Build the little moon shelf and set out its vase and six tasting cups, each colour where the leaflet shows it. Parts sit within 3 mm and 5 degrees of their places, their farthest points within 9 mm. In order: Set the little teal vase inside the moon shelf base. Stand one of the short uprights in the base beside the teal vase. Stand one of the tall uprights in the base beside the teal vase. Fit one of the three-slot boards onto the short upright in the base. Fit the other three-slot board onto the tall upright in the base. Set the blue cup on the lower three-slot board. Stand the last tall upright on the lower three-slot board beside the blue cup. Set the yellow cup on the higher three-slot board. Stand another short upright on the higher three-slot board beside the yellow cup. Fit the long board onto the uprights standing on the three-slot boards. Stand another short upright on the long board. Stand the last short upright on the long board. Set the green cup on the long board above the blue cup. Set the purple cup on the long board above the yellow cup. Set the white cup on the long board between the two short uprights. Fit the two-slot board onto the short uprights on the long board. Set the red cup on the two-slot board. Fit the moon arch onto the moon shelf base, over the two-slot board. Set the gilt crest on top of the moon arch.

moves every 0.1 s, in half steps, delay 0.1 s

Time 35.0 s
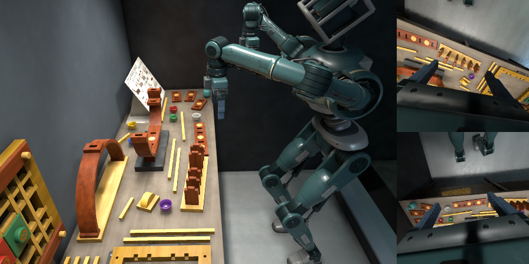C533 R548614560499600500514500401110e563573632 L510621475499600500513500401110e572579434

hold
Re492510499
Re479524498
Re471536497
Re470540495
Re469540490
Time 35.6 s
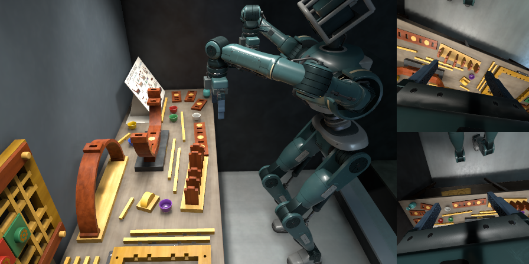C533 R548614560499600500514500401110e559577632 L510621475499600500513500401110e572579434

Re473536492
hold
hold
hold
L512502492500498500500
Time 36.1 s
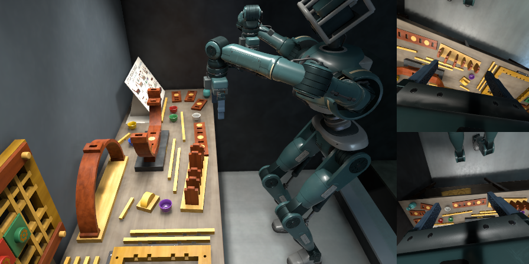C533 R548614560499600500513500401110e554584631 L510621475499600500513500401110e572579434

L529508481500494500500
L552512465500486500500
L573518451500482500500
L586520444501480498500
L592522441501478498500
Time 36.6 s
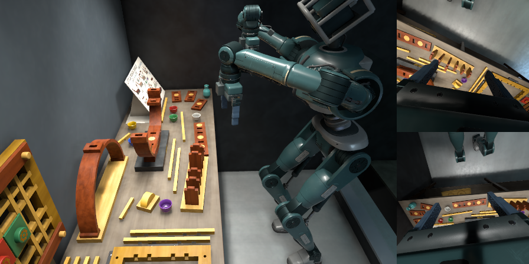C533 R548614560499600500513500401110e554584631 L522624467499600499523500403110e580580424

L592522439501478498500e584522432
L592520439501478498500e589526438
L592520439501478498500e590532445
L590522439501478498500
L587522442501480498500
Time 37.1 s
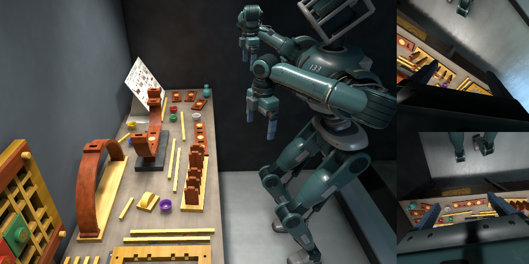C533 R548614560499600500513500401110e554584631 L546630452499600500542500409110e602587407

L583520447499480497500
L564514458498484499500
R500500500 L541508473498490499500
L518504486
hold
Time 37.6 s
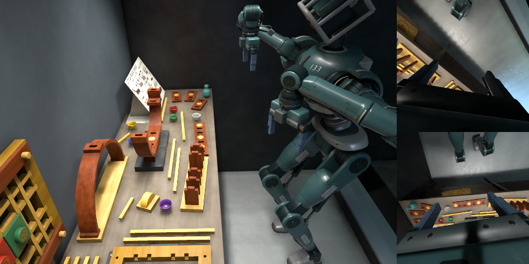C533 R548614560499600500513500401110e554584631 L562634441499600500553500415110e621600399

L500500500501500498500
hold
hold
B501500500
B507496499
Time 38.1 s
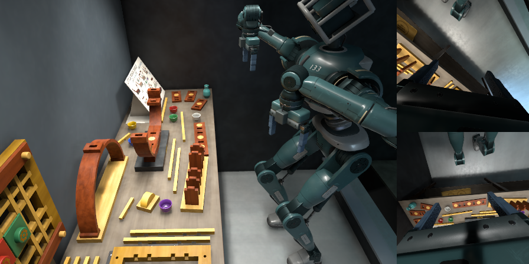C533 R548614560499600500513500401110e554584631 L562634441500600500553500416110e621600399

B517490497
L497500501 B530482495
B541476494
B550471493
B554468492
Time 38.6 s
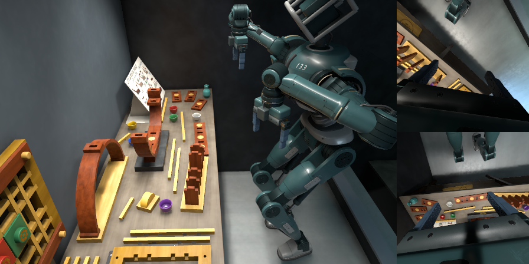C533 R535614568499600500512500401110e544584636 L546634448500600500552500415110e608600404

B555467491
B552469491
B546473493
B537479494
B525485496
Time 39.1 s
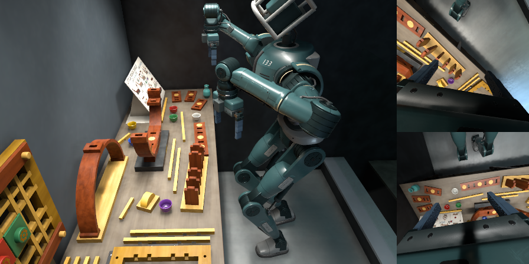C533 R507614583499600500509500400110e518584651 L515634463500600500550500413110e575600417

B512493498
hold
hold
hold
hold
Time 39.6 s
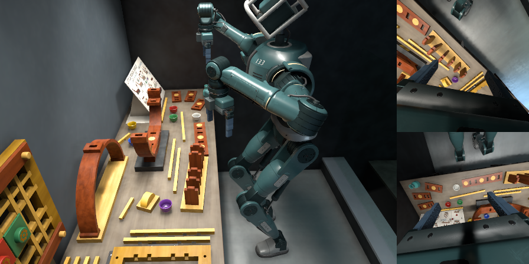C533 R503613585499600500509500400110e512584655 L510634465500600500549500413110e567600421

hold
hold
R501506509500504500460
R501514520500512500460e519500522
R500528539500522500460e534502539
R499536553500530500500e540516552
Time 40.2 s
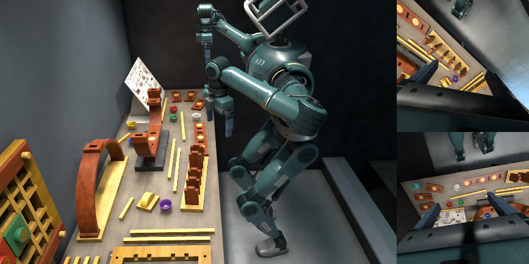C533 R502615587499600500505500400110e513584657 L510634465500600500549500413110e567600421

R499544564500534500500e542532557
R500548566500536500500
R500548566500538500465
R500548566500538500500
R499548568500538500500
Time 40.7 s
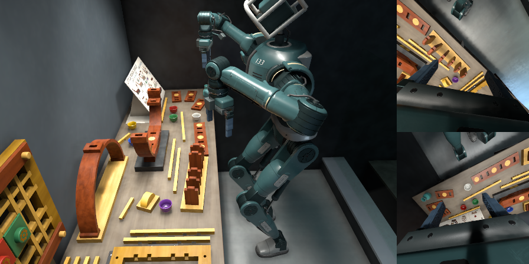C533 R502626603499600500475499403083e525592671 L510634465500600500549500413110e567600421

R499548568500536500500
R500548566502536501500
R500548566502538501500
R500548566500538500500
R497546568500538500500
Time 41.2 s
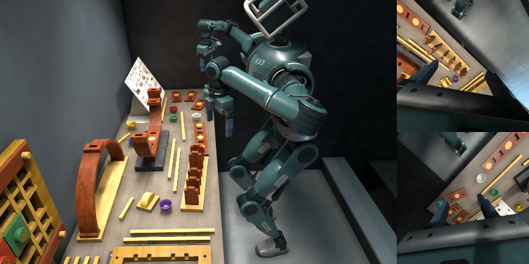C533 R502639620499600500444499417066e540604682 L510634465500600500549500413110e567600421

R498548566500538500500
R500548566500538500500
R499548568500536500500
R499548568500536500500
R500548566502538501500
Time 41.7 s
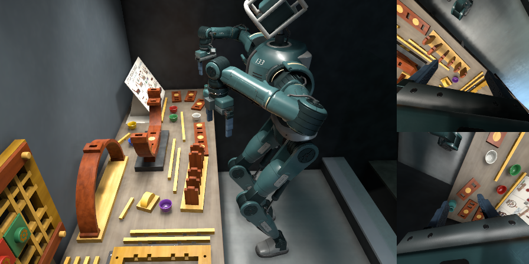C533 R502652638499600499420499441066e556612687 L510634465500600500549500413110e567600421

R500548566502538501500
R498546566500538500500
R497546568500538500500e539516498
R499548568500538500500
R500548566500536500500
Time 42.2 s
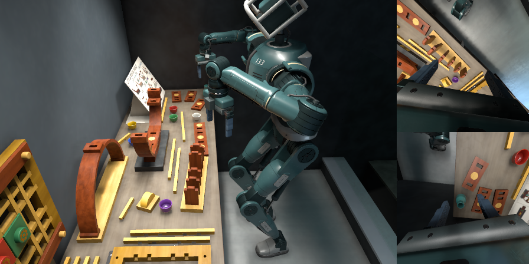C533 R502664655499600500404499471066e569616688 L510634465500600500549500413110e567600421

R499548562500534500500
R498548555502530501500
R499540536502520501500
R502532518500510500500
R500518504
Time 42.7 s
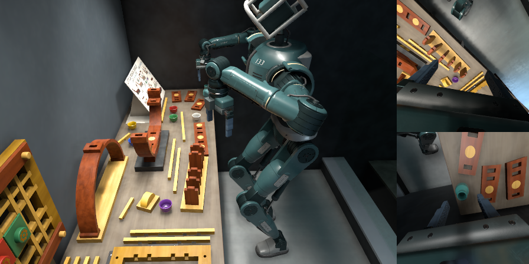C533 R502676670500600500400500499066e574617688 L510634465500600500549500413110e567600421

hold
hold
hold
hold
R502514501502500501500
R504532501
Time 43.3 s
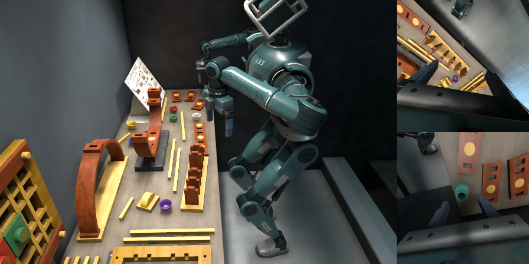C533 R502679671499600500400499500066e574617688 L510634465500600500549500413110e567600421

R504550500
R503560499
R502566501
R500564500
R500554500
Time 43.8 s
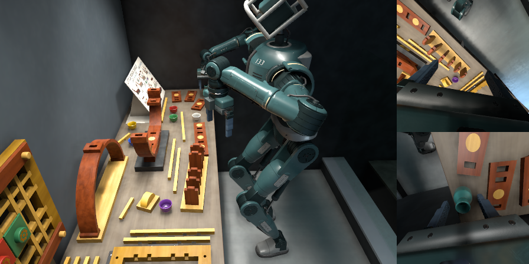C533 R502693671499600501400499500066e572616688 L510634465500600500549500413110e567600421

R500540500
R502522501
Re501506498
R500500500
R498500499500500500480
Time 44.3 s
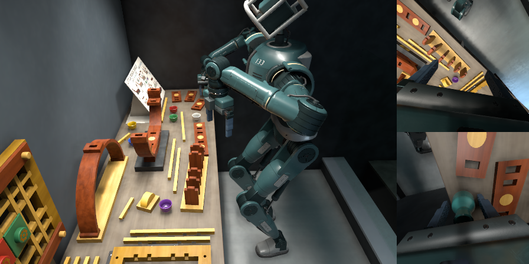C533 R502700671499600501400499500066e569616688 L510634465500600500549500413110e567600421

R500500500
hold
hold
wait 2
R500494500500500500496
R500488500
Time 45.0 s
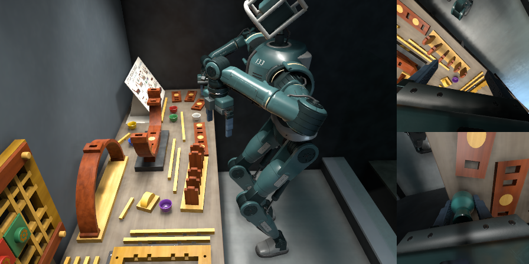C533 R502700671499600501400499500049e569617688 L510634465500600500549500413110e567600421

R500484500
R500484500
R498478499
R500472500
R500470500
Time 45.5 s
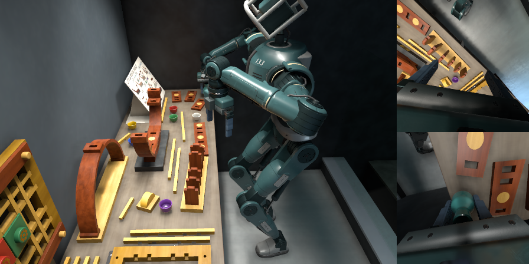C533 R502696671499600501400499500049e571617688 L510634465500600500549500413110e567600421

R501472498
R494478487500504500500
R490484470500508500500
R481484443501514498500
R477478422501518498500
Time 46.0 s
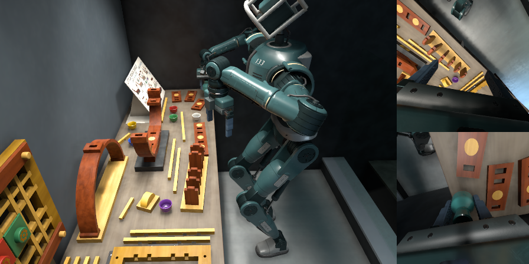C533 R501690668499600501400499503049e571616688 L510634465500600500549500413110e567600421

R472474407500522500500
R469472402500524500500
R468472400498526499500
R470472400498526499500e412486483
R469472402500526500500e409480475 Le499496502
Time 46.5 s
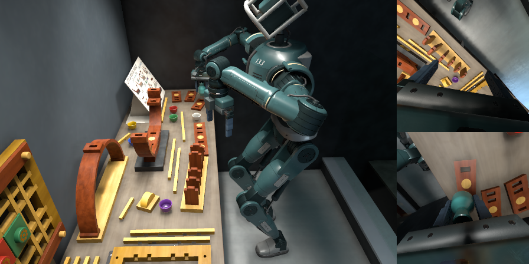C533 R494683645500600501402500522049e554615687 L510634465500600500549500413110e567600421

R469472402500524500500e408478471
R471472405500524500500e409478463
R474474413498522499500
R479480434500518500500
R486488458500512500500
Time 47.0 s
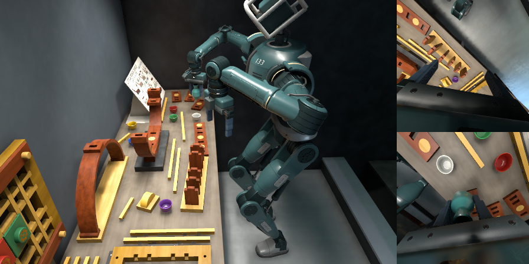C533 R486676620500600501409500542049e531609678 L510634465500600500549500413110e567599421

R493494480
hold
hold
R500500500
B500500501
B500502508
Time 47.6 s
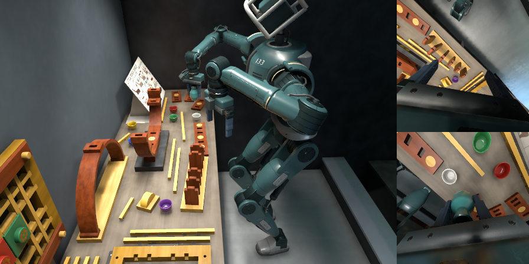C533 R484675614500600501412500547049e525608675 L510634465500600500549500413110e567600421

B500504521
B501507537
B501510551
B502513562
B502514570
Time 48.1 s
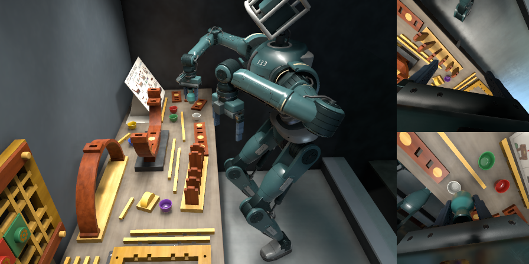C533 R479675602500600501408500539049e514608666 L519634456500600500557500418110e580600417

B502515575
B501515575
B501514572
B501512565
B501510556
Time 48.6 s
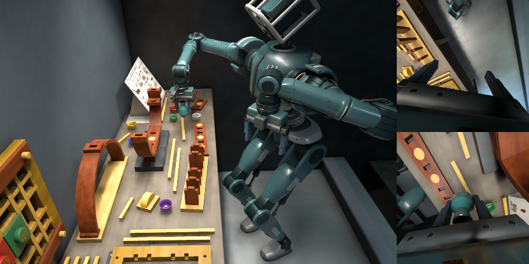C533 R471675565500600501401500513049e488608636 L547634434500600500577500436110e616600413

B501508543
B501506529
B501503513
hold
hold
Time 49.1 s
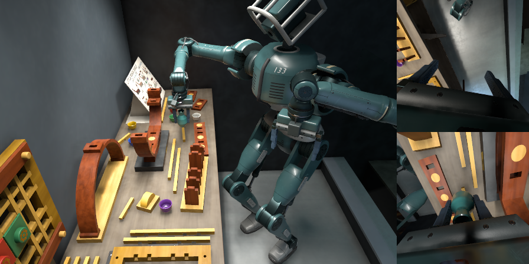C533 R470675545500600501400500499049e477608618 L564634426500600500585500447110e636600414

hold
hold
R488500493
R471500487
R446500474
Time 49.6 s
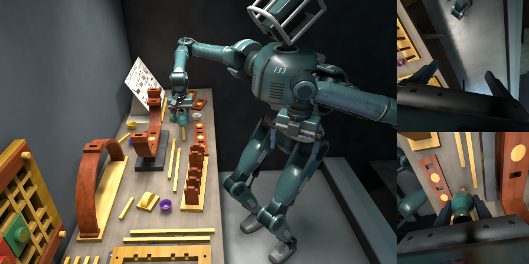C533 R469675545500600501400500500049e477608618 L564634427500600500585500447110e635600414

R423498466
R409498458499500502500
R403498456
R405498457e479496434
R412500461499502502500e482494435
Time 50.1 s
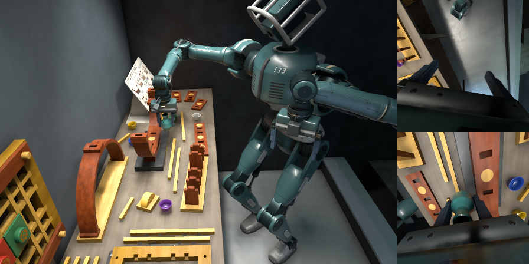C533 R450675536500600501400500500049e472609606 L564634427500600500585500447110e635600414

R432500469e488496448
R456498481e493500467
R480498492e497504486
hold
hold
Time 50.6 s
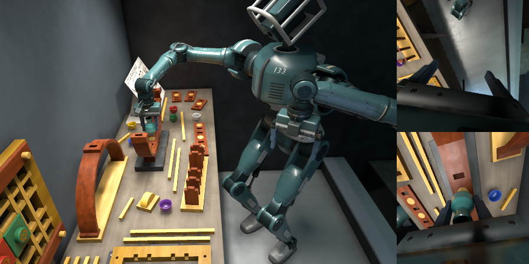C533 R435674530500600500400500501049e469608595 L564634426500600500585500447110e635600414

hold
R500510500
R500520500
R501528498
R501526498499500502500
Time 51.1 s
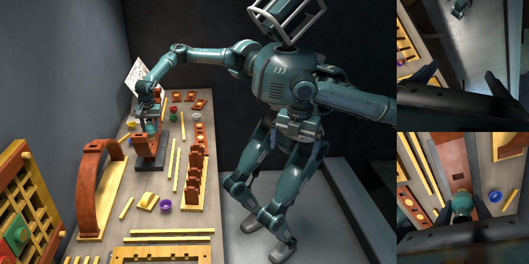C533 R435677530500600501400500501049e469609595 L564634427500600500585500447110e635600414

R500522500
R500514500
R500506500
hold
hold
R500500500
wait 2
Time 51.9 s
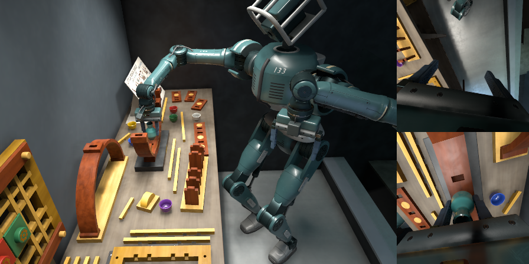C533 R435681529499600500400499501049e469611595 L564634427500600500585500447110e635600414

hold
R500500500500500500518
hold
hold
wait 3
R500488500
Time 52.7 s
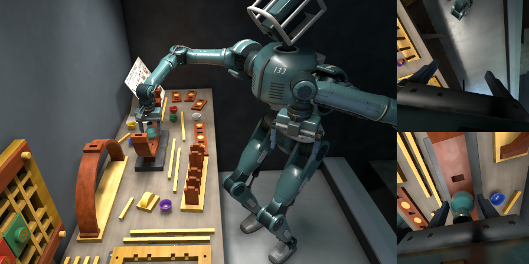C533 R435681529499600500400499501067e469611595 L564634427500600500585500447110e635600414

R500472500
R500442500
R500420500
R501414498
R505424493
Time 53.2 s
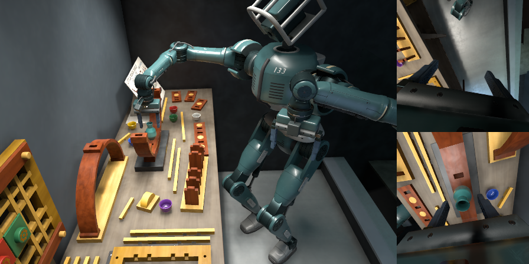C533 R435668529499600500400499501067e469607596 L564634427500600500585500447110e635600414

R515452478
R528478455
R543498433502502501500
R553504420e495492440
R558506413500502500500e497490430
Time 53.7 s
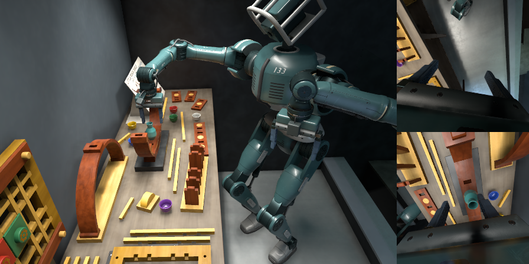C533 R442659519498600501400498502067e469603590 L564634427500600500585500447110e635600414

R556506410
R556506410498502499500
R558506411498504499500
R558506411
R558506411500502500500
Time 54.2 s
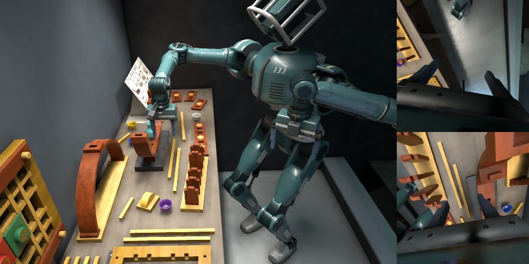C533 R457661496499600500400499504067e470602571 L564634427500600500585500447110e635600414

R556506410500502500500
R556504410500504500500
R556506410
R558506411498502499500
R558508411498502499500
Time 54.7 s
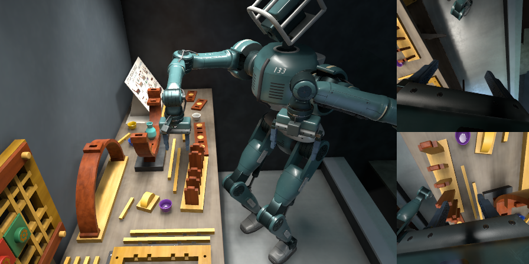C533 R472662472499600501400499506067e476603549 L564634427500600500585500447110e635600414

R555508414
R548514426499502502500
R534520445
R519528469497502501500
R506534490
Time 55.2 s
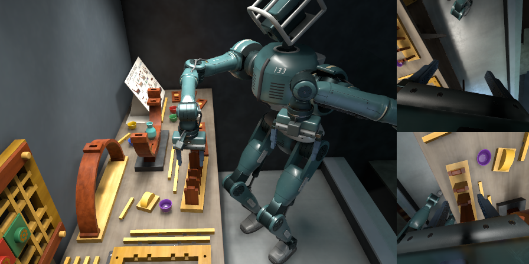C533 R484666454499600500400499508067e489607529 L564634426500600500585500447110e635600414

R500536500
R500532500
R500520500
hold
hold
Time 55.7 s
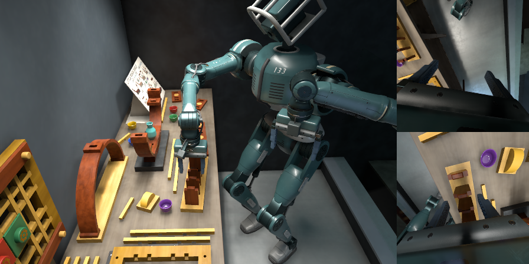C533 R484673453499600500400499508067e490611528 L564634426500600500585500447110e635600414

hold
R500510500
R501520498501500498500
R502538501
R502548501
R500554500
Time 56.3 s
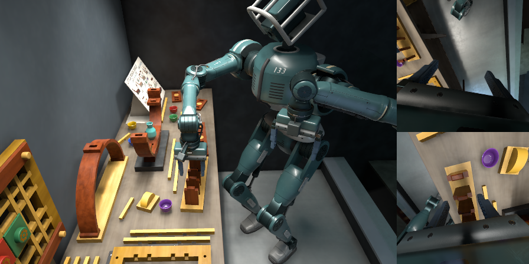C533 R484677453500600500400500508067e490613527 L564634426500600500585500447110e635600414

R500550500
R500540500
R500528500
R500516500
hold
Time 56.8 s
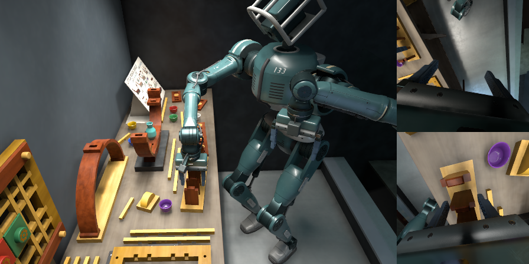C533 R484689453500600500400500508067e491620526 L564634427500600500585500447110e635600414

hold
R500498500500500500460
R500498500500500500460
R500500500500500500460
R500500500500500500460
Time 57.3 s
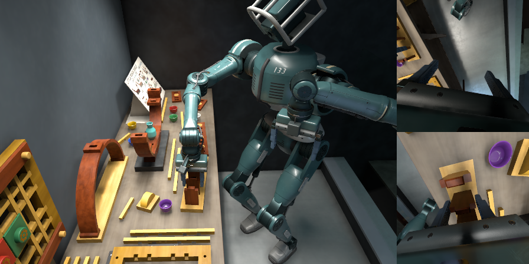C533 R484689453500600500400500508051e491620526 L564634427500600500585500447110e635600414

R500500500500500500490
R500500500500500500490
R500500500500500500490
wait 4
R500488500
R500470500
R500444500
R500422500
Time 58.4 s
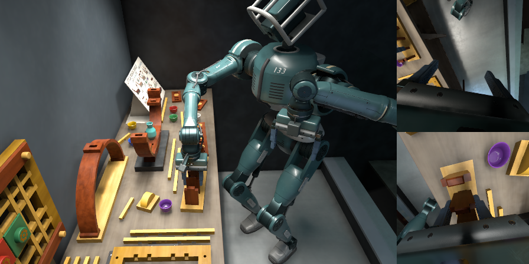C533 R484687453500600500400500508049e491618527 L564634426500600500585500447110e635600414

R498402499
R499394502
R496392509500498500500
R492396520
R482410547502498501500e474442544
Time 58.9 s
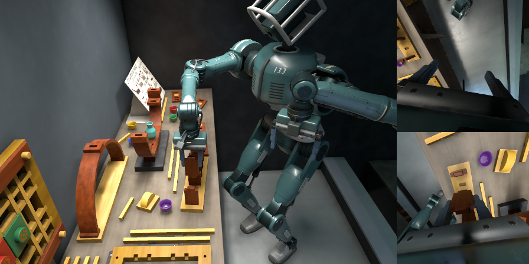C533 R484662454500600500400500508049e489606529 L564634426500600500585500447110e635600414

R473430569503498499500
R465454589501498498500
R462472599
R461484605500498500500
R461490605
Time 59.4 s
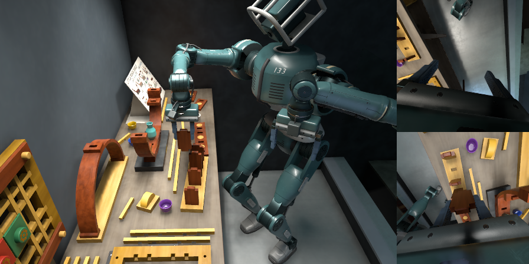C533 R477646472499600500400500506049e479595547 L564634426500600500585500447110e635600414

R461492605503498499500
R459494604503496499500
R456498601
R451504599500498500500
R442516589e494510586
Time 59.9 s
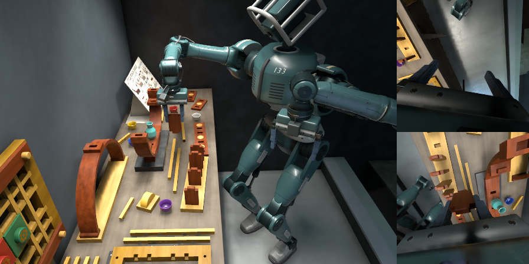C533 R467644499499600500400499503049e471595573 L564634426500600500585500447110e635600414

R430528576500498500500
R421544555
R416556538500498500500
R417564521
R422562508500498500500
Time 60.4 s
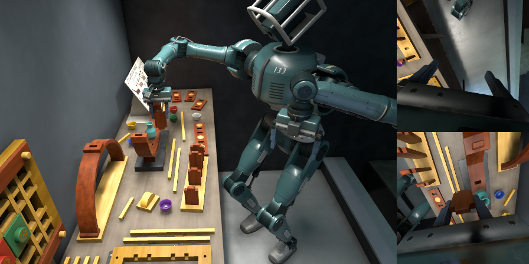C533 R449652517500600500400500502049e469600589 L564634427500600500585500447110e635600414

R442548501
R462532498499498502500
R483514500
hold
hold
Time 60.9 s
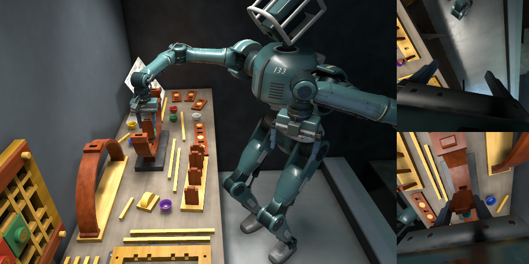C533 R435663518500600500400500500049e468606585 L564634427500600500585500447110e635600414

hold
hold
R501514498
R501530498
R500540500
R500534500
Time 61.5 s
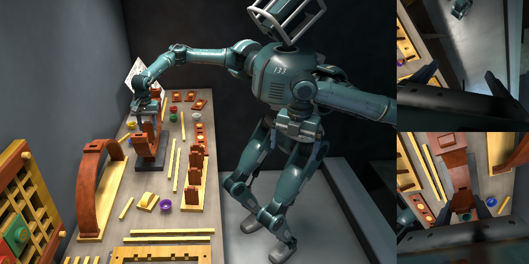C533 R435667518500600500400500500049e468607585 L564634426500600500585500447110e635600414

R500520500
R500508500
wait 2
R500500500
R500504500
R500510500
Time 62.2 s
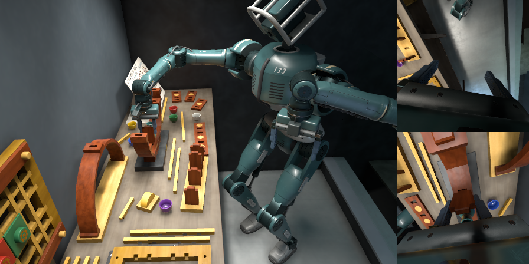C533 R435671518500600500400500500049e468609585 L564634427500600500585500447110e635600414

R499512502
R499512502
R499512502
R500514500502500501500
R500514500
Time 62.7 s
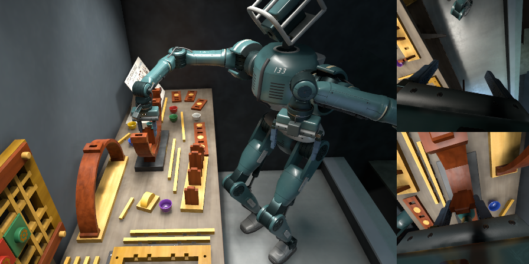C533 R435673518500600499400500500049e468610585 L564634426500600500585500447110e635600414

R499514502
R499514502
R499520502
R499524502
R499530502
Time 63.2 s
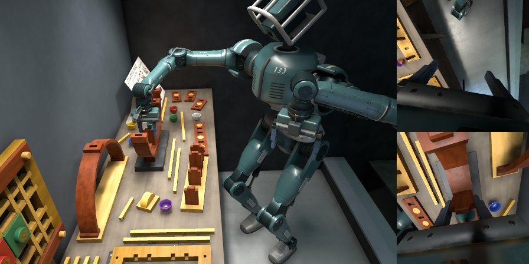C533 R435675518500600500400500500049e468611584 L564634427500600500585500447110e635600414

R499534502
R499540502
R499544502
R501548503
R501554503
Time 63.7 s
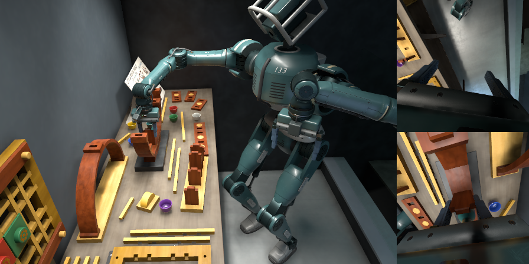C533 R435675518499600500400499500049e468611584 L564634427500600500585500447110e635600414

R496504499501500498500
hold
hold
hold
hold
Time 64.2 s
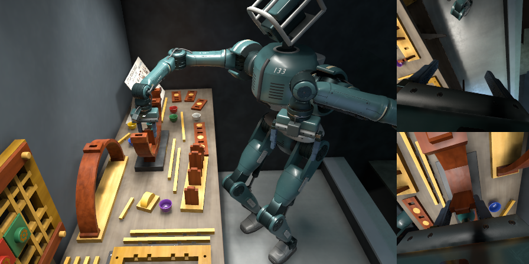C533 R435675517500600500400500500049e468611584 L564634426500600500585500447110e635600414

L498502499
R498502499
hold
hold
hold
R500500500
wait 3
R500500500500500500520
hold
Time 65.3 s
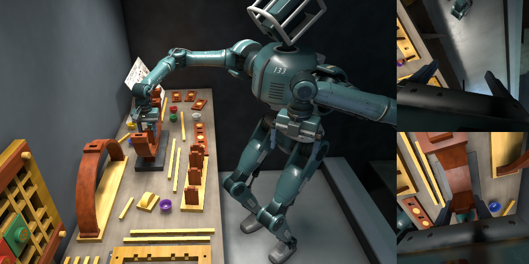C533 R435675517500600500400500500049e468611584 L564634426500600500585500447110e635600414

hold
hold
hold
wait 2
R498490499
R498476499
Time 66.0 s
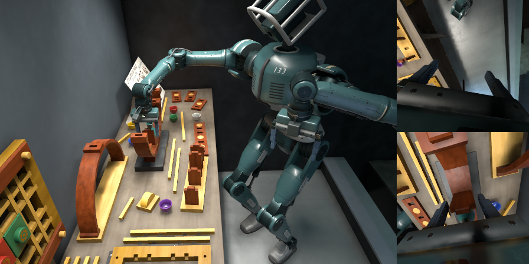C533 R435675517500600500400500500069e468611584 L564634426500600500585500447110e635600414

R498450499
R501430498
R514432492
R532452484500502500500
R558476473500504500500
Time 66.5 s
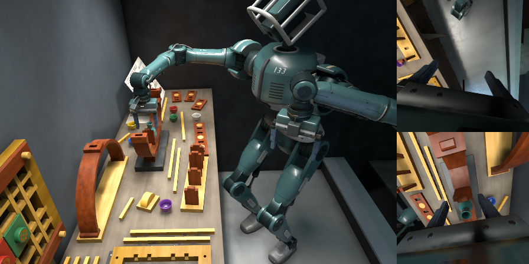C533 R435662517500600499400500500069e468606584 L564634427500600500585500447110e635600414

R579492462500504500500
R593502455500504500500
R596504452501504498500
R597504454501504498500
R597504454501506498500e504486463
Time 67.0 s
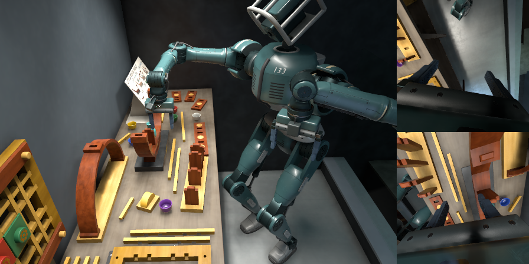C533 R455659507499600500400499504069e469604581 L564634426500600500585500447110e635600414

R595502453500506500500e505488455
R595502453500504500500e506492451
R590506456500504500500
R579510462500504500500
R553516474
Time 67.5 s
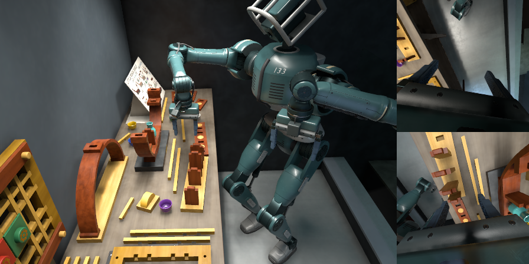C533 R480660495499600500400499508069e470602569 L564634426500600500585500447110e635600414

R527520487
R508516497
hold
hold
hold
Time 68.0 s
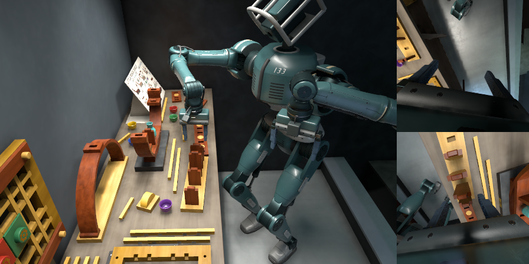C533 R487664491499600500400499509069e471603564 L564634426500600500585500447110e635600414

R500510500
R500524500
R500540500501500498500
R500550500
R500556500
R502556501
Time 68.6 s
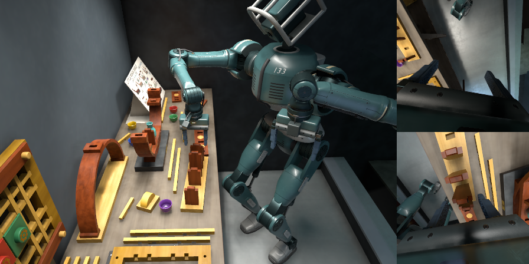C533 R487671491500600500400500509069e470607564 L564634426500600500585500447110e635600414

R502544501
R500532500
R500516500
hold
hold
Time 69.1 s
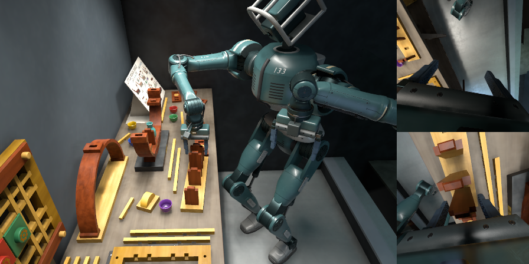C533 R488681491500600500400500509069e470612563 L564634426500600500585500447110e635600414

R500500500500500500460
R498500499500500500460
R500500500500500500460
R500500500500500500460
R500500500500500500490
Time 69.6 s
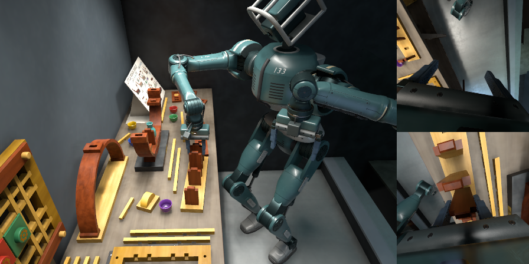C533 R487681491500600500400500509050e470612563 L564634426500600500585500447110e635600414

R500500500500500500490
R500500500500500500490
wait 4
R500486500
R500470500
R500442500
R500420500
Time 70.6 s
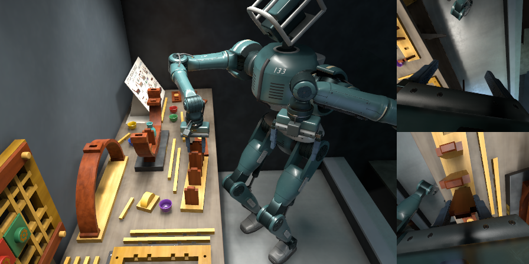C533 R488677491500600500400500509049e470611563 L564634426500600500585500447110e635600414

R497404503
R493400508500498500500e504444517
R476408527e501450535
R459420551500498500500
R445438569500498500500
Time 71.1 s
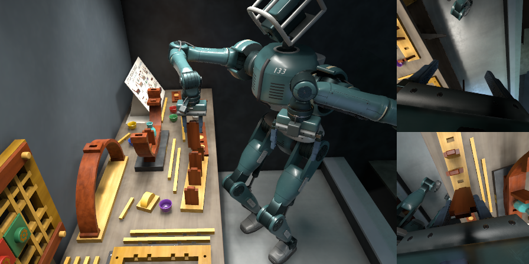C533 R484653495500600499400500508049e471599567 L564634426500600500585500447110e635600414

R437454579500496500500
R434464582
R431470583502498501500
R432472585502498501500
R431472585
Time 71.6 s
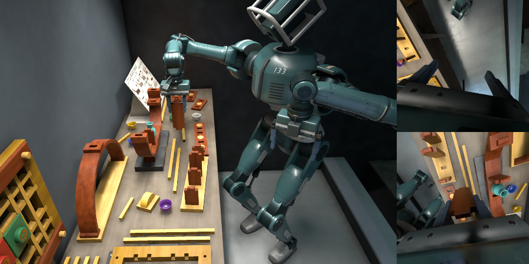C533 R468642516500600500400500506049e470596588 L564634427500600500585500447110e635600414

R429470584500498500500
R428472579e514498557
R425476572502496501500e513496544
R423480560
R435488539
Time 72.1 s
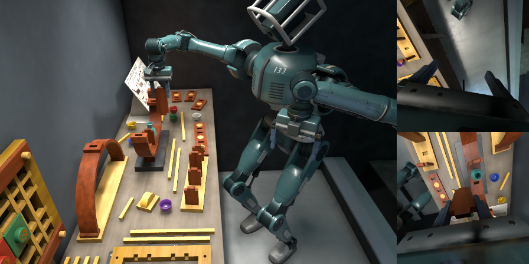C533 R449635537500600500400500503049e473597605 L564634427500600500585500447110e635600414

R450500519
R455524504500498500500
R458550499
R470578499500498500500
R483590500499498502500
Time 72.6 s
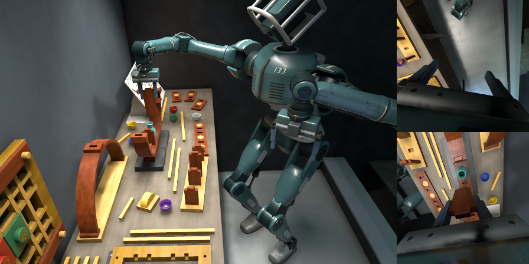C533 R436641540501600500400501502049e473599604 L564634426500600500585500447110e635600414

R495576502499498502500
R499550502
R501522498
hold
R500498500
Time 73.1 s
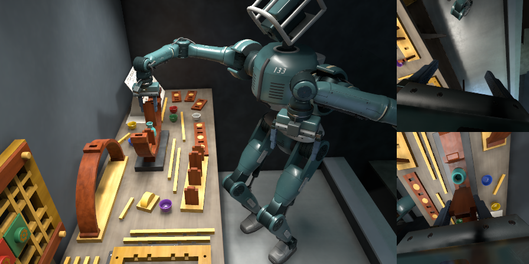C533 R435655540500600500400500501049e472605605 L564634426500600500585500447110e635600414

hold
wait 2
R500514500
R500530500
R500538500
R503534499500498500500
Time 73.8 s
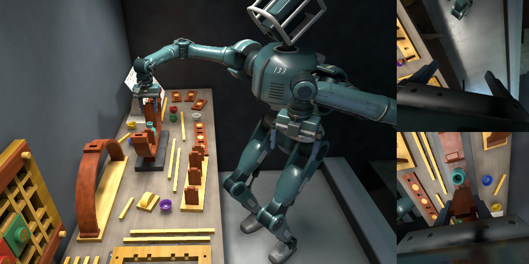C533 R435658540500600500400500501049e472607605 L564634426500600500585500447110e635600414

R503522499
R500508500
hold
hold
R500500500
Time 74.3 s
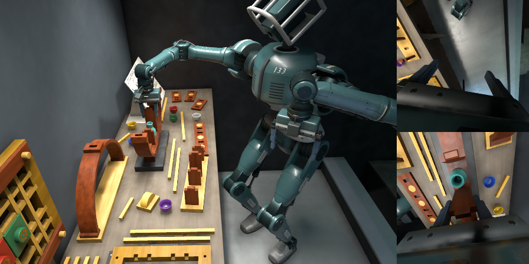C533 R435663540500600500400500500049e472608605 L564634426500600500585500447110e635600414

R502504501
R501508503
R501512503
R502512501
R502512501e500498500
R502512501e500498500
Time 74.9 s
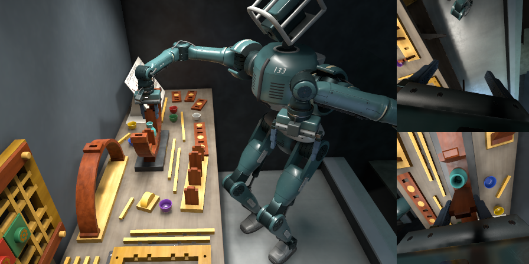C533 R435665541500600500400500500049e472609606 L564634426500600500585500447110e635600414

R500514500
R500514500
R500516500
R499522502
R501526503
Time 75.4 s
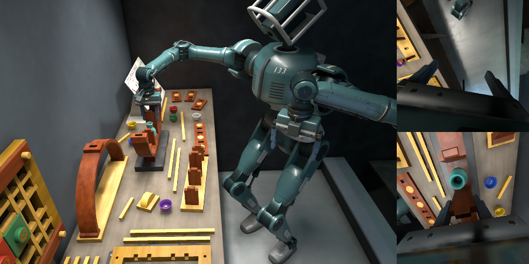C533 R435667541499600500400499500049e472609606 L564634427500600500585500447110e635600414

R501532503500500500500
R501536503
R501542503
R501546503
R501550503
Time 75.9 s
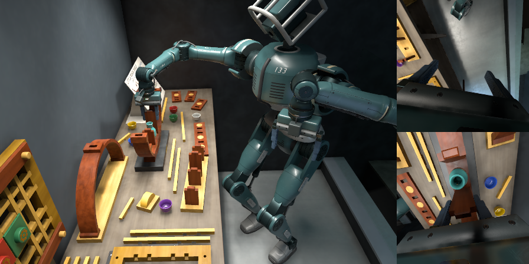C533 R435667540499600500400499500049e472609605 L564634427500600500585500447110e635600414

R497504501
hold
hold
hold
hold
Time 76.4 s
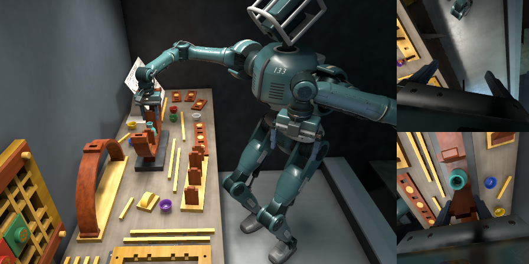C533 R435667540499600500400499500049e472609606 L564634426500600500585500447110e635600414

hold
R500500500500500500500
hold
L500502500
hold
R498500499500500500520
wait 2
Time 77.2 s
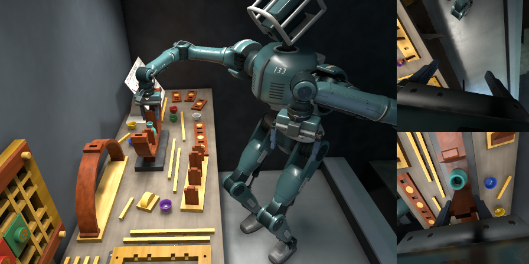C533 R435667540499600500400499500053e472609606 L564634426500600500585500447110e635600414

hold
hold
R502488501
R503472503502500501500
R501442503
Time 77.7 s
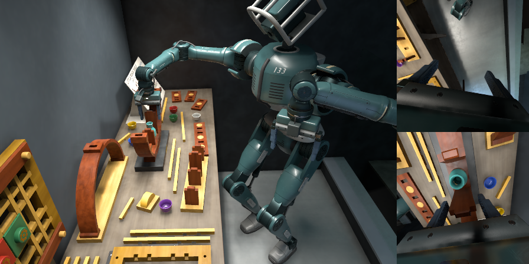C533 R435665540499600500400499500069e472609606 L564634426500600500585500447110e635600414

R504422501
R515426499
R535448499501502498500
R562474501
R586492506500502500506
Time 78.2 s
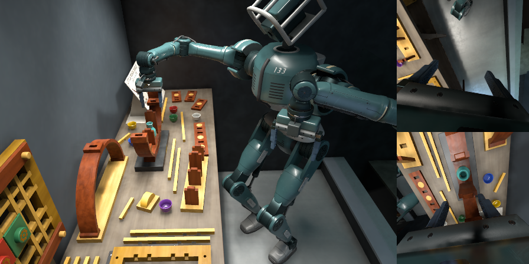C533 R440649541499600500400499501069e473604607 L564634426500600500585500447110e635600414

R592508523500502500500
R583516545501504498500
R565524570
R547530589499504497500
R530534600
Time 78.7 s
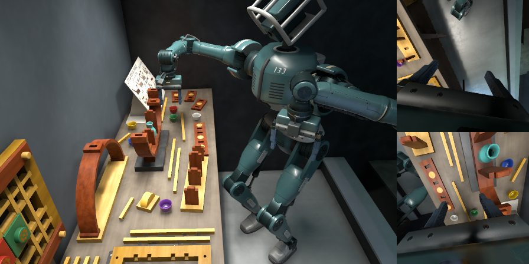C533 R460652552499600501400499503075e479606620 L564634426500600500585500447110e635600414

R518534602
R512534601500502500500
R512534601
R512534601
R512534601501502498500e588522556
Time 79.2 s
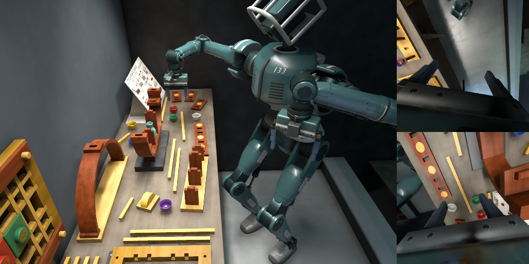C533 R465661578499600500400499505075e497613643 L564634426500600500585500447110e635600414

R511534603501504498500e589526547
R514532602
R512532601502502501500
R512534601502502501500
R511534603500504500500
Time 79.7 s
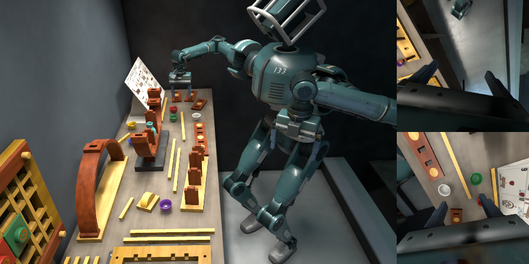C533 R468670605500600500400500508075e520618655 L564634426500600500585500447110e635600414

R511534603e574512514
R512534601
R512534601502502501500
R511534603502504501500
R511532603e547508501
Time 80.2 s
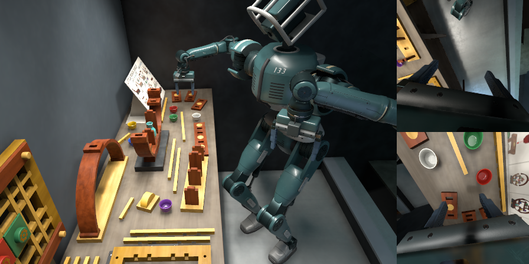C533 R472679631500600500401500510075e539620659 L564634426500600500585500447110e635600414

R512532601500502500500
R512534601500502500500
R511534603502504501500e520506499
R511534603e513510499
R512534597e503512499
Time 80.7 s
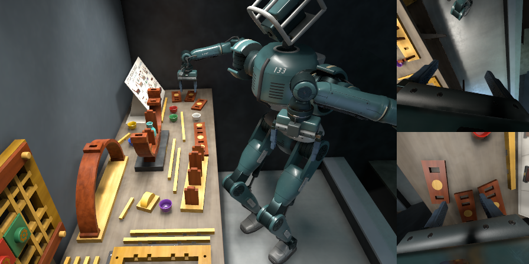C533 R475688658500600500401500513075e548621659 L564634426500600500585500447110e635600414

R509534587500502500500
R505534558
R504530529
R501518509502500501500
hold
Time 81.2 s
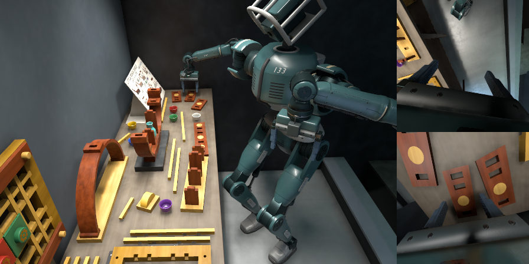C533 R477696674500600500401500514075e548624659 L564634426500600500585500447110e635600414

hold
hold
R500506500
R500516500
R500530500
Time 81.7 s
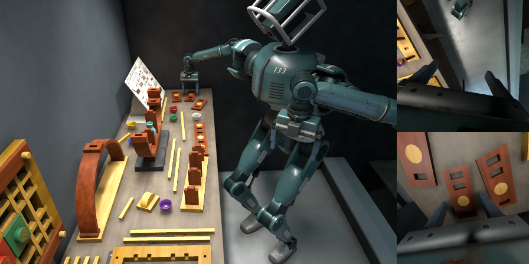C533 R477697674500600500401500514075e548624659 L564634426500600500585500447110e635600414

R501538498e494516498
R501534498
R500522500
R499510502
R500504500
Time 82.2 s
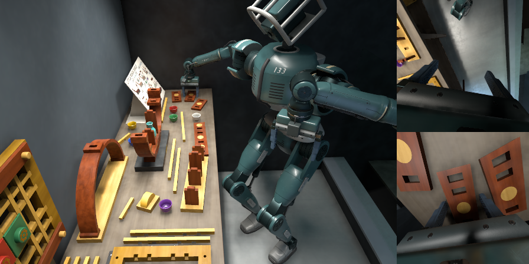C533 R477705674500600500401500514075e546626658 L564634426500600500585500447110e635600414

hold
R500500500500500500460
R500500500500500500460
R500500500500500500460
R500500500500500500460
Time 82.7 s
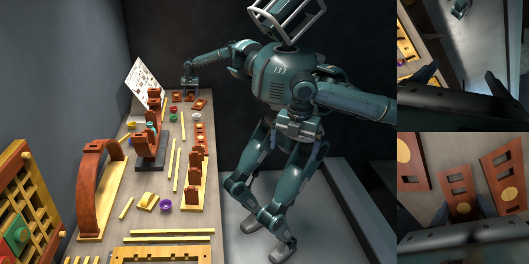C533 R477705674500600500401500514060e546626658 L564634426500600500585500447110e635600414

R500500500500500500490
R500500500500500500490
R500500500500500500490
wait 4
R500494500
R500488500
R500484500
R500484500
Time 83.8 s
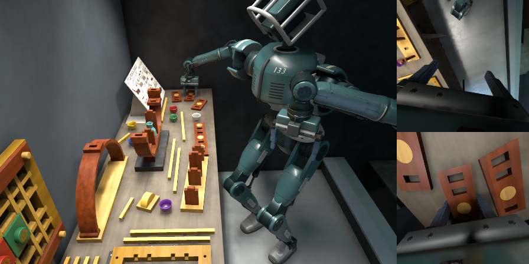C533 R477704674500600500401500514059e546626658 L564634426500600500585500447110e635600414

R500480500
R500474500
R501470498
R501472498e506498500
R499480487
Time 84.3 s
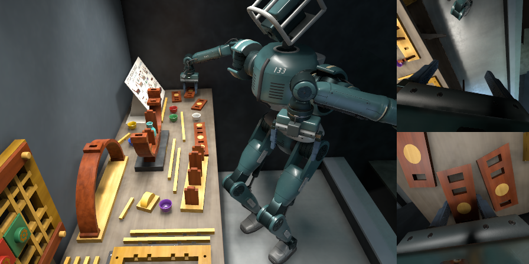C533 R477697674500600500401500514059e547624659 L564634426500600500585500447110e635600414

R497488469
R495486440500498500500
R494480416e502494501
R494476401e502496501
R494476395498498499500e489500500
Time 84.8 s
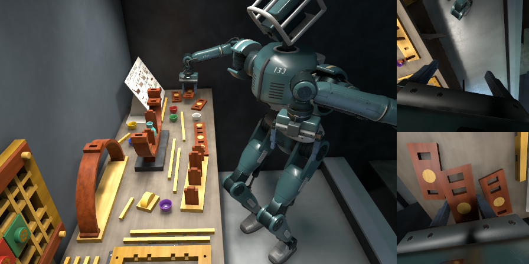C533 R476693660500600501401500513059e549623659 L564634426500600500585500447110e635600414

R492476394e480494501
R490476393498496499500e476498501
R492476394
R492476394
R494476395500498500500e449494497
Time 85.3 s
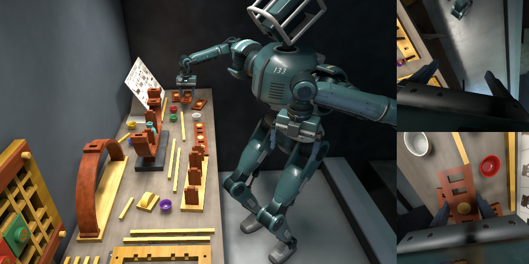C533 R473687632500600500401500511059e544622659 L564634426500600500585500447110e635600414

R494476395e444498495
R492476394498498499500e433498491
R491476396498498499500e422492485
R491476396500498500500e417490481
R492474394500498500500e408488471
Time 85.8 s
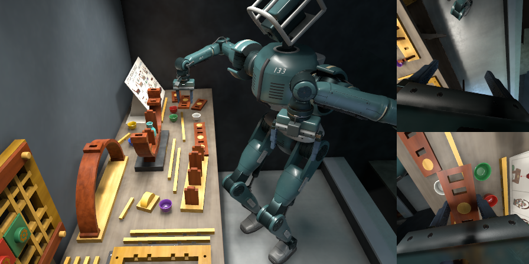C533 R471680605500600500400500509059e528620657 L564634426500600500585500447110e635600414

R492476394500496500500
R492476394
R492476394498498499500
R494476395498498499500
R491476396
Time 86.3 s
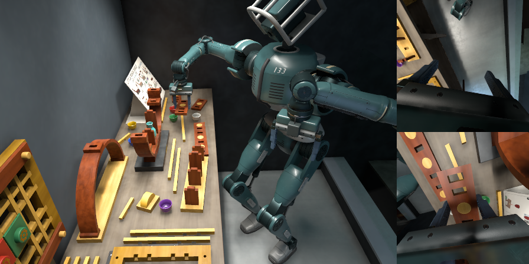C533 R469674577500600500400500507059e503615647 L564634426500600500585500447110e635600414

R491476396500498500500
R491476396
R491476396500498500500e432468411
R491476396
R492474394499496502500
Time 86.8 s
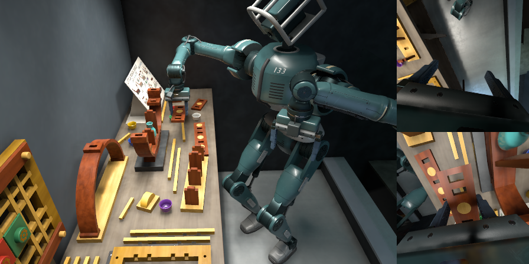C533 R467668550500600501400500505059e482608625 L564634427500600500585500447110e635600414

R492476394
R491476396
R491476396498498499500
R491476396e480478396
R492476398499498502500
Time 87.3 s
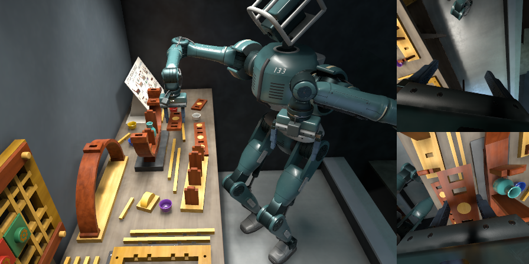C533 R465662522500600500400500503059e471603599 L564634426500600500585500447110e635600414

R492476405499498502500 L500500500
R493482429
R494490455
R486496480
R474498494500498500500
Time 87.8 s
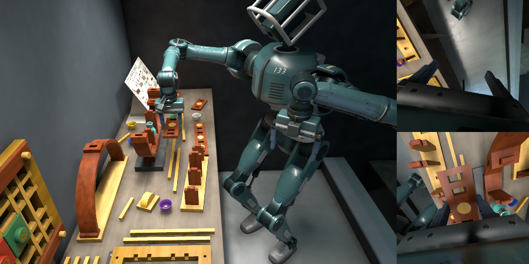C533 R463657504500600500400500502059e469599579 L564634426500600500585500447110e635600414

R452500501
R437500501
R444500502499498502500
R463500501
R483498500
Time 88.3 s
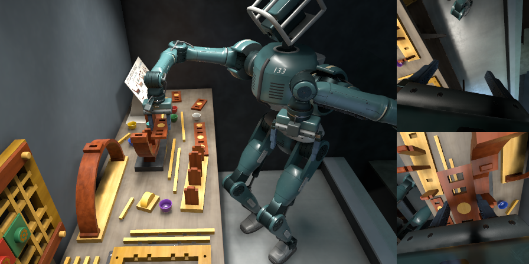C533 R451657504500600500400500500059e469601576 L564634426500600500585500447110e635600414

hold
hold
hold
R487502501
R472504500
R451506500
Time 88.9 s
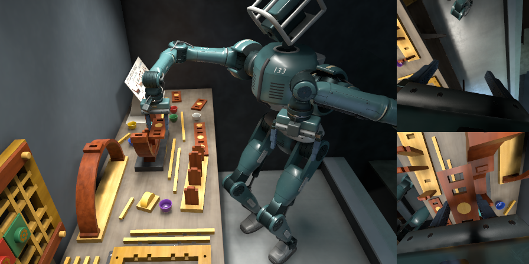C533 R449657504499600500400499500059e469601576 L564634426500600500585500447110e635600414

R435508501
R440514500
R457520500
R478524500
R491524501
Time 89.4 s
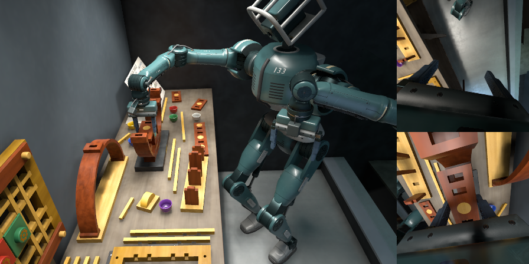C533 R436660504500600500400500500059e469604570 L564634426500600500585500447110e635600414

R498516499
hold
hold
hold
R501500503
R501502503
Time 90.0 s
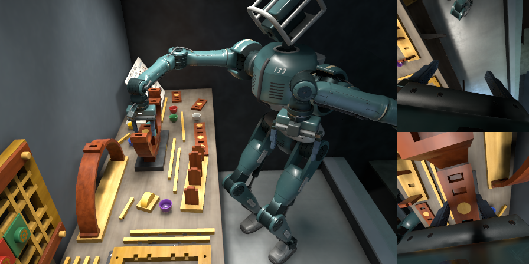C533 R435664504499600500400499500059e469606570 L564634426500600500585500447110e635600414

R501504503
R501508503
R501510503
R501512503
R501516503
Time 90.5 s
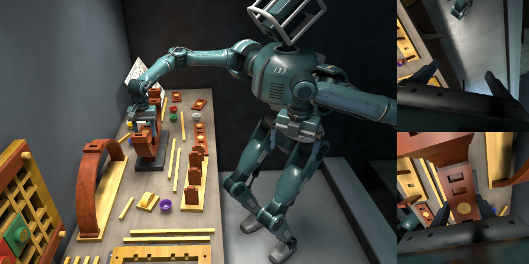C533 R435665504499600499400499500059e469606571 L564634426500600500585500447110e635600414

R501520503
R501526503
R500528504
R500528504
R500530504
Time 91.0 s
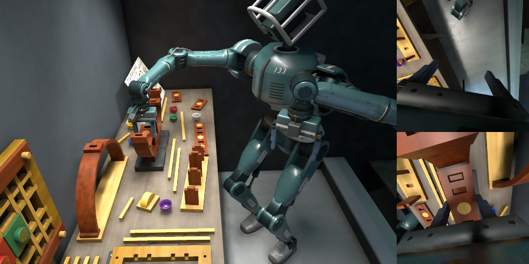C533 R435666504499600501400499500059e469607570 L564634426500600500585500447110e635600414

R500536504
R500540504
R500546504
R500550504
R500556504
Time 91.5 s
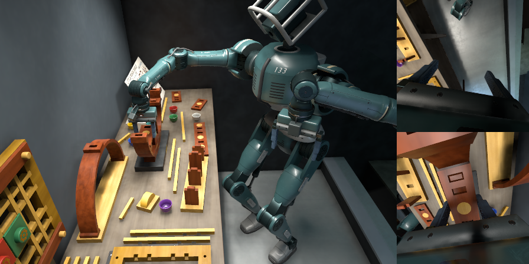C533 R435666504499600499400499500059e469607570 L564634427500600500585500447110e635600414

R496504499500500500500
hold
L496500499
hold
hold
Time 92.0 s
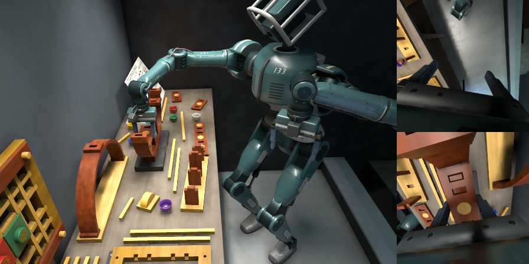C533 R435666504499600499400499500059e469607571 L564634427500600500585500447110e635600414

hold
R500500500
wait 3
R498500499500500500512
hold
hold
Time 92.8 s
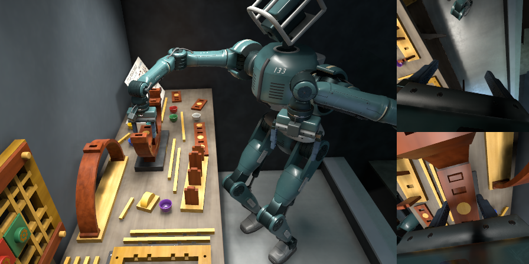C533 R435666504499600499400499500067e469607571 L564634426500600500585500447110e635600414

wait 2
R500496500
R500486500
R499480508
R499478519
R499486536
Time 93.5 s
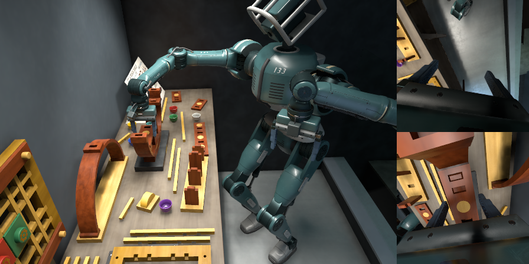C533 R435664504499600499400499500071e469606571 L564634426500600500585500447110e635600414

R497494551501500498500
R498500549
R499500536
R501500520
R501500509
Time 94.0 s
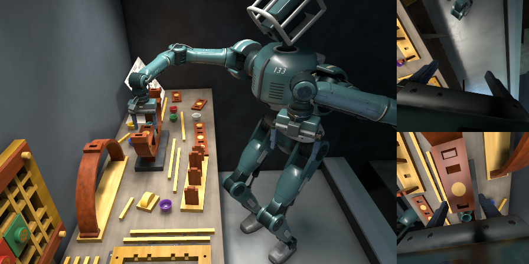C533 R434662514500600499400500500071e468605581 L564634427500600500585500447110e635600414

hold
hold
R500500500500500500460
hold
hold
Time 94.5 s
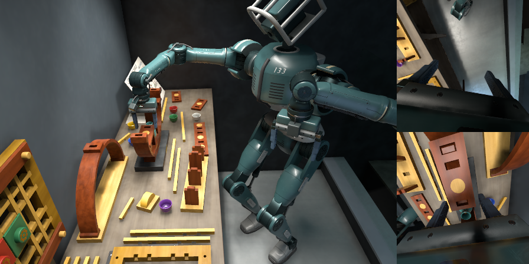C533 R434662516500600499400500500066e468605582 L564634426500600500585500447110e635600414

hold
hold
hold
hold
hold
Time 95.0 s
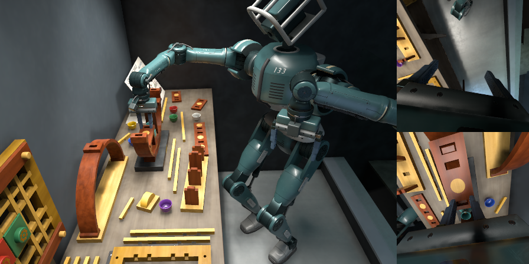C533 R434662516500600499400500500031e468605583 L564634426500600500585500447110e635600414

hold
R500506500
R500514500
R500522500
R500530500
R498538499
R500542500
R500548500
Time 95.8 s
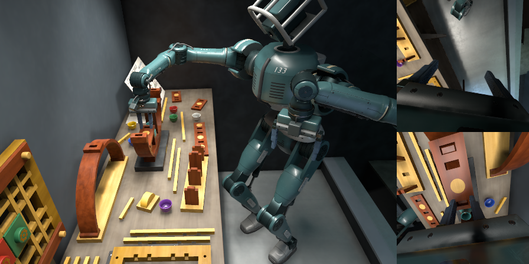C533 R434662516499600499400499500031e468605582 L564634427500600500585500447110e635600414

R500554500
R500554500
R498554499
R498558499
R498562499
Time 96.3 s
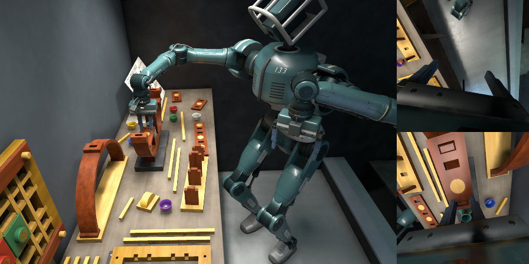C533 R434664516499600499400499500031e468606582 L565634427500600500585500447110e635600414

R498564499
hold
R498554499
R498542499
R499528497
R499514497
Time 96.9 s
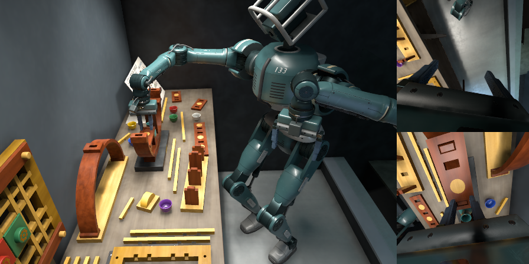C533 R434664516500600499400500500031e468607582 L564634427500600500585500447110e635600414

R499510497
hold
hold
hold
R499496497
R500482496 L498502499
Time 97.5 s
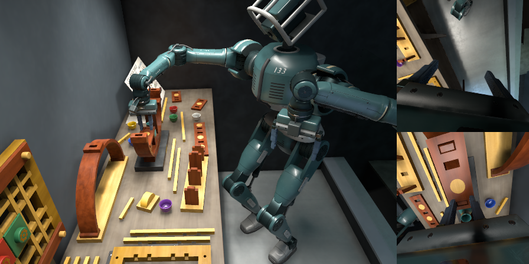C533 R434664516500600500400500500031e468606582 L564634427500600500585500447110e635600414

R515472495
R537474497
R566484500500498500500
R590496501500498500540
R603502501500498500540e504488529
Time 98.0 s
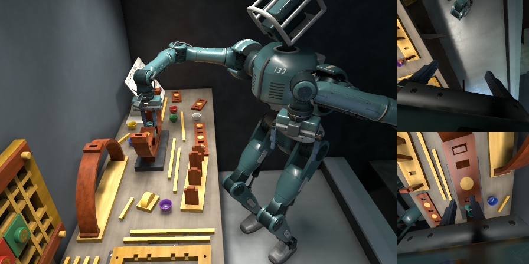C533 R441659515500600499400500500031e469604585 L564634426500600500585500447110e635600414

R606502509501498498540
R599506528501498498533
R586512550
R559516574
R532520594501498498500
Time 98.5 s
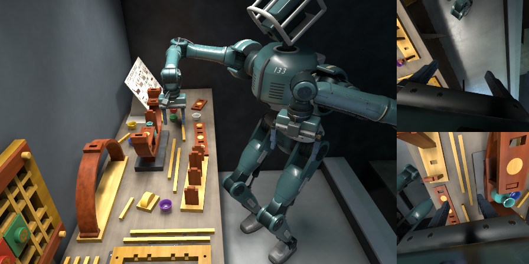C533 R467660520499600499400499498069e470602595 L564634426500600500585500447110e635600414

R509522604
R495524606501498498500
R489524605501498498500
R487524604
R487522604500498500500
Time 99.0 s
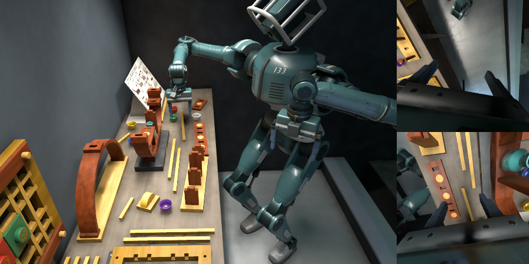C533 R469666546500600499400500496075e479608621 L564634426500600500585500447110e635600414

R485522604
R485522604500498500500
R485522604
R485522604
R485522604502498501500
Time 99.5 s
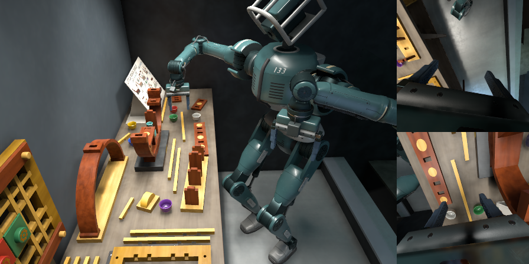C533 R466672573500600499400500495075e497614642 L564634426500600500585500447110e635600414

R485522604e575520544
R485522604e572522536
R485522604500498500500e568518531
R485522604e560510523
R485524604e553508518
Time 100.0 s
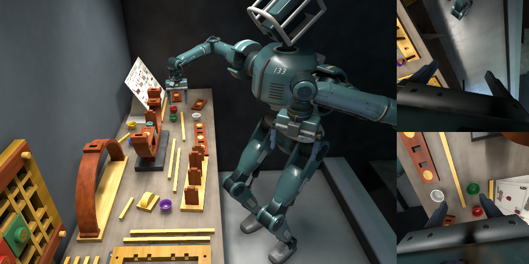C533 R462677600500600499400500493075e516618653 L564634426500600500585500447110e635600414

R485524604502498501500e544508513
R485522604
R485522604
R487522604
R485522604502498501500e516504504
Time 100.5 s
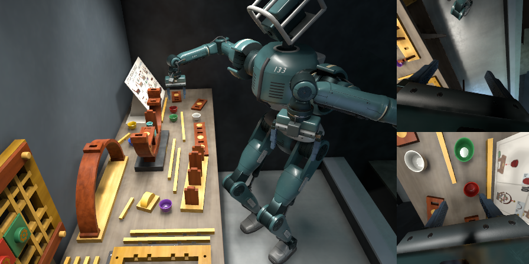C533 R459683627500600499400500492075e527619657 L564634426500600500585500447110e635599414

R485522604e510508502
R485522606e500506500
R485520606499498502500e496504499
R485522604
R486522597502498501500
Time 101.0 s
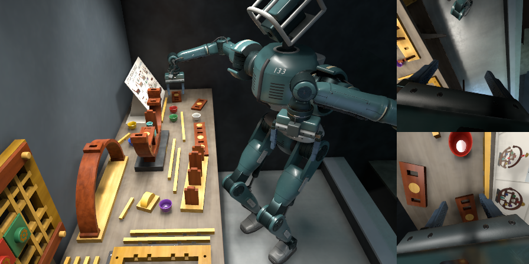C533 R455689655500600499400500491075e529621657 L564634427500600500585500447110e635600414

R487526587
R492526559502498501500
R495526530
R498516510
R499506502
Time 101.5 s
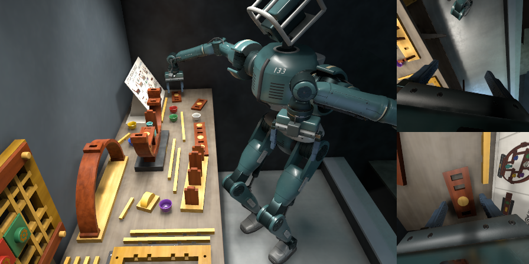C533 R453696673500600499401500489075e523620656 L564634427500600500585500447110e635600414

hold
hold
R500508500
R500518500e499506497
R501530498e493508497
R503536499e493510497
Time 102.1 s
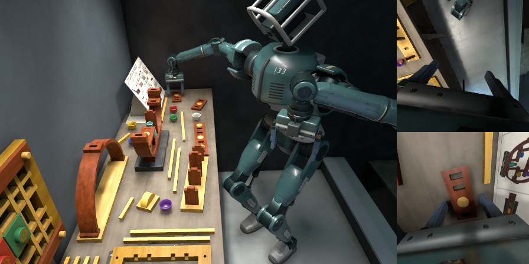C533 R453698673500600499401500489075e522621655 L564634426500600500585500447110e635600414

R502532501
R502522501
R500512500
hold
hold
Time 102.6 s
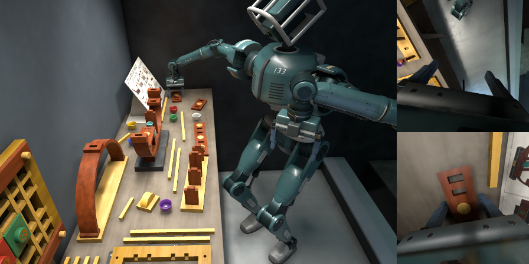C533 R453705673500600499401500489075e520622655 L564634426500600500585500447110e635600414

R498500499500500500460
R500500500500500500460
R500500500500500500460
R500500500500500500460
R500500500500500500490
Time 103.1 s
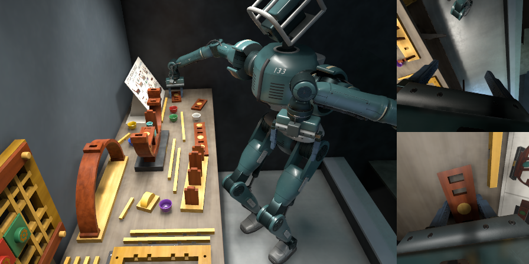C533 R453705673500600499401500490060e520622655 L564634426500600500585500447110e635600414

R500500500500500500490
R500500500500500500490
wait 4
R500494500
R500488500
R500486500
R500486500
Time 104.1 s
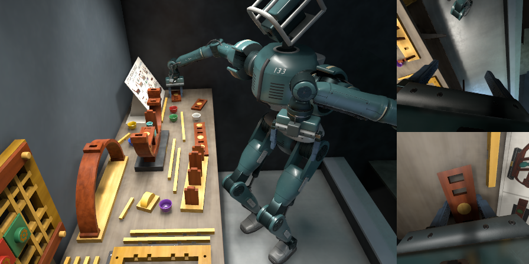C533 R453704673500600499401500489059e520622655 L564634427500600500585500447110e635600414

R500480500
R500474500
R500470500
R501472498
R505476487500502500500
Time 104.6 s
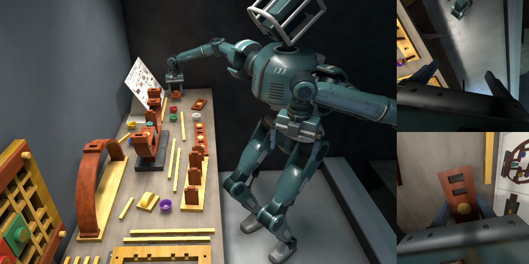C533 R453698673500600499401500490059e522621655 L564634426500600500585500447110e635600414

R512480470500506500500
R524476445500512500500e543500510
R534468423500516500500e551502511
R539462410498518499500e552502510
R541460406498518499500
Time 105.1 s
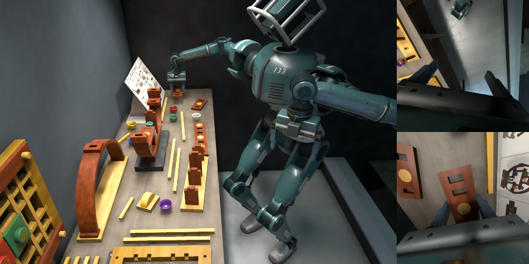C533 R459691661499600500400499499059e531621658 L564634427500600500585500447110e635600414

R541460405498518499500
R541460405498518499500e531498503
R541460405499520497500e523502502
R541460405499520497500e514502501
R542460403499520497500e504500500
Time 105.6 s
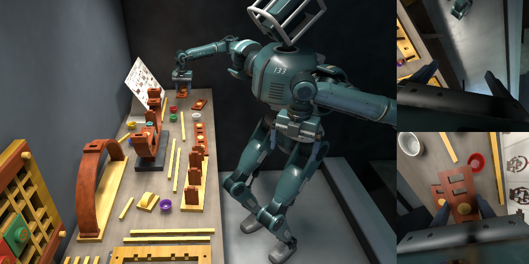C533 R469680636499600500401499516059e540620659 L564634427500600500585500447110e635600414

R540458404498518499500
R538460408498518499500
R538464414499516497500
R530472434499514497500e477502498
R519482456e485506501
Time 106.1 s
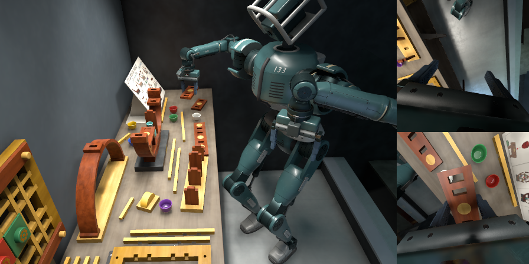C533 R479670613500600500405500531059e539619659 L564634426500600500585500447110e635599414

R508492480498504499500
hold
hold
hold
R500498500 L500500500
R500490500e500492500 L500492500e500488500
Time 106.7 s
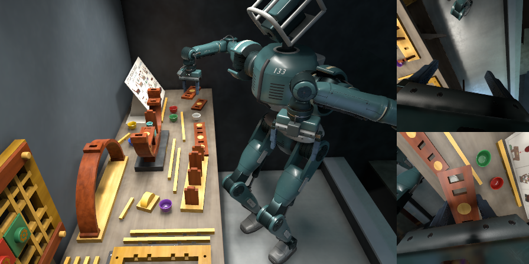C533 R481669609500600499406500534059e537619659 L564634427500600500585500447110e635600414

R500476500e500476500 L500476500e500472500
R500460500e500462500 L500460500e500460500
R500448500e498458499 L500448500e498456499
R500446500e498456499 L500446500e498454499
R500452500e498454499 L500452500e500454500
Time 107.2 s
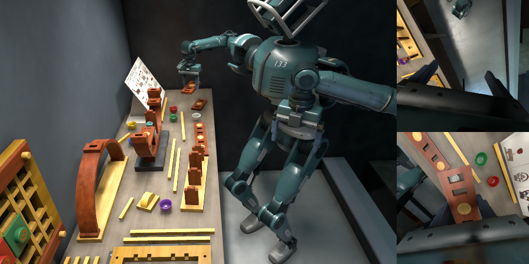C533 R481659609500600499406500534059e537613659 L564625426500600500585500447110e635593414

R500458500e500456500 L500458500e502456501
R500458500e500458500 L500460500e500458500
R500460500e500456500 L500462500e500458500
R500468500e502456501 L500470500e502462501
Re502472501 L500484500e502476501
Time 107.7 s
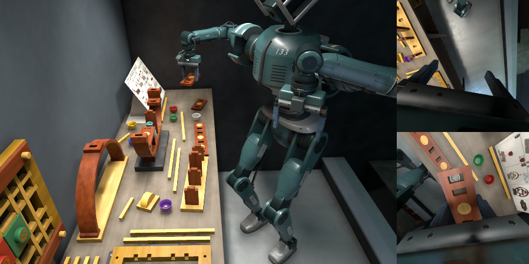C533 R481648609500600499406500534059e537602659 L564614427500600500585500447110e635581414

R500496500
hold
hold
hold
hold
B502502508
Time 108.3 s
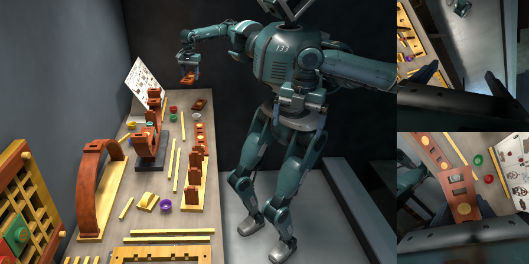C533 R481647609500600499406500534059e537598659 L564613427500600500585500447110e635579414

B505505524
B509508542
B512511557
B513513565
B514513568
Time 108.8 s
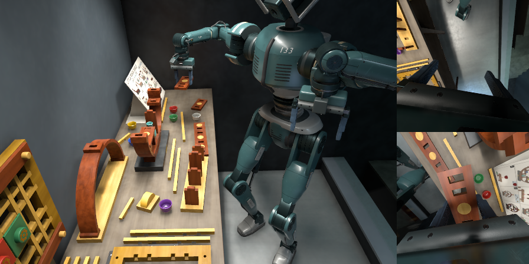C533 R471647590500600499402500521059e524598649 L577613419500600500591500458110e647578416

B513512565
B512511556
B508508541
B505505523
hold
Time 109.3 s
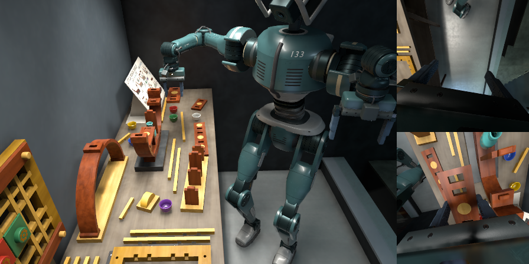C533 R463647558500600500400500502059e501598624 L600613411500600500597500477110e671579423

hold
hold
hold
hold
R493486497
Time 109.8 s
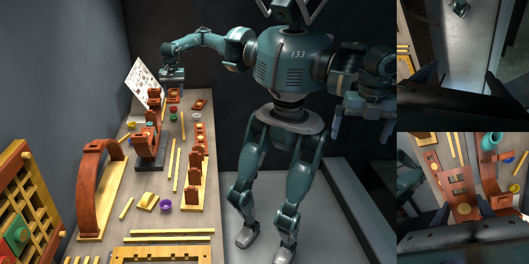C533 R463647557500600499400500501059e500598622 L600613412500600500597500477110e672578423

R484472496
R469450490
R459438488
R456452487
R461482489501498503500
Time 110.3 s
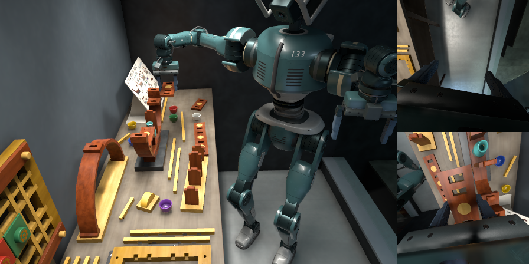C533 R456637555500600499400500501059e494597620 L600613411500600500597500477110e672578423

R472524494
R484554496e497504497
R494558500
R498542499
R500522500
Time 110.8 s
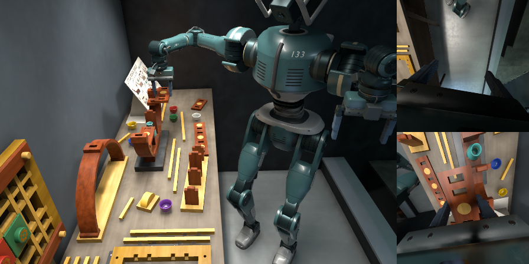C533 R450645554499600500400499500059e490597617 L600613412500600500597500477110e672579423

hold
hold
hold
R489502500
R474504501
R451506500
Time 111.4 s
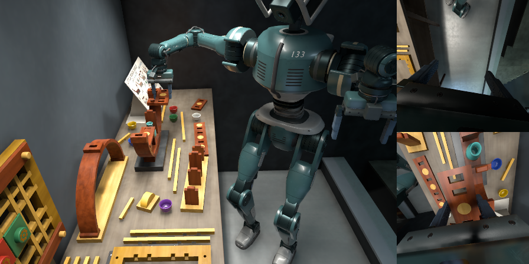C533 R449647554499600500400499500059e490596617 L601613412500600500597500477110e672579423

R435510501
R440516500
R457520500
R478522500
R494522500
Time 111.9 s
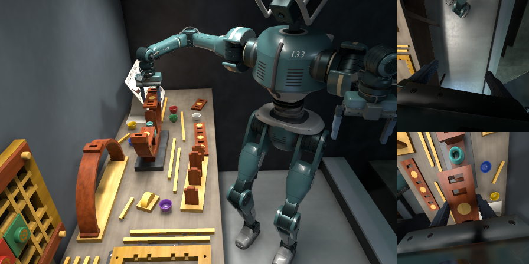C533 R436651554500600500400500500059e484595613 L600613412500600500597500477110e672579423

R500516500
hold
hold
hold
R500502500
R500506500
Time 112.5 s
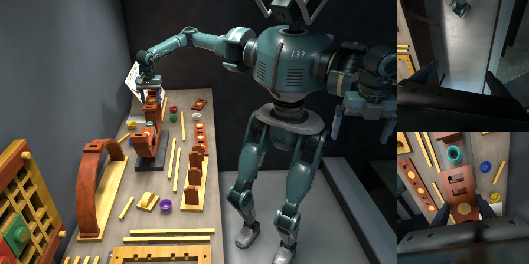C533 R436654554499600500400499500059e483595612 L600613412500600500597500477110e672579423

R500510500
R499510502499500502500
R499512502
R499514502
R501518503
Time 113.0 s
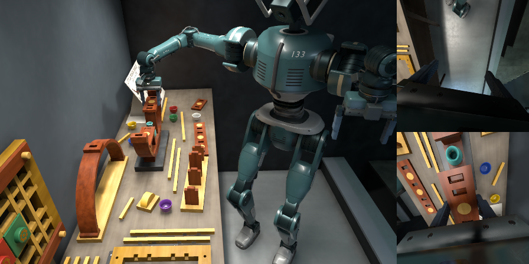C533 R436655554498600498400498500059e484595613 L601613412500600500597500477110e672578423

R501522503
R501522503505500498500
R500526504
R500532504
R501536503e499508497
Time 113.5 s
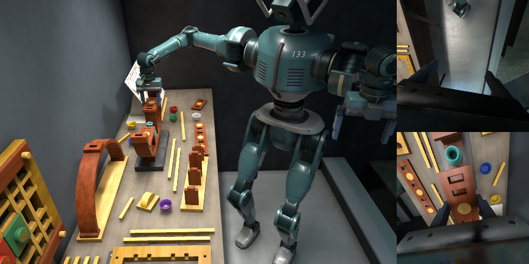C533 R435656554498600498400498500059e484594612 L601613411500600500597500477110e672578423

R501540503
R501544503
R500546504
R500546504
R496504500
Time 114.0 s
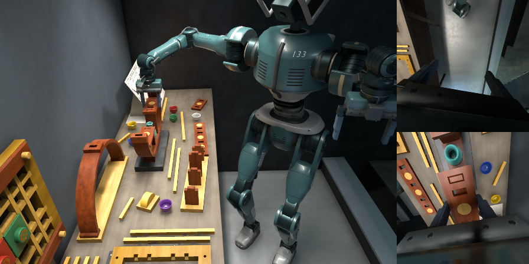C533 R435657554498600499400498500059e483595612 L601613411500600500597500477110e672578423

hold
L496498500
hold
hold
hold
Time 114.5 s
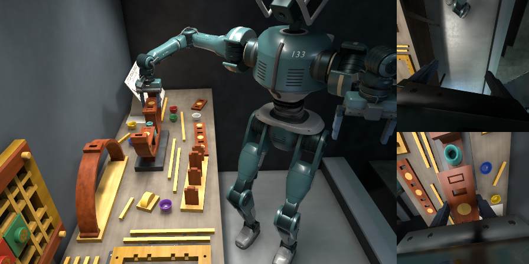C533 R435657554499600499400499501059e483595612 L601613412500600500597500477110e672579423

R498500499500500500500
hold
hold
hold
R500500500
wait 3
R500500500500500500520
hold
hold
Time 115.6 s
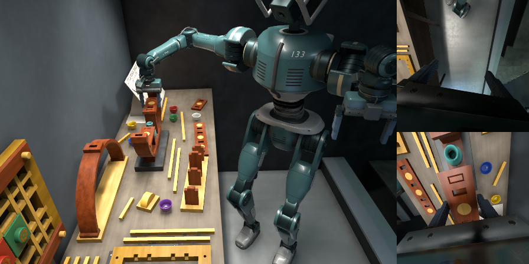C533 R435657554499600499400499501069e483595612 L601613412500600500597500477110e672579423

hold
R500500500
R500490500
R498474499502498501500
R497444492502496501500
R496420483500494500476
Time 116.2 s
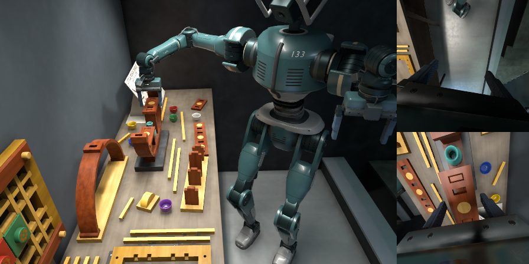C533 R435655554499600500400499500079e483595612 L601613412500600500597500477110e672579423

R494404472500488500500
R490402464500484500500
R475406460500480500500
R458416464501478498500
R443442476503480499500
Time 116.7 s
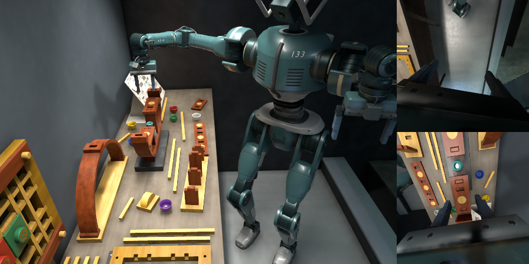C533 R432632547498600499401498489055e477593606 L601613412500600500597500477110e672579423

R435468485502484501500
R438490495500486500500
R442506499500488500500
R444534500499486502500
R444562502501480503500
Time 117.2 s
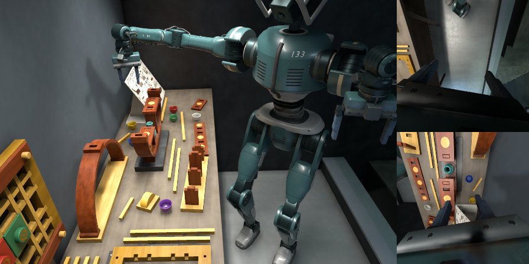C533 R417624543500600500403500474055e467591594 L601613412500600500597500477110e672579423

R456588502502478501500
R474600501500478500500
R489608500499480502500
R497610501499482502500
R499610502500482500500
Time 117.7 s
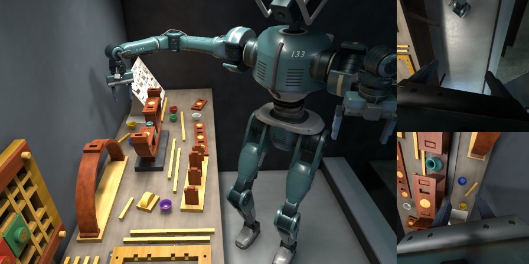C533 R408645543499600500410499457055e466593591 L601613411500600500597500477110e672579423

R500608500498482499500
R502610501498482499500
R502608501499482502500e489510479 Le500502500
R500604500499482502500
R498596499499484502500
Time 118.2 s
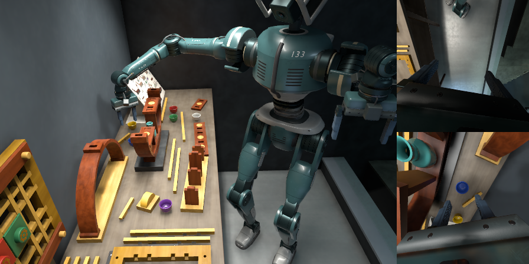C533 R408674544500600500418500443055e464596588 L601613412500600500597500477110e672579423

R501578503500490500500
R502550501500496500500
R500522500500498500500
R500508500
hold
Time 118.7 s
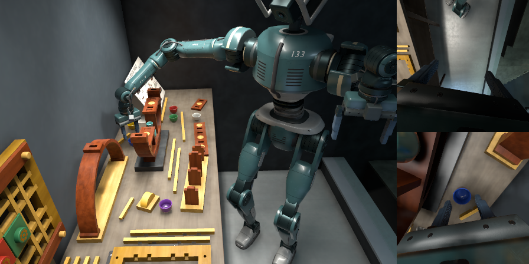C533 R408691544499600500423499436055e461600582 L601613412500600500597500477110e672579423

hold
R500508500
R500520500
R502534501
R501542503
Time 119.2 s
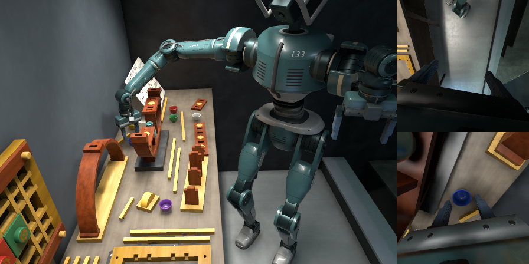C533 R408694543499600500423499436055e461601581 L601613412500600500597500477110e672579423

R500538500
R500528500
R500514500
hold
R500500500
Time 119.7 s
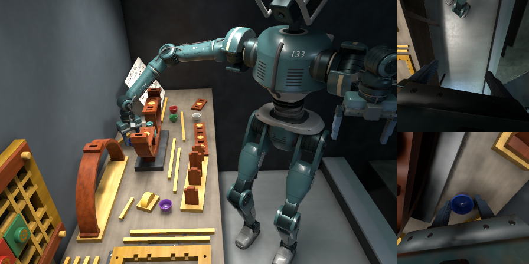C533 R408701543499600500423499436055e460605577 L601613412500600500597500477110e672579423

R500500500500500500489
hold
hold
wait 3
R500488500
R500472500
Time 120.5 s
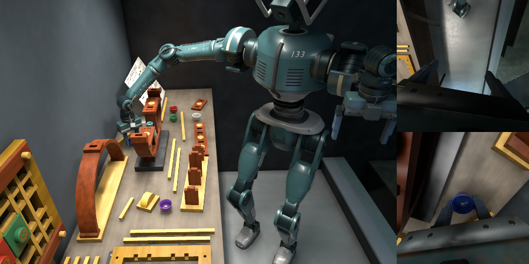C533 R408701544499600500423499436047e460605577 L601613412500600500597500477110e672579423

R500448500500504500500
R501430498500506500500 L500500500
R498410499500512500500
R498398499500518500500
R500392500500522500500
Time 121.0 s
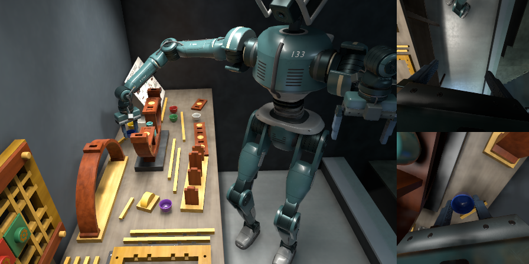C533 R408687543499600500420499439047e462599584 L601613412500600500597500477110e672579423

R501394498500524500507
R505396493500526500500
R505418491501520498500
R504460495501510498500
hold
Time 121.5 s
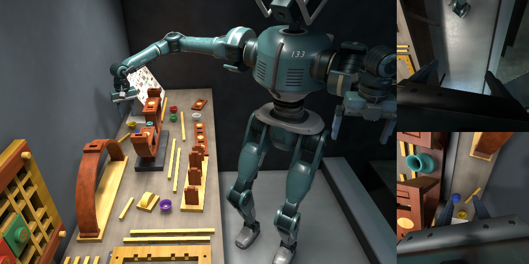C533 R408660542499600500410499457045e465594591 L601613412500600500597500477110e672579423

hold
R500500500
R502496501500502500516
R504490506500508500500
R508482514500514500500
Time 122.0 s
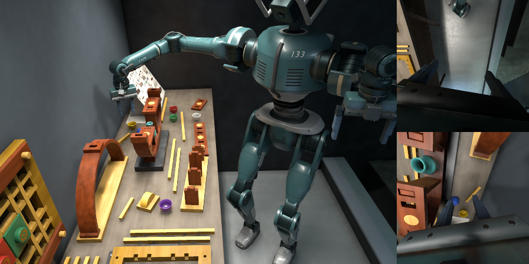C533 R409659542499600500409499459045e465594591 L601613411500600500597500477110e672579423

R512470524501524498500
R518460531499534497500
R521454534499538497500
R523452535499540497500
R523452535501540496500
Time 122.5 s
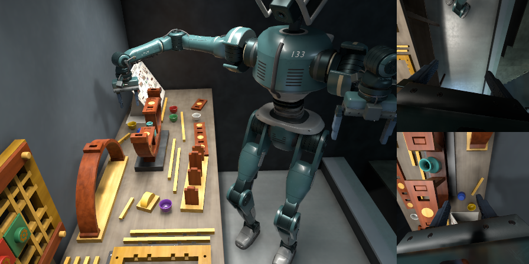C533 R412651549500600499402500481061e469593597 L601613412500600500597500477110e672579423

R521452534501540496500
R521452534500538496500
R522452537500538496500
R522452537500540496500
R521456534501540498500
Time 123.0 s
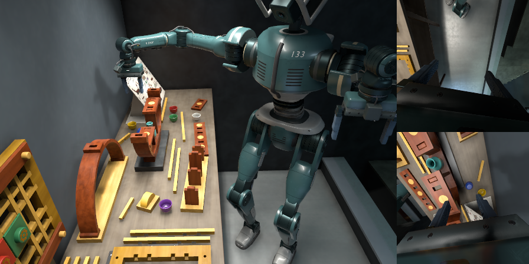C533 R418638558503600499401503516061e475592604 L601613411500600500597500477110e672579423

R519462533501540496500
R516472530501538496500
R511484526501538496500
R507498520501540496500e508506512
R502512516501540496500e505506508
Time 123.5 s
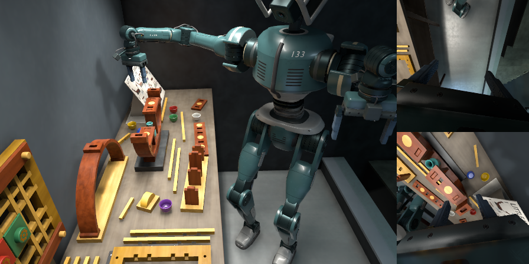C533 R423630566505600498414506550061e480592609 L601613412500600500597500477110e672579423

R498526512501540496500e504504506
R495540509503538497500e502500505
R492550503503538497500e499500502
R491558501503538497500e494498498
R489562500502540494500e493500495
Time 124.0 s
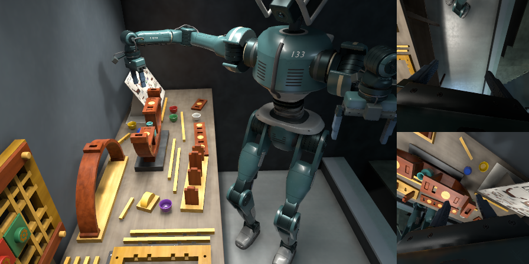C533 R422637569507600497437507577061e481593610 L601613412500600500597500477110e672579423

R487562501502540494500e490500494
R487562501503538497500e488500491
R487560499503538497500e488500491
R489562500503540497500e486502486
R487562499503540497500e484502485
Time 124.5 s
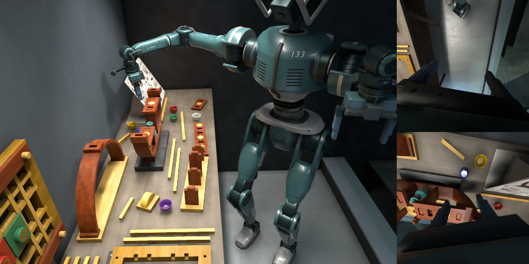C533 R419653569510599497468507594061e478593607 L601613412500600500597500477110e672579423

R487562499503538497500e483502483
R487560499503538497500
R489560500503540497500
R487562501503540497500
R487562501503538497500
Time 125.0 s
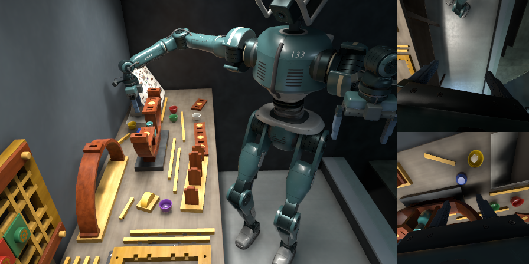C533 R416669569512599496503504600061e474593602 L601613411500600500597500477110e672579423

R487562499501538496500
R489560500501538496500
R489560500503536497500
R492556499503528497500
R496546499503516499500
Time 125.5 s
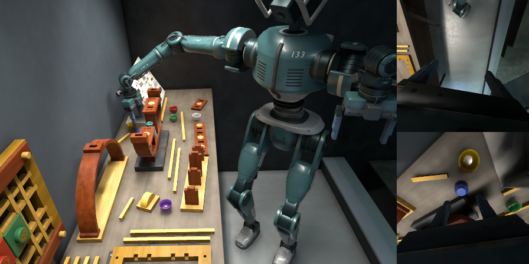C533 R413685569514599493537501593061e468597594 L601613412500600500597500477110e672579423

R501532498500508500500
R503516499
hold
hold
R502508501
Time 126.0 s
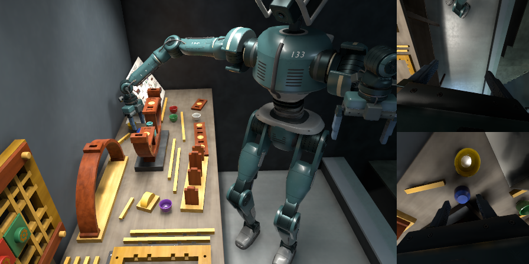C533 R413693568514599493545500590061e465599590 L601613412500600500597500477110e672579423

R503520499
R505528498e489502483
R505530498e493506484
R503530497e495508485
R504532500
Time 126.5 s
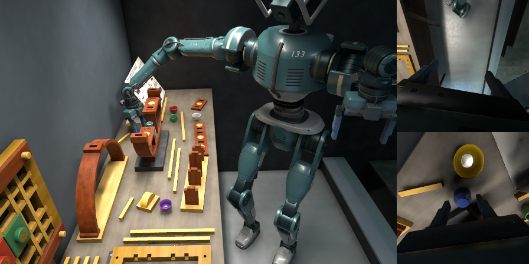C533 R414699568514599492544500590061e464600588 L601613411500600500597500477110e672579423

R503526497
R505522498
R502512501
R500504500
hold
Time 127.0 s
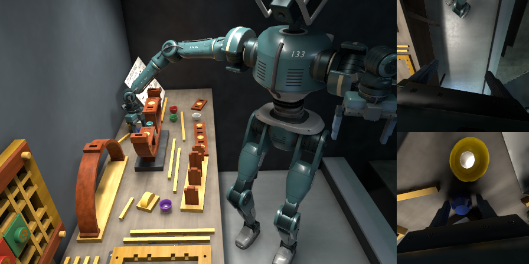C533 R414704568514599493544500590061e463603585 L601613412500600500597500477110e672579423

R501500498500500500483
R500500500
hold
hold
hold
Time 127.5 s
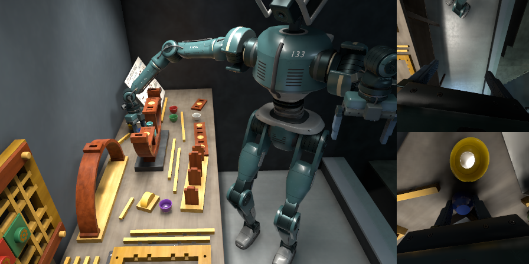C533 R414704567514599493544500590046e463603585 L601613412500600500597500477110e672579423

hold
R497490501
R497476501
R493452502
R490436503
R492428503497494503500
R497430501493488506500
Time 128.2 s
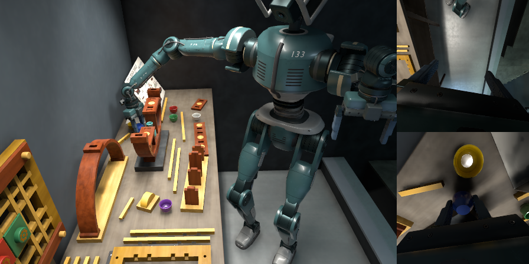C533 R413695568514599493544500590046e465599589 L601613411500600500597500477110e672579423

R504434500488482508500
R508436497483476511500
R510434495480472512500
R512432496480470512500
R513432494480470512500
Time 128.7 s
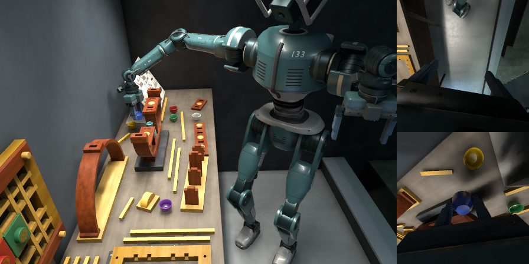C533 R414678568508598483527514595046e473594602 L600613412500600500597500477110e672579423

R513432494480470514500
R513432494478472513500e539500539
R513432494478472513500e536506533
R513432494480470512500e531508525
R513432494480470512500
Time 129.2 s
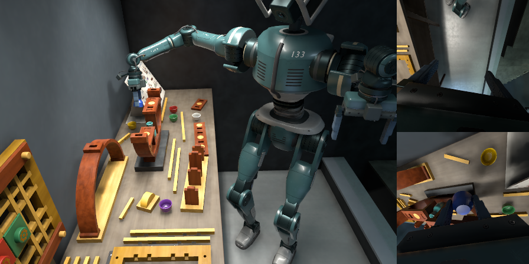C533 R417660567503594467499533594046e484593612 L601613412500600500597500477110e672579423

R513430494480470514500
R515430495480472514500
R515430495480470514500
R515430495480470512500
R513430494480470512500e509516504
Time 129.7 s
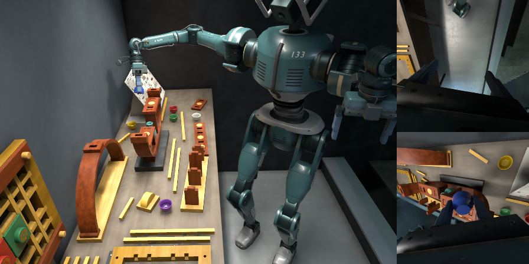C533 R421642565503588452470547583046e490594617 L601613412500600500597500477110e672579423

R515432495480472512500e505512504
R515438495480474512500e504510501
R517448496482476512500
R523468492482478514500
R532498489483480515500
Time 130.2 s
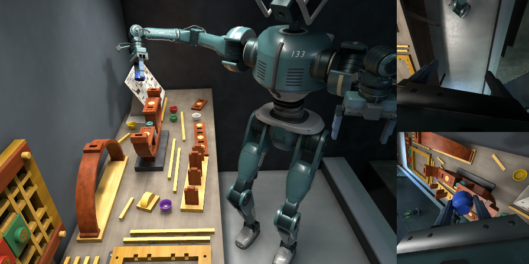C533 R425625564507579438446555564046e492596618 L600613411500600500597500477110e672578423

R543516484484482519500
R552524482483480521500
R559528482481480522500
R559528482480478524500
R556528483480480524500e555544513
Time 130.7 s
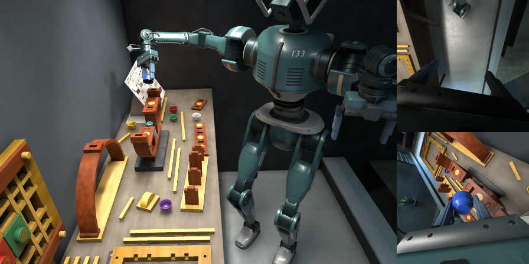C533 R437628560506569428426551544046e503602624 L601613412500600500597500477110e672578423

R551526484481482521500e549548506
R539518487485486516500
R524510492492490510500
R512506496496494505500
hold
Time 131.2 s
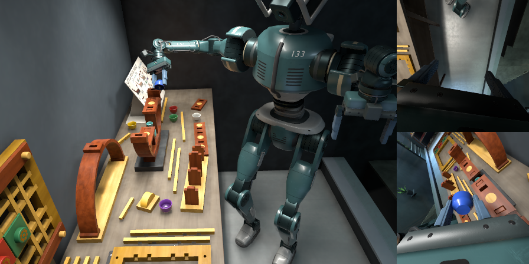C533 R448634557506560420413543526046e515611625 L601613412500600500597500477110e672579423

hold
hold
B498498497
B493493487
B486486473
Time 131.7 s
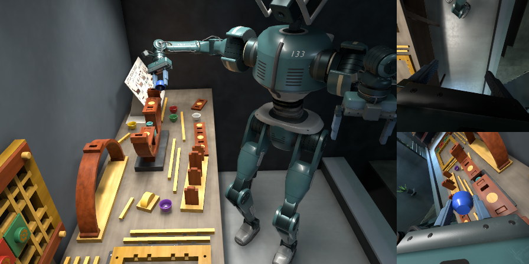C533 R449634557506559420413542525046e515612626 L600613412500600500597500477110e672579423

B478478459
B472473449
B467469442
B466468440
B467469441
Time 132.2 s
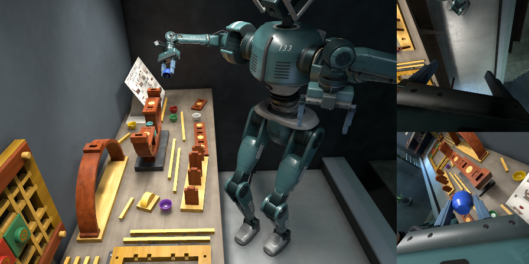C533 R454634598492559420418542539046e529612651 L579613430500600500592500461110e654579428

B470472445
B475476454
B481482466
B489489480
hold
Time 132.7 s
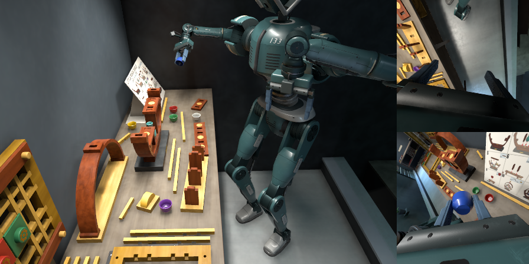C533 R467634638479559422426542552046e552612679 L562613451500600500584500446110e634579437

hold
hold
hold
hold
hold
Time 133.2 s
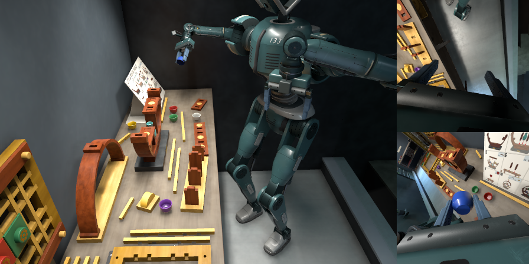C533 R467634638479559422426542552046e553612681 L561613451500600500584500446110e633579438

hold
R498514499499498504500
R496532500498496510500
R493558502495492517500
R490580503494490526500e505552483
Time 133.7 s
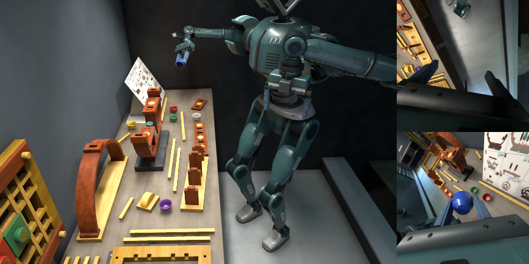C533 R467639639477557421423539551046e553613681 L561613451500600500584500446110e633579438

R489596502494488532500e502558479
R489602502493488534500e496544483
R490604505494488532500
R490604505494488532500
R490602503493486534500
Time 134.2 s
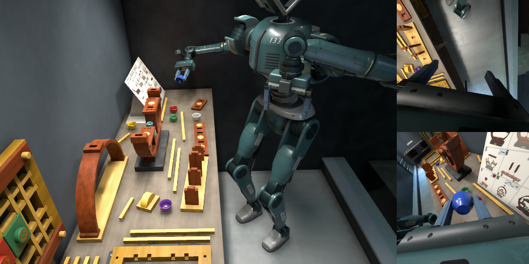C533 R464664639472545415410519539046e553625676 L561613451500600500584500446110e633579438

R490602503494486532500
R492600503496490526500
R495592502497494518500e461552461
R497570501500496511500e469538471
R497546501
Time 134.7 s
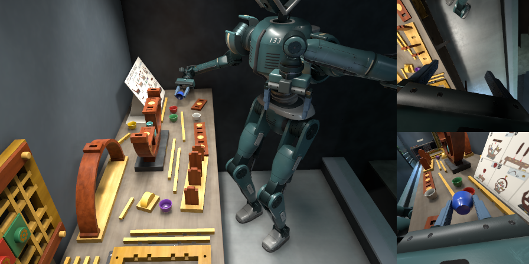C533 R462689639471533410405500530046e544641667 L561613451500600500584500446110e633579438

R499522502
hold
R500500500
hold
R500500500
R500506500
R500514500
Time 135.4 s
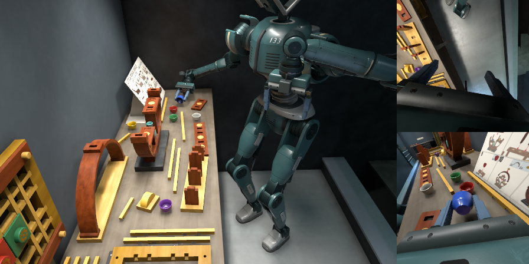C533 R462694639471534410405499530046e541643665 L561613451500600500584500446110e633579438

R500520500
R500518500
R500512500
hold
hold
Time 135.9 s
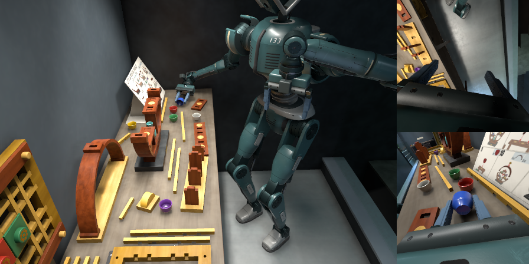C533 R462698639471534410405499530046e539645663 L561613451500600500584500446110e633579438

hold
R500502500
R500506500
R500510500
R500512500
R500512500
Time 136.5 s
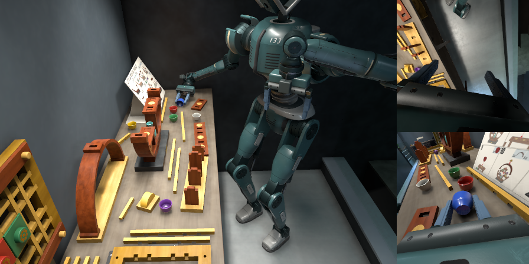C533 R462699639471534410405499530046e539645663 L561613451500600500584500446110e633579438

R500512500
R500512500
R500500500
hold
hold
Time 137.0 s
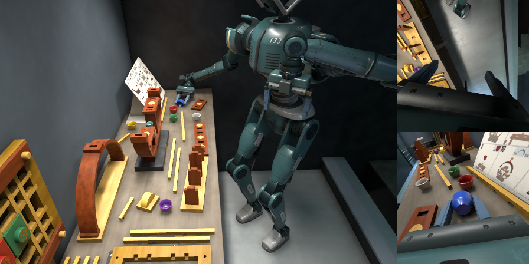C533 R462700639472533410405499530046e538646662 L561613451500600500584500446110e633579438

hold
hold
hold
R500500500500500500512
hold
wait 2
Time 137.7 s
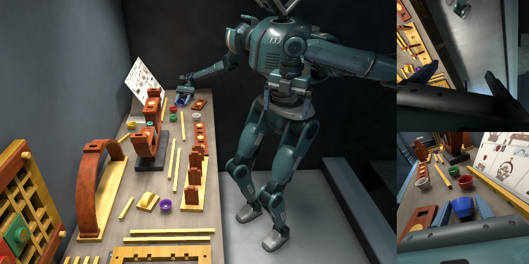C533 R462700639471534410405499530058e538646662 L561613451500600500584500446110e633579438

hold
hold
hold
hold
R500488500
R500472500
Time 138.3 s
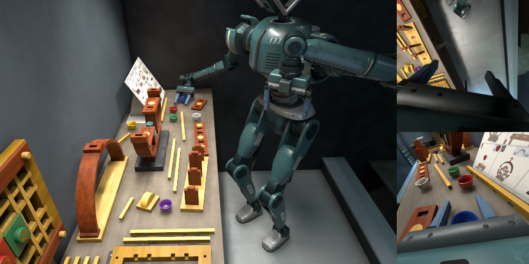C533 R462700639471534410405499530058e538646662 L561613451500600500584500446110e633579438

R500456500
R500446500
R500444500503500499500
R500452500508498497500
R502472505519496496500
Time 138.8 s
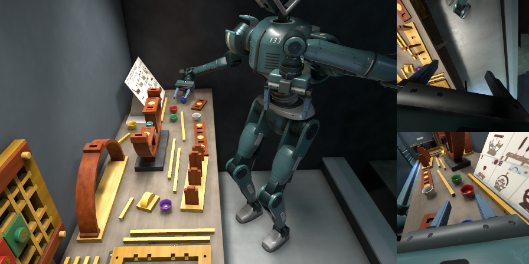C533 R462689639471535411405499530058e543641667 L561613451500600500584500446110e633579438

R503492510527494496500
R504504512532492495500
R504506512534492494500
R506506513536492495500
R505504515538492496500e498460521
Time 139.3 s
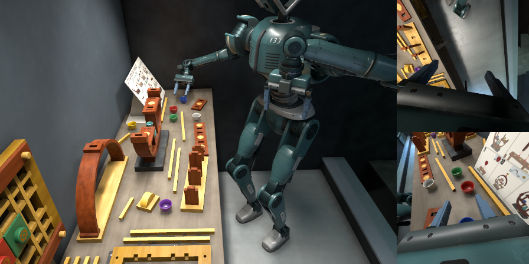C533 R462686642478556420403496524058e545632673 L561613451500600500584500446110e633579438

R505504515539492494500
R505504515537492493500
R505504515537492493500
R504504517536492495500
R504502517536492495500
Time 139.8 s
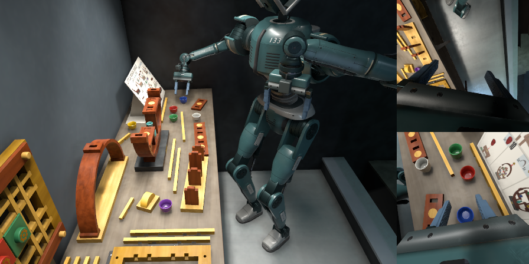C533 R464687646487581443401495515058e542620679 L561613451500600500584500446110e633578438

R504502517536492495500e483464511
R506502517539492494500e477466508
R505500519539492494500e476470506
R504500517537492493500
R504500517536492495506
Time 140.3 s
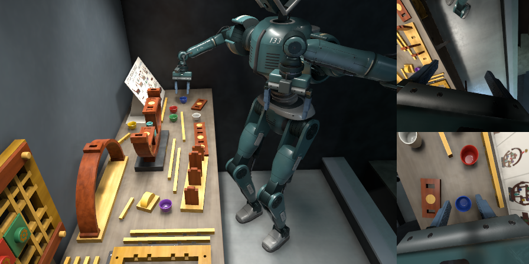C533 R465688650494596473400496507058e537611681 L561613451500600500584500446110e633579438

R502502516532492495500
R503506514527494496500
R503514510519496496500
R502520505510498497500
R501516503
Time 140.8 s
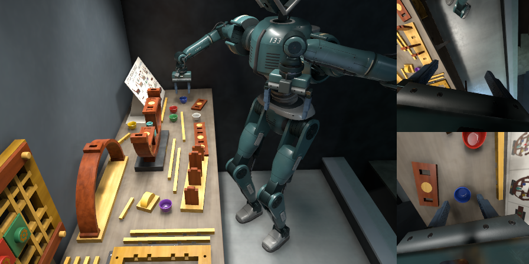C533 R465689654499600499400499500064e530605681 L561613451500600500584500446110e633579438

hold
hold
hold
Re496488500
Re485472501
Re477460499
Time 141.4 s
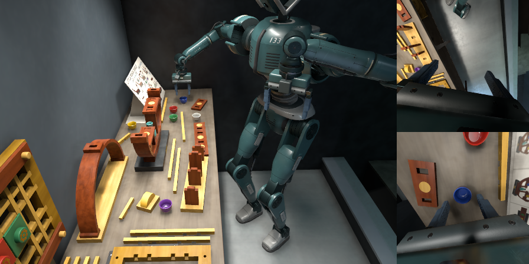C533 R466691654500600500400500500064e528604681 L561613451500600500584500446110e633578438

Re477464498
Re482470497
R500500500e482470497
Re482474497
Re484476496
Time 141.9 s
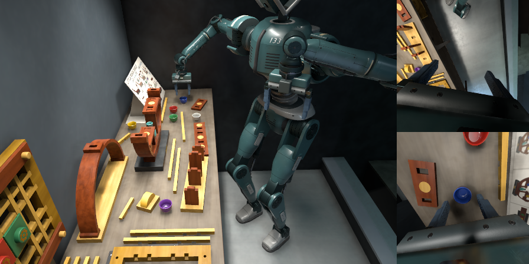C533 R465691654499600500400499500064e523595681 L561613451500600500584500446110e633579438

Re485476494 Le504494501
R500502500e485478494
Re487484495 Le498506499
hold
hold
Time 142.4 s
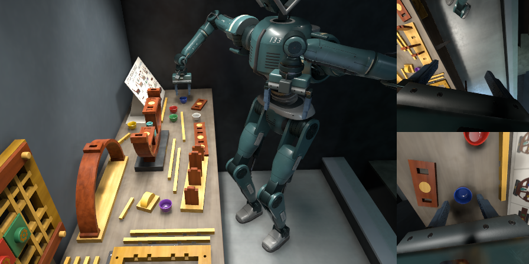C533 R465691654499600500400499500064e519589679 L561613451500600500584500446110e633578438

hold
hold
R500508500
R500520500
R500534500
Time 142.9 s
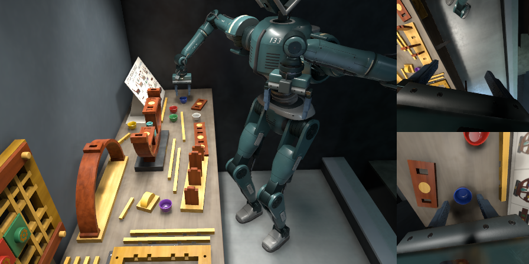C533 R465692654499600500400499500064e518589679 L561613451500600500584500446110e633579438

R500542500
R500538500
R500528500
R500514500
hold
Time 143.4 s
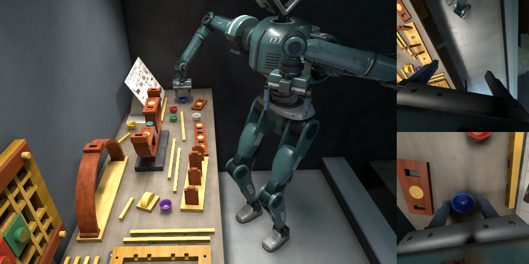C533 R465701654499600500400499500064e512591677 L561613451500600500584500446110e633579438

hold
R500500500500502500480
hold
hold
hold
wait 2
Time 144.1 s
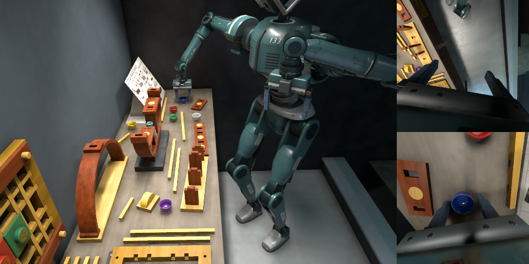C533 R465701654499600500400499501064e512591676 L561613451500600500584500446110e633579438

hold
hold
hold
hold
R500494500
R500488500
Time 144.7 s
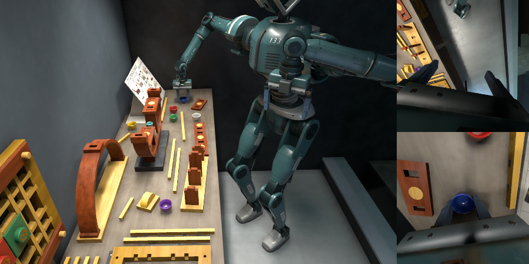C533 R465701654500600500400500501046e512591676 L561613451500600500584500446110e633579438

R500484500
R500484500
R500480500
R500474500
R500472500
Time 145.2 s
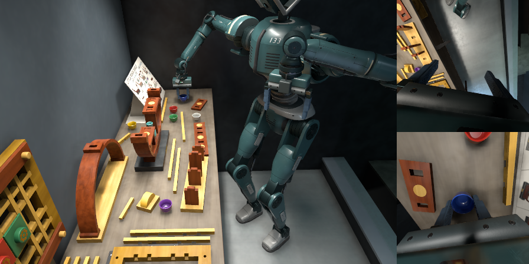C533 R465696654499600500400499501046e514590677 L561613451500600500584500446110e633579438

R499472497
R502474490
R506472474500502500500
R512460453500506500500
R515444435500510500500e519498507
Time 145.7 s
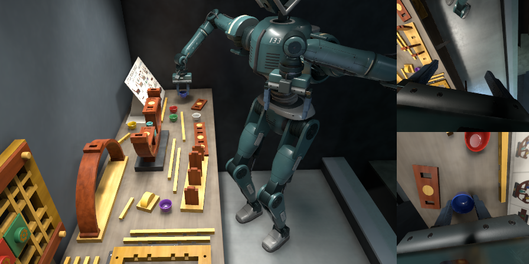C533 R466689651499600500400499502046e518588679 L561613451500600500584500446110e633579438

R516432425500510500500e517500507
R518428421500510500500e509500504
R519428417498510499500e500502500
R519430417499512497500
R518432421499510497500
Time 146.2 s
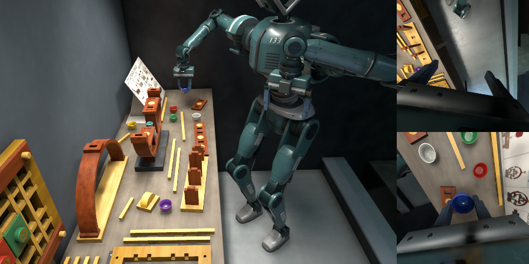C533 R471671631499600500401499511046e521588680 L561613451500600500584500446110e633578438

R518436427500510500500
R515452446500508500500
R510470463
R503486482
hold
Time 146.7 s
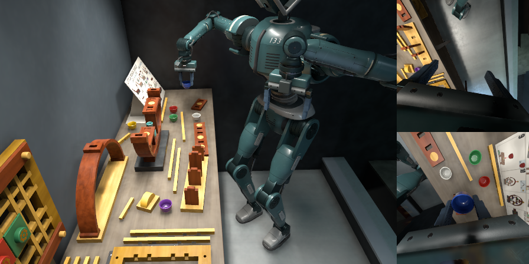C533 R474658616499600500402499518046e516590678 L561613451500600500584500446110e633579438

hold
hold
B501501504
B506506516
B512513534
B517519551
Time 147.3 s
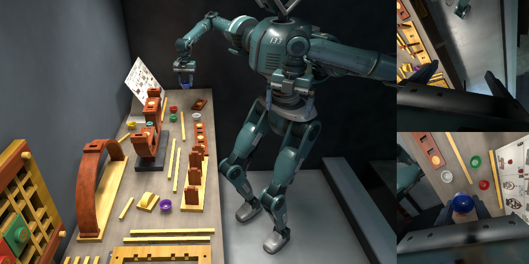C533 R473658611499600499401499515046e513590676 L564613449500600500586500448110e635579438

B520523563
B522525569
B522526569
B521524563
B517519552
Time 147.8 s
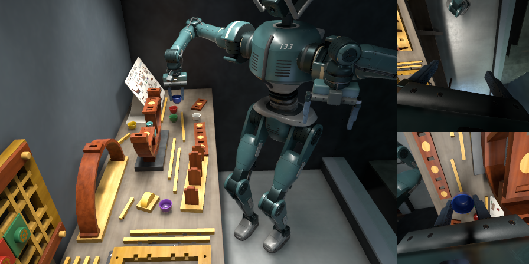C533 R463658567500600500400500492046e489590641 L590613430500600500595500469110e660579436

B512513537
B506507519
hold
hold
hold
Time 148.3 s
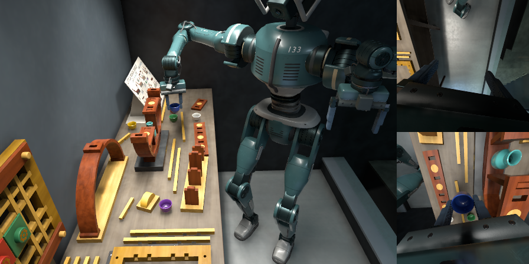C533 R463658549499600500401499483046e480590621 L601613424500600500598500478110e673579437

hold
hold
R496498488
R491498473500502500500
R484496449500506500500
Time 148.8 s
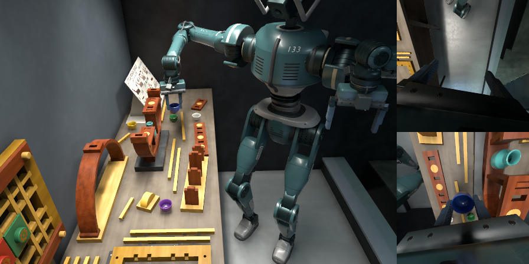C533 R462658548499600499401499483046e479590621 L601613425500600500598500478110e673579437

R476492429500506500500
R471490414500508500500
R469490409500508500500
R467492408500508500500
R463490408499508502500
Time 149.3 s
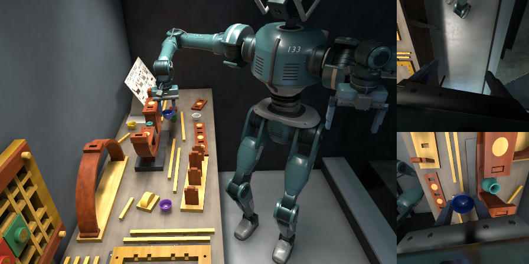C533 R456656528500600500401500489046e466594605 L601613425500600500598500478110e673579437

R455490412499510502500
R446492419499510502500e471504416
R437494437499510502500
R431494458499508502500
R442498479500506500500
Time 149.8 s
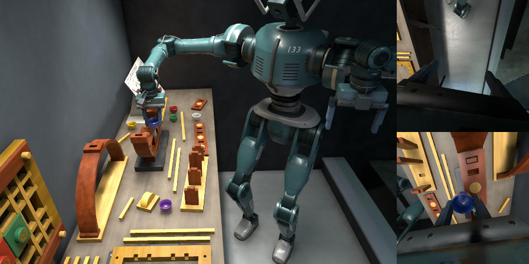C533 R442654508499600500400499498046e457597583 L601613424500600500598500478110e673579437

R460500493
R480500501
hold
hold
R500500500
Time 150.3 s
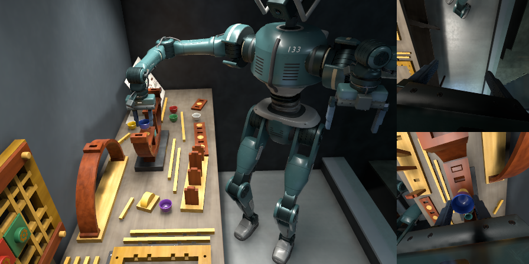C533 R435654507500600500400500500046e457597579 L601613425500600500598500478110e673579437

R500502500
R500510500
R500522500500502500500
R500528500
R500528500
R500522500
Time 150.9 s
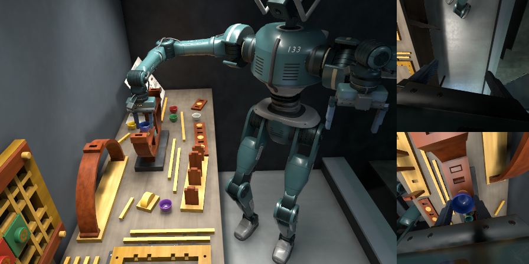C533 R435657507499600500400499501046e457598578 L601613425500600500598500478110e673579437

R500514500
hold
hold
R500504500500500500520
hold
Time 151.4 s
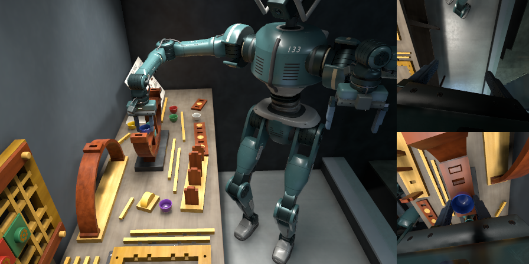C533 R435660507499600500400499501046e457599578 L601613425500600500598500478110e673579437

hold
hold
hold
hold
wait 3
R500488500
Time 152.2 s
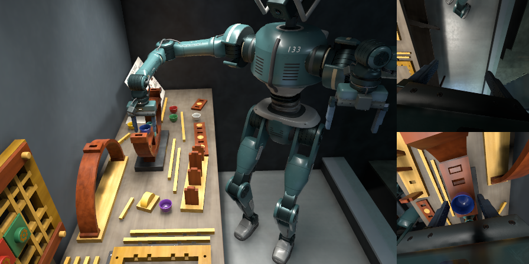C533 R435661507499600500400499501066e457599578 L601613425500600500598500478110e673579437

R502472501
R506454500
R513446501
R535458499
R560478495500502500500
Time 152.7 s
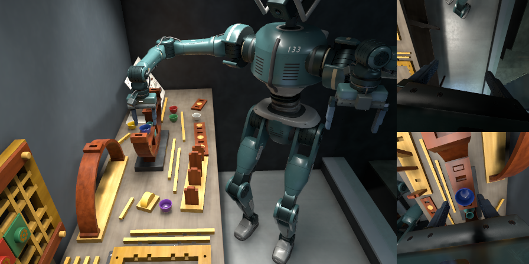C533 R437651507499600499400499501066e457597579 L601613425500600500598500478110e673579437

R579498484500504500500
R587508469500504500500
R588516455501504498500
R588518446501504498500e492502448
R585520443501504498500e494506438
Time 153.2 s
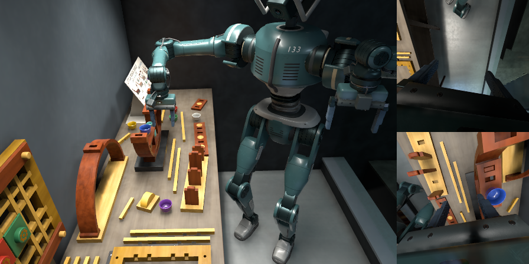C533 R458652500499600499400499504066e456598576 L601613425500600500598500478110e673579437

R583520442500504500500e498512428
R581522441500504500500e501516425
R578522442500504500500
R575522445
R566524453500502500500
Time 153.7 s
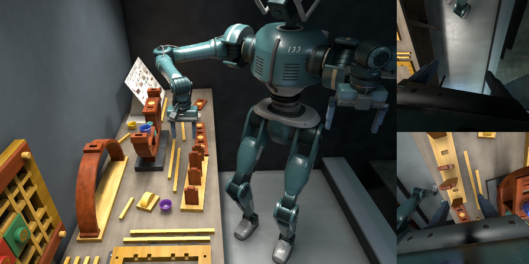C533 R479658484499600500400499508066e456600558 L601613425500600500598500478110e673579437

R544526470
R521524485
R504516495
hold
hold
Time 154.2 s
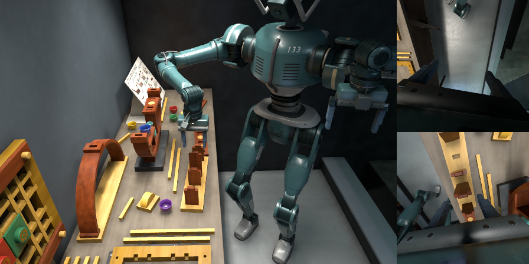C533 R486663479499600500400499508066e458604547 L601613425500600500598500478110e673579437

hold
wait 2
R500510500
R502524501
R502542501
R500552500500502500500
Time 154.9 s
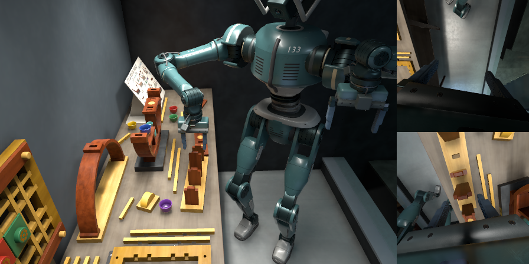C533 R486666479499600500400499508066e458605548 L601613425500600500598500478110e673579437

R500558500
R500554500
R502544501
R502532501
R501516498
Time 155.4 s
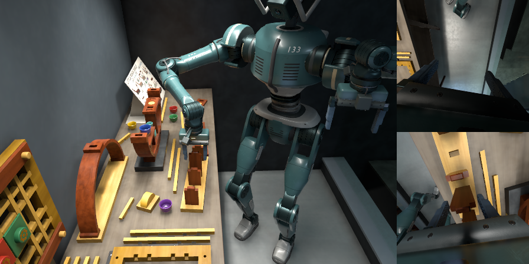C533 R487679479499600500400499509066e460611547 L601613425500600500598500478110e673579437

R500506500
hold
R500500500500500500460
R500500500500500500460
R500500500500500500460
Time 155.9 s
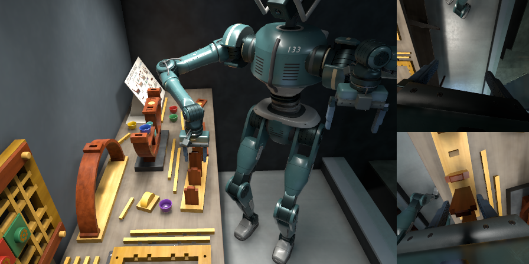C533 R487681479499600500400499509058e460612547 L601613425500600500598500478110e673579437

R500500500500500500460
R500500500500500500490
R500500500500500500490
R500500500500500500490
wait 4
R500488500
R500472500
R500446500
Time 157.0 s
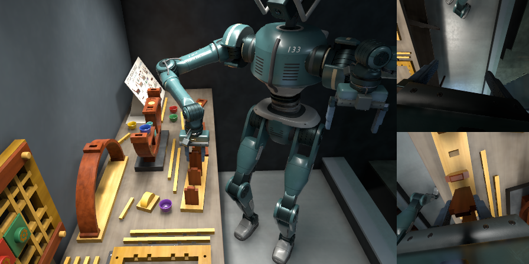C533 R487679479499600500400499509049e460612547 L601613425500600500598500478110e673579437

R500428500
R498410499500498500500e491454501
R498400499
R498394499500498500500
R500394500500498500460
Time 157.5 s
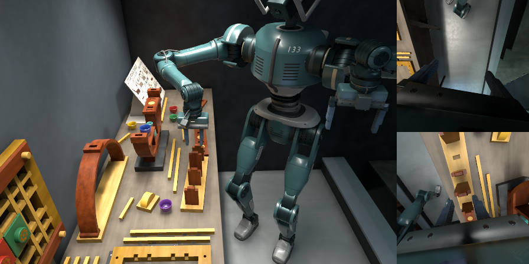C533 R486658479499600499400499508039e458603548 L601613425500600500598500478110e673579437

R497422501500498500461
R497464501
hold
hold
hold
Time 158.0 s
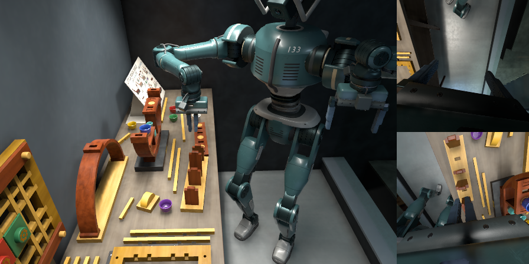C533 R486645479499600499400499507006e457596548 L601613425500600500598500478110e673579437

R500500500
hold
R500504500500500500540
R500512500500500500540
R502528501500500500540
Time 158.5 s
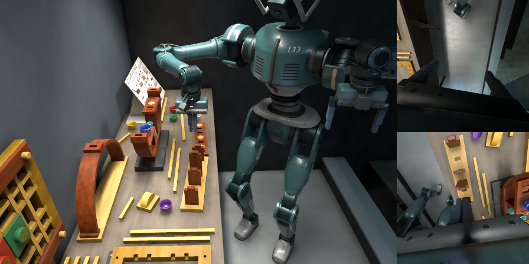C533 R486645479499600499400499507008e457596548 L601613425500600500598500478110e673579437

R502546501500502500540
R502560501500502500540
R502566501500502500538
R502558501
R502540501
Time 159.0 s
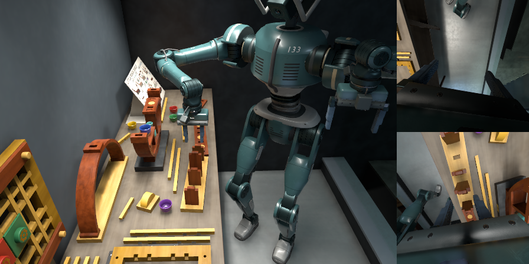C533 R486659479499600499400499509053e458602548 L601613425500600500598500478110e673579437

R500522500500500500500
R500510500
hold
R500500500
hold
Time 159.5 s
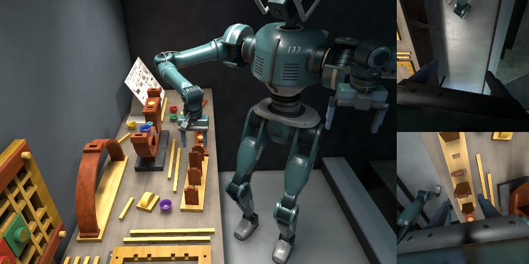C533 R487663479499600500400499509068e458604548 L601613425500600500598500478110e673579437

hold
R500510500
R501524498
R501540498
R500552500
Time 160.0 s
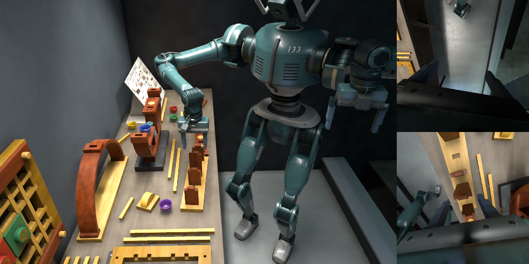C533 R487666479499600499400499509068e458605548 L601613425500600500598500478110e673579437

R500558500
R500556500
R500544500
R500532500
R500516500
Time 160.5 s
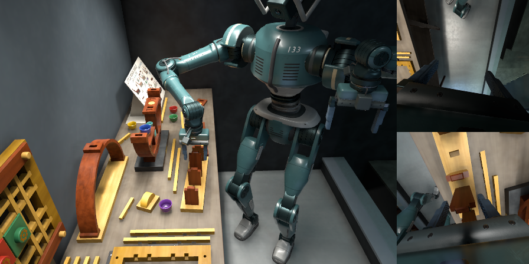C533 R486679479499600500400499509068e460611547 L601613425500600500598500478110e673579437

hold
R500500500
R500500500500500500460
R500500500500500500460
R500500500500500500460
R500500500500500500460
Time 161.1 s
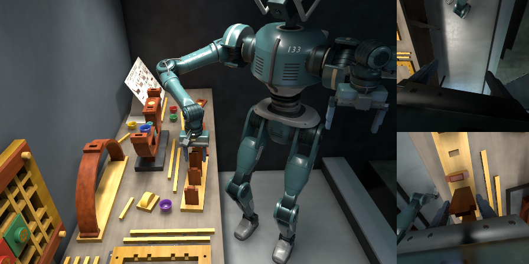C533 R486681479499600500400499509056e460612547 L601613425500600500598500478110e673579437

R500500500500500500490
R500500500500500500490
R500500500500500500490
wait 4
R500486500
R500472500
R501448498
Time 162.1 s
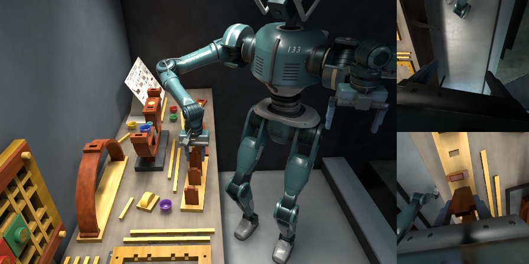C533 R486679479499600499400499509049e460612547 L601613425500600500598500478110e673579437

R500428500
R498408499500498500500e491454501
R498398499
R500394500
R500394500502498501500
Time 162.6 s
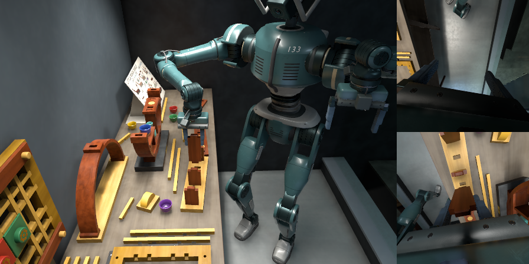C533 R486658479499600499400499508049e458603548 L601613425500600500598500478110e673579437

R493396502502496501500
R486398503
R465408512500498500500
R443422519500496500500
R421450527
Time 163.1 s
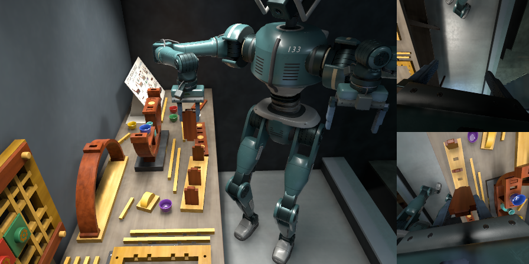C533 R482632480499600500400499505049e457592549 L601613424500600500598500478110e673579437

R408478533500498500500
R401502534500498500500
R401514534500496500500
R401518534
R401518534
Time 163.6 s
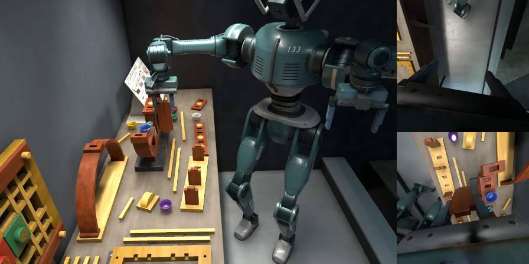C533 R458629489500600500400500502049e455591561 L601613425500600500598500478110e673579437

R405518534499498502500
R413518531e502498522
R433512523500498500500
R456506513
R480504507
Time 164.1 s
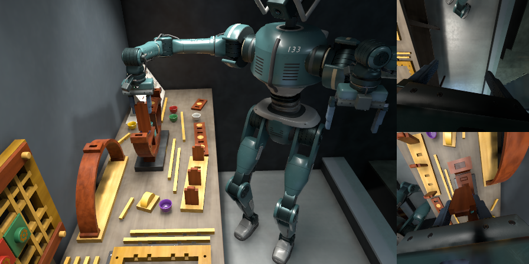C533 R436633497500600500400500501049e455592568 L601613425500600500598500478110e673579437

hold
hold
hold
R501514498
R501528498
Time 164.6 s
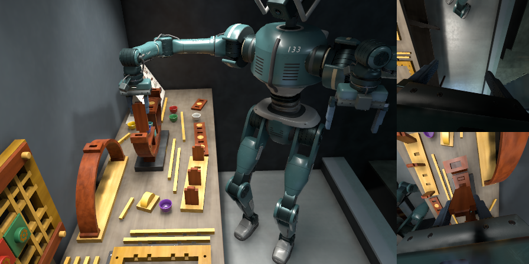C533 R435633497500600500400500501049e455592568 L601613425500600500598500478110e673579437

R500538500
R502534501
R502522501
hold
hold
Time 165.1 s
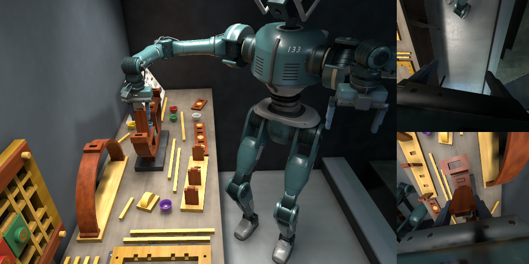C533 R435641497500600500400500501049e455594569 L601613425500600500598500478110e673579437

hold
R500502500
R500506500499500502500
R500510500
R500512500
R500512500
R500512500
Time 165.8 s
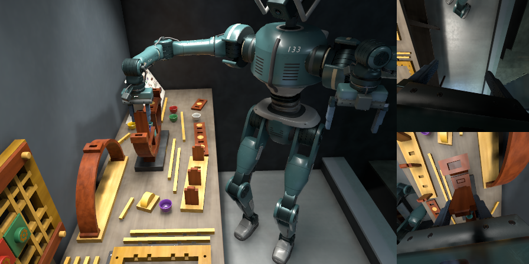C533 R435643497499600499400499501049e455595569 L601613425500600500598500478110e673579437

R500512500
R500514500
R499514502
R501516503
R502522501
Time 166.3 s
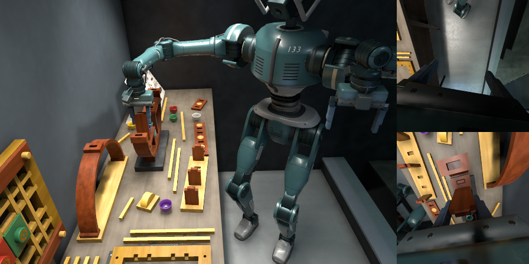C533 R435645497499600499400499501049e455596569 L601613425500600500598500478110e673579437

R500526500
R500532500
R499536502
R501542503
R501546503
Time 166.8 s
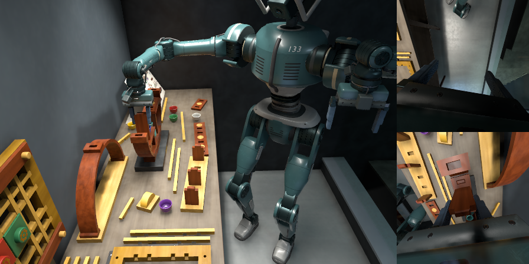C533 R435645497499600499400499501049e455596569 L602613425500600500598500478110e673579437

R501552503
R496504499
R497504501
hold
L502498501
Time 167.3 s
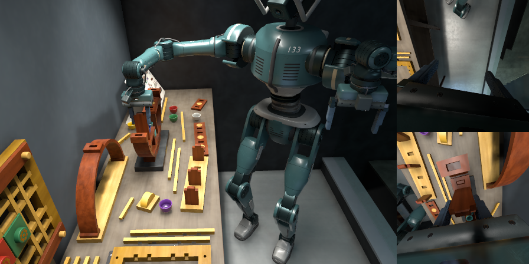C533 R434645496499600499400499501049e455596569 L601613424500600500598500478110e673579437

hold
hold
R500500500500500500500
hold
hold
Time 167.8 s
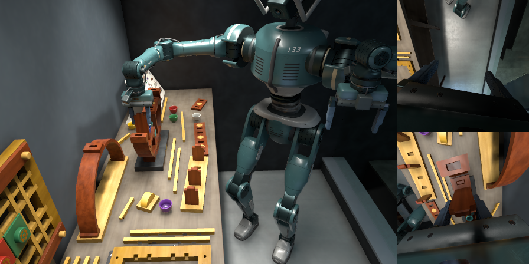C533 R435645497499600498400499501049e455596569 L601613424500600500598500478110e673579437

hold
R498500499500500500520
hold
hold
hold
R502500501
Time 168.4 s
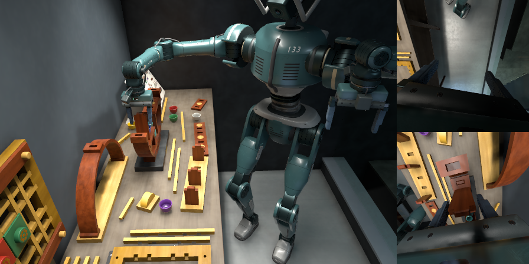C533 R434645497499600498400499501068e455596569 L601613425500600500598500478110e673579437

R504490501502500501500
R503474503
R502446501
R499426502
R496430509
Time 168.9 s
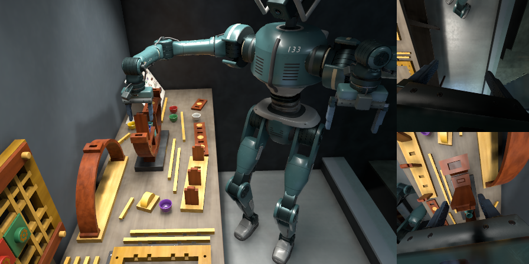C533 R435639497499600499400499501069e455594569 L601613424500600500598500478110e673579437

R491452524503500499500
R479484548
R471510570503500499496
R464526587
R462530592504500500500
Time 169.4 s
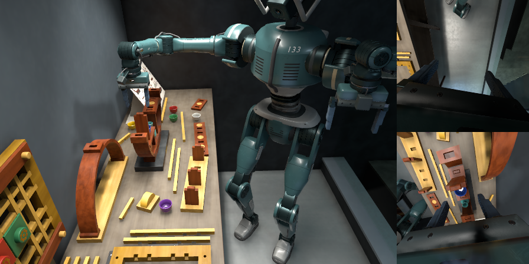C533 R431630506499600500400499501065e456592575 L601613424500600500598500478110e673579437

R461532594
R460532596504500500500
R460532596
R459532595504500500500
R459532595
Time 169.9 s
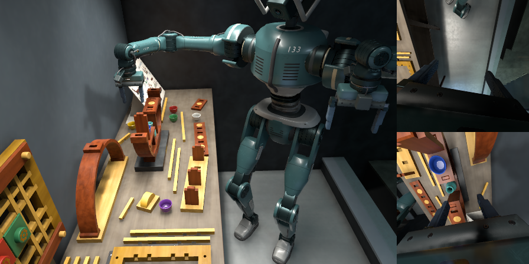C533 R421638531499600503400499501065e460593592 L601613425500600500598500478110e673579437

R460532596504500501500
R460530596504500501500
R460530596504500500500
R461532594504500500500
R461534594504500501500
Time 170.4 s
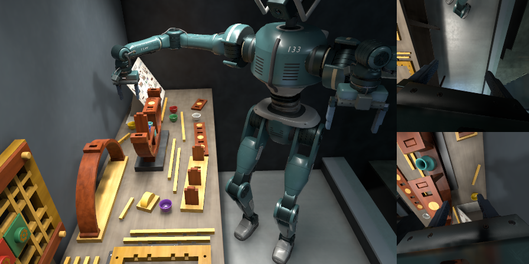C533 R411646556500600507400500501065e465593603 L601613425500600500598500478110e673579437

R463542591504500501500
R465552585504500500500
R470570572504500500500
R477584558504500501500
R486596535504500501500
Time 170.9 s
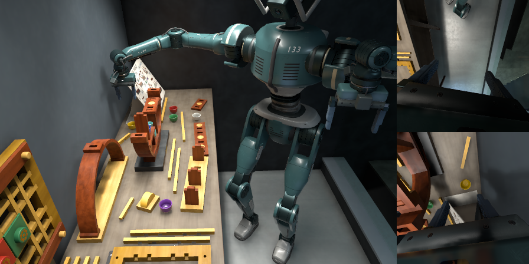C533 R402659578500600510400500501065e467594607 L601613425500600500598500478110e673579437

R493602517504500500500
R499602504504500500500
R500596500504500501500
R500574500e487520472
R502550501
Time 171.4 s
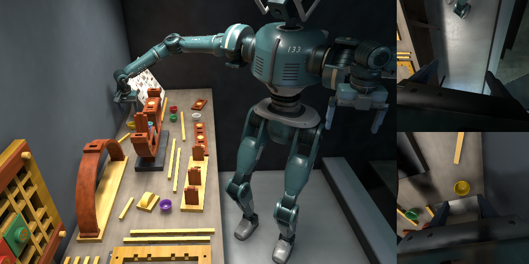C533 R400684583500599513400500501065e464600600 L601613424500600500598500478110e673579437

R500522500
hold
hold
hold
hold
R500508500
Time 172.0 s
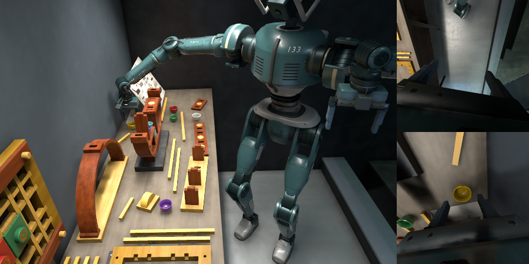C533 R400691583499599514400499501065e463602597 L601613424500600500598500478110e673579437

R500520500
R500536500
R500542500
R500538500
R500528500
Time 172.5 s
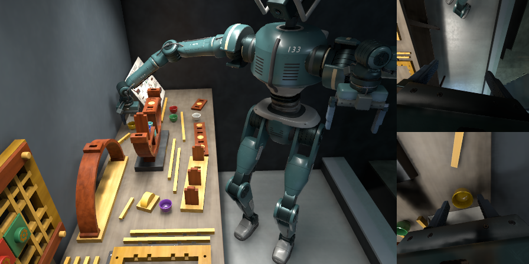C533 R400698583500599514400499501065e462605594 L601613425500600500598500478110e673579437

R500514500
hold
hold
R500500500500500500480
hold
hold
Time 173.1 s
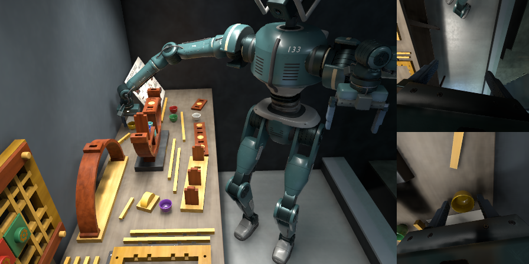C533 R400701583499599514400499500063e462607592 L601613425500600500598500478110e673579437

hold
hold
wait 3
R500488500
R501474498
R503450499
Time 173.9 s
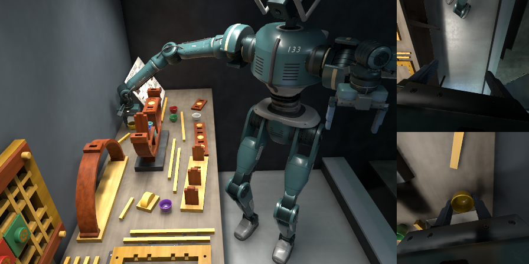C533 R400700583499599514400499500047e462607593 L601613424500600500598500478110e673579437

R506432500
R514414501
R523404501
R528400500
R530400499
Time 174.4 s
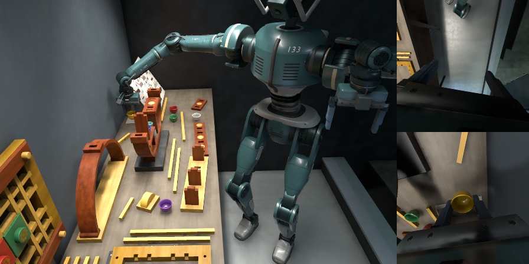C533 R403682583499599514400499500047e466597604 L601613425500600500598500478110e673579437

R529400498501500498500
R529402498
R533404492
R539408483e521492528
R547416469e516500519
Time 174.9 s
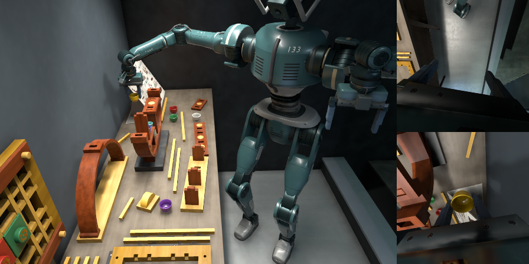C533 R411656582499599514400499500047e473591615 L601613425500600500598500478110e673579437

R554428455
R559440443
R562454434
R564468430
R561484431
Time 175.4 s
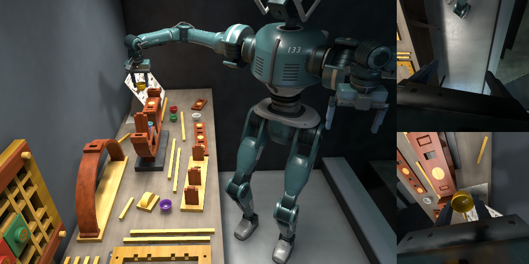C533 R425638571499599514400499501047e476591618 L601613425500600500598500478110e673579437

R548512448
R533536466501500498500
R517542483
R505536493
R500520500
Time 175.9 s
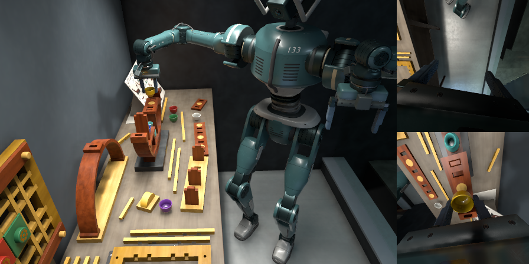C533 R435641559499599515400499500047e473591615 L601613425500600500598500478110e673579437

hold
hold
R500500500
R500502500
R500512500
R500520500
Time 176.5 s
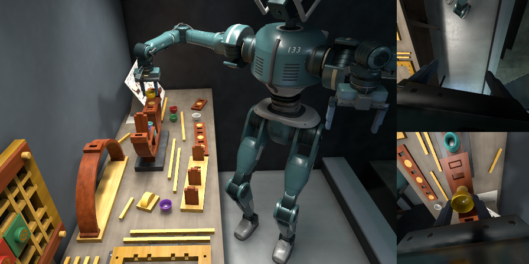C533 R435644559499599514400499501047e474591615 L601613425500600500598500478110e673579437

R500526500
R498526499499500502500
R498522499
R500514500
hold
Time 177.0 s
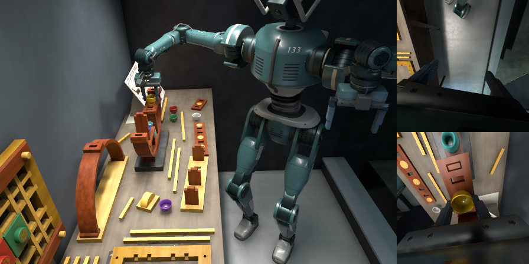C533 R435650559499599514400499500047e474591615 L601613425500600500598500478110e673579437

R500506500
hold
hold
R500500500
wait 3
R500500500500500500519
hold
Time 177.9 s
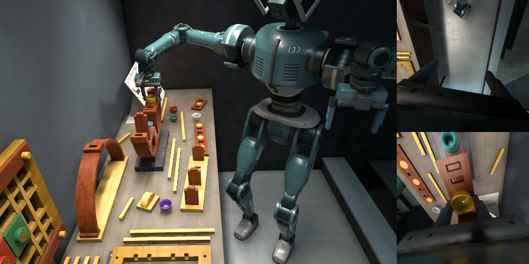C533 R435650559499599514400499500047e474591615 L601613425500600500598500478110e673579437

hold
hold
hold
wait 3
R500490500
R500476500
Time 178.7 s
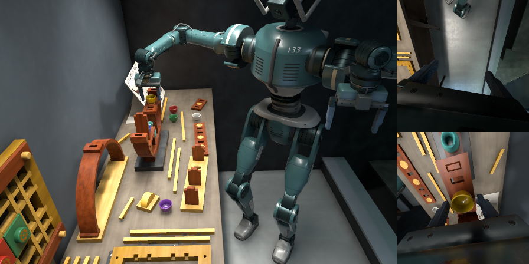C533 R435650559499599514400499500066e474591615 L601613425500600500598500478110e673579437

R500452500
R500436500
R501440498498500499500
R505460493
R518486481498502499500
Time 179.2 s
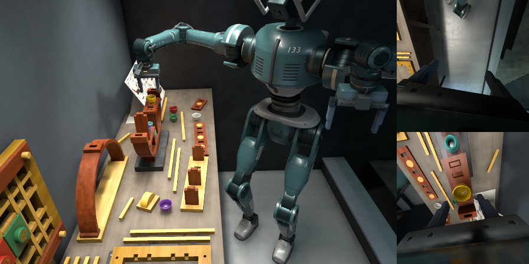C533 R435638558499599513400499501066e474591615 L601613425500600500598500478110e673579437

R535506464498502499500
R553524448496502500500
R563536437496504500503
R569542433496504500500
R569544433494502500500
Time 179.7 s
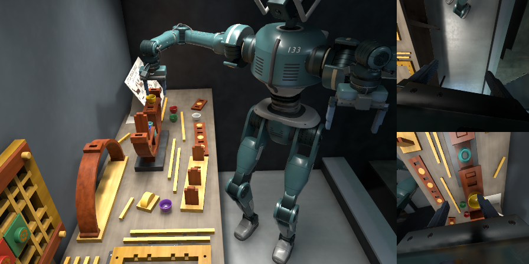C533 R445641548499599511400498503068e471591612 L601613425500600500598500478110e673579437

R568546434494502500500
R569546433494504498500
R569546433496504499500
R569546433496502500500
R567546434494502500500e472522440
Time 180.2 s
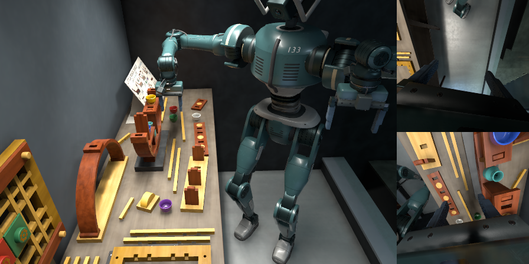C533 R463652531499600507400499506069e464596602 L601613425500600500598500478110e673579437

R567544434494502500500
R567544434494504500500
R569546433
R563546437496502500500
R556546445496502500500
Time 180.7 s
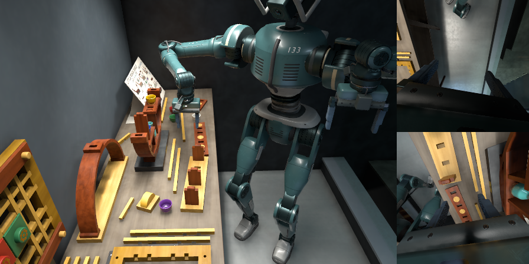C533 R480664513499600502400499508069e458604583 L601613425500600500598500478110e673579437

R536540463496502500500
R518532481
R504518495
hold
R500500500
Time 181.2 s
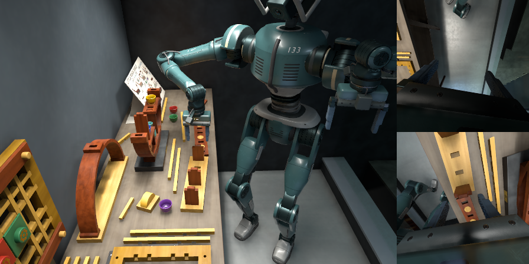C533 R489674505499600500400499509069e458611572 L601613425500600500598500478110e673579437

hold
R500500500
R500510500
R500520500
R499536502
R499548502
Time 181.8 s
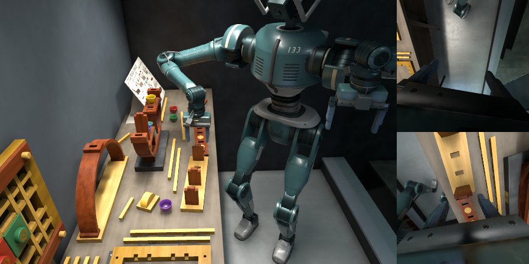C533 R489676504499600500400499509069e458612572 L601613425500600500598500478110e673579437

R500554500
R500550500e502510494
R500540500e502508494
R500528500
R500516500
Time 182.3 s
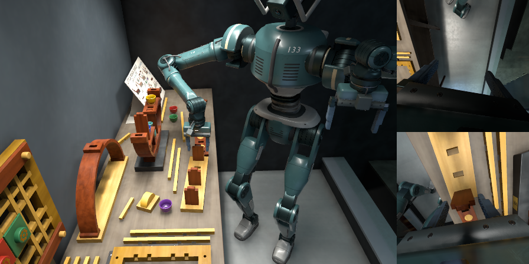C533 R489688505499600500400499509069e459615571 L601613424500600500598500478110e673579437

hold
hold
R500498500500500500460
R500500500500500500460
R500500500500500500460
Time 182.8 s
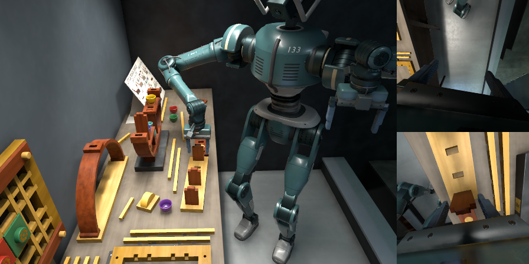C533 R489690505499600500400499509063e459616570 L601613425500600500598500478110e673579437

R500500500500500500460
R500500500500500500460
R500500500500500500490
R500500500500500500490
R500500500500500500490
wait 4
R500486500
R500470500
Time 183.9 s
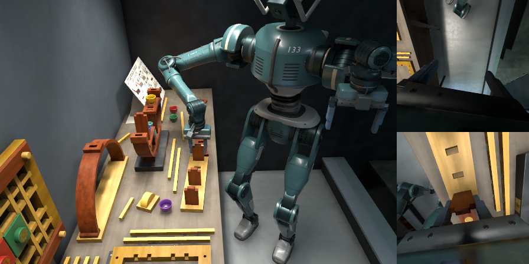C533 R489690505499600500400499509049e459616570 L601613425500600500598500478110e673579437

R500446500
R500424500
R500406500
R498396499500498500500
R499392497
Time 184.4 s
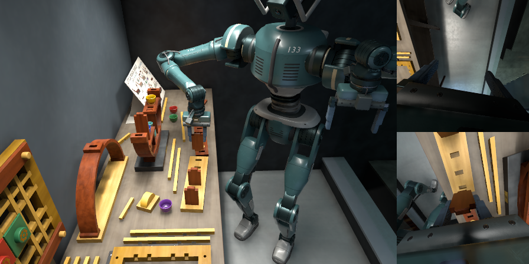C533 R489672505499600499400499509049e458611572 L601613425500600500598500478110e673579437

R498392499503496499500
R494392504
R485394511500498500500e496452509
R468404526500498500500
R451418539500496500500
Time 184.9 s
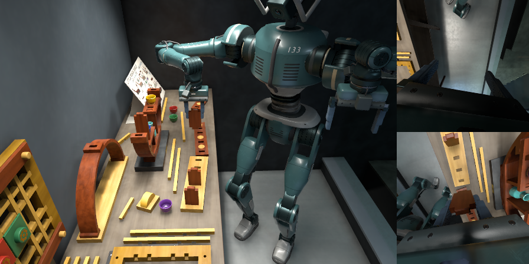C533 R487643506499600499400499506049e456600573 L601613424500600500598500478110e673579437

R433442551
R423464560500498500500
R418484567500498500500
R416494568
R414500567502498501500
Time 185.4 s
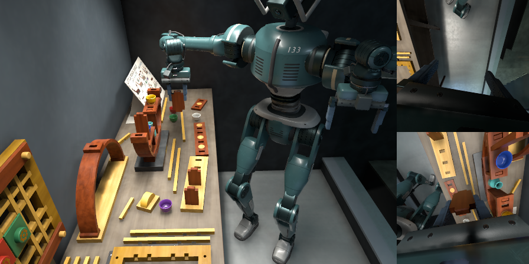C533 R468632521499600499400499504049e460594592 L601613425500600500598500478110e673579437

R414500567502496501500
R414500567
R416500568499498502500
R419500565499498502500
R423500560
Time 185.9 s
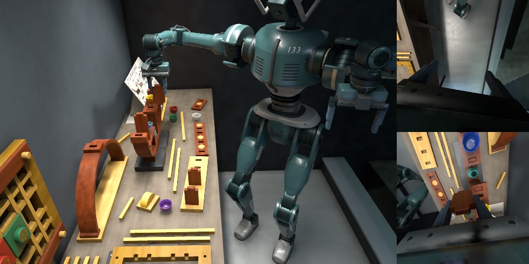C533 R446632539499600500400499502049e468592608 L601613425500600500598500478110e673579437

R441500546
R462500530
R482498514
R494498504500498500500
hold
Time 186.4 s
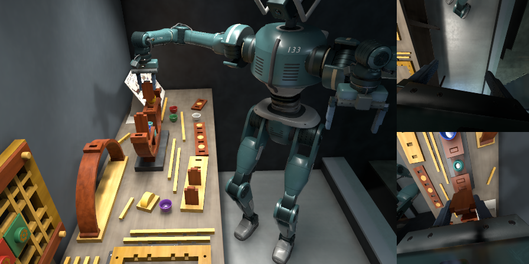C533 R435632548499600500400499501049e471591612 L601613425500600500598500478110e673579437

hold
R501500498
hold
R501500498
R501500498
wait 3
R500514500
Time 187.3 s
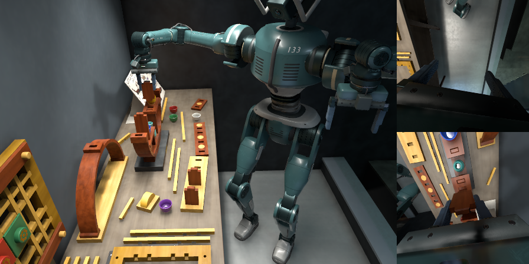C533 R435632548499600500400499501049e471591612 L601613425500600500598500478110e673579437

R501530498
R502538501
R502536501
R500522500
hold
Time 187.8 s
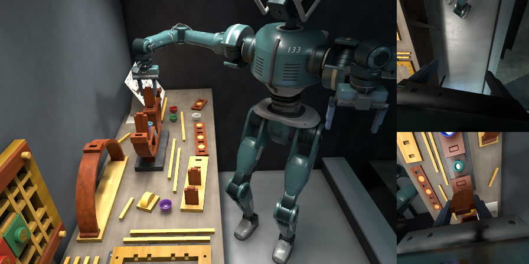C533 R436640547499600500400499500049e472591613 L601613425500600500598500478110e673579437

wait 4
R499498502
hold
hold
hold
R500502500
R500508500
R501512503501500503500
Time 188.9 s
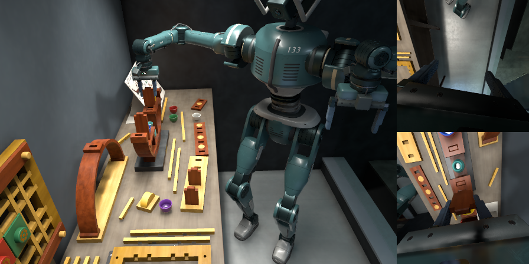C533 R435640547499600500400499501049e472591613 L601613425500600500598500478110e673579437

R501512503
R500512500
R500512500
R500512500
R500512500
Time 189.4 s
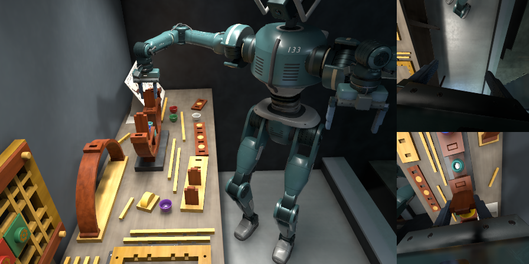C533 R435643548498600500400498500049e472591613 L601613425500600500598500478110e673579437

R499512502
R499518502
R499522502
R499528502
R499532502
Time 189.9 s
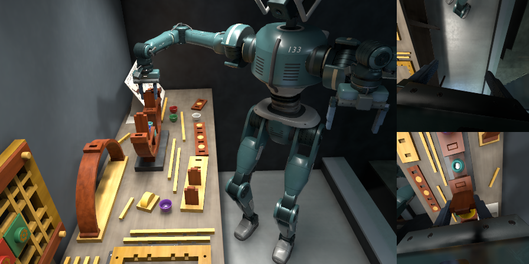C533 R435643548498600500400498500049e472591613 L602613424500600500598500478110e673579437

R499538502
R499542502
R496504500500500500500
R497504501
L496498500
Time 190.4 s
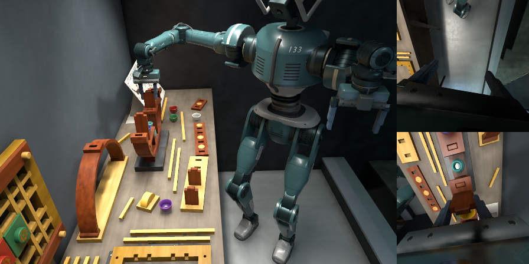C533 R435643548498600500400498500049e472591613 L602613424500600500598500478110e673579437

hold
hold
hold
R500500500
hold
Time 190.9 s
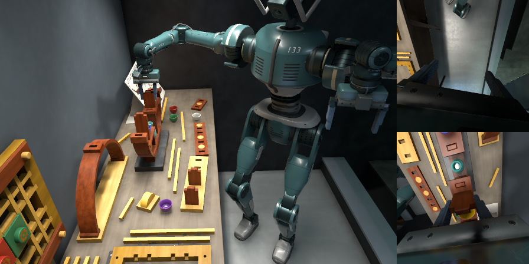C533 R435643548498600499400498501049e472591613 L601613424500600500598500478110e673579437

hold
hold
hold
R500500500500500500520
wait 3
R500496500
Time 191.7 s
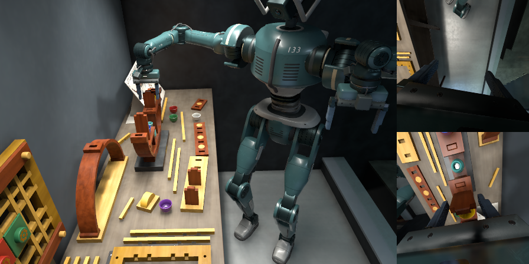C533 R435643548498600500400498500069e472591613 L601613425500600500598500478110e673579437

R502484501
R502462501
R502436501
R509428499501498498500
R524442499503494499500
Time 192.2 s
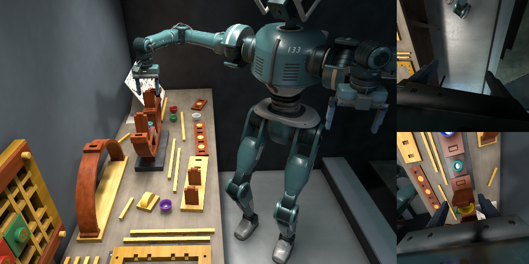C533 R435636548498600499400498500069e472591613 L601613425500600500598500478110e673579437

R549464500502490501500
R577486500500484500500
R594508500501480498506
R595536498501476498500
R585562497501474498500
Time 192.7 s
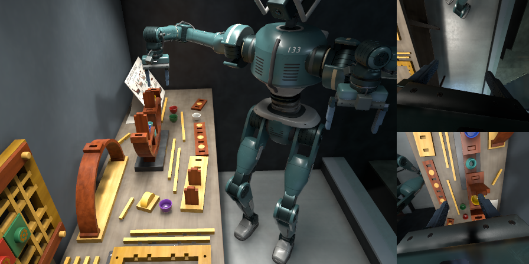C533 R450628548498600500401498490069e475589617 L601613425500600500598500478110e673579437

R570582497499474497500
R555592498499476497500
R544598498499476497500e502504501
R536602495501478498500
R534602494498478499500
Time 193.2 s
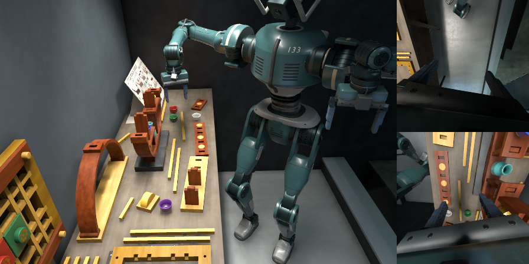C533 R467649547499600500405499468075e479588620 L601613425500600500598500478110e673579437

R534600496498478499500
R531596497500478500500
R527584496500482500500
R519560496500488500500
R511532498500494500500
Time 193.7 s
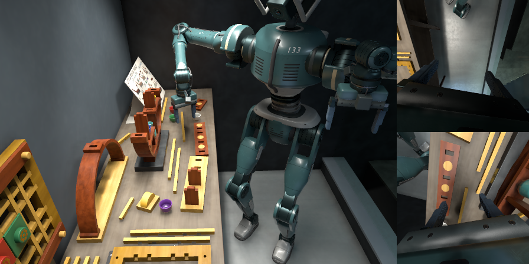C533 R475674545500600500413500450075e473591615 L601613425500600500598500478110e673579437

R504512500
hold
hold
hold
R500500500 B501501498
B504505490
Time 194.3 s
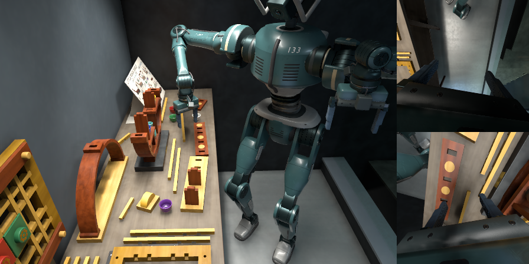C533 R476678545500600500415500448075e472593613 L601613425500600500598500478110e673579437

B509512478
B515518466
B520524455
B525528446
B528531439
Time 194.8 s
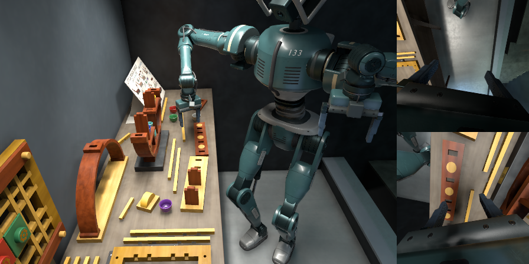C533 R480679547500600500410500457075e481593614 L591613413500600500594500467110e665579421

B530533435
B530535433
B530534433
B529533435
B527530441
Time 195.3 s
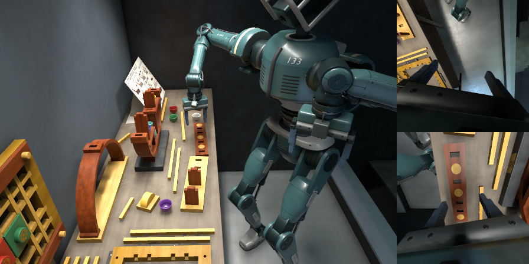C533 R488678548499600500402500480075e504593614 L564613392500600500584500446110e638579383

B523526449
B519521458
B514516469
B508510481
hold
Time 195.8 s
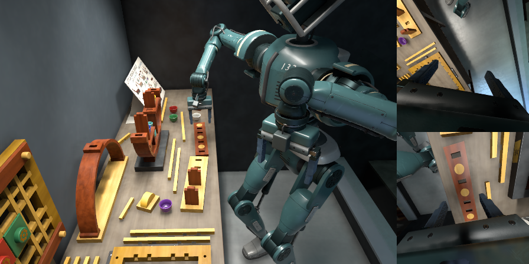C533 R492679548500600500400500496075e520593610 L543613382500600500575500433110e613579360

hold
hold
hold
hold
R498514499
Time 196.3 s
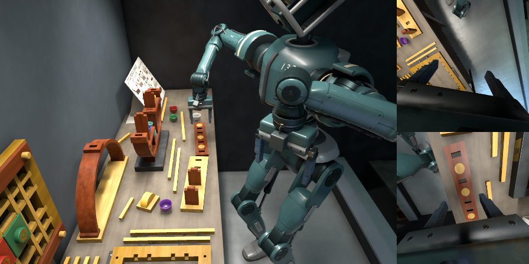C533 R493679549500600500400500496075e522593610 L542613382500600500574500433110e611579358

R498534499
R496562499500498500500
R493578497499496502500
R494568498
R498546499
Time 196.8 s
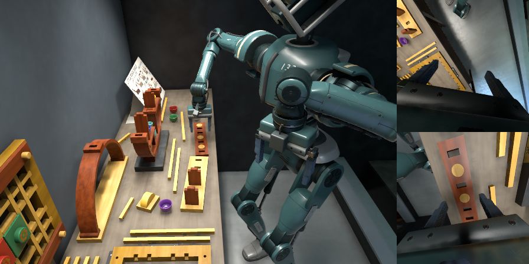C533 R491692548499600500400499494075e517597608 L542613382500600500574500433110e611579358

R500522500
R500508500
hold
hold
R500506500
R500516500
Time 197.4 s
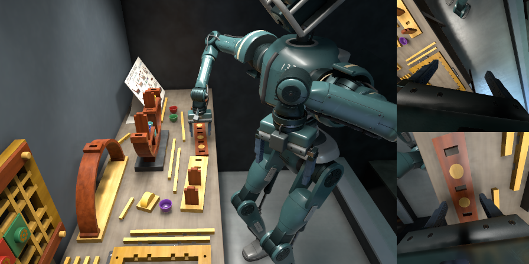C533 R491696548499600500400499494075e514600606 L542613382500600500574500433110e611579358

R500530500
R500538500
R500534500
R502522501502502501500
R500510500
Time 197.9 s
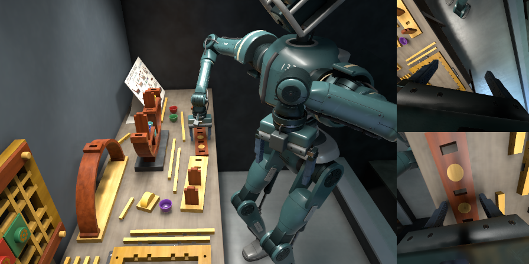C533 R491703548499600500400499494075e512603604 L542613382500600500574500433110e611579358

R500504500
hold
R500500500500500500460
R500498500500500500460
R500498500500500500460
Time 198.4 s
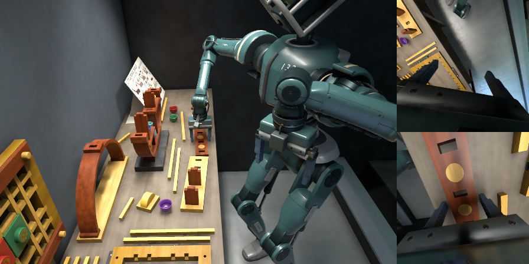C533 R491705548499600501400499495073e511604604 L542613382500600500574500433110e611579358

R500500500500500500460
R500500500500500500490
R500500500500500500490
R500500500500500500490
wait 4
R500494500
R500488500
R498484499
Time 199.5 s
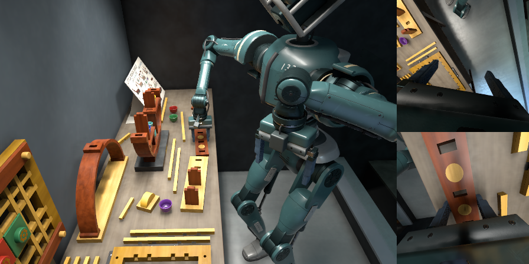C533 R491704548499600501400499495060e511604604 L542613382500600500574500433110e611579358

R500484500
R500478500
R500472500
R500468500
R498470499
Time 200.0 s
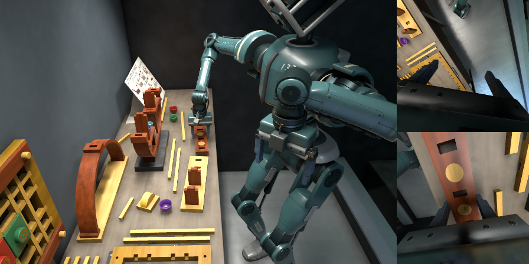C533 R491699548498600501400499495060e513601605 L542613382500600500574500433110e611579358

R493472495
R485470488
R475456477
R464438467
R456426459500502500500
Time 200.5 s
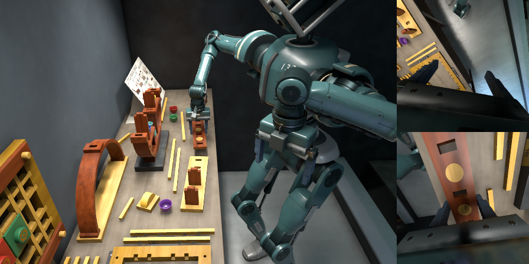C533 R488691546499600501400499495060e514599606 L542613382500600500574500433110e611579358

R452420458
R452420458500502500500
R452420458
R453420456500502500500e458496471
R453418456e457494468
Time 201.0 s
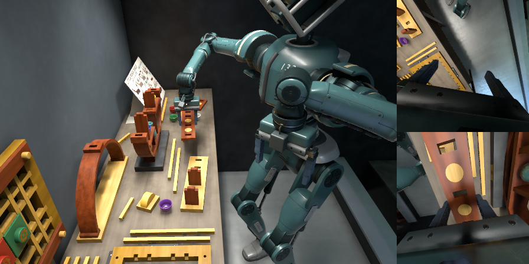C533 R477670535499600501400499497060e507600602 L542613382500600500574500433110e611579358

R452418458500502500500
R452420458500502500500
R452420458
R453420456500502500500
R453420456
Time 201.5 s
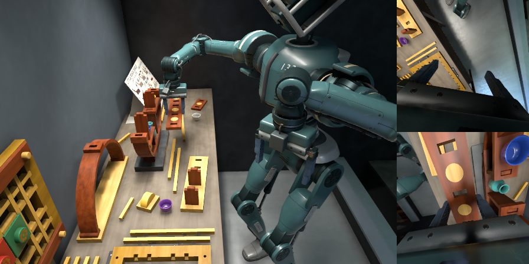C533 R464649524499600501400499498060e495599592 L542613382500600500574500433110e611579358

R452420458
R453424460502502501500
R459430462
R469446471499502502500
R479464481e487476478 Le500500500
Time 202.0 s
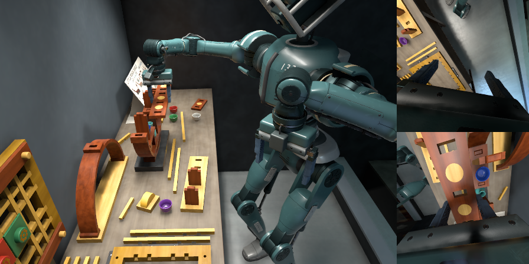C533 R453629513500600501400500500060e484595577 L542613382500600500574500433110e611579358

R490484492e498480495
hold
hold
hold
R490500509
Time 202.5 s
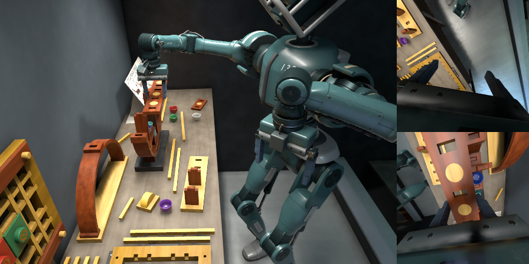C533 R450625511499600500400499501060e483591575 L542613382500600500574500433110e611579358

R475502520
R451506537
R437508546
R439514545
R455518534
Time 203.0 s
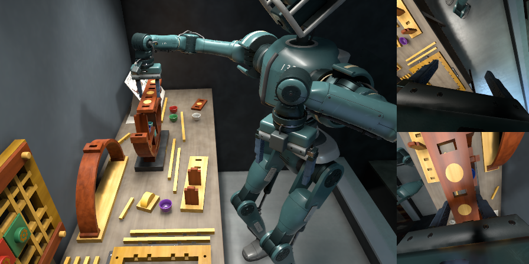C533 R441626517500600500400500501060e483592576 L542613382500600500574500433110e611579358

R476524518
R493524506
R500516500
hold
R500500500
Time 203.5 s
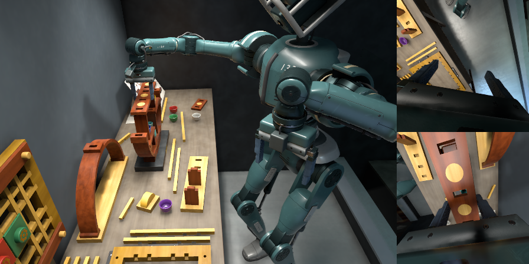C533 R435631522499600500400499501060e484594576 L542613382500600500574500433110e611579358

hold
R502500501
R502502501
R504506501
R502508501
R502510501
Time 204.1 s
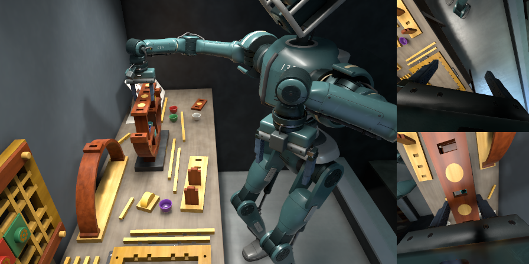C533 R436633522499600500400499501060e484594577 L542613382500600500574500433110e611579358

R502510501
R502514501501500498500
R500518500
R499520502
R502520501
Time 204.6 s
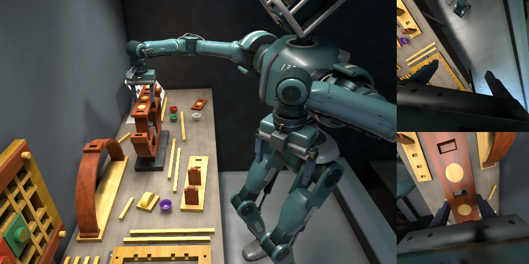C533 R435634522499600500400499501060e484595577 L543613382500600500574500433110e611579358

R501518503
R502520501
R502526501
R502530501
R501536503
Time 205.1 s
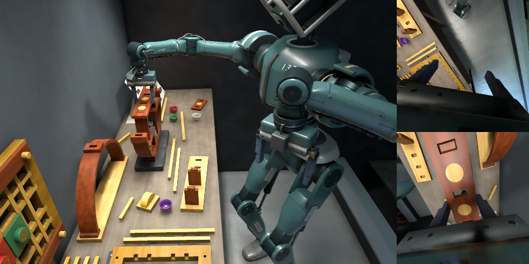C533 R436635522499600500400499501060e484595577 L543613382500600500574500433110e611579358

R501540503
R501546503
R501550503
R496504500501500498500
R497502501
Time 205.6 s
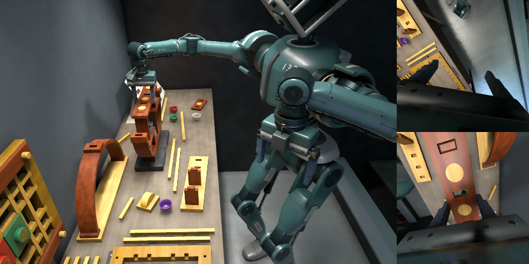C533 R436635522498600500400498501060e484595577 L543613382500600500574500433110e611579358

hold
hold
hold
hold
R500500500500500500500
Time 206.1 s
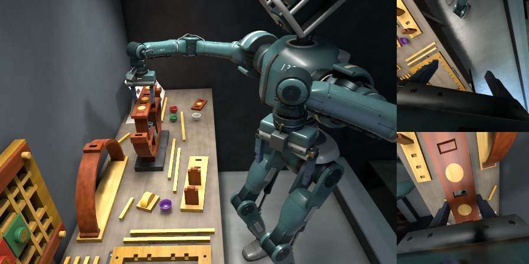C533 R435635522499600500400499501060e484595577 L543613382500600500574500433110e611579358

L500502500
hold
hold
R500500500500500500520
hold
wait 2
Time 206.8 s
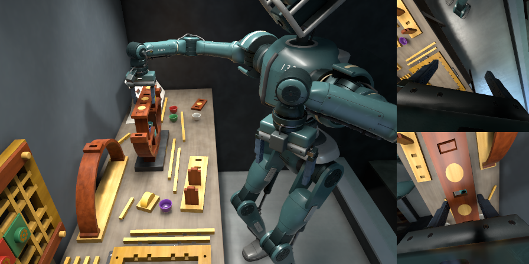C533 R435635522499600500400499501070e484595577 L542613382500600500574500433110e611579358

hold
R500490500501500498500
R503476503
R514462501
R530456501
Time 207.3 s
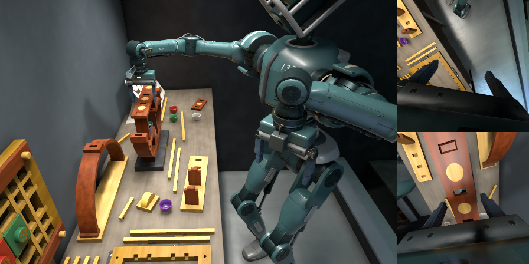C533 R435633522500600500400500501080e484594577 L542613382500600500574500433110e611579358

R556466498500502500500
R584486498500502500488
R598510485500504500500
R598526468
R585542447501504498500
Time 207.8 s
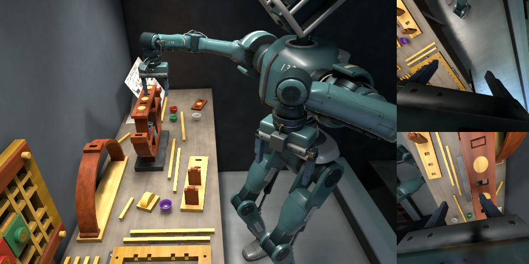C533 R452627521498600500400498503069e488593583 L542613382500600500574500433110e611579358

R569554433
R554562422499502497500
R545564417498502499500
R541564417498504499500e469522441
R539564416
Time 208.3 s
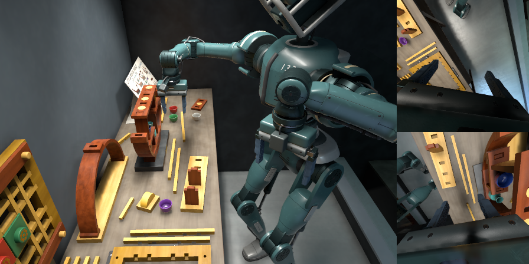C533 R468641504499600501400499505068e484599576 L542613382500600500574500433110e611579358

R537564416500504500500
R539566416
R538566418500502500500
R536564418498502499500
R536564419498502499500
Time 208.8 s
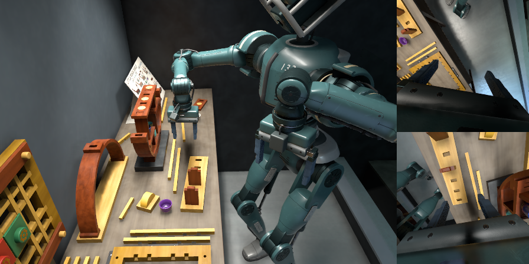C533 R478658482499600501400499508068e477607556 L542613382500600500574500433110e611579358

R533562425500502500500
R525554447499502502500
R513542473
R504524491
hold
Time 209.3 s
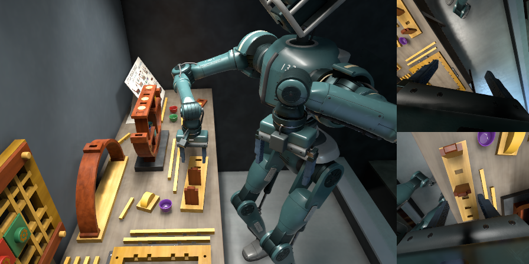C533 R485673466499600501400499510068e477615540 L542613382500600500574500433110e611579358

hold
hold
Re496488500
Re490466498
Re487450495
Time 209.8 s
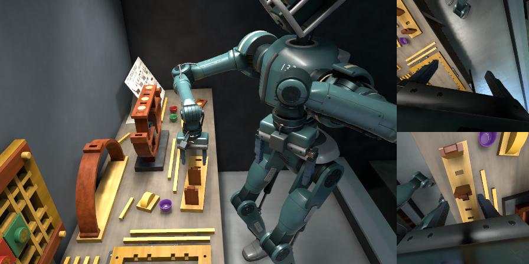C533 R485674466499600500400499510068e477615540 L542613382500600500574500433110e611579358

R499500502e488444491
Re490444492
Re494452489
hold
hold
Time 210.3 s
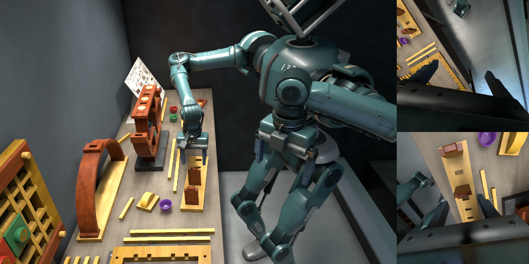C533 R485674466499600500400499509068e474602538 L542613382500600500574500433110e611579358

hold
R500510500
R500522500
R500536500
R500546500e502518494
R500552500e504522491
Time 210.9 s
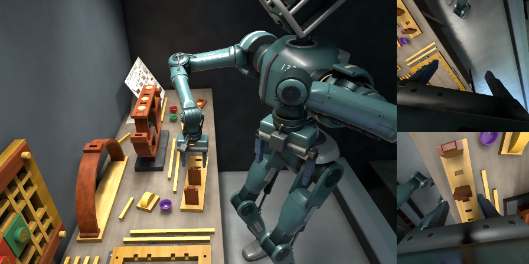C533 R485678466499600500400499510068e475603537 L542613382500600500574500433110e611579358

R501550498e504522491
R501540498
R500530500
hold
R500504500
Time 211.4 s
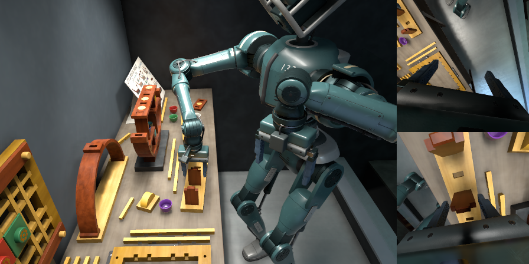C533 R485689466499600500400499510068e475609535 L542613382500600500574500433110e611580358

hold
R500500500501502498460
R500500500501502498460
R500500500500500500460
R500500500500500500460
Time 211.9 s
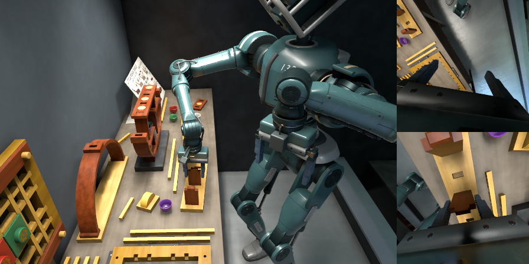C533 R485690466500600500401500510050e475609535 L542613382500600500574500433110e611580358

R500500500500500500490
R500500500500500500490
R500500500500500500490
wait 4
R500494500
R500488500
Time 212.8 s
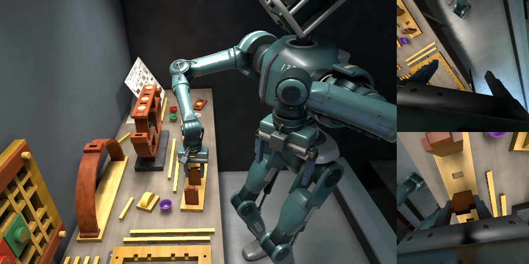C533 R485690466500600500401500510049e475609535 L542613382500600500574500433110e611580358

R500484500
R500484500
R500478500
R500472500
R500470500
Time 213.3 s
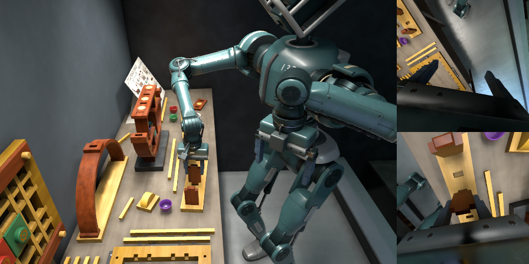C533 R485685466499600500401499510049e475607536 L542613382500600500574500433110e611580358

R499470502
R493470508
R487466516500498500500
R477452532
R467432545500498500500
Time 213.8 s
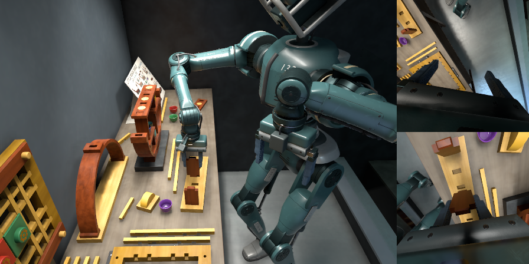C533 R484677468499600500400499510049e474603539 L542613382500600500574500433110e611580358

R462420554500498500500
R459416557500496500500
R459416557
R459416557
R459416557500498500500
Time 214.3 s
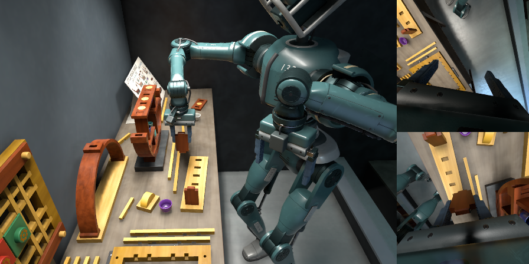C533 R474656483499600500400499508049e476592555 L542613382500600500574500433110e611580358

R459414557500496500500e520460553
R459414557
R457414556503498499500
R457416556503498499500
R459416557502496501500
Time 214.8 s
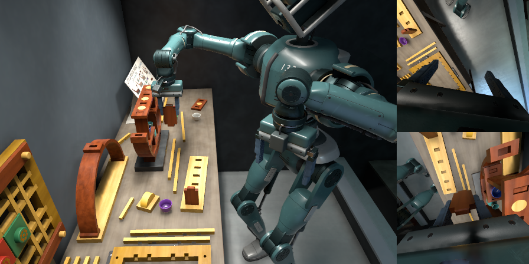C533 R463633497500600500400500505049e481583569 L542613382500600500574500433110e611579358

R459416557
R459416555500498500500
R457418554500498500500
R461424549
R472442539502498501500
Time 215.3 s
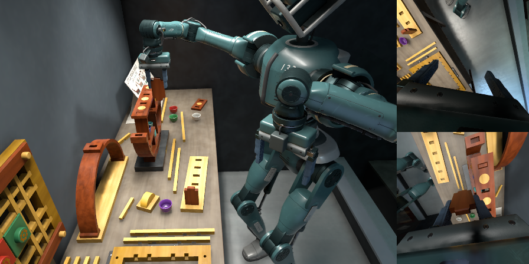C533 R452612512500600500400500503049e485578576 L542613382500600500574500433110e611579358

R480462524e507482503
R479488511
R471506504
R452522501500498500500
R440528500
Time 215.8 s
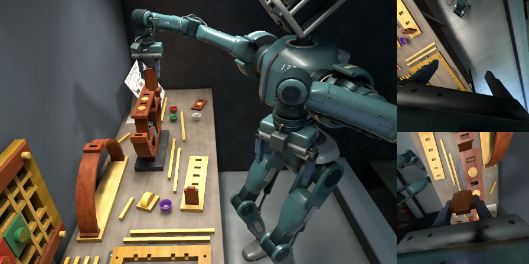C533 R446606517500600500400500502049e486575575 L543613382500600500574500433110e611580358

R446526500
R461518500
R481508499
hold
R500500500
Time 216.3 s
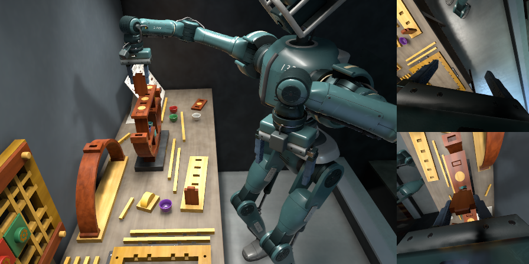C533 R435611517500600500400500501049e483576571 L542613382500600500574500433110e611580358

hold
R500502500
R501514498500498500500
R503528499
R502536501
R500534500
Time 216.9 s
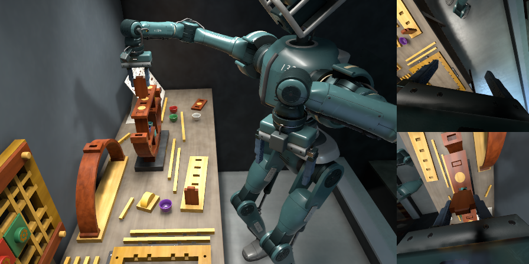C533 R436615517500600501400500500049e483578571 L542613382500600500574500433110e611580358

R500522500
hold
hold
hold
R500502500
R500506500498502499500
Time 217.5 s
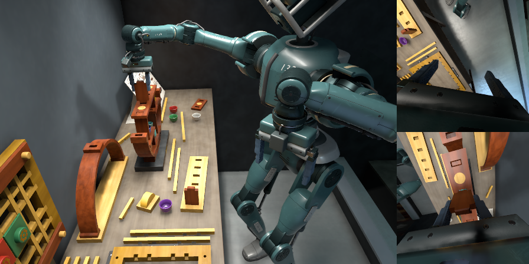C533 R436619517500600500400500500049e483580572 L542613382500600500574500433110e611580358

R500510500
R500510500
R500510500
R500512500
R500514500
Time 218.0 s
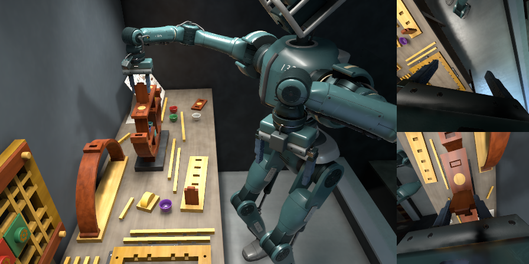C533 R436621517500600499400500501049e483581573 L542613382500600500574500433110e611580358

R500514500
R500514500
R500516500
R500522500500500500500
R499526502
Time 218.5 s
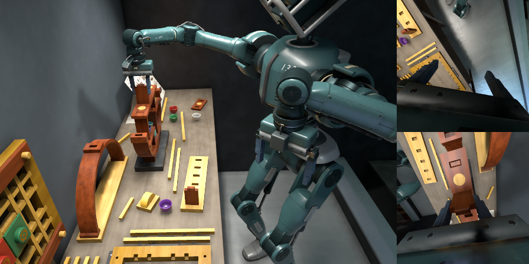C533 R436622516499600500400499501049e483581573 L543613382500600500574500433110e611580358

R499532502
R499536502
R499542502
R499546502
R499550502
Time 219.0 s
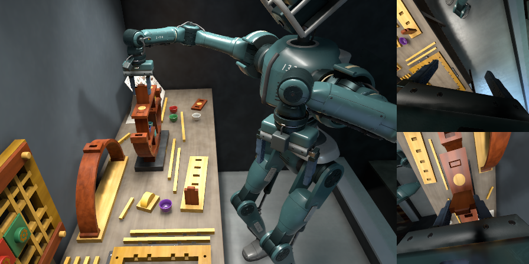C533 R436622516498600499400498501049e483581573 L543613382500600500574500433110e611580358

R496504500501500498500
R497504503
hold
hold
L500500500
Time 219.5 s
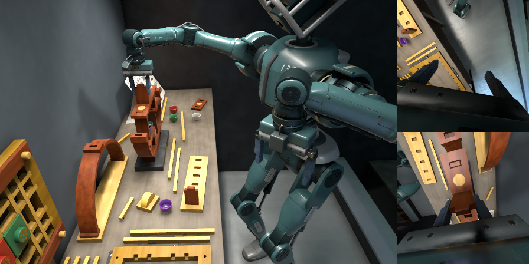C533 R435622516499600499400499501049e483582573 L543613382500600500574500433110e611580358

hold
R500500500500500500500
hold
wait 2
R500502500500500500520
hold
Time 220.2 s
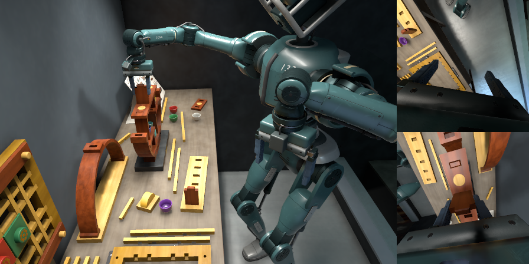C533 R435622516499600499400499501050e483582573 L542613382500600500574500433110e611580358

hold
hold
R500498500
R499488502501500498500
R501476503
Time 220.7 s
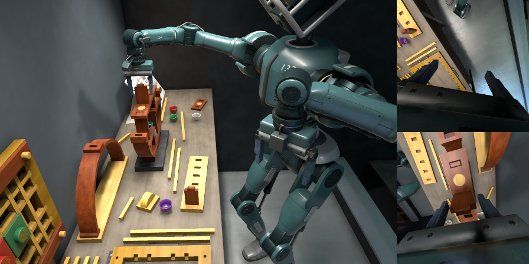C533 R435622516499600499400499501069e483582573 L542613382500600500574500433110e611580358

R500450500
R500424500
R501418498
R501432498e502464484
R505460493e502470488
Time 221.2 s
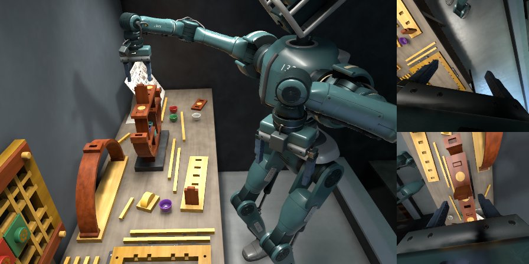C533 R436607517500600499400500501069e483576570 L542613382500600500574500433110e611580358

R510486485e503480493
R522516466502502501500e497494490
R532538446
R541556432500502500500
R545562429
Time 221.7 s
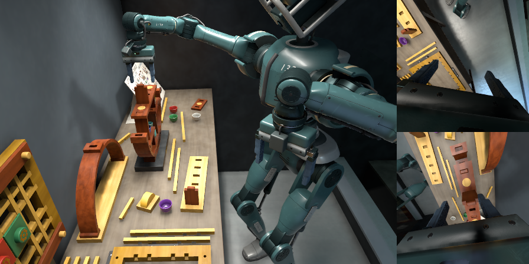C533 R441608508499600500400499502069e483573567 L542613382500600500574500433110e611580358

R547566428500502500500
R547566428500502500500
R545566428
R545566428498502499500
R545566428498504499500e485512451
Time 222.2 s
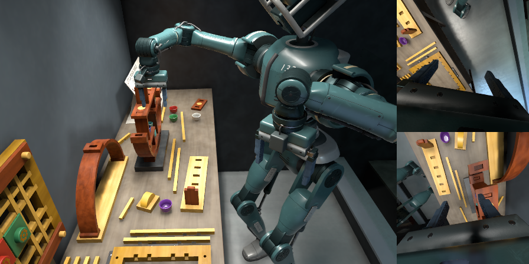C533 R453625489499600500400499503069e479578560 L542613382500600500574500433110e611580358

R545566429
R545566429500502500500
R545568429
R545566428500502500500
R545566429
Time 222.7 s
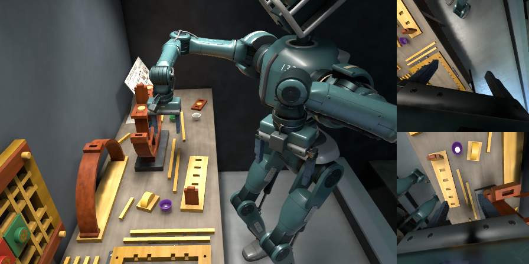C533 R464643471499600500400499506069e475582546 L542613382500600500574500433110e611580358

R545566429498502499500
R545566429
R545564428500502500500
R545564428500502500500
R543566433
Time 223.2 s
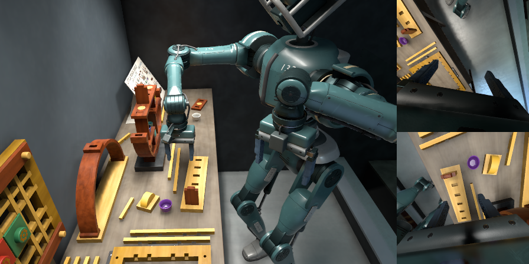C533 R476660452500600500400500508069e475591527 L542613382500600500574500433110e611580358

R539564438500502500500
R527554457
R515540478
R503522493497500501500
R501508498
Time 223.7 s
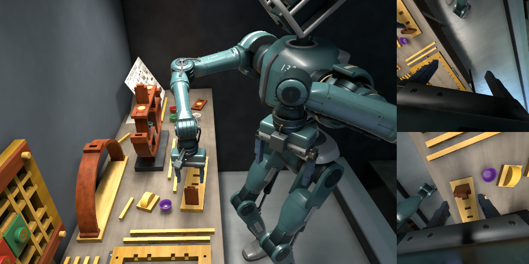C533 R483674440500600501400500509069e479600513 L542614382500600500574500433110e611580358

hold
hold
R500508500
R500520500
R500536500
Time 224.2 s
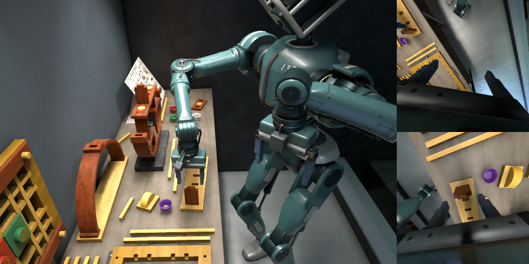C533 R483675440499600500400499509069e479601513 L542613382500600500574500433110e611580358

R501548498
R500554500
R500550500
R500540500
R502528501
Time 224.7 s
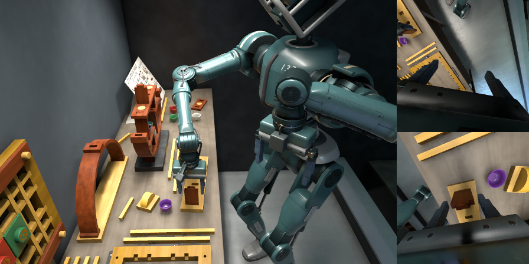C533 R483687440499600500400499509069e480607511 L542613382500600500574500433110e611580358

R500514500
hold
hold
R500500500500500500460
R500500500500500500460
R500500500500500500460
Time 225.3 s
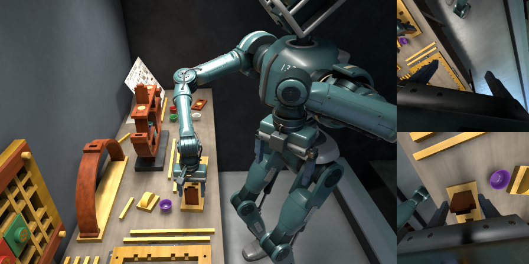C533 R483690440499600500400499509068e481609510 L542613382500600500574500433110e611580358

R500500500500500500460
R500500500500500500460
R500500500500500500490
R500500500500500500490
R500500500500500500490
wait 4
R500494500
R500488500
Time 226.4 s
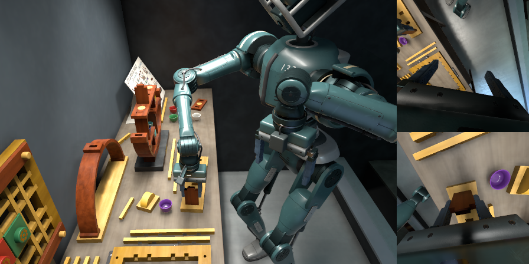C533 R483690440499600500400499509049e481609510 L542613382500600500574500433110e611580358

R500484500
R500484500
R500478500
R500474500
R500470500e496476500
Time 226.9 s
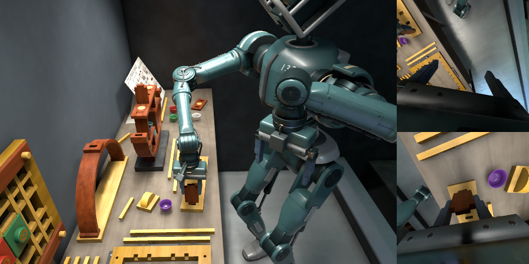C533 R483686440499600500400499509049e480607511 L542614382500600500574500433110e611580358

R499470502
R496472511
R492476525
R483466545
R477452564
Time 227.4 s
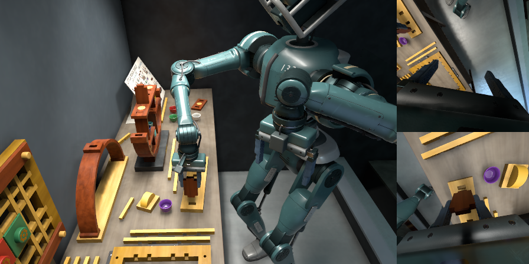C533 R482679443499600500400499509049e478602514 L542614382500600500574500433110e611580358

R473440575501498498500
R473438580
R473438582
R471438581502498501500
R471436581
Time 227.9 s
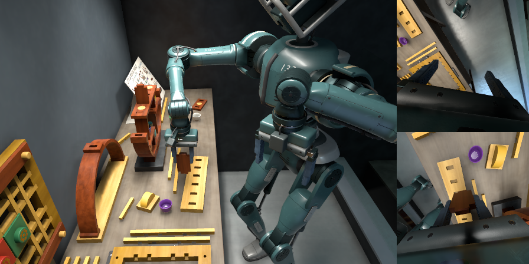C533 R476664461500600500400500508049e474593535 L542614382500600500574500433110e611580358

R471436581500498500500
R473436582500498500500
R471438581
R471438581503498499500
R471436581501498498500e527472573
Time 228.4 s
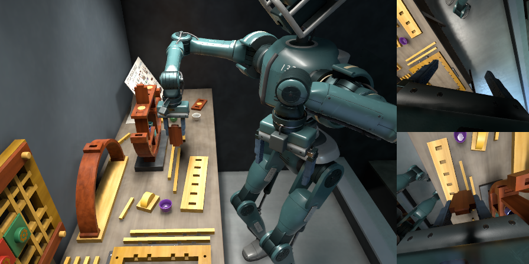C533 R468648483499600499400499506049e477585557 L542613382500600500574500433110e611580358

R473436582500498500500
R473438582500498500500
R471438581
R469436580502498501500
R471436581
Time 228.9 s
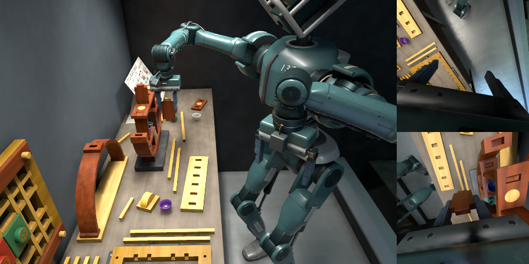C533 R461631504499600499400500504049e485580575 L542613382500600500574500433110e611580358

R471436581500498500500
R471438581500498500500
R471438579
R472440577502498501500
R474444572e522488521
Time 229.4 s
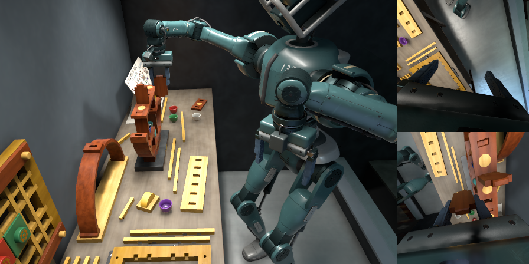C533 R454615525499600499400499502049e492579587 L542613382500600500574500433110e611580358

R481458555
R484472535
R481492516
R473508504500498500500
R453522499
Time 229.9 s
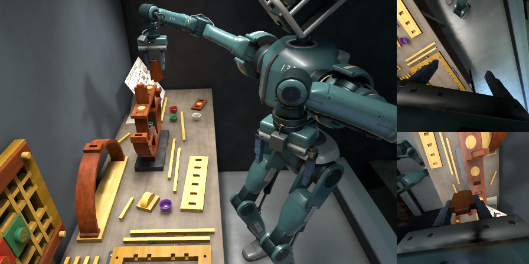C533 R449605538499600499400499502049e495578590 L542613382500600500574500433110e611580358

R438528499
R444526500
R463518501
R483508500
hold
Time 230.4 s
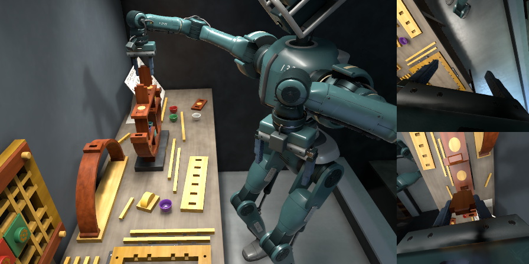C533 R436611538500600499400500501049e491578584 L542614382500600500574500433110e611580358

hold
R500500500
R500502500
R500514500
R501528498
R501536498
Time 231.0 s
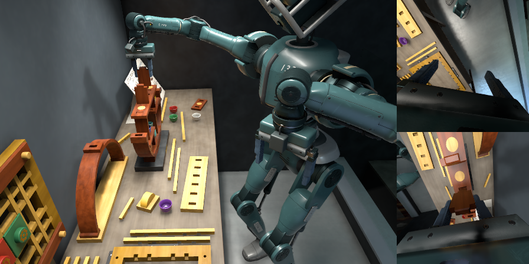C533 R436613538499600499400499501049e491579584 L542613382500600500574500433110e611580358

R501534498
R500522500
hold
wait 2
R500502500
R500508500
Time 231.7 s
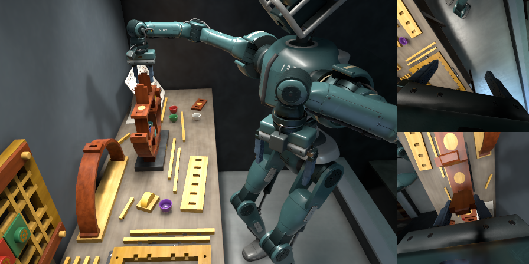C533 R436619537499600499400499501049e491581585 L542613382500600500574500433110e611580358

R499512502500498500500
R497512501
R499512502
R500512500
R500512500
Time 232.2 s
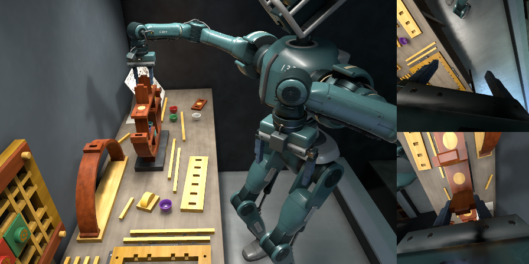C533 R436621537499600499400499500049e491582586 L542613382500600500574500433110e611580358

R499512502
R499514502
R499520502
R499524502
R499528502
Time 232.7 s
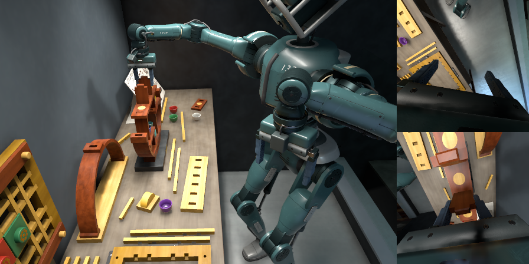C533 R436622537499600499400499500049e491582586 L543613382500600500574500433110e611580358

R499534502
R499538502
R499544502
R497548503
R495504502500500500500
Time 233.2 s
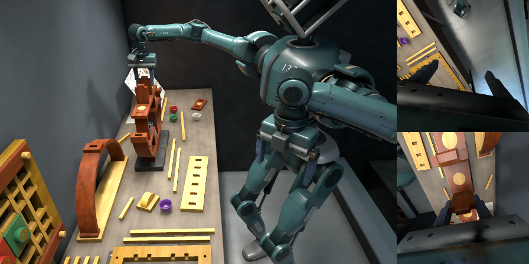C533 R436622537498600499400498500049e491583586 L543614382500600500574500433110e611580358

R495504502501500498500 L493500502
hold
hold
hold
hold
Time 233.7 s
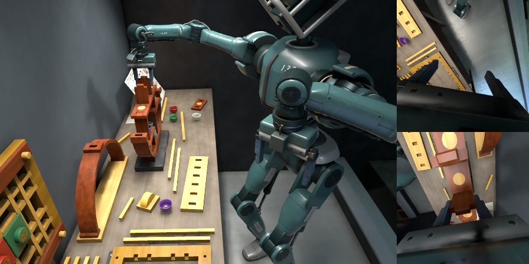C533 R435622537499600499400499500049e491583586 L543614382500600500574500433110e611580358

R500500500
hold
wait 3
R497502501500500500520
hold
hold
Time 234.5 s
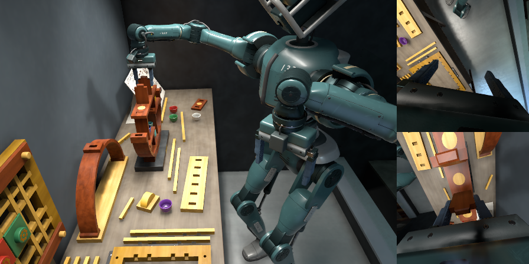C533 R435623537499600499400499500054e491583586 L542614382500600500574500433110e611580358

R501500498
hold
hold
R500492500
R501482503
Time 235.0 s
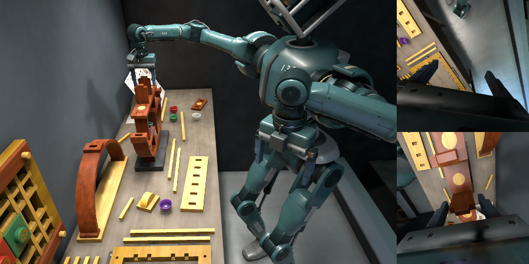C533 R435623537499600499400499500069e491583586 L542614382500600500574500433110e611580358

R501460503
R502436501
R503432503500504500500
R508452514500508500500
R518484531501514498500
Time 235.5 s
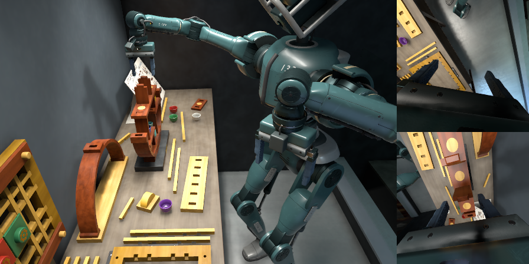C533 R436610538499600499400499502069e491579584 L542614382500600500574500433110e611580358

R528514550500524500500
R537534566500532500500
R542544574500536500500
R545546578501538498496
R545546578501538498500
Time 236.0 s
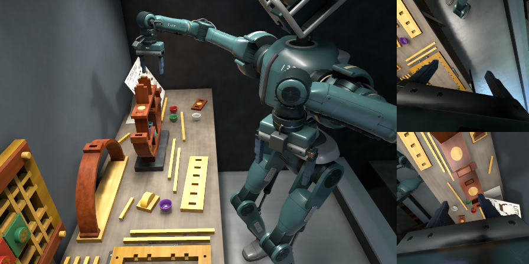C533 R444616553499600499404499526069e499584595 L542614382500600500574500433110e611580358

R543546577500538500500
R544546575500538500500
R544546575501538498500
R543548577501538498500
R541550576500538500500
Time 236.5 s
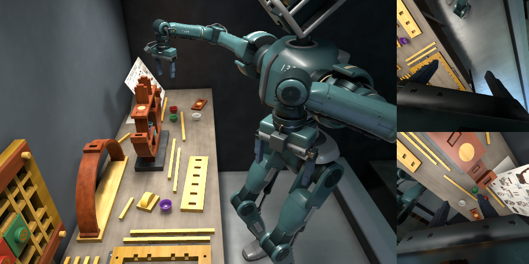C533 R456628573499600500418500558065e517593608 L542614382500600500574500433110e611580358

R537552577500538500500e569534522
R532558573501538498500
R521564566500536500500
R512562556502530501500
R504550540502522501500
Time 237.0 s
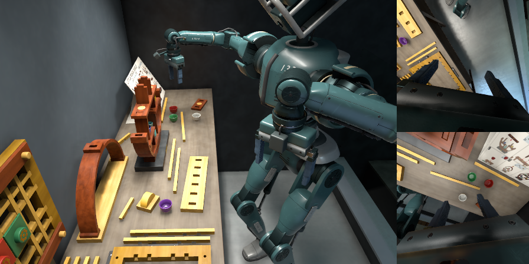C533 R464643591500600500442500581065e533600614 L542614382500600500574500433110e611580358

R495548528500518500500
R489558524500516500500
R485574522500514500500
R480590518500512500500e478496496
R477600510500510500500e469498492
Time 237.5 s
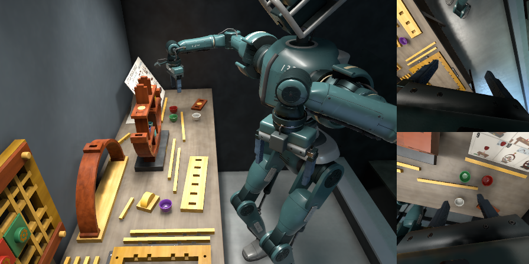C533 R462659599500600500455500589065e535600614 L542614382500600500574500433110e611580358

R476604501
R477600498
R480598496
R484582496
R491560496
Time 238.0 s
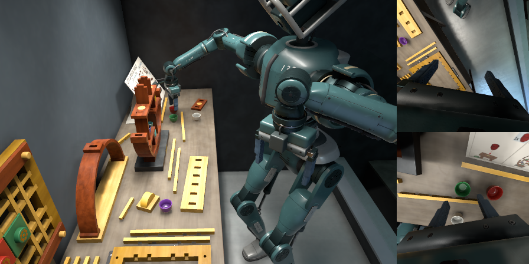C533 R456685599500600500458500591065e524598611 L542614382500600500574500433110e611580358

R496534499
hold
hold
hold
R500508500
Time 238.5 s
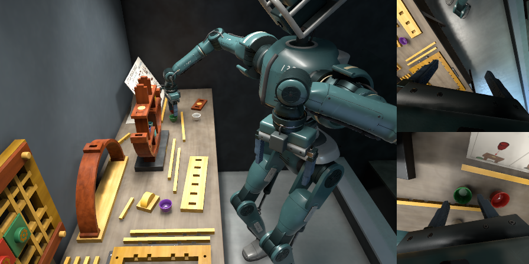C533 R455691599500600500458500591065e518597608 L542614382500600500574500433110e611580358

R497520501
R497534501
R497542501
R499540502
R499528502
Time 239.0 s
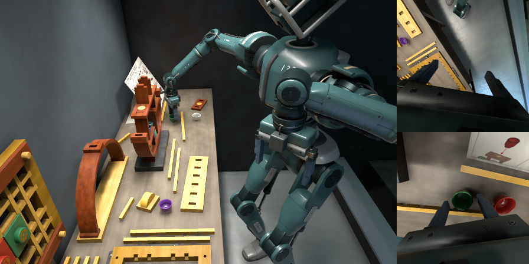C533 R455699599500600500458500591065e514597606 L542614382500600500574500433110e611580358

R500514500
hold
hold
R500500500500500500480
hold
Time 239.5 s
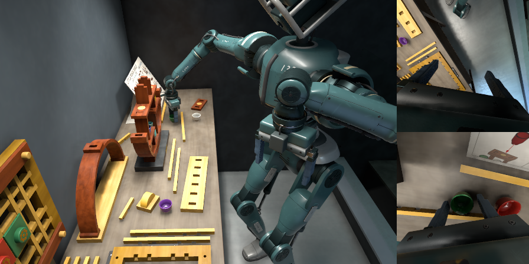C533 R455701599500600500458500591064e511598605 L542614382500600500574500433110e611580358

hold
hold
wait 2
R500488500
R500472500
R500446500
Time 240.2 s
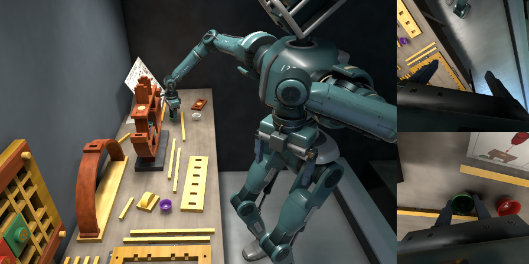C533 R455701599500600500458500591046e512598605 L542614382500600500574500433110e611580358

R499426502
R499408504
R499398504
R498394506
R498394506
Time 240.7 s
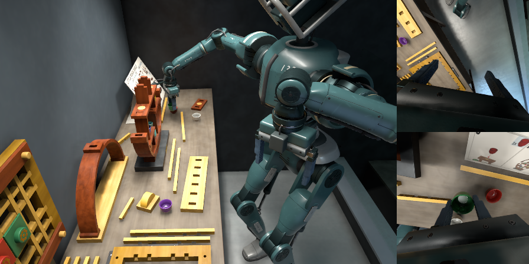C533 R454681600499600500458500591046e523597611 L542614382500600500574500433110e611580358

R498394499500498500500
R498392493500496500500
R498396478501492498500
R499402463501486498500
R500412444501482498500
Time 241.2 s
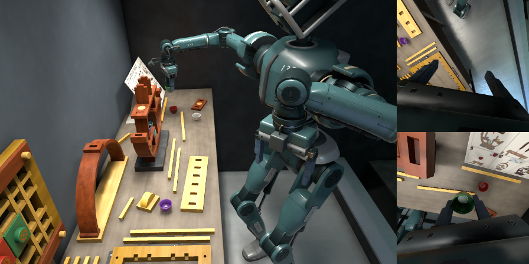C533 R454653599499600500455499589046e528597612 L542614382500600500574500433110e611580358

R502420430498478499500
R502430417498474499500
R502440413500472500500
R501446408500472500500
R502448406500470500500
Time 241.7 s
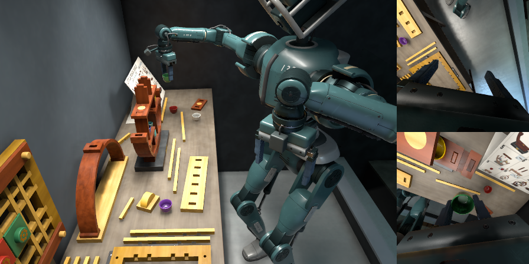C533 R455633580499600500438499578046e522595610 L542614382500600500574500433110e611580358

R503448405500470500500
R505448405500470500500
R504448407499472497500
R502448406499472497500
R502448406500472500500e446464456
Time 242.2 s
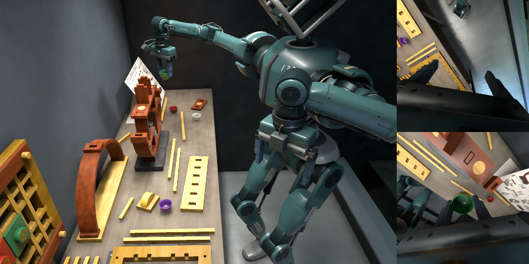C533 R456619556499600500420499559046e508590603 L542614382500600500574500433110e611580358

R502448406500470500500
R502446406500470500500
R502448406498470499500
R504448407498472499500e459452439
R504448407500472500500e471432437
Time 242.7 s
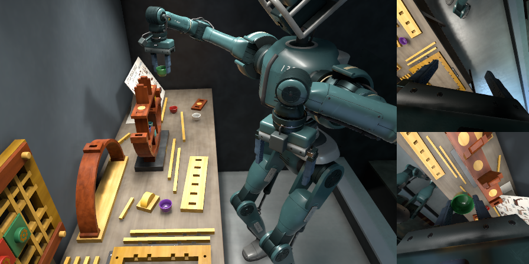C533 R456606532500600500407500536046e494580589 L542614382500600500574500433110e611580358

R500450406499470502500e479422432
R496456406499470502500e483430427
R487476418500472500500e480456430
R476500430500476500500e478482440
R463534458498482499500
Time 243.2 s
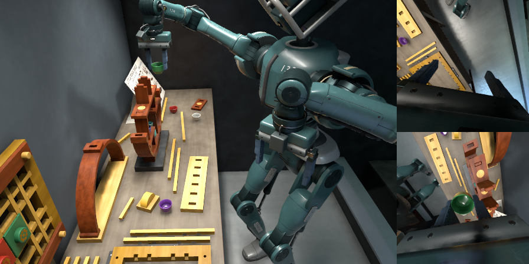C533 R456594508499600500401499510046e488564570 L542614382500600500574500433110e611580358

R452560481497488501500
R447580505
R447588516500498500500
R449588521
R453580520
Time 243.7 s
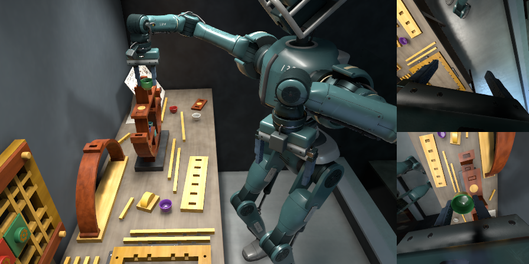C533 R444610503500600500400500501046e483570565 L542614382500600500574500433110e611580358

R466560517
R476538512
R488518504
R497506501
hold
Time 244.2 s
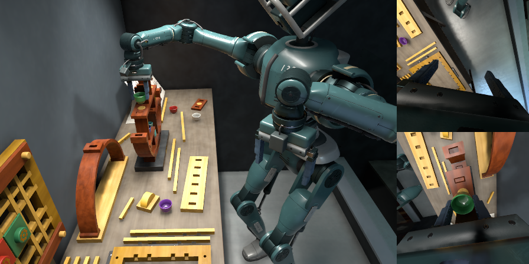C533 R435623507500600500400500501046e481576566 L542614382500600500574500433110e611580358

hold
R500508500
R498520499
R498528499
R500526500e501500503
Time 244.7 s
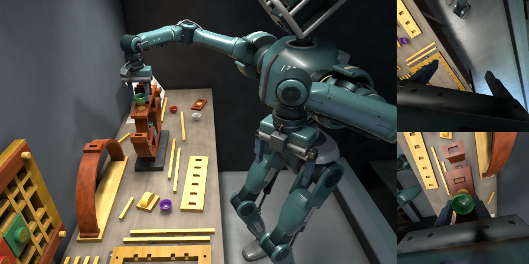C533 R435625507500600500400500501046e481577566 L542614382500600500574500433110e611580358

R502522501502500501500e501500503
R500514500
hold
R500508500500500500500
hold
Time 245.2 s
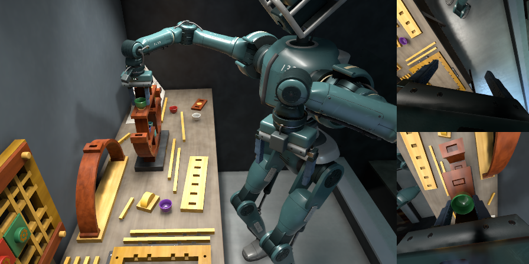C533 R435629507499600500400499501046e481578566 L543614382500600500574500433110e611580358

hold
R500500500500500500500
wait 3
R498500499500500500520
hold
R500500500
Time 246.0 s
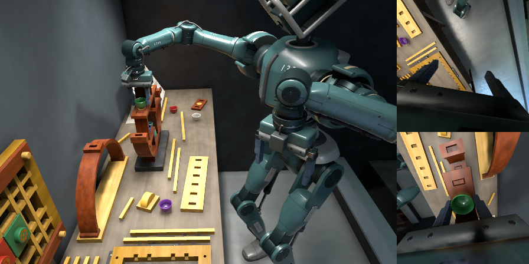C533 R435629507499600500400499501054e481578566 L542614382500600500574500433110e611580358

hold
hold
hold
R500488500
R502474501
R509454499500498500500
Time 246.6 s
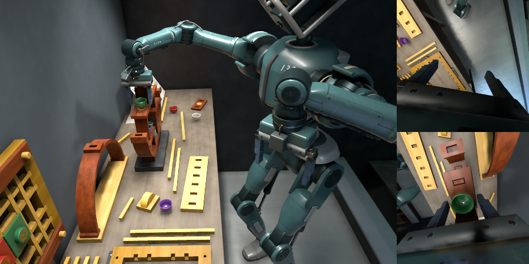C533 R435628507499600500400499501066e481578566 L542614382500600500574500433110e611580358

R520446499500496500500
R548460499501492498500
R576484497501488498500
R590506490500482500500
R587522476500480500500
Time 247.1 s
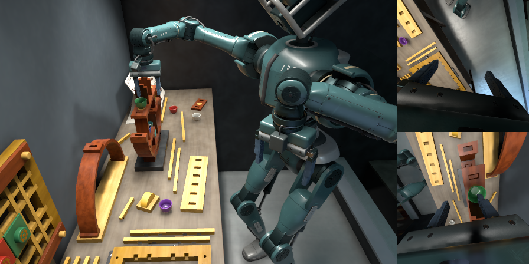C533 R447619506499600500400499494066e483574570 L542614382500600500574500433110e611580358

R568546453501478498500e494504489
R544566436501478498500
R525578424501478498500
R511580423498480499500
R503580422498482499500
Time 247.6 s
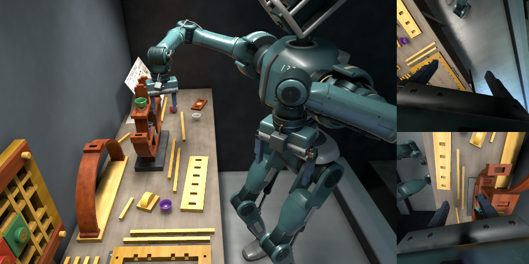C533 R460634492499600501403499474066e481577565 L542614382500600500574500433110e611580358

R499580420498482499500
R499580420500482500500
R499580420500482500500
R498578422499480502500e490534417
R498578422497480501500
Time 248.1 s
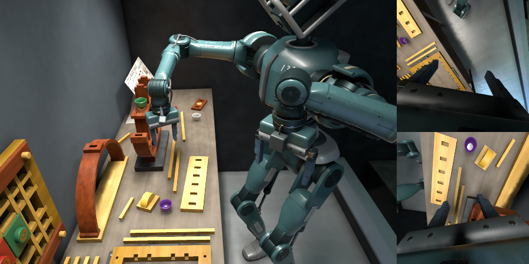C533 R460655471500600501409500459066e475586545 L542614382500600500574500433110e611580358

R496578421497482501500
R499580420500482500500
R499580420500482500500
R499578420499482502500
R497578424497482501500
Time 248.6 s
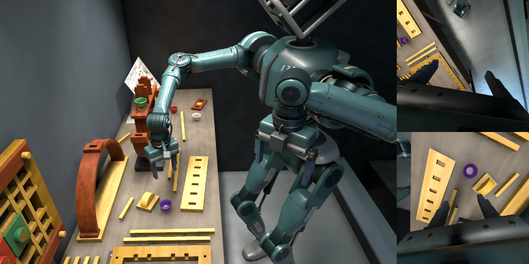C533 R460675450500600500417500444066e476598522 L542614382500600500574500433110e611580358

R496574432497484501500
R496560455499490502500
R498540478499494502500
R498520493
R498508499
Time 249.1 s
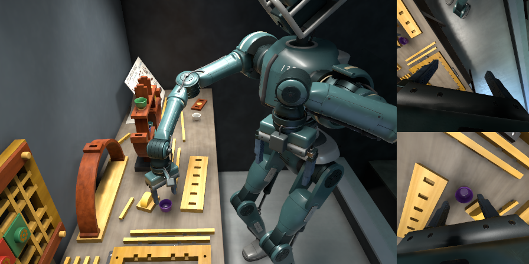C533 R459691438500600500423500436066e483610505 L542614382500600500574500433110e611580358

hold
hold
R498508499
R499518497
R499534497
R499544497
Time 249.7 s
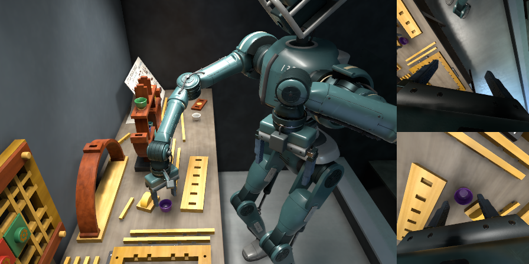C533 R459693438500600500423499436066e484612504 L542614382500600500574500433110e611580358

R498540499
R501528498
hold
hold
R500500500
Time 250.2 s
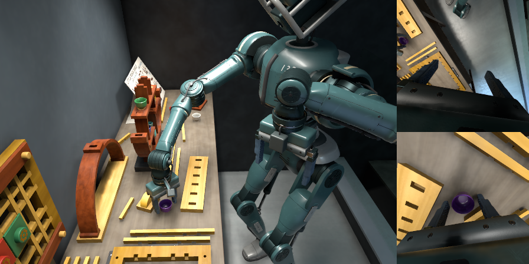C533 R459701438500600500423500436066e488617501 L542614382500600500574500433110e611580358

R500500500500500500479
hold
R500500500
hold
hold
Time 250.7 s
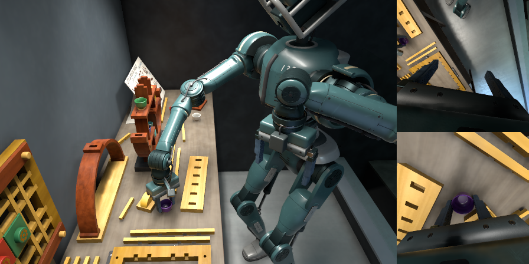C533 R459701438500600500423499436047e488617501 L542614382500600500574500433110e611580358

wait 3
R500488500
R500472500
R500450500500502500500
R499440502
R500446504500504500500
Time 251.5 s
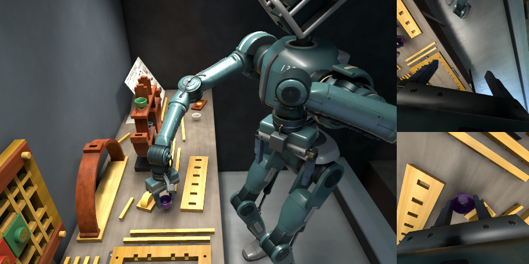C533 R459694437499600500423499437047e486614502 L542614382500600500574500433110e611580358

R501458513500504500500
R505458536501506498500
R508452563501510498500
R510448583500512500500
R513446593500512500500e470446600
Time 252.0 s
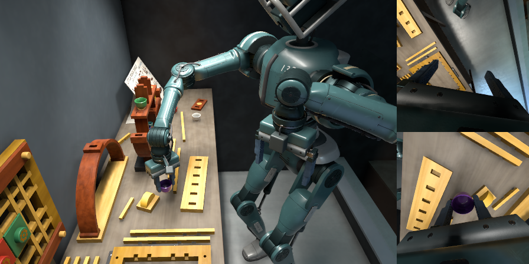C533 R460681447499600499419499441047e479605513 L542614382500600500574500433110e611580358

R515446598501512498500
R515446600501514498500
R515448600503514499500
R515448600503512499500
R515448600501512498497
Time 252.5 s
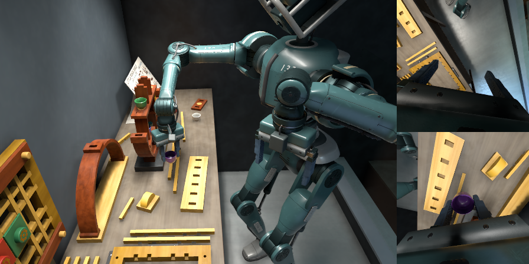C533 R464667472499600500413499451047e474592541 L542614382500600500574500433110e611580358

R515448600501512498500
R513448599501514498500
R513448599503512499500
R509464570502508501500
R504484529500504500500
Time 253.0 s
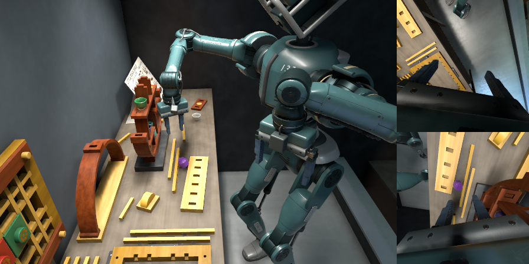C533 R468654497499600500408499460044e480586567 L542614382500600500574500433110e611580358

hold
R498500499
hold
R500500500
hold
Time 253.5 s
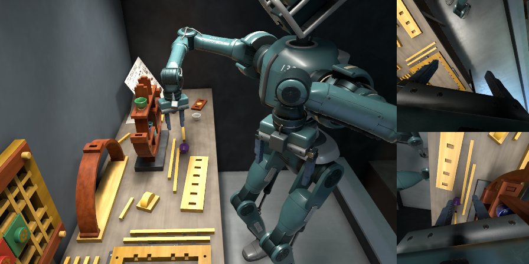C533 R468653499499600499408499461044e482585571 L542614382500600500574500433110e611580358

hold
R507508505494500500514
R515518512487498499500
R525534523479496498500
R532544528475494497500
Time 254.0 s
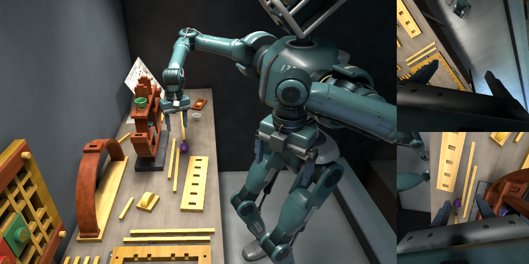C533 R470655500500600494408497461058e483587575 L542614382500600500574500433110e611580358

R529540524477496498500
R519526516484498498500
R510512506490498498500
R504504501
hold
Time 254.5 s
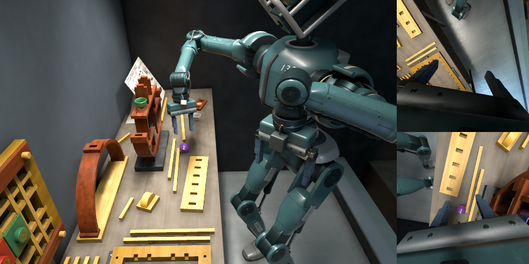C533 R475663505502598479409493459058e491593587 L542614382500600500574500433110e611580358

hold
B500502497
B501506487
B502512473
B503519459
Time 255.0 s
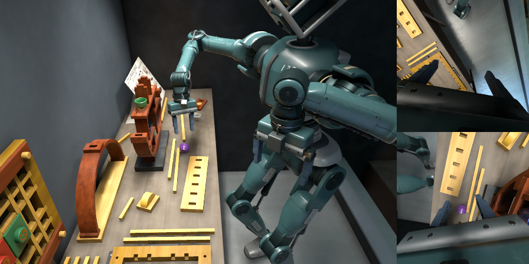C533 R476663506501598478408493461058e493593587 L540613382500600500573500431110e609580357

B504525447
B505530438
B506533430
B506535426
B506536424
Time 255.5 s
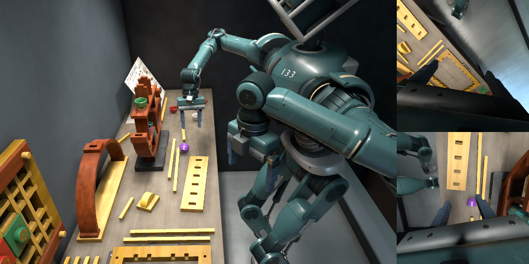C533 R484663514497598479402493481058e516593591 L521614380500600500556500417110e585580342

B506535426
B506533431
B506529439
B505524448
B503518460
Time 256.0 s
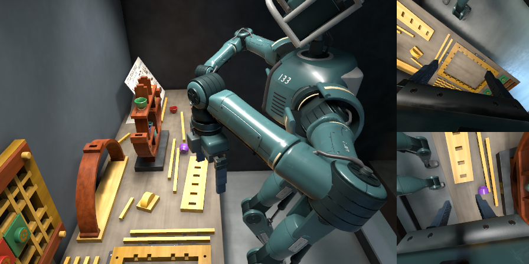C533 R496663521492598480400493506058e546593588 L498614382500600500534500406110e550580329

B501512474
B500505489
hold
hold
hold
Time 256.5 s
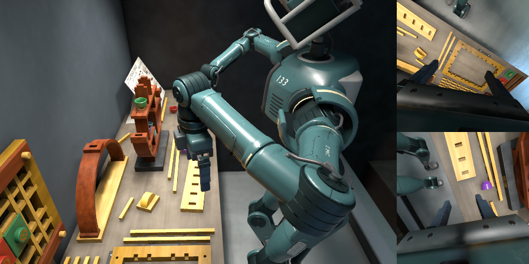C533 R499663523491598481401493512058e556593585 L493614384500600500528500404110e538580327

hold
R495506502497500503500
R486516508492498505500
R477530515484496509500
R467542517478496513500
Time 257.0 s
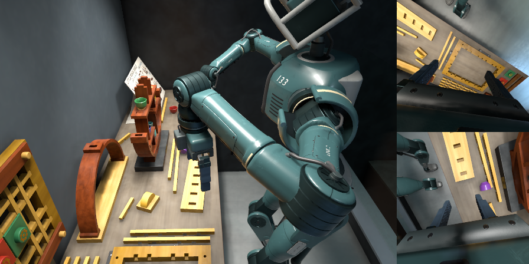C533 R497665524488597477401491511058e557593586 L493614384500600500528500404110e539580328

R460550521473496515500
R456552524470494516500
R456552526469494518500
R456552526470494521500
R458552526471494519500
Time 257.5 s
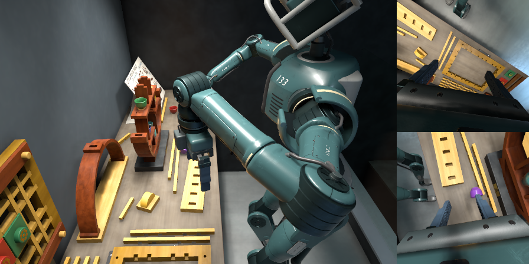C533 R487678530478585453403480510058e560600586 L493614384500600500528500404110e539580327

R456552524471494519500
R460548519475496516500
R466544510480496514500
R475534499487498510500
R485524490
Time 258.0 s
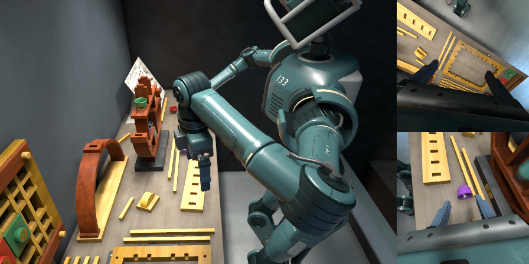C533 R477690535470569434406469512058e557613583 L493614384500600500528500404110e539580327

R495512492499500502500
hold
R500500500
hold
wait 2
R498506495500496500500
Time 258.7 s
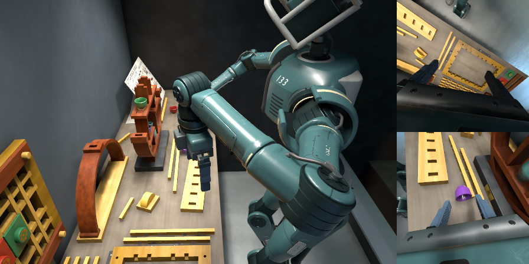C533 R476693533469568433406468512058e555616582 L493614384500600500528500404110e539580328

R494512487500492500500
R492518482500490500500
R493518480500492500500
R492518482
R494518483502498501500
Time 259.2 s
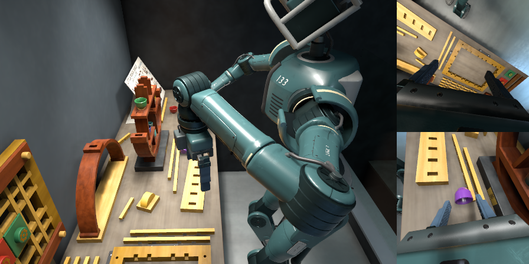C533 R474696529473567431405468506058e552619579 L493614384500600500528500404110e539580328

R493516484e482502491
R496514488e486502492
R496506494
hold
R498500499
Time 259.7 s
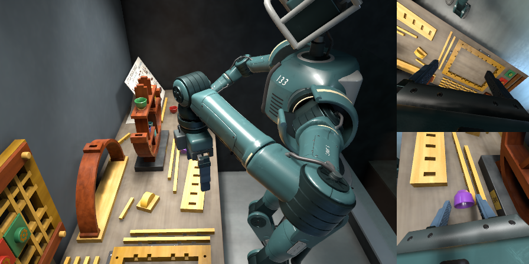C533 R473699527473568432405468505058e548620577 L493614384500600500528500404110e539580328

R500500500500500500486
R500500500
hold
hold
hold
hold
R500500500500500500497
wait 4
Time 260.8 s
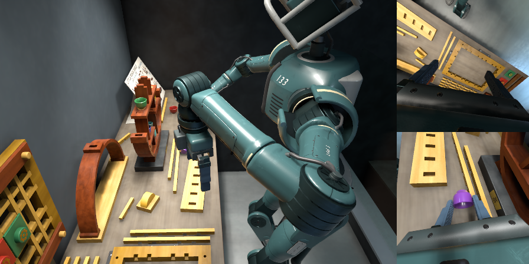C533 R473699527473568432405468505045e548620577 L493614384500600500528500404110e539580327

hold
R503490499
R506474500
R508452501
R508436501502498501500
R504432501506496507500
R501438503513492511500
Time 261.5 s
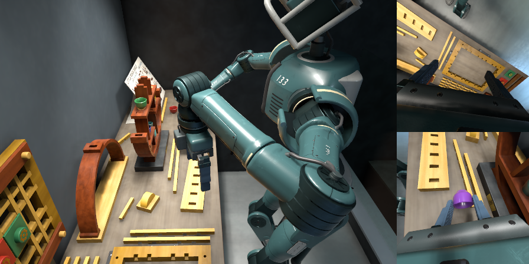C533 R474691527473568432406468505045e551615580 L493614384500600500528500404110e539580327

R494442510519488516500
R486442518527484519500
R481444522530482518500
R478444524530480518500
R477446525530480516500
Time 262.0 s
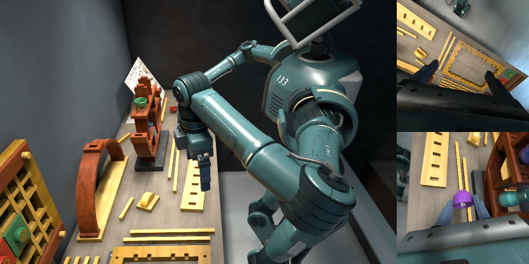C533 R472675530470576443411455487045e554605584 L493614384500600500528500404110e539580327

R476446527530482516500
R477444525530482516500
R476444527530480518500e497468501
R476444527530480518500e496468500
R475444527530480516500
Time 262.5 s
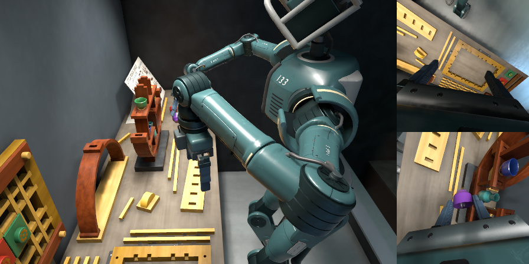C533 R466661537466585459423450460045e553597584 L493614384500600500528500404110e539580327

R475444527530480516500
R475442527530482518500
R476442527531482519500
R475442527532482517500
R475442527530480516500
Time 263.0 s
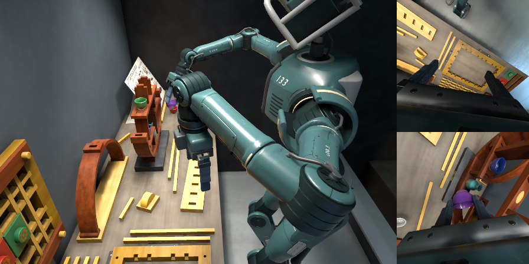C533 R460646544458588477440454435045e552591584 L493614384500600500528500404110e539580328

R473442526530480516500
R473442526530482518500
R473444526530482516500
R469450524530480516500
R464454520533480515500e485476490
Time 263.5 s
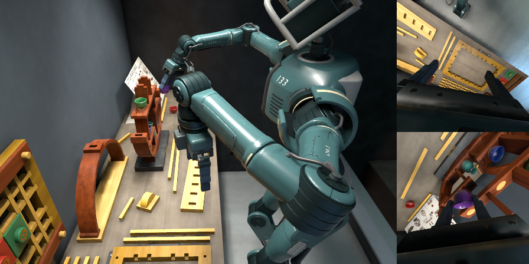C533 R453631551448585493459467415045e551586583 L493614384500600500528500404110e539580328

R457464516534482513500
R451470515534484513500
R448480512532484510500
R448486508531484508500
R457494505524488505500
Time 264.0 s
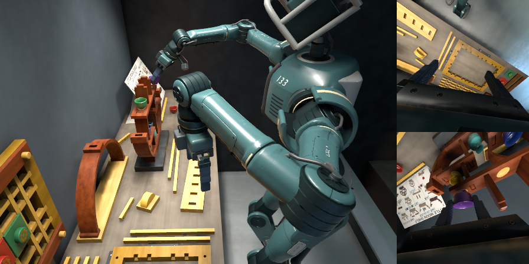C533 R442622555438578508476491403045e545582579 L493614384500600500528500404110e539580328

R471498502516492504500
R487500501
hold
hold
hold
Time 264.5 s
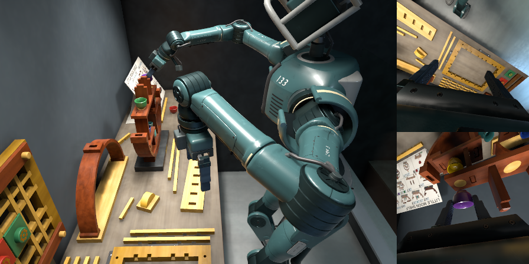C533 R435621556435575513483503402045e540581576 L493614384500600500528500404110e539580328

R502508501501500498500
R502518501500500496500
R501524498498500495500
R501522498498500495500
R501518498
R501514498
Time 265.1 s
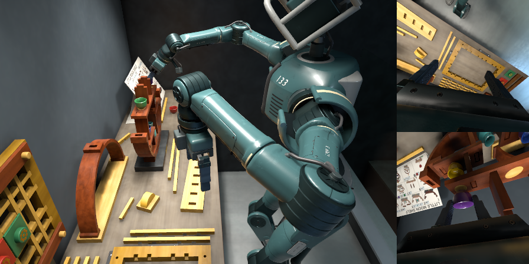C533 R435625556438577513483502401045e539582576 L493614384500600500528500404110e539580328

hold
R500502500
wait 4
R500502500
R500506500
R500508500
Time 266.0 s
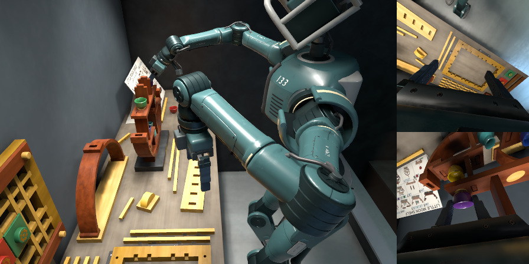C533 R436627555438578513483502401045e539583576 L493614384500600500528500404110e539580328

R500500500
hold
hold
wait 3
R500500500500500500521
hold
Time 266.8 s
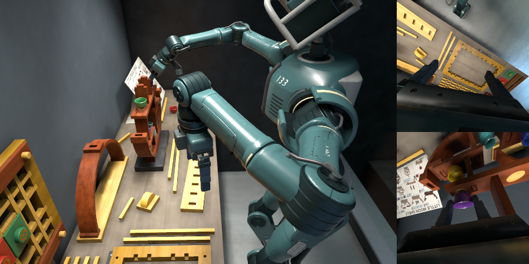C533 R436627555438578513483502401045e539583576 L493614384500600500528500404110e539580328

hold
hold
hold
hold
R499486502
R499468502
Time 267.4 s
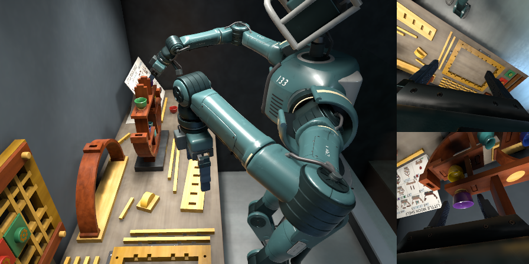C533 R436627555438578513483502401066e539583576 L493614384500600500528500404110e539580328

R500448500498502499500
R501442498495506496500
R501448498489514496500
R503462499483522493500
R508472497480528490500
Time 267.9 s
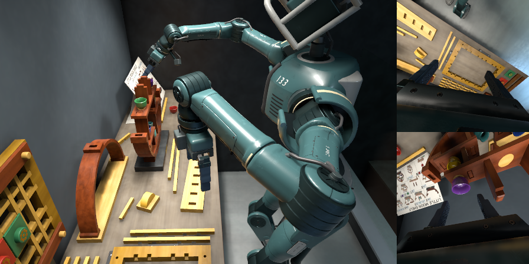C533 R436615555440579512478499402066e538579574 L493614384500600500528500404110e539580328

R514476492480530490500
R520482488483532489500
R523484485483534489500
R526486482483534489500
R528488483483534489500
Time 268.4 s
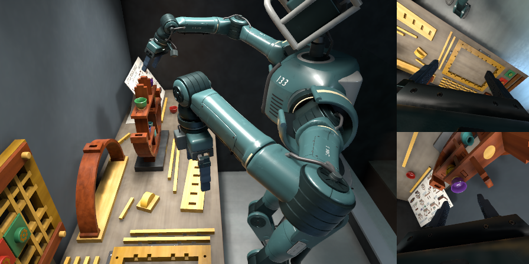C533 R440609553451586513452486413066e536575571 L493614384500600500528500404110e539580328

R529488481483534489500
R529488481485534490500
R530488479485534488500
R530490479485534488500
R530488479483534489500
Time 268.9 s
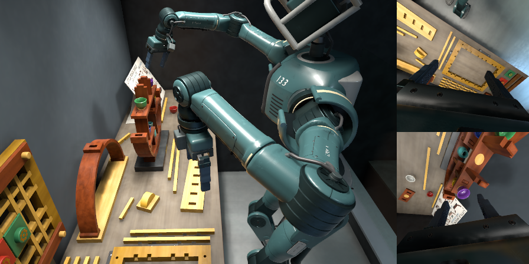C533 R447606548464592513427481435066e534572569 L493614384500600500528500404110e539580328

R530488479483534489500e500484494
R530488479485534490500
R530490479485534488500
R530490479485532488500
R527488480485530490500
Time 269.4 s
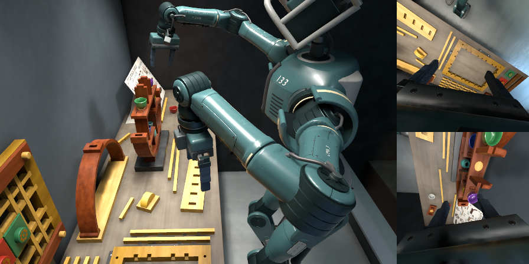C533 R455603543476597509409481463066e534569567 L493614384500600500528500404110e539580328

R520492486488524493500
R513494490493516495500
hold
hold
R500500500498500499500
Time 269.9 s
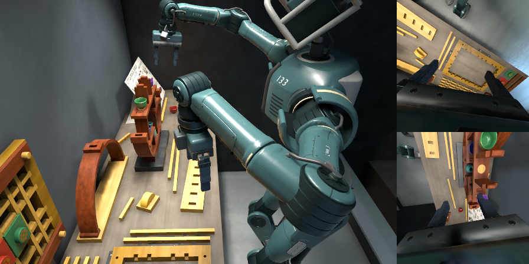C533 R459601539483599504403484482066e534568567 L493614384500600500528500404110e539580328

hold
hold
hold
B500497502
B500492505
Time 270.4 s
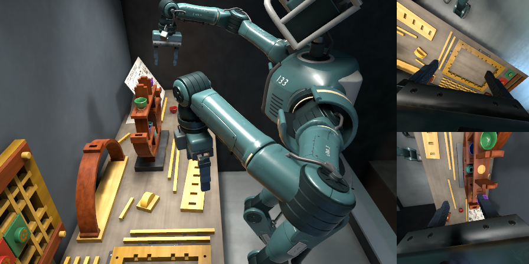C533 R459601539484599503403485482066e534568567 L493614384500600500528500404110e539580328

B501486509
B501480513
B501475517
B502471520
B502467522
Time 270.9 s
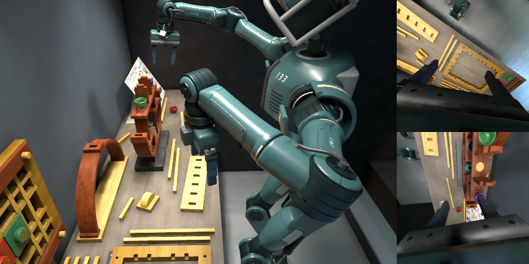C533 R457601543484599502404485478066e530568573 L497614389500600500533500405110e544580334

B502465523
B502463524
B503463525
B503463526
B502464525
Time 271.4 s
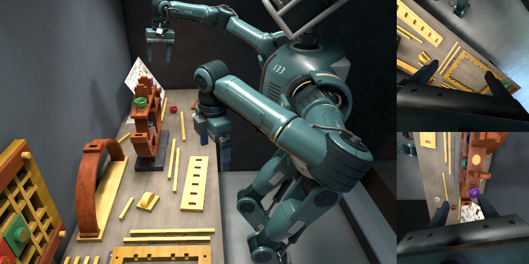C533 R450601550483599501406485470066e522568586 L504614400500600500541500409110e555580349

R500500500 B502466523
B502469520
B501473518
B501477515
B501482512
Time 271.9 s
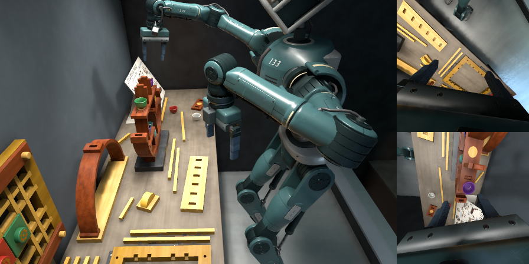C533 R444601556484599500409485463066e512568597 L509614410500600500548500412110e565580364

B501488508
hold
hold
hold
hold
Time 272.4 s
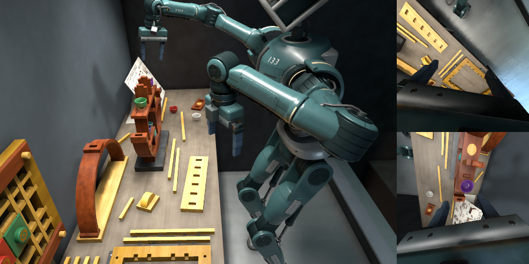C533 R443601557483599499409485461066e509568601 L510614413500600500549500413110e568580369

hold
hold
hold
R496506499501504498500
R494512500500510496500
R488524498498520493500
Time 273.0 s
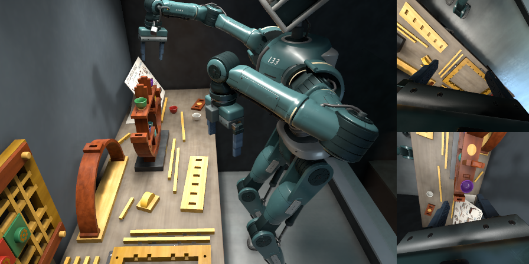C533 R443601557484599500409485462066e509568600 L511614413500600500549500413110e567580368

R483534495498528489500
R478540496497534486500
R476542495497536486500
R478542496498534489500
R483542495499528491500
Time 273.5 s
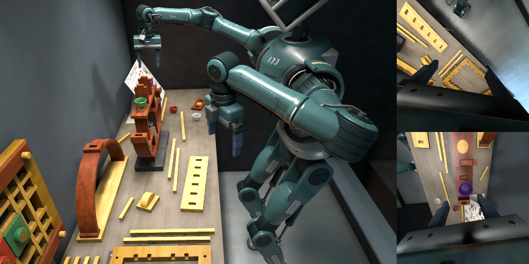C533 R438610556494600500401494486066e504571594 L510614413500600500549500413110e567580368

R489536496498518493500
R494530498500508496500
R498518499
hold
R500500500
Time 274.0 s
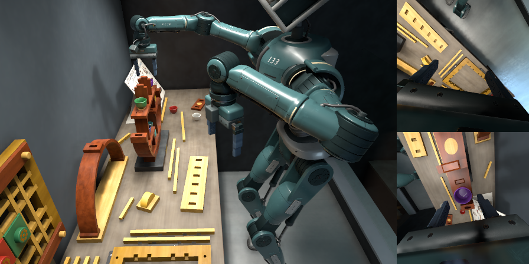C533 R435618555500600500400500500066e501575590 L510614413500600500549500413110e568580368

hold
R500502500
R500508500
R499520502500502500500
R501534503
R502544501
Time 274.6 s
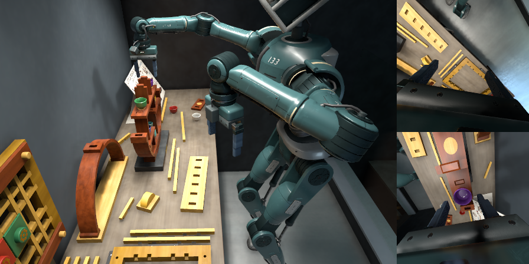C533 R435620555500600500400500501066e501576591 L510614413500600500549500413110e568580368

R500540500
R500528500
R500514500
hold
hold
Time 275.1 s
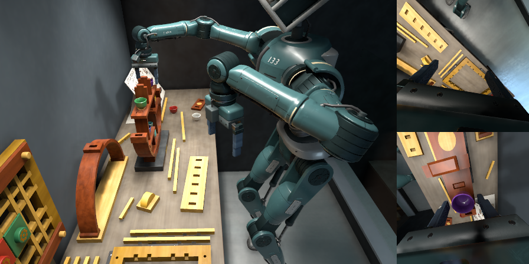C533 R435629556500600500400500501066e500579592 L510614413500600500549500413110e568580368

R500500500500500500479
hold
hold
hold
hold
hold
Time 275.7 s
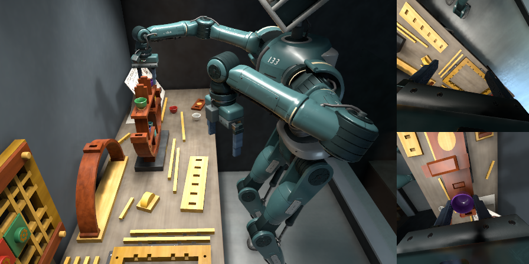C533 R435629556500600500400500501046e500579592 L510614413500600500549500413110e568580368

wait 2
R500486500
R501474503
R503468503
R503472503
R501482503
R499492502
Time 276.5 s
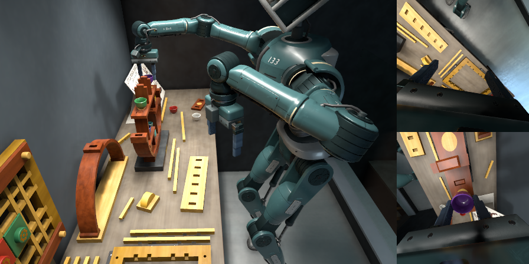C533 R436623556500600500400500501046e501577592 L510614413500600500549500413110e568580368

hold
hold
R501510498
R501522498
R501530498502500501500
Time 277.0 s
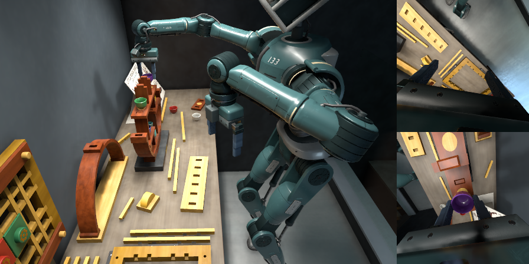C533 R436623556500600500400500501046e501577592 L511614413500600500549500413110e567580368

R501528498
R501522498
R500514500
R499508502
hold
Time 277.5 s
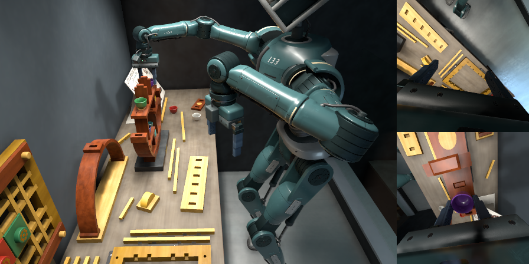C533 R436629556499600501400499501046e501579593 L511614413500600500549500413110e567580368

hold
R500500500
hold
hold
hold
R500500500500500500519
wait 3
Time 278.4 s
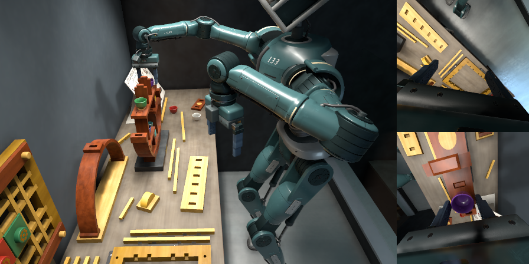C533 R436629556499600501400499501061e501579593 L510614413500600500549500413110e568580368

hold
hold
R500488500
R500474500
R504456500
R515448499
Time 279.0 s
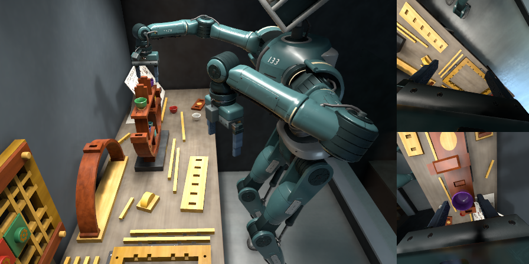C533 R436625556499600501400499501065e501578593 L510614413500600500549500413110e567580368

R540458501
R566480500
R586500506
R594516511
R587538523
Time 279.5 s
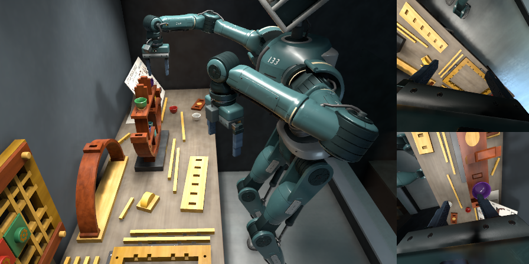C533 R451619557499600501400499501065e507575601 L510614413500600500549500413110e567580368

R574558535
R559574547499500497500
R547580550e549532551
R537582553e547530544
R534584552e547532540
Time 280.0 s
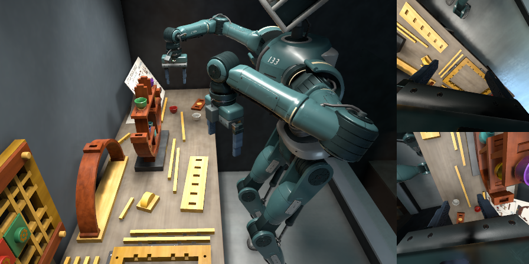C533 R467636567499600501400499501065e520583617 L510613413500600500549500413110e568580368

R533584554e546532535
R530584555
R530582555
R531584553
R531584553
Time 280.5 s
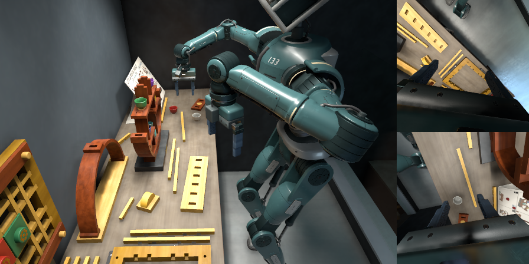C533 R475657581499600501400499501065e532591626 L510614413500600500549500413110e567580368

R532584555
R532582555
R531582553
R528580550
R524576544499500502500
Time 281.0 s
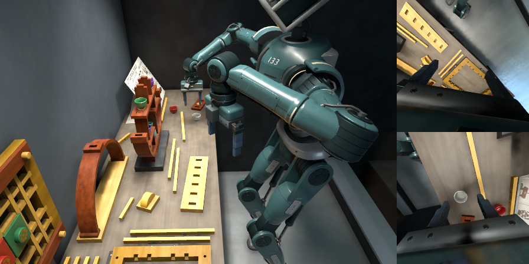C533 R483679595500600501400500501065e542596631 L510614413500600500549500413110e567580368

R517560528
R508540514
R501518503
R500506500
hold
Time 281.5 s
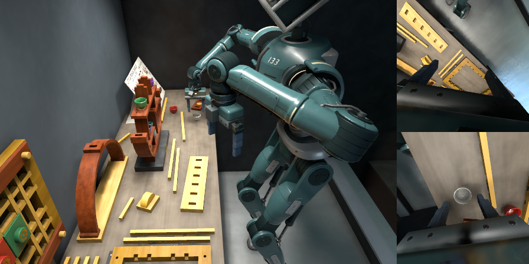C533 R486691600499600501400499501065e544599632 L510614413500600500549500413110e567580368

hold
R500508500
R500520500
R501536503e480504492
R499544502
R499538502500500500500
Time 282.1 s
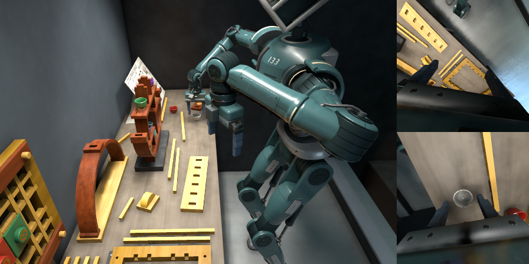C533 R486696600499600501400499501065e542600631 L510613413500600500549500413110e567580368

R502528501
R500514500
hold
hold
R500500500500500500479
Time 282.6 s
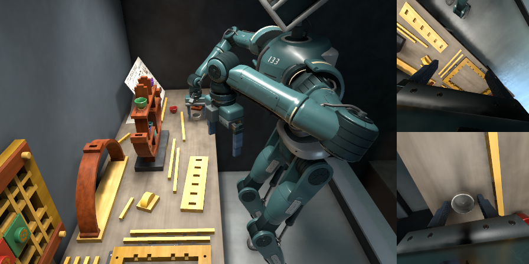C533 R486701600499600501400499501065e539601629 L510614413500600500549500413110e568580368

hold
hold
hold
hold
hold
R500494500
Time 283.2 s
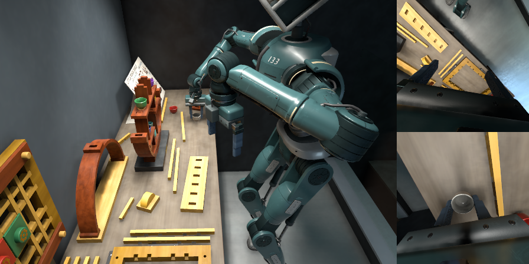C533 R486701600499600501400499501046e539601629 L510614413500600500549500413110e568580368

R500488500
R500484500
R500484500
R498480499
R498474499
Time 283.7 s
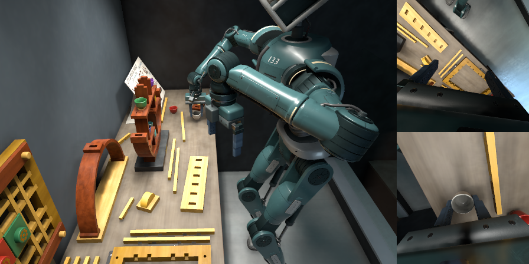C533 R486698600499600501400499501046e540600630 L510614413500600500549500413110e568580368

R500472500
R501472498
R497472492
R491468484
R483450467
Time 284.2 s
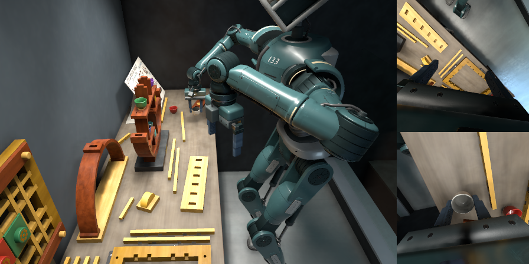C533 R486690599499600501400499501046e543599631 L510614413500600500549500413110e568580368

R477430455
R472414446
R472412444
R472410444e465476486 Le500502500
R472410444
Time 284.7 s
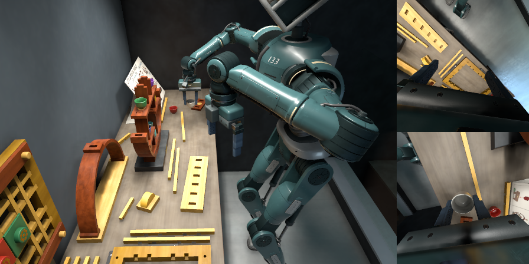C533 R479671587499600501400499501046e539596630 L510614413500600500549500413110e568580368

R471410443
R471412443
R471410443
R471410443
R471410443e452458462
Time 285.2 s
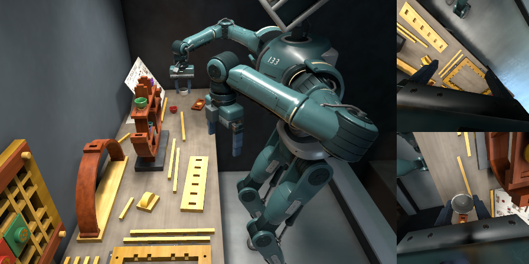C533 R472647572499600500400499501046e528589624 L510614413500600500549500413110e567580368

R471412443
R471410443
R472410444
R471410443
R471412443
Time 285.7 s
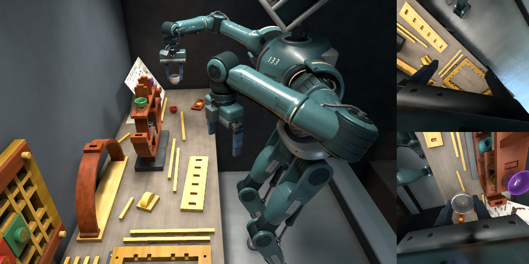C533 R465624558499600500400499501046e516579613 L510614413500600500549500413110e567580368

R471412443
R471410443500500500500
R471410443e472450429
R471410443e478446425
R472412444e486438420
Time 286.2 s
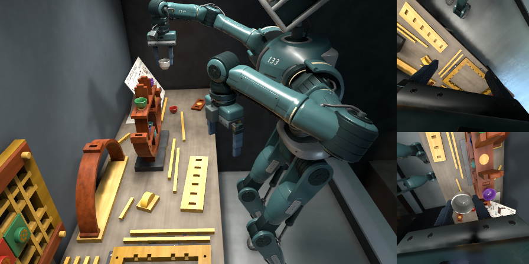C533 R457600543500600500400500501046e507567597 L510614413500600500549500413110e567580368

R472412444500500500500e494432412
R472412446e498438405
R472418450e497456404
R480440462
R486464475
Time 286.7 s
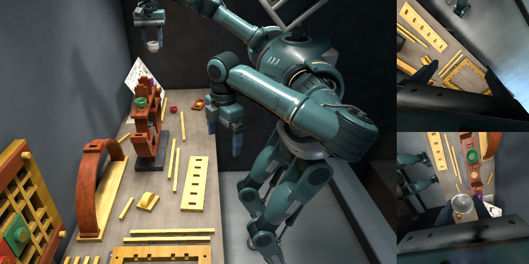C533 R450578529500600500400500500046e505552574 L510614413500600500549500413110e567580368

R488494491
R488522498
R482558502
R476582501
R471598502
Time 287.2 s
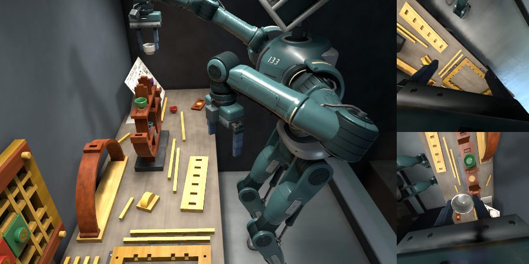C533 R447583527500600500400500501046e503553568 L511614413500600500549500413110e568580368

R471602502
R471602502
R472600500
R472598500
R474590501
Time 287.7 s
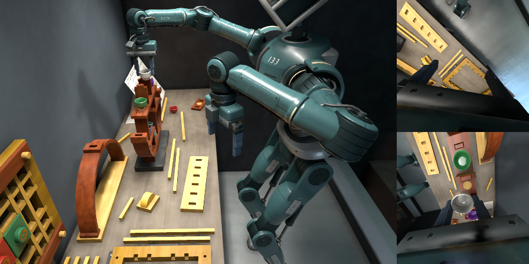C533 R439609527500600500400500501046e498565572 L510614413500600500549500413110e568580368

R480568501
R487544499e495514496
R494520498
hold
hold
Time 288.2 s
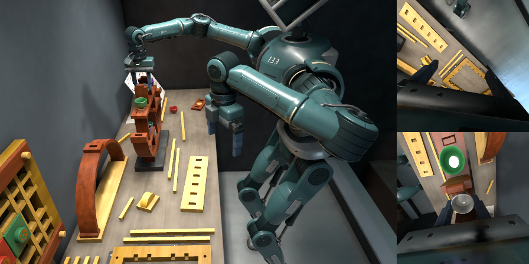C533 R435622527500600500400500501046e495572571 L510614413500600500549500413110e568580368

hold
R500510500
R500520500
R500528500
R499526497
R499522497
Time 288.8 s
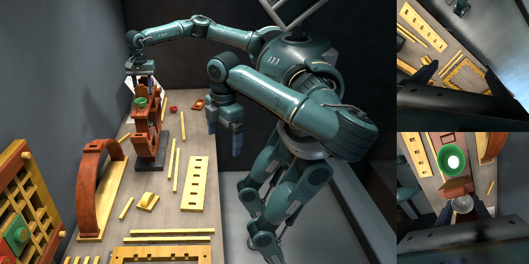C533 R435627527500600500400500501046e495573572 L510614413500600500549500413110e568580368

R500516500
hold
hold
hold
R500500500
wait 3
R500500500500500500520
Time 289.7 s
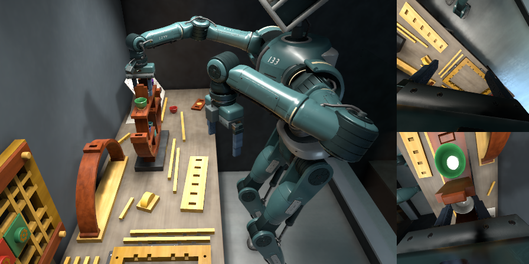C533 R435629526500600500400500501046e495575572 L510614413500600500549500413110e568580368

hold
hold
hold
hold
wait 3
R500488500
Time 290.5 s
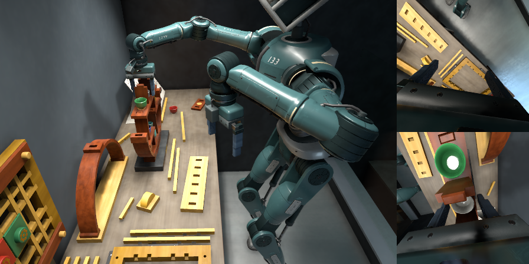C533 R435629526500600500400500501066e495575572 L510614413500600500549500413110e568580368

R500474500
R504454501
R513446501
R537458499500502500500
R563480499500504500500
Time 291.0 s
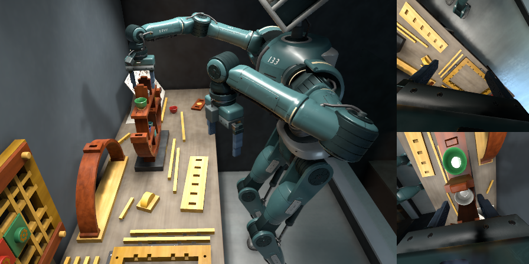C533 R437619527500600500400500501066e496571572 L510614413500600500549500413110e568580368

R587494502500506500500
R597500504500506500509
R589512520500506500500
R568526539501506498500e531500568
R546542563499506497500e534512573
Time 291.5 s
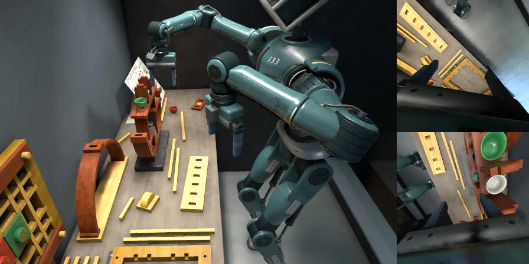C533 R459620529498600501400498506075e502567588 L511614413500600500549500413110e568580368

R533552581499506497500e537524577
R525558589499506497500e539532575
R523558590500506500500
R523556590500506500500
R525556591500506500500
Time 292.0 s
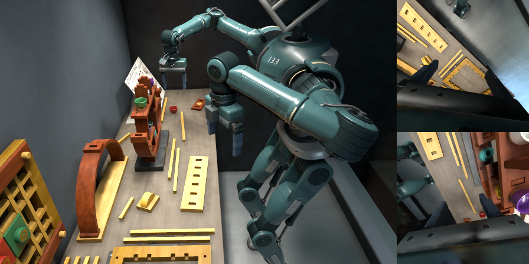C533 R466633550499600500401499511075e512573607 L510614413500600500549500413110e568580368

R525556591501506498500
R523556589501506498500
R523558589500506500500
R523558590500508500500
R525556591500508500500e562526539
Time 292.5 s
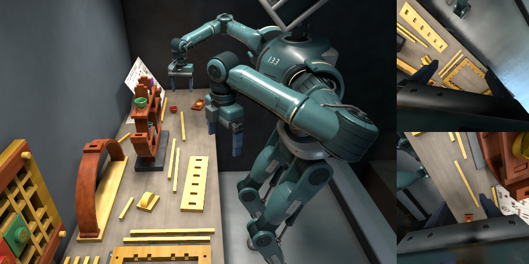C533 R473648574499600500401499517075e526583622 L510614413500600500549500413110e568580368

R523556590500506500500
R522554588502506501500
R523558590502506501500
R523556590500506500500
R525556591500506500500
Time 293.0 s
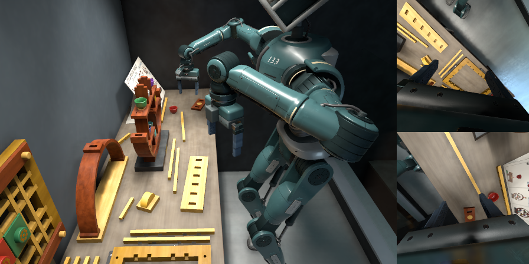C533 R479663597499600500403499523075e542590631 L510614413500600500549500413110e568580368

R523556589500506500500
R523558589502506501500
R523558590502506501500
R523556590500506500500
R523556590500508500500
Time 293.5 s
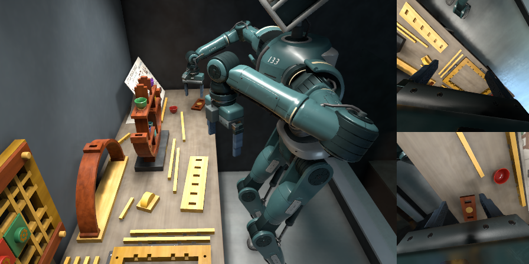C533 R485678621500600500404500528075e553595634 L510614413500600500549500413110e568580368

R523556589
R522556586502506501500
R520554576500506500500
R513546550
R506536524
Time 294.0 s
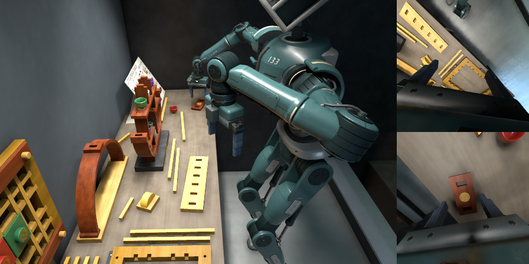C533 R490692642500600500406500533075e553597634 L510614413500600500549500413110e568580368

R500520506502500501500
hold
R500500500
hold
R500500500
R498508499
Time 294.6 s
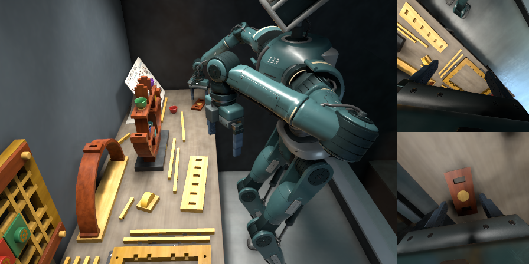C533 R491696644500600500406500533075e551597634 L510614413500600500549500413110e568580368

R498516499
R498530499
R500538500
R500534500e488516493
R500522500e493514497
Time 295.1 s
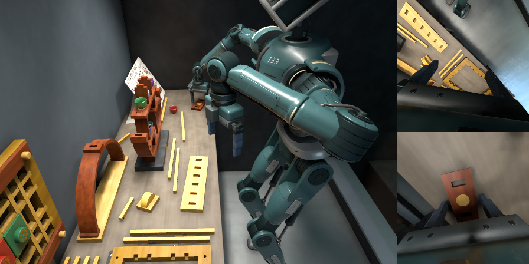C533 R490703644500600500406500533075e547599633 L510614413500600500549500413110e568580368

R502512501
hold
hold
R500500500500502500460
R500500500500502500460
R500500500500500500460
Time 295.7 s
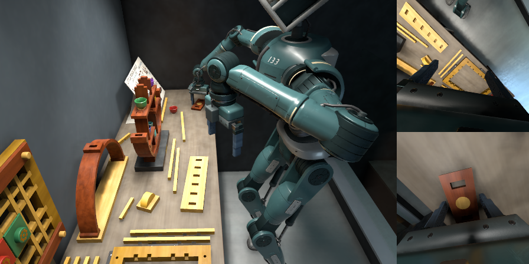C533 R490705644500600500406500533074e546601632 L510614413500600500549500413110e568580368

R500500500500500500460
R500500500500500500490
R500500500500500500490
R500500500500500500490
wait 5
R500494500
R500488500
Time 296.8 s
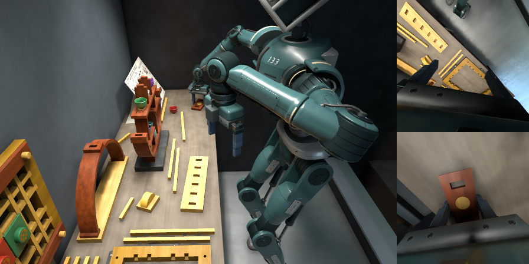C533 R490705644500600500406500534059e546601632 L510614413500600500549500413110e568580368

R500484500
R500484500
R500478500
R500474500
R500472500
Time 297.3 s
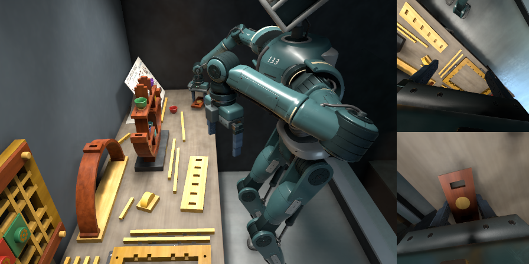C533 R491700644500600500406499534059e548599633 L510614413500600500549500413110e568580368

R498472499
R495474490
R491472473500498500500
R482460452500496500500
R477444433498494499500
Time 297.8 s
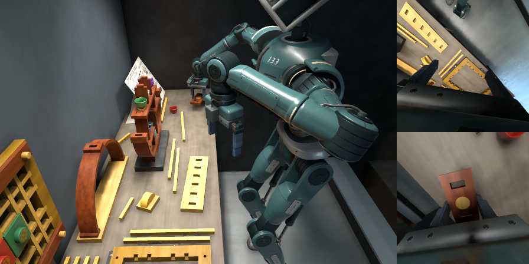C533 R489693640499600500406499533059e552598634 L510614413500600500549500413110e568580368

R473434421498494499500
R472432416500492500500
R472430416500492500500
R471430416500494500500
R470430417498494499500
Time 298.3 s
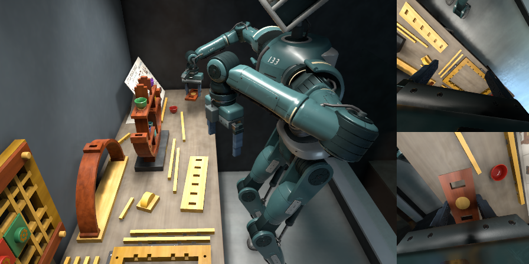C533 R482675620499600500404499527059e552596634 L510614413500600500549500413110e567580368

R470430417498494499500
R472430416500492500500
R472432416500492500500e453480484 Le500500500
R472432416500494500500
R472430418500494500500
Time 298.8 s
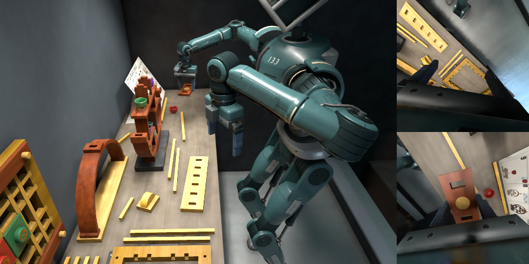C533 R475657598499600500402499521059e543593631 L510614413500600500549500413110e567580368

R472432416500494500500
R470430417500494500500
R470430417498494499500
R470430417498492499500
R472432416500492500500e441462453
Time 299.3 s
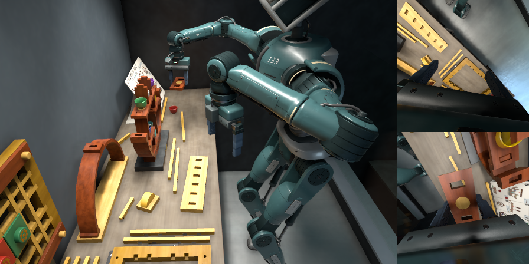C533 R467639577499600500401499516059e528587624 L510614413500600500549500413110e567580368

R472430416500494500500e443458448
R472430418500494500500
R470430417500494500500
R471430416500494500500
R472430416500494500500
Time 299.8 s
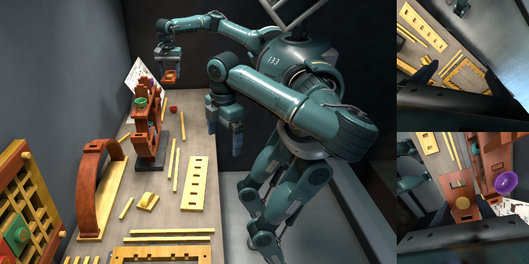C533 R460621555500600500400500510059e513577610 L510614413500600500549500413110e567580368

R472430418500492500500
R472432418499492502500
R471434420499494502500
R473438425500494500500
R479452443
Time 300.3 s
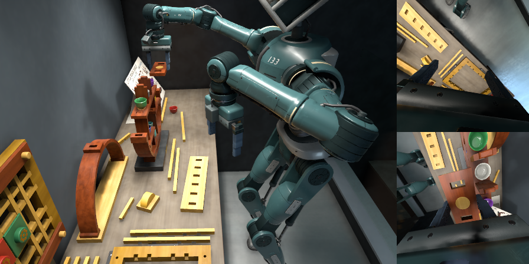C533 R453603534500600500400500504059e502568589 L510614413500600500549500413110e567580368

R487470463499498502500
R494498483499498502500
R498518495e500500500
R500530500500498500500
R501528503
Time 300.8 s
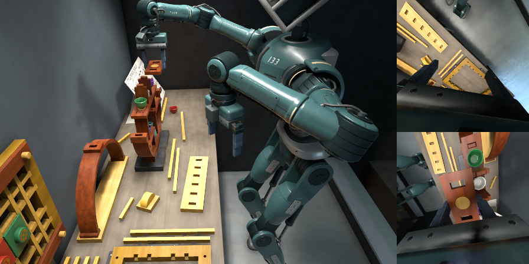C533 R450601527500600500400500502059e500565579 L510614413500600500549500413110e567580368

R501520503
hold
hold
hold
R487500499
R472502500
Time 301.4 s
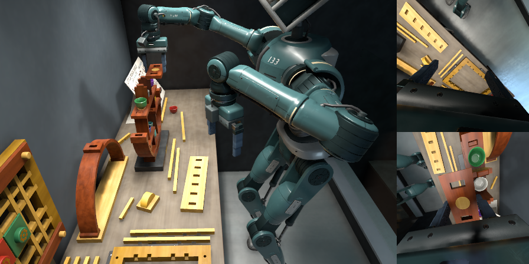C533 R450604527499600500400499501059e500566581 L510614413500600500549500413110e568580368

R449506497
R434510498
R439516498502500501500
R457520500
R478524500
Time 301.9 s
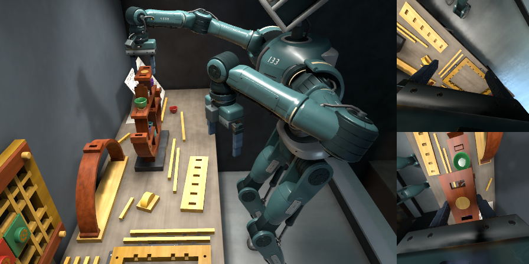C533 R438606526500600500400500501059e496569570 L510614413500600500549500413110e568580368

R491524501
R498516499
hold
hold
hold
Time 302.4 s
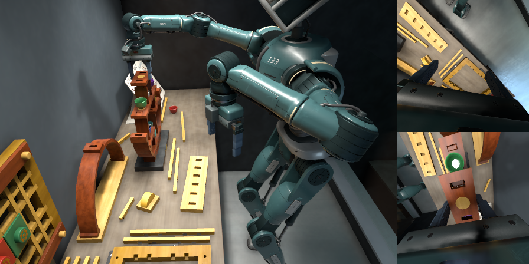C533 R435610527500600500400500501059e495571569 L510614413500600500549500413110e567580368

R501500503
R501502503500498500500
R501504503
R501508503
R501510503
R499512502
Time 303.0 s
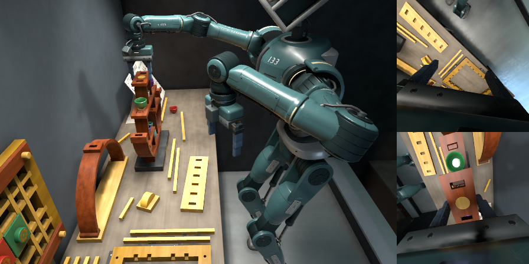C533 R436611527500600500400500500059e495571570 L510614413500600500549500413110e567580368

R500512500
R500518500
R499520502
R499524502
R499528502
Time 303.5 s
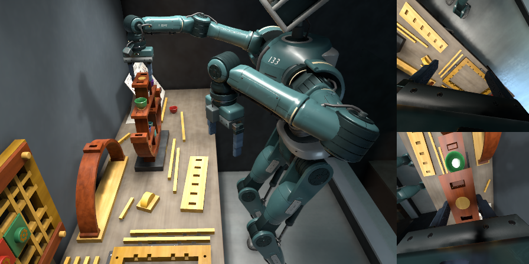C533 R436613527499600500400499500059e495572571 L511614413500600500549500413110e568580368

R499530502
R499530502
R499530502
R499532502
R499538502
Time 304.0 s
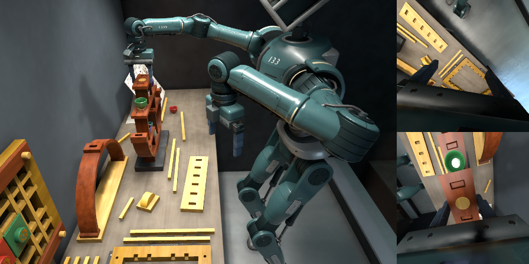C533 R436614527499600500400499500059e495573571 L511614413500600500549500413110e568580368

R497542501
R497546503
R497552503
R497554503
R495504502501500498500
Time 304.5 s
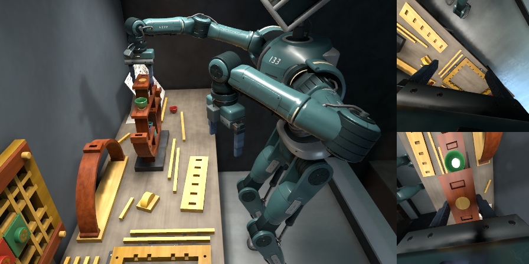C533 R436615527498600500400498500059e495573571 L511613413500600500549500413110e568580368

L493502502
R497504501501500498500
hold
R500504500
hold
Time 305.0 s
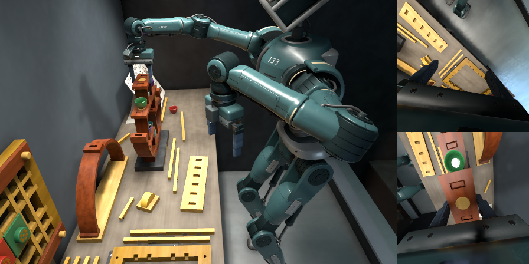C533 R436614527499600500400499500059e495573571 L511614413500600500549500413110e567580368

R500500500500500500500
hold
hold
hold
R500502500500500500520
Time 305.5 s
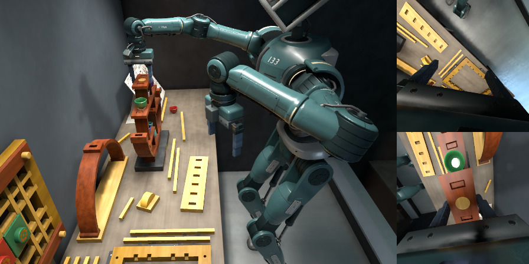C533 R436614527499600500400499500059e495573571 L510614413500600500549500413110e567580368

hold
hold
hold
R500496500
R500484500501500498500
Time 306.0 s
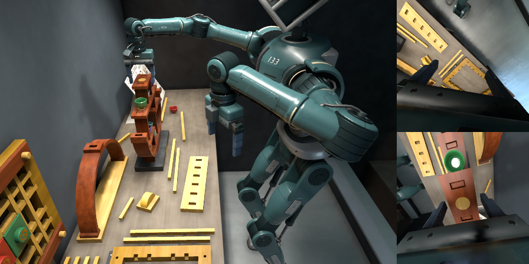C533 R436615527499600500400499500079e495573571 L510614413500600500549500413110e567580368

R502470501
R511458500
R526458499
R556474500
R581492501
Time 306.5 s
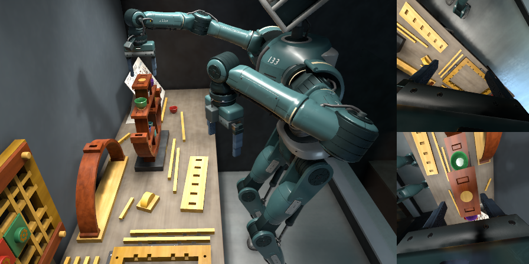C533 R439606527500600500400500500079e496569571 L510614413500600500549500413110e567580368

R595506509
R591516520501500498486
R569532542
R544546564
R524558582
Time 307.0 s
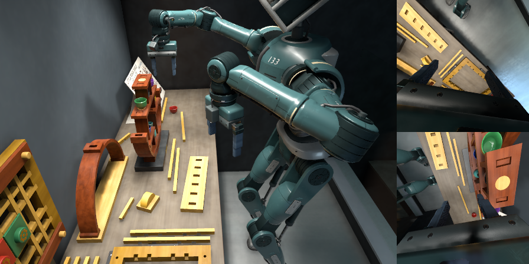C533 R460610533499600501400499500065e502570590 L511614413500600500549500413110e568580368

R511564588
R506566588
R506564588e546530565
R506562588
R506562588
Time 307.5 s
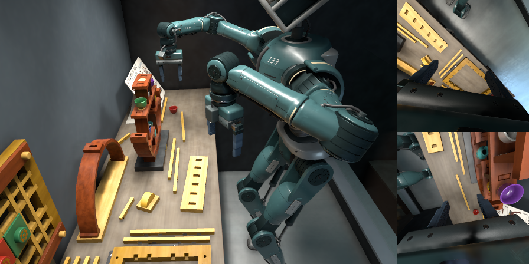C533 R463627556500600500400500500065e512579609 L510614413500600500549500413110e568580368

R506564588500500500500
R506564590
R506562588
R506562588
R506564588
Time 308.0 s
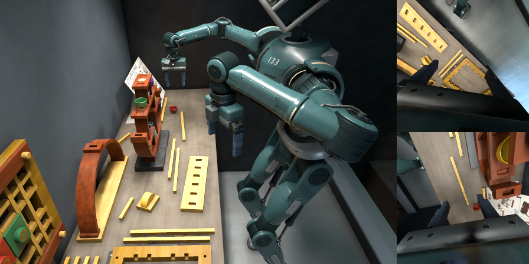C533 R464643579500600500400500500065e524587621 L510614413500600500549500413110e567580368

R506564588
R506564588
R505562588
R504562589e530512512
R504562589e524510511
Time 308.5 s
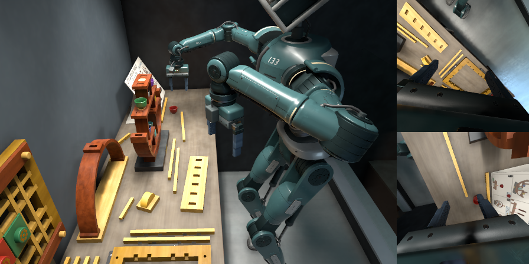C533 R466660602500600500400500500065e534593628 L510614413500600500549500413110e567580368

R505564588e516508508
R499568581
R478572567499502502500
R458574548
R441574524
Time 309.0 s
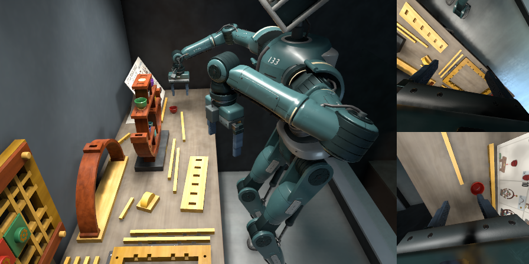C533 R464677622500600500400500501065e535597628 L511614413500600500549500413110e567580368

R440568506
R458552499
R480534496
R494516498
hold
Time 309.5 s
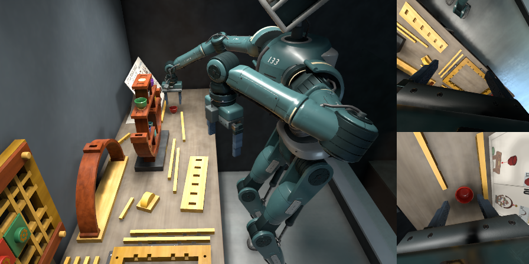C533 R454691624500600500400500501065e522605619 L510614413500600500549500413110e567580368

hold
R498510499
R497520501
R498534499
R498542499500498500500
R498540499
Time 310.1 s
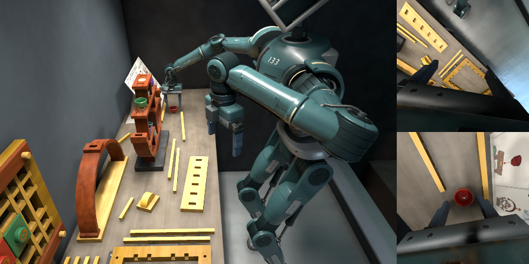C533 R453695624500600500400500501065e520607617 L510614413500600500549500413110e567580368

R498528499
hold
R500504500
hold
R500500500500500500479
hold
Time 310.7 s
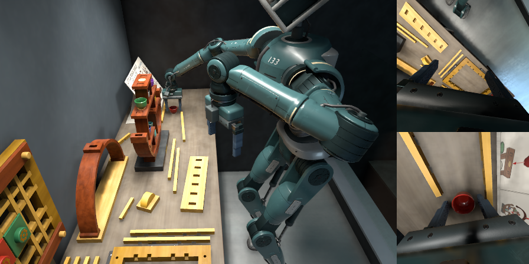C533 R453701624500600500400500500065e518611615 L510614413500600500549500413110e567580368

hold
hold
hold
hold
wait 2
R500488500
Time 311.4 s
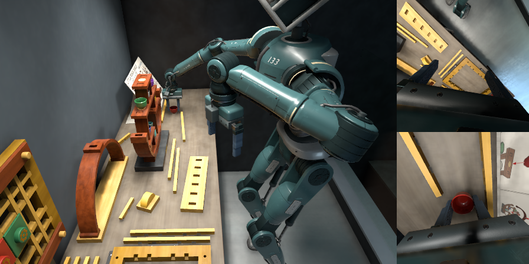C533 R453701624500600500400500500046e518611615 L510614413500600500549500413110e567580368

R500472500
R500446500
R500424500
R499404497
R500396489
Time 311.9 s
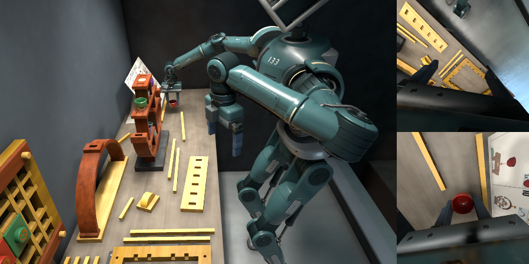C533 R453689624499600500400499500046e521605619 L510614413500600500549500413110e567580368

R503398471e522450519
R504406450
R505416431
R506426423
R507432417
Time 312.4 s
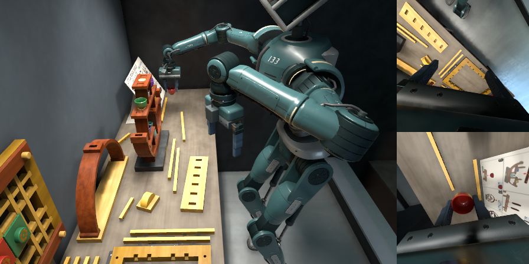C533 R454664612499600500400499500046e526594623 L510614413500600500549500413110e568580368

R506434412
R507436410
R507436410
R507436410
R507436410e473472476
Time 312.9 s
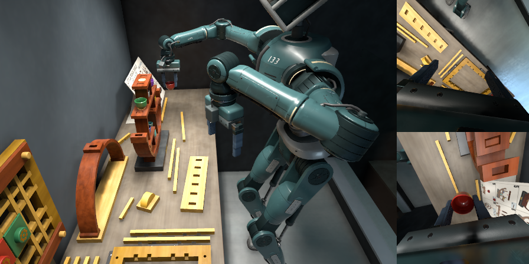C533 R456647590499600500400499500046e524589622 L510614413500600500549500413110e568580368

R507436410e469466471
R506436412
R506436412
R507438410
R507438410
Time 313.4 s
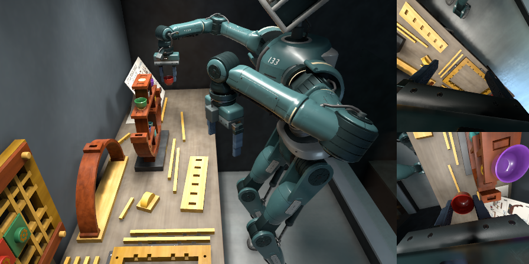C533 R457630567499600500400499500046e517581615 L510614413500600500549500413110e567580368

R507436410
R506436412
R504436412
R495438412e467458431
R484438414
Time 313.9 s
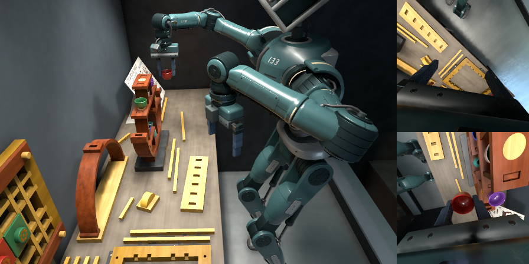C533 R459614544499600500400499500046e508573601 L510614413500600500549500413110e567580368

R459446424
R435454436
R415472458
R410486478
R427496495
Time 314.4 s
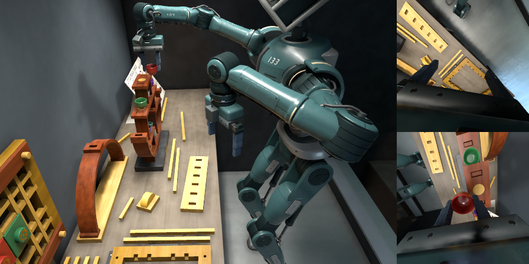C533 R444602528500600500400500500046e499566578 L510614413500600500549500413110e567580368

R451500500
R475502503
hold
hold
hold
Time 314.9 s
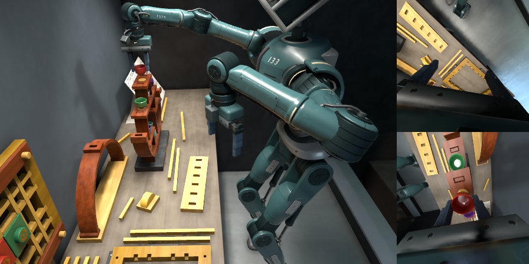C533 R436602527500600500400500500046e496567566 L510614413500600500549500413110e567580368

R500510500
R498520499
R497528501
R499526502
R502522501
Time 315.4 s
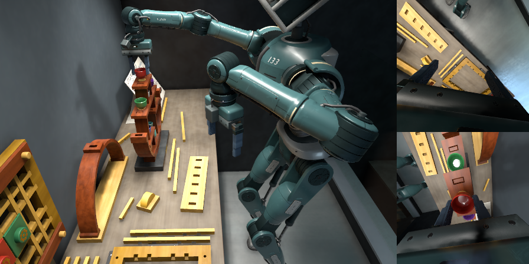C533 R435606527500600500400500500046e496569568 L510614413500600500549500413110e567580368

R501514498
R500508500
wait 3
R500500500500500500500
hold
hold
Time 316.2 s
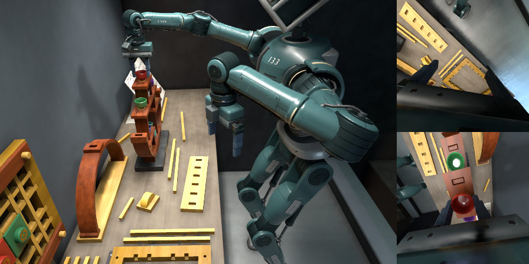C533 R436608527499600499400499500046e496570569 L511614413500600500549500413110e567580368

hold
R500502500500500500520
hold
hold
hold
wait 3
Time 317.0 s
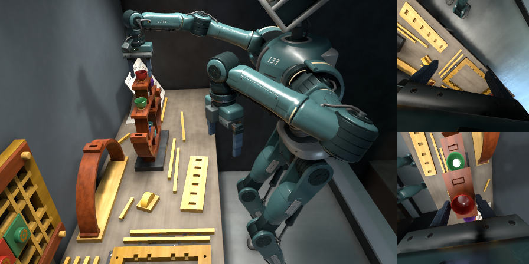C533 R436608527499600500400499500063e496570569 L510614413500600500549500413110e567580368

R500498500
hold
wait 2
R500488500
R500474500
R500458506
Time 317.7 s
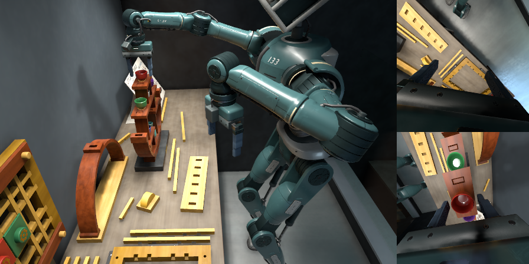C533 R436606527499600499400499500066e496569569 L510614413500600500549500413110e567580368

R501452515502496501500
R501468541502488501500
R504494568500480500500
R502516593498474499500
R504522605501470498494
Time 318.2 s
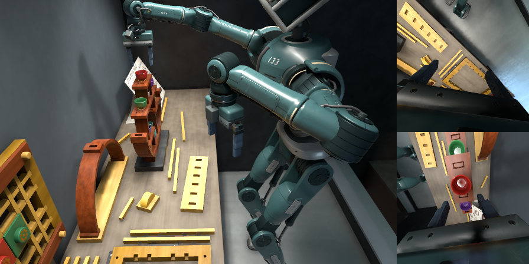C533 R436600537499600500400499490066e498566573 L510614413500600500549500413110e567580368

R505524607501468498500
R505524607500468500500
R505524609500468500500
R505524609500468500500
R505524609501470498500
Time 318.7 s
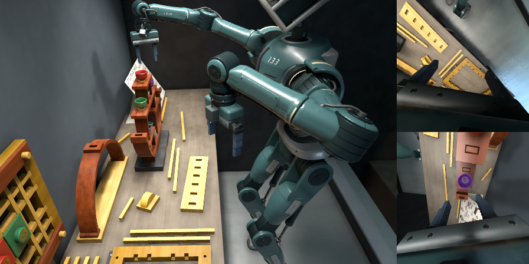C533 R437606566499600500407499462060e503571593 L510614413500600500549500413110e568580368

R505524607501470498500
R504524605502470501500
R505522598502470501500
R503516576500478500500
R503510548500486500500
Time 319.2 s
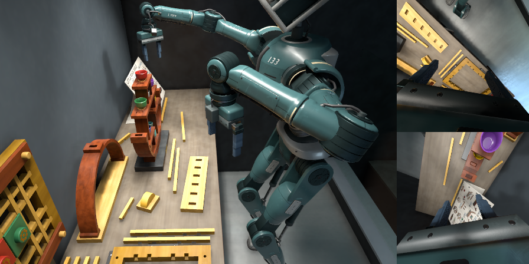C533 R439612592500600500420500439060e509576605 L510614413500600500549500413110e567580368

R500504522
hold
R500500500
hold
Re500494500 L500498500
R500490500e501482498 L500490500e500490500
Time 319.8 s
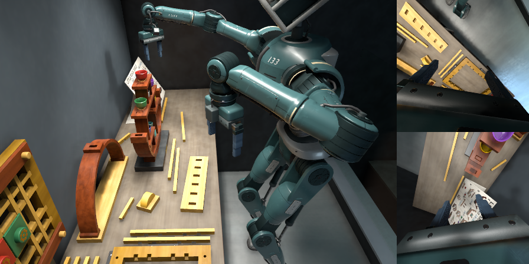C533 R439613597500600500423500436060e511577607 L510614413500600500549500413110e567580368

R500472500500498500500e501468498 L500474500e500474500
R501456498e499458497 L500458500e500460500
R501448498500500500500e497454497 L500448500e497456501
R500452500e499458497 L500452500e498458499
R498458499e498460499 L500460500e500460500
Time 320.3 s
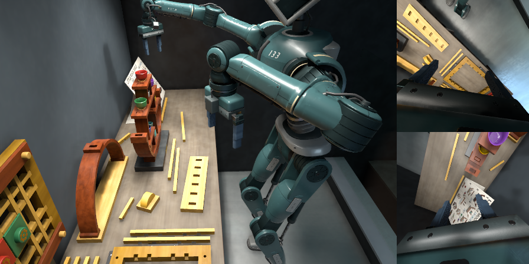C533 R439605597500600500423500436060e511569606 L510606413500600500549500413110e567573369

R500468500e501462503 L500468500e503460499
R500482500e500474504 L500482500e503472499
hold
hold
hold
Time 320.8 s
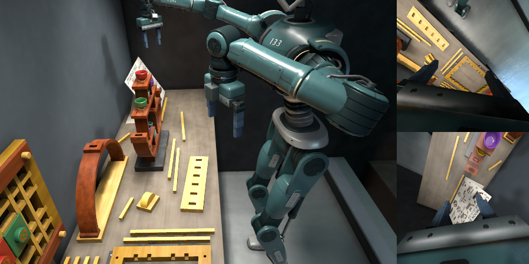C533 R439598596500600500423500436060e511561607 L511599413500600500549500413110e568565368

hold
hold
R500500500 B501503506
B502510519
B504518535
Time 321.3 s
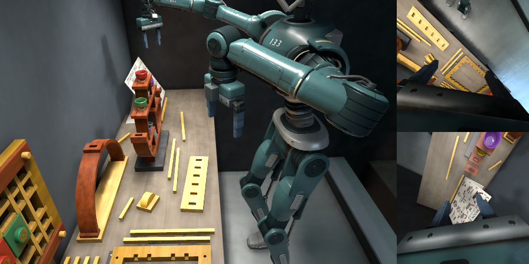C533 R438598596500600500424500436060e510561606 L511599413500600500550500413110e568565368

B506526548
B507531557
B507533562
B507532561
B506529556
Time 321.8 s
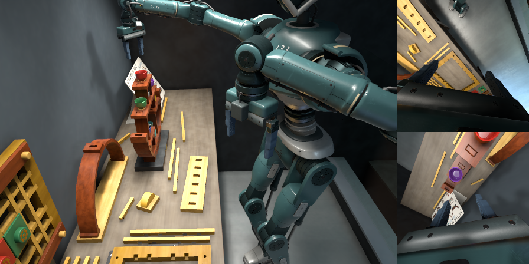C533 R423598555500600500436500423060e492561578 L526599387500600500564500423110e590565354

B505524546
B503517533
B502508517
B502505510
B506508519
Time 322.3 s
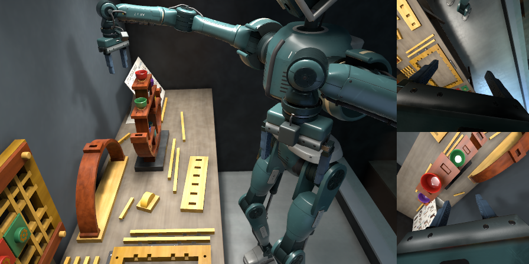C533 R416598519500600500448500415060e481561552 L543599368500600501574500433110e611565345

B511517537
B515524554
B517530564
B518531568
B518530565
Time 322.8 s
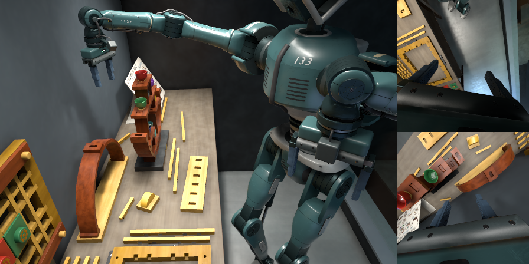C533 R410598484500600500460500408060e470561526 L557599353500600500583500444110e628565339

B515526556
B512520542
B507511525
hold
hold
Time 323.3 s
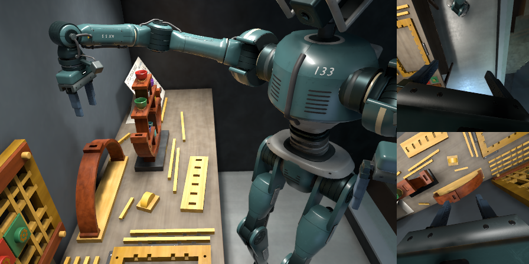C533 R411598439500600500477500403060e462561491 L579599335500600501592500460110e651565335

hold
hold
hold
hold
hold
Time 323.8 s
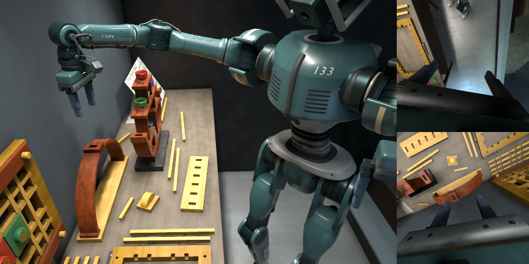C533 R411598440500600500477500403060e462561491 L579599336500600500592500460110e651565335

R495512507500498500500
R492526514500496500500
R484548526500492500500
R477568538500488500500
R472582545500486500500
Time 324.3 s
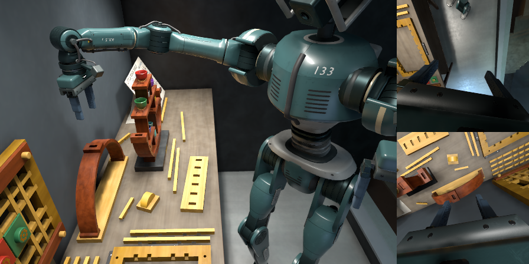C533 R409603442500600500480500402060e462564493 L579599336500600500592500460110e651565335

R471586547500484500500
R471588547500484500500
R471588547500484500500
R472584545500486500500
R475578537500488500500
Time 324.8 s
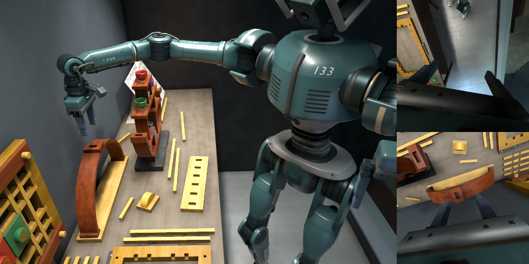C533 R402625454500600500494500400060e461573499 L578599336500600500592500460110e651565335

R484560524500492500500
R494540510
R499518502
R499506502
hold
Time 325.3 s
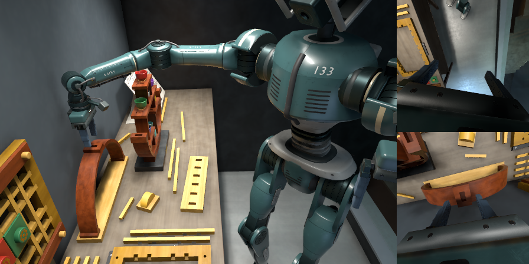C533 R398639460500600500500500400060e461579500 L578599336500600500592500460110e651565335

hold
R501508498
R501518498
R501530498
R500538500
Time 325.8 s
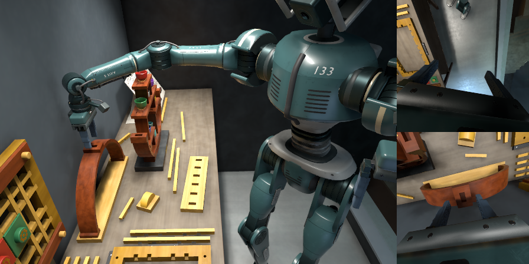C533 R398641460500600500500500400060e461580500 L579599336500600500592500460110e651565335

R500536500
R500524500
R501512498
hold
R500500500
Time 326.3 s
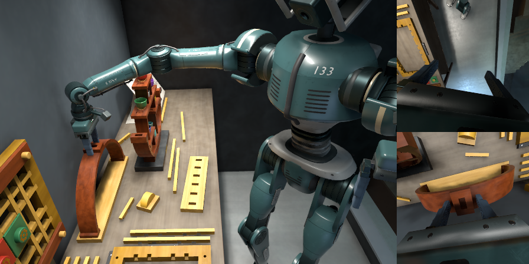C533 R398648460500600500500500400060e461582499 L578599336500600500592500460110e651565335

R500500500500498500460
R500500500500498500460
R500500500500500500460
R500500500500500500460
R500500500500500500460
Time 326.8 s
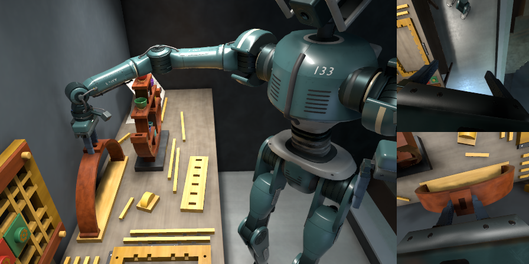C533 R398648459500600500501500400041e461583499 L578599336500600500592500460110e651565335

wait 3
R500488500
R500472500
R503444497
R507420494
R510400491499498502500
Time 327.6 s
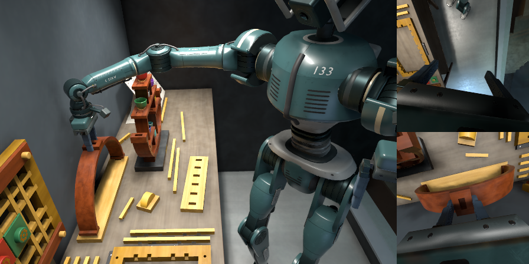C533 R398643459500600500501500400041e461581499 L578599336500600500592500460110e651565335

R513392488e502456507
R514388486498498499500e506454502
R517390485498496499500e504454495
R517392485
R516392487
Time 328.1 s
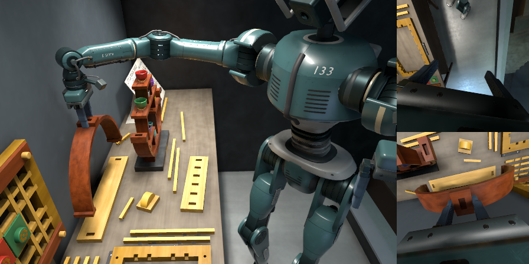C533 R401617457501600500503500400041e461570500 L578599336500600500592500460110e651565335

R514394486499498502500
R514402486
R511428489500498500500
R507452494
R503476499
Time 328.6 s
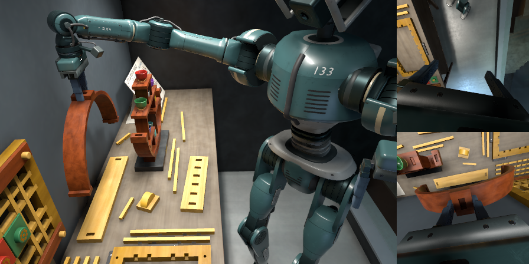C533 R405593453500600500504500400041e463560496 L578599336500600500592500460110e651565335

hold
hold
R501498498
hold
hold
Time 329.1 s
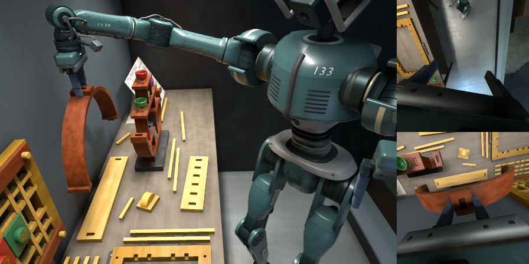C533 R405590453500600500505500400041e463559495 L578599336500600500592500460110e651565335

B499499500
B495495499
B489489498
B483483497
B478478497
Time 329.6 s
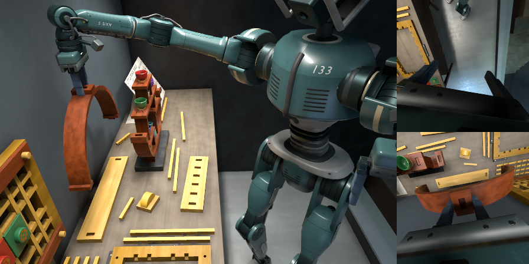C533 R405590457500600500504500400041e463559497 L578599340500600500592500460110e651565338

B473473496
B470469495
B467466495
B464464495
B462463494
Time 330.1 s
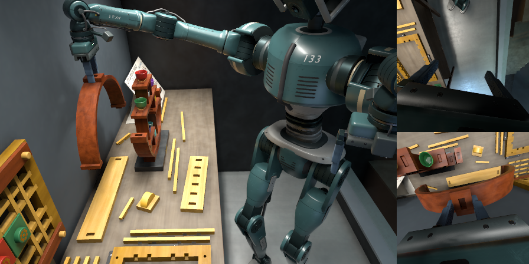C533 R407590482500600500503500400041e465559519 L577599362500600500591500458110e650565357

B462463494
B463463494
B465464495
B467467495
B471470495
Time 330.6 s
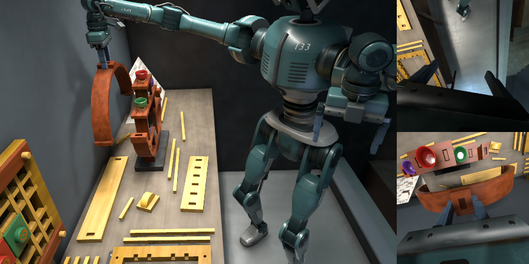C533 R409590513500600500501500400041e468559549 L577599389500600500590500457110e650565383

B474474496
B479479497
R501496498 B484484498
B490490498
B495495499
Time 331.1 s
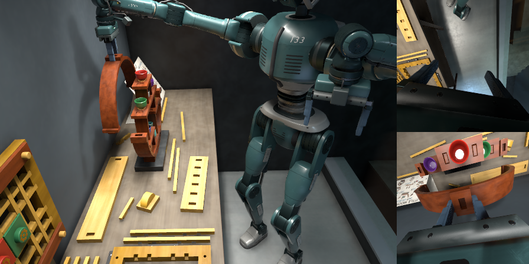C533 R411590531500600500499500400041e470559569 L577599406500600500590500455110e650565400

hold
hold
hold
hold
hold
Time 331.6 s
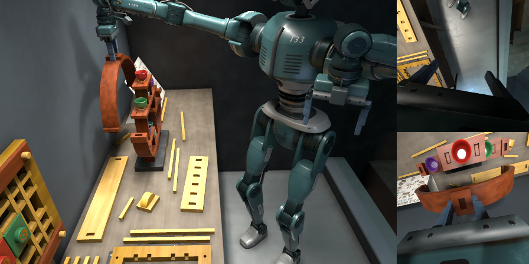C533 R411590532500600500499500400041e470559570 L577599406500600500589500455110e650565401

R513490501
R529484498
R555476498
R577474496
R589482492
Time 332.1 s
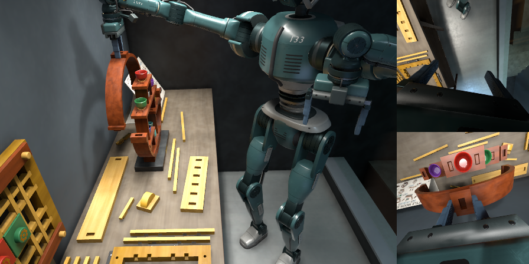C533 R418587532500600500499500400041e471559575 L577599406500600500589500455110e650565401

R589494487
R569502488
R544504491
R521502495
R507500498
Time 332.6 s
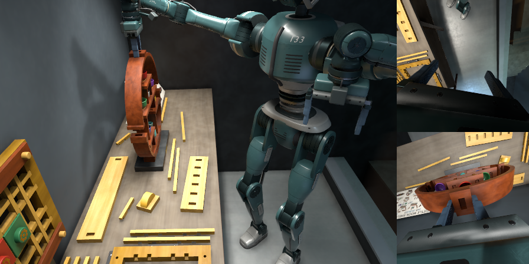C533 R435587529500600500499500400041e474561586 L577599406500600500589500455110e650565401

hold
hold
R501504498
R503510499
R502514501
R502514501
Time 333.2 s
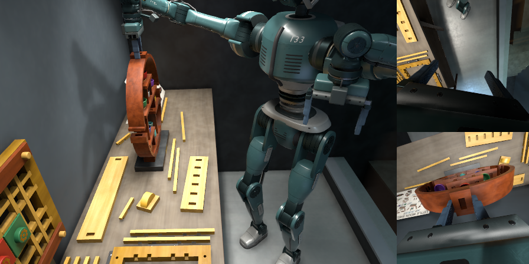C533 R435589529500600500499500400041e474562587 L577599406500600500589500455110e650565401

hold
hold
hold
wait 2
R500498500
R501502498497498501500
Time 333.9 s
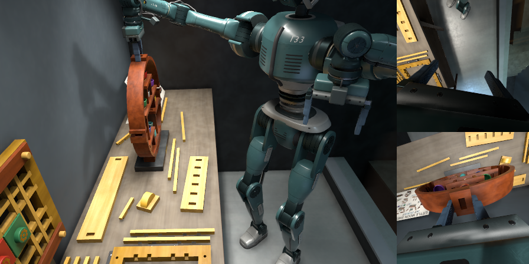C533 R436591529500600500499500400041e474563587 L577599406500600500589500455110e650565401

R501508498
R500508500
R500510500
R500510500
R502512501
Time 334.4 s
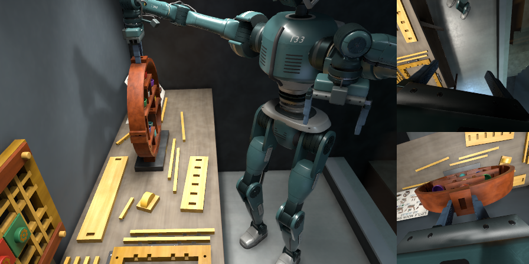C533 R435593529500600500500500400041e474564588 L577599406500600500589500455110e650565401

R500512500
R500512500
R500512500
R500518500
R500522500
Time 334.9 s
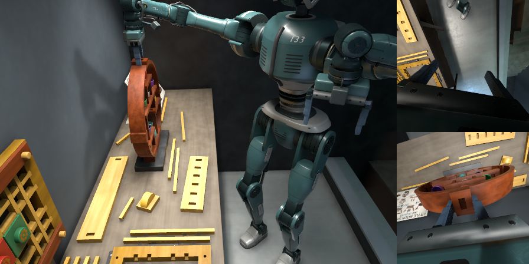C533 R436595529499600500500500400041e474564588 L578599406500600500589500455110e650565401

R499528502
R499532502
R499538502
R497542501
R496500500500500500500 L496500500
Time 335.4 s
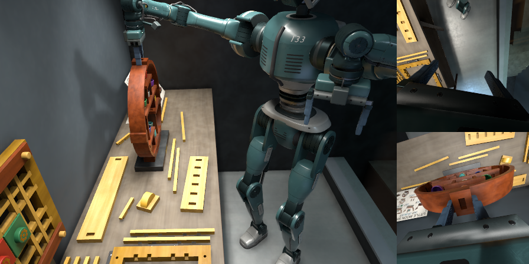C533 R436595529498600499500499400041e474565589 L578599406500600500589500455110e650565401

R496500500501500498500
R498500499
hold
hold
hold
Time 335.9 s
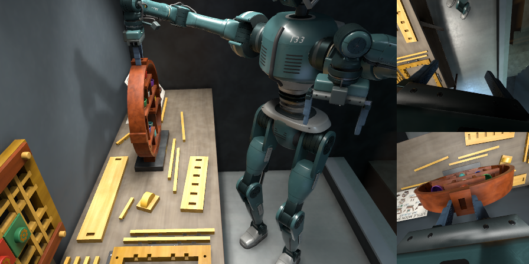C533 R435595529499600499500499400041e474565589 L578599406500600500589500455110e650565401

R500498500500500500500
hold
hold
hold
R500496500
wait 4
R502500501500500500519
hold
hold
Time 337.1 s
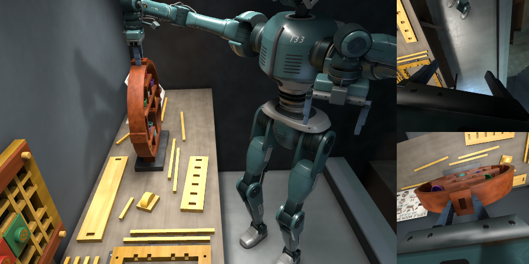C533 R435595529499600499500499400044e474565589 L577599406500600500589500455110e650565401

hold
hold
hold
R500494500
R500482500
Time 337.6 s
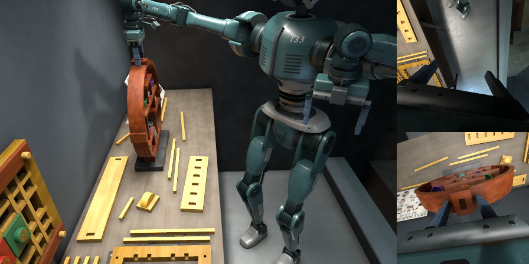C533 R435595529499600499500499400060e474565589 L577599406500600500589500455110e650565401

R504468500
R511458498501504498500
R527460498501510498500e506476500
R548478497500518500500e512482518
R560502494500526500500
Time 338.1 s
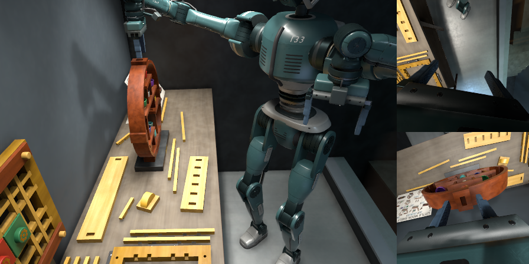C533 R439586529500600499495499400060e474561587 L577599406500600500589500455110e650565401

R561530481500534500500
R554550467501538498500
R548564459499538497500
R542570454498538499485
R538576452500538500500
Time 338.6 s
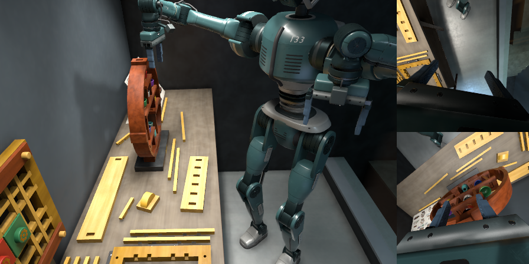C533 R454597522499600499465499406060e475563590 L577599406500600500589500455110e650565401

R534580451501538498500e488508476
R533580448501538498500
R533580448500538500500
R535580449498538499500
R535580449498538499500
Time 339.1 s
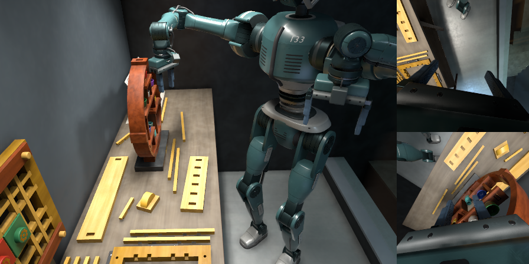C533 R462617508500600500436500424045e472566583 L577599406500600500589500455110e650565401

R535580449500538500500
R533580448500538500500e486514447
R532580450500538500500
R528578455500538500500
R526578461500536500500
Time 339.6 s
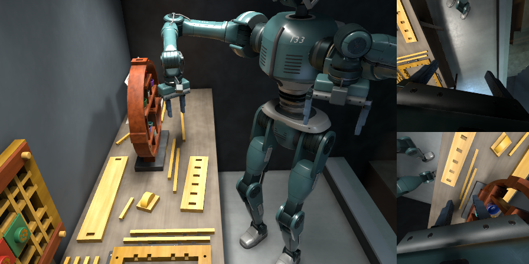C533 R471638495500600500414500450045e468571570 L578599406500600500589500455110e650565401

R520568471497532501500
R510550485497522501500
R504530495500512500500
R501514498500506500500
hold
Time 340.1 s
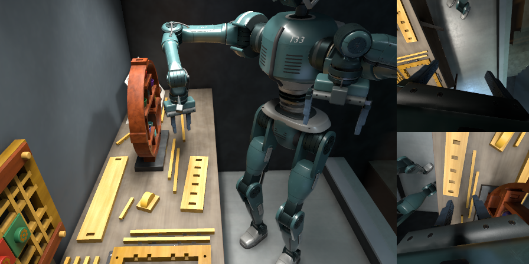C533 R474652490500600500405500468045e467577562 L577599406500600500589500455110e650565401

hold
hold
B501501499
B503504497
B506509494
R500500500 B510515491
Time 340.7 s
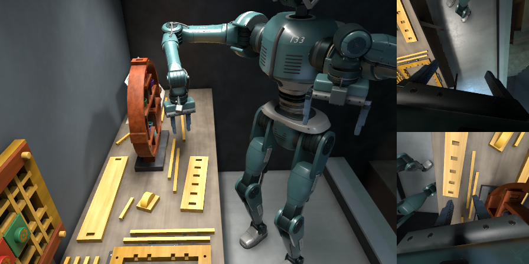C533 R474652489500600500405500470045e467577561 L577599405500600500589500455110e649565400

B514520487
B518524484
B520528481
B523531479
B525534477
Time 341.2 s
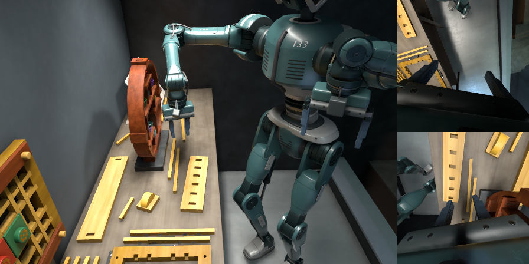C533 R473652481500600500403500475045e470577555 L571599392500600500587500450110e644565385

B526536476
B527537475
B528538474
B528538474
B527537475
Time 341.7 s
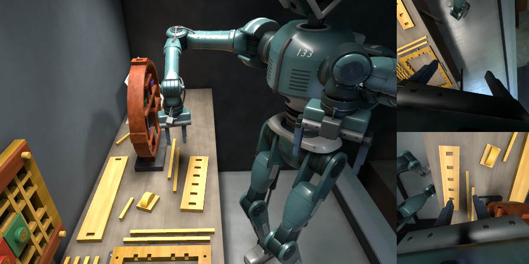C533 R471652468500600500401500484045e474577542 L560599370500600500582500442110e632565357

B526535476
B524533478
B522530480
B519526482
B516522484
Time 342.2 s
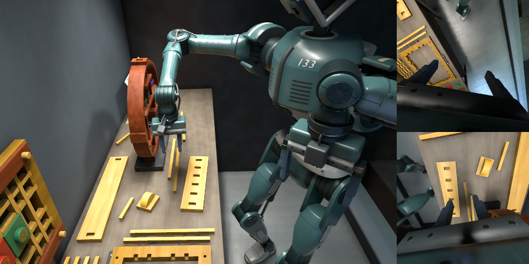C533 R467652457500600500400500492045e476577529 L548599351500600500577500436110e619565332

B513518488
B509513491
B505508495
hold
hold
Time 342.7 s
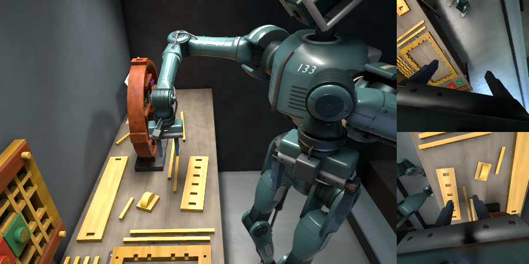C533 R465652452500600500400500495045e477577524 L543599344500600500575500433110e611565321

hold
hold
hold
R493508497500504500500
R484520496500508500500
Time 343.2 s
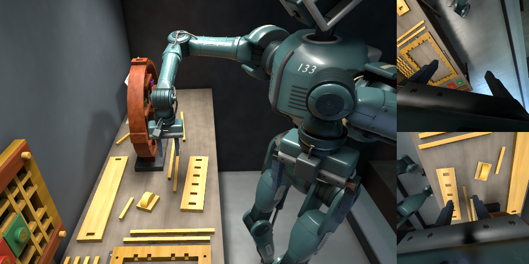C533 R465652452500600500400500495045e477577523 L543599344500600500575500433110e611565321

R469540492500514500500
R458556488500520500500
R448568484500526500500
R443572482500528500500
R441574481499528502500
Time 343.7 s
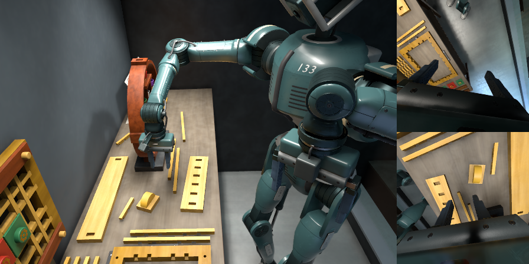C533 R455665449500600500401500512045e476583518 L543599344500600500575500433110e611565321

R442574484499528502500
R448572486499526502500
R454566486499522502500
R471552491499514502500
R487534495
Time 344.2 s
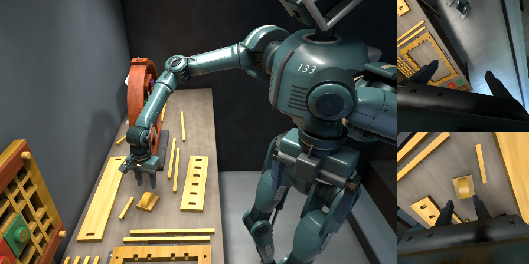C533 R442683446500600500406500534045e475595505 L543599344500600500575500433110e611565320

R496516499
hold
R500500500
hold
Re498492495
R500500500e494480487
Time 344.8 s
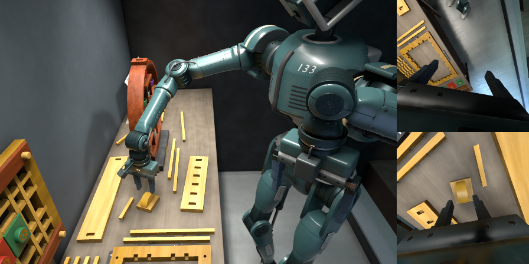C533 R441687445499600500406500535045e476598503 L543599344500600500575500433110e611565320

Re492468482
Re493464480
Re494462476
Re496462473
R499500502e497462469
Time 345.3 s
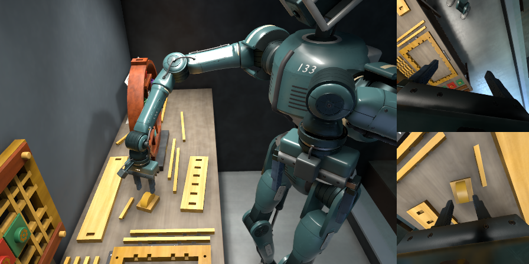C533 R441687445499600500406500535045e474590498 L543599344500600500575500433110e611565320

Re498470471
Re500472468
R500500500502502501500
hold
hold
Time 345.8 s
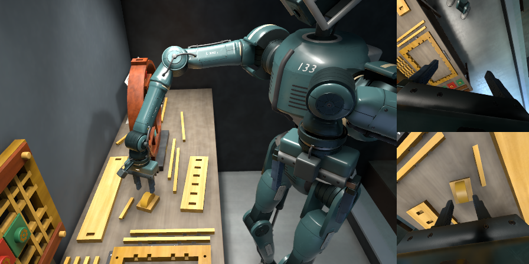C533 R441686445499600500407499536045e474582491 L543599344500600500575500433110e611565320

R499500502
hold
R500502500
R501512498
R501526498e502534507
R503544499e503554508
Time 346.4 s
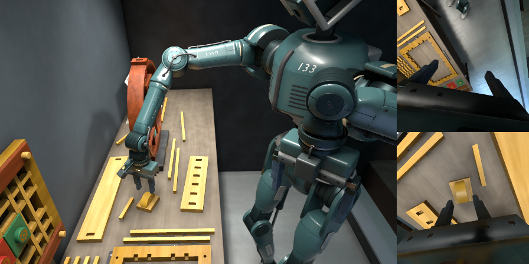C533 R441687445499600500407499536045e474583491 L543599344500600500575500433110e612565320

R500554500498500499500e507566509
R501548498e509556504
R500536500e507546503
R501518498
hold
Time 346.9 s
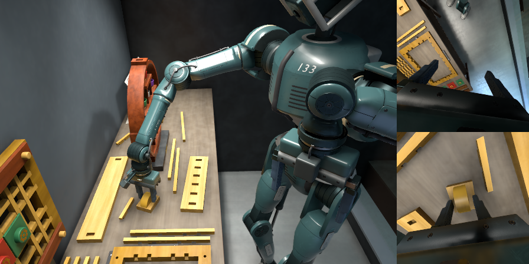C533 R441698445500600500407500536045e476597492 L543599344500600500575500433110e611565320

hold
R499500502500500500460
R500500500500500500460
R500500500500500500460
R500500500500500500466
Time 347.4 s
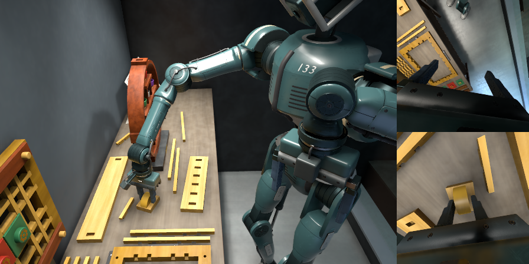C533 R441699445500600500407500536034e476598492 L543599344500600500575500433110e611565321

hold
R500500500
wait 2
R500488500
R502470501
R508444501500498500500e490466531
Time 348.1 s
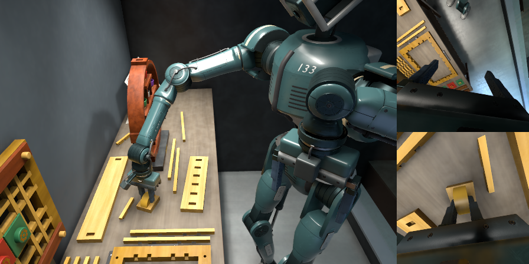C533 R442699445500600500407500536026e476597493 L543599344500600500575500433110e611566321

R519424501501496498500e490454541
R528406500501496498500
R535398499500494500500
R539394498500494500500
R541396499501494498500
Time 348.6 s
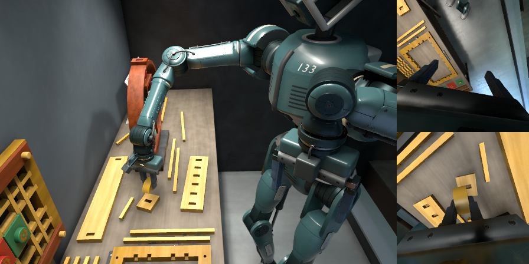C533 R447678445499600500405499533026e474584502 L543599344500600500575500433110e611565320

R540396501501494498500
R540396501501494498500
R540394501501494498500
R540394501501494498500e515438523
R538396506501492498500
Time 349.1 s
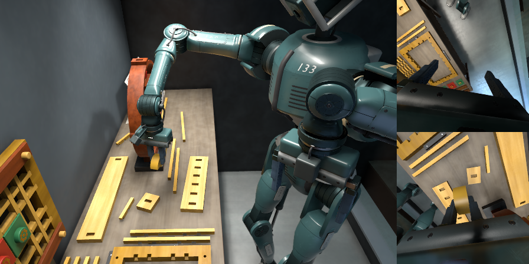C533 R457651445499600500404499527026e475567512 L543599344500600500575500433110e611565320

R532396517500492500500
R522402538500492500500
R508412561501494498500
R495426580501494498500
R486438591501494498500
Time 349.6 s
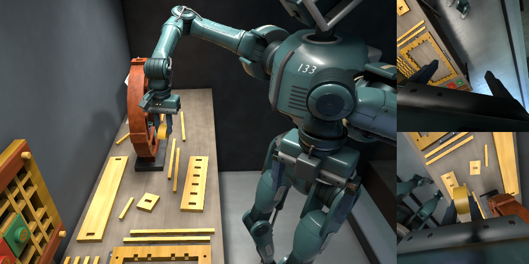C533 R464625452499600500402499521026e482555524 L543599344500600500575500433110e611565320

R482444596500494500500e542498581
R480448595500494500500
R479448597502492501500
R479448597502492501500
R479446597500494500500
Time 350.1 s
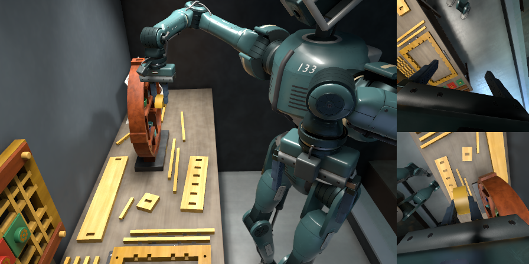C533 R460610477499600499401500515026e492556545 L543599344500600500575500433110e611565320

R479446597501494498500
R479446599503494499500e538510541
R479448599502494501500e534506533
R477446596502494501500e531508529
R477446596502494501500
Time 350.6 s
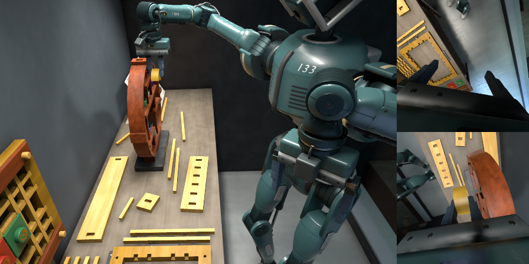C533 R455596502500600499400500509026e503560558 L543599344500600500575500433110e611566320

R469446595502494501500
R463450591500494500500
R441460574502492501500
R426472553502492501500
R432486527
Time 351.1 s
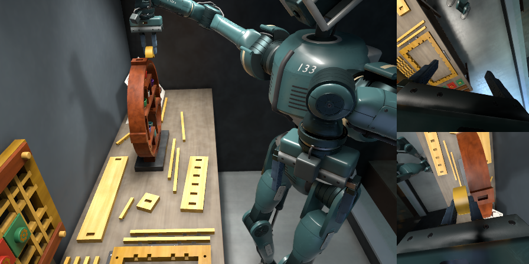C533 R447584526500600499400500503026e505561560 L543599344500600500575500433110e611565320

R450496508
R472500500
hold
hold
hold
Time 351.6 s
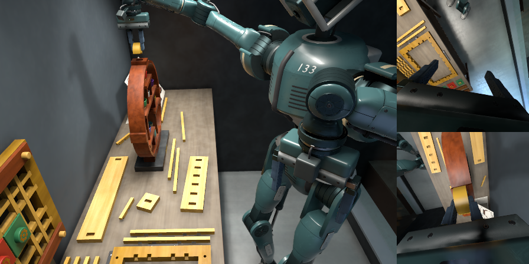C533 R436582529500600499400500501026e500556554 L543599344500600500575500433110e611565320

R498510499500498500500
R498520499
R500526500e506502507
R500524500e508504507
R501512498499500502500
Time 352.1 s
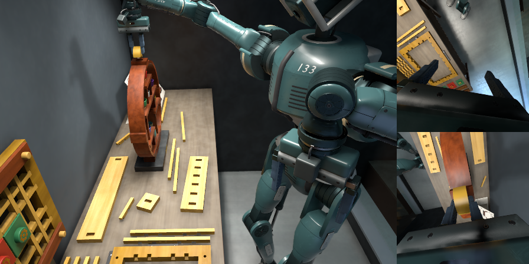C533 R436586529500600500400500500026e501557555 L543599344500600500575500433110e611565320

hold
R500500500
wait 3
R500502500
R500506500
R499510502501500498500
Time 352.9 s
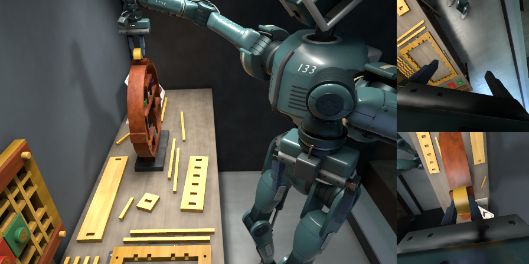C533 R436588529499600499400499500026e501558556 L543599344500600500575500433110e611565321

R499512502
R499512502
R499514502
R499516502
R499518502
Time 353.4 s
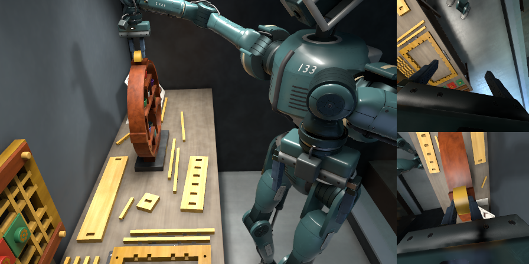C533 R436590529500600499400500500026e501559556 L543599344500600500575500433110e611565320

R499518502
R499518502
R499524502
R499530502
R499534504
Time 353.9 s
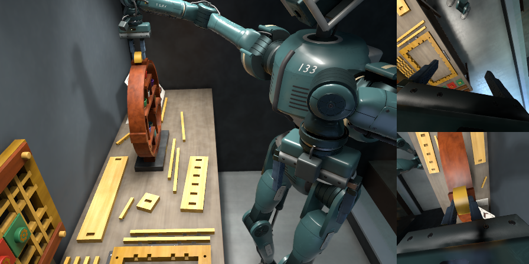C533 R436591529500600499400500500026e501560556 L543599344500600500575500433110e611565321

R499540504
R499544504
R499548504
R497504503501500498500
hold
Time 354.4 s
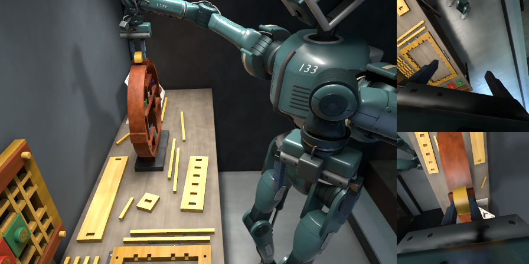C533 R436591529499600499400499500026e501560557 L544599344500600500575500433110e611565321

hold
hold
R499504502
hold
R499504502501500498520
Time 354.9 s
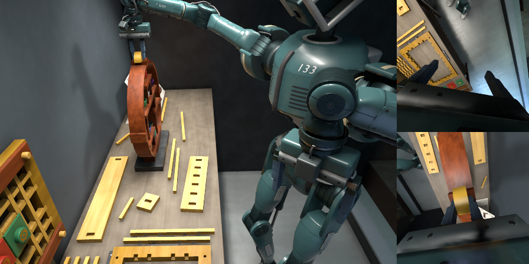C533 R436591529500600499400500500026e501560556 L543599344500600500575500433110e611566320

hold
hold
hold
hold
hold
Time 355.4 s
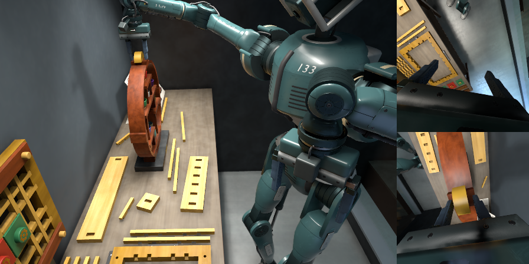C533 R436591529500600500400500500046e501560556 L543599344500600500575500433110e611566321

R500492500
R500478500
R500458500
R503440499
R512446492
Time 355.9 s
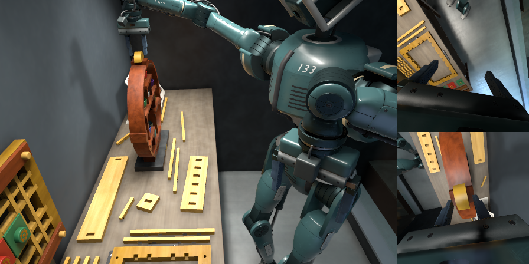C533 R436585530500600500400500500046e501558555 L543599344500600500575500433110e611565321

R525470480
R545498466
R566518451
R579526441e528524532
R585530436e524520527
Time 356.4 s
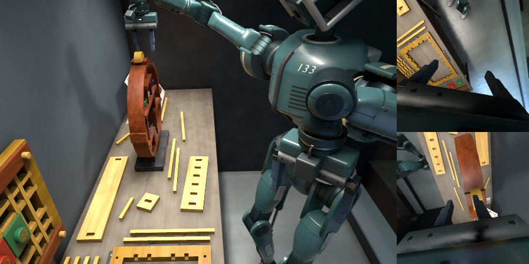C533 R447582521500600500400500500046e503558557 L543599344500600500575500433110e611565321

R585530436
R585532436
R585532436
R586530435
R585530436
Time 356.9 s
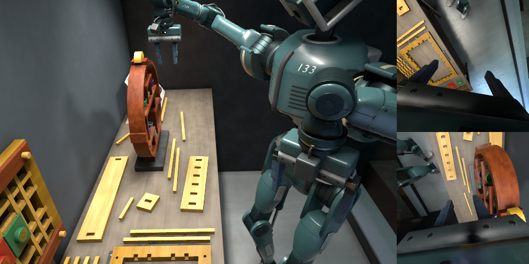C533 R468589505499600500400499500046e507563562 L543599344500600500575500433110e611565320

R582528439
R569524450e498486495
R549518463
R528510479
L500502500
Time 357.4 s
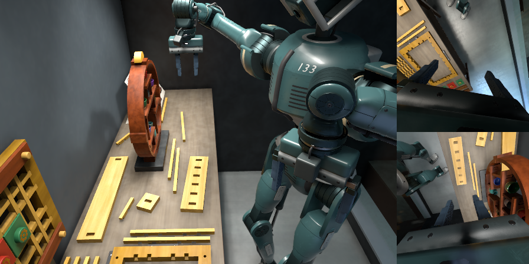C533 R485595492499600500400499500046e507561561 L543599344500600500575500433110e611565320

hold
hold
hold
hold
hold
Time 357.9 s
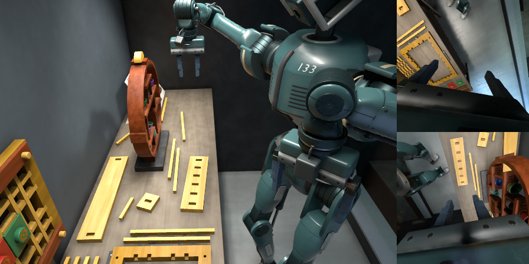C533 R486595492500600500400500500046e506561561 L543599344500600500575500433110e611565320

hold
hold
hold
hold
hold
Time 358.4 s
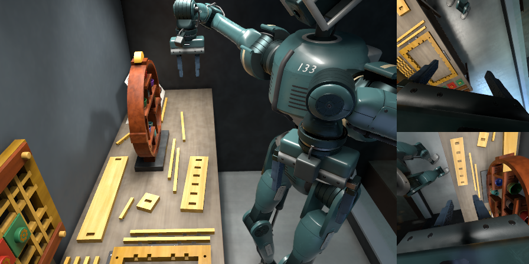C533 R486595492500600500400500500046e506561561 L543599344500600500575500433110e611565320

done
